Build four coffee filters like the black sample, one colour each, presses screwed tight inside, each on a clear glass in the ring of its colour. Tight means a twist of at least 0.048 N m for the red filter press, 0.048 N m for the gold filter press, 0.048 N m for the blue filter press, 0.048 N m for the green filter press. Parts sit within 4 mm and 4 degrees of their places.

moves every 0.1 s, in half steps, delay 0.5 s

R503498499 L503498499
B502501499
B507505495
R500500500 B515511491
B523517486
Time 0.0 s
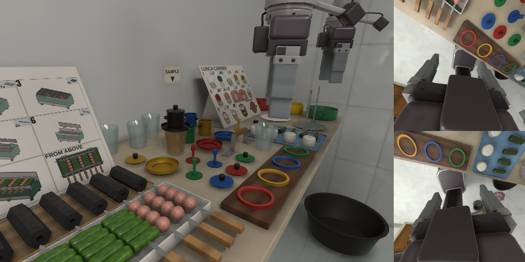C518 R595512408500600500524500597094e622391405 L536520337501600500526500597094e575406327

B530521482
B536525478
B542529474
B547533471
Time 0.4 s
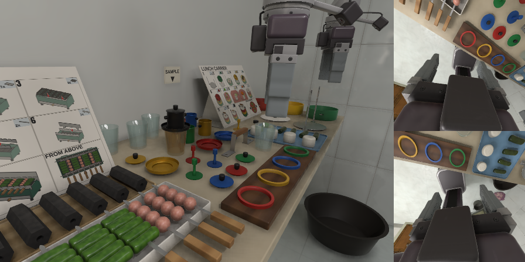C518 R595512408500600500525500597094e621391404 L534519338500600499526500596094e574406326

B551535469
B554537467
B557538466
B557539465
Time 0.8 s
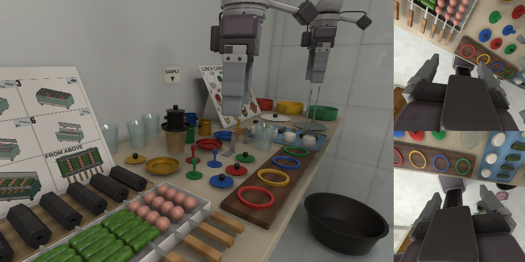C518 R579512405500600500532500595094e605391400 L514519340500600500533500594094e552406326

B557539465
B556538466
B553536468
B550534469
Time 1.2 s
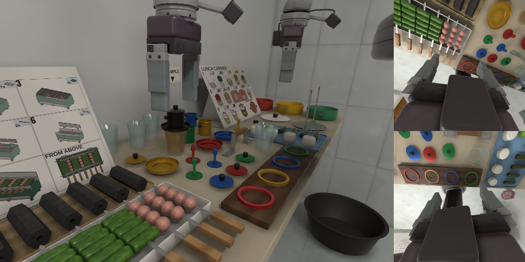C518 R558512404500600500541500591094e583391396 L487519345500600500542500591094e523406328

L504498501 B545531472
B540528476
B535524479
B528520483
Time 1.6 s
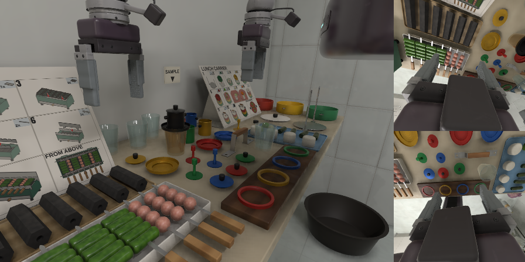C518 R538513404500600500549500587094e566391395 L462520353501600499550500586094e501406331

B520515487
B513509492
B506504496
hold
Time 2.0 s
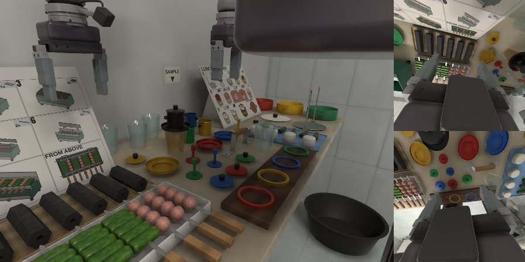C518 R520513407500600500557500582094e544391395 L439520362501600499558500582094e473406338

hold
hold
hold
hold
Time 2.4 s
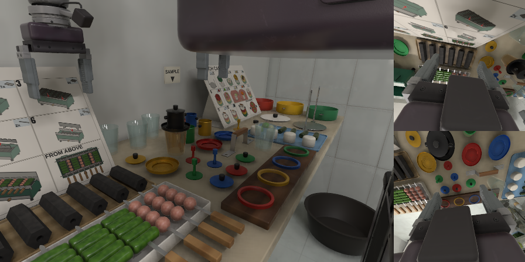C518 R514512408500600500559500581094e539391395 L432520365501600500560500580094e466406340

hold
hold
hold
R503502499 L503502499
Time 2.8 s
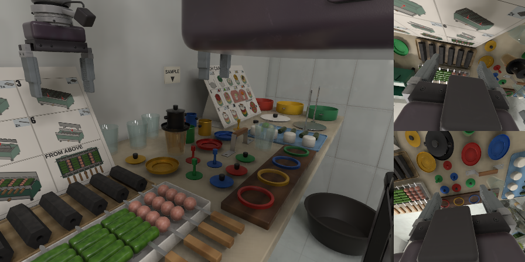C518 R515512408500600500559500581094e538391395 L433520366500600499560500580094e465406341

R501514498e499516502 L501514498e499516502
R500530500e500532500 L500528500e500532500
R500542500e499542502 L503542499e500544500
R503550499e494548505 L503550499e497550503
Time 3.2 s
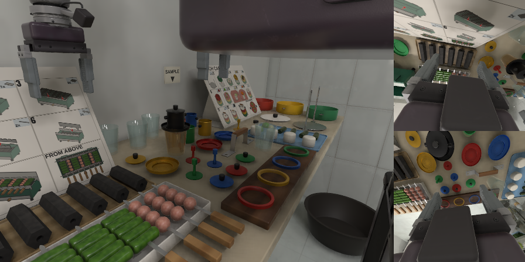C518 R515513408500600500559500581094e538391395 L433520366500600499560500580094e465406341

R503550499e494548505 L503550499e497550503
R503542499e500544500 L501542498e497544501
R503538499e503540499 L503538499e500542500
R501536498e503540499 L503536499e501540498
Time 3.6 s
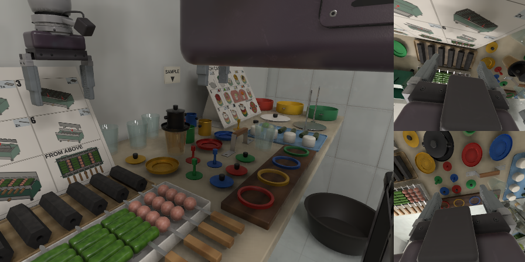C518 R514517408500600500559500581094e538395396 L433524366500600499560500580094e465409341

R501528498e508534496 L503528499e503536497
R501514498e506520495 L501514498
R503502499
hold
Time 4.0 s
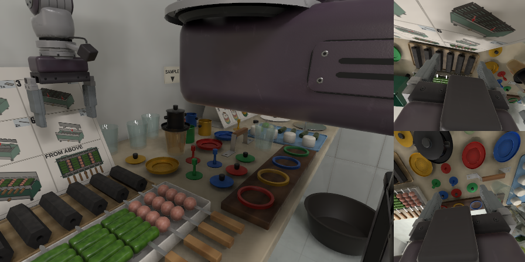C518 R515529408500600500559500581094e537407396 L433536366500600499560500580094e465422341

hold
hold
R494488506503494499460
R483478515505488497460
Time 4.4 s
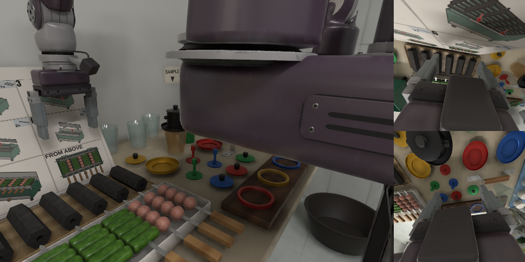C518 R515533408500600500559500581094e538412395 L433540366500600499560500580094e465426340

R461476530505478497460
R445480541506470495465
R436488549508466496500
R434492550507466498500
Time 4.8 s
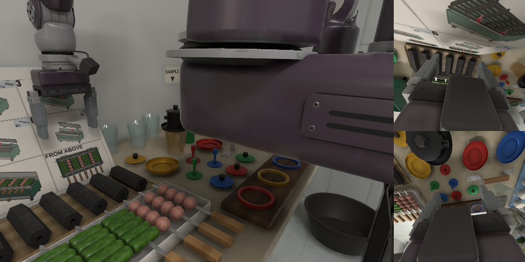C518 R514532409500600500558499582085e538411395 L433540366500600499560500580094e465427341

R432496550506466500500
R434498550506464500500
R434498550504464499500
R432500550502466501500
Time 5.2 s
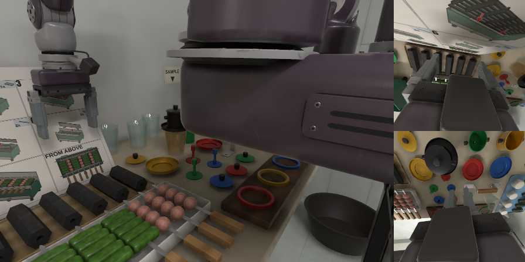C518 R503528417503600505540494592020e534412397 L433540366500600499560500580094e465427341

R432504548501466503500
R432510548501464503500
R435520547502464501500
R439530546502466501500
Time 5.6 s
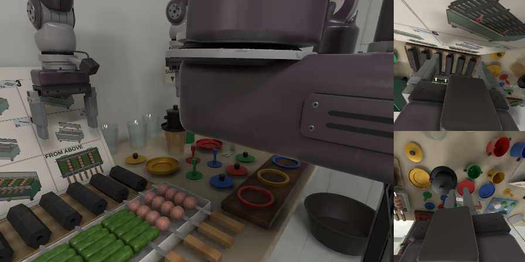C518 R489528426502600509517491598020e528416400 L433540366500600499560500580094e465426341

R448546540501470503500
R459560529501476503500
R476558517501486503500
R489546509
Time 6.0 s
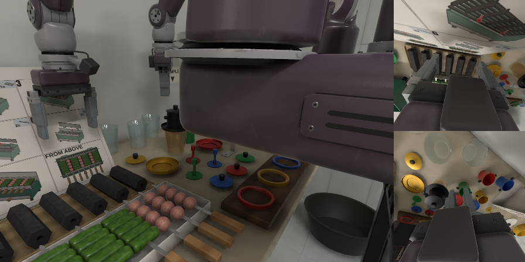C518 R472530438500600509488491599020e517426408 L433540366500600499560500580094e465426341

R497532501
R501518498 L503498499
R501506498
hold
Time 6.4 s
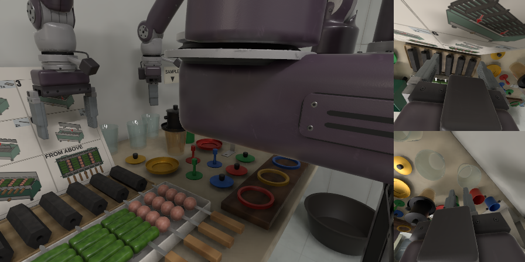C518 R463540444499600509471491595020e511437413 L433540366500600499560500580094e465426341

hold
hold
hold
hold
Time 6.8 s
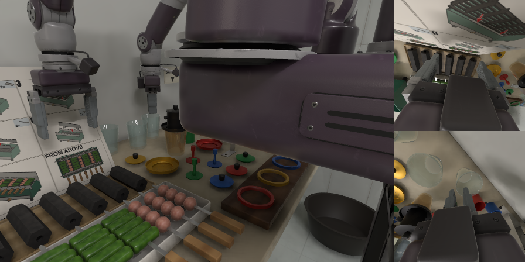C518 R462546445498600509470491595020e509443414 L433540366500600499560500580094e465426340

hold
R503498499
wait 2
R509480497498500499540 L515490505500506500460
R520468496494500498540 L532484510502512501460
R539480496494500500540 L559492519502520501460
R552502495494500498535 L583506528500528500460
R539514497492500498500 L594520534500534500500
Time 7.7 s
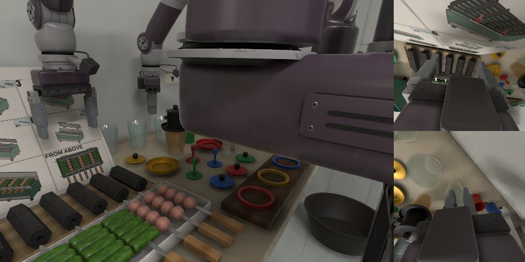C518 R462546445497600509470491595020e509443414 L433540366500600499560500580094e465426341

R518514497492500498500 L596526535500536500500
R507510498494500498500 L596530535500536500500
R503502497496500499500 L596532535501536498500
L597534533501536498500
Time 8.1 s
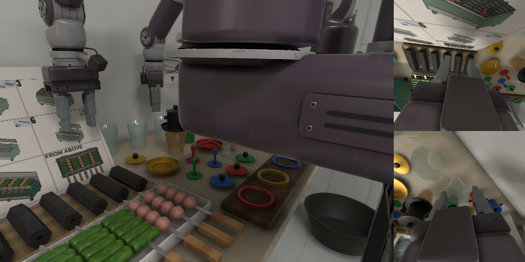C518 R466542444498600506470493595066e512439414 L439539368500600500567500574042e470424342

L597536531501536498500
L595540532501536498500
L587542532503534499500
L568544524503526499500
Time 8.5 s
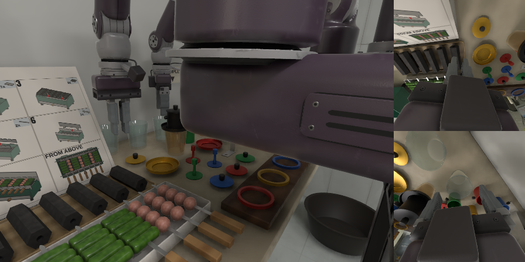C518 R472545444499600501470499595092e513439417 L460544376499600499584501555014e480425350

L548540515501514498500
R499498497 L527530508501506498500
L512520502
L503508499
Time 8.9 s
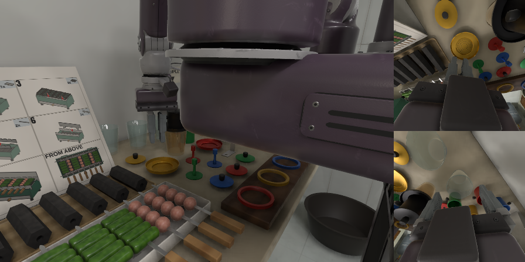C518 R472545444500600500470499595092e513439417 L480552384499600499595501530014e491430360

hold
hold
hold
hold
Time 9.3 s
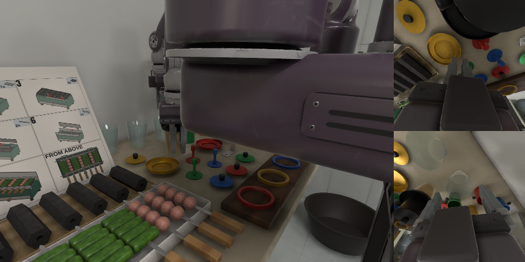C518 R472545444500600500470499595092e513439417 L491561389500600499599500517014e498438366

hold
hold
hold
hold
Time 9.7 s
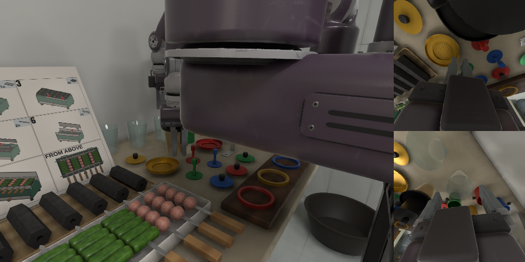C518 R472545444500600500470499595092e513439417 L491562388500600500598500517014e498439366

L501498496
hold
L501498496
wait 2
R501512498498500499500 L500510500
R501528498 L497522501502500501500
R501540498 L497528503
R499542497 L497528501
R501536496 L500524500
R501524496 L500518500
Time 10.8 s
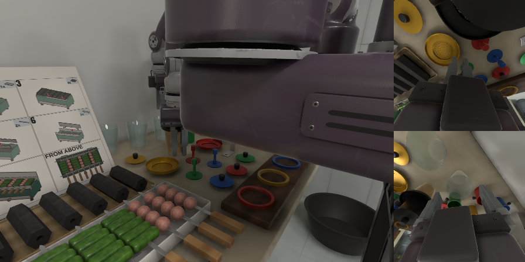C518 R472545444500600500470499595092e513439417 L491562388500600500598500517014e498438366

L501510498
hold
R501498498
R501498498500500500474 L501498498500500500486
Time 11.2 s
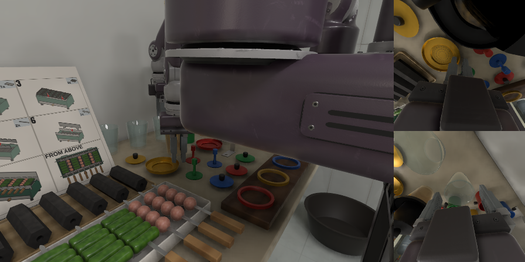C518 R471555444500600499470501595092e511447419 L491569389500600500598500517014e497445369

R501498498
hold
hold
hold
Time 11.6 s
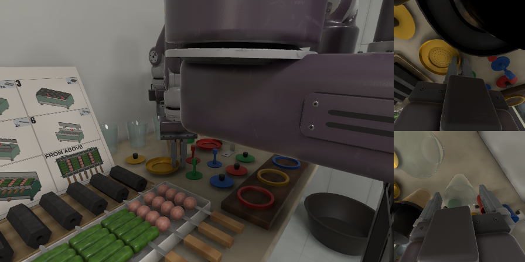C518 R472557444500600500470500595092e511448419 L491571389500600500598500517014e497446369

R501498498500500500492
hold
hold
hold
hold
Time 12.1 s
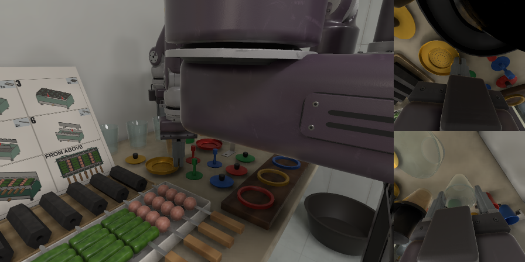C518 R471557444500600499470501595071e511448419 L491570389500600500598500517004e497446369

R499498497
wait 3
R501480498502500501500 L501482498
R501458498 L499462496
R501428496502500501500 L490440486
R501406496 L478428476
R499398496 L472438470
R499404497 L470458469
R499428497 L478476478
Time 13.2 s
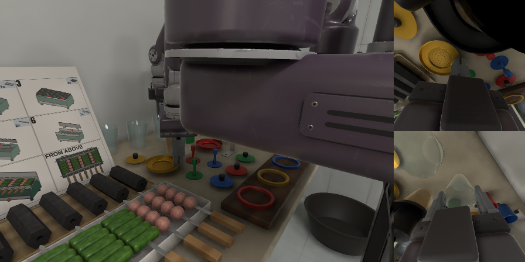C518 R471553444500600500470500595071e511445418 L490567389500600500599500517004e497443368

R500450500 L487486488
R500474500 L496494492
hold
L501498498
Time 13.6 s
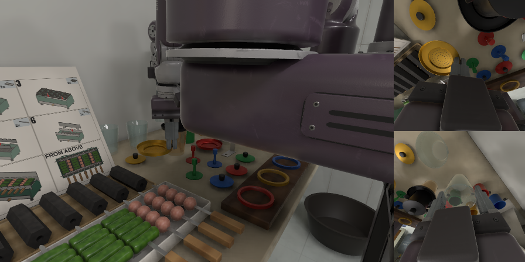C518 R471533444499600501470499595071e516432414 L485554384500600501598500517004e493431360

hold
hold
B494497500
B484493500
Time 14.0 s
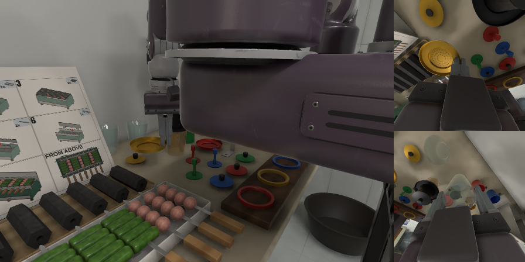C518 R471527444500600500470500595071e518428413 L483553382500600500599500517004e492430359

R508494496 B473488500
B463484500
B455480500
B448477500
B444475500
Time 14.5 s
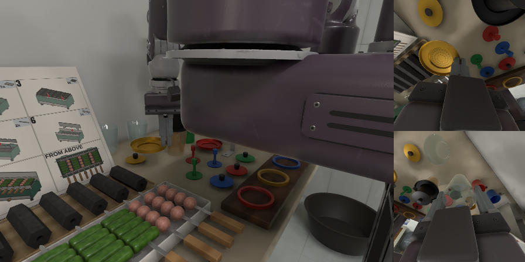C518 R473528443500600500470500595071e521428412 L485553382501600500598499517004e496430358

B442474500
B442474500
B444475500
B448477500
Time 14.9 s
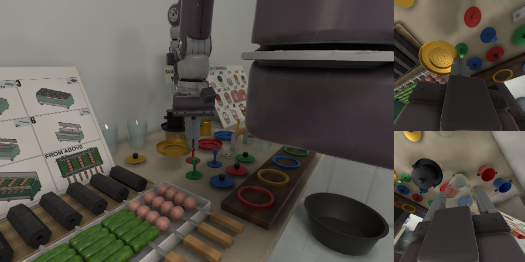C518 R495527438500600500470500595071e542428408 L507552377500600500599500517004e516429354

B455480500
B464484500
B474488500
B485493500
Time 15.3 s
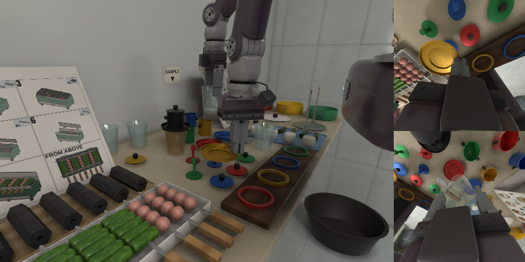C518 R522527432500600500470500595071e568428402 L534552371500600500598500517004e543430348

hold
hold
hold
hold
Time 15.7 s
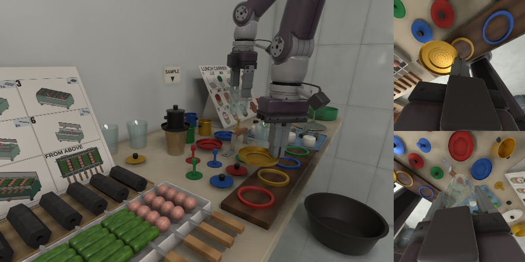C518 R538527429499600500470500595071e583429399 L550552367500600500598500517004e557430344

hold
R507486483 L493486496
R506482468 L477478495
R508492442 L449480488
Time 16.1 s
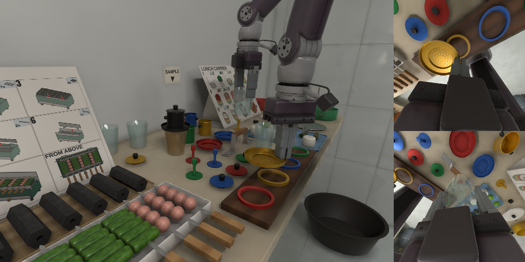C518 R540527428500600500470500595071e587429398 L552553367500600500598500517004e561430343

R511504418 L424488482
R516512404 L407498481499500502500
R517518400 L404506480
R519524401498498499500 L405510481
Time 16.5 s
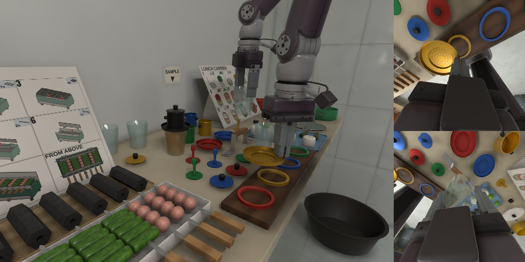C518 R541526426499600500470500595071e587427397 L551551367500600500599500517004e561429343

R518526403 L409510482
R518528403 L425508485
R518530403 L445506489
R517534405 L464502493
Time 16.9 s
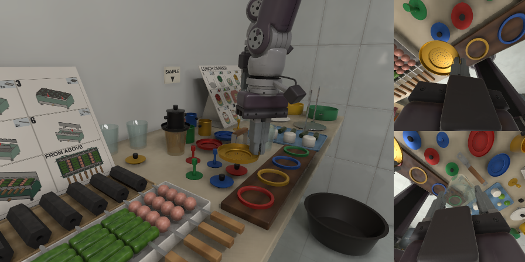C518 R544528409500600501470499595071e589422389 L534549363501600500598499517004e552428339

R516538411 L480500496
R515538427
R511534447
R507526471
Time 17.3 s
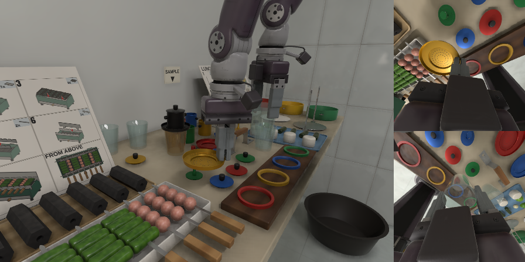C518 R548535386500600501470499595071e587421376 L515552359500600500598500517004e539433334

R504516489
R503508497
hold
hold
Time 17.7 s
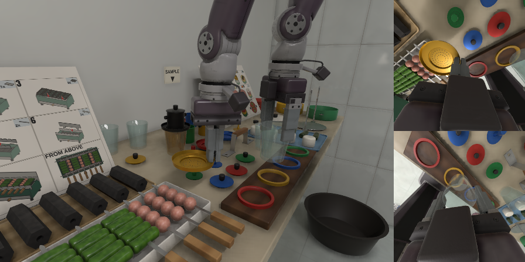C518 R551543370500600501469499595071e584425368 L512552359500600500598500517004e537434334

hold
hold
hold
hold
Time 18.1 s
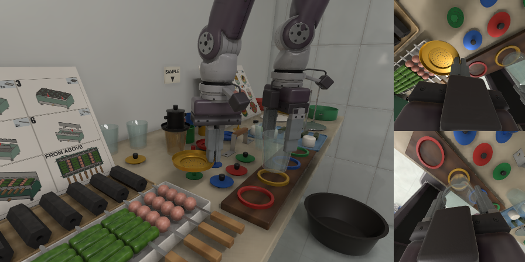C518 R551546369500600500469500595071e582427367 L512552359500600500598500517004e537434334

hold
hold
R504498501
L502498501
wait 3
R501510498 L503498499
R499522496
R497524495
R499522497499498502500
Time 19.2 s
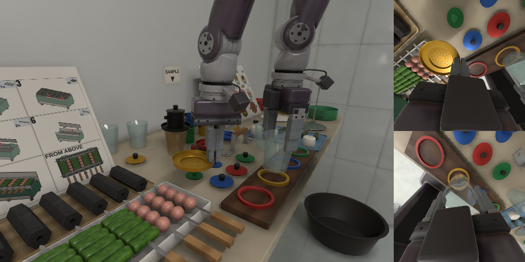C518 R551546369500600500469500595071e582427367 L512552359500600500598500517004e537434334

R501518498
R503514499500500500513
hold
hold
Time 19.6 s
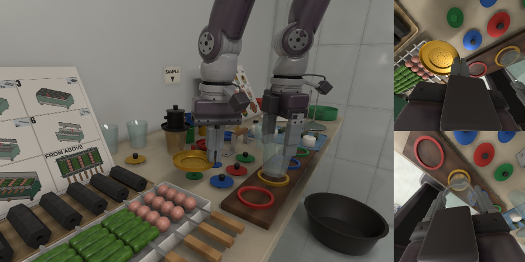C518 R551549369500600500469500595071e581429367 L512552359500600500598500517004e537434334

R502500501
hold
hold
R503482499
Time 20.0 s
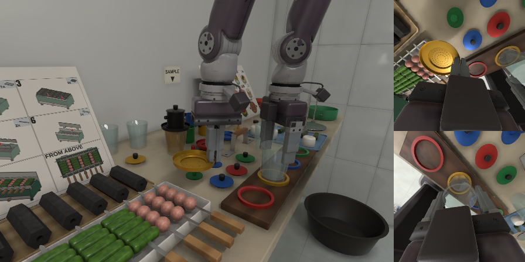C518 R551553368500600500469500595084e579432367 L512552359500600500598500517004e537434334

R503464499 L504496499
R507454504 L511484504
R514450515 L523472507
R534460540 L547464517
R553476565 L572464525
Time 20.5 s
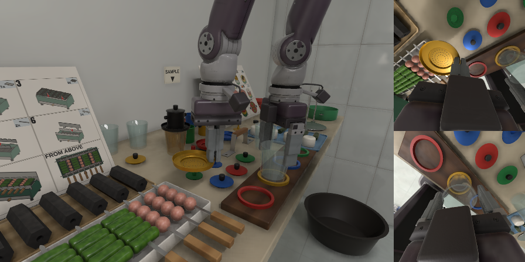C518 R551553368500600500469500595084e579431367 L512552359500600500598500517004e537434334

R563490579 L587468532
R566496582 L592472535501502498500
R566500582 L594476534
R566502582 L595478532
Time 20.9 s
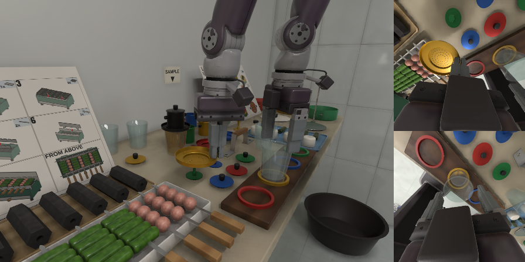C518 R553543371499600500469500595084e586423369 L516548360499600500598501518004e542430334

R567504580 L594480534
R564504577 L590484533501502498500
R555504566 L577488528
R544502552 L559492521
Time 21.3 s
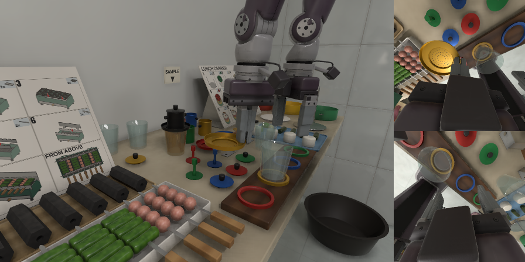C518 R566541388499600499469501595084e593420381 L534542368499600500599501517004e555424337

R529502534 L536498511
R517500518 L520502504
R508500507 L508502501
hold
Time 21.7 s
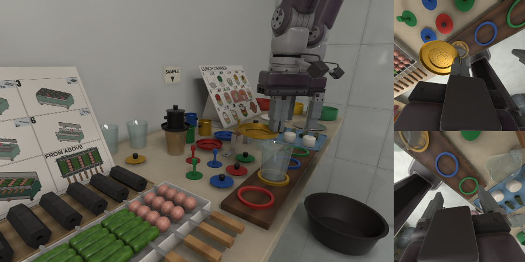C518 R579542405499600499469501595084e600420392 L553538375499600500599501516004e567422340

hold
hold
hold
hold
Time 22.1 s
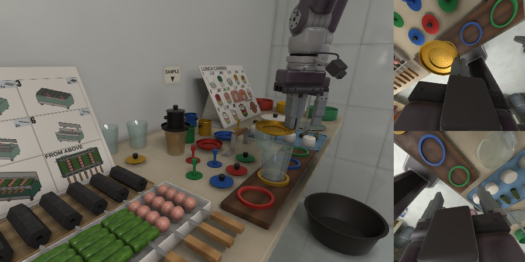C518 R584543412500600499469500595084e603421396 L560538378500600500599500516004e570422341

hold
hold
hold
R499498496 L499498496
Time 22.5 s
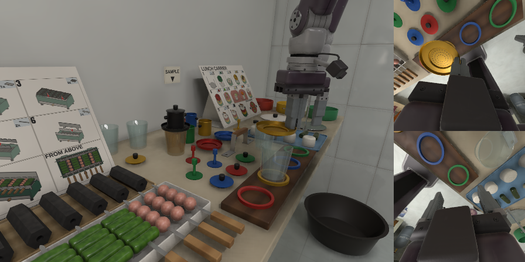C518 R584543412500600500469500595084e603421396 L560538378500600500599500516004e570422341

hold
R499498497
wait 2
L498508485
L499518470
L499524468500500500500
L498526472
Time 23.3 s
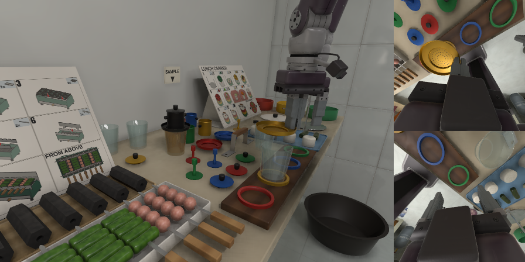C518 R584543412500600500469500595084e603421396 L560538378500600500599500516004e570422341

L500524481
L501518492500500500510
hold
hold
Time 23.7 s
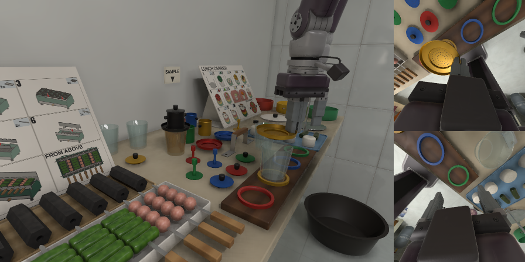C518 R584543412500600500469500595084e603421396 L560541374500600500599500516004e569423341

hold
L501500498
hold
hold
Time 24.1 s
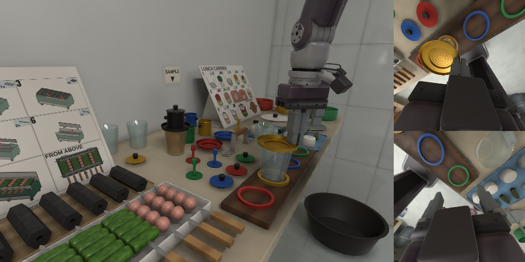C518 R584543412500600500469500595084e603421396 L560546371500600500599500516014e568426343

hold
L499480497
L490460497
L462452501
L434456504
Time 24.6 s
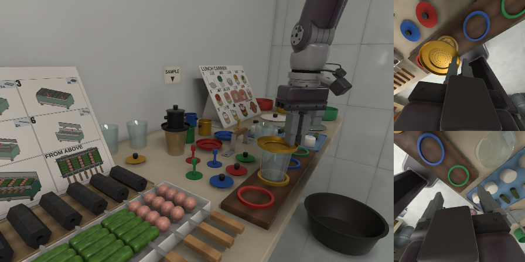C518 R584543412500600500469500595084e603421396 L560546372500600500599500516014e568426343

L425468506
R499498497 L434482504
L453490502
L475492500
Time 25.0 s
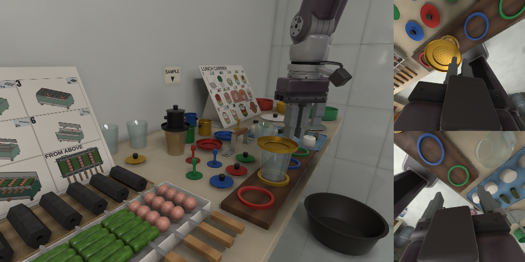C518 R584543412500600500469500595084e603421396 L558541372500600500599500516014e568423340

L490496499
hold
hold
hold
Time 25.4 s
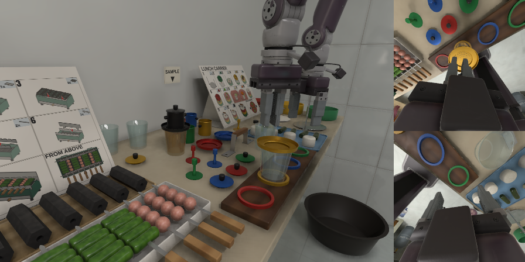C518 R583543412500600500469500595084e603421396 L542535373501600500599499516014e559420337

L501498498 B503499500
B511496500
B524492500
B536488500
B546484500
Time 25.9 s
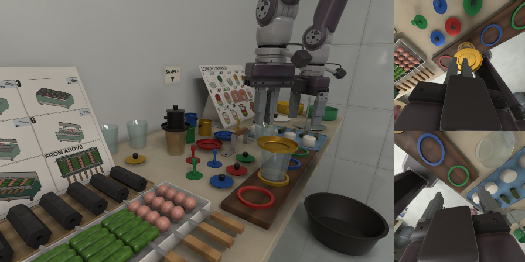C518 R584543412500600500469500595084e603421396 L541535373500600500599500516014e559420336

B553482500
B557480500
B558480500
B558480500
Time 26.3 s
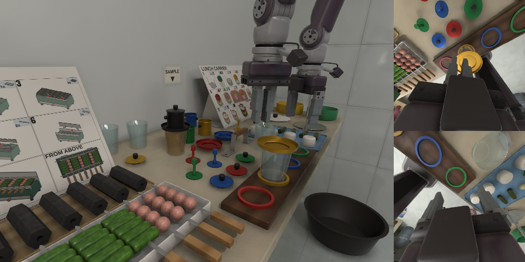C518 R580542417499600501469499595084e597421404 L538534378500600500599500516014e553420345

B553481499
B546484499
B537488500
B526491500
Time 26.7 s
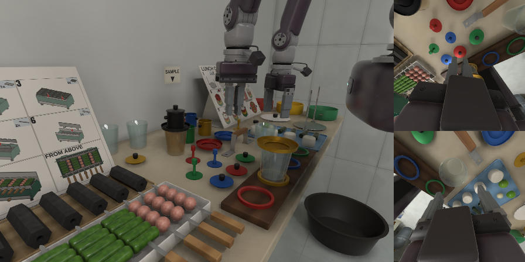C518 R567543436500600500469500595084e587421419 L525535397500600500599500516014e543420360

B513495500
hold
hold
hold
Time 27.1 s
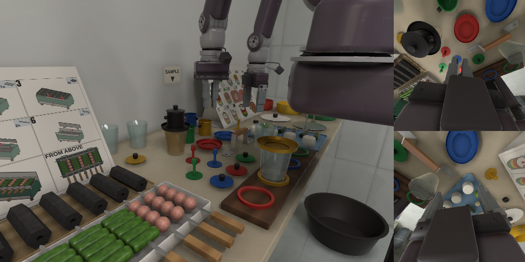C518 R552543459500600500469500595084e571420443 L510535419500600499599500516014e527420384

hold
hold
hold
hold
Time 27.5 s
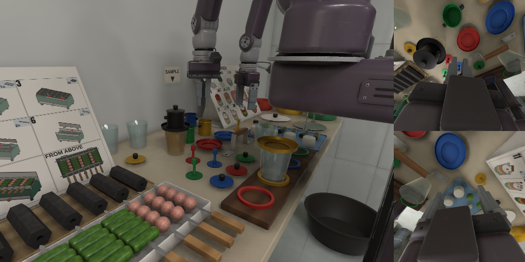C518 R550543462500600500469500595084e569420446 L507534423500600500599500516014e525420386

hold
hold
R498496499500498500490 L501496498500500500540
R487488500500492500500 L498480499500502500540
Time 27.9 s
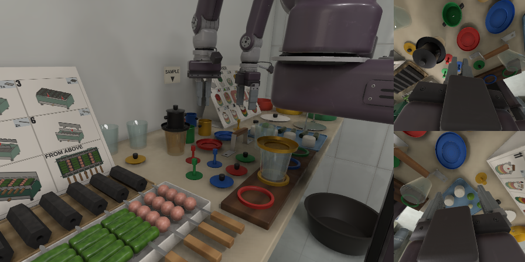C518 R550543463500600500469500595084e569421446 L507535423500600500599500516014e525420387

R470482501500484500500 L490462499500504500540
R447492502500474500500 L466450500500508500540
R429506505500466500500 L440448504500512500500
R420518506500464500500 L413468508500512500500
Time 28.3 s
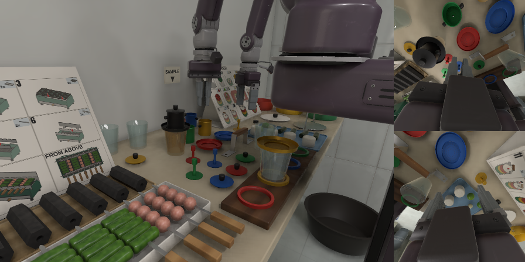C518 R550543462500600500469500595084e569421446 L507534423500600500599500516014e525420387

R418524508500462500500 L401494509500512500500
R420528508502462501500 L399512508500514500500
R424528508501462503500 L399522508499514502500
R433526506499466502500 L401532509501514503500
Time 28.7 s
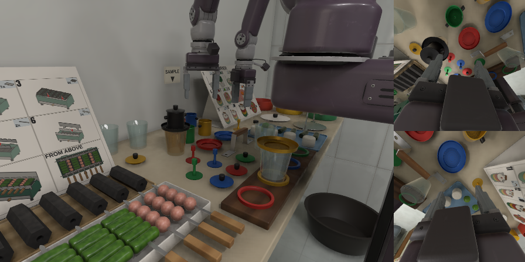C518 R541541463500600500455500589074e564422445 L502526424500600500599500511092e523416382

R446526504499472502500 L405538510501514503500
R465522504501484503500 L409550509501514503500
R483514501 L420560508501512503500
R494506498 L446560506501508504500
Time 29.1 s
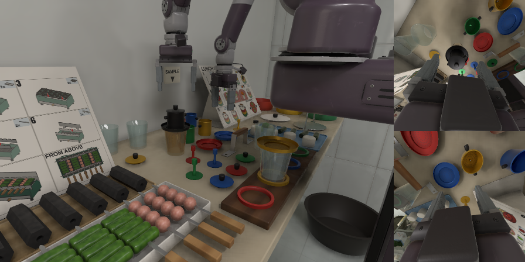C518 R523547465501600500432501573074e553432446 L481525426501600500600499501092e511424384

L469554505
L486538504
L496524501
hold
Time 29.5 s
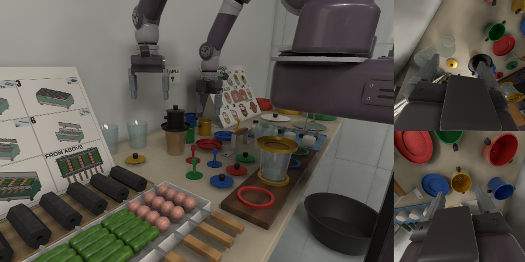C518 R513552466501600500420501560074e548438446 L460535428501600500600499491092e498439387

L503502499500500500500
L503500499
hold
hold
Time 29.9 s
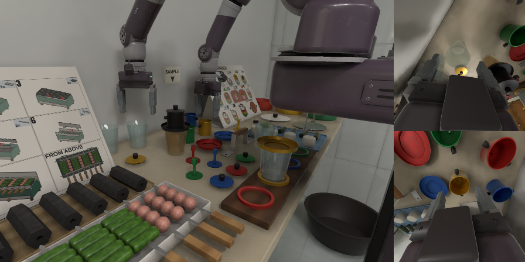C518 R513553466500600500420500561074e548438446 L454544429500600500599500488092e495447389

hold
hold
hold
R502498501 L503498499
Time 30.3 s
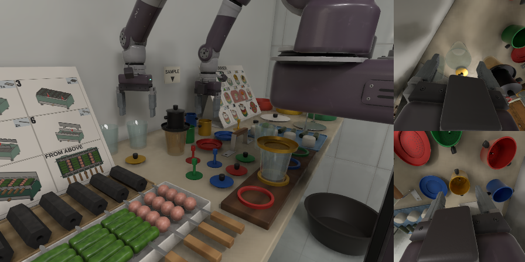C518 R513553466500600500420500561074e548438446 L453546429500600500599500488092e495449389

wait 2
L503498499
hold
R501500498 L503500499
R495512494 L500512494
R492526491 L498526487
R492538491 L498540487
R495542494 L498544493
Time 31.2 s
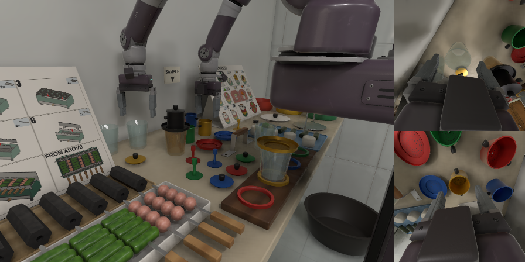C518 R513553466500600500420500561074e548438446 L454546429500600500599500488092e495448389

R499536496 L501536496
R503524499499498502500 L503524499
R503510499 L503512499
hold
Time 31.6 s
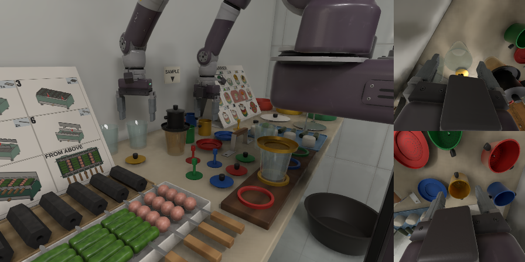C518 R511558465500600500420500561074e545443446 L453552427500600500599500488092e494452389

hold
R503498499500502500473 L501498498502500501474
hold
R500498500500500500500
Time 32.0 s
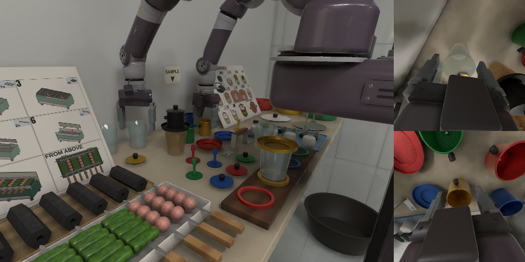C518 R511564464500600500420500560074e544448447 L453558427500600500599500488092e493456390

hold
hold
R503498499
R503498499500500500490
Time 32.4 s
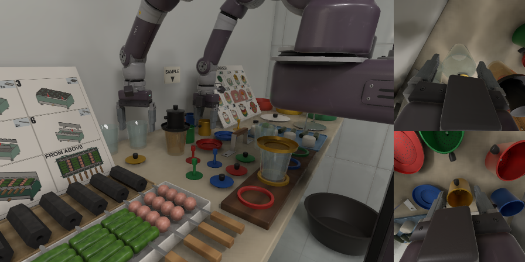C518 R511564464500600500420500560054e544448447 L453558427500600501599500488092e493456390

hold
hold
L503498499500500500492
hold
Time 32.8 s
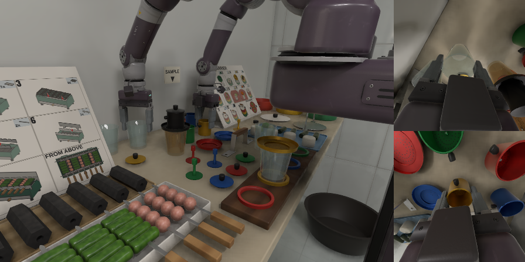C518 R511564464500600500420500560054e544448447 L453558427500600501599500488071e493456390

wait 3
R501478498 L503478497
R501456496502500501500 L504458493498500499500
R499428489 L509432480
R496408478 L515420461
R489406455 L525432433
R483418436 L532456412
R481438433 L535478402
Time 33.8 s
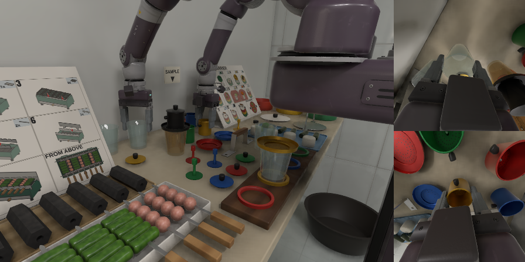C518 R511563464500600500420500560054e544446447 L453557427500600500599500488071e493455390

R483454440 L535490402
R490470459 L532494413
R495482477 L526496431
R499492489 L518498455
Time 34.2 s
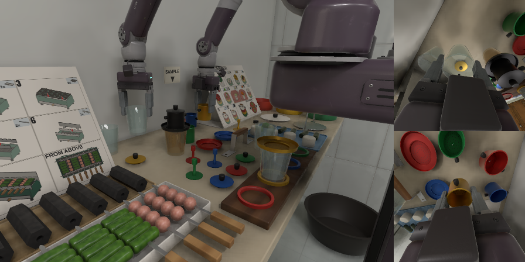C518 R509543457499600501420499560054e549429438 L457542416500600500599500488071e497435381

L512498475
hold
R502498501
hold
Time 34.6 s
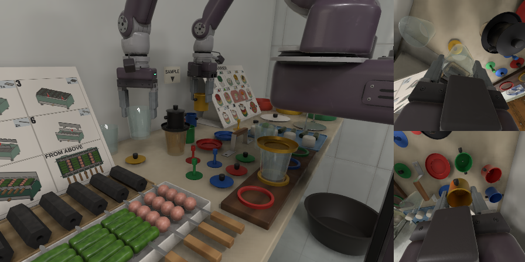C518 R507535447500600501420499560054e550425432 L463540399500600501599500488071e499427373

L503496499
hold
B493499500
B481498500
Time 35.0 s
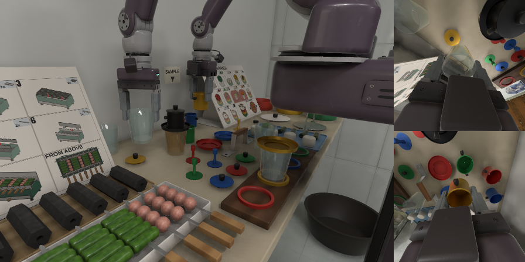C518 R506534446500600500420500560054e550425431 L466540392500600500599500488071e499425370

B467496500
B456495499
B447494499
B441493500
B440493500
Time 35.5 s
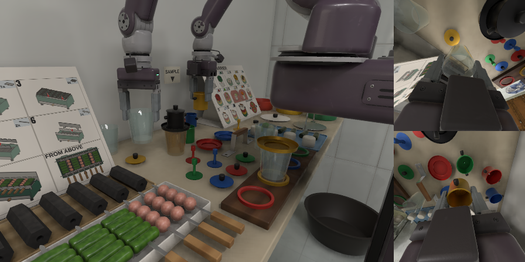C518 R507535445500600500420500560054e553424430 L467540391501600499599499488071e503425368

B441493499
B445494499
B453495500
B463496500
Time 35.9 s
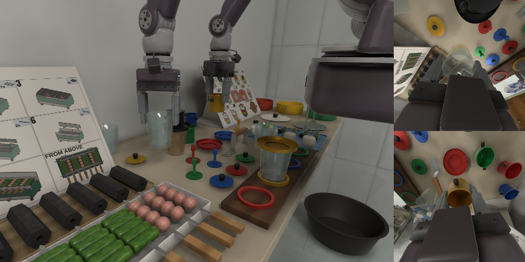C518 R526534434500600500420500560054e573424418 L486539381500600500599500488071e522425357

B476497500
B489498500
hold
hold
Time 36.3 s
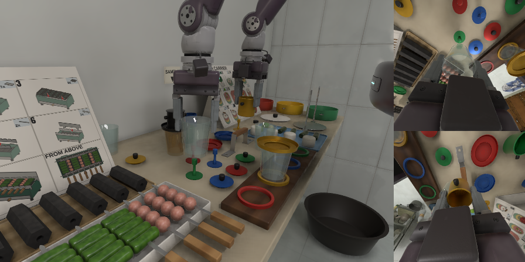C518 R548534422500600500420500560054e593425407 L507539368500600500599500488071e542425345

hold
hold
hold
R509482505 L504478499
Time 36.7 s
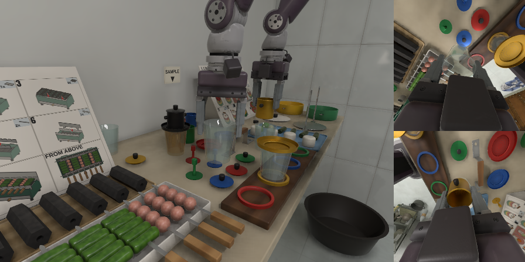C518 R556534417499600501420499560054e599425403 L516539364500600500599500488071e548425342

R512474514 L501460503
R523490528 L513438506502498501500
R532512537 L530426512
R528516530 L557438526500498500500
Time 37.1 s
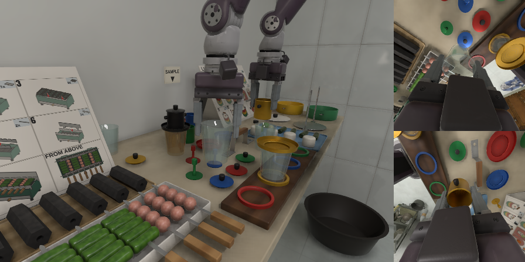C518 R555534418500600500420500560054e599425403 L515540364500600500599500488071e548425342

R517508518 L580462538498498499500
R508502507 L591484543498496499500
R504500501 L593496544
L593498544501498498500
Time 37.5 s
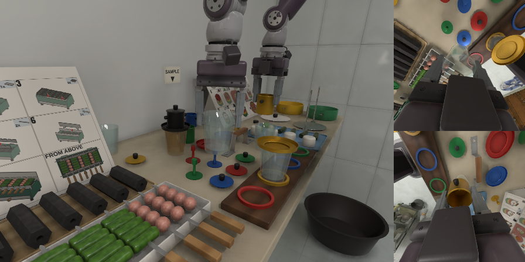C518 R558532422500600500420500560054e602423406 L516530365500600501599500489071e554417339

L596498543
L596500543503498499500
L593504544503496499500
L588520540
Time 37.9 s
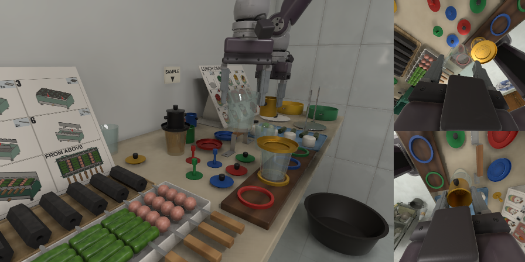C518 R561534426500600500420500560054e602424408 L530523372499600499600501491071e563412341

L579540535501498498500
L551566524501498498500
L525582512501498498500
L510574503
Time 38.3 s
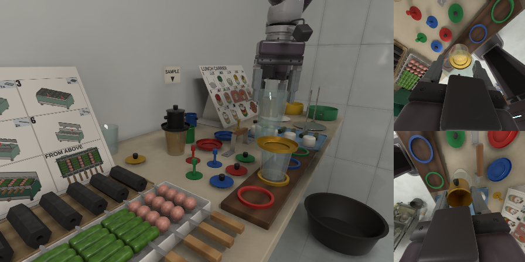C518 R561534426500600500420500560054e602424408 L552523384499600500600501493071e576411347

L503554499
L501534496
L501518496
L503506499
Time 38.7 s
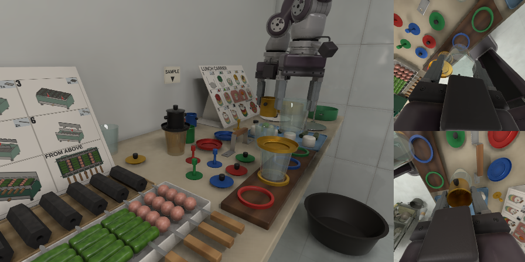C518 R561534426500600500420500560054e602424408 L566535390499600499600501495071e579419358

hold
L501498498
hold
hold
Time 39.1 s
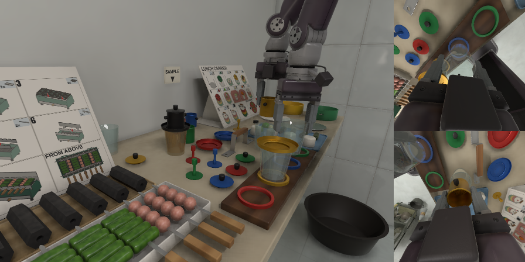C518 R561534426500600500420500560054e602424408 L566545391500600500600500495071e578425362

hold
hold
L499510497
L496522499
L496524499
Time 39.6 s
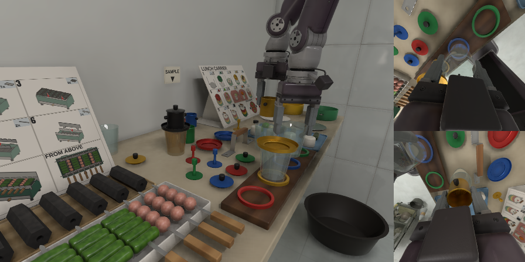C518 R561534426500600500420500560054e602424408 L566546391500600500600500495071e578426362

L498522499
L500518500
L501514498502498501513
hold
L503500499501500498500
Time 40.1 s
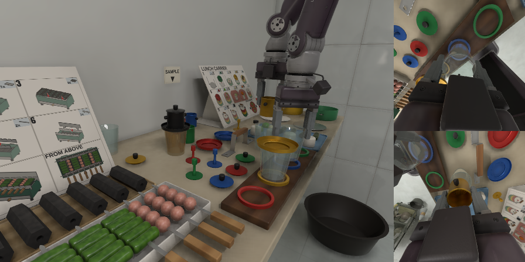C518 R561534426500600500420500560054e602424408 L566550391500600500600500495071e576429364

hold
L501498498
hold
hold
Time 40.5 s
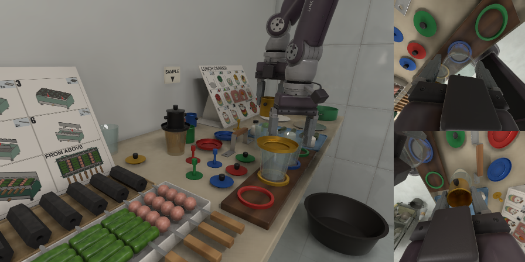C518 R561534426500600500420500560054e602424408 L565554391500600500600500496084e576432366

L501482498499500502500
L501462498
L497446495
R501496496 L489440488
R498486485500498500500 L462446469
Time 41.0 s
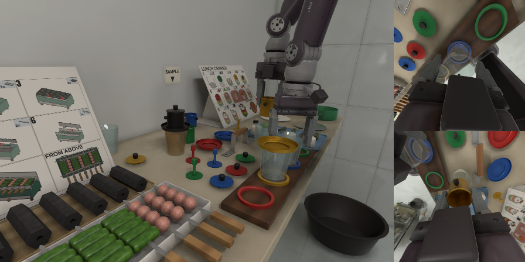C518 R561534426500600500420500560054e602424408 L566554391501600500600499495084e575432366

R493474468500496500500 L434458450
R486474437500494500500 L421476439
R481480408498492499500 L414490435
R479488395498490499500 L412502434
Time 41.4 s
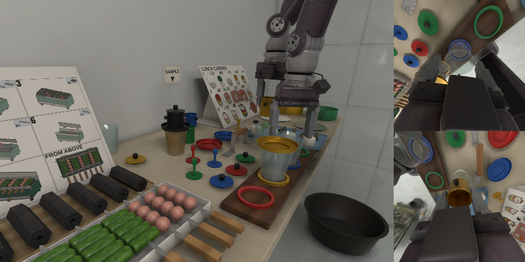C518 R561534426500600500420500560054e602424408 L565545390500600500600500495084e577424360

R477492392498488499500 L414506435
R478498390498488499500 L414508435
R478500390497490501500 L414508435
R478500390497490501500 L414510435
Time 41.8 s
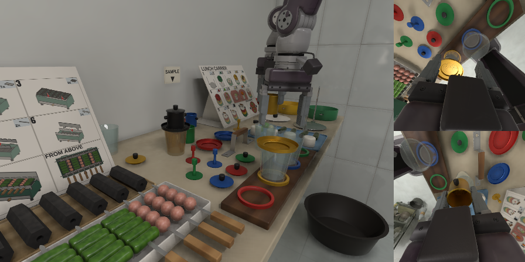C518 R560530419500600501419499558054e603421403 L553538382500600501600500495084e570419353

R479502395497490501500 L414510435
R483504409498490499500 L413508437499500504500
R487506427498492499500 L413508437
R494506454 L415508437
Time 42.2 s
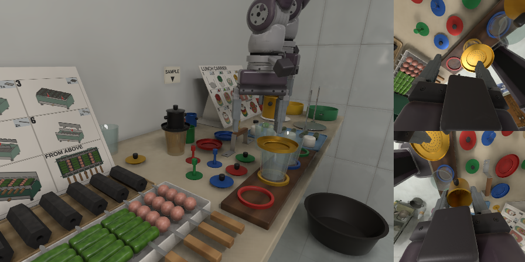C518 R555529393500600501414500551054e600420388 L532539366501600501600499495084e556420343

R497506476 L417508438
R501504492499500502500 L429506446
L442506457
L461502471
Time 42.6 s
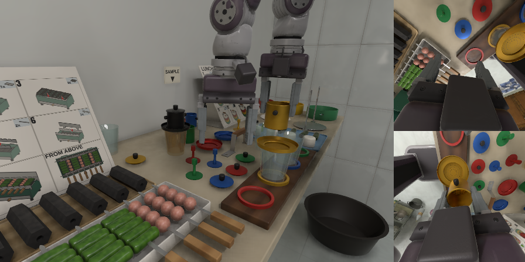C518 R551529374500600500411500545054e598422379 L516541354501600501600499495084e547423336

L480500483
L492500493
hold
hold
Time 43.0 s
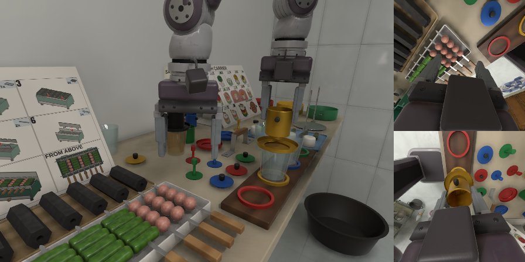C518 R549531367500600500410500544054e597423376 L497543340500600501600500495084e536430327

hold
hold
hold
R504498501 L504496501
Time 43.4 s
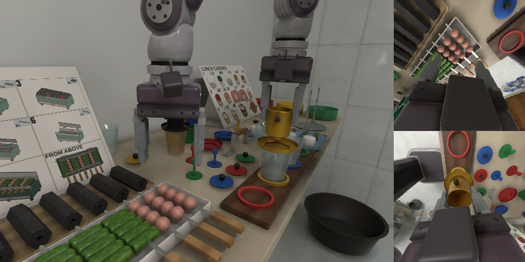C518 R550531367500600500410500544054e597423376 L492543336500600500600500495084e535431325

hold
L504498501
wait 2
R506512502
R508524502
R508528502
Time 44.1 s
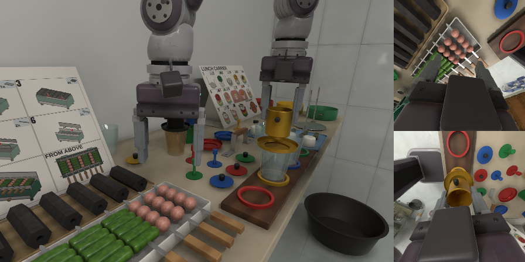C518 R550531367500600500410500544054e597423376 L492543337500600500600500495084e535431326

R506526502
R506522502
R504516501500500500513
hold
hold
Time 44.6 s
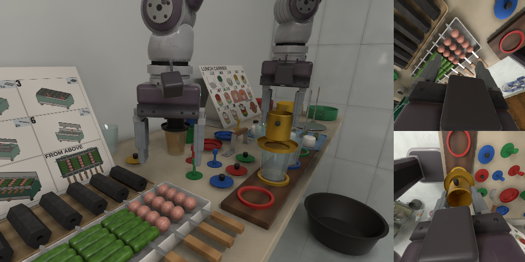C518 R550534368500600500410500543054e596425376 L492543337500600500600500495084e535431326

hold
hold
hold
R502482501
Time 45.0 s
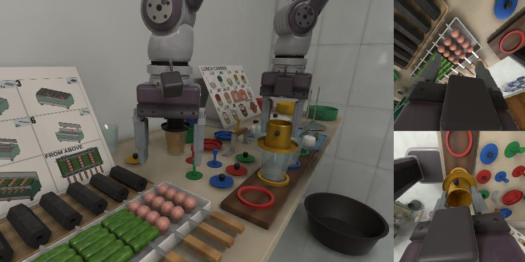C518 R551539368500600500410500544056e594428375 L492543337500600500600500495084e535431326

R504466501
R508452507
R516448516
R534464538
R553484559
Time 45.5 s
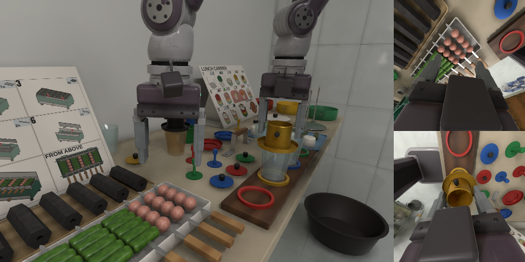C518 R551538368500600500410500544067e594427375 L492543337500600500600500495084e535431326

R553498559
R544504547
R530504531
R518502516
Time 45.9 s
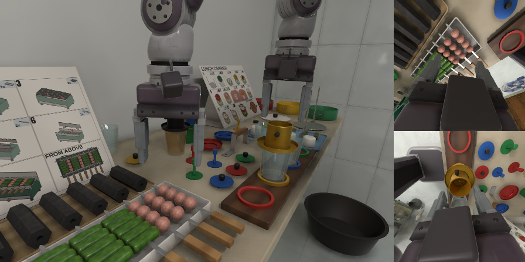C518 R554529372500600500410500543067e600420378 L492543336500600500600500495084e535431326

R508500507
hold
hold
B502499500
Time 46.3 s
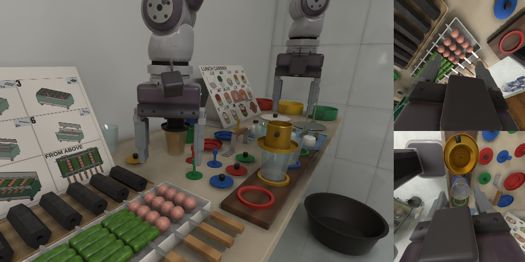C518 R563529382500600499410500543067e604417383 L492543337500600500600500495084e535431326

B510495500
B520490500
B530485500
B539481499
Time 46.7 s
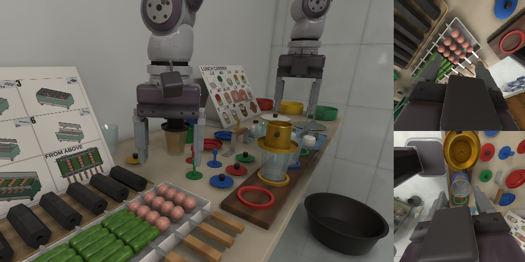C518 R564530383500600500410500544067e605416384 L492543337500600500600500495084e535431326

B548477499
B554474499
B557472499
B558471499
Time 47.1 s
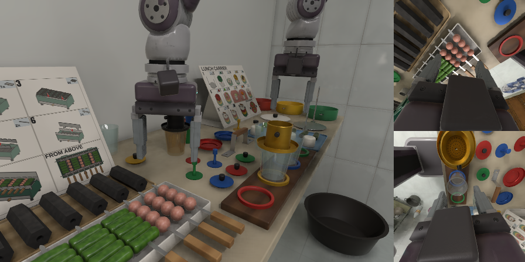C518 R560529390500600500410500544067e601416392 L489543344499600501600501495084e531431334

B559471500
B556473500
B551475499
B545477499
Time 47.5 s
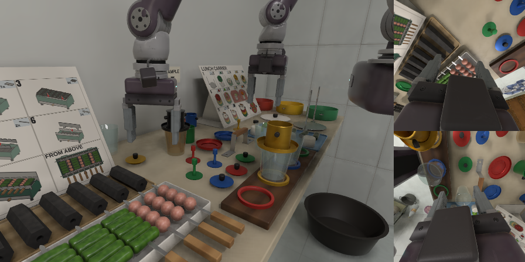C518 R548530414500600500410500544067e590417414 L477543367500600500600500495084e519431356

B538481499
B529486500
B519491500
hold
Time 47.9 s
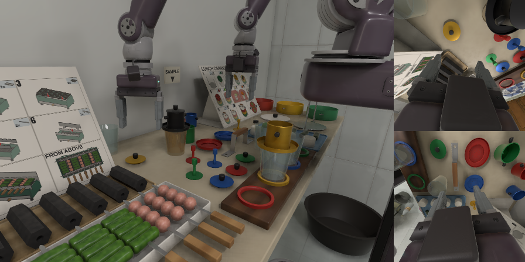C518 R537530436500600500410500544067e580416433 L466543389500600500600500495084e510431375

hold
hold
hold
hold
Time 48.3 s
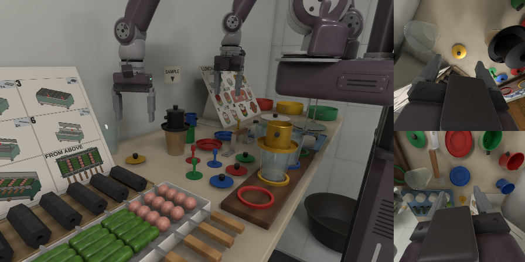C518 R530530452500600500410500544067e571416452 L458543406500600500600500495084e501431394

hold
hold
hold
hold
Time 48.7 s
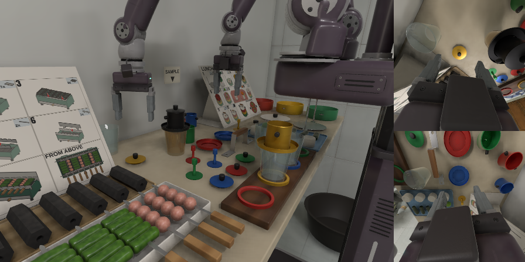C518 R530529451500600500410500544067e571416452 L459543405499600501600501495084e501431394

hold
R498490506500500500460 L494484505499500502460
R492488512500500500460 L480476510500500506460
R483520520499500502463 L455488523499500508460
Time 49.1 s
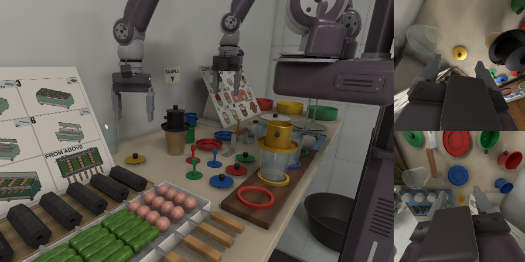C518 R530530452500600500410500544067e571416452 L458543405500600500600500495084e501431394

R475560526 L437508535500500506470
R475584528500500500500 L437522533500500506500
R478592522 L450526526502500507500
R489592513 L472520514502500507500
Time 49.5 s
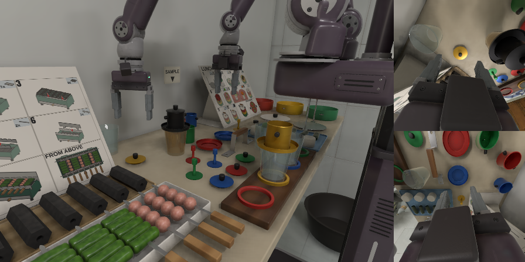C518 R529528452500600500410500544036e571416452 L457541406498600500600502495066e501431394

R501586504 L492512506500500506500
R504568501
R504548501 L502500501
R502530501
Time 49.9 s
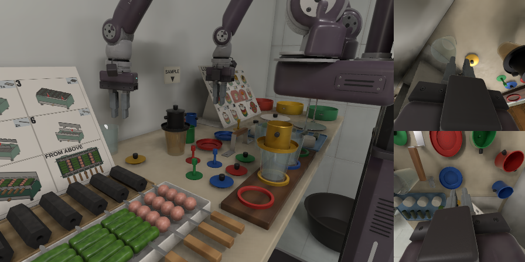C518 R523545458501600500410501544014e560429456 L443545412493600500600507495021e496439398

R502516501
hold
hold
hold
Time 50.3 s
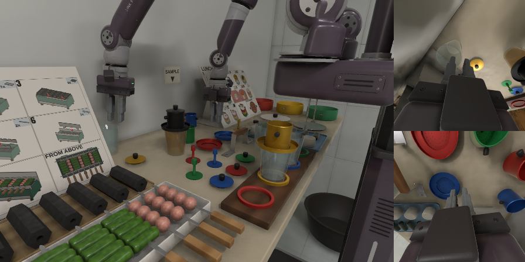C518 R523560458501600500410501544014e554441457 L441546413491600500599509495021e495441398

hold
hold
hold
hold
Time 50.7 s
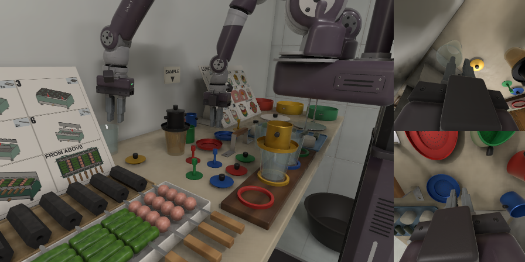C518 R522562458500600500410500544014e553442457 L441547413491600500599509495021e495441398

R503510499 L506508495
R503520499 L507522492
R503526499 L506532494
R500526500 L503534497
R502524501 L503530499
R504518501 L503520499
L503508499
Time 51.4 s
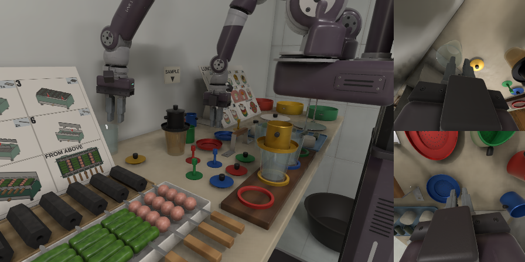C518 R523564458500600500410500544014e552444457 L442548412491600500599509495021e494443398

R503500499
hold
R502500501500500500486 L504498501500500500480
hold
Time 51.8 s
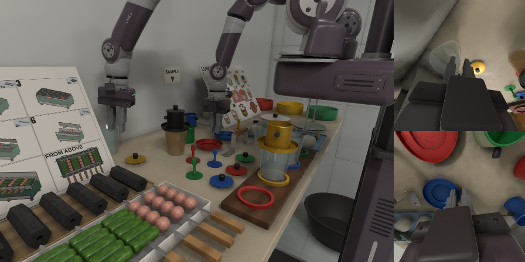C518 R522569458500600500410500544014e551449457 L442556412491600500599509495021e493447398

hold
hold
hold
hold
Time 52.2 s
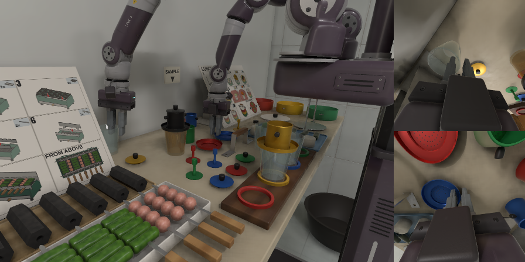C518 R522570458500600500410500544013e551449457 L442556412491600500599509495021e493448398

R504482501 L502482501
R504464501 L504464499502500501500
R506438506 L508438494
R513420512 L518424489
R521412521 L538430474
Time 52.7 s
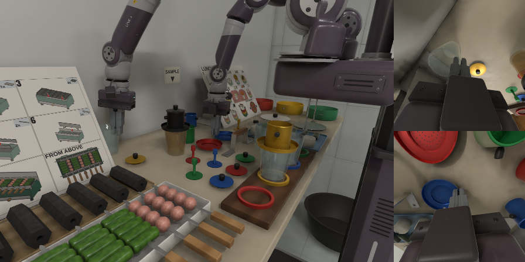C518 R522570458500600500410500544003e551449457 L442556412491600500599509495006e493448398

R526412529 L552450462
R525426527 L549472463
R518444522 L541488469
R510464514 L527496479
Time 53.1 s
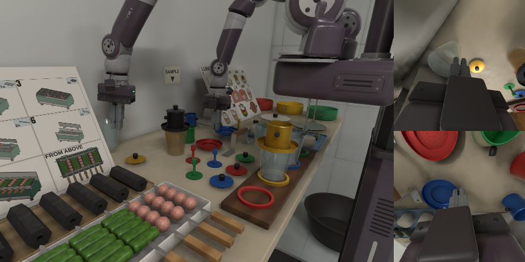C518 R523563459500600500410500544003e553443457 L442550411491600501599510495006e495442397

R508478509 L516496488
L510496495
R503496503
hold
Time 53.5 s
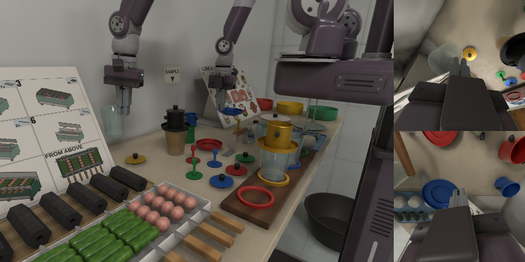C518 R528544464499600500410499544003e564426460 L452539404490600501599510495006e503428392

hold
R503498499
B494501500
B483504500
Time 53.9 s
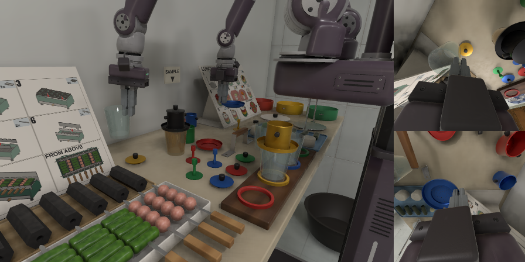C518 R528540466500600500410500544003e565424461 L455539401491600501599509495006e503427391

B471506500
B460508500
B451510500
B445512500
B440513500
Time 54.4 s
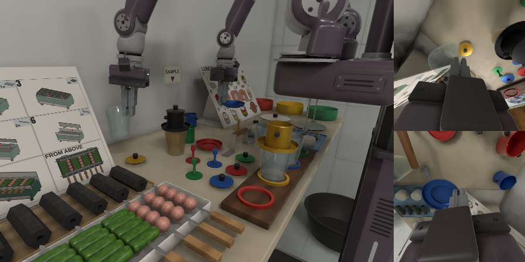C518 R529540465500600500410501544003e567424458 L456539401491600501599509495006e506427388

B438513500
B437513500
L502496501499500502500 B440512500
B445511500
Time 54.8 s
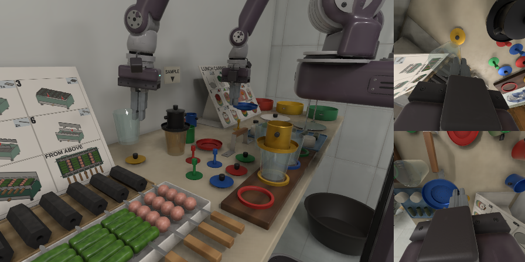C518 R542540450500600500410500544003e581423442 L469539386491600501599509495006e519427373

B452510500
B462508500
B473506500
B485503500
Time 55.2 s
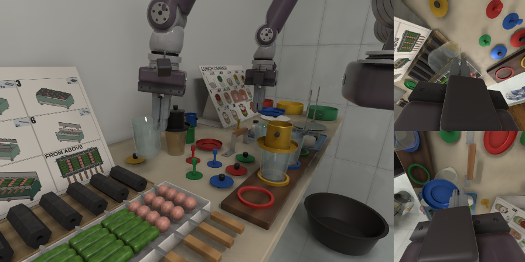C518 R560540429500600500410500544003e599424422 L487539365491600501599509495006e537427352

hold
hold
hold
hold
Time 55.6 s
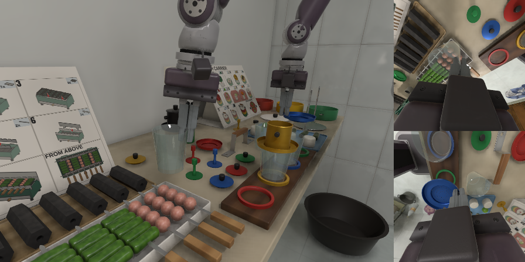C518 R572540415500600500410500544003e609424411 L499538351490600501599510495006e547427341

hold
hold
hold
hold
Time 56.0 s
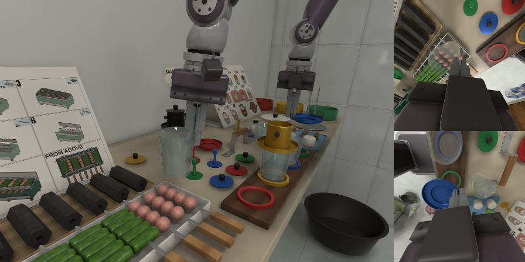C518 R574540413500600500410500544003e611424408 L501539349490600501599510495006e549427338

R500488500500518500500 L510486503500482500500
R497478495500540500500 L522476503500462500500
R493476487500560500500 L540478506500440500500
R486480483500576500500 L555486511500422500500
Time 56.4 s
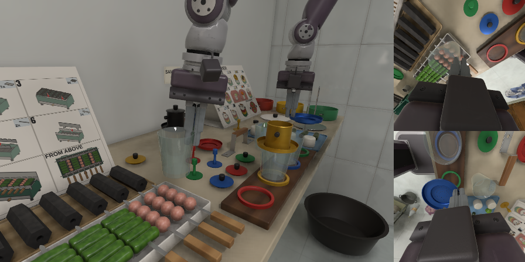C518 R574540413500600500410500544003e611424408 L501539348490600501599510495006e549427338

R479488479500582500500 L561496513501414498500
R476496478500582500500 L561504513501414498500
R474500477499584502500 L562508511501412498500
R478504476499582502500 L563510512501412498500
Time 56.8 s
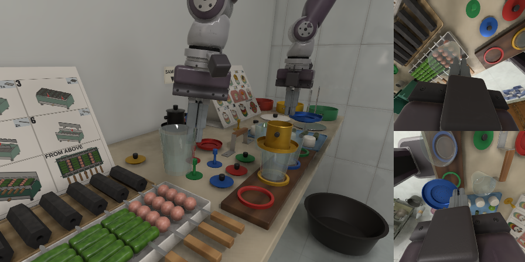C518 R573537412500600500421500561003e612422407 L504536349490600499598510514006e553423339

R480506477499578502500 L561512513502412501500
R483508480499570502500 L559518512502414501500
R488508486499548502500 L551524510500424500500
R494508492498522499500 L541528509500442500500
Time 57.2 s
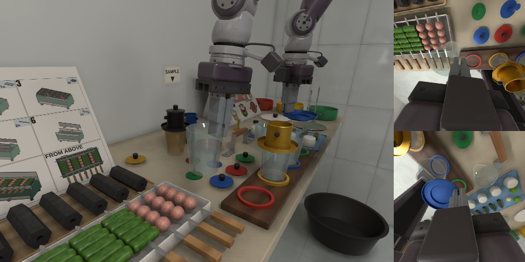C518 R568535408500600501471500596003e610423404 L516536352493600493570510571006e558421343

R497504497 L525524506500468500500
L512516502500488500500
R503498499499500502500 L506506500
hold
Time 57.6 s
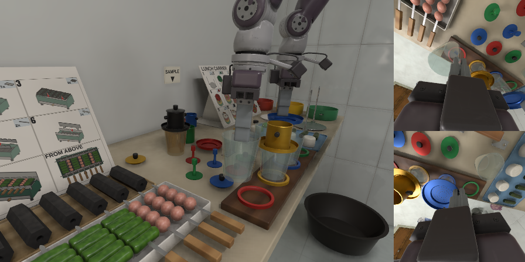C518 R564537403500600501526499597003e607426401 L529540354498600491513509599006e561422346

hold
R504498501
hold
hold
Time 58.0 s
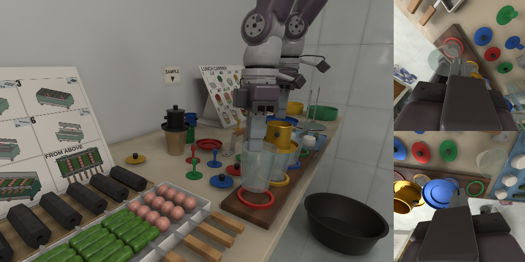C518 R563538402501600500531500595003e606427401 L533545355501600490492510599006e560425348

hold
R516508495 L504508499
R530518491 L504518499
R535522490 L504520499500502500500
R533524489 L504518499
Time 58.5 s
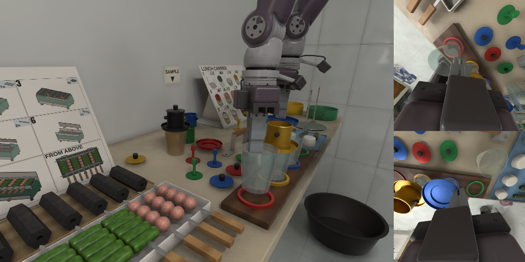C518 R563538402500600500531500595003e606427401 L533545355500600491492510599006e560425348

R521524494 L504516499500500500500
R509520499500500500510 L502512501500500500512
R502510501 L502506501
hold
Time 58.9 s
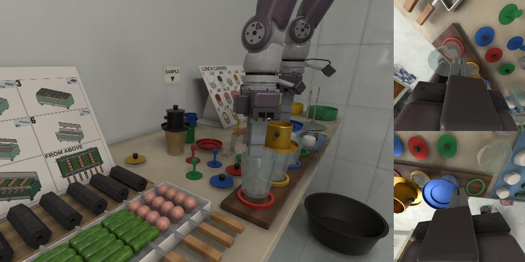C518 R568542401500600500531500595003e607427401 L534549355501600491493509599006e559428349

R504498499
hold
hold
hold
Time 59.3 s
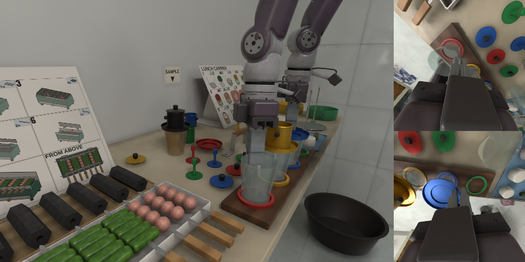C518 R570546400500600500531500595013e606429400 L534552355501600491493509599018e557430349

R502482501 L502482501506500502500
R502468507 L501466503510500501500
R501468530 L503448503513500500500
R500476552 L503438503513500500500
R500488554 L501444503
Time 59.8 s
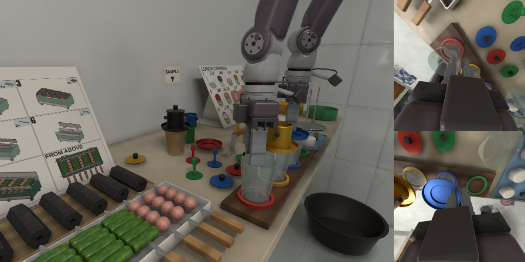C518 R570546400500600500531500595013e606429400 L534552355501600491493509599018e557430349

R501500544 L502462501
R501504530 L502482501
R500502519
L503498499
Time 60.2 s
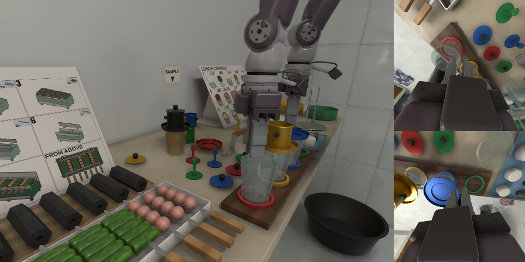C518 R570541402500600500531500595013e608426402 L534546356500600497493503600018e560424346

R502498501502500501500
hold
hold
R502500501
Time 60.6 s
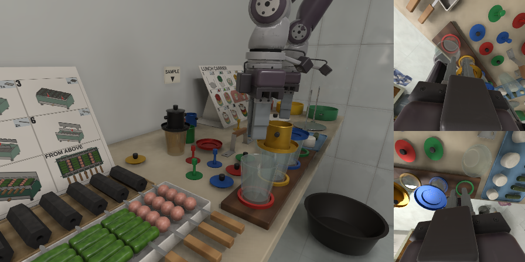C518 R569540412500600499531501595013e608426408 L534537356500600500493500600018e564418343

B506501500
B517503500
B529505500
R494502505 B540507500
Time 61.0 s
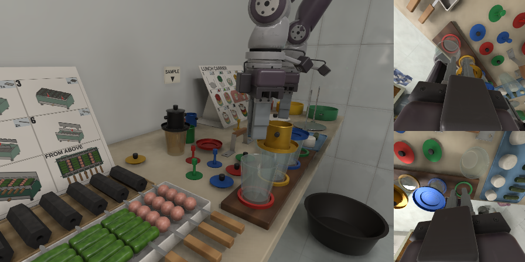C518 R569540413500600500531500595013e608426408 L534537356500600500493500600018e564418343

B549508501
B555509501
B559510500
B559510500
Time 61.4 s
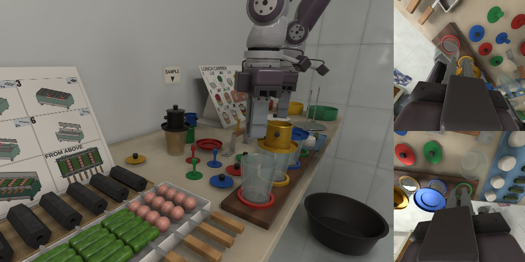C518 R567540414499600501531500595013e605426409 L532537357500600500493500600018e561418345

B557509501
B552508501
B546508500
B537506500
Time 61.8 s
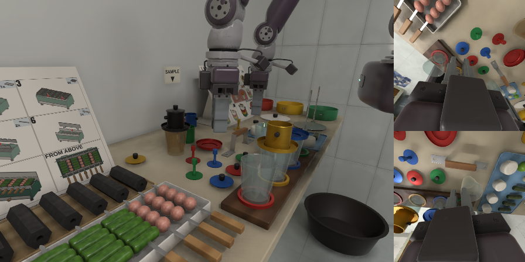C518 R545541426500600500531500595013e581426422 L510537368500600500493500600018e537418357

B525504500
B513502500
hold
hold
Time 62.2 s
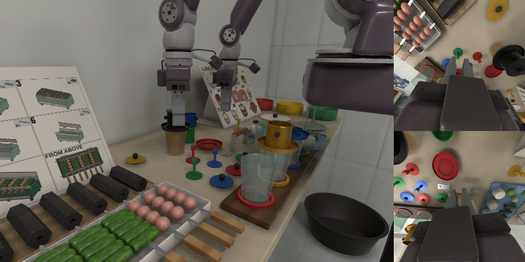C518 R525541436500600500531500595013e565426431 L490537379501600500492500600018e521418366

hold
hold
hold
hold
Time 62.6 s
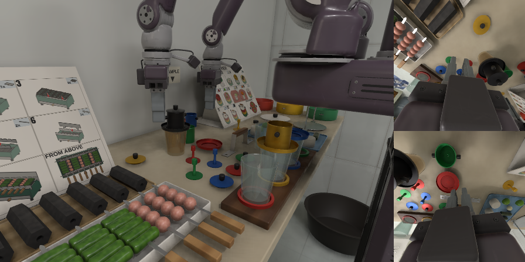C518 R515541441500600500531500595013e555426436 L480537384501600500492500600018e511418371

hold
hold
hold
R501498503500500500503 L502496501500500500496
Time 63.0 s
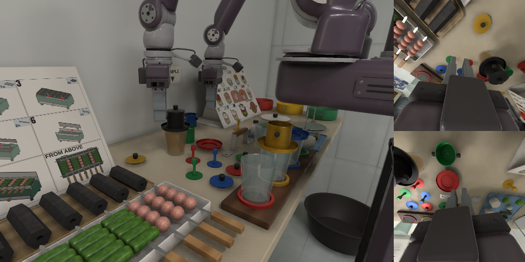C518 R515541441500600500531500595013e555426436 L480537384500600500492500600018e510418371

R496490511500504500500 L505482506
R490484524500508500500 L510468514
R481490548500512500500 L527460536
R471502573500518500500 L540462561
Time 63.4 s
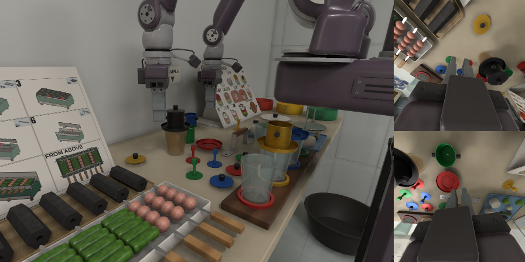C518 R515541441500600500531500595013e555426436 L480537384500600500492500600018e510418371

R465514585500520500500 L551476579
R461520590500522500500 L554492588
R461524590502522501500 L556502589
R464526587501522503500 L556506587
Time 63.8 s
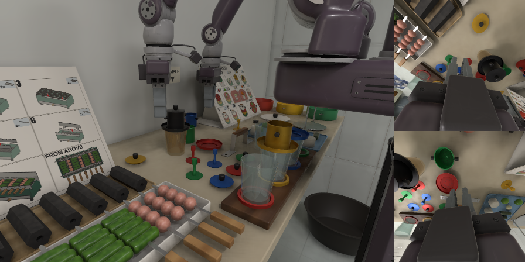C518 R513539445500600500534500594016e554427439 L481533386500600500492500600014e515414372

R465528585501524503500 L556510587
R465530583502522501500 L556514587
R469528570502518501500 L555526585
R477524552501514503500 L552538581
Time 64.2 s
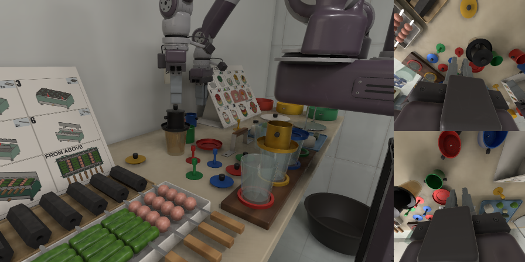C518 R506541461501600499547500588016e551433448 L490529401500600499492501600014e521413378

R487516529 L547554571
R493510515 L540568559
R496504505 L529582543
R501502498502500501500 L521590527
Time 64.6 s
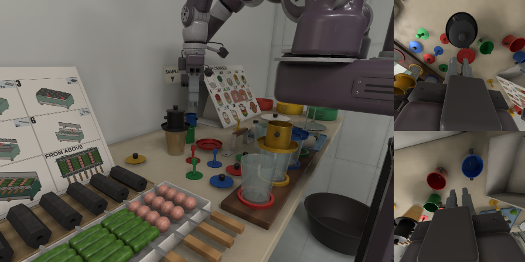C518 R496548481501600499562500579016e545450460 L503532422500600499492501600014e527418393

L512580514
L505562504
L502540501
L501522498
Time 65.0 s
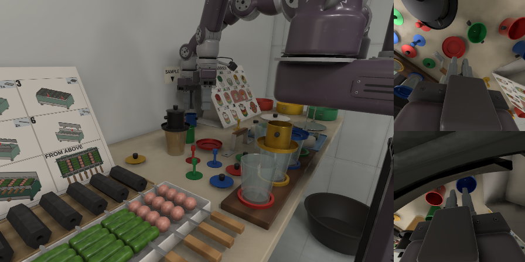C518 R493552487500600499565501576016e545455463 L511542436500600499492501600014e529426403

L501508498
hold
hold
hold
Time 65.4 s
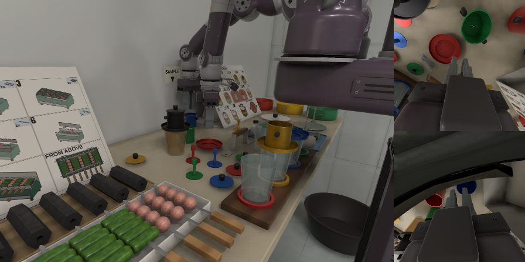C518 R493552488500600500565500576016e545455462 L514560440500600499492501600014e527441412

hold
hold
hold
hold
hold
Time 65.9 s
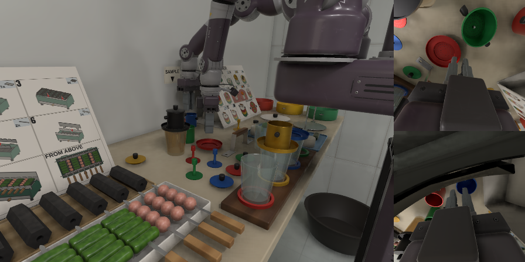C518 R493552487500600500565500576016e544455462 L514562440500600500492500600014e527442412

R501498498 L499498497
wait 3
R497508495 L501510498
R495520494 L501520498
R495528496 L500526500
R496530499 L500528500
R496526499 L501524498
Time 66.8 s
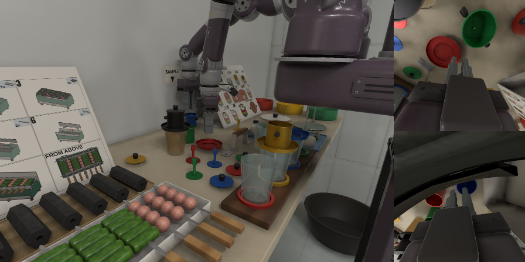C518 R493552487500600500565500576016e544455462 L513562440500600500492500600014e527442412

R501518498 L501516498
R503508499 L501508498
hold
R501498498
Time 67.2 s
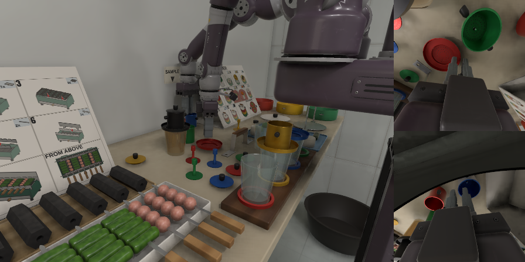C518 R492557487500600500565500576016e543459462 L513567440500600500492500600014e526446413

R501498498500500500484 L501498498502500501486
hold
hold
hold
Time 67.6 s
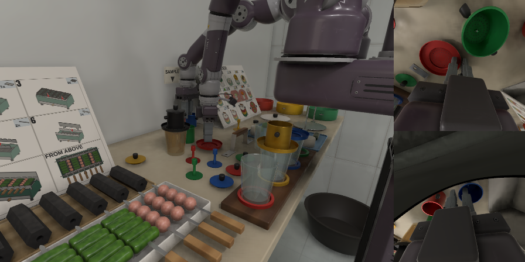C518 R492561487500600500565500576016e543463463 L513571440500600500493500600014e526449415

hold
hold
L501480498
L501458498498500499500
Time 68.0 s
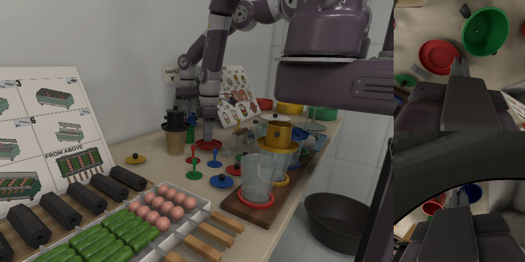C518 R492561487500600500565500576006e543463463 L513570440500600500492500600004e526449414

R501498498502500501500 L502430501
R501494498 L502408501
R503478497 L503396499
R504456495 L499394496
R509428480 L493398483
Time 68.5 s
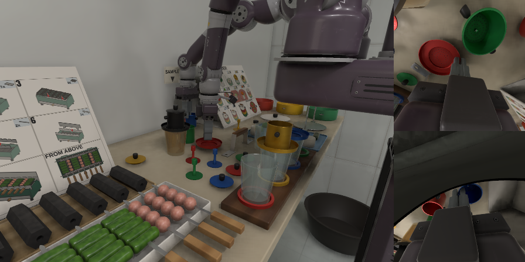C518 R492561487500600500565500576006e543463463 L513568440500600501492499600004e526448414

R515412461 L486406464
R526416439 L474436437
R534430418 L460468414
R538446407 L455490404
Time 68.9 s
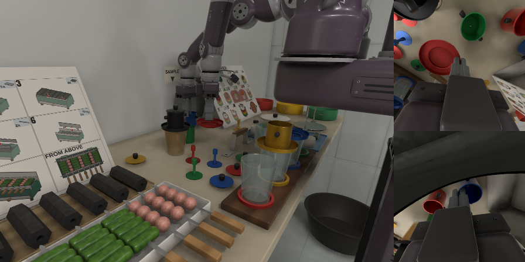C518 R492557487500600500565500576006e543459462 L513545440500600500492500600004e530429406

R541456404 L454498401
R538466413 L454500401
R532472431 L454500401
R521480454 L454502401
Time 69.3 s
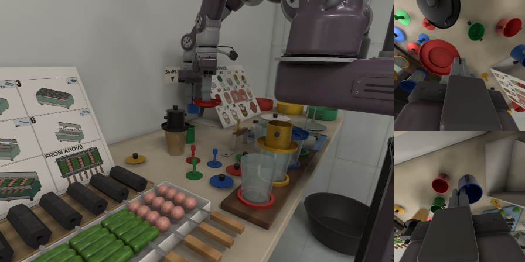C518 R496541477499600501565500576006e547444457 L509532431500600500492500600004e530419396

R513490473 L455502402497500503500
R506496487 L455500402
L455500404
L462500415
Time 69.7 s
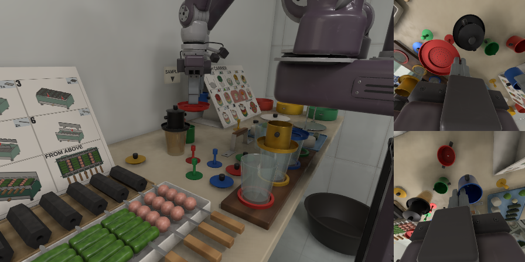C518 R505532457499600501565500576006e554427444 L497531407501600501493499600004e523414382

L469500432
L480500456
L491498476
L497498489
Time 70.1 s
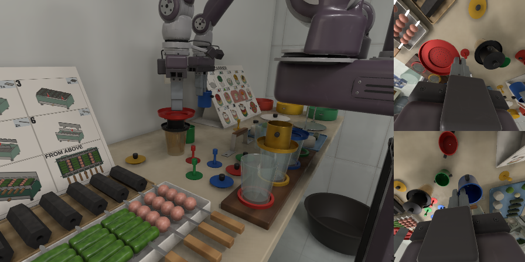C518 R506531453500600500565500576006e555425442 L488532386500600501493499600004e518413371

hold
hold
hold
hold
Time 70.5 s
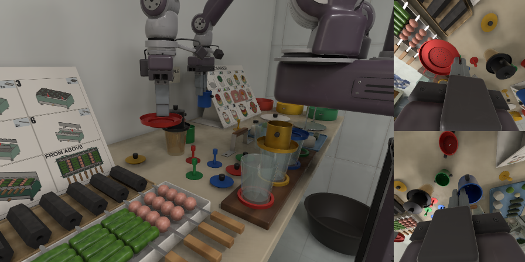C518 R506531453500600501565500576006e555425442 L483532376500600500493500600004e515413366

hold
R504498501
L504498501
R504498501
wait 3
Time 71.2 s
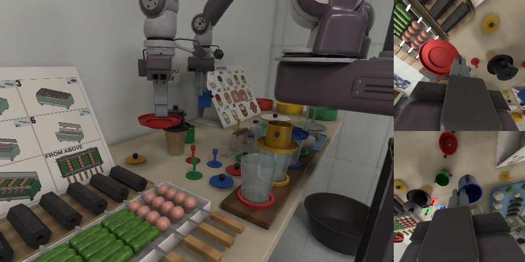C518 R506531453500600501565500576006e555425442 L483532375500600500493500600004e515413365

B493499500
B482497500
B469494500
B457492500
B448491500
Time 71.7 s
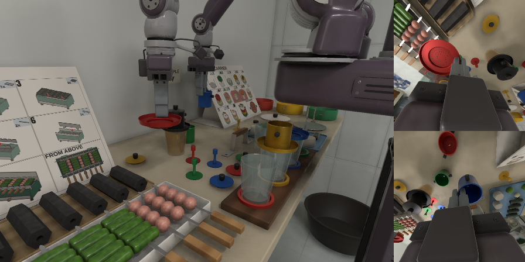C518 R507531454500600501565500576006e555425442 L483532375500600500493500600004e515413365

L504496499 B442490501
B439490501
B439490500
B442490500
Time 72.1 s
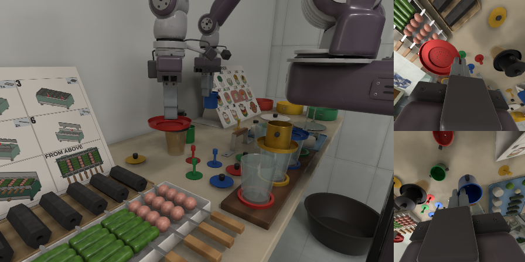C518 R515531449500600500565499576006e562425438 L491533371500600500493501600004e522413362

B448491500
B457493500
B467494500
B480496501
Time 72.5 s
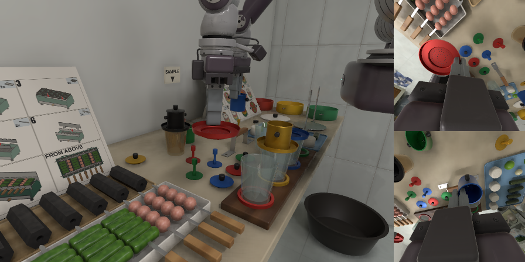C518 R538531437500600501565500576006e583425427 L515532359500600500492500600004e543413350

B492499500
hold
hold
hold
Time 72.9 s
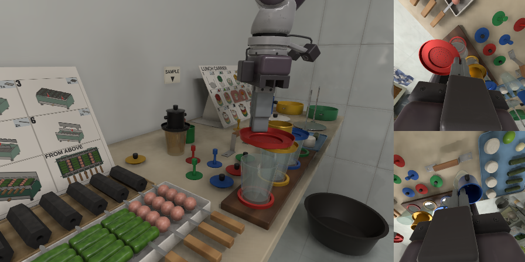C518 R559530426500600501565500576006e607425415 L536532348499600500492500600004e567413338

hold
R507494498500498500500 L504494499500498500500
R504488493500486500500 L495484503500486500500
R505480485500472500500 L483480507502470501500
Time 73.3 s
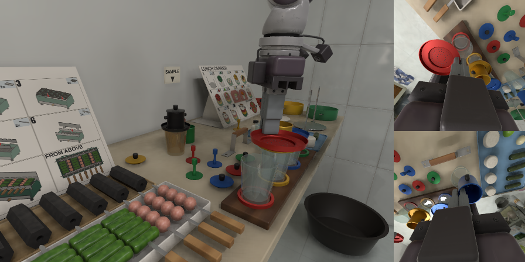C518 R560531426500600500565500576006e608425414 L536532347500600500492500600004e568413337

R510476468500450500500 L465496512502454501500
R516480450500432500500 L453518515500442500500
R519486441498422499500 L451530516499440502500
R520490437498420499500 L458532514501444503500
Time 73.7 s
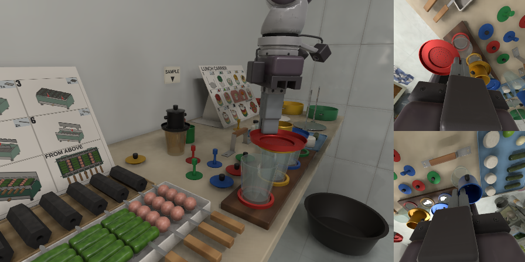C518 R560530425500600500564500577006e609425414 L536532347500600500491500600004e568413337

R519494439501422498500 L474524511501464503500
R519496439501420498500 L488516505501484503500
R520498437498420499500 L497508501
R520500437498420499500
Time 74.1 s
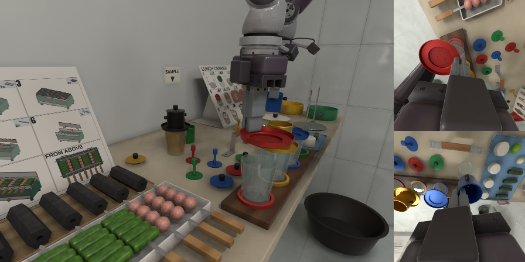C518 R562526417499600501527500596006e611421410 L528533350501600500455501589004e565415338

R521502440500420500500
R519502441500422500500
R517502447498432499500
R515504459498446499500
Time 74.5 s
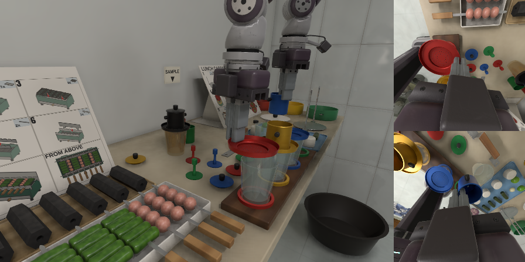C518 R567525402499600500460499592006e615417401 L522538351500600500436499577004e558421340

R511506472500468500500
R507506483
R504502493
hold
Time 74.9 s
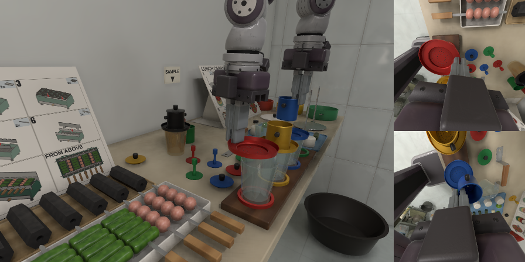C518 R570526391500600501420499560006e616417396 L522538351499600500436499577004e558421340

hold
hold
hold
hold
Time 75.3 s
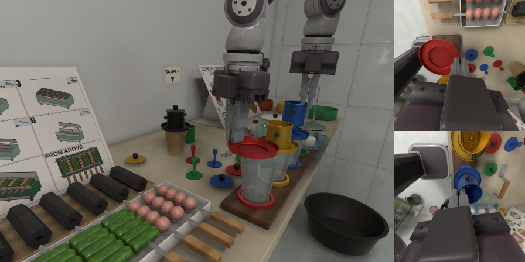C518 R572528385500600500410500543006e616417392 L522538351499600500436499577004e558421340

hold
R505512506 L513506511498500499500
R506526508498500499500 L525516520499498497500
R505530510 L531522522
R502528507 L528524519500500500500
R503524503 L517524512
R504516501501500503510 L507518504500500500510
R504506501500500500508 L502508501
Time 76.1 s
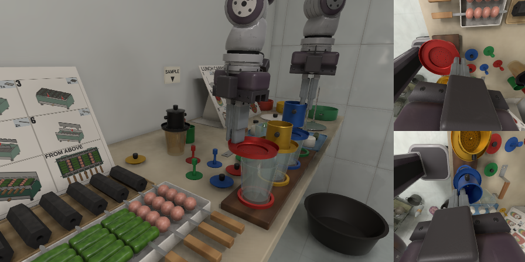C518 R572530386500600500410500543006e614419393 L524539353500600500436500577004e558422342

R504500499500500500500
L504498499
L504498499
hold
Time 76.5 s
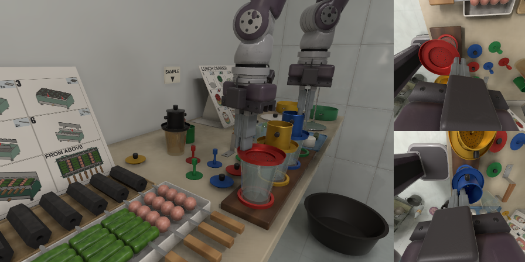C518 R572536387500600500410500543009e612422393 L528545356500600499436501577004e557426345

R502500501
hold
hold
R502482501 L503482503502500501500
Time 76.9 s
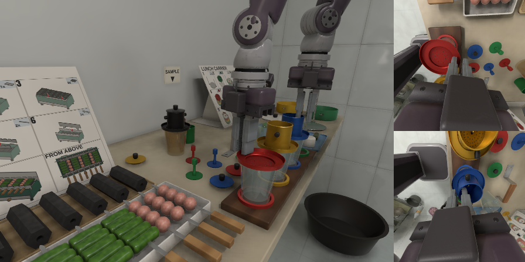C518 R572536387500600500410500543014e612422393 L528546356500600499436501577014e557426345

R503466503500498500500 L501464509
R513460519500488500500 L501450532
R521462540500478500500 L496444558
R528478559500470500500 L494448578
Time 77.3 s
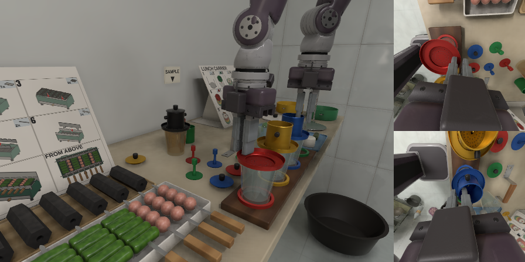C518 R572536387500600500410500543014e612422393 L528546356500600499436501577014e557426345

R530496566500468500500 L494458584500500500500
R528504559501474498500 L494470572
R523504545503478499500 L496478551
R516502528502486501500 L501486532
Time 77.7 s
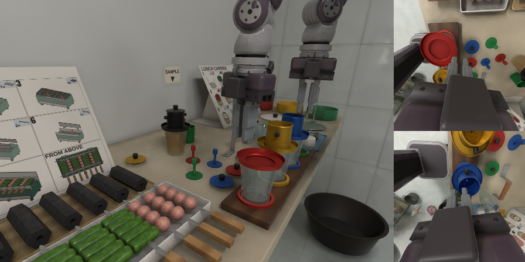C518 R574530390500600500407500538014e615418394 L528538361500600500436500577014e560422345

R512500516502492501500 L501490517
R506500508 L501494509
hold
R502500501500500500500
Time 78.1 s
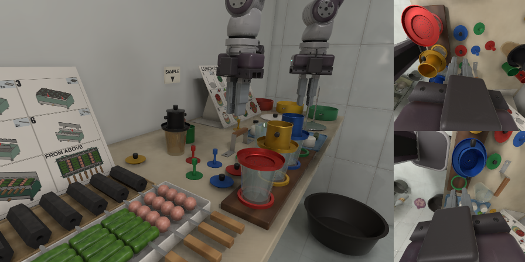C518 R579529404500600499401500515014e619415402 L525530378500600499436500577014e564419353

hold
hold
hold
B506497500
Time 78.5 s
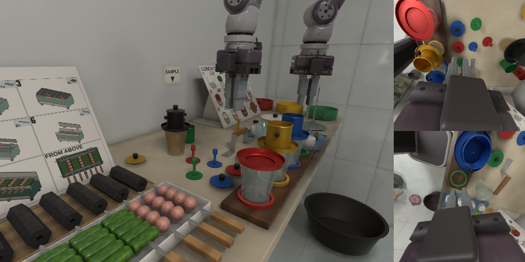C518 R580529406500600500401500512014e620415403 L525528381500600500436500577014e565419354

B517492500
B529487500
L497502510 B540483500
B548479499
B554476499
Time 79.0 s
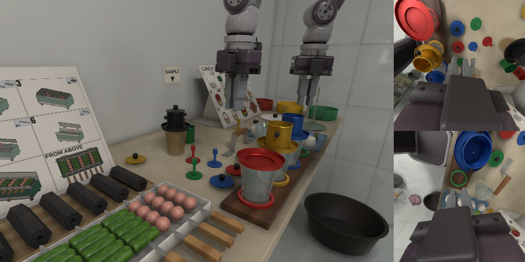C518 R580529406500600500401500512014e619415404 L525528381500600500436500577014e564420355

B557475500
B557475500
B554476499
B550478499
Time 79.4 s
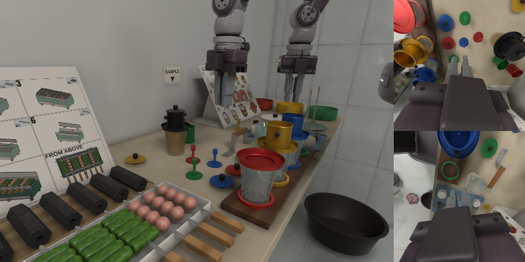C518 R572529422500600500401500512014e611415420 L516528397500600500436500577014e556420371

B542482500
B532487500
B520491500
B509496500
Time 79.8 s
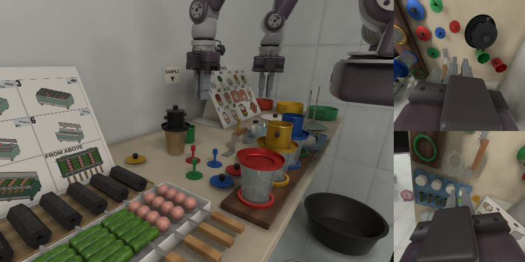C518 R558530446500600500401500512014e598415443 L503529421500600500436500577014e543419394

hold
hold
hold
R497500503
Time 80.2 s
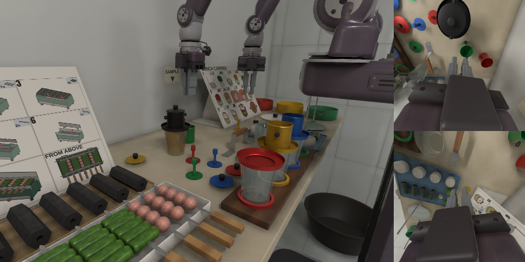C518 R551530460500600499401500512014e592415455 L496529434500600500436500577014e536419406

hold
hold
hold
hold
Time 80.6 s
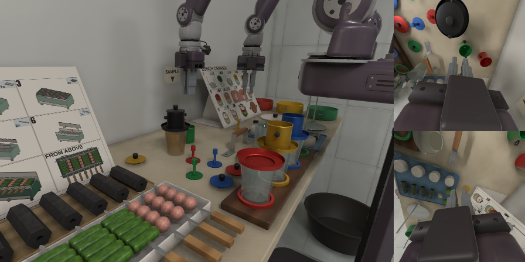C518 R551529460500600500401500512014e590415457 L496528434500600500436500577014e535419408

hold
R501494511500492500518 L498492514500496500540
R502492521500480500500 L495492530500490500540
R503514537500466500500 L490512551500480500540
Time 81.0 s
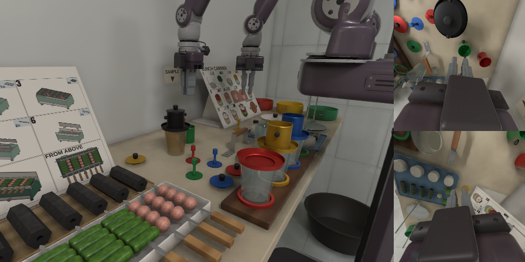C518 R551529460500600500401500512014e590415457 L495528435500600500436500577014e535419408

R503542549500454500500 L483536572500472500521
R502558553500448500500 L479554581500470500500
R502562553502446501500 L478562583502468501500
R503562551501446503500 L481564580502468501500
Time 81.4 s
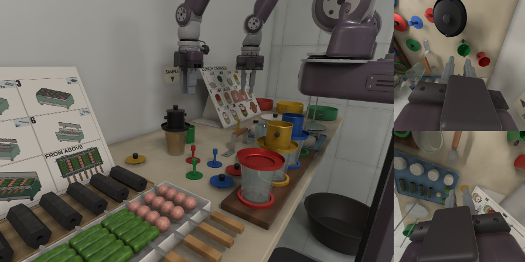C518 R550528462500600500400500505032e590415458 L495528437500600500433500574053e534420410

R504560547501446503500 L484562577502468501500
R504554541502454501500 L486554565501474503500
R503546530502464501500 L489544547503482503500
R503532518502480501500 L493530527503490503500
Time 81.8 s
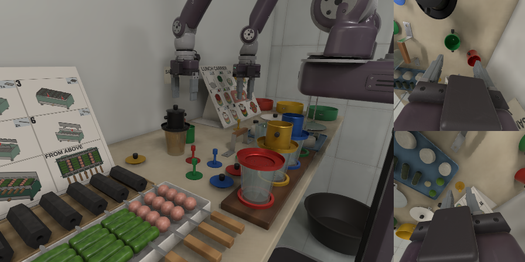C518 R550540473501600499405500469032e584422466 L490538454501600499418501558074e529434421

R502518507 L498518512
R501506503 L501508504502500501500
hold
R503500499
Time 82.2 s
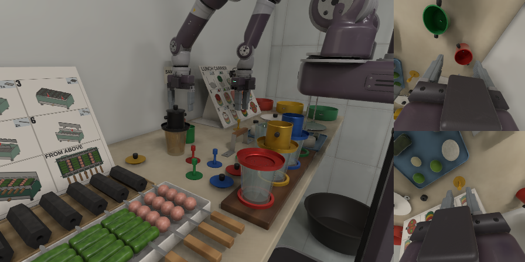C518 R550551482500600499419500441032e580430472 L487549467501600499409501542074e526447429

hold
L501498498
hold
hold
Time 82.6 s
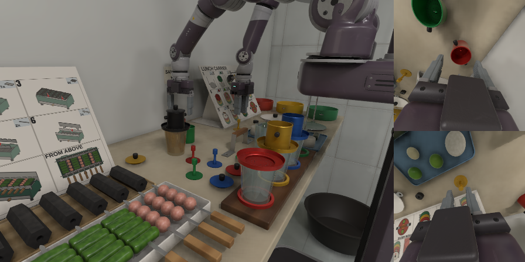C518 R550554484500600500423500436032e578434474 L486553470500600500408500540074e526453431

hold
R499510497 L497512495
R497522497499500502500 L494528494
R495530496 L495540494
R494532498 L497542495
R499528497 L499536497
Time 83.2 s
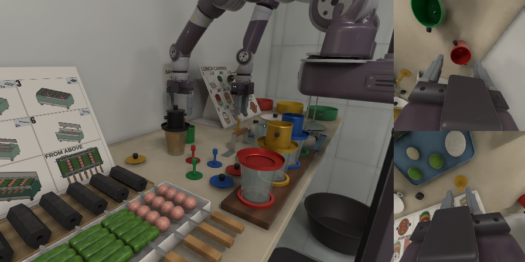C518 R550555483500600500423500436032e578434474 L486553470500600500408500540074e525453431

R503520499 L503524499
L503510499
L503502499
R500498500
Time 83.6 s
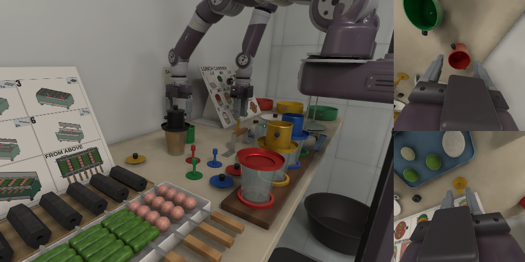C518 R549560483500600500423500436032e575440475 L484560469500600500408500540074e524460431

R500500500500500500475 L503498499500500500473
hold
hold
R503498499
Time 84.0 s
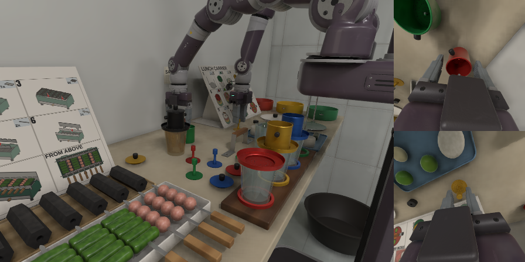C518 R549564483500600500423500436032e574442475 L484565469500600500408500540074e523463432

hold
hold
hold
hold
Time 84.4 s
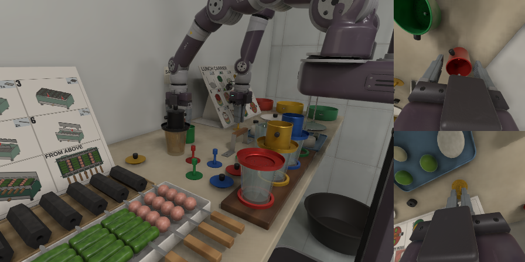C518 R549564483500600500423500436013e574442475 L484565469500600500408500540074e523463432

R503478499 L501480498502500501490
R503456499 L503458497502502501500
R509430492 L511430487500508500500
R517412486 L519414474500514500500
R533408475 L528414457500518500500
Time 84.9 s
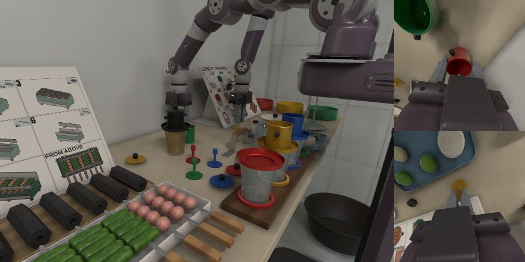C518 R549564483500600500423500436013e574442475 L484565469500600500408500540053e523463432

R547418464 L540424439498518499500
R544436466 L551440426496518499500
R536454472 L552452422496518499500
R525470481 L545464430498516499500
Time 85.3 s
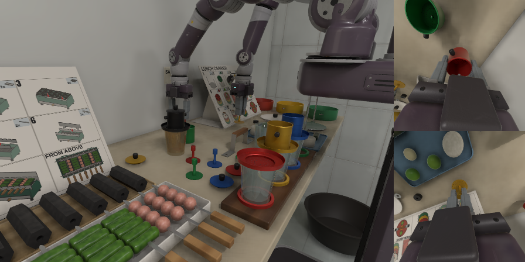C518 R550550482499600500423499436013e580430472 L486552466499600501411499545053e526449429

R514482490 L536472444499512497500
L527482462499508497500
L515488480498506499500
L507494490
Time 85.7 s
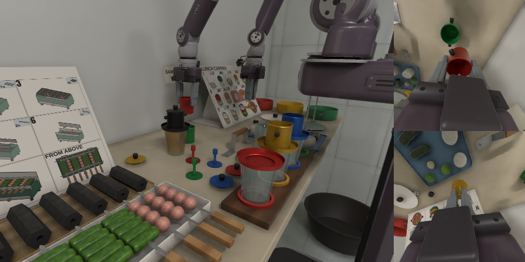C518 R559536475499600500423499436013e591417466 L496538452499600501418498557053e532430420

hold
hold
hold
B498502500
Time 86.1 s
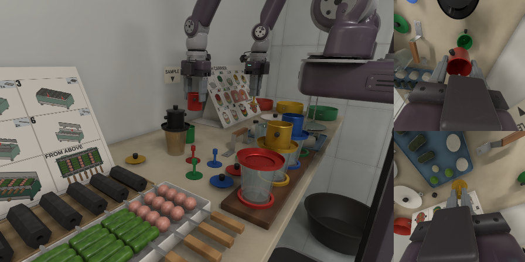C518 R561534474500600500423500436013e593415466 L501534443499600501422499562053e536423414

B491506500
B481513500
B471520500
B463526500
B456530500
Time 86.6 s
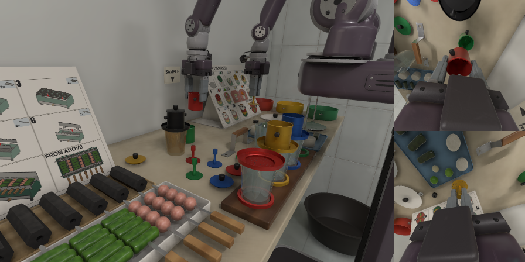C518 R561534474500600500423500436013e593415465 L502534443500600500422499562053e536423414

B451534500
B448536500
B448536500
R501498498 B448536500
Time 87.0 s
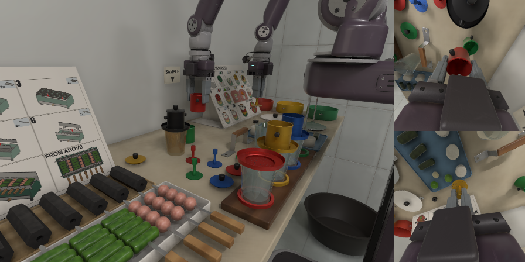C518 R565534464500600499423499436013e598415451 L505534432500600500422500563053e541422400

B451534500
B456530500
B463525500
B471520500
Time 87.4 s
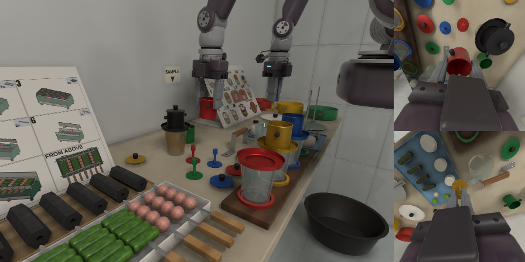C518 R573534438500600500423500436013e606415426 L513534407500600500422499562053e549423375

B481514500
B491507500
hold
hold
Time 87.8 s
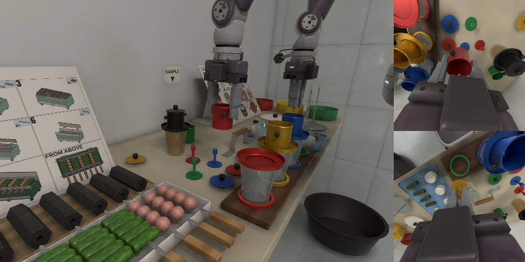C518 R581533414500600500423500436013e613415404 L521534383500600501422499562053e556423353

hold
hold
hold
R501482496500494500500 L495486488
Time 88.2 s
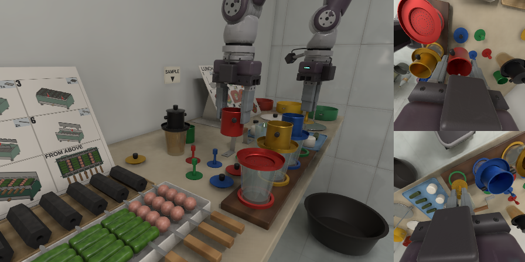C518 R583533406499600500423500436013e615415398 L524534374499600501422499562053e558423346

R497464495500488500500 L486478479
R488448484502478501500 L468480456
R479440468501470498500 L453488435
R465446451501466498500 L444498424498500499500
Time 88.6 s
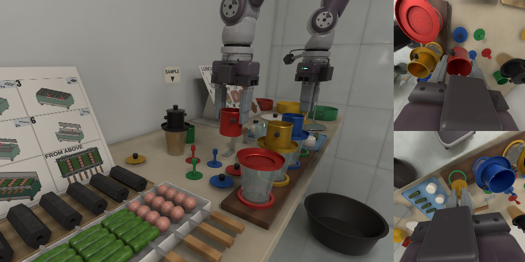C518 R583534406500600500423500436013e615415398 L524534375500600500422499562053e558423346

R454462441500466500500 L440506418
R449478436498466499500 L438512418
R448488433498466499500 L441512423
R448496433497466501500 L453508437
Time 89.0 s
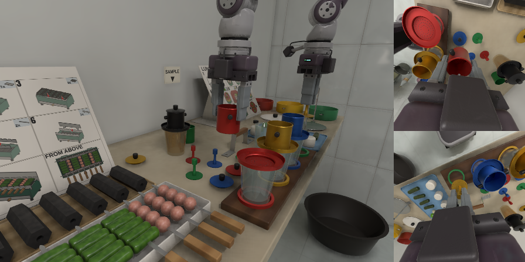C518 R581525404499600501431500427013e620410394 L518531369500600501422499562053e555421340

R450502432497464501500 L465504451
R450504432497464501500 L479502468
R451506436499466502500 L489502482
R457508444499472502500
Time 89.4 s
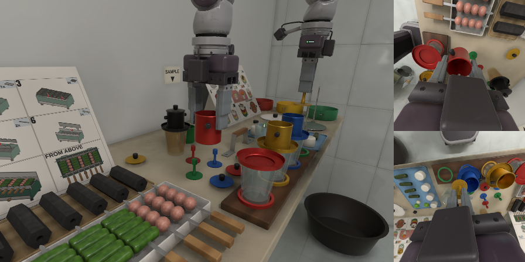C518 R573518393500600501449501414013e618409389 L507532353501600501422500562053e549423334

R466508454497478501500
R478508470497486501500 L504496501
R490508484
R497504495
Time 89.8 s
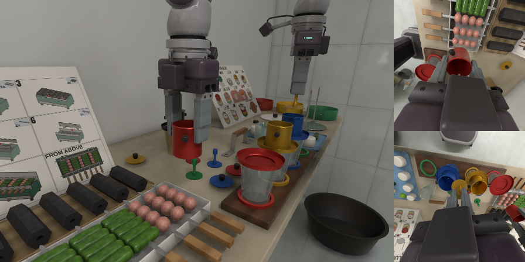C518 R560518376500600501477501403013e609414380 L499534342500600500422500562053e544426328

hold
hold
hold
hold
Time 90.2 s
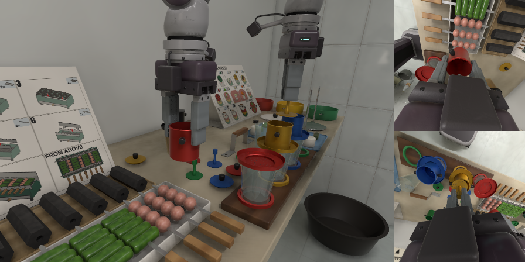C518 R554520368500600500490500400013e605417377 L498534341500600500422500563053e544426328

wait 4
R496512501
R489528503
R492540504500500500500
R499548502
R502544501
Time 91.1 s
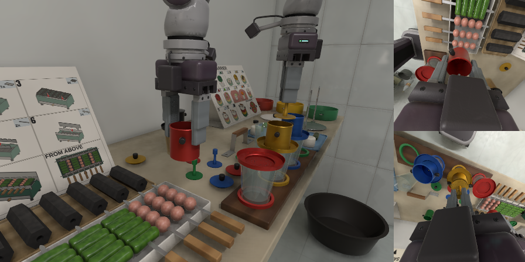C518 R553521367500600500490500400013e605418377 L498534341500600500422500562053e544426328

R504534499
R504524499
R504516501
hold
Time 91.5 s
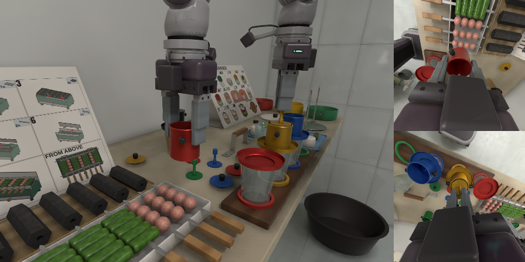C518 R551528368501600500490500400013e600424377 L498534341500600500422500562053e544426328

hold
hold
R503504499
R503510499500506500500
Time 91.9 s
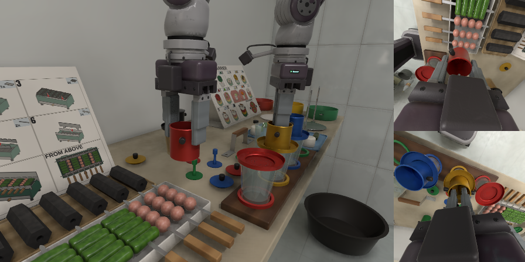C518 R551535368500600500490500400013e598427376 L498534341500600500422500562053e544426328

R504508501500532500500
R504504501500564500500
R504504499500590500500
R504504499500608500500
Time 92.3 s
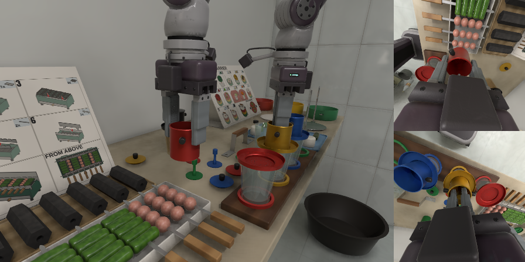C518 R551536368500600500490500400013e597428376 L498534341500600500422500562053e544426328

R504504501500616500500
R504504501500616500500
R504504499500616500500
R504504499500616500500
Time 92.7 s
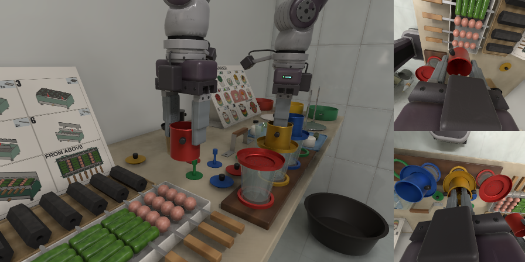C518 R551537368500600500450500414013e597428376 L498534341500600500422500562053e544426328

R504504501500616500500
R504504501500618500500
R504504501500618500500
R504504501500618500500
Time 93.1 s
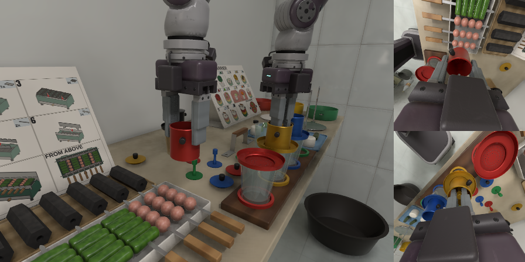C518 R551537368500600500404500472013e597428376 L498534341500600500422500562053e544426328

R504504501500616500500
R504504501500616500500
R504504501500616500500
R504504501500618500500
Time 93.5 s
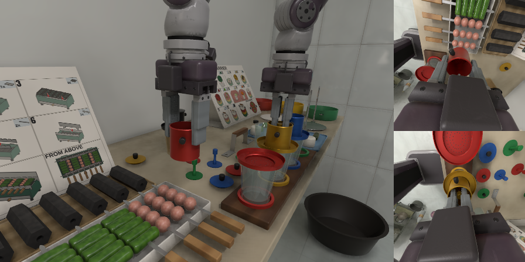C518 R551537368500600500424500565013e597428376 L498534341500600500422500562053e544426328

R504504501500616500500
R504504501502616501500
R504504501502616501500
R504504501500616500500
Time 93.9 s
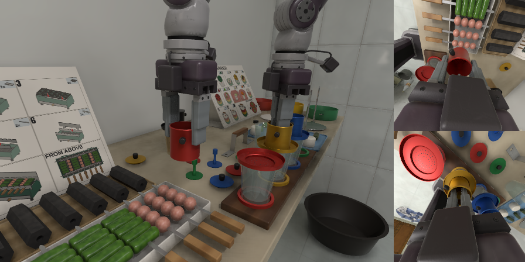C518 R551537368500600500500500600013e597428376 L498534341500600500422500562053e544426328

R504504501499616502500
R504506501499618502500
R504506501500618500500
R504504501500618500500
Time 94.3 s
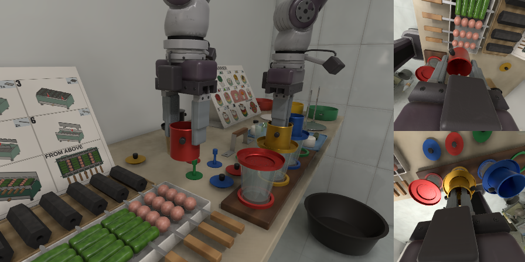C518 R551537368500600500577499564013e597429376 L498534341500600500422500562053e544426328

R504506499502616501500
R504506499502614501500
R504504501500600500500
R504506501500580500510
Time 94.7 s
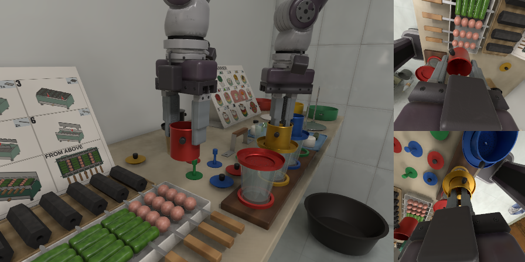C518 R551537368500600500598500482013e597429376 L498534341500600500422500562053e544426328

R504506501500546500505
R504502501500512500500
R504498499500470500500
R504492499500436500500
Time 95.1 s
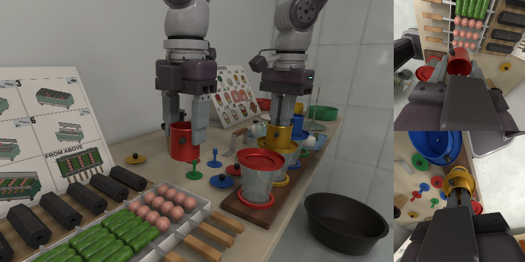C518 R551537368500600500554500416013e597429376 L498534341500600500422500562053e544426328

R504494499500408500500
R502496501500392500500
R502498501500384500500
R502498501500384500500
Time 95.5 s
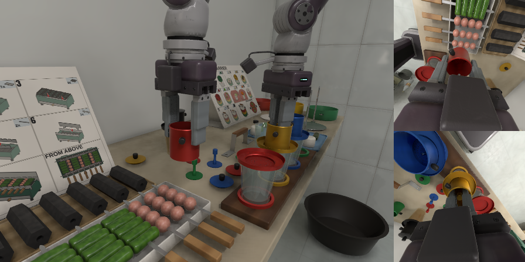C518 R551538368501600500539500408018e597429376 L498534341500600500422500562053e544426328

R504498501498384499500
R504498501498382499500
R502498501500384500500
R502500501500384500500
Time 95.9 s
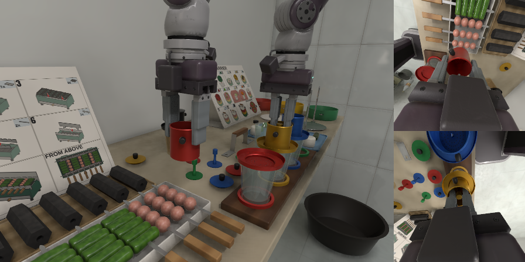C518 R551537368500600501590500456018e597428376 L498534341500600500422500562053e544426328

R502500501500384500500 L503498499
R502498501500384500500
R504498499500384500500
R504498499500384500500
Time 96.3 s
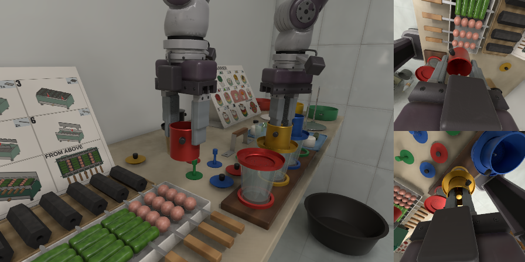C518 R551537368500600500591500542018e597428376 L498534341500600500422500562053e544426328

R502498501501384498500
R502498501501384498500
R502498501500382500500
R504498501500382500500
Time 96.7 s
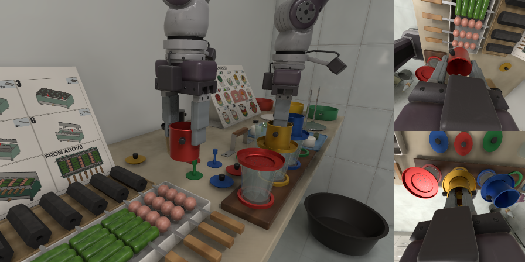C518 R551537368500600500525500597018e597428376 L498534341500600500422500562053e544426328

R504498501500384500500
R504498501500384500500
R502500501500384500500
R503500499500384500500
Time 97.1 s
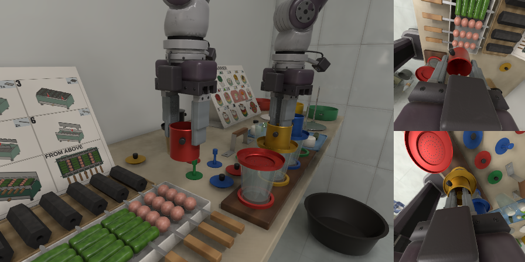C518 R551537368501600500442500581018e597429376 L498534341500600500422500562053e544426328

R503498499500384500500
R504498501500382500500
R504498501500384500500
R502498501500388500500
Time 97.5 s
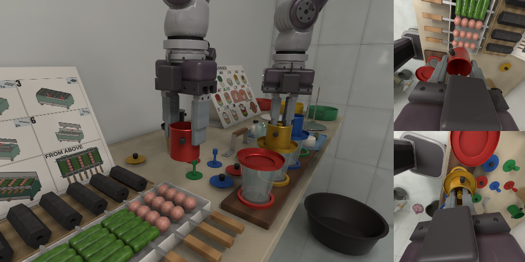C518 R551537368500600500400500495018e597428376 L498534341500600500422500562053e544426328

R502498501500400500500
R502498501500420500483
R504498501500454500500
hold
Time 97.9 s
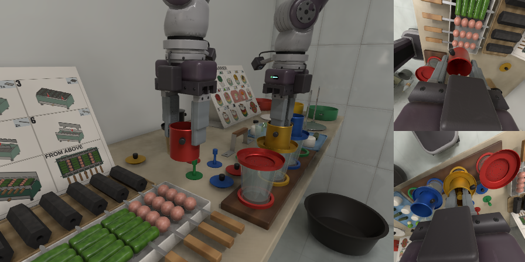C518 R551537368500600500432501427018e597428376 L498534341500600500422500562053e544426328

hold
hold
hold
R502500501497532501500
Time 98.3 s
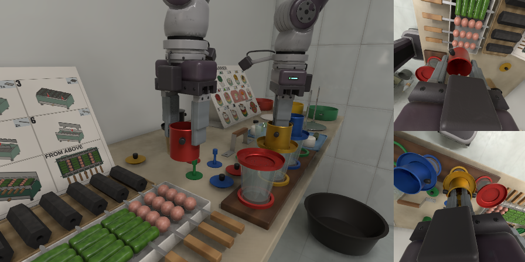C518 R551537368500600501493501400013e597428376 L498534341500600500422500562053e544426328

R500502500497566501500
R503504499498592499500
R503504499500608500500
R504504501500616500500
R504504501500618500500
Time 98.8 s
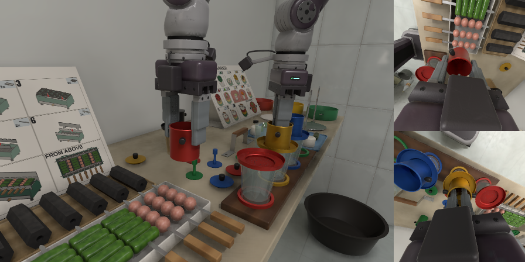C518 R551537368500600500492500400013e597428376 L498534341500600500422500562053e544426328

R504504501500618500500
R504504501500618500500
R504504501500616500500
R504504499500616500500
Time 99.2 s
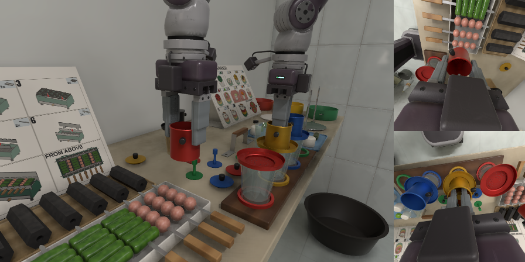C518 R551537368500600500437500423013e597429376 L498534341500600500422500562053e544426328

R504504499500618500500
R504504499498618499500
R506504500498616499500
R506504500498616499500
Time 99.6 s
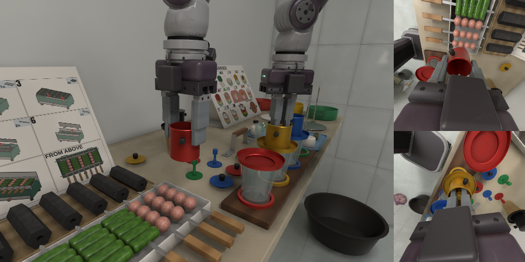C518 R551537368499600500401500512013e597428376 L498534341500600500422500562053e544426328

R504504499498618499500
R504504501499618497500
R504504499498618499500
R504504499500618500500
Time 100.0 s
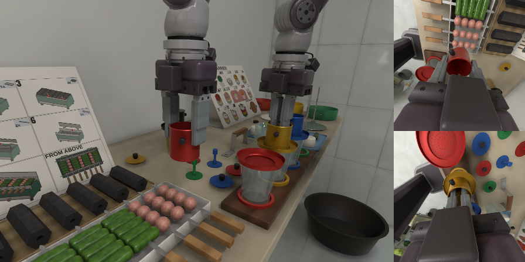C518 R550537368499600500437500577013e597428376 L498534341500600500422500562053e544426328

R504504499500618500500
R504504499498618499500
R504504499498618499500
R503504499500618500500
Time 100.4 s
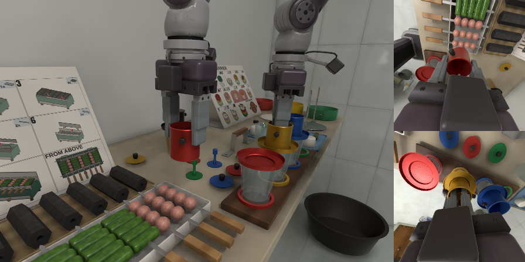C518 R551537368500600500530500595013e597429376 L498534341500600500422500562053e544426328

R503504499500616500500
R503504499499616502500
R504504499499618502500
R504504499498616499500
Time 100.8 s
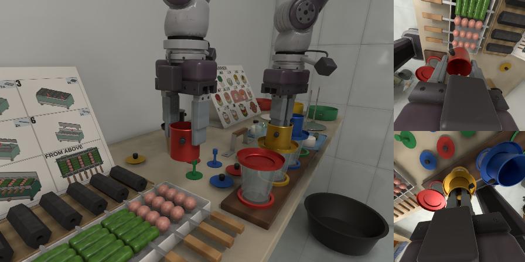C518 R551537368500600500593500537013e597429376 L498534341500600500422500562053e544426328

R502504501498600499500
R503504499500580500510
R504504499500548500505
hold
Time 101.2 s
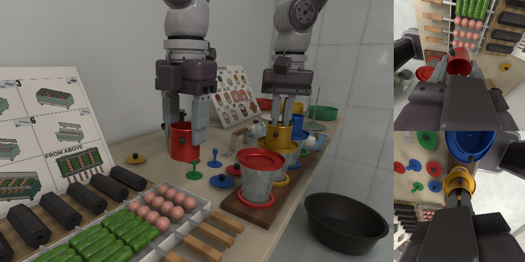C518 R551537368500600500588500452013e597429376 L498534341500600500422500562053e544426328

hold
R502498501499494502500
R502496501499468502500
R502494501500436500500
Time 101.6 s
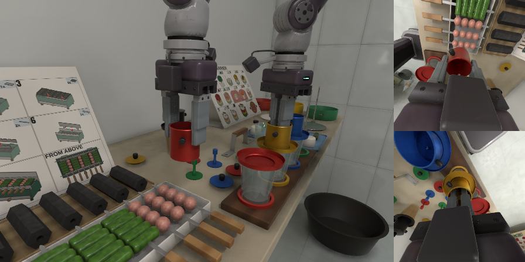C518 R551537368500600500539500408022e596429376 L498534341500600500422500562053e544426328

R503494499500408500500
R503496499500392500500
R504498501500386500500
R504498501499384502500
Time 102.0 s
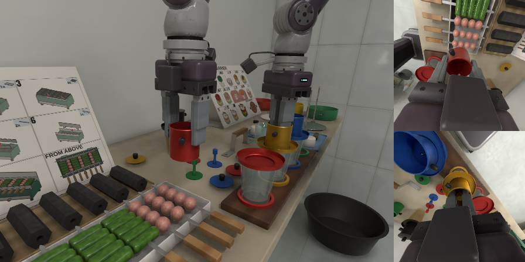C518 R551538368500600499540499408018e597429376 L498534341500600500422500562053e544426328

R504498501499384502500
R502498501500384500500
R502498501500382500500
R502498501500382500500
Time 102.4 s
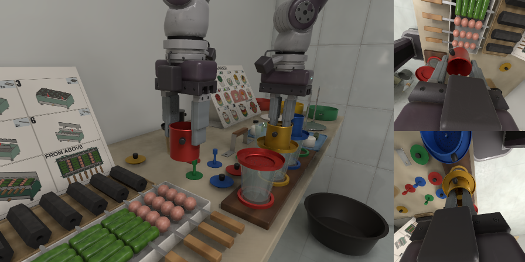C518 R551537368500600500590500457018e597429376 L498534341500600500422500562053e544426328

R502500501500384500500
R503498499500384500500
R504498499500384500500
R504498501500384500500
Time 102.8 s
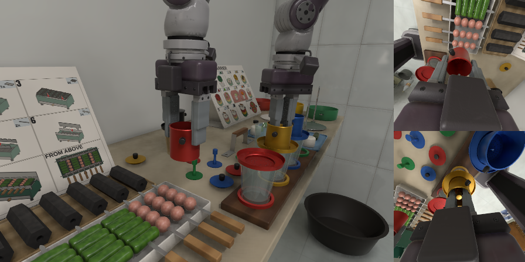C518 R551537368500600500595500532018e597428376 L498534341500600500422500562053e544426328

R504498501500384500500
R502498501499384502500
R502500501499384502500
R502500501502384501500
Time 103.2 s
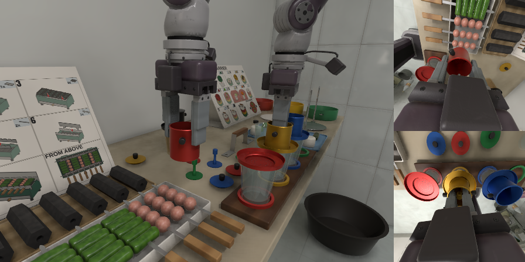C518 R551537368500600499525500597018e597429376 L498534341500600500422500562053e544426328

R502498501502384501500
R504498499500382500500
R504498501500384500500
R504498501500384500500
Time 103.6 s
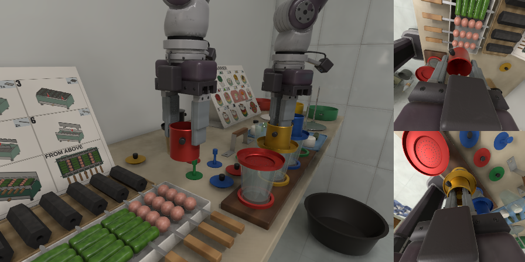C518 R551537368500600499450501587018e597428376 L498534341500600500422500562053e544426328

R502498501499384502500
R502498501499384502500
R502498501500384500500
R503498499500386500500
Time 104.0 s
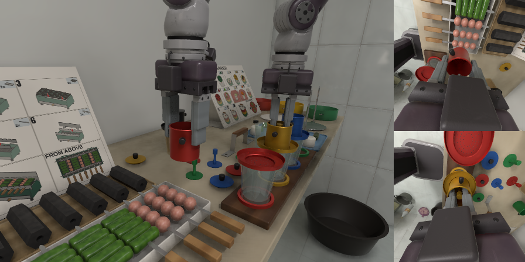C518 R551537368500600500400500505018e597429376 L498534341500600500422500562053e544426328

R504498499500400500500
R504498501499420502483
R504498501499456502500
R502498501500486500500
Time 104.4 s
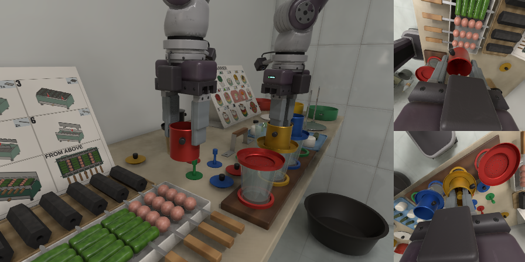C518 R551537368500600500432500426018e597429376 L498534341500600500422500562053e544426328

hold
hold
hold
R504502501499532502500
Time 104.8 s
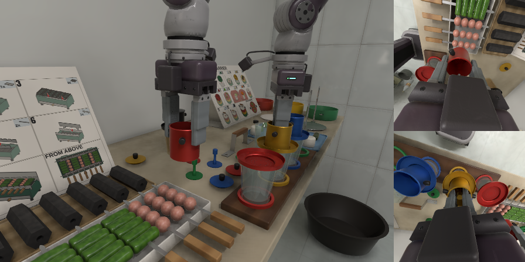C518 R551537368500600499494499400013e597428376 L498534341500600500422500562053e544426328

R506504502499568502500
R506504502500594500500
R504504501501608498500
R504504501500616500500
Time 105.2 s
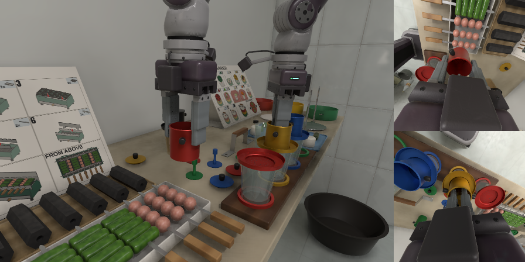C518 R551537368500600500496500400012e597429376 L498534341500600500422500562053e544426328

R504504501500618500500
R504504501500620500500
R504504501500618500500
R504504499500618500500
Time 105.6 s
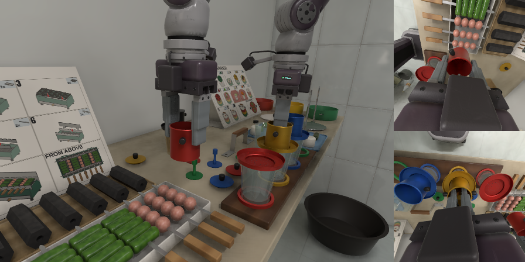C518 R551537368500600500445499416012e597429376 L498534341500600500422500562053e544426328

R504504499500618500500
R504504501500618500500
R504504501498618499500
R504504501498618499500
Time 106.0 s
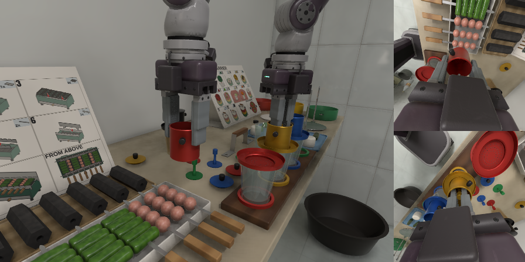C518 R551537368499600500401499489012e597429376 L498534341500600500422500562053e544426328

R504504499500616500500
R506504500500616500500
R506504500498618499500
R504504501498618499500
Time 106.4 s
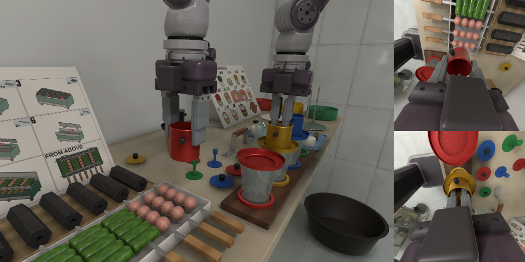C518 R551537368499600500421499562012e597429376 L498534341500600500422500562053e544426328

R504504501500620500500
R504504499500620500500
R504504499500618500500
R504504501497618501500
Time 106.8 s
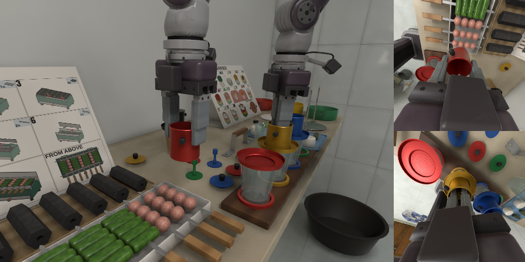C518 R551537368499600500508500600012e597429376 L498534341500600500422500562053e544426328

R504504501497616501500
R503504499500618500500
R503504499500618500500
R502504501499618502500
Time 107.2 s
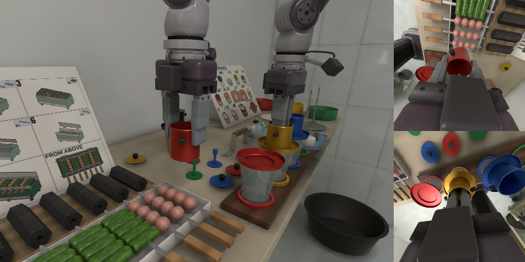C518 R551537368500600500576500565012e597429376 L498534341500600500422500562053e544426328

R504504501499616502500
R502504501500602500500
R502504501500582500510
R502504501499546502505
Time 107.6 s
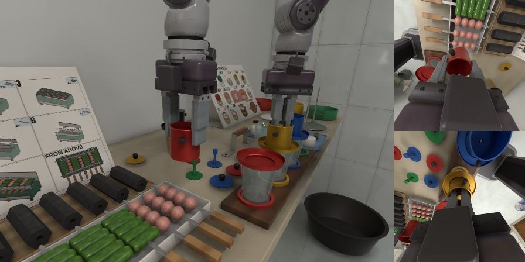C518 R551537368500600500599500483012e597429376 L498534341500600500422500562053e544426328

R504502501499516502500
hold
R502498501500496500500
R503496499500468500500
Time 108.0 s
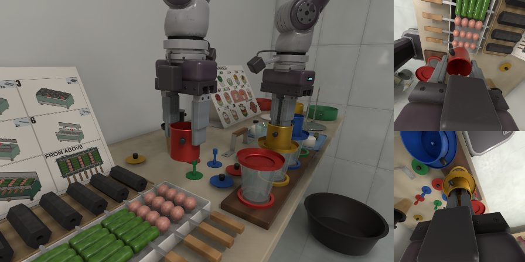C518 R551537368500600500548500412012e597429376 L498534341500600500422500562053e544426328

R503494499500436500500
R502494501500410500500
R502496501500392500500
R504498501500384500500
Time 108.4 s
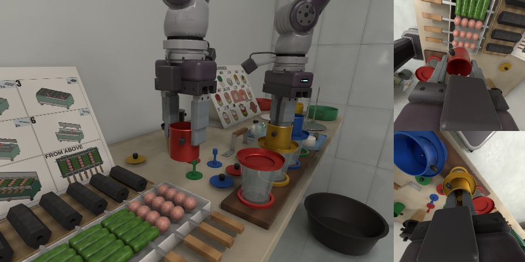C518 R551538368500600500535500406017e597429376 L498534341500600500422500562053e544426328

R504498501500384500500
R502498501500384500500
R502498501500384500500
R502500501500384500500
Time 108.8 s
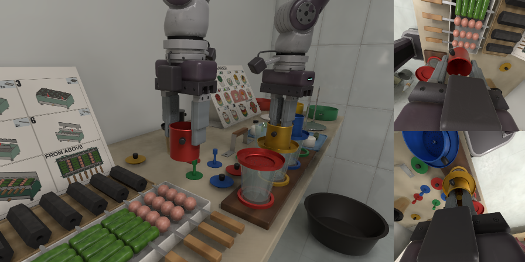C518 R551537368500600500571500429017e597429376 L498534341500600500422500562053e544426328

R504500501500384500500
R504498501500384500500
R503498499500386500500
R503498499500384500500
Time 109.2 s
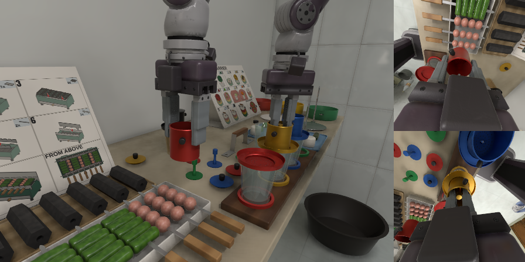C518 R551537368500600500598500520017e597429376 L498534341500600500422500562053e544426328

R502498501500386500500
R502498501500402500500
R504498501500422500483
R504498501500454500500
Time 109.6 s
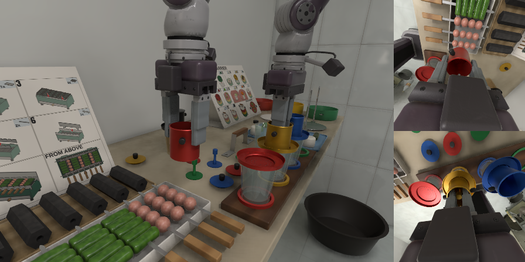C518 R551537368500600500556500583017e597429376 L498534341500600500422500562053e544426328

hold
hold
hold
hold
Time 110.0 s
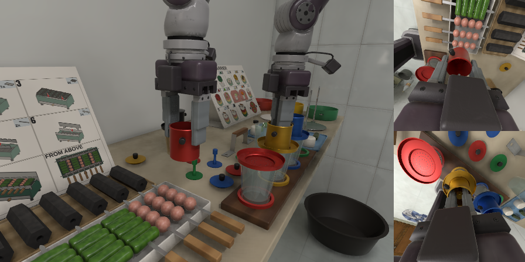C518 R551537368500600500471500596017e597429376 L498534341500600500422500562053e544426328

R502502501500522500500
R502508501499562502500
R504512499499592502500
R504514499500600500500
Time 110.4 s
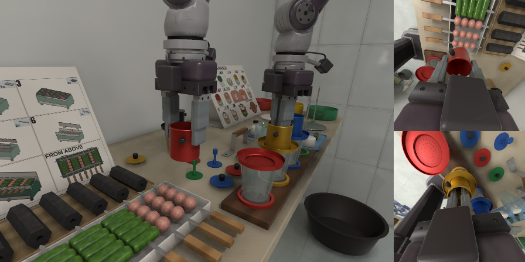C518 R551537368500600500459500591013e597429376 L498534341500600500422500562053e544426328

R504514501500600500500
R504512501500602500500
R504512501498592499500
R504512501498576499500
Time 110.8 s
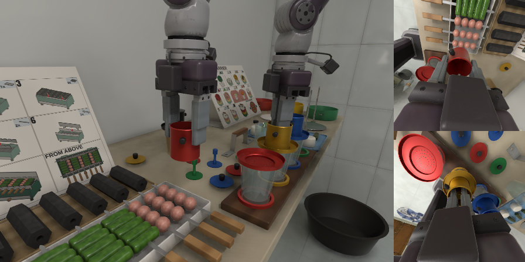C518 R551537368499600500488500599013e597429376 L498534341500600500422500562053e544426328

R506512502500564500500
R506512502500560500500
R506512502500558500500
R506512502500558500500
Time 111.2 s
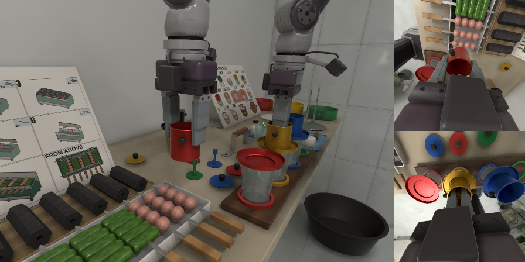C518 R551538368500600500565500576013e597429376 L498534341500600500422500562053e544426328

R506512502498560499500
R506512502498560499500
R506514502500550500500
R506514500500536500500
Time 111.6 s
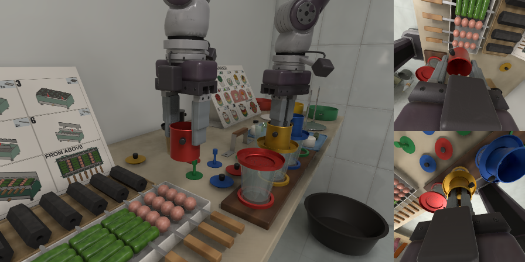C518 R551538368499600500592501540013e597429376 L498534341500600500422500562053e544426328

R506512500500524500500
R502498501500496500500
hold
hold
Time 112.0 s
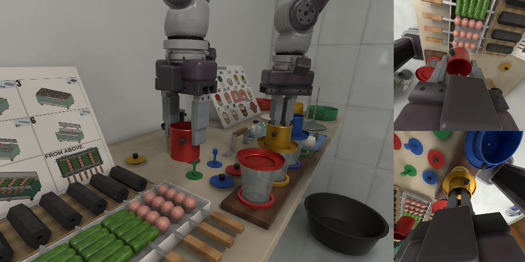C518 R550538368499600500600501500013e597429376 L498534341500600500422500562053e544426328

hold
hold
hold
hold
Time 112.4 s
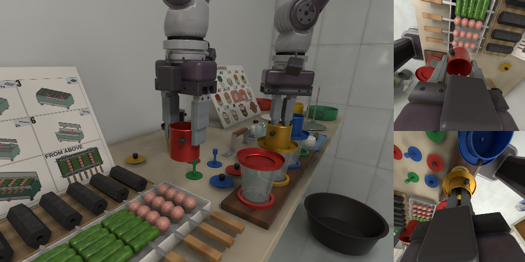C518 R550538368499600500600501496013e597429376 L498534341500600500422500562053e544426328

R504496501
R508496502
R510496503500500500500
R508498502
R504502501500500500510
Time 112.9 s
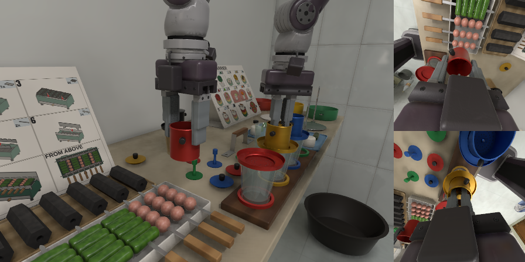C518 R550537368499600500600501496013e597429376 L498534341500600500422500562053e544426328

R504502501500500500505
hold
hold
R503498499
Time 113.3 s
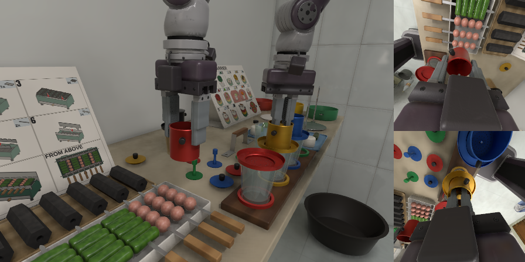C518 R551537368499600500600501496013e597428376 L498534341500600500422500562053e544426328

hold
hold
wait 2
R502482501
R503466505501498498500
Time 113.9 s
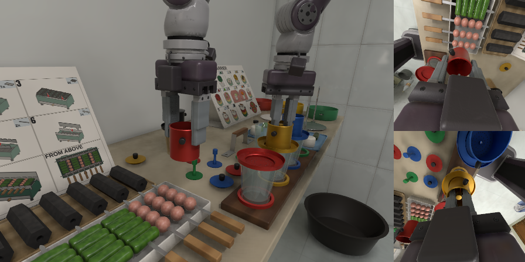C518 R552538368499600500600501496017e597428376 L498534341500600500422500562053e544426328

R508460521501494498500
R511462543500488500500
R516474570500482500500
R520490590501478498540
R522500597501478498540
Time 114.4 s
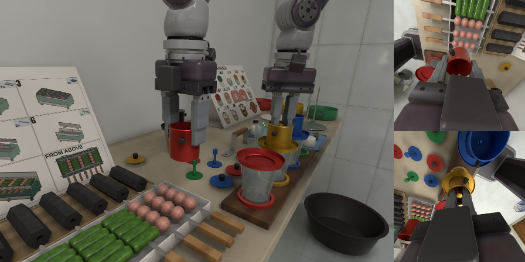C518 R551535368499600500600501496018e598428376 L498534341500600500422500562053e544426328

R522504597500478500540
R521506599500476500535
R521508599502478501500
R524514598502484501500
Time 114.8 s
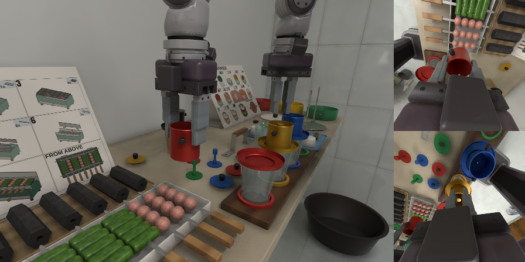C518 R553529380500600500600500507019e602422382 L498534341500600500422500562053e544426328

R522522595503490499500
R520534590503494499500
R518546581
R514552557
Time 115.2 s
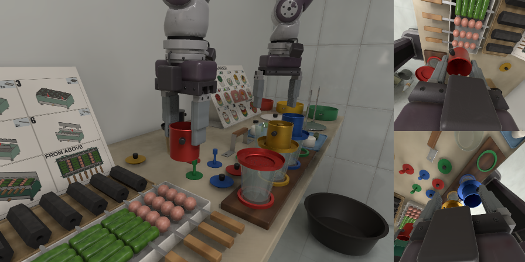C518 R557530404500600499597500526092e604422396 L498534341500600500422500562053e544426328

R509548532
R506534514
R503520503
R502508501
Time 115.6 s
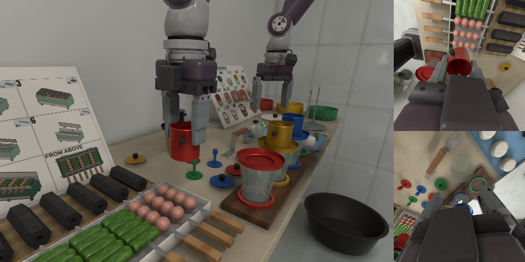C518 R561537423501600499595500531092e603427408 L498534341500600500422500562053e544426328

R502502501
hold
hold
hold
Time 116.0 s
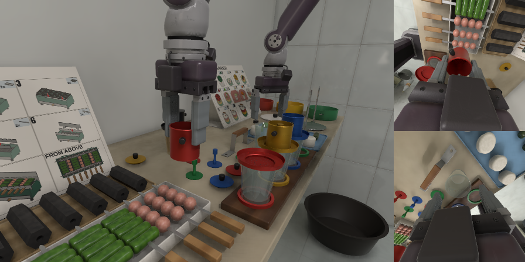C518 R562545427501600500595499531092e601432411 L498534341500600500422500562053e544426328

R500514500 L514484502500504500500
R498530499499500502500 L530472503500512500500
R500540500 L560472509500520500500
R502542501 L590480514500526500500
R502534501 L604488516500530500500
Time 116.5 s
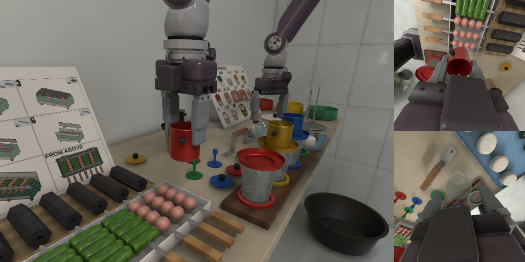C518 R562546428500600500595499531092e600433411 L498534341500600500422500562053e544426328

R502524501499502502474 L608496515499532497500
R502512501 L597502512499528497500
L575506509501522498500
R503500499500498500493 L548508507501514498500
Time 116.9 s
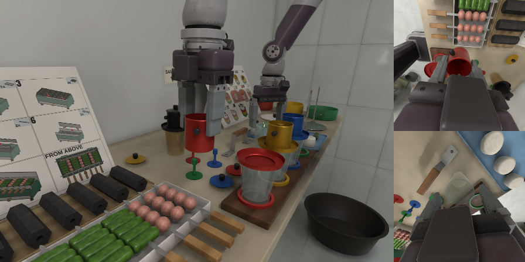C518 R561554428500600500595500531092e597439413 L510529343499600500431499573053e553418328

L526508504
R502500501500500500500 L512504502
R502500501500500500504
hold
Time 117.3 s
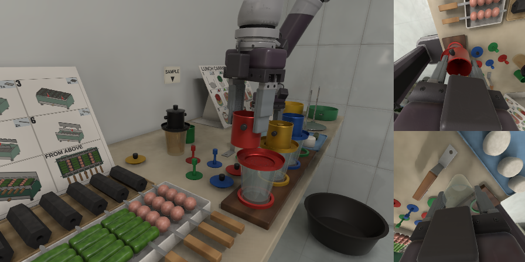C518 R561557428500600499595501530071e596442413 L528530346499600500446500584053e561414329

hold
hold
hold
hold
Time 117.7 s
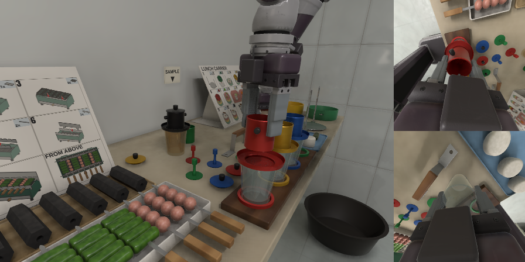C518 R561557428500600499595500531071e596442413 L533531347500600500450500586053e564413330

R502484501502502501500 L508512502
R503464499 L511526506
R509440490 L511530506
R522424482500504500500 L510528503
R537432468 L508522501
R549452457501504498500 L504516499502502501513
R546476462
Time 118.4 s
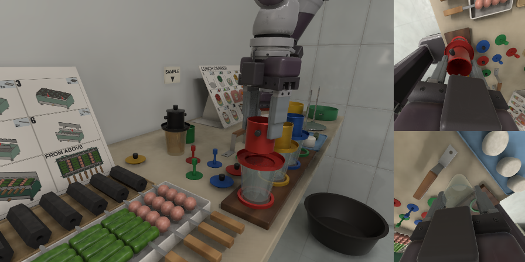C518 R561555428500600500595500530071e596441413 L533533347500600500450500586053e563414331

R537492468498502499500 L500500500
R542502465498504499500
R549508459
R546516462500502500500
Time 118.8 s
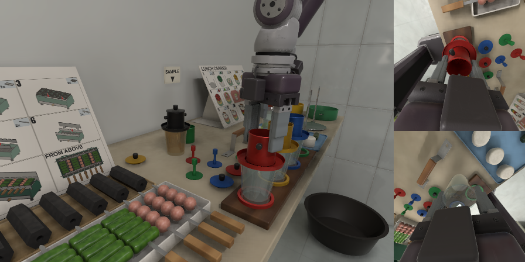C518 R568541422499600501596500528071e605426407 L535540348500600500450500587055e560418334

R534520471
R520520483498502499500
R509514492
R504506499
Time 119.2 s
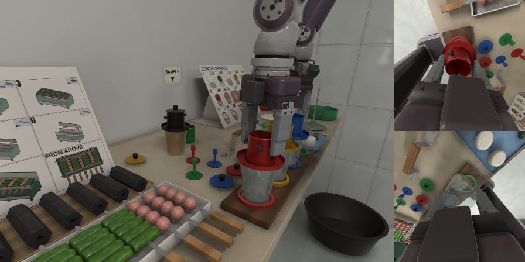C518 R576541415500600501597500526071e608423404 L534540348500600500450500587066e559419334

R502500501
hold
hold
hold
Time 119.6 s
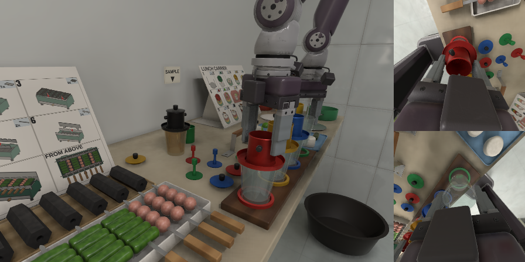C518 R582546410500600500597500524071e608424402 L535540348500600500450500587066e559419334

hold
hold
R502508501 L503482499
R501520503 L502462501499498502500
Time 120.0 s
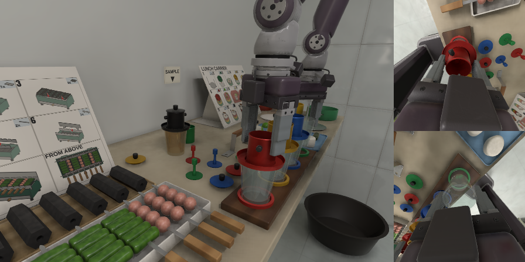C518 R582546410500600500597500524071e608424402 L535540348500600500450500587066e559419334

R503522503500498500500 L498448506499490502500
R503520503 L493446515500478500500
R501516503 L479460540501462498500
R502514501500500500513 L463482564501446498466
L456504574500440500500
L453518575500440500500
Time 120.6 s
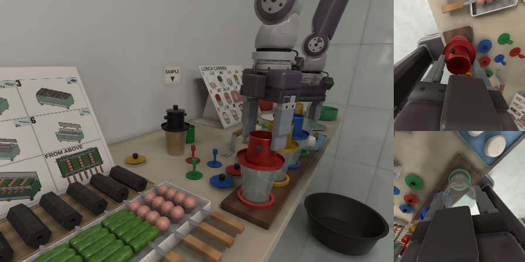C518 R582548410500600500597500524071e606426403 L534536348499600500450500586066e562416333

R503500499 L455528576502442501500
L456532574502442501500
R503498499 L456534574502440501500
L456534574501440503500
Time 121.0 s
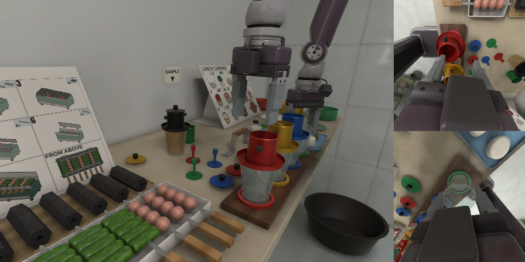C518 R582553411500600500597500525084e604430404 L528528358500600500424500565048e562415337

L456536572501440503500
L456540572503440503500
L457544568503440503500
L461548565502444501500
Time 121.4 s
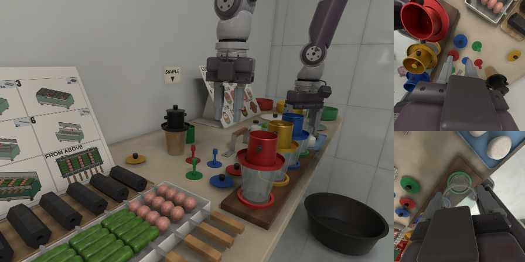C518 R582553411500600500597500525084e604430404 L518534375501600499403501526032e554427348

L469550553502458501500
L478546537503472503500
L487534521503486503500
L496522507
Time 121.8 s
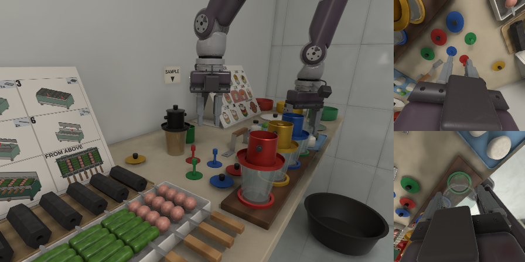C518 R582553411500600500597500525084e604430404 L508543390500600499402500481032e547443357

L500510500
hold
hold
hold
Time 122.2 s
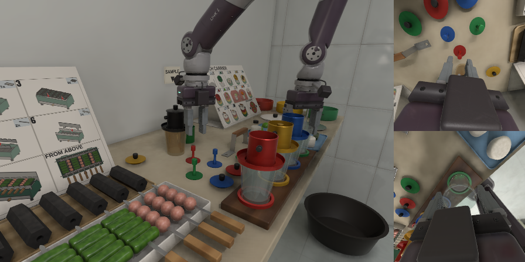C518 R582553411500600500597500525084e604430404 L502552400501600499411500455032e545455362

hold
R501484498502500501500 L503512499
R503468499 L501524496
R502454501 L501532496
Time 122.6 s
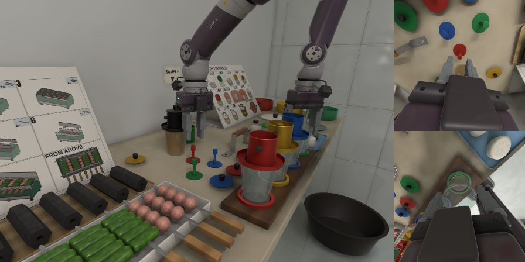C518 R582553411500600500597500525084e604430404 L501555401500600500412500453032e544459362

R500448506 L501532498
R499448531 L503528499
R495454555 L501520498500500500475
R495468557 L501510498
R496482545 L503502499
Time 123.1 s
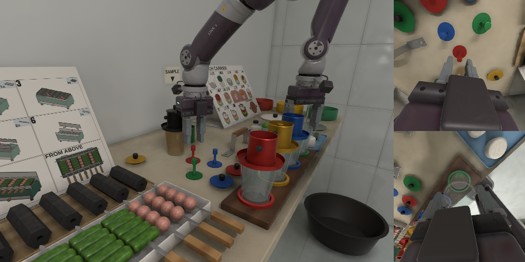C518 R582547411500600501597500525084e607425403 L501560401500600500412500453032e543462363

R499490531
R501494517
hold
R499498502
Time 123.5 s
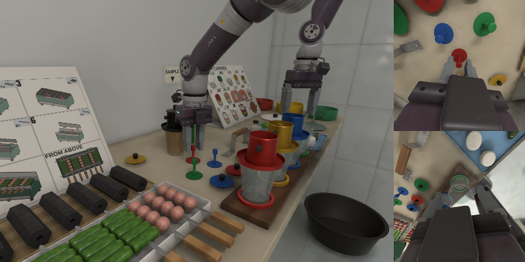C518 R581538420500600500597500525084e612420406 L501565400500600500412500453013e543467363

hold
hold
hold
hold
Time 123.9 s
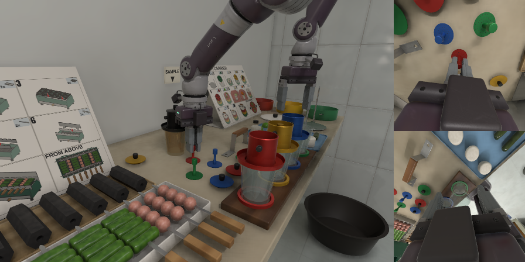C518 R580537425500600500597500525084e613420409 L501565400500600500412500453012e543467363

R501500496
L501498498
hold
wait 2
L503480499
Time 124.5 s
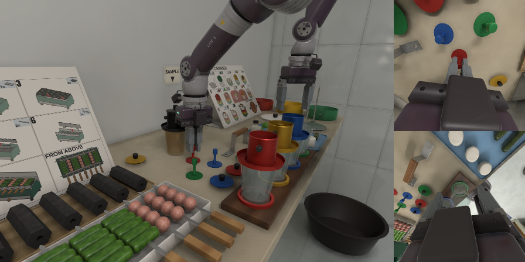C518 R580537425500600501597500525084e613420409 L501565400500600500412500453012e543467363

L503460497501498503500
L507436490502494501500
L514418481500492500500
L521410467498490499500
L529414455499488497500
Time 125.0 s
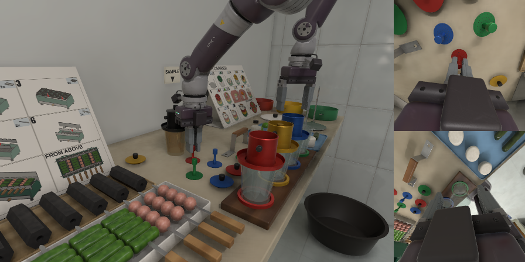C518 R580537425500600501597500525084e613420409 L501563400500600500412500453012e543465363

L537422442499488497500
L544432432499490497500
L549442425499488497500
L550450421497488497500
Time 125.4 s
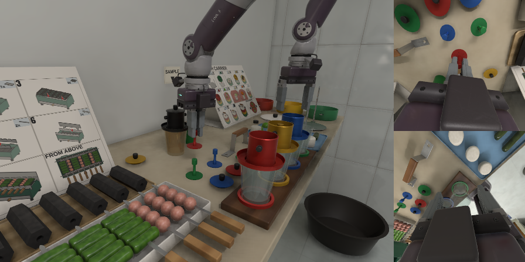C518 R580537425500600501597500525084e613420409 L503547397498600501414499449012e546448359

L551456418496488499500
L553458418498488499500
L553460418499490497500
L553462418499490497500
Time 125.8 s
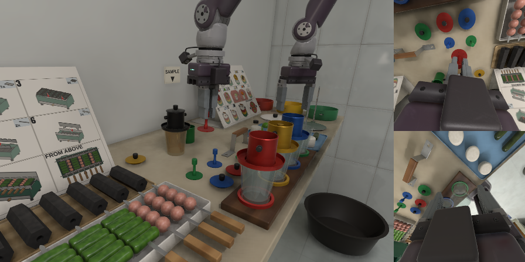C518 R580537425500600500597500525084e613420409 L512533383499600502419500441012e553429350

L553466418499488497500
L553472418496488499500
L545488430496492499500
L533504448498494499500
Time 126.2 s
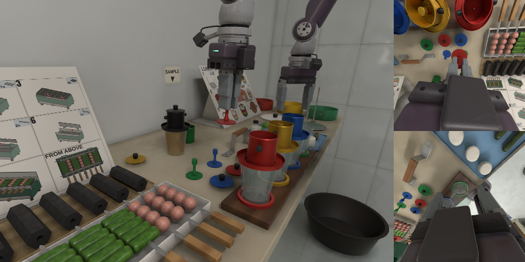C518 R580537425500600500597500525084e613420409 L523524366499600501424500435012e562415338

L518512470
L508512488
hold
R503498499 L503502499
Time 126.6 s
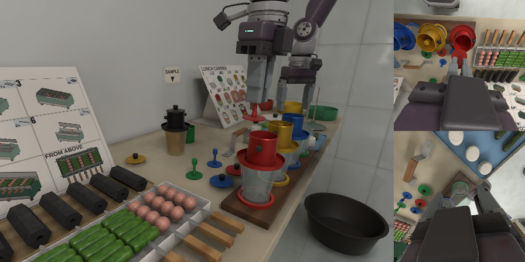C518 R580537425500600501597500525084e612420409 L534519350499600501429500429012e572407327

hold
L503498499
hold
hold
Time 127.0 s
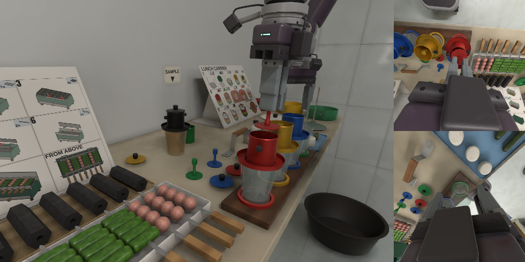C518 R580537425500600501597500525084e612420409 L536521346499600500431500428012e572407326

hold
hold
hold
L500512506499500497500
L496528511
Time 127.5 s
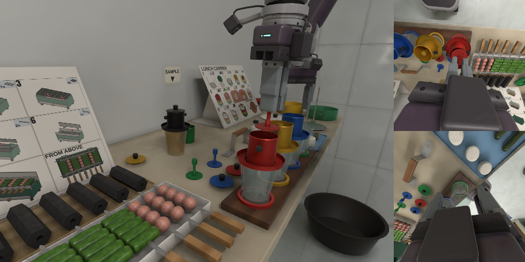C518 R580537425500600501597500525084e613420409 L536521346499600500431500428012e572407326

L497542510
L499546504
L503542499
L503534499
L503524499
L503516499
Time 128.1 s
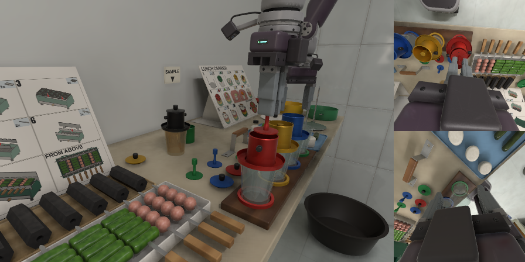C518 R580537425500600501597500525084e613420409 L535524347501600499430500428012e569409328

hold
hold
hold
hold
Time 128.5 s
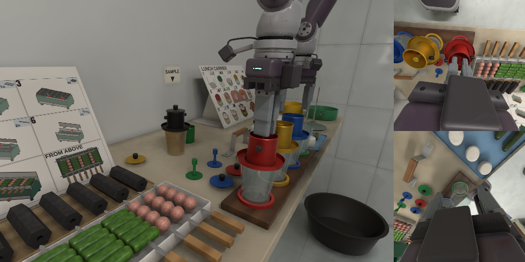C518 R580537425500600501597500525084e613420409 L535535348501600500430500428012e563415332

L503506499
L502512501500506500500
L500508500502532501500
L500504500502564501500
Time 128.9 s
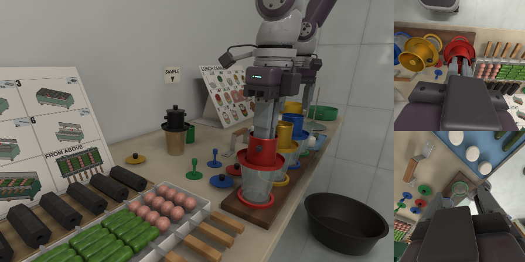C518 R580537425500600501597500525084e613420409 L535536348500600500430500428012e562416332

L500504500500592500500
L500504500499608502500
L500504500502616501500
L501504498500616500500
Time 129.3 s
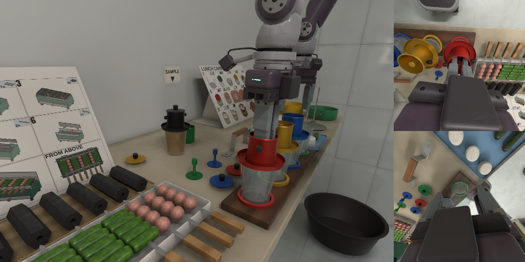C518 R580537425500600501597500525084e613420409 L535537348500600500424500435012e561417333

L501504498500616500500
L500504500500618500500
L500504500500618500500
L500504500502616501500
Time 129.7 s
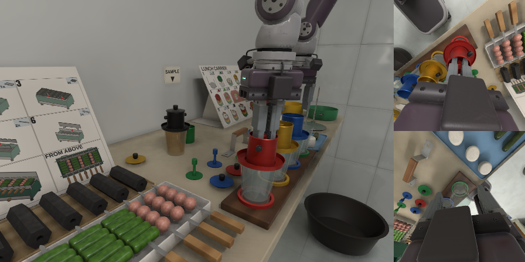C518 R580537425500600501597500525084e612420409 L535537348500600500400500506012e561417333

L503504499501618503500
L503504499499618502500
L502504501499618502500
L502504501500616500500
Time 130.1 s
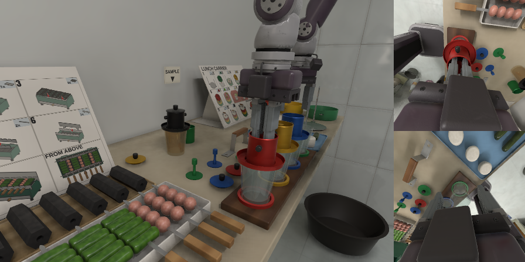C518 R580537425500600501597500525084e612420409 L535537348501600500441501581012e561417333

L503504499500618500500
L503504499499618502500
L503504499499616502500
L503504499499618502500
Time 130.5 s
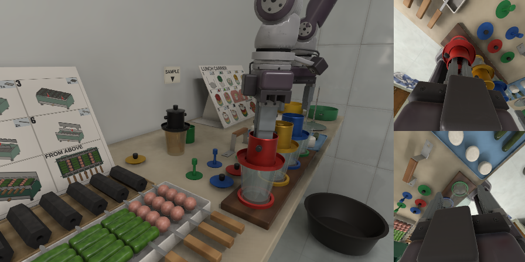C518 R580537425500600501597500525084e612420409 L535537348500600500514500599012e561417333

L503504499500618500500
L503504499500618500500
L503504499499616502500
L503504497501616503500
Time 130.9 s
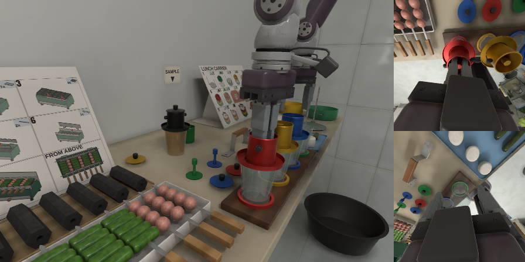C518 R580537425500600501597500525084e612420409 L535537349500600500590500544012e561417333

L503504497502618501500
L503504497500618500500
L503504499499618502500
L503504497499616502500
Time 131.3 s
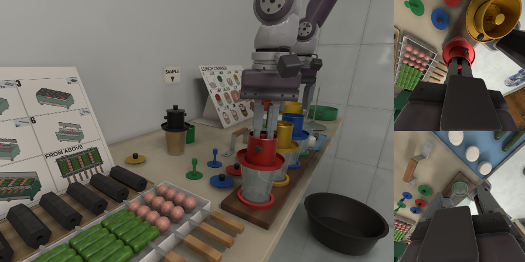C518 R580537425500600501597500525084e612420409 L535537349500600500591500458012e561417333

L503504497500600500500
L503504499500580500510
L503504499500546500505
L503504499502516501500
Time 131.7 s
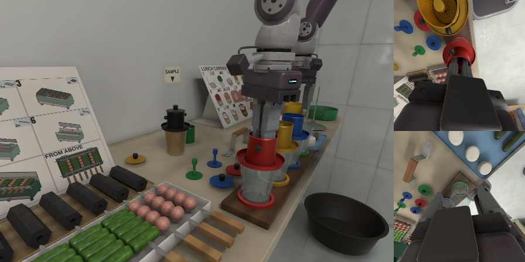C518 R580537425500600501597500525084e612420409 L535537348501600500536500407012e561417333

hold
L501498498500494500500
L501494498500468500500
L500494500500436500500
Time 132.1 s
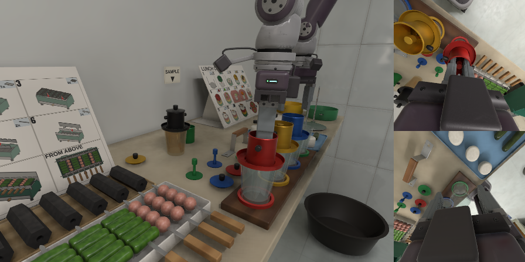C518 R580537425500600501597500525084e612420409 L535538348500600500468500405018e561417333

L500496500500408500500
L500498500500392500500
L503498499500386500500
L503498499500384500500
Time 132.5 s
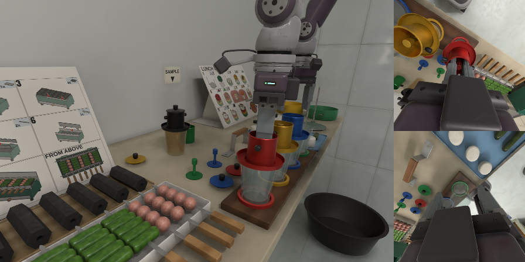C518 R580537425500600501597500525084e613420409 L535538348500600500477500403017e561417333

L502498501500384500500
L502498501501382498500
L503498499501382498500
L501500498500384500500
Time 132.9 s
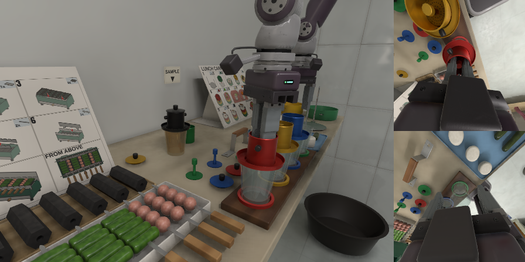C518 R580537425500600501597500525084e613420409 L535538348500600500551500414017e561417333

L501500498500384500500
L503498499500384500500
L503498499501382498500
L502498501501384498500
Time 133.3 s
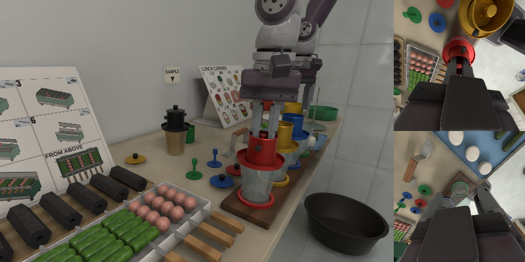C518 R580537425500600501597500525084e613420409 L535537348500600500599500485017e561417333

L502498501500384500500
L502498501500384500500
L503498499500384500500
L503500499500384500500
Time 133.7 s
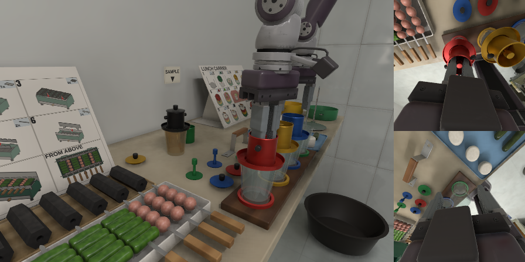C518 R580537425500600501597500525084e613420409 L535538348500600500581500558017e561417333

L503500499502384501500
L503498499502384501500
L503498499500382500500
L500498500501384498500
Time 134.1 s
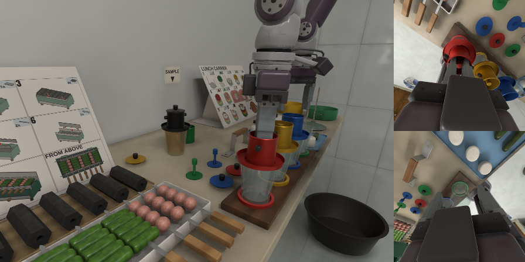C518 R580537425500600501597500525084e613420409 L535537348500600500496500600017e561417333

L500498500500384500500
L503498499500384500500
L503498499500382500500
L503498499500386500500
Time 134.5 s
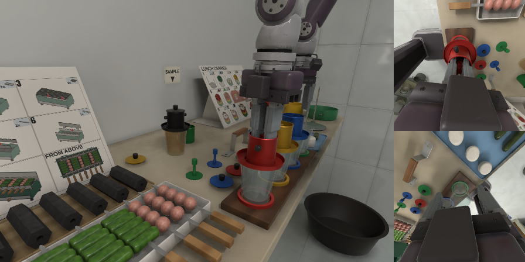C518 R580537425500600501597500525084e613420409 L535538348500600500427500569017e561417333

L502498501500402500500
L502500501500420500483
L503500499500454500500
L503498499
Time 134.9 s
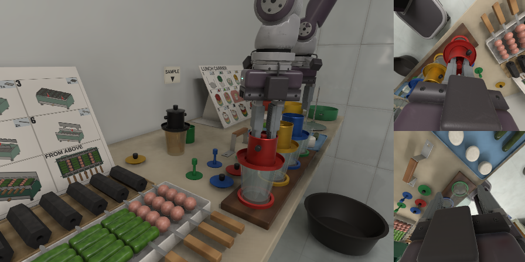C518 R580537425500600501597500525084e613420409 L535538348501600500403500476017e561417333

hold
L501498498500500500500
hold
L502498501
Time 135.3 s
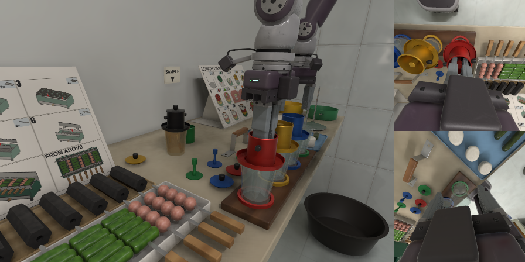C518 R580537425500600501597500525084e613420409 L535538348501600500431500428013e561417333

hold
hold
L501502498501532503500
L501504496501568503500
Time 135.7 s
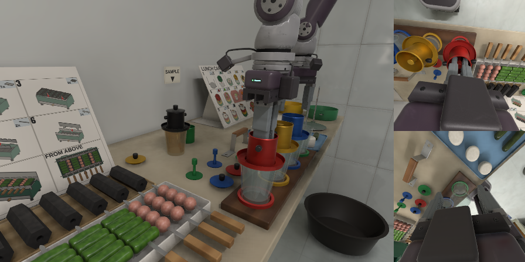C518 R580537425500600501597500525084e613420409 L535538348501600500433500426012e560417333

L501504496499594502500
L501504498499608502500
L501504498499616502500
L501504498499616502500
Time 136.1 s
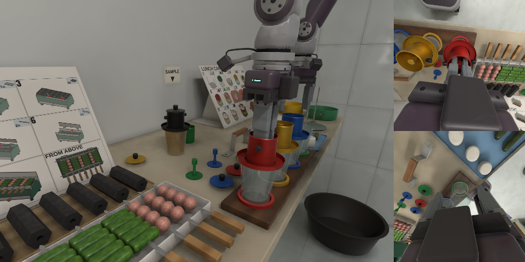C518 R580537425500600501597500525084e613420409 L535538348500600500426500433012e561417333

L503504499499616502500
L503504499497618501500
L503504499498618499500
L501504498498618499500
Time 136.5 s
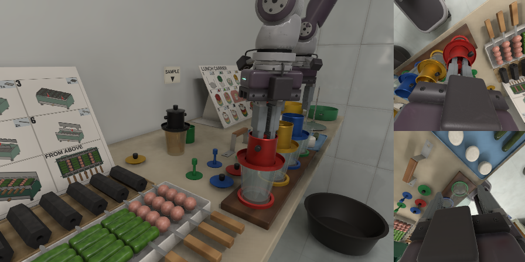C518 R580537425500600501597500525084e613420409 L535538348500600500400500504012e561417333

L501504496500618500500
L503504497499616502500
L503504497499616502500
L503504499497618501500
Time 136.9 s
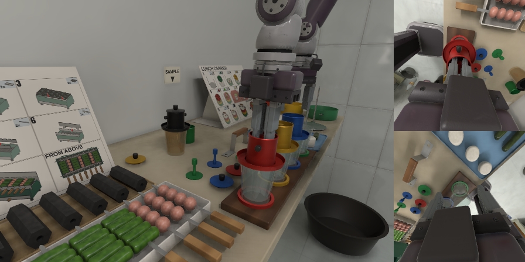C518 R580537425500600501597500525084e613420409 L535538348500600500439500579012e561417333

L501504498497618501500
L501504498497618501500
L503504497499616502500
L503504497500618500500
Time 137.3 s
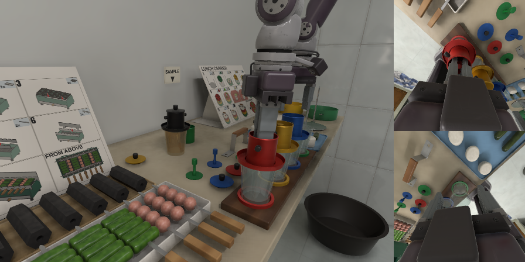C518 R580537425500600501597500525084e613420409 L535538348500600501522500598012e561417333

L501504498498618499500
L501504498497616501500
L501504498499616502500
L501504498499618502500
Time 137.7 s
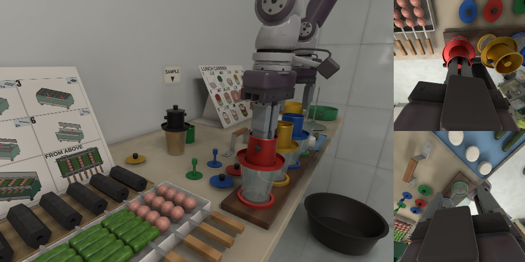C518 R580537425500600501597500525084e613420409 L535538348499600500589500545012e561417333

L501504498499618502500
L501504498499618502500
L501504498499616502500
L501504498499614502500
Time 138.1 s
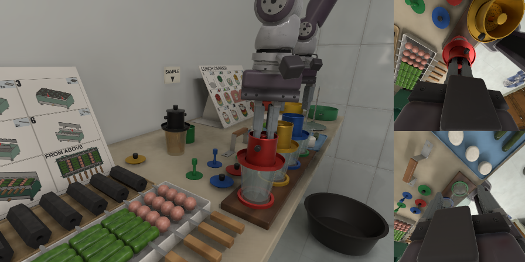C518 R580537425500600501597500525084e613420409 L535538348500600500592500460012e560417334

L501504498499602502500
L501504498500580500510
L501504498500548500505
hold
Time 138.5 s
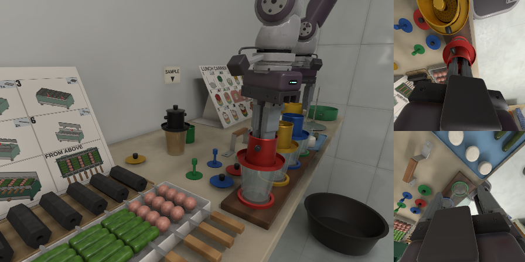C518 R580537425500600501597500525084e612420409 L535538348500600500528500404012e560417334

hold
L503498499501494503500
L502494501502468501500
L502492501500436500500
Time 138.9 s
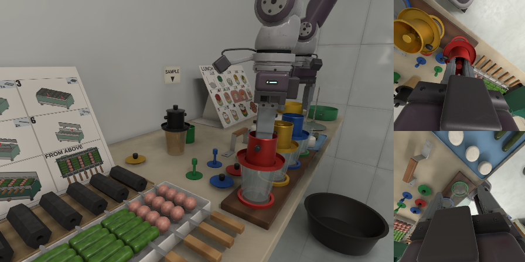C518 R580537425500600501597500525084e613420409 L535538348500600500469500405017e560417334

L503494499500408500500
L503498499500392500500
L501498498503384499500
L500498500503384499500
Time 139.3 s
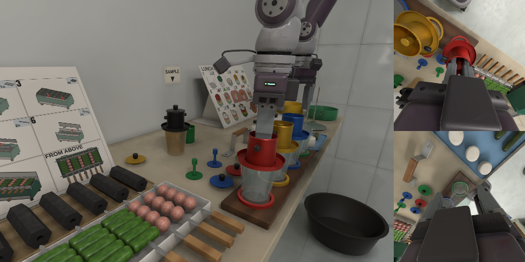C518 R580537425500600501597500525084e613420409 L535538348500600500478500402017e560417334

Re499500502 L502500501500382500500e504504499
L503500499500384500500
L503498499500384500500
L503498499501384498500
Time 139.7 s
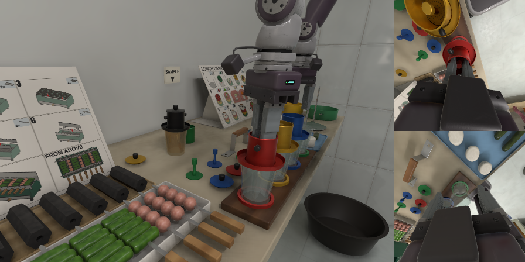C518 R580537425500600501597500525084e613420409 L535538348500600500552501415017e560417333

L502498501503382499500
L502498501502382501500
L503498499500384500500
L503498499501384498500
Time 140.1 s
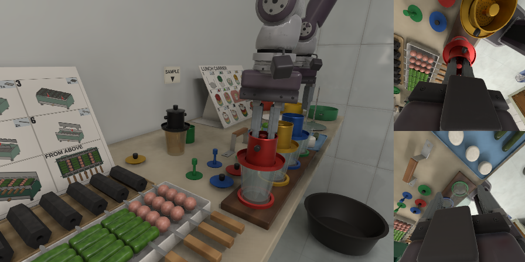C518 R580537425500600501597500525084e613420409 L535538348499600500599501486017e561417333

L503500499503384499500
L501500498503384499500
L501498498501384498500
L502498501500384500500
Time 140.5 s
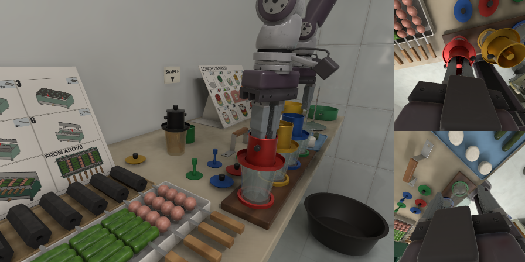C518 R580537425500600501597500525084e612420409 L535538348499600500573501568017e561417333

L502498501500384500500
L503498499502384501500
L503498499502382501500
L503498499502384501500
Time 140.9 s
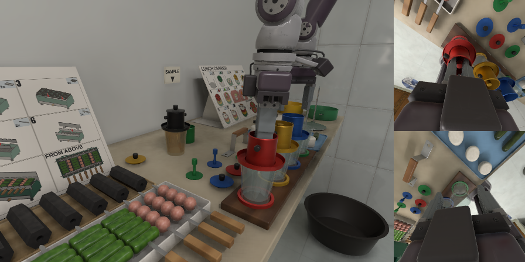C518 R580537425500600501597500525084e613420409 L535538348500600500494500600017e561417333

L502498501500384500500
L502500501501384498500
L502500501502384501500
L501498498502386501500
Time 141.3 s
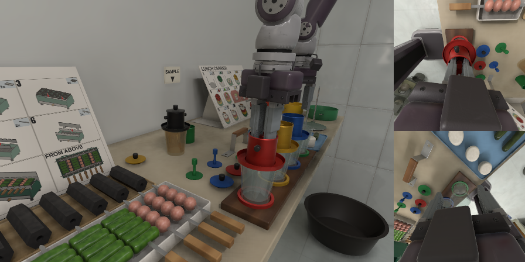C518 R580537425500600501597500525084e612420409 L535538348500600500426500567017e561417333

L503498499502398501500
L503498499500420500483
L502498501500456500500
L500498500500484500500
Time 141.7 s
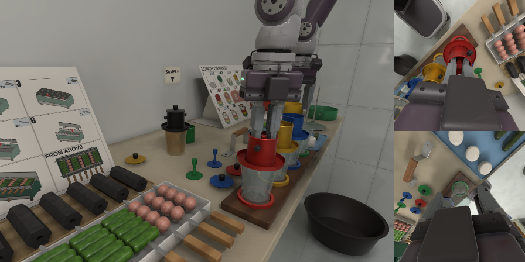C518 R580537425500600501597500525084e612420409 L535538348500600500403500476017e561417333

L501498498500498500500
hold
hold
L504500501500530500500
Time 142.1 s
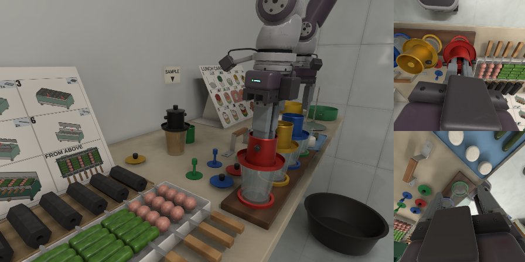C518 R580537425500600501597500525084e612420409 L535538348500600500432500427013e561417333

L504502501500562500500
L502504501500586500500
L502504501500602500500
L503504499500608500500
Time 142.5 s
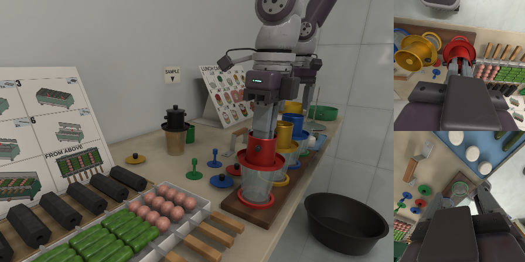C518 R580537425500600501597500525084e613420409 L535538348500600500434500425012e561417333

L503504499500610500500
L504504499500610500500
L504504499500610500500
L503504499500610500500
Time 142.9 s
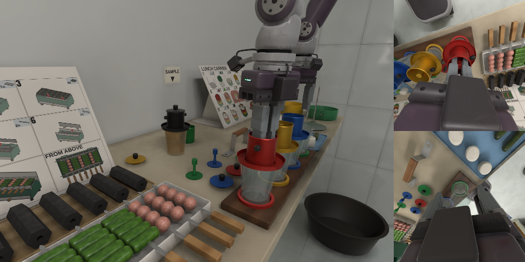C518 R580537425500600501597500525084e612420409 L535538348500600500406500466012e561417333

L503504499500608500500
L504504499499610502500
L504504499499612502500
L503504499498610499500
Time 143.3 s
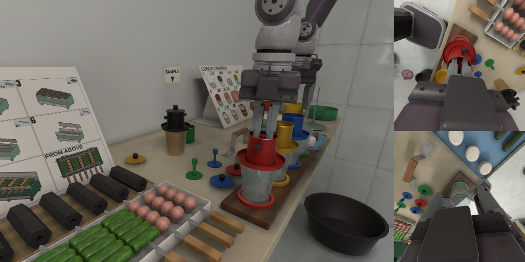C518 R580537425500600501597500525084e612420409 L535538348500600500417500555012e561417333

L503504499498608499500
L503504497500610500500
L503504497499610502500
L503504497499610502500
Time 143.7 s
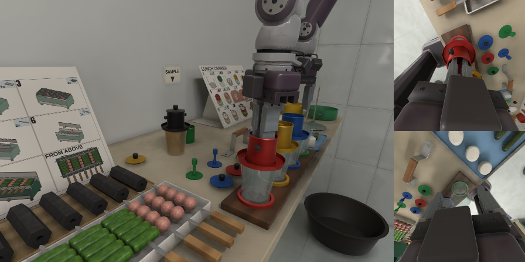C518 R580537425500600501597500525084e612420409 L535538348499600500473499596012e561417333

L503504497500610500500
L503504497500610500500
L503504497499610502500
L503504497499610502500
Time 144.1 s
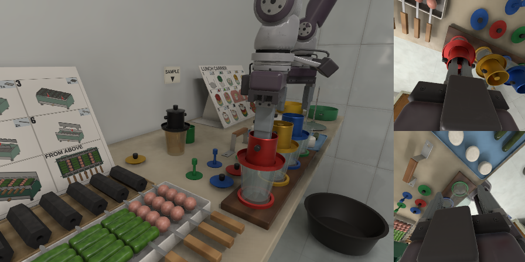C518 R580537425500600501597500525084e612420409 L535538348500600500561500579012e561417333

L503504497499608502500
L503504497499610502500
L503504499500610500500
L503504499500610500500
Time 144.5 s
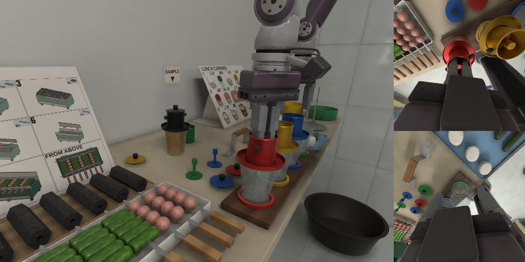C518 R580537425500600501597500525084e612420409 L535538348500600500598500519012e561417333

L503504497499610502500
L503504499499610502500
L501504498500608500500
L501504498500594500500
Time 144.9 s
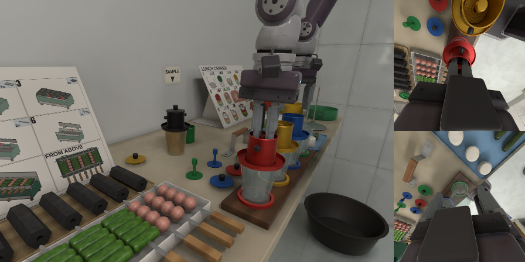C518 R580537425500600501597500525084e612420409 L535538348500600500581500441012e561417333

L503504499500574500510
L503504499500544500505
L501502498502512501500
L501496498501470503500
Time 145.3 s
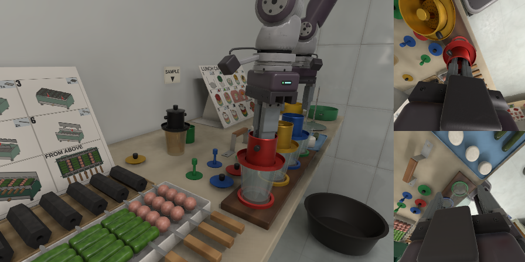C518 R580537425500600501597500525084e612420409 L535538348500600500502500400012e561418333

L503492499500436500500
L504494499500410500500
L503498499500394500500
L502500501500388500500
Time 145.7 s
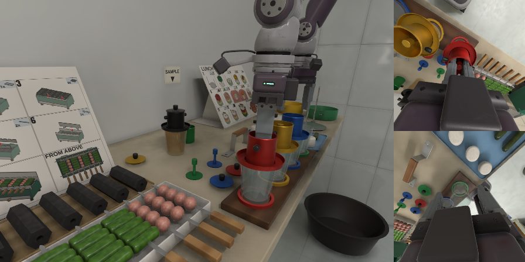C518 R580537425500600501597500525084e612420409 L535539348500600500468500405017e560418333

L500498500500386500500
L503498499500388500500
L503498499501388498500
L503500499501386498500
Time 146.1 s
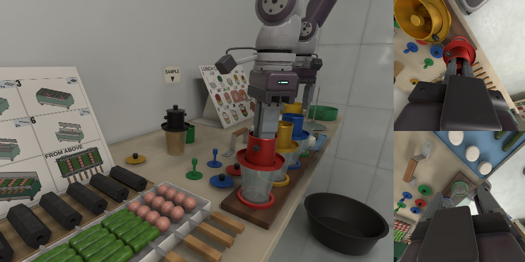C518 R580537425500600501597500525084e612420409 L535538348500600500530500404017e561417333

L503500499500386500500
L502498501500386500500
L502498501502386501500
L501498498502386501500
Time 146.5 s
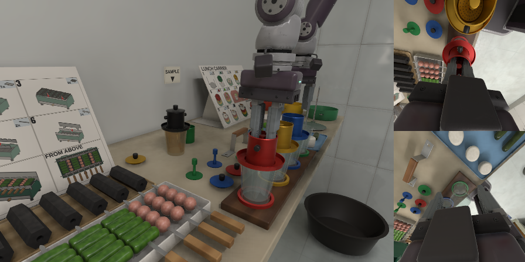C518 R580537425500600501597500525084e612420409 L535538348500600500587500450017e561417333

L503498499501390498500
L502498501501402498500
L502500501500422500483
L501498498500456500500
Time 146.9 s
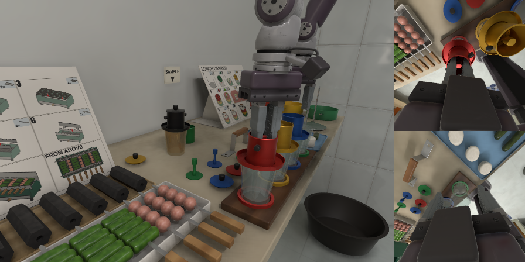C518 R580537425500600501597500525084e612420409 L535538348500600500594500534017e561417333

L503498499500486500500
hold
hold
hold
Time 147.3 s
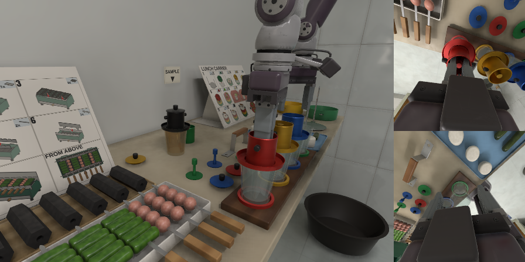C518 R580537425500600501597500525084e613420409 L535538348500600500538500593013e561417333

L501502498500522500500
L501506498500564500500
L503510499499592502500
L503510499499600502500
L503510499500600500500
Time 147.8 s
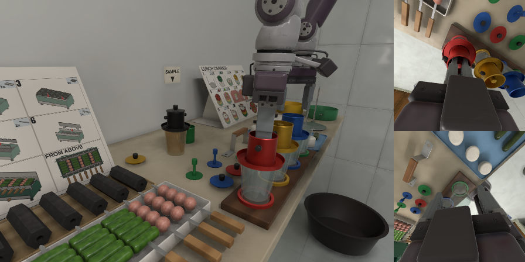C518 R580537425500600501597500525084e612420409 L535538348500600500532500595012e561417333

L503510499500600500500
L503510499500592500500
L503510499500574500500
L503510499500552500500
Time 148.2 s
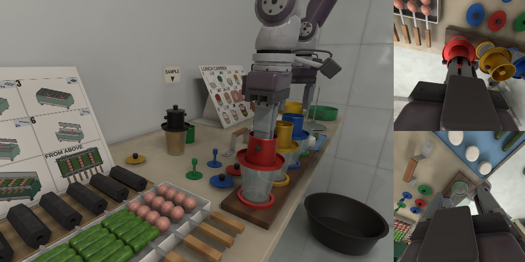C518 R580537425500600501597500525084e612420409 L535538348500600500567500575012e561417333

L503510499500534500500
L503510499500524500500
L503510499500520500500
L503510499500520500500
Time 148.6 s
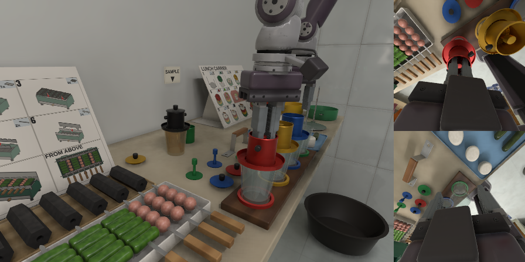C518 R580537425500600501597500525084e612420409 L535538348500600500600500505012e560417333

L503510499500518500500
L503510499500526500500
L503510499500542500500
L503510499500546500500
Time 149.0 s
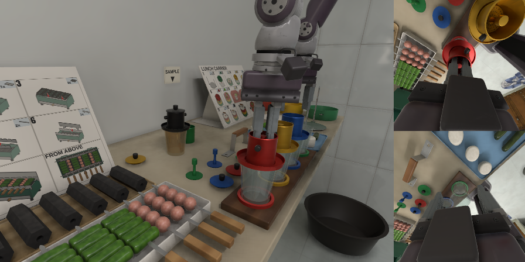C518 R580537425500600501597500525084e612420409 L535538348500600500598500481012e560418333

L503510499500534500500
L503510499499524502500
L503510499499520502500
L503510499500520500500
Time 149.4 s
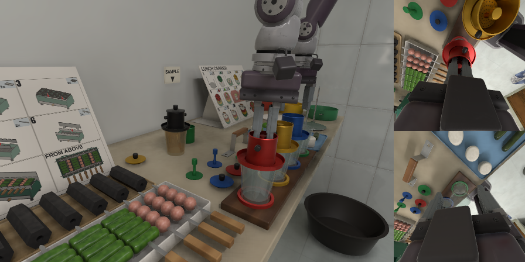C518 R580537425500600501597500525084e612420409 L535538348500600500593500463012e560418333

L503510497500520500500
L501500498500500500500
hold
L500500500500496500500
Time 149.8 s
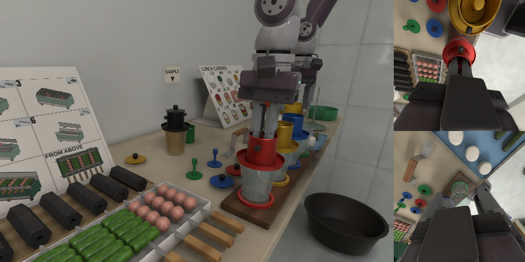C518 R580537425500600501597500525084e612420409 L535538348500600500583500444013e561418333

hold
hold
L503498499
L503496499500502500500
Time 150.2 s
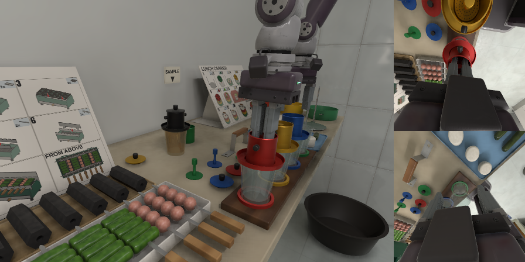C518 R580537425500600501597500525084e612420409 L535538348500600500579500438013e561418333

L503496499500512500500
L501498496500520500500
L501500496500514500500
L503500499500504500510
L503500499500500500505
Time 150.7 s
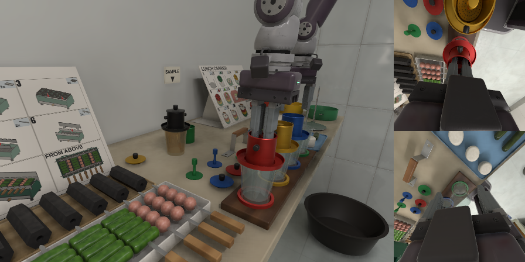C518 R580537425500600501597500525084e613420409 L535538348500600500579500438013e561417333

hold
hold
hold
hold
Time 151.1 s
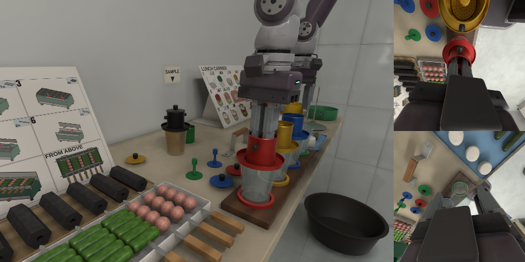C518 R580537425500600501597500525084e613420409 L534538348500600500572500431013e561417333

hold
L502482501
L499466497
L486456491
L469456484
L443474474
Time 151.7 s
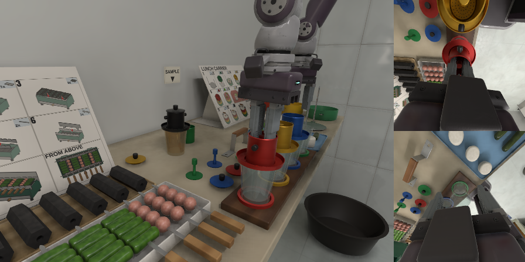C518 R580537425500600501597500525084e612420409 L535538348500600500572500431018e561417333

L425494466
L431504468
L445504474
L467502483
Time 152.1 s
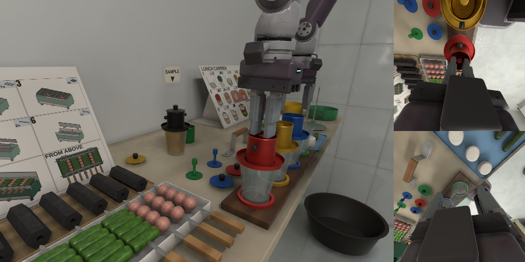C518 R580537425500600501597500525084e613420409 L532531347500600500572500431018e564413329

L484502491
L495500494
hold
hold
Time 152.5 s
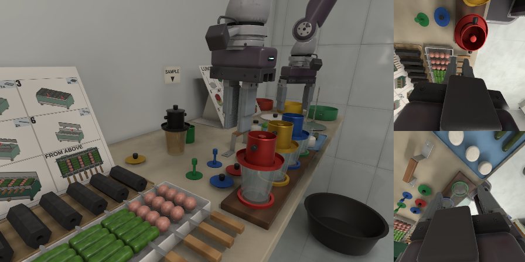C518 R580537425500600501597500525084e612420409 L518529340501600501572500431018e556416326

hold
hold
hold
L502500501
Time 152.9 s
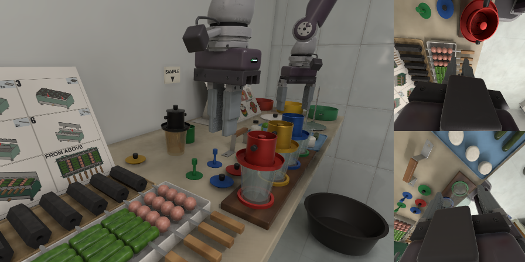C518 R580537425500600501597500525084e613420409 L514530338500600500572500431018e554417325

hold
L502498501
hold
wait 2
B504505500
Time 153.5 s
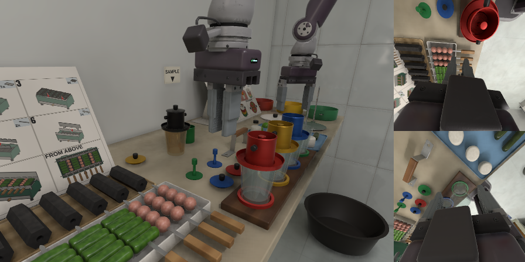C518 R580537425500600501597500525084e612420409 L514530338500600500572500431018e554417325

B511515500
B519525500
B526534500
B531541500
B535546500
B538549500
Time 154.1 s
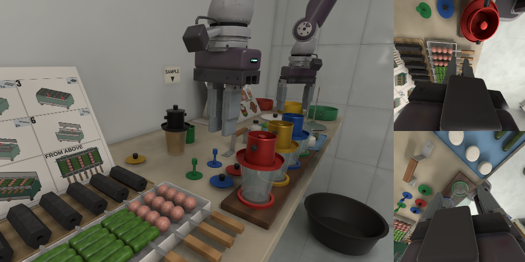C518 R579537424499600500597500525084e609420408 L513529338500600500572500431018e551417325

B538550500
B537549500
B534545500
B529538500
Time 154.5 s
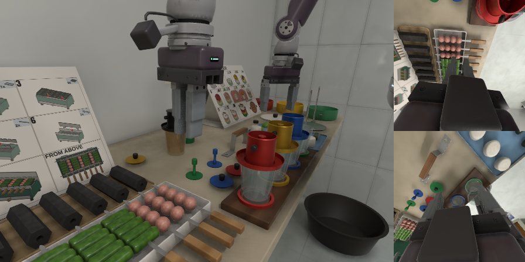C518 R563537420500600501597500525084e595420404 L497530334500600500572500431018e536417320

B523530500
B516521500
B508511500
hold
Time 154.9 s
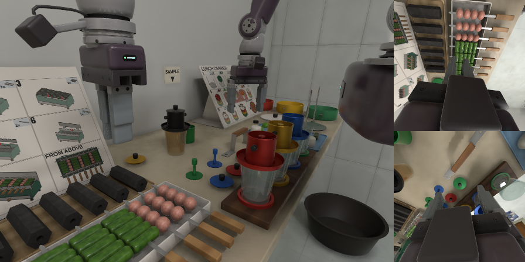C518 R533537412500600501597500525084e563420395 L467530326500600500572500431018e505417312

hold
hold
hold
R497498501500502500490 L497500497500500500497
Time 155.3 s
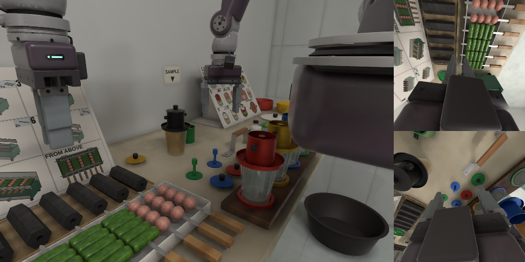C518 R519537408500600501597500525084e552420392 L453530322500600500572500431018e494416308

R495490509500512500500 L491494489
R490484518498524499500 L482490478
R482492530498538499500 L465504459
R472506542500550500500 L447524443
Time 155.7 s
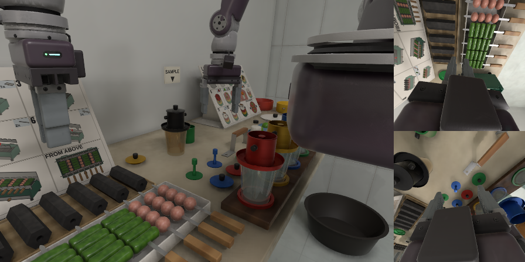C518 R520537408500600501597500525084e552420392 L454530322500600500572500431018e493417308

R467516546502556501500 L438538436
R467520546502556501500 L435544433
R471522545502556501500 L437548434
R473522546501556503500 L441548435
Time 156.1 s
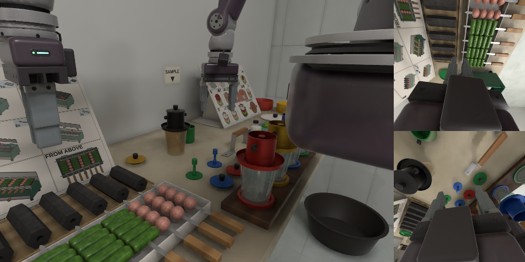C518 R518535410500600500599500516074e552420393 L451529319500600500572500431015e492417307

R473524546501556503500 L441550435
R470524547502554501500 L441552435
R467530552502538501500 L442556438
R463534558501520503500 L447558443
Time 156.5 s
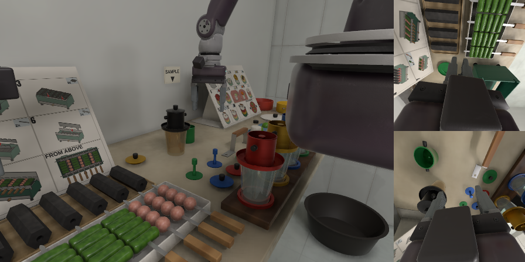C518 R510539420501600500596499472074e546428400 L436538304501600501572500431015e479428299

R467534552 L458554455
R475530540 L474548471
R485522527502500501500 L488534484
R494514513 L496518492
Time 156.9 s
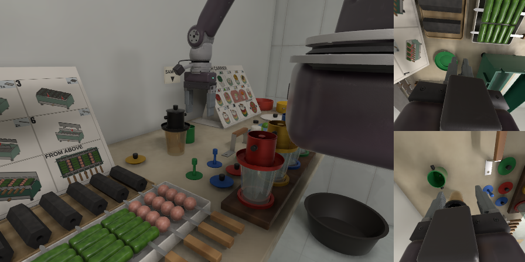C518 R503544431501600500577499436074e541438406 L423549290501600501572500431015e469443291

L501506498
R502502501
L502498501
hold
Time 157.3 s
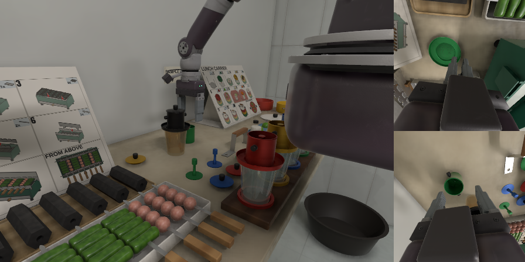C518 R496551440501600500573499432074e538447411 L416560282501600501572500431015e465454287

hold
hold
hold
hold
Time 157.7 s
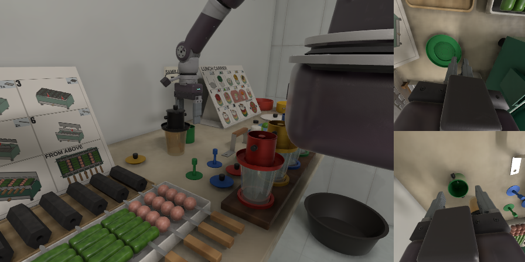C518 R495553441501600500573500432074e537450412 L415563281500600500572500431015e464456286

R504498501
hold
R504498501
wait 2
R501512503499500502500 L506514502
R499528504 L510530503
R499540502 L510534503
R500542500 L506526502497500501486
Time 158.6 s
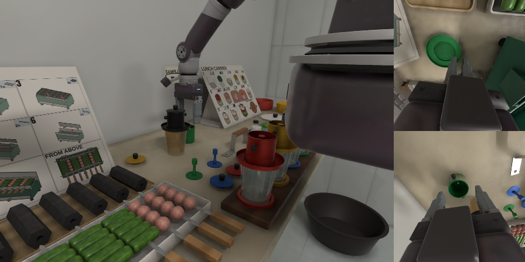C518 R495553442501600500573500432074e537450412 L415563281500600500572500431015e464456286

R503534499 L504514501
R504522499499500502500 L502502501
R502510501
hold
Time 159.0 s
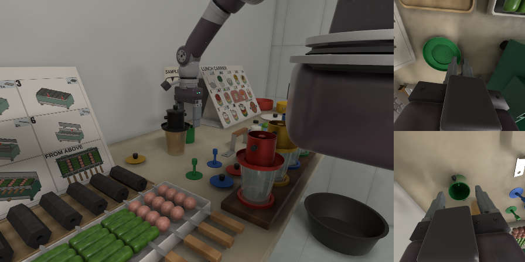C518 R494558442500600500573500432074e537454413 L416568281500600500572500431015e464460286

hold
R503500499500500500473
hold
R502498501
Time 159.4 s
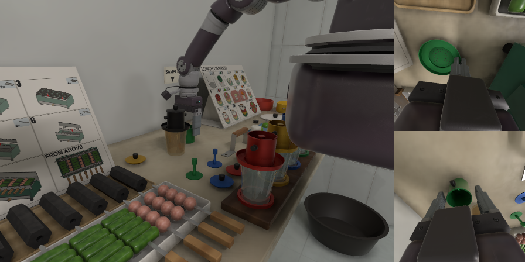C518 R494564442500600500573500432074e536458414 L416570282500600499572500431004e463461287

hold
hold
hold
R503482499500500500490 L504482501502498501500
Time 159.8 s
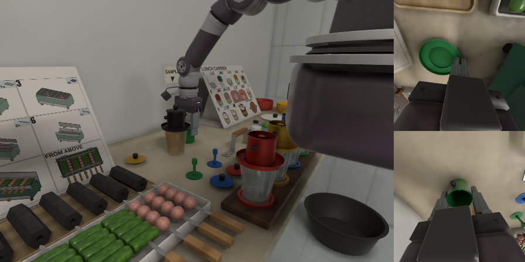C518 R494564442500600500573500432053e536459414 L416570282500600499572500431004e463462287

R503464499 L504462501503494499500
R510442495502500501500 L503434509501482498500
R521426488 L507420523500470500500
R538424474 L514430548500466500500
R552436460 L518454571501466498500
R564454451 L515476572501470498500
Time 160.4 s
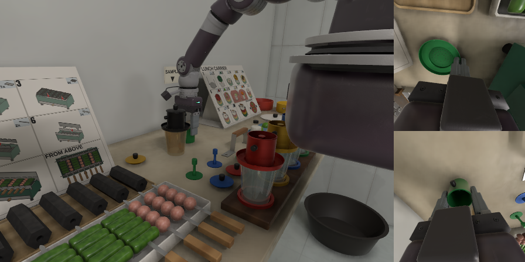C518 R494563442500600500573500432053e536458414 L416569282500600500573500432004e464460287

R566470450 L513490559503476499500
R558480457 L511496539502486501500
R544484468 L508498521500492500500
R530490478 L503496509
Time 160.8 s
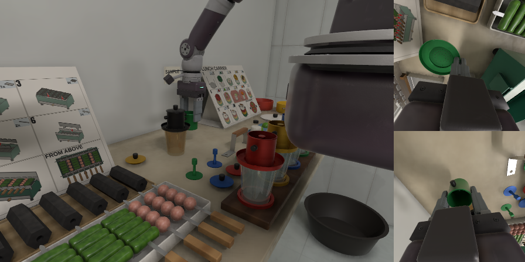C518 R500547438499600501573502432053e542439409 L418554289500600500586500449004e467446293

R517494486
R508498494 L502498501
hold
hold
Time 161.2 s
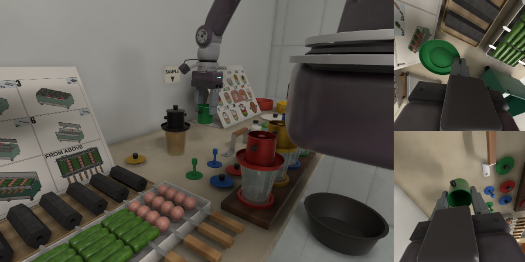C518 R512541429499600501573501432053e548428404 L420552300500600500593500463004e468445298

hold
B498498500
B490491500
B480482500
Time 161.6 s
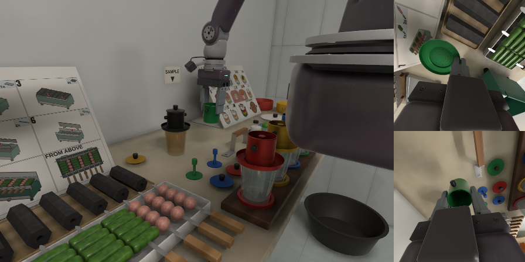C518 R515540426500600500573501432053e549427403 L419552301500600500593500464004e468445298

B471474500
B464467500
B458462500
B455460499
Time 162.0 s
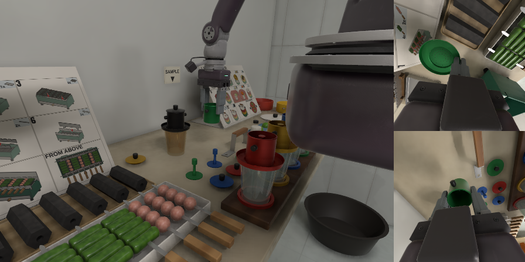C518 R515541426500600500573500432053e550427403 L420553301501600500593499464004e469445298

B455460499
B458462500
B464467500
B471473500
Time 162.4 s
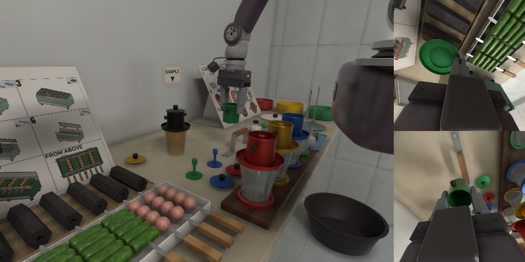C518 R538540428500600500573501432053e572427405 L442552303500600500593500464004e491444300

B479481500
B490491500
hold
hold
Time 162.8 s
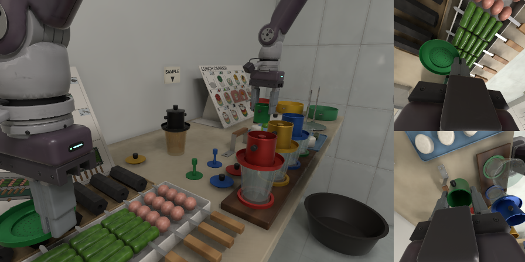C518 R560540430499600500573501432053e591427406 L464552305500600500593500464004e510445302

hold
hold
hold
hold
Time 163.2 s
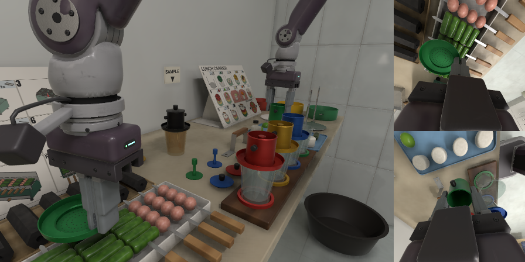C518 R570540431499600500573501432053e604427408 L474552306500600500593500464004e522445303

L502498501
hold
hold
R509484505 L506478502
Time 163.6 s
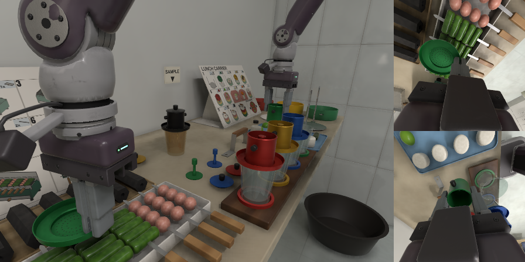C518 R569540431500600501573501432053e604427407 L474552306500600500593500464004e522445303

R516468516 L511454506
R533460536498500499500 L527434521
R550462555 L547426538500498500500
R561468572 L565436554
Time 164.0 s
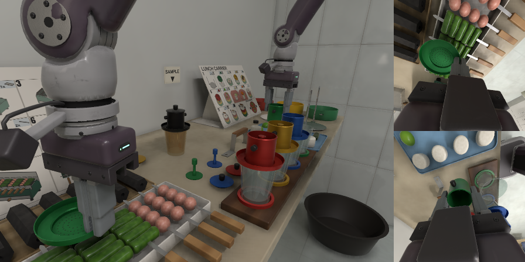C518 R569540431500600500573500432053e604427407 L473552306501600500593500464004e522445303

R563474574 L576452566
R554478563 L583470570
R543484549 L585480571501498498500
R528490530 L585486571
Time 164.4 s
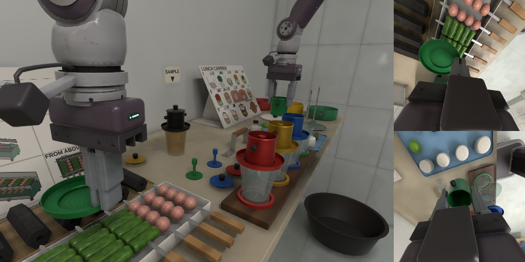C518 R575533438500600499573500432053e610423410 L479540310499600500593501464004e529434305

R516492516 L586488573
R508496507 L587488571
L587488571503498499500
L587488571
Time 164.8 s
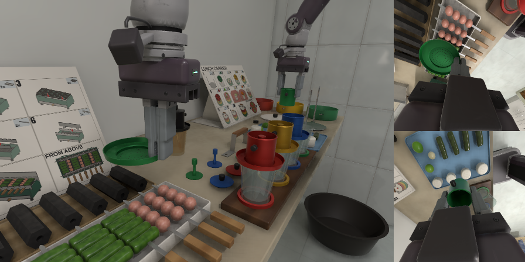C518 R585529451499600499573500432053e616421415 L493533323499600499594501465004e537425311

L584488573
L586488573
L587490571501498496500
L587490571
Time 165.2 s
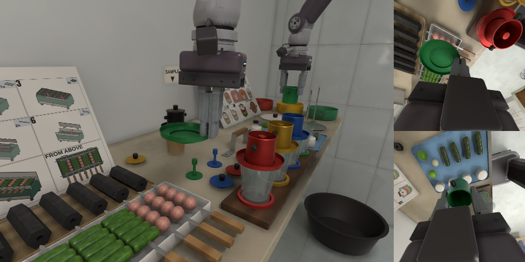C518 R588528455500600500573500432053e618421417 L513531341499600499594501466004e551417321

L585488571
R501496498 L587488571
L586488573503498499500
L584488573
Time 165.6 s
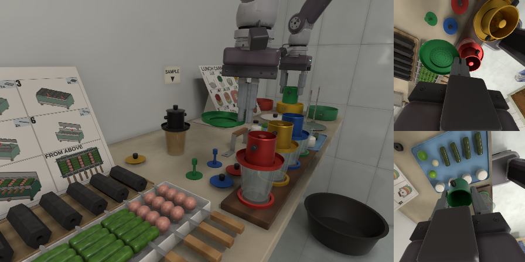C518 R588528455500600500573500432053e618421417 L529528356499600499594501466004e559415327

L585488571
L587488571
L586488573501498498500
L584490573
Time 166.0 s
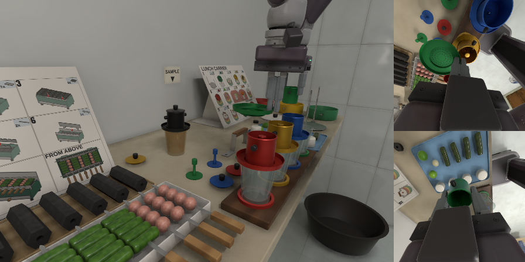C518 R588528455500600500573500432053e618421417 L549526374499600499595501468004e571414336

L586492573
L587498571503498497500
L585508571
L576532564
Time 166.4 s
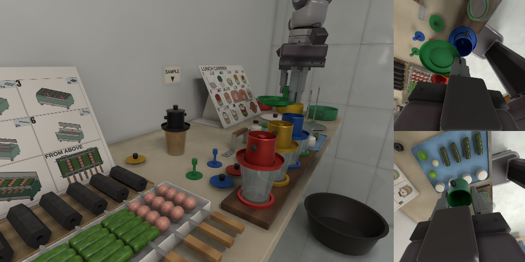C518 R588528455500600500573500432053e618421417 L567523390499600499595501469004e581416344

L565552554
L543560537
L524556518
L509540505
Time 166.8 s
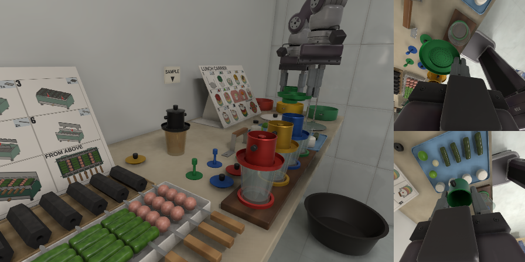C518 R588528455500600500573500432053e618421416 L585523406499600499595500470004e590421353

L503522499
L501508498
L501502498
hold
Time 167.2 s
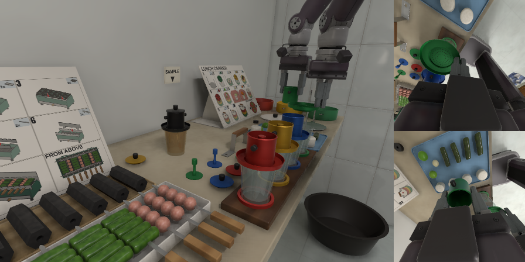C518 R588528455500600500573500432053e618421416 L594534414500600499595500470004e594430361

hold
hold
hold
hold
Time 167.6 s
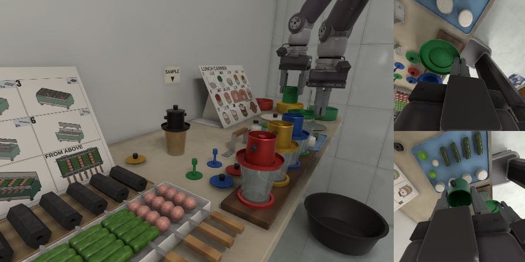C518 R588528455500600500573500432053e618421416 L595539415500600500595500470004e595434363

hold
hold
R499498496 L499498496
R498498493 L497498495
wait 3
L494506486
L488516473
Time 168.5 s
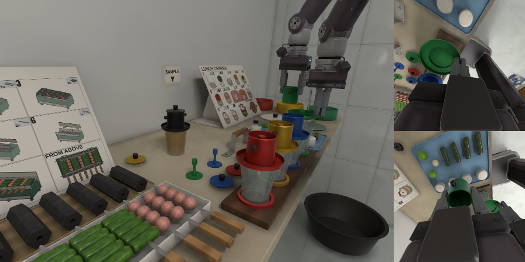C518 R588528455500600500573500432053e618421416 L595539415500600500595500470004e595434363

L484522470
L485524474
L491522482499498502500
L498518493499498502510
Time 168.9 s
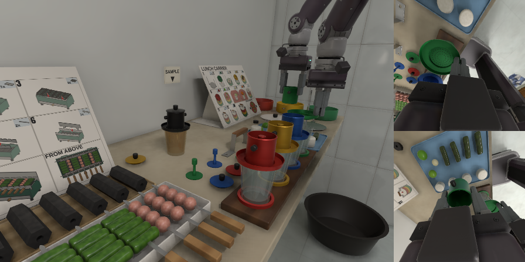C518 R588528454500600500573500432053e618421416 L594539414500600500595500470004e594434363

L501510498
hold
hold
hold
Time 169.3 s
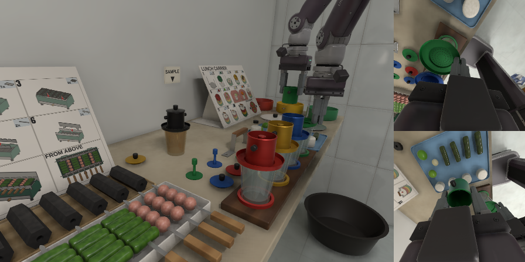C518 R588528454500600500573500432053e618421416 L591545409500600500596500471004e593435362

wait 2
L501480498501498498500
L499460497503490499500
L487438494502474501500
L473424492500460500518
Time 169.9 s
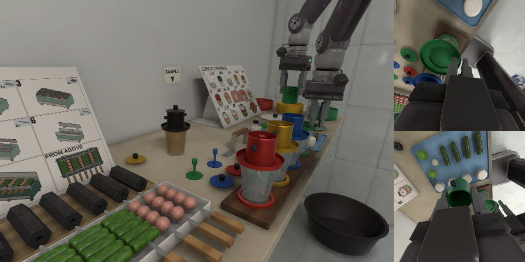C518 R588528454500600500573500432053e618421416 L591546409500600500596500471014e593436363

L449430488498452499500
L425450485498448499500
L409476484498446499500
L403498482500448500500
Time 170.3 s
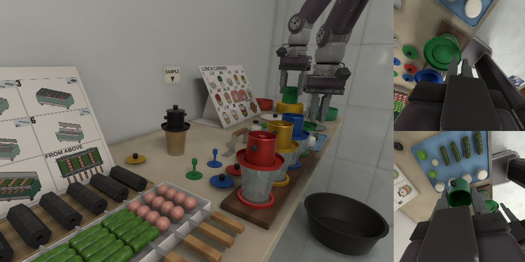C518 R588528454500600499573500432053e618421416 L590538409500600501598500480014e592431360

L404512480500448500500
L404520480500448500500
L405524483499448502500
L403524482499446502500
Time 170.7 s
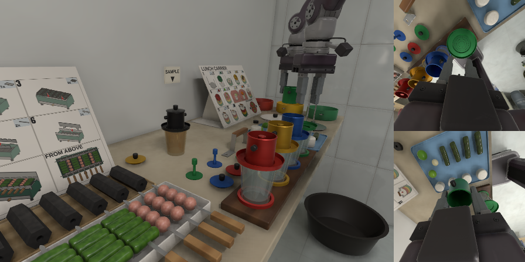C518 R588528454500600500573500432053e618421416 L575528406500600501598500518032e584424354

L403524482499448502500
L405526483500448500500
L407532481500448500500
L409538482499448502500
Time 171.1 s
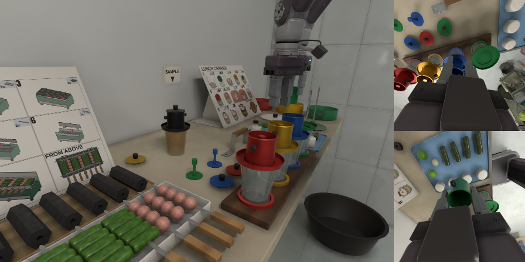C518 R588528454500600500573500432053e618421416 L554531402501600501584499554032e573427354

L413546483499448502500
L423556486501450503500
L445560489501468503500
L467554492501486503500
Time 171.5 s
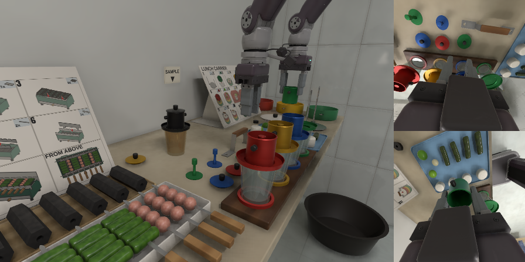C518 R588528454500600500573500432053e618421416 L534537399501600500557499582032e560434354

L485540495
L495524496
hold
L501502496
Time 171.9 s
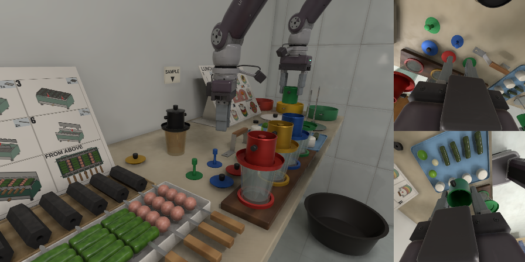C518 R588528454500600500573500432053e618421416 L518549396501600500527500596032e550445355

hold
hold
hold
R500486487 L501510496
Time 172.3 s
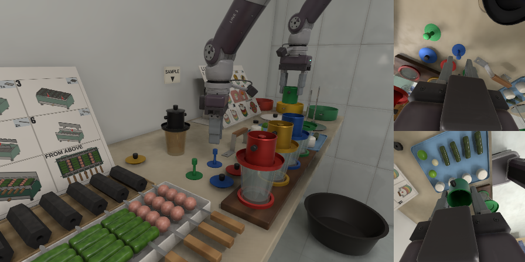C518 R588528454500600500573500432053e618421416 L516555396500600500525500597032e548450355

R496476472502498501500 L501522496498500499500
R493480443502494501500 L501530496
R489490417500492500500 L501532496
R485500401498492499500 L501528496
R486508397498492499500 L501520496502500501475
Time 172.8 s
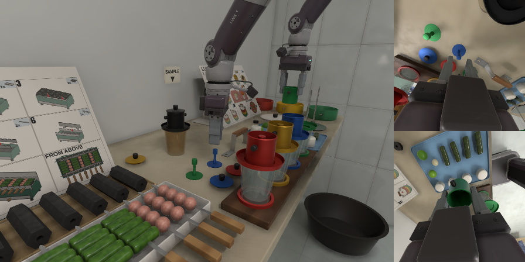C518 R588528454500600500573500432053e618420415 L516555396500600501525500597032e548451356

R486514397498492499500 L501508498
R487516402498492499500
R488516419497492501500
R493514437497494501500
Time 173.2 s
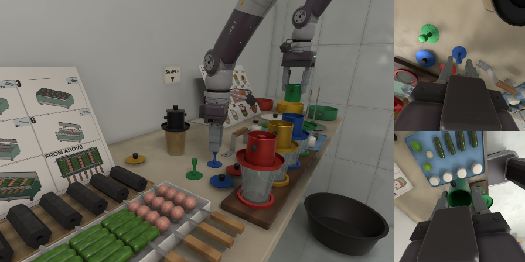C518 R586525441500600501576501435053e618415406 L516562395500600499525501597032e547457357

R496512461
R498508479
R499504491
hold
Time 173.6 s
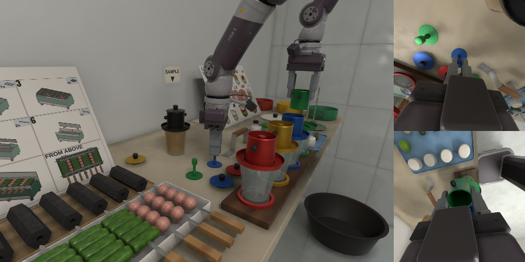C518 R584528422501600501579500439053e616413398 L516564395500600500525500597012e547457357

hold
hold
hold
hold
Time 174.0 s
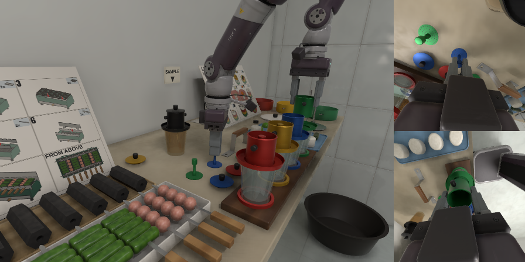C518 R583531412500600500581500441053e614414395 L516564395500600500525500597012e547457357

hold
hold
hold
R503498499 L502500501
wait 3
R499512496 L503484499
R498526493 L503466499500498500500
R498530493 L501454498500490500500
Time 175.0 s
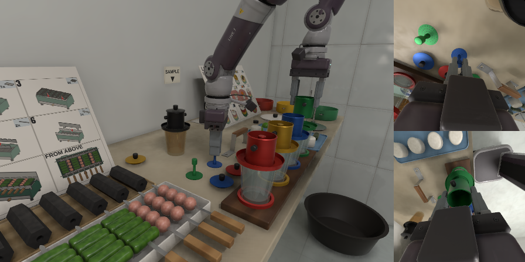C518 R583531412500600500581500441053e614414395 L516564395500600500525500597012e547457357

R500528494 L501448498500482500500
R501522496 L501446498500474500500
R501516498502500501513 L501450498498470499500
L500460500498472499500
L503468499500478500500
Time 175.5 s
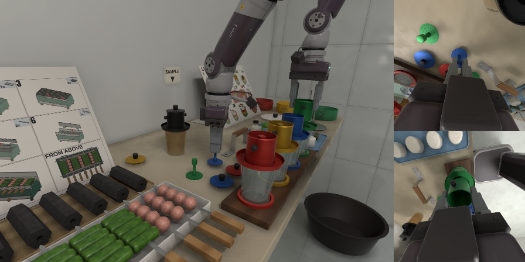C518 R582534412500600500581500441053e612416395 L516561395500600500525500597012e548455356

L503482499500488500500
hold
hold
R501500498
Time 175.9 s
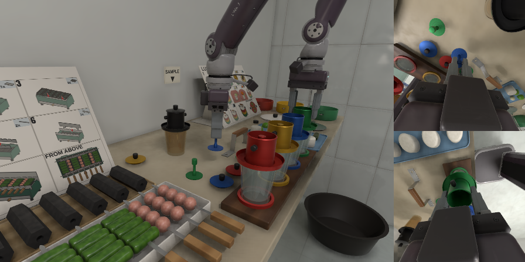C518 R582539411500600500581500441053e609419397 L516550395500600500507500600012e549447355

hold
hold
hold
R503480499
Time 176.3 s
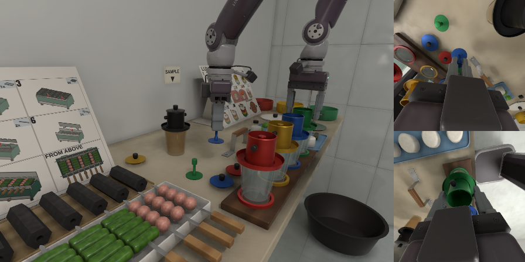C518 R582540411500600501581500441066e609420397 L516546395500600500496500600012e550444354

R501460498497498501500
R498448493497492501500
R492444485500486500500
R478450470501474498500
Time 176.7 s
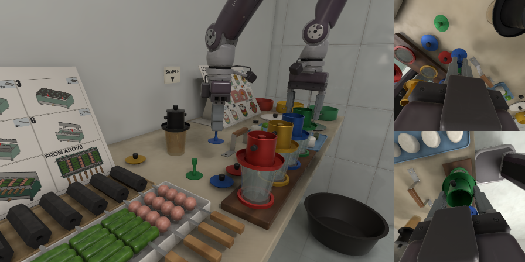C518 R582540411500600501581500441066e608420397 L516546396500600500496500600012e550444354

R466462456500466500500
R461476450500466500500
R463484453500470500500
R473490464498478499500
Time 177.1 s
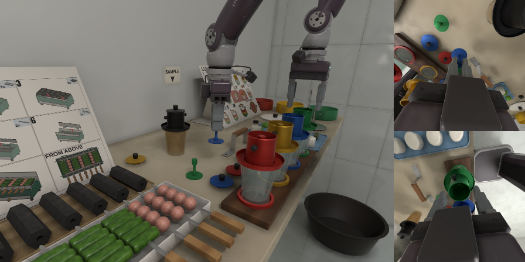C518 R581530410499600500584500446066e614413393 L516546396500600499496501600012e550444354

R484494476498488499500
R493496487500494500500
hold
hold
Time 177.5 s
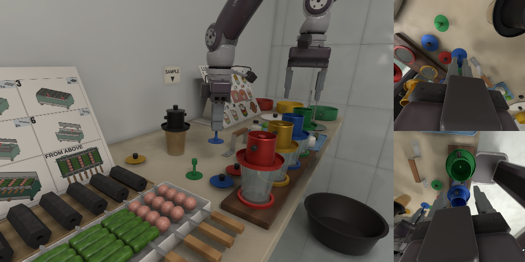C518 R575524401500600501594500465066e614411388 L516546395500600500496500600012e550444354

hold
B500504501
B502517502
B504532504
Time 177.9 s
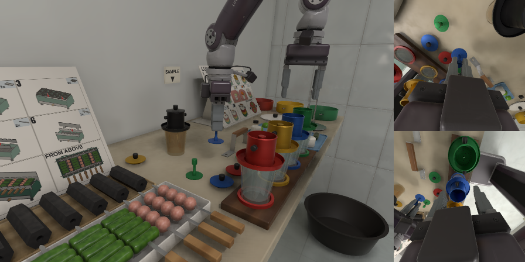C518 R571523397500600500596500473066e612411385 L516546395500600500496500600012e550444354

R493498489500500500500 B505544505
B505547506
B505543505
B504530504
L510496507 B502513502
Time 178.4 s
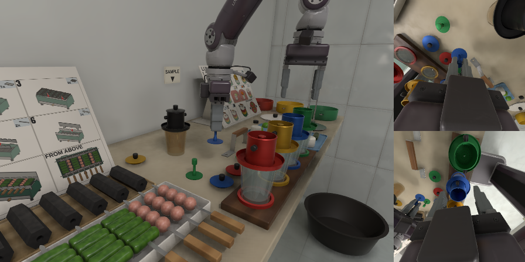C518 R570523396500600500596500474066e610411383 L515546394499600499496501600012e548444352

hold
R510500509
hold
hold
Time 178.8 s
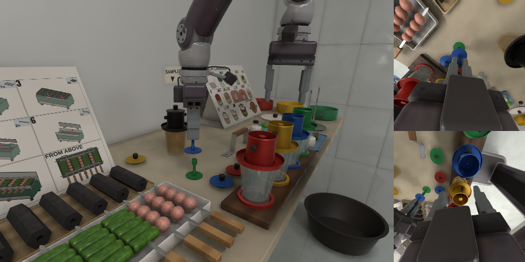C518 R552523377500600500597500475066e594411366 L497546375500600500494500600012e532444334

hold
hold
hold
hold
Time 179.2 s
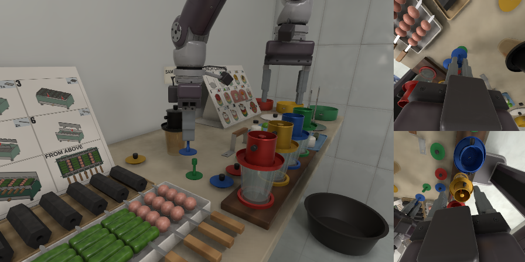C518 R553523379499600499597500475066e594411366 L498546375499600499494501600012e532444334

L505486485500494500500
R499498497500498500466 L508476467502486501500
R489494496500486500500 L515480438500474500500
R475492498500472500500 L521488414498466499500
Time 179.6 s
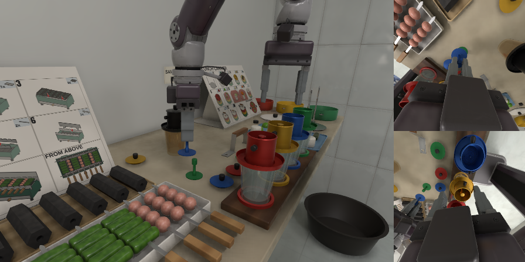C518 R552523377500600500597500476066e593411366 L497546374500600500494500600012e532444334

R454508500500450500500 L524498403500462500500
R435528500502428501500 L524504398500462500500
R425540499502418501500 L524508398499462497500
R425546499500414500500 L522510402499462497500
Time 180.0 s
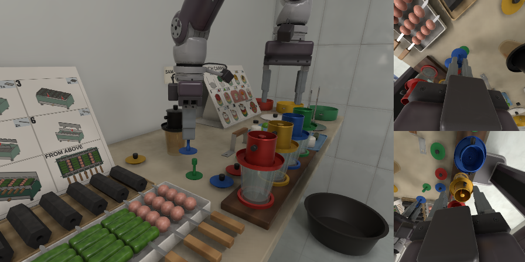C518 R552523378500600499597500477034e593411366 L498543370499600501487499599012e533437330

R427550500499412502500 L522510410498466499500
R429550501499414502500 L519506426498472499500
R429550501499414502500 L516504450498480499500
R429552501501414503500 L509502471498488499500
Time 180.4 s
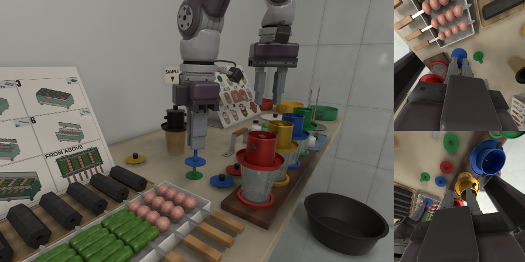C518 R543525378500600500599500512032e586415367 L503543352499600501463499593012e534430322

R429552501501414504500 L504500487
R432552502499416502500
R443546501499428502500
R456540501501446504500
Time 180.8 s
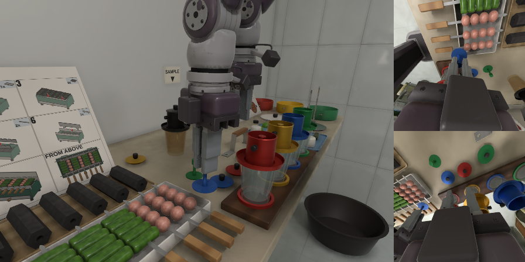C518 R524537377501600500566499575032e569432369 L508545332500600501439499579012e533426312

R473528500501470504500
R485518500
hold
hold
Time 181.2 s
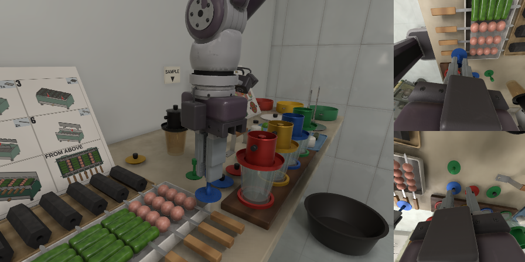C518 R510547377501600500515500599032e562445369 L509546329500600500437500577012e533425311

hold
hold
hold
hold
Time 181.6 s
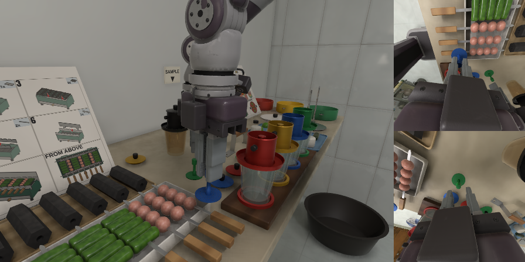C518 R503554377500600500489500599032e558455369 L509546329500600500437500577012e533425311

hold
R501510498
R501524496501500498500
R501530496
R501530498
R500526500
R502520501
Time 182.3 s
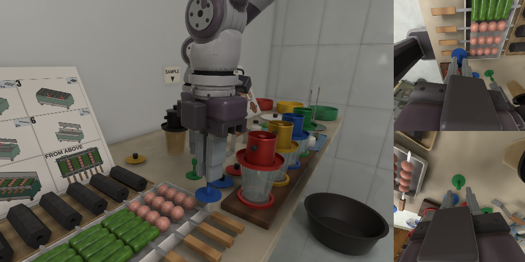C518 R503555377500600500490500599032e557456369 L509546329500600500437500577012e533425311

hold
R503502499
hold
R502498501500500500475
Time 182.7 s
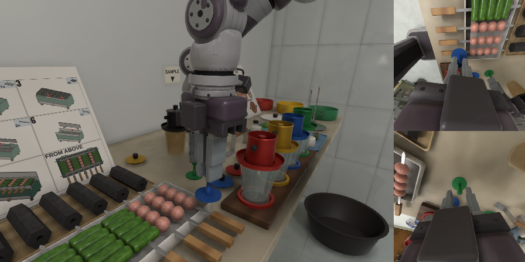C518 R502561377501600500490500599032e556462369 L509546329500600500437500577012e533425311

hold
hold
hold
hold
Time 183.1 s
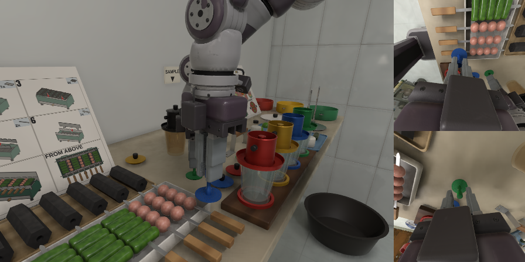C518 R502564377501600500490500599032e556463369 L509546329500600500437500577012e533425311

hold
R502482501499498502500 L504478501499496502500
R505462504499494502500 L506454502499492502500
R516440516499484502500 L514428509500486500500
R528428530500474500500 L523410520501480498500
R541432549500468500500 L539410537501476498500
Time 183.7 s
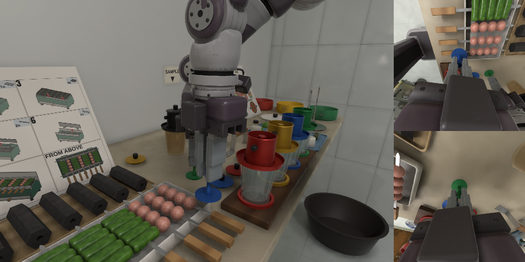C518 R502564377501600500490500599012e556463369 L509546329500600500437500577012e533425311

R551444564501466498500 L553422552498476499500
R559460573501464498500 L567444567499476497500
R561472578501464498500 L575466576501476498500
R563480579501464498500 L578484579501476498500
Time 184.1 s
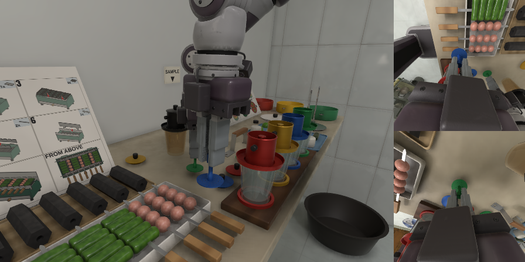C518 R504554379499600500481500598012e559452371 L510534331499600500430499572012e541416307

R563482581501464498500 L582494580501476498500
R563484581503466499500 L582498580503476497500
R563484579503466499500 L582500578503476497500
R563484579501464498500 L582500578503476499500
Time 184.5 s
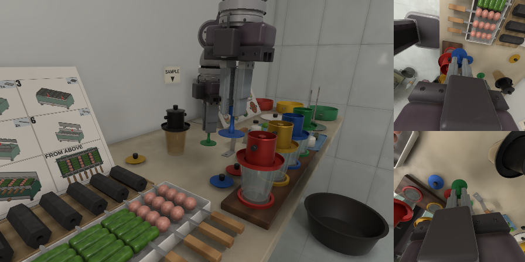C518 R514544393499600500456500590012e567441379 L522520343499600499419500558012e553409309

R563484579501464498500 L582500580503476499500
R563484579503466499500 L582502580503476499500
R561484578503466499500 L578502577503478499500
R561484578500464500500 L567506565501482498500
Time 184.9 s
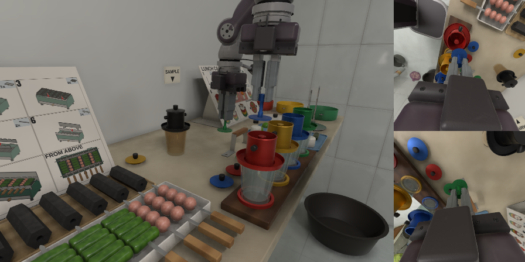C518 R526541409499600500437500578012e573437386 L536519358499600499410500544012e558411316

R560484576500466500500 L553506552501486498500
R552486562503472499500 L535508534503492499500
R539488548503478499500 L520508517503496499500
R526492531501484498500
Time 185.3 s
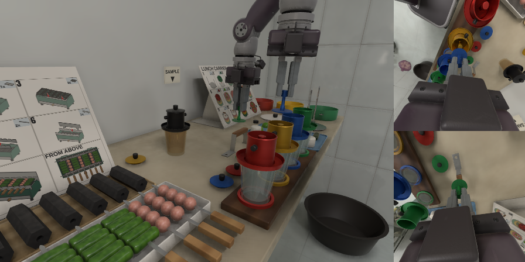C518 R538538426499600500419499558012e581434395 L553519376499600499404499527012e566415326

R516494516501490498500
R506496506
hold
hold
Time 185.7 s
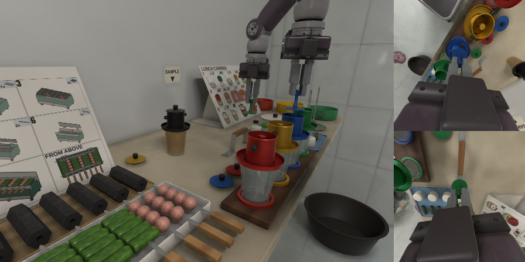C518 R551534444499600500406499535012e589434405 L565520388499600499401499517012e571421334

hold
hold
hold
hold
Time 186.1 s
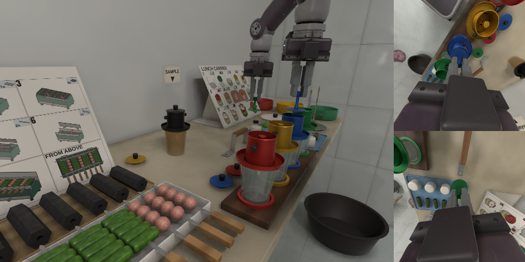C518 R554534448500600500404500529012e590434406 L565521389500600500401500516012e571421334

hold
hold
R499496496 L499498496
hold
R499498496
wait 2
L500512506
L500526513
L501538509
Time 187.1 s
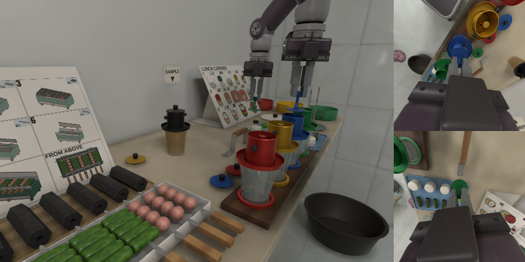C518 R554534448500600500404500529012e590434406 L565521389500600500401500516012e571421334

L501546503
L501544498
L499534496
L499524496
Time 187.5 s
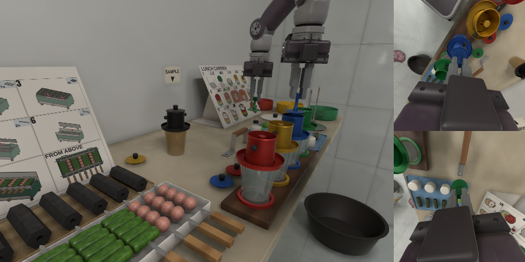C518 R554534448500600500404500529012e590434406 L565523390500600499401500516012e571422335

L501516496
L501506498
hold
hold
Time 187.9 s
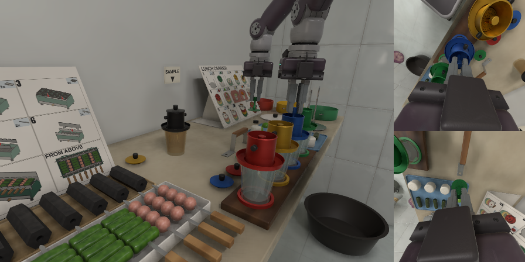C518 R554534448500600500404500529012e590434406 L565533391500600499401500516012e571428339

hold
L501504496
L501510498502506501500
L501508498502532501500
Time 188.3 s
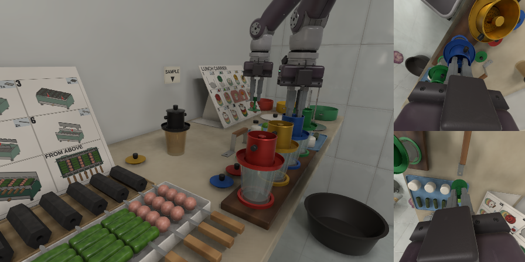C518 R554534448500600500404500529012e590434406 L565536391500600500401500516012e571430341

L499504496502564501500
L499504496500592500500
L499504497500608500500
L501504496500614500500
L501504496500616500500
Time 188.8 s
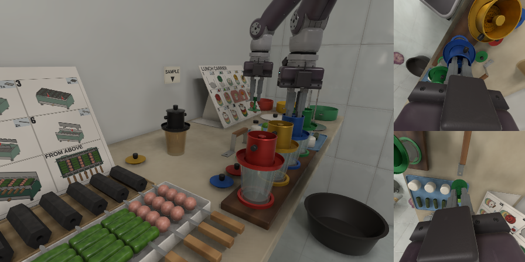C518 R554534448500600500404500529012e590434406 L565537391500600500404500526012e571431341

L501504496502616501500
L499504496502618501500
L499504496499618502500
L499504496499616502500
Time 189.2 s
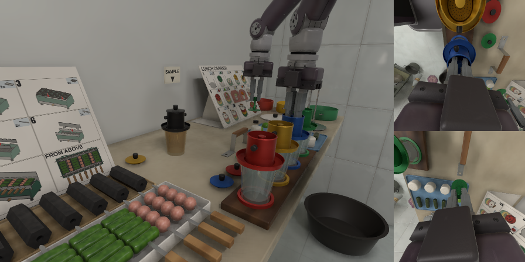C518 R554534448500600500404500529012e590434406 L565537391500600500448500586012e571431341

L499504496499616502500
L499504496500616500500
L499504496502616501500
L499504496501618503500
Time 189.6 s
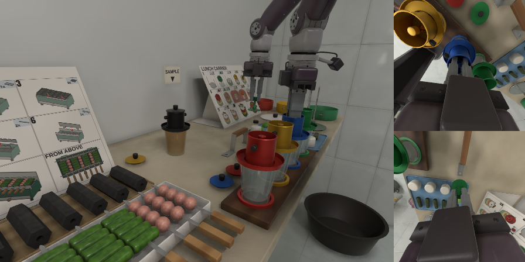C518 R554534448500600500404500529012e590434406 L565537391500600501522499597012e571431341

L501504496501618503500
L501504496499616502500
L499504496499616502500
L499504496501616503500
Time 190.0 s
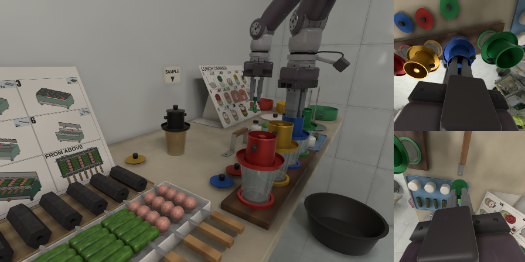C518 R554534448500600500404500529012e590434406 L565537391501600501593499536012e570431341

L499504496502618501500
L499504497499616502500
L499504497501618503500
L499504497502618501500
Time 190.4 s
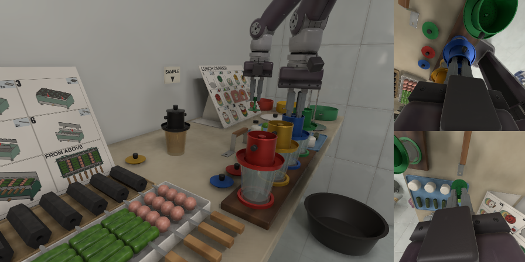C518 R554534448500600500404500529012e590434406 L565537391500600500592500461012e571431341

L499504497502616501500
L501504498501616503500
L501504498501618503500
L501504498502614501500
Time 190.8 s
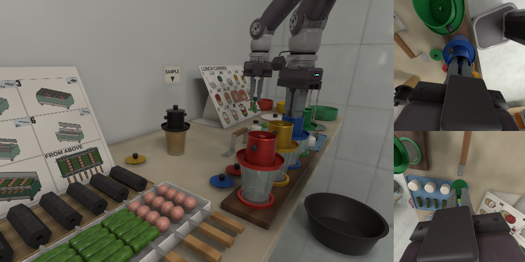C518 R554534448500600500404500529012e590434406 L565537391500600500518500402012e571431341

L501504498502598501500
L501504498502580501510
L501504498502548501505
hold
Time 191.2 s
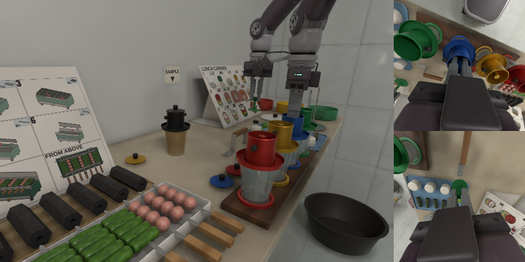C518 R554534448500600500404500529012e590434406 L565537391500600500445500417012e571431341

hold
L499498496500494500500
L499494496500468500500
L501492496500436500500
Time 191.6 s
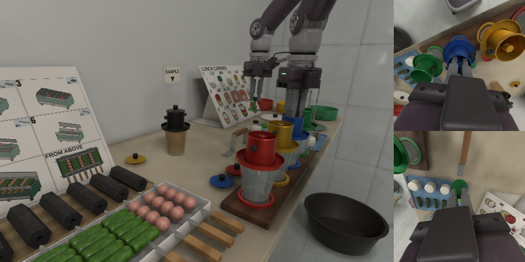C518 R554534448500600500404500529012e590434406 L565537391500600500405500469022e571431341

L501494498501410498500
L501498498501392498500
L501500498500384500500
L501498496500384500500
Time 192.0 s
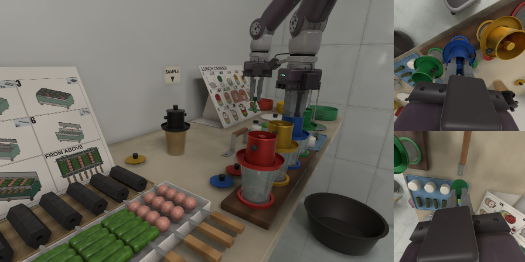C518 R554534448500600500404500529012e590434406 L565537391500600500407500462017e571431341

L501498496500384500500
L501498496499384497500
L501500498499382497500
L499498497500382500500
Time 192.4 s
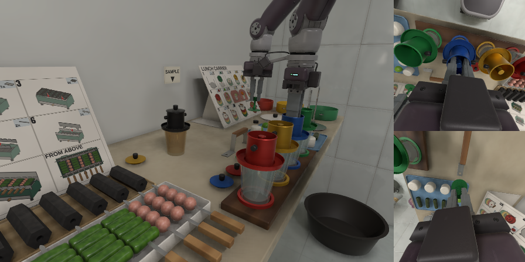C518 R554534448500600500404500529012e590434406 L565537391500600500460500408017e571431341

L499498497500384500500
L501498496501384498500
L501498496501384498500
L501498498499384497500
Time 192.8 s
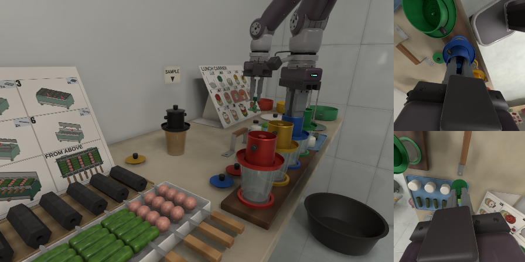C518 R554534448500600500404500529012e590434406 L565537391500600500546500411017e571431341

L501500498499384497500
L501500498500384500500
L501498496500384500500
L501496496501384498500
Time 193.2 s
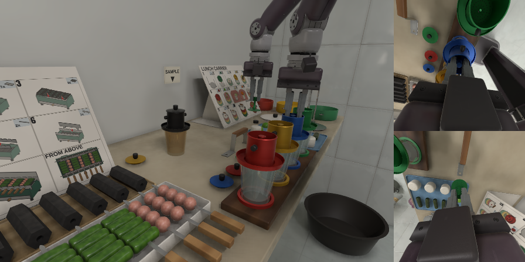C518 R554534448500600500404500529012e590434406 L565537391500600501598500478017e571431340

L501498498501382498500
L501498498501384498500
L501498498501384498500
L499498496500384500500
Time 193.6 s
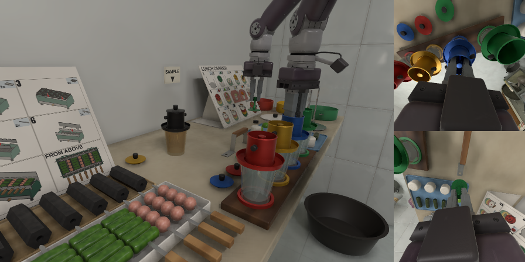C518 R554534448500600500404500529012e590434406 L565537391500600500579500561017e571431341

L499498496498382499500
L501498498501384498500
L501498498501384498500
L501498496500386500500
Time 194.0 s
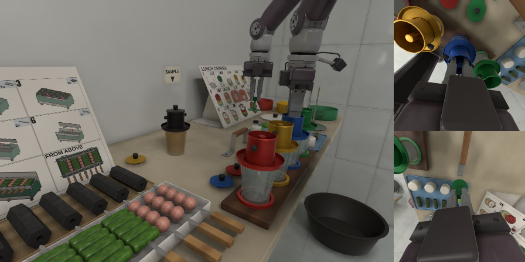C518 R554534448500600500404500529012e590434406 L565537391500600501513499599017e571431341

L501498498500400500500
L501498498500420500483
L501498498500454500500
hold
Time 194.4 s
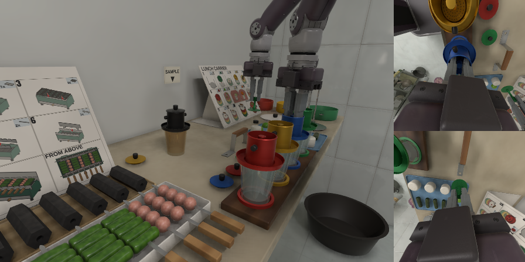C518 R554534448500600500404500529012e590434406 L565537391500600500424500565017e570431341

hold
hold
hold
L499502496500532500500
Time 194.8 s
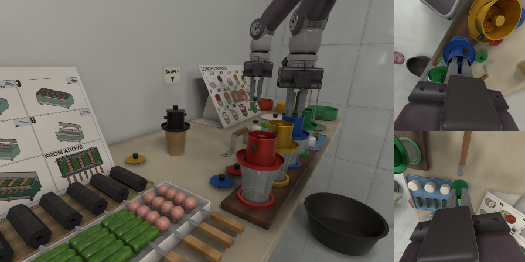C518 R554534448500600500404500529012e590434406 L565537391500600500401500514013e571431341

L499504496502566501500
L499504496502592501500
L499504496499610502500
L499504497499616502500
L501504496499616502500
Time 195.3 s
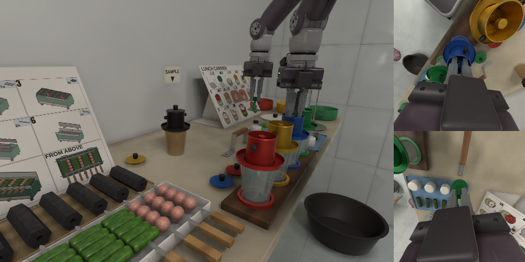C518 R554534448500600500404500529012e590434406 L565537391500600500401500515012e571431341

L501504496502618501500
L499504496502618501500
L499504496499616502500
L499504496499618502500
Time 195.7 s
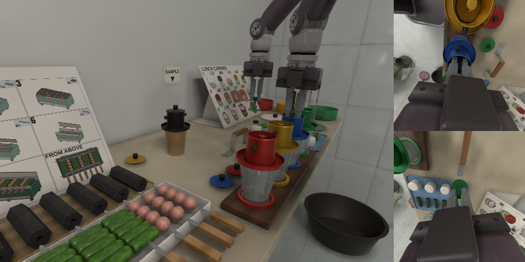C518 R554534448500600500404500529012e590434406 L565537391500600500436500577012e571431341

L499504496499618502500
L499504496501618503500
L501504496501618503500
L501504496499618502500
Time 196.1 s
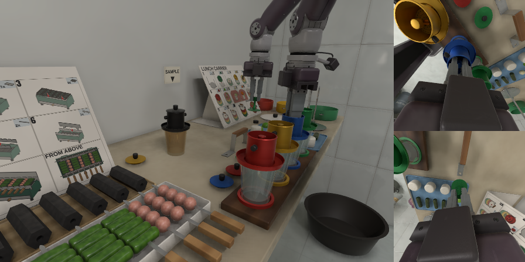C518 R554534448500600500404500529012e590434406 L565537391500600501518499598012e570431341

L499504496499618502500
L499504496500616500500
L499504496502618501500
L499504496501618503500
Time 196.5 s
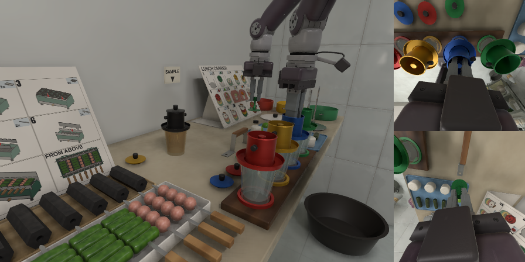C518 R554534448500600500404500529012e590434406 L565537391500600501581499558012e570431341

L499504496501618503500
L499504496501616503500
L499504496501616503500
L501504496499618502500
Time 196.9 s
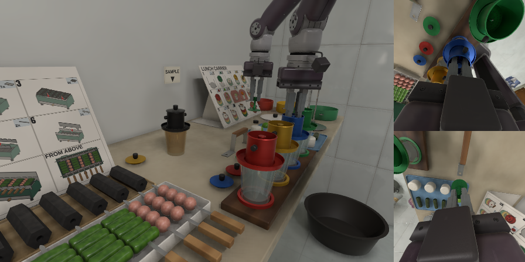C518 R554534448500600500404500529012e590434406 L565537391500600500597500474012e570431341

L501504496500618500500
L499504496502618501500
L499504496502618501500
L501504498501614503500
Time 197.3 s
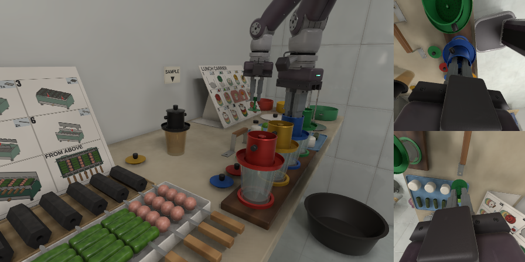C518 R554534448500600500404500529012e590434406 L565537391500600501532500405012e571431341

L501504498502602501500
L501504498502582501510
L499504496500546500505
L501502496500510500500
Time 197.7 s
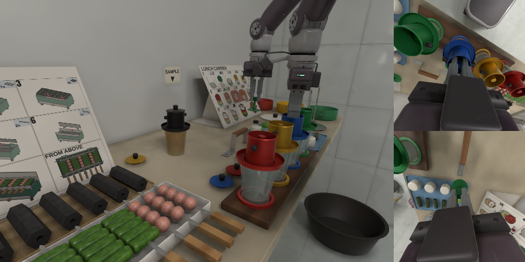C518 R554534448500600500404500529012e590434406 L565537391500600500446500416012e570431341

L501500496500470500500
L501496498502436501500
L499494497502408501500
L499496496501392498500
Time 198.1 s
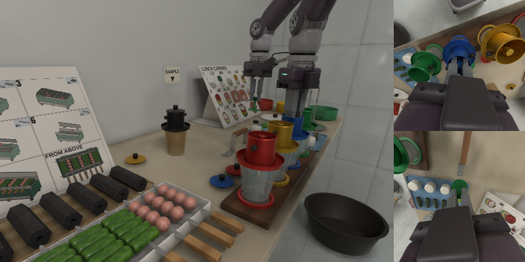C518 R554534448500600500404500529012e590434406 L565537391500600500405500468022e571431341

L501498496499386497500
L501500498499384497500
L501498498500384500500
L501498498500384500500
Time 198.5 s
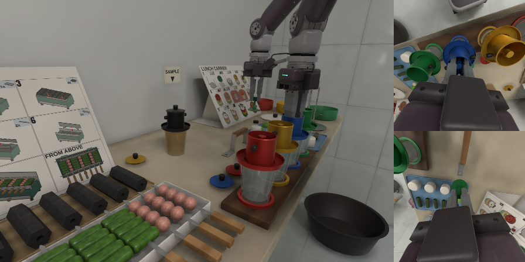C518 R554534448500600500404500529012e590434406 L565537391500600501420500441017e571431341

L501498496500382500500
L501498496499384497500
L501498498499384497500
L499500497500382500500
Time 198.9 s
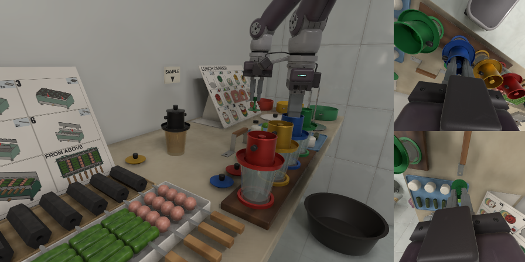C518 R554534448500600500404500529012e590434406 L565537391501600500493500400017e570431341

L501498498500384500500
L501498496501384498500
L501498496501384498500
L501498496499384497500
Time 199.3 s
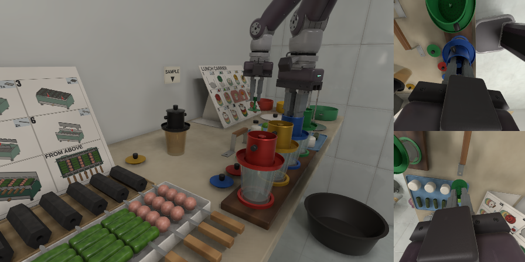C518 R554534448500600500404500529012e590434406 L565537391501600500573500431017e570431341

L501498498499384497500
L499498497500384500500
L499498497500382500500
L501498496501382498500
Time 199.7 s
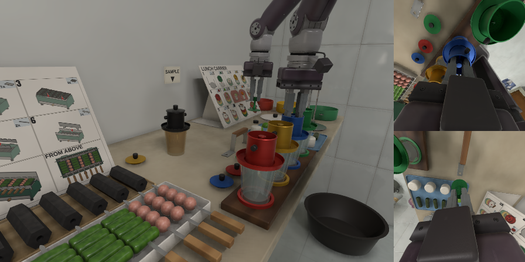C518 R554534448500600500404500529012e590434406 L565537391500600501600500502017e571431341

L501498498501384498500
L501498498500384500500
L501500498500382500500
L501498496501382498500
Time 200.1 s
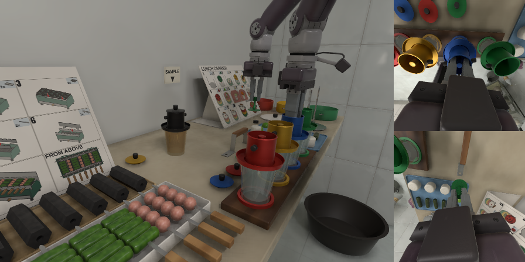C518 R554534448500600500404500529012e590434406 L565537391500600500554500584017e571431341

L501498496501384498500
L501498498500388500500
L501498498500400500500
L501498498500420500483
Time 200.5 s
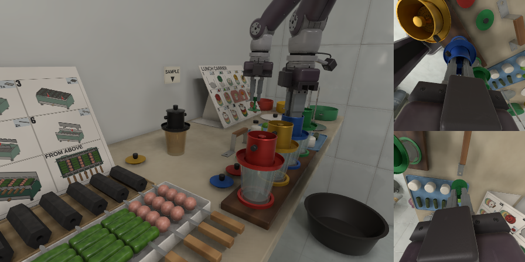C518 R554534448500600500404500529012e590434406 L565537391500600500480500598017e571431341

L501498496500454500500
hold
hold
hold
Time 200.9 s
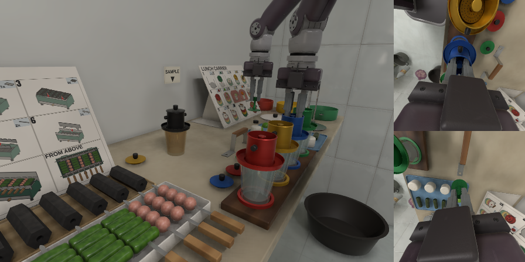C518 R554534448500600500404500529012e590434406 L565537391500600500412500547017e571431341

L499500497500500500500
hold
hold
L501502498500532500500
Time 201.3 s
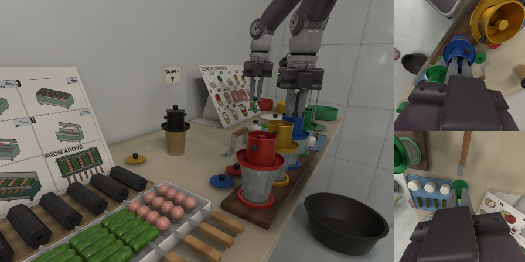C518 R554534448500600500404500529012e590434406 L565537391500600500401500511012e571431341

L501504498500568500500
L501504498502594501500
L501504498502608501500
L501504498500616500500
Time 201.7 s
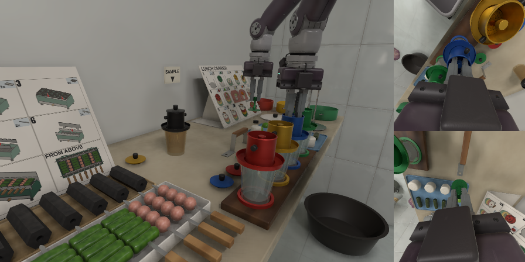C518 R554534448500600500404500529012e590434406 L565537391500600500401500511012e571431341

L501504498500618500500
L501504496502618501500
L501504496502618501500
L501504496501618503500
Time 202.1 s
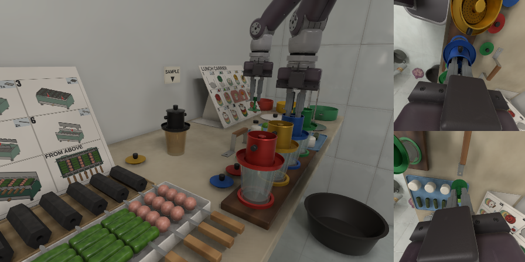C518 R554534447500600500404500529012e590434406 L565537391500600500427500568012e570431341

L501504496501616503500
L501504496500618500500
L501504496500618500500
L499504497500618500500
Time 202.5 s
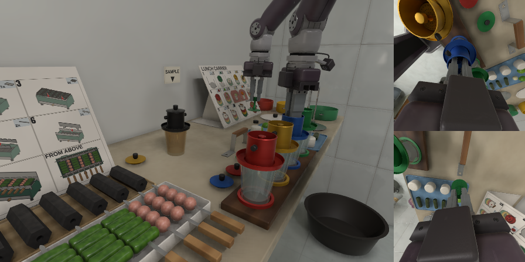C518 R554534448500600500404500529012e590434406 L565537391500600500496500600012e570431341

L499504496501618503500
L499504496501618503500
L501504496501618503500
L501504496500618500500
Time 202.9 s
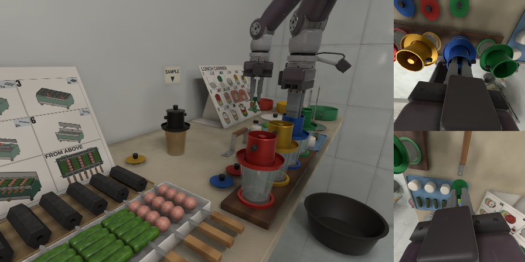C518 R554534448500600500404500529012e590434406 L565537391500600500581500559012e571431341

L499504496500618500500
L499504496502618501500
L499504496501618503500
L499504497501618503500
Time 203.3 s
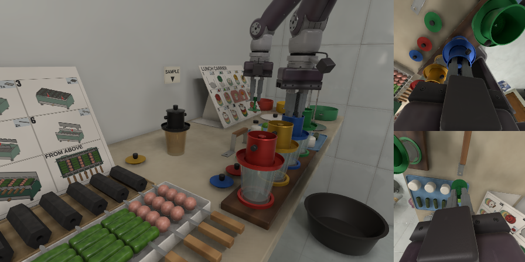C518 R554534448500600500404500529012e590434406 L565537391500600500597500475012e571431341

L501504498502618501500
L499504497502618501500
L499504496502618501500
L501504496502618501500
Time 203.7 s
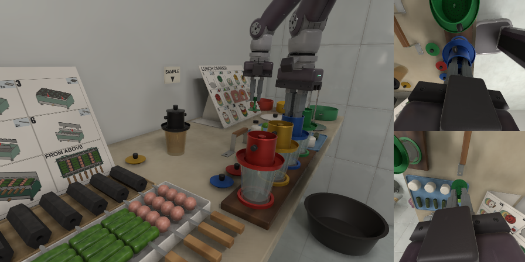C518 R554534448500600500404500529012e590434406 L565537391500600500542500409012e571431341

L501504498501616503500
L501504498501602503500
L501504498500582500510
L501504498500548500505
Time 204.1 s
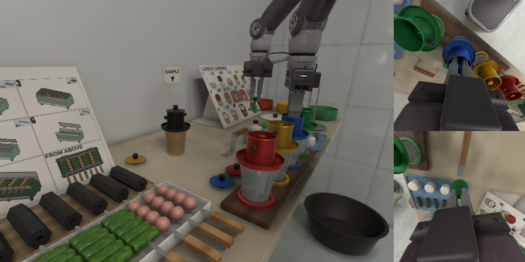C518 R554534448500600500404500529012e590434406 L565537391500600500457500410012e570431341

hold
hold
L501498496503494499500
L499496496503468499500
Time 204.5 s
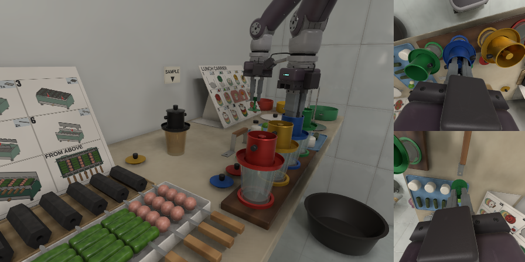C518 R554534447500600500404500529012e590434406 L565537391500600500407500463015e571432341

L499492496500438500500
L501494498500412500500
L501496498500394500500
L501498498500388500500
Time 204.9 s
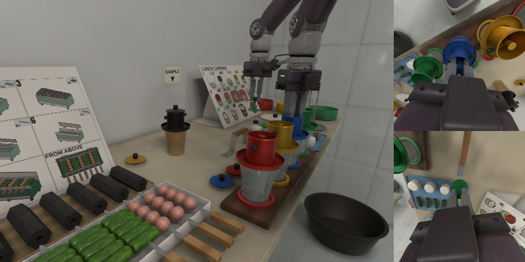C518 R554534448500600500404500529012e590434406 L565538391500600500405500470017e571432341

L501498498501386498500
L501498498501386498500
L501498496498386499500
L501498496498386499500
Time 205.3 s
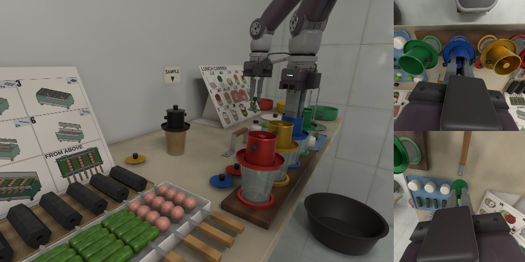C518 R554534448500600500404500529012e590434406 L565538391500600500433500426017e571431341

L501500498500386500500
L501500498501386498500
L501498496501386498500
L499498496500386500500
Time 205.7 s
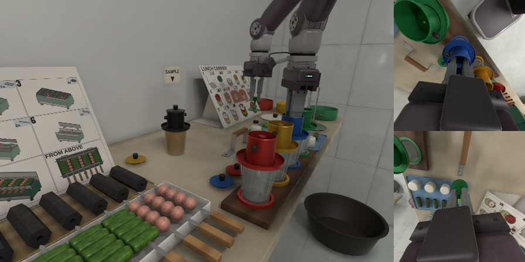C518 R554534448500600500404500529012e590434406 L565537391500600500523500403017e571431341

L499498497500390500500
L501498498501402498500
L501498498501422498483
L501498496500456500500
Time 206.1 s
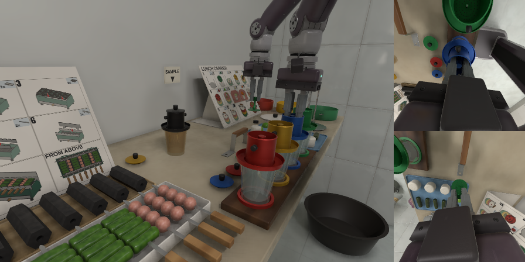C518 R554534448500600500404500529012e590434406 L565538391500600500589500455017e571431341

L501498496500484500500
hold
hold
hold
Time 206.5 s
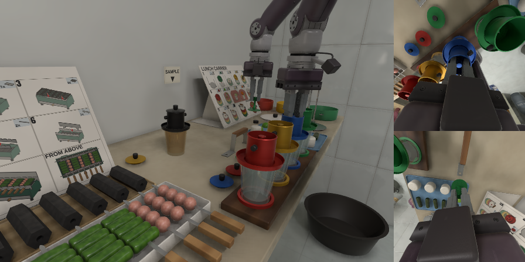C518 R554534448500600500404500529012e590434406 L565538391500600501597500525017e571431341

L501502498500524500500
L501506498500564500500
L501512498500592500500
L499512497500600500500
L499512496500602500500
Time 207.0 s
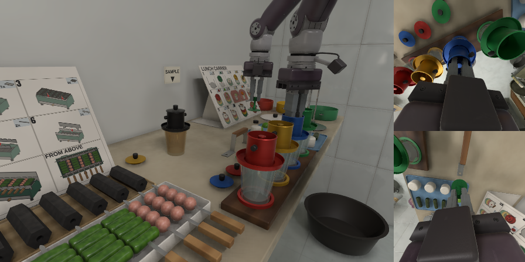C518 R554534448500600500404500529012e590434406 L565538391500600500595500532012e571431341

L501512496501602503500
L501512496501590503500
L501512496500572500500
L499512496500560500500
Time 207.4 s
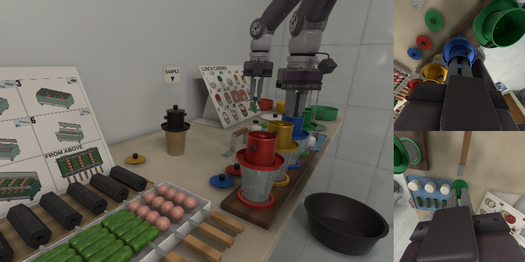C518 R554534447500600500404500529012e590434406 L565538391500600500600500492012e571432341

L499512496500558500500
L501512496499556502500
L501512496501556503500
L500514494502556501500
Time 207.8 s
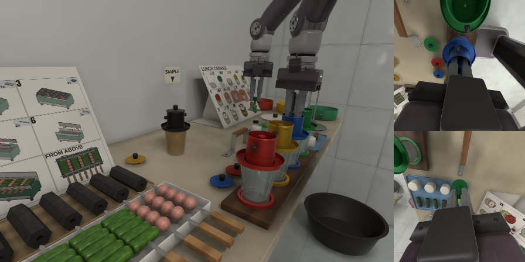C518 R554534447500600500404500529012e590435406 L565538391500600500565500424012e570432341

L500512494500556500500
L500512494499548502500
L501498498500478500500
hold
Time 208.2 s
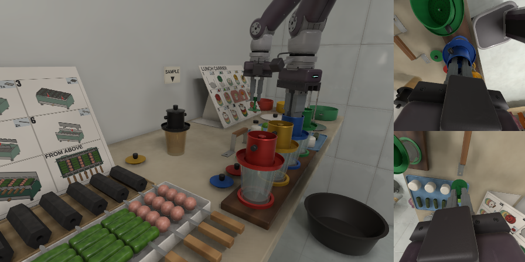C518 R554534447500600500404500529012e590434406 L565538391500600500532500405012e570432341

hold
hold
hold
hold
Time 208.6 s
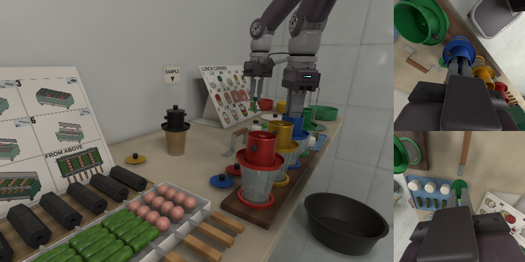C518 R554534448500600500404500529012e590435406 L565538391500600500496500400012e570432341

L499496497499504502500
L499496496499518502500
L502498494500528500500
L502500494500520500500
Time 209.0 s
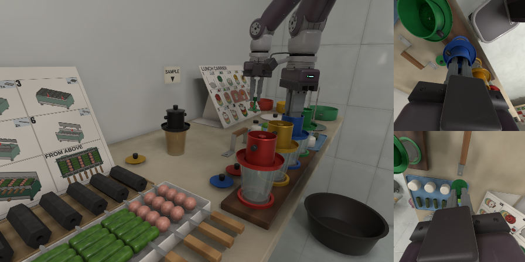C518 R554534448500600500404500529012e590434406 L565538391501600501512501401012e571432341

L501500496502508501510
L501498496502502501505
L501498496500500500500
hold
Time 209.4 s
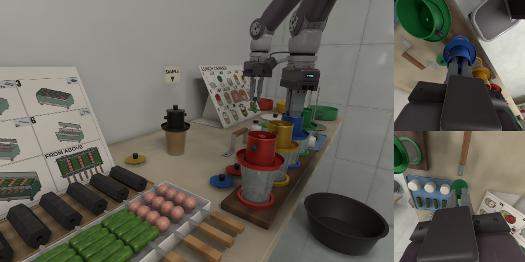C518 R554534448500600500404500529012e590434406 L565537391500600500503500400012e571431341

hold
hold
L501482498
L497466497500502500500
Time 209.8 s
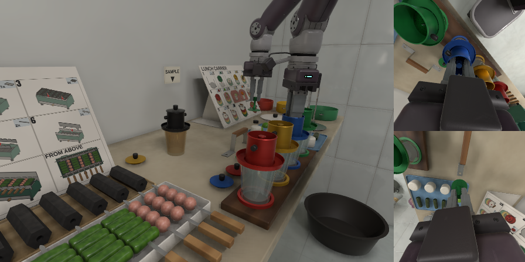C518 R554534448500600500404500529012e590434406 L565538391500600501496501400017e571431341

L479462493500512500500
L457466489500522500500
L437480486500530500500
L425494487500534500515
L422508488500534500500
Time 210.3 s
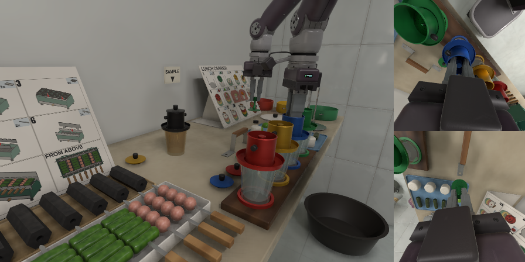C518 R554534448500600500404500529012e590434406 L565535391500600501496501400017e571429339

L425518487499534502500
L431530487499536502500
L439544487501536503500
L449558488501534503500
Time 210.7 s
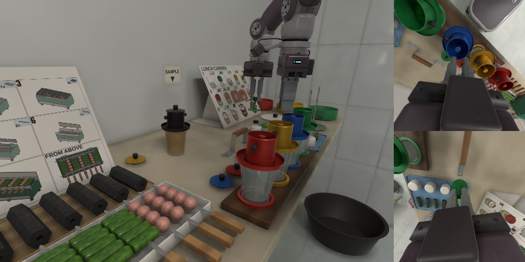C518 R554534448500600500404500529012e590434406 L555530389500600501478501402017e564427337

L461568492501532503500
L475576494501524503500
L485580495502516501500
L492568498
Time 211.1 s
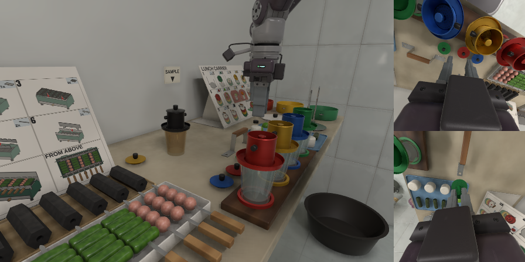C518 R554534448500600500404500529012e590434406 L539535386501600500453500412032e555432338

L497550497
L499532496
L501518498
L501506498
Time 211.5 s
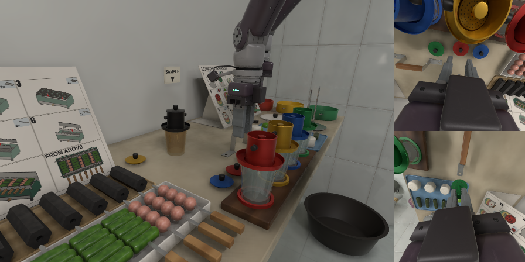C518 R554534448500600500404500529012e590434406 L531548385500600500437500422032e551440341

hold
hold
hold
hold
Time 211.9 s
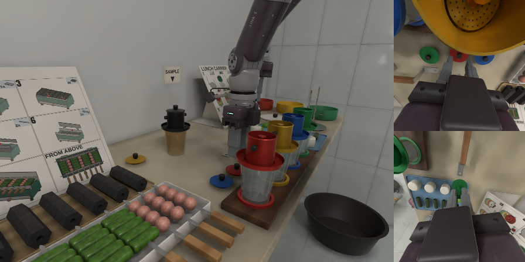C518 R554534448500600500404500529012e590434406 L530561385500600500434500425032e548450344

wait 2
R504480493500492500500 L501510498
R509460486500484500500 L501522498497500501500
R523450465500476500500 L501528496
R536450446501468498500 L501526498
R544458432501462498500 L501522496
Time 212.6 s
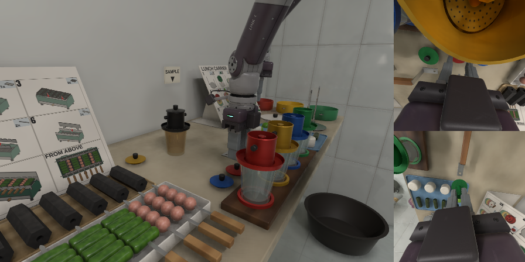C518 R554534448500600500404500529012e590434406 L530561385500600500434501425032e548450344

R551470426498460499500 L501518498502500501475
R553480425498462499500 L501508498
R553486425499462497500 L501502498
R554490423499460497500
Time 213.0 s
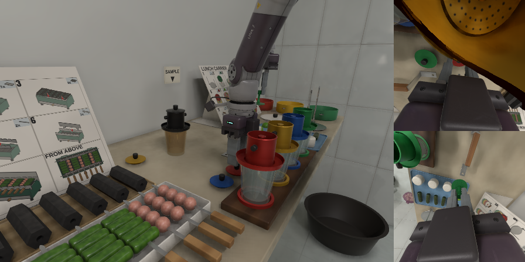C518 R559525442499600501401499512012e595424400 L530567385500600499434499425032e548455346

R552492422499462497500
R548494429498466499500
R542498440498470499500
R530502459498482499500
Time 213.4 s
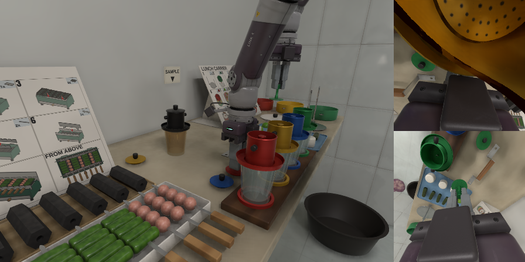C518 R570520426499600501402499483012e603413389 L530569385500600499434499425013e548457346

R516504476
R506502487
hold
hold
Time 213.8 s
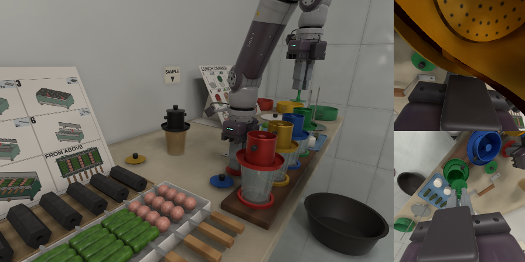C518 R579519413499600501408500460012e608408382 L530569385500600500434499425013e548457346

hold
hold
hold
hold
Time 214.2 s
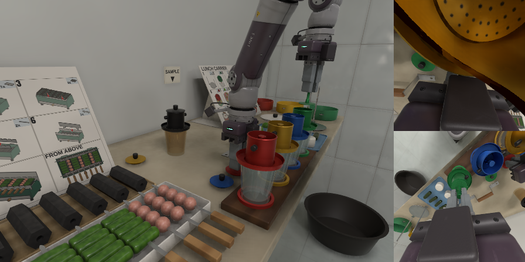C518 R583520409499600500410500455012e611407378 L530569385500600500434499425013e548457346

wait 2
R498512508501498498500 L501484496
R493528517 L501464496
R494540511 L500436500501496498500
R499548502500500500500 L501416498501492498500
R501546496 L501402496500490500500
R501538496 L502398492498492499500
R501526496 L503396484498492499500
R501516496 L505400472498490499500
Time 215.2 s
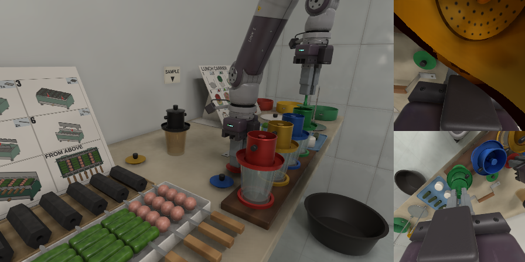C518 R581524411501600500411500455012e607411383 L530564385500600500435500424013e548451344

L508412454498490499500
R501500498 L510424436499490497500
R501498498 L513446418499490497500
L517468405498490499500
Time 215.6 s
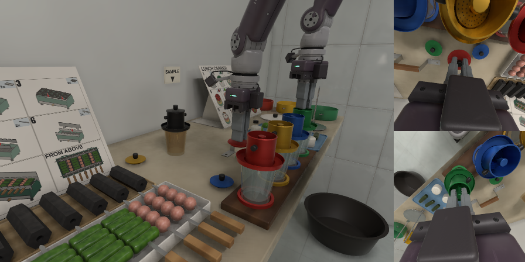C518 R581534411501600499411500455012e603416388 L530544384500600501440500420013e551434338

L517484400498492499500
L516492402498492499500
L514500416496492499500
L512504435496494499500
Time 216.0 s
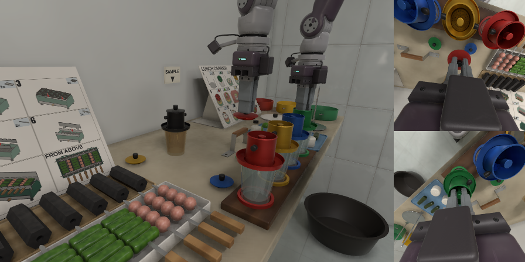C518 R582536411501600500411500455012e603417388 L532527376500600501445501416013e554422329

L507506458
L505504478
L504502489
L502500494
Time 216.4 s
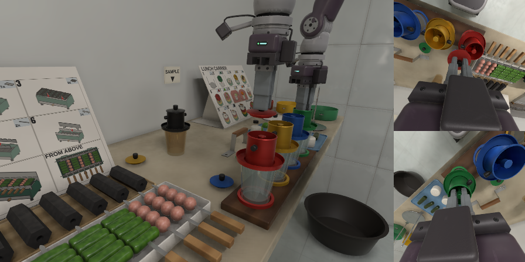C518 R581536411501600500411500455012e603417388 L535523356500600502451501413013e557412315

hold
hold
hold
hold
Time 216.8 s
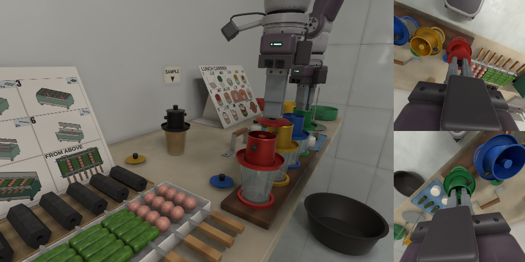C518 R581536411501600500411500455012e603417388 L537524346501600500453500412013e558410311

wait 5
R503498499 L503498499
hold
hold
hold
R501504498 L492510504501500503500
R501510498501504503500 L485520508
R501508498501532503500 L484524510
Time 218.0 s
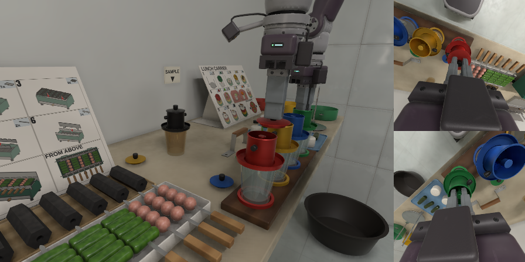C518 R582536411501600500411500455012e603417388 L537524346501600500453500412013e558410311

R501504498500564500500 L487524508502498501500
R501506498498592499500 L492520504
R501506498500608500500 L498514499
R501506496500614500500 L503510499
R501506496500616500500
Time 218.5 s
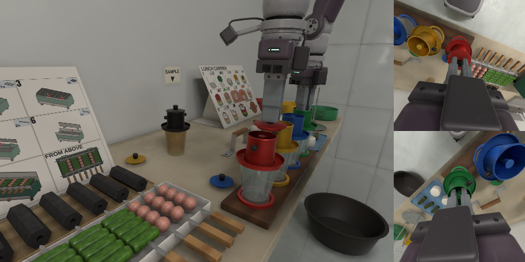C518 R582536412500600500410500456012e603417389 L536527347500600500453500412013e556412313

R501506498498618499500 L502502501
R501506496497616501500 L502500501500500500513
R501506496499616502500
R501506496500618500500
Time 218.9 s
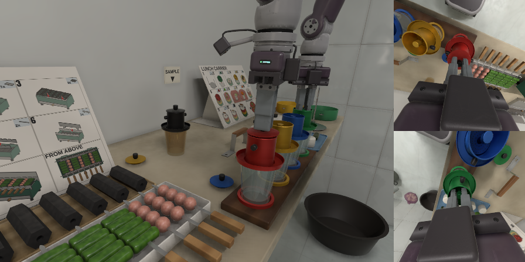C518 R582536411500600501404500527012e602417389 L534531348500600501454501411013e554415316

R501506496498618499500
R501506496499616502500
R501506496499616502500
R501506496500616500500
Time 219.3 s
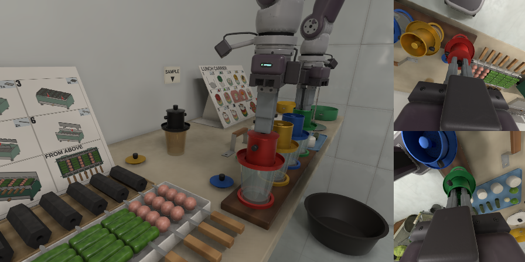C518 R581537411500600500459499591012e603417389 L534532348499600500454500411026e554415316

R501506496498616499500
R501506496499618502500
R501506496499616502500
R501506498499616502500
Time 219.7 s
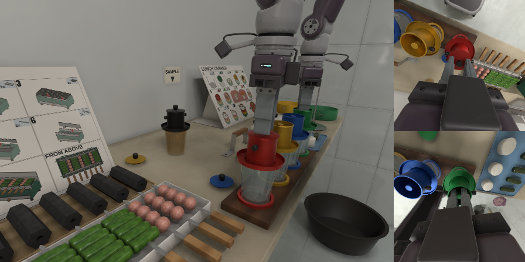C518 R581537411500600501544500590012e602417389 L534532348499600500454500411026e554415316

R501506498500618500500
R501506498500616500500
R501506496499616502500
R501506498499618502500
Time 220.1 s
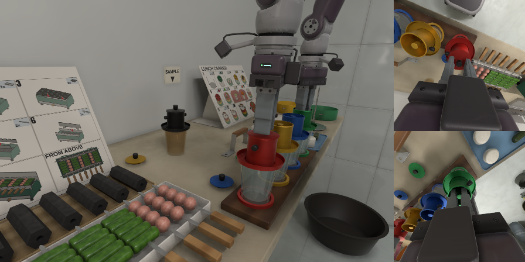C518 R581537411500600501594500534012e602417389 L534532348500600500454500411026e554415316

R501506498500618500500
R501506498500616500500
R501506498500616500500
R501506498499614502500
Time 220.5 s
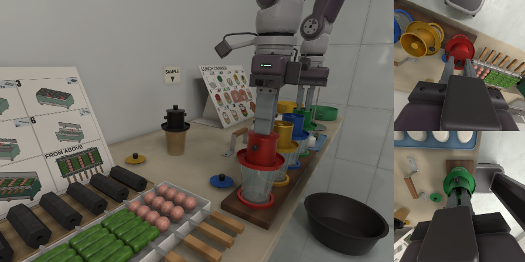C518 R581537411500600500587500450012e602417389 L534532348499600500454500411026e554415316

R501506498500600500500
R501506498500580500510
R501506498500548500505
hold
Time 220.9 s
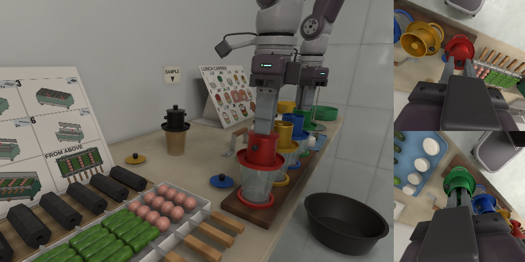C518 R581537411500600500506500400012e602417389 L534532348500600500454500411026e554415316

hold
hold
hold
hold
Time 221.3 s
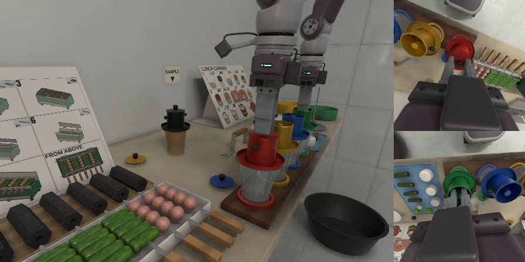C518 R581537411500600500443500418020e602418389 L534532348500600500454500411026e554415316

R501496498502468501500 L501484498
R501494496502434501500 L497468497498496499500
R501494496500408500500 L477464493498484499500
R501496498500392500500 L457470489501474498500
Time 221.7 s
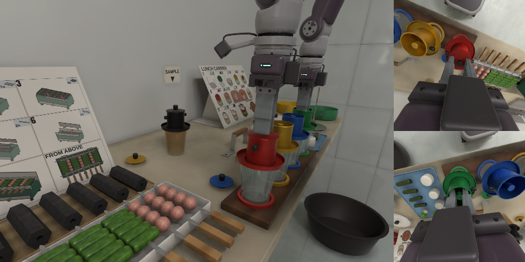C518 R581538411500600500440500420017e602418389 L534532349500600500454500411026e554415316

R501498498500384500500 L447486489501472498500
R501500498500384500500 L449502490500476500500
R501500498500384500500 L463506490499482502500
R501498498501382498500 L479502493499490502500
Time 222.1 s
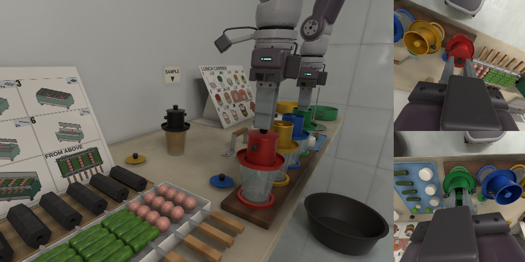C518 R581537411500600500461500408017e602417389 L534528349500600500455500411026e555413314

R503498497501382498500 L493500496
R503498497500384500500
R501498498500384500500
R500498500500382500500
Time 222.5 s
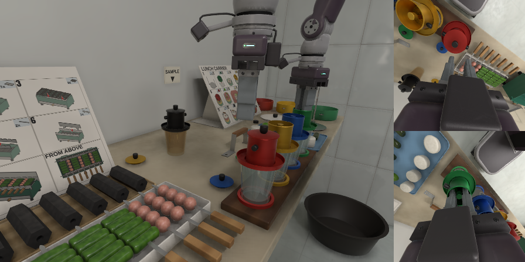C518 R581537411500600500553500415017e602417389 L523525346501600500474501403026e549413312

R501500498500382500500
R501500498500384500500
R501498498501386498500
R503498499501384498500
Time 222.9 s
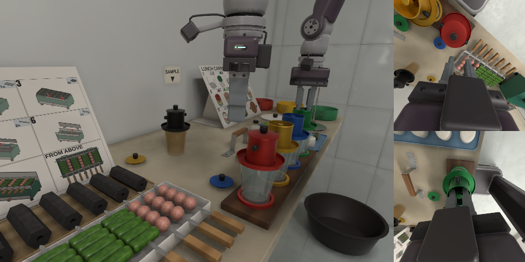C518 R581537411500600500597500476017e602417389 L521525346500600500477500403026e549414312

R501498498500382500500
R501498498500382500500
R501498498500384500500
R503498499500384500500
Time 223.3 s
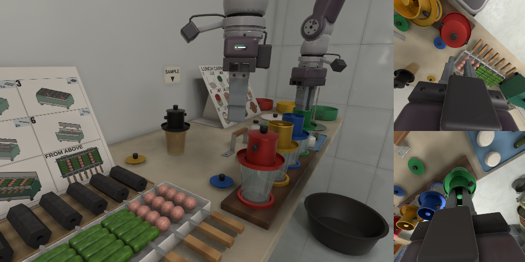C518 R581537411499600500573500568017e602417389 L521526346500600500477500403026e549414312

R503498499502384501500
R501498498502384501500
R501498498503384499500
R501498498501384498500
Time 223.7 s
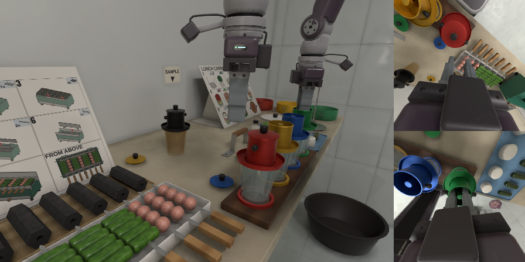C518 R581537411500600500504500600017e602417389 L521526346500600500477500403026e549414312

R501498498500384500500
R501500498500388500500
R501498498500400500500
R501498498500420500483
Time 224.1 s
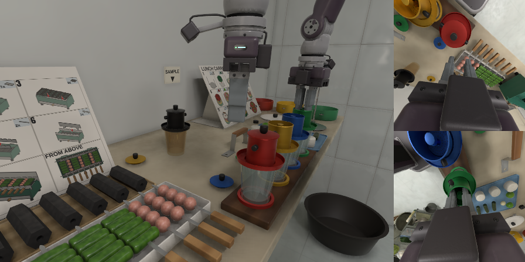C518 R581537411500600500419500558017e602417389 L521526346500600500477500403026e549414312

R503498499500454500500
hold
hold
hold
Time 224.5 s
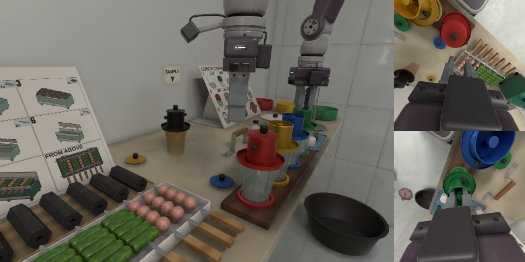C518 R581537411500600500403500477017e602417389 L521526346500600500477500403026e549414312

hold
R501502498502532501500
R501504498502568501500
R501504498500594500500
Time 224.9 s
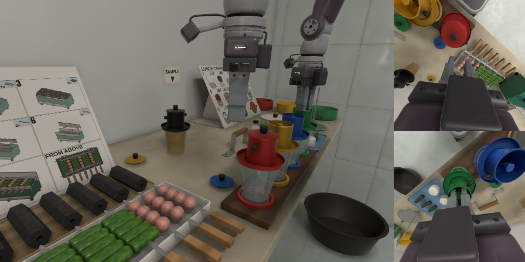C518 R581537411500600500414500450012e602417389 L521526346500600500477500403026e549414312

R501504498500610500500 L500500500
R501504498500616500500
R501504498500616500500
R501504498499618502500
R503504499499618502500
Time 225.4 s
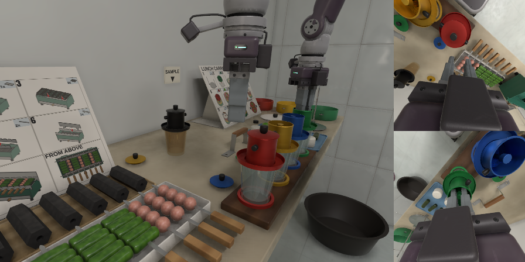C518 R581537411500600501404500473012e602417389 L521525346500600500477500403026e549414312

R503504499500618500500
R501504496500618500500
R501504496500618500500
R503504497499618502500
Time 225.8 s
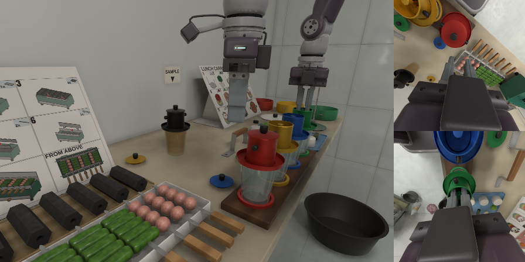C518 R581537411500600500422500562012e602417389 L521526346500600500477500403026e549414312

R503504497499618502500
R501504496500618500500
R501504496498618499500
R501504496499618502500
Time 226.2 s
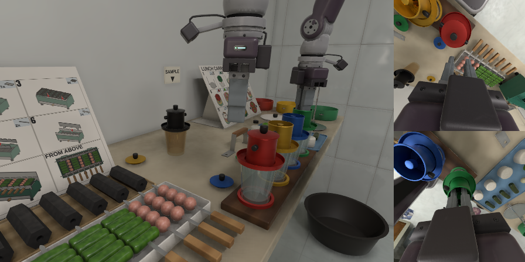C518 R581537411500600501499499600012e602417389 L521526346500600500477500403026e549414312

R503504497499618502500
R501504498499618502500
R501504498500618500500
R501504496500618500500
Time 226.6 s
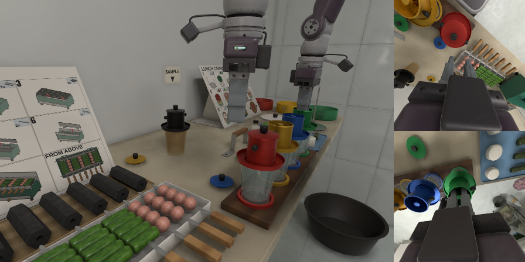C518 R581537411500600501569499572012e602417389 L521526346500600500477500403026e549414312

R501504496501618503500
R501504498501618503500
R501504498500618500500
R501504498500618500500
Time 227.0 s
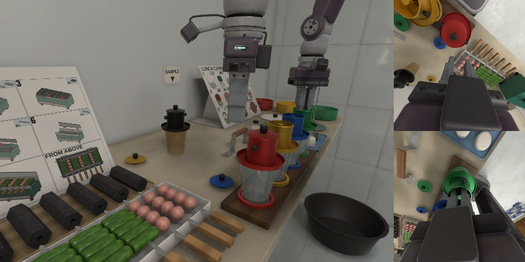C518 R581537411500600500598500482012e602417389 L521526346500600500477500403026e549414312

R501504498499618502500
R503504499501616503500
R501504498502600501500
R501504498500582500510
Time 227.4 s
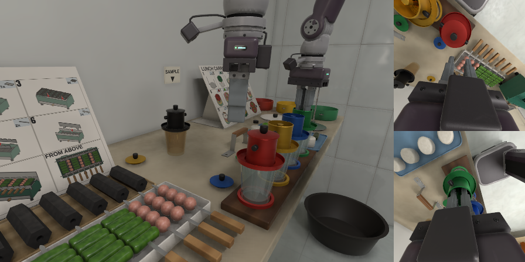C518 R581537411500600500558501418012e602417389 L521526346500600500477500403026e549414312

R501504498500548500505
R503502499500512500500
R503498497500470500500
R501494496500436500500
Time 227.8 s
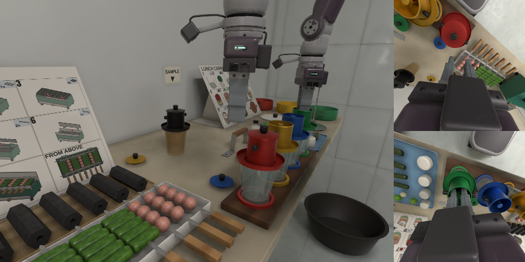C518 R581537411500600500474500403012e602417389 L521526346500600500477500403026e549414312

R501496498502408501500
R501498498502390501500
R501498498500384500500
R501498498500384500500
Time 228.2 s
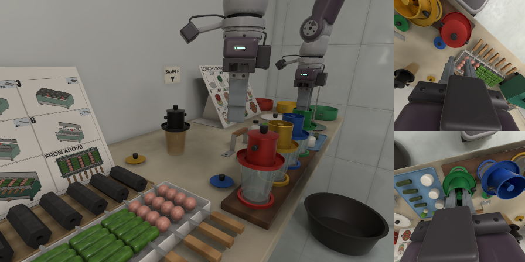C518 R581538411500600500443500418017e602417389 L521526346500600500477500403026e549414312

R501498498500384500500
R503498499501384498500
R503498499501384498500
R501500498500384500500
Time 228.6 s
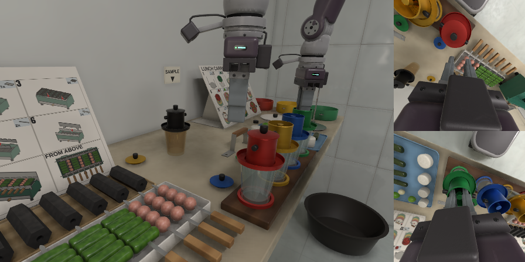C518 R581537411500600501512501401017e602417389 L521526346500600500477500403026e549414312

R501500498500382500500
R501498498501384498500
R501498498501384498500
R501498498500384500500
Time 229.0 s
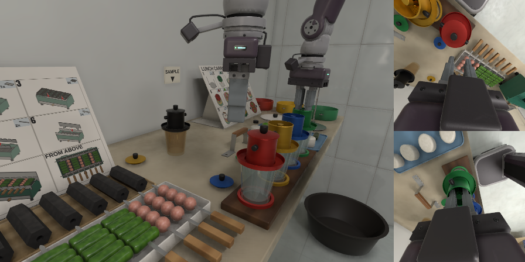C518 R581537411500600501584501445017e602417389 L521526346500600500477500403026e549414312

R501498498500384500500
R503498499501382498500
R503498499501384498500
R501498498500384500500
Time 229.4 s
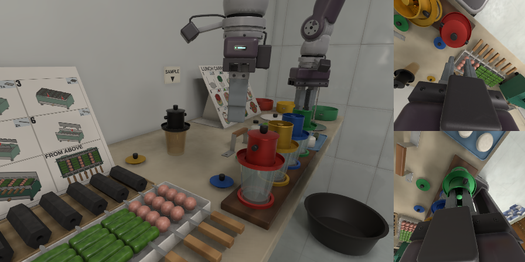C518 R581537411500600501595500530017e602417389 L521526346500600500477500403026e549414312

R501498498500384500500
R501498498500384500500
R501500498500382500500
R501500498503384499500
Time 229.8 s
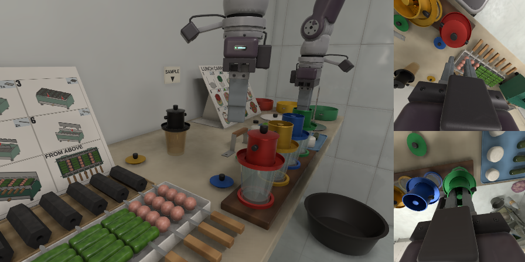C518 R581537411500600501537500593017e602417389 L521526346500600500477500403026e549414312

R501498498503384499500
R501498498500384500500
R503498499500384500500
R503498499500386500500
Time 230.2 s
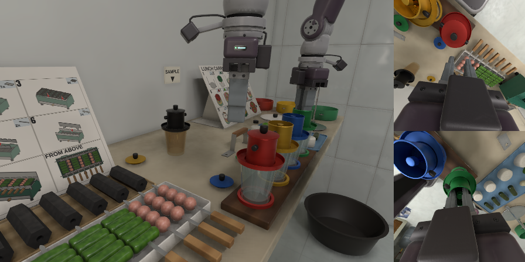C518 R581537411500600500462500592017e602417389 L521526346500600500477500403026e549414312

R501498498500400500500
R501498498500420500483
R501498498500454500500
hold
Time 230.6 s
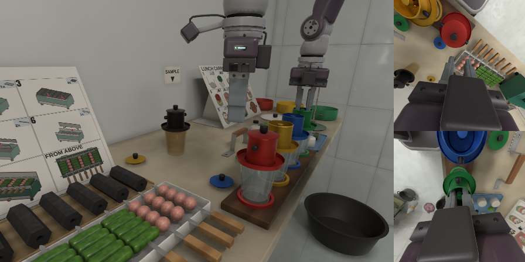C518 R581537411500600500402500518017e602417389 L521526346500600500477500403026e549414312

hold
hold
hold
R503502499500532500500
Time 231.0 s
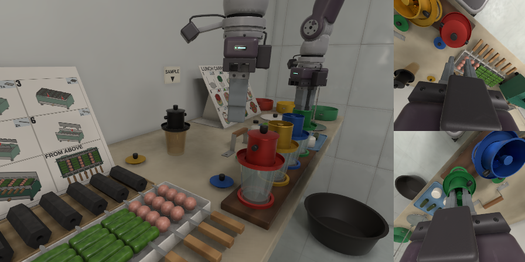C518 R581537411500600500412500452013e602417390 L521526346500600500477500403026e549414312

R503504499500568500500
R503504499500594500500
R503504499500608500500
R503504499500616500500
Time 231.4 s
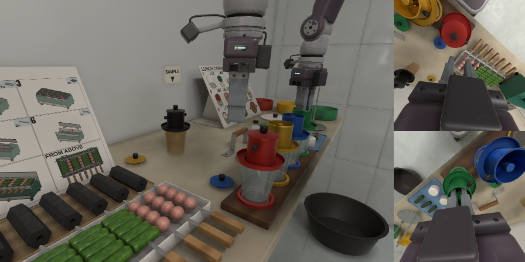C518 R581537411500600500413500451012e602417390 L521526346500600500477500403026e549414312

R503504499500618500500
R503504499500618500500
R503504499500618500500
R503504497500618500500
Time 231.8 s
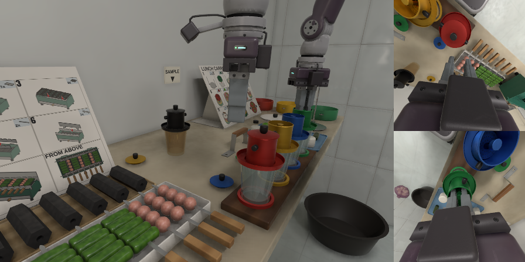C518 R581537411499600500401499513012e602417390 L521526346500600500477500403026e549414312

R503504497500618500500
R503504497500618500500
R503504497500618500500
R503504497500618500500
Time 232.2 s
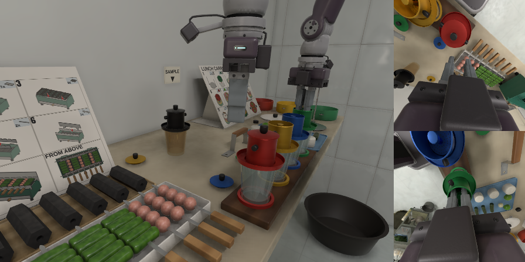C518 R581537411500600500447499585012e602417390 L521526346500600500477500403026e549414312

R503504497500616500500
R503504497500616500500
R503504497500618500500
R503504499499618502500
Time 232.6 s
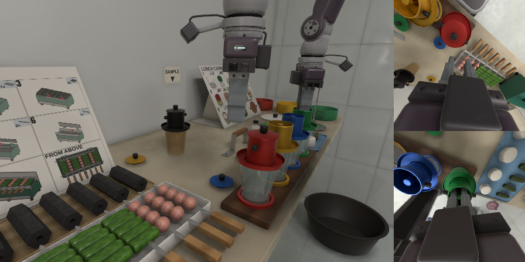C518 R581537411500600501532499595012e602417389 L521526346500600500477500403026e549414312

R503504499499618502500
R503504497500618500500
R501504496500618500500
R501504496500618500500
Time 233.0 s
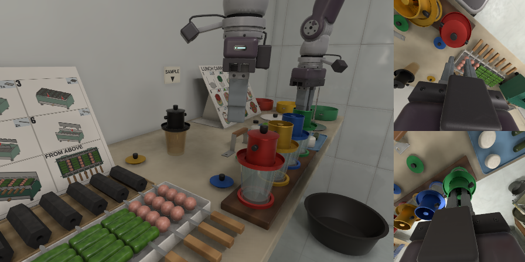C518 R581537411500600501593500536012e602417389 L521526346500600500477500403026e549414312

R503504499500618500500
R503504499500616500500
R501504498502618501500
R501504498502618501500
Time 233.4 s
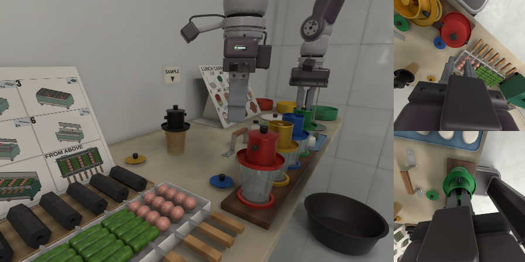C518 R581537411500600500587500451012e602417389 L521526346500600500477500403026e549414312

R503504499500614500500
R503504499500602500500
R503504499500580500510
R503504499502546501505
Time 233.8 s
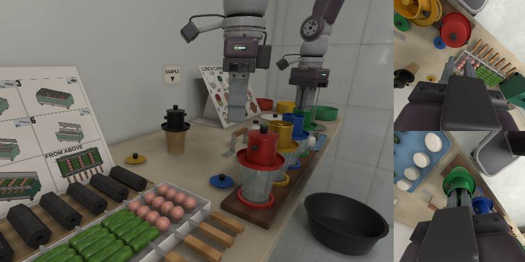C518 R581537411500600500517500401012e602417389 L521526346500600500477500403026e549414312

R503504499502518501500
hold
R501498496500494500500
R501494496500468500500
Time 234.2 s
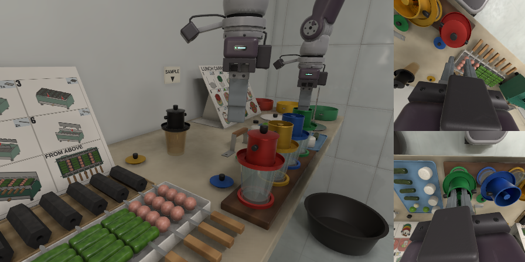C518 R581537411500600500446500416018e602417390 L521526346500600500477500403026e549414312

R501492498500438500500
R501494498501412498500
R501498498501396498500
R500498500500390500500
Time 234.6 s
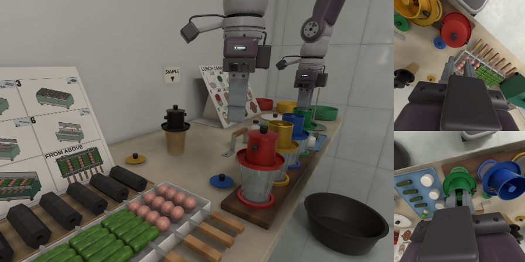C518 R582538411500600500440500420017e602418390 L521526346500600500477500403026e549414312

R500498500500388500500
R503498499500388500500
R501500498498388499500
R501498498500388500500
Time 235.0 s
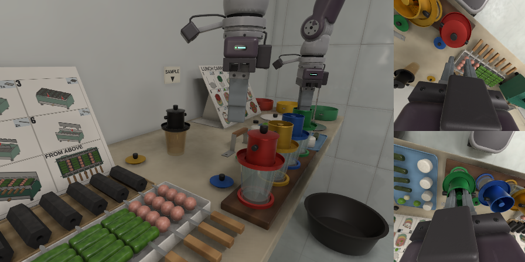C518 R582537411500600501499501400017e602417389 L521526346500600500477500403026e549414312

R501498498500386500500
R501498498500386500500
R501498498500388500500
R503498499501388498500
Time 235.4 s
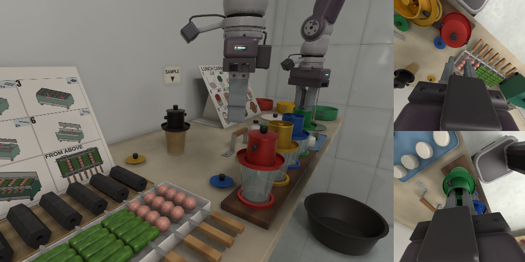C518 R582537411500600500574500433017e602417389 L521526346500600500477500403026e549414312

R503500499501390498500
R501500498500404500500
R501498498500424500483
R501498498500456500500
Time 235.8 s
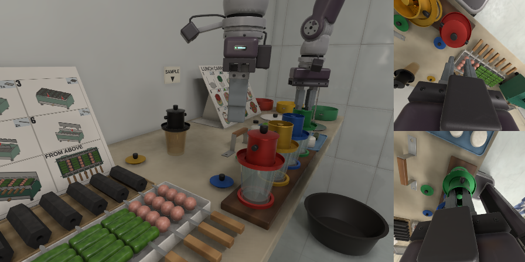C518 R581537411500600500599500512017e602417389 L521526346500600500477500403026e549414312

hold
R501498498500498500500
hold
hold
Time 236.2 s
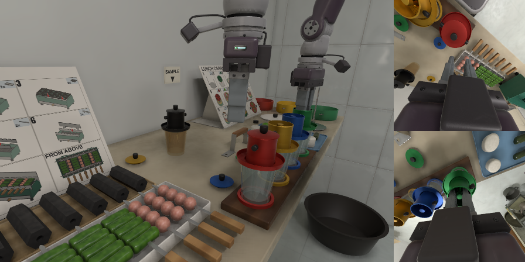C518 R581537411500600500571500570016e602417390 L521526346500600500477500403026e549414312

R503498499500508500500
R503504499500542500500
R501508498500580500500
R501512496500598500500
R501512498500598500500
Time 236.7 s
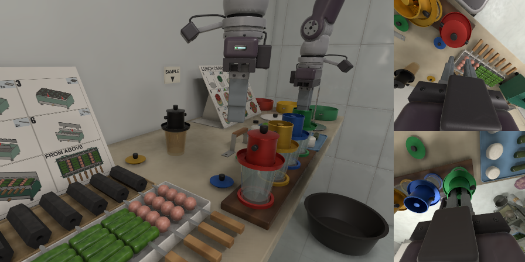C518 R581537411500600500562500579013e602417390 L521526346500600500477500403026e549414312

R501512498500584500500
R503510499500568500500
R503510499499560502500
R503510499500558500500
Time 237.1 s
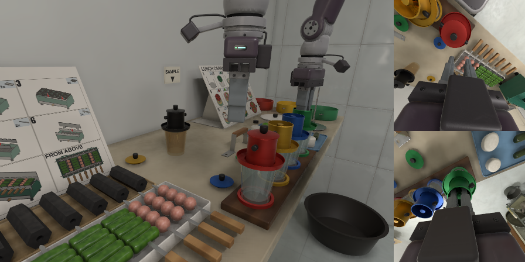C518 R581538411500600500583500556013e601417390 L521526346500600500477500403026e549414312

R503510499500560500500
R503510497500560500500
R503510497500558500500
R503510499500558500500
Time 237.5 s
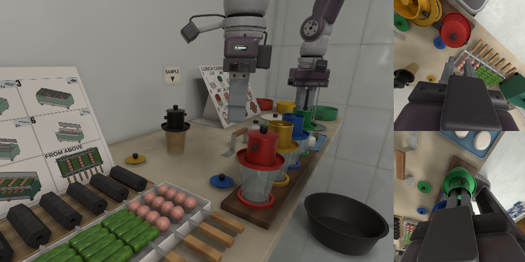C518 R581538411500600501600500491013e601417390 L521526346500600500477500403026e549414312

R503510499500560500500
R503510497500558500500
R503510497500542500500
R503510499500528500500
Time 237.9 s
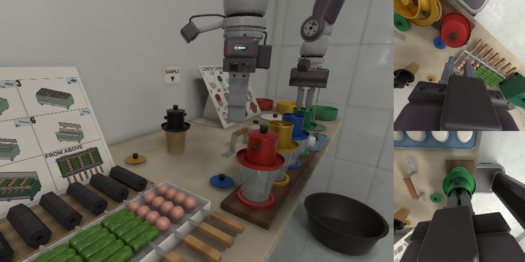C518 R581538411500600501586500449013e601417390 L521526346500600500477500403026e549414312

R503510499500522500500
R500498500500496500500
hold
hold
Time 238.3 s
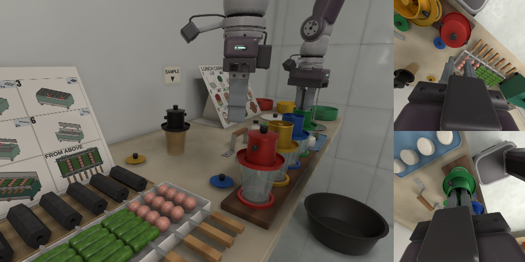C518 R581538411500600501561501421013e601417390 L521526346500600500477500403026e549414312

hold
R503500497
hold
R501498498
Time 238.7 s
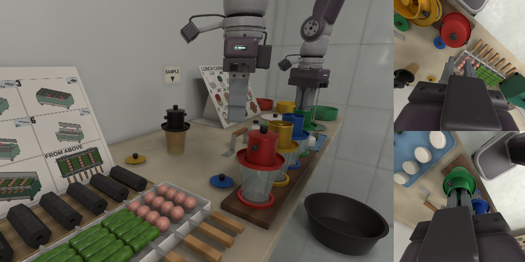C518 R581537412500600501554501416013e601417389 L521526346500600500477500403026e549414312

R501496498498502499500
R501496496497508501500
R503498497499516502500
R503498497502520501500
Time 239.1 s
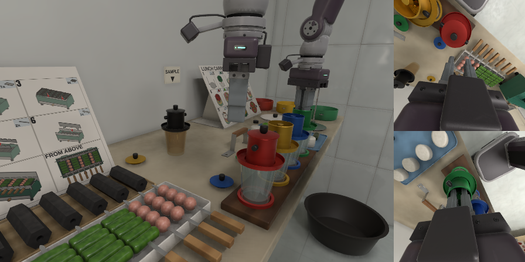C518 R581538412500600501554501416013e602417389 L521526346500600500477500403026e549414312

R503498497502518501500
R501500496500512500500
R501500498500504500510
R501500498500500500505
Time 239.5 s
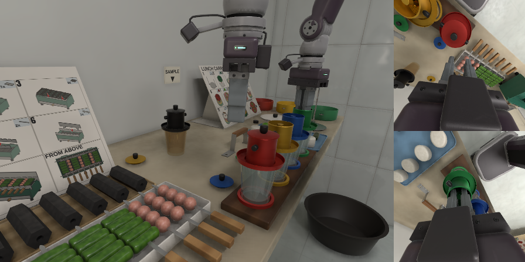C518 R581537411500600500552500414013e602417390 L521526346500600500477500403026e549414312

hold
hold
hold
hold
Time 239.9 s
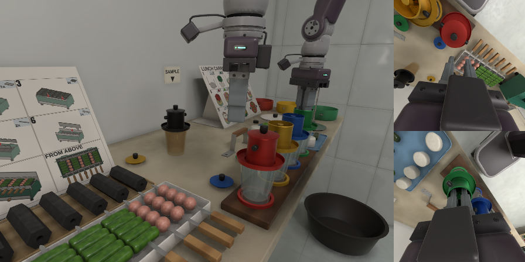C518 R582538411500600500540500408018e602417389 L521526346500600500477500403026e549414312

R501484498
R501468498
R496454492
R490450480
R473456460
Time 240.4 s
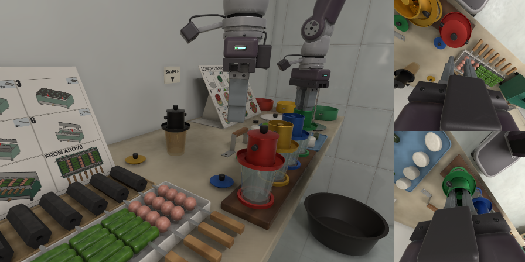C518 R582538411500600500540500409018e602417390 L521526346500600500477500403026e549414312

R459466445
R460476448
R471486457498500499500
R482492471
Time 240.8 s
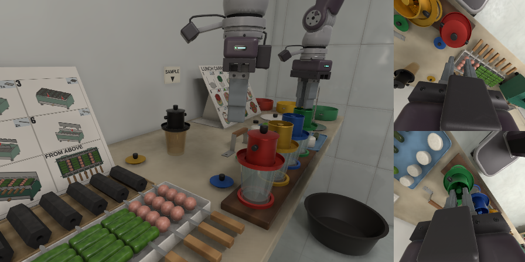C518 R581529409499600500540501409018e605412384 L521526346500600500477500403026e549414312

R491496482
R496498492
hold
hold
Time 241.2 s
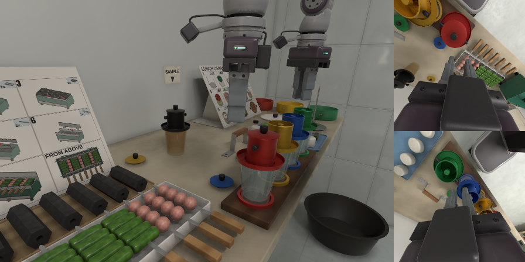C518 R573524399500600501540500409018e604408376 L521526346500600500477500403026e549414312

hold
B502497500
B508490500
B517480500
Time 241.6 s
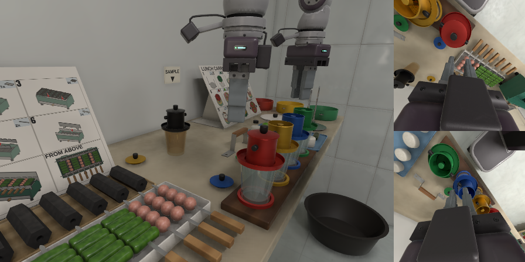C518 R571523397500600500540500409018e603408375 L521526346500600500477500403026e549414312

B526469500
B532461500
B536456500
B538454500
B538454500
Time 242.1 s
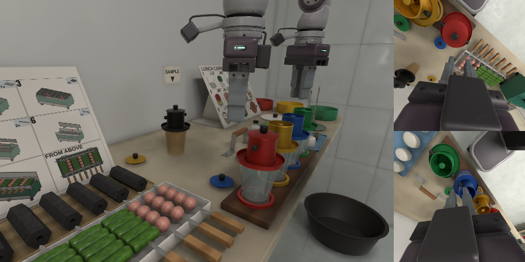C518 R571523399500600500540500409018e603408381 L521525348500600501477501403026e548414318

B535458500
B530464500
B523472499
B514482499
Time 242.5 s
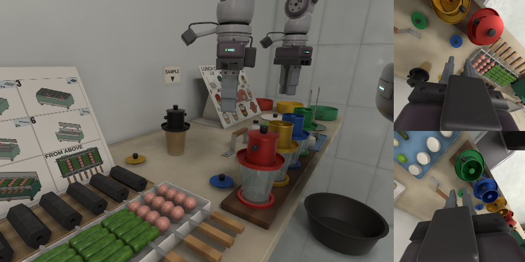C518 R570523420500600500540500409018e602408398 L519526369500600500477500403026e547414335

B506493500
hold
hold
hold
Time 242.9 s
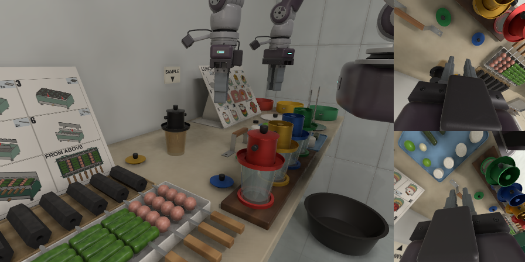C518 R568524446500600499540499409018e600408425 L518526395500600500477500403026e546414362

hold
hold
R503498499
hold
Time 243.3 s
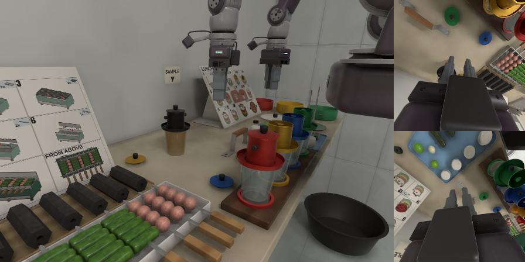C518 R568523449500600500540500409018e600408427 L518525398500600500477500403026e546414364

hold
hold
L485490500500494500506
L466484500500486500500
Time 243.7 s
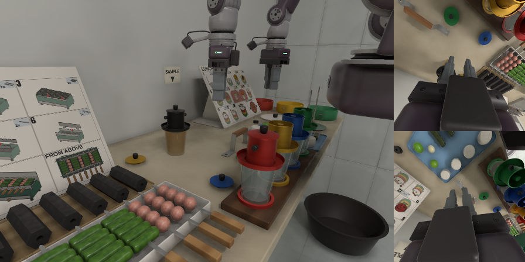C518 R568524450500600500540500409018e600408428 L517526398500600500477500403026e545414365

L442494498500476500500
L418506499500468500500
L406518500500462500500
L403524501499462502500
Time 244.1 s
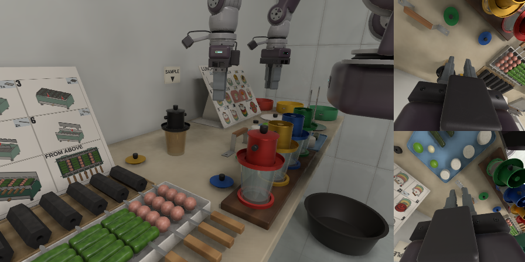C518 R568523449500600500540500409018e600408428 L518526398500600500477500403026e545414365

L406526500499462502500
L408528500501462503500
L408534498501462503500
L410540499499462502500
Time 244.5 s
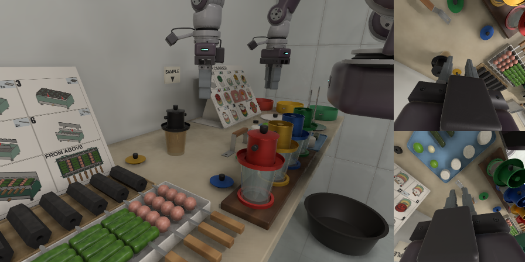C518 R568523449500600500540500409018e600408428 L503525398501600500497500400032e535419366

L416550501499462502500
L424560501501462504500
L437572501501464504500
L450580499501470503500
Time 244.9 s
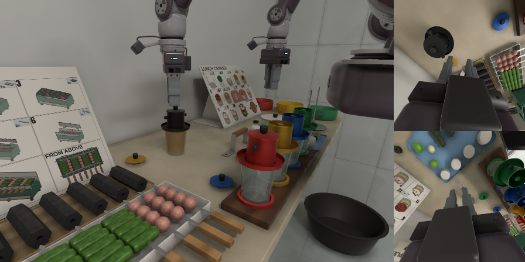C518 R568523449500600500540500409018e600408427 L484531398501600500522500403032e526427367

L469578499501482503500
L485568500
L494546500
L500524500
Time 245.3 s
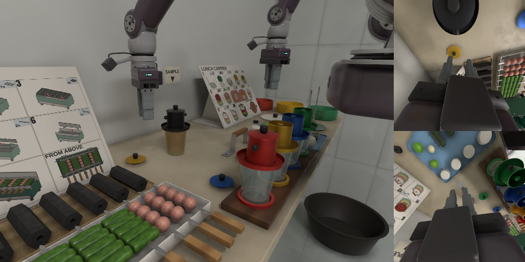C518 R568523449500600500540500409018e600408427 L464543398501600500552499414032e511448369

L502508501
hold
hold
hold
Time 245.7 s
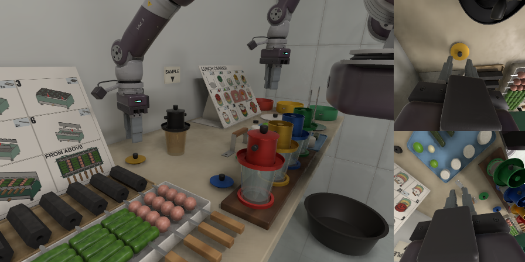C518 R568523449500600500540500409018e600408427 L458559398501600500561499421032e507462370

hold
hold
hold
hold
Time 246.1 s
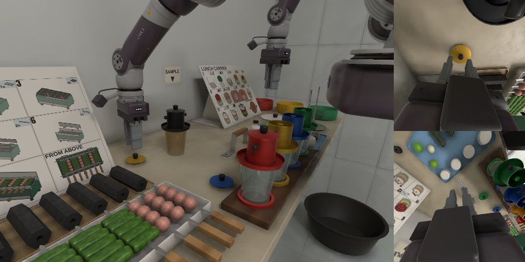C518 R568523449500600500540500409018e600408427 L458561398500600500561500421032e507463370

hold
L502498501
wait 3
R495494488500500500515 L503508497
R486494472 L506518495
R471512453500502500500 L506526495
R461532437 L504528495500500500500
R457548430 L501524496
R454554427499502502500 L501516498500500500475
R456558427 L502508501
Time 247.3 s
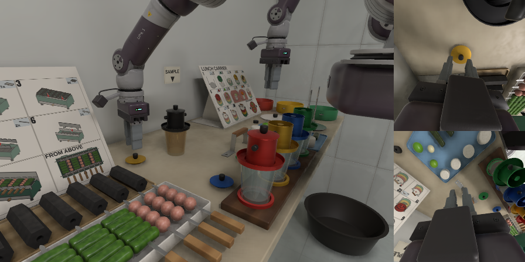C518 R567523447500600500540500409031e600408426 L458563398500600500561500421032e507464370

R458558428499502504500
R457558430
R455560429499502502500
R457562432
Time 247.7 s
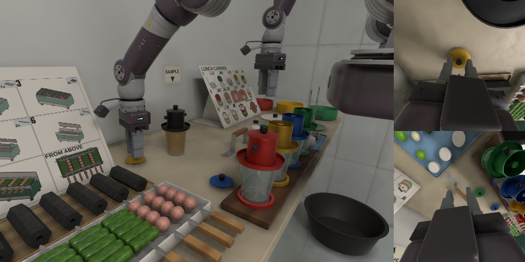C518 R559531434501600500539500408033e589414421 L459568398500600500561500421032e506469371

R462562435497502501500
R471556451497502503500 L503498499
R480548464499502504500
R490534480
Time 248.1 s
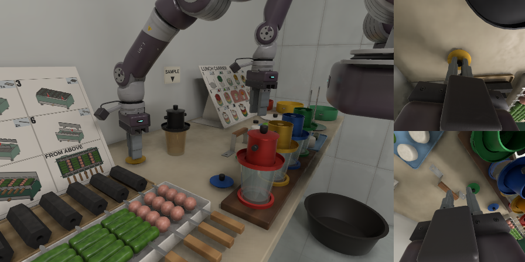C518 R550544419501600501538500408033e576424414 L459569398500600500561500421013e506469371

R496520492
R501508498
hold
hold
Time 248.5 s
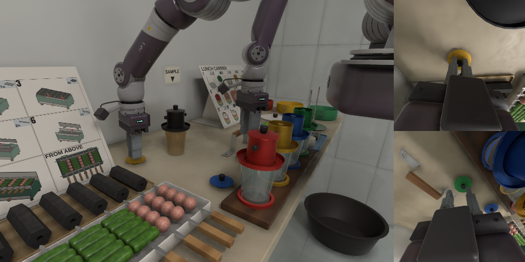C518 R542555407501600500537500407033e568434408 L458569398500600500561500421013e506469371

hold
hold
hold
hold
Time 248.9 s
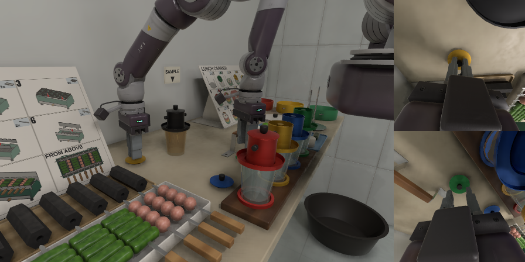C518 R541561404500600500536500407033e565438406 L459569398500600500561500421013e506469371

hold
hold
R503498503
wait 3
R504510501 L502482501
R506522502 L502466501499498502500
R506528500 L503452499500490500500
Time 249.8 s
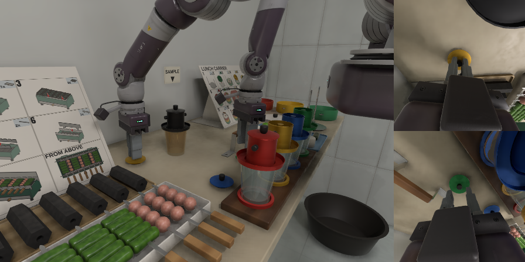C518 R541561405500600500536500407033e566438406 L459569398500600500561500421013e506469371

R506528500 L504448499500482500500
R506524500500500500500 L502446501500474500500
R504518501500500500475 L502450501500470500500
R504510501 L502458501501472498500
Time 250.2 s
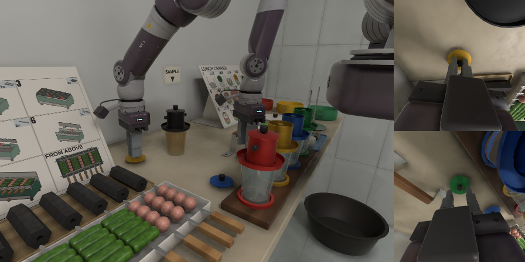C518 R541562405500600500536500407033e565439406 L458567398500600500561500421013e506468371

R502502501 L504468499499478497500
L503482499498488499500
hold
L502498501
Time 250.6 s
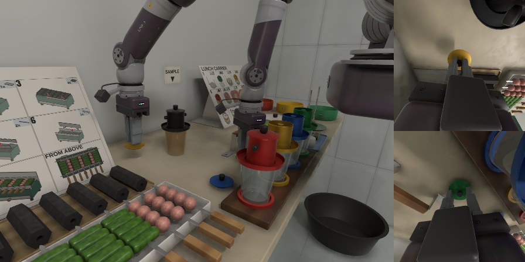C518 R542569405500600500536500407033e563445406 L458555398499600500575501433013e508457370

hold
hold
hold
R502480501499498502500
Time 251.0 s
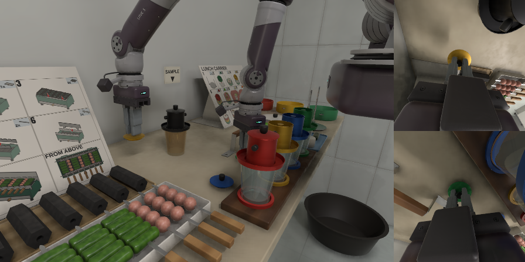C518 R542569405500600500536500407013e563445406 L459551398500600500581500442013e508454369

R504458501499492502500
R508434507500480500500
R512416514501470498500
R519410527501464498500
R527414540501462498500
R535422549501462498500
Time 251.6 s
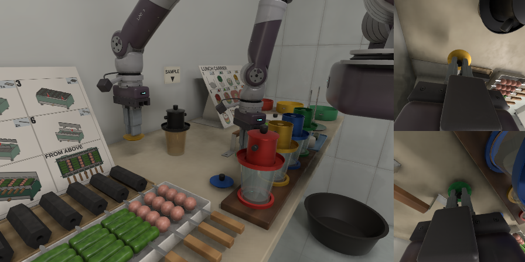C518 R542565405499600500539500408013e564441407 L458551398500600499581500441013e508454369

R539430556501464498500
R542432559501464498500
R542434559501462498500
R538440552501466498500
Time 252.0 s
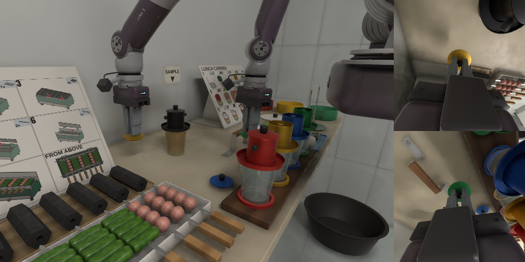C518 R545547411499600500561500421013e574426410 L459551398500600500581500441013e508454369

R532450544501472498500
R522466530503482499500
R511480518503490499500
hold
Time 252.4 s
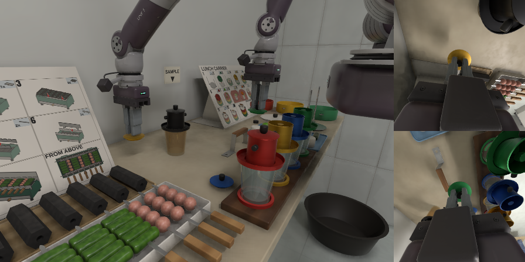C518 R553532423499600499580500441013e587414417 L459551398500600499581500441013e508454369

hold
R503498499
hold
hold
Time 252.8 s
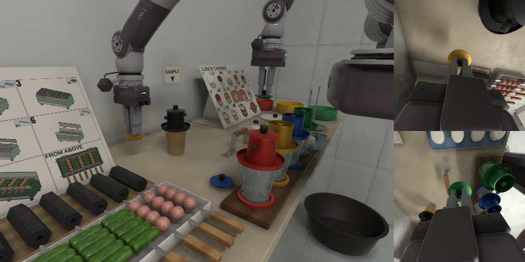C518 R558524430499600500588500453013e595409419 L459551398500600499581500441013e508454370

hold
B496501500
B485504500
R505498497 B471507500
B458511500
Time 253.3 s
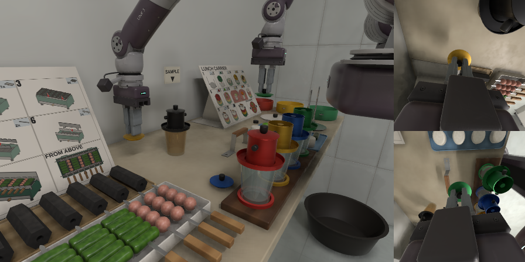C518 R558524430500600500589500454013e595409419 L459551398500600499581500441013e508454369

B449513500
L504494493502500501500 B447514500
L500500500 B449513500
B457511500
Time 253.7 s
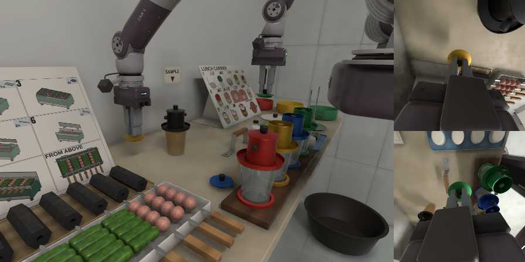C518 R560524428500600499589500453013e599408413 L461552395500600499581499441013e513454364

B469508501
B485504501
hold
hold
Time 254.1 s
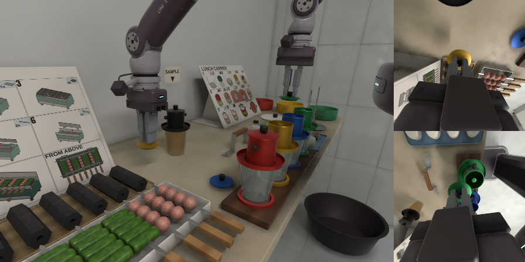C518 R574524411499600500589501454013e610408400 L474551379500600500581500441013e524453351

hold
hold
hold
hold
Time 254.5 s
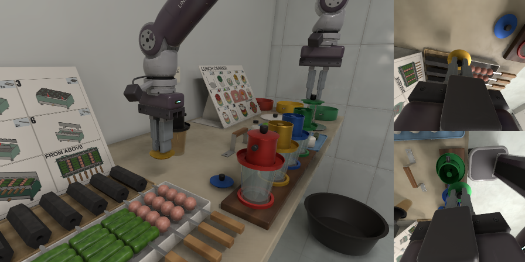C518 R583524400499600501589501454013e619409389 L483551367500600500581501442013e533454340

hold
hold
R502486507500496500500 L504480501
R506474514500490500500 L511458499
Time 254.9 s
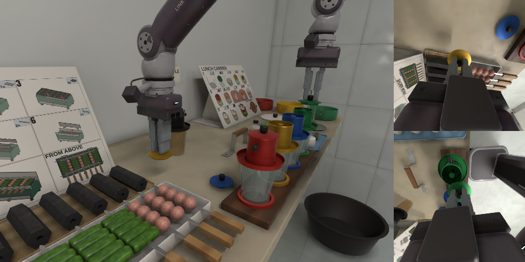C518 R582524401500600500589500454013e619409389 L482552369500600500581500442013e532454340

R509480537500482500500 L530438499
R510496560500476500500 L550428501
R510510562500478500500 L572432506
R508516547503484499500 L588446507499498497500
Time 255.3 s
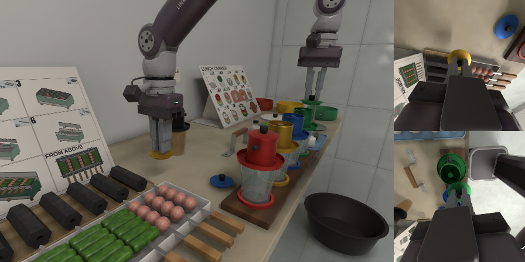C518 R582524401500600500589500454013e619408389 L483551368500600500581500442013e533453340

R504514526503490499500 L597458503
R503510511502496501500 L604468503
R501506503 L606476504
L606480504499498497500
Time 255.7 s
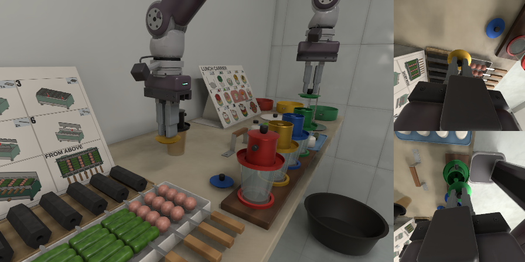C518 R583521410500600499594500467013e620408395 L490538369499600500581501442013e540438339

L605480506
L607480507
L608484505
L604486503501498498500
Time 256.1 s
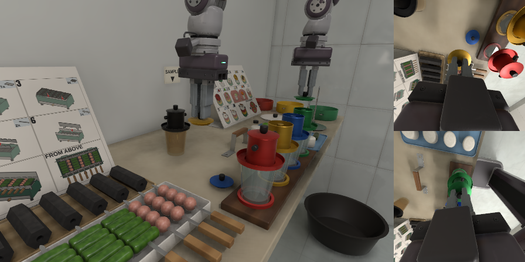C518 R584524416500600500596500473013e619410397 L508530370499600500582501442013e550427338

L587488502
L568492503
L546500502
L525502502
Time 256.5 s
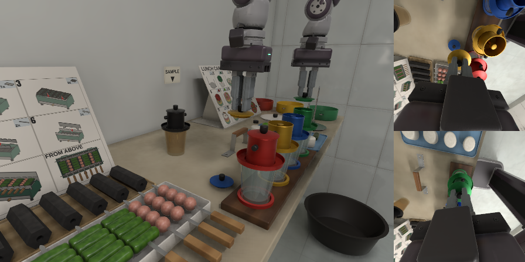C518 R583524416500600500596500473013e619410397 L530526372499600500582501443013e564418338

L513502500
hold
hold
hold
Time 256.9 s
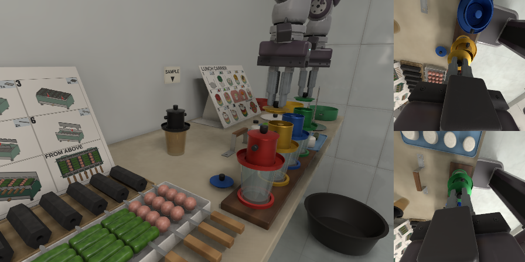C518 R584524416500600500596500473013e619410397 L549524373499600500583501444013e574413336

hold
hold
hold
hold
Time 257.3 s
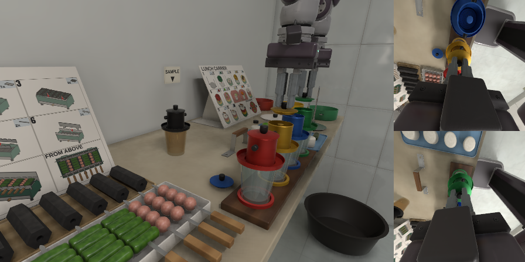C518 R583524416500600500596500473013e619410397 L552525373500600500583500444013e576413337

hold
hold
hold
R501498496
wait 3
R499508489 L495508490
R496520478 L489516482
R493524477 L488522479
R496524480 L491524482500500500500
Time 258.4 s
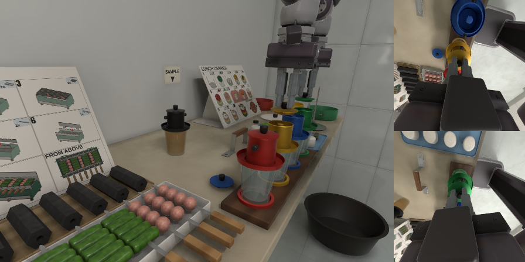C518 R583524416500600500596500473013e619410397 L552525373500600500583500444013e576413337

R500522487 L497520489
R501516496 L501514496500500500513
L503510497
R501502503
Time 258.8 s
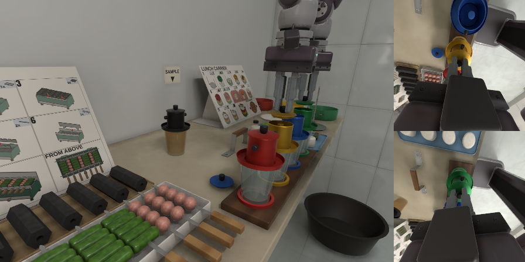C518 R583528412500600500596500472013e616412396 L550528371500600500583500444013e573414337

hold
R502502501500500500513
L503498499
hold
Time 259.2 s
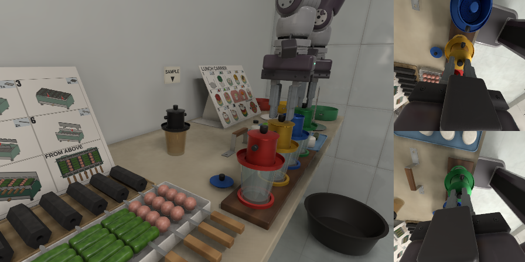C518 R582531411500600500596500473013e614414397 L550532370500600500583500444026e572416338

hold
hold
hold
R501498498
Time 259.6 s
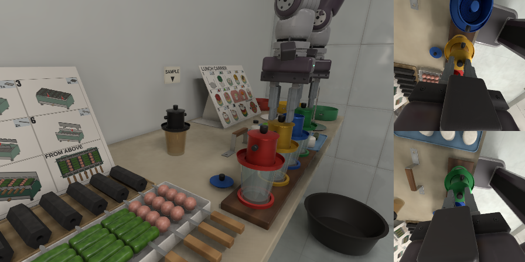C518 R582532412500600500596500473026e613414397 L550532370500600500583499444026e572416338

hold
hold
R503482499502500501500 L501480498
R506462502 L492464499502496501500
R518446516 L460472500502486501500
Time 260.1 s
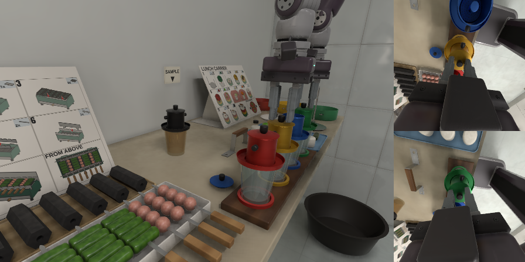C518 R582532412500600500596500473026e613414397 L550532369500600500583500444026e572416338

R533440536 L424490501500476500506
R548444555 L403516501498470499500
R556450568501500498540 L401538502499468502500
R563456572501500498540 L418564501499468502500
R564458570501500498535 L437584501499470502500
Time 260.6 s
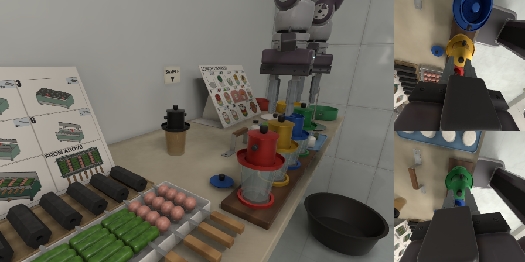C518 R584525413499600501596501473026e619410396 L546527370500600501585500448026e572414336

R555466557 L456596499501474503500
R542474545 L473598498501480503500
R528482530 L486586498
R516488516 L494564498
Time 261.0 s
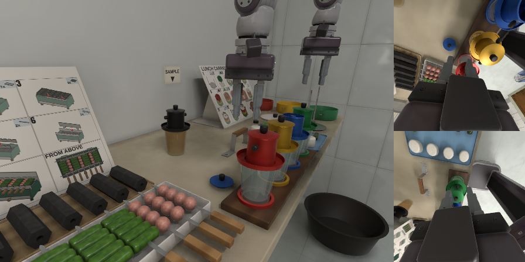C518 R595514427499600500596501473065e630404397 L526535370501600500595499469032e558423340

R508494507 L499540497
L501522498501500503500
L503510499
L503502499
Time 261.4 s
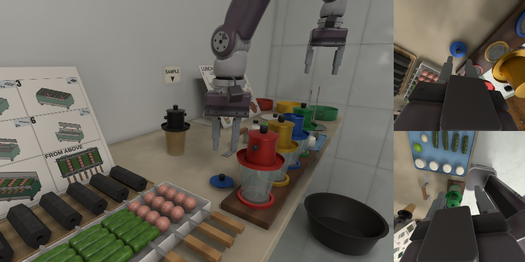C518 R603508437499600500596501473071e636403399 L519555370501600500599499483032e548439345

hold
hold
hold
hold
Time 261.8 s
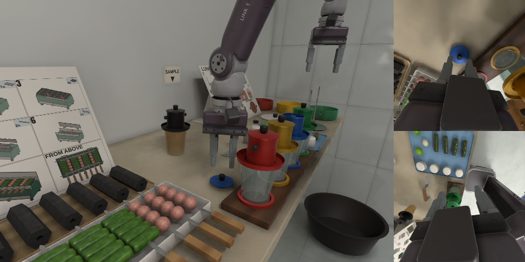C518 R604508438500600500596500473071e636402399 L519561370500600500599500483032e547444346

hold
L501510498
L499520496
L499528496499498502500
L501528496
L503524497
L501518498
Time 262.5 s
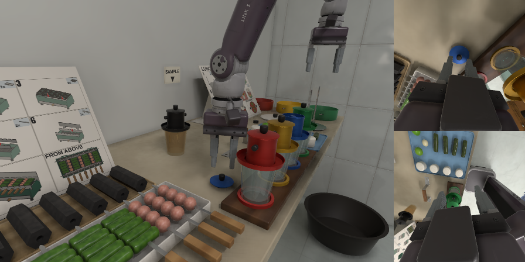C518 R604508438500600500596500473071e636403399 L519562370500600500599500483032e547445346

L501510498
hold
hold
L503498499500500500476
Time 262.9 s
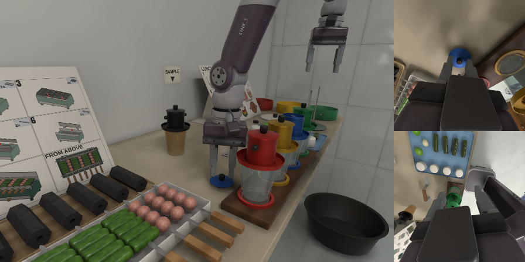C518 R604508438500600500596500473071e636403399 L519568369499600500599500484032e545450348

hold
hold
hold
hold
L501498498
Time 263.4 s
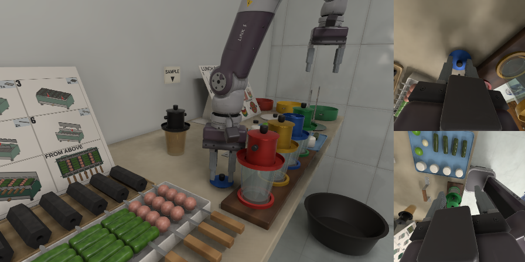C518 R604508438500600500596500473071e636403399 L519569369499600500599501484032e545451348

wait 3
L501482498
L501460498501500498500
L503434499501498498500
L503414499
L504402499500496500500
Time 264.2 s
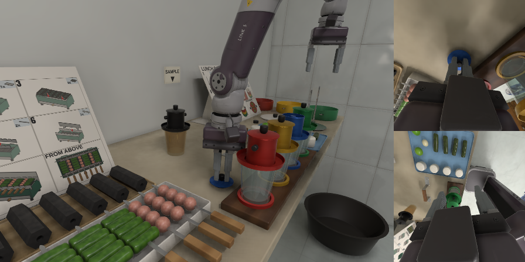C518 R604508438500600500596500473071e636403399 L519569369499600500599500484014e545451348

L506398502
L517400507499496497500
L531404514499496497500
L548416526
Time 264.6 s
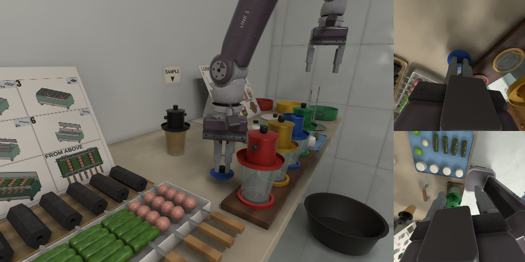C518 R604508438500600500596500473071e636403399 L519559369500600500599500484014e548440345

L565430533501498498500
L578450537501496498500
L587468542501496498500
L591482545501496498500
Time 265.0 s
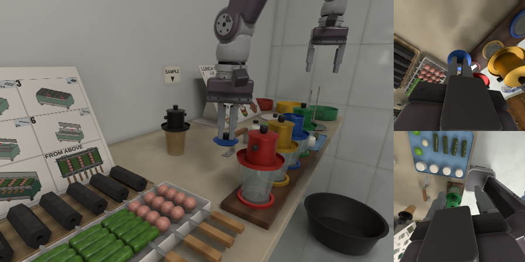C518 R604508438500600500596500473071e636403399 L521538370500600500599500487014e556425340

L592490548
L592496546501496498500
L589498543
L575500536501498498500
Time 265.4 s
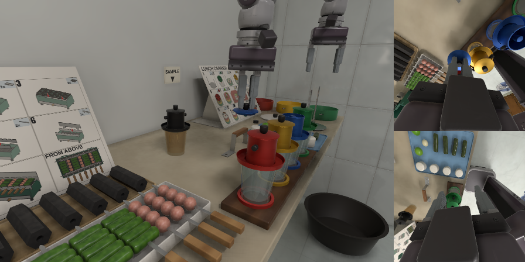C518 R604508438500600500596500473071e636403399 L536525378499600500599501490014e568417341

L559504527
L537506516
L518504508
L508502502501498498500
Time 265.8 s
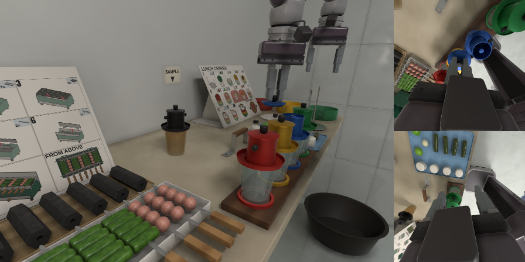C518 R604508439500600500596500473071e636403399 L555523389499600500600501492014e578416345

R501498496
hold
hold
hold
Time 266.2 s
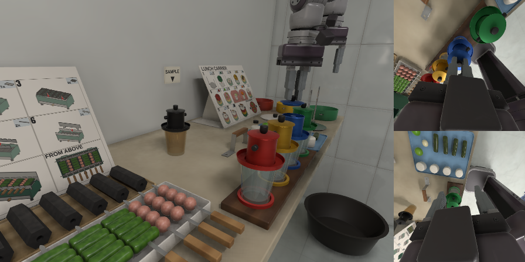C518 R604508439500600500596500473071e636403399 L565524394500600500600500493014e582417348

hold
hold
hold
hold
hold
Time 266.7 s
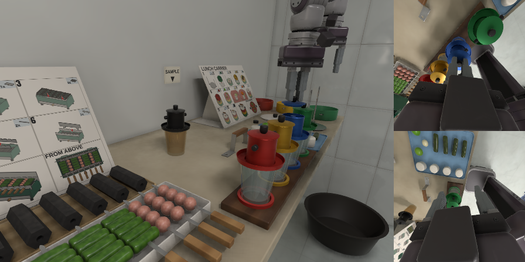C518 R604508439500600500596500473071e636403399 L566524395500600500600500494014e582417348

hold
L501498496
hold
L501500496
hold
L501498496
L499498496
L500508487
L498518480
L498522480
L497524482
L500520487
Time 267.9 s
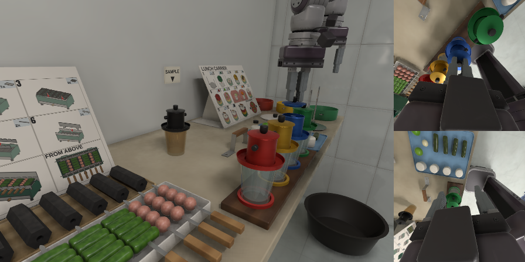C518 R604508439500600500596500473071e636403399 L566525394500600500600500494014e582417348

L500514494502500501513
L501508498
L501502498
hold
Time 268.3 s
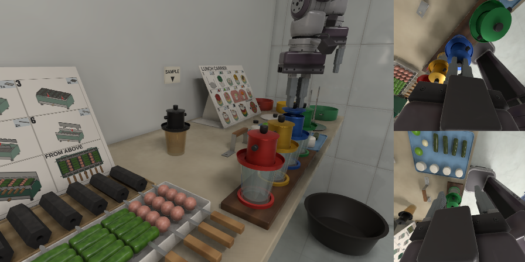C518 R604508438500600500596500473071e636403399 L565529391500600500600500494014e581418348

hold
L501480496499500502500
L497464491
L482454469
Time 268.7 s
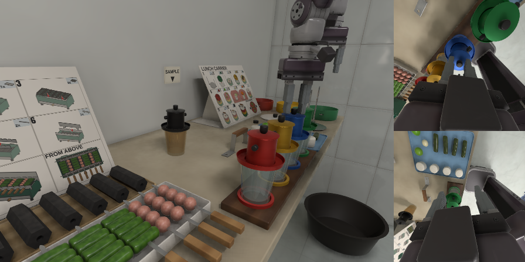C518 R604508439500600500596500473071e636403399 L565532390500600501600500494027e580420349

L465452445498500499540
L451458428498500499540
L444466417500500500532
L444474413
L442476412
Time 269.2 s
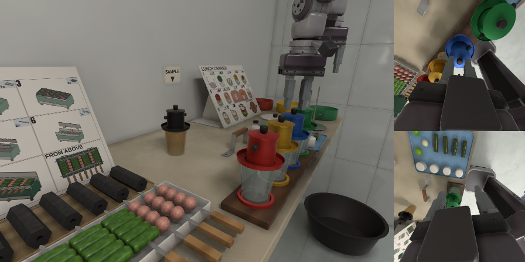C518 R604508439500600500596500473071e636403399 L564527389499600500600501494027e581416345

L442476412
L442476412
L442478412
L442478412
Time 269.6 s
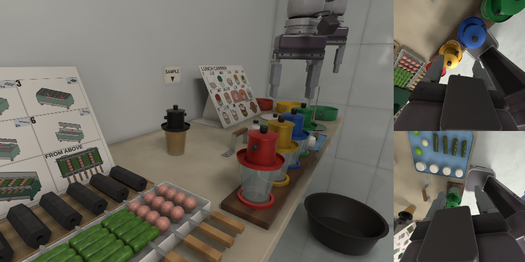C518 R604508438500600500596500473071e636403399 L554519373500600501600500494071e578409332

L442478412
L445478415
L452480426
L462484442
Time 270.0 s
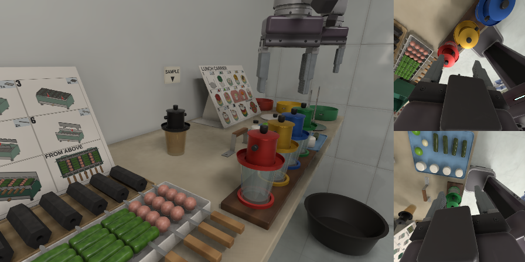C518 R604508438500600500596500473071e636403399 L541514355500600501600500494071e575405321

L475490461
L486494477
L493496489
L499498496497500501500
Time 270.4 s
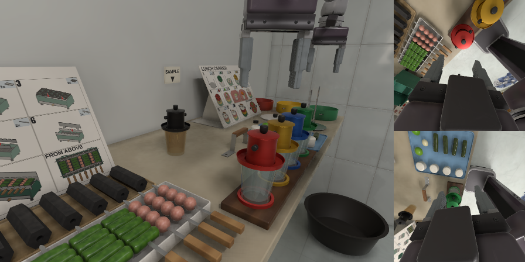C518 R604508438500600500596500473071e636403399 L530509337501600501600499494071e574403313

hold
hold
hold
hold
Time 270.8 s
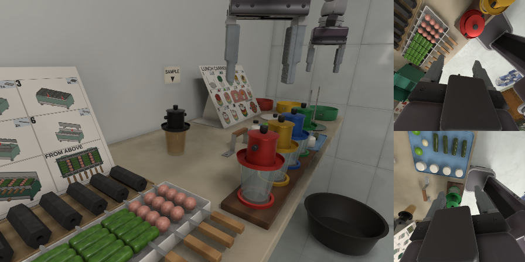C518 R604508438500600500596500473071e636403399 L525507329500600501600500494071e572403311

L500498500
hold
L502500501
hold
hold
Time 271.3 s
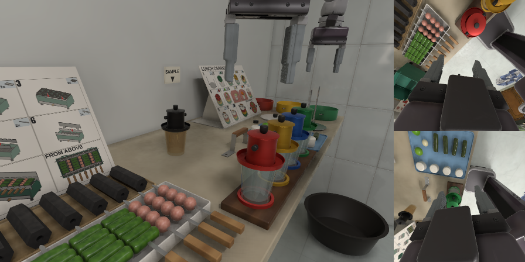C518 R604508438500600500596500473071e636403399 L525507329500600500600500494071e573403311

hold
hold
hold
hold
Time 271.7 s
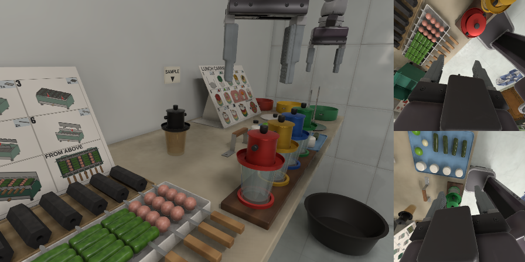C518 R604508438500600500596500473071e636403399 L525508330500600500600500494071e572403311

hold
hold
hold
hold
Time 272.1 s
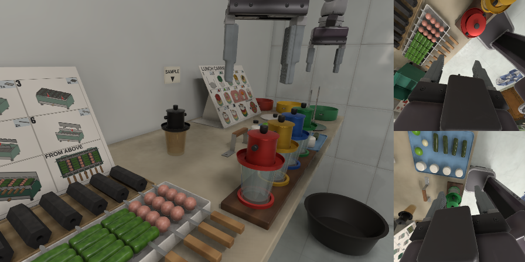C518 R604508438500600500596500473071e636403399 L525508330500600500600500494071e572403311

hold
hold
hold
hold
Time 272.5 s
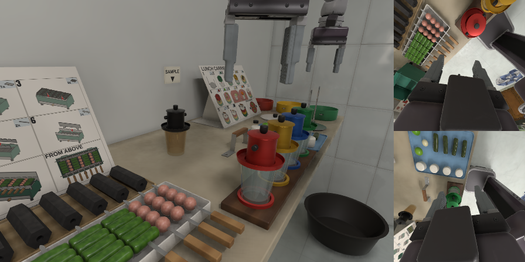C518 R604508438500600500596500473071e636403399 L525508330500600500600500494071e572403311

done
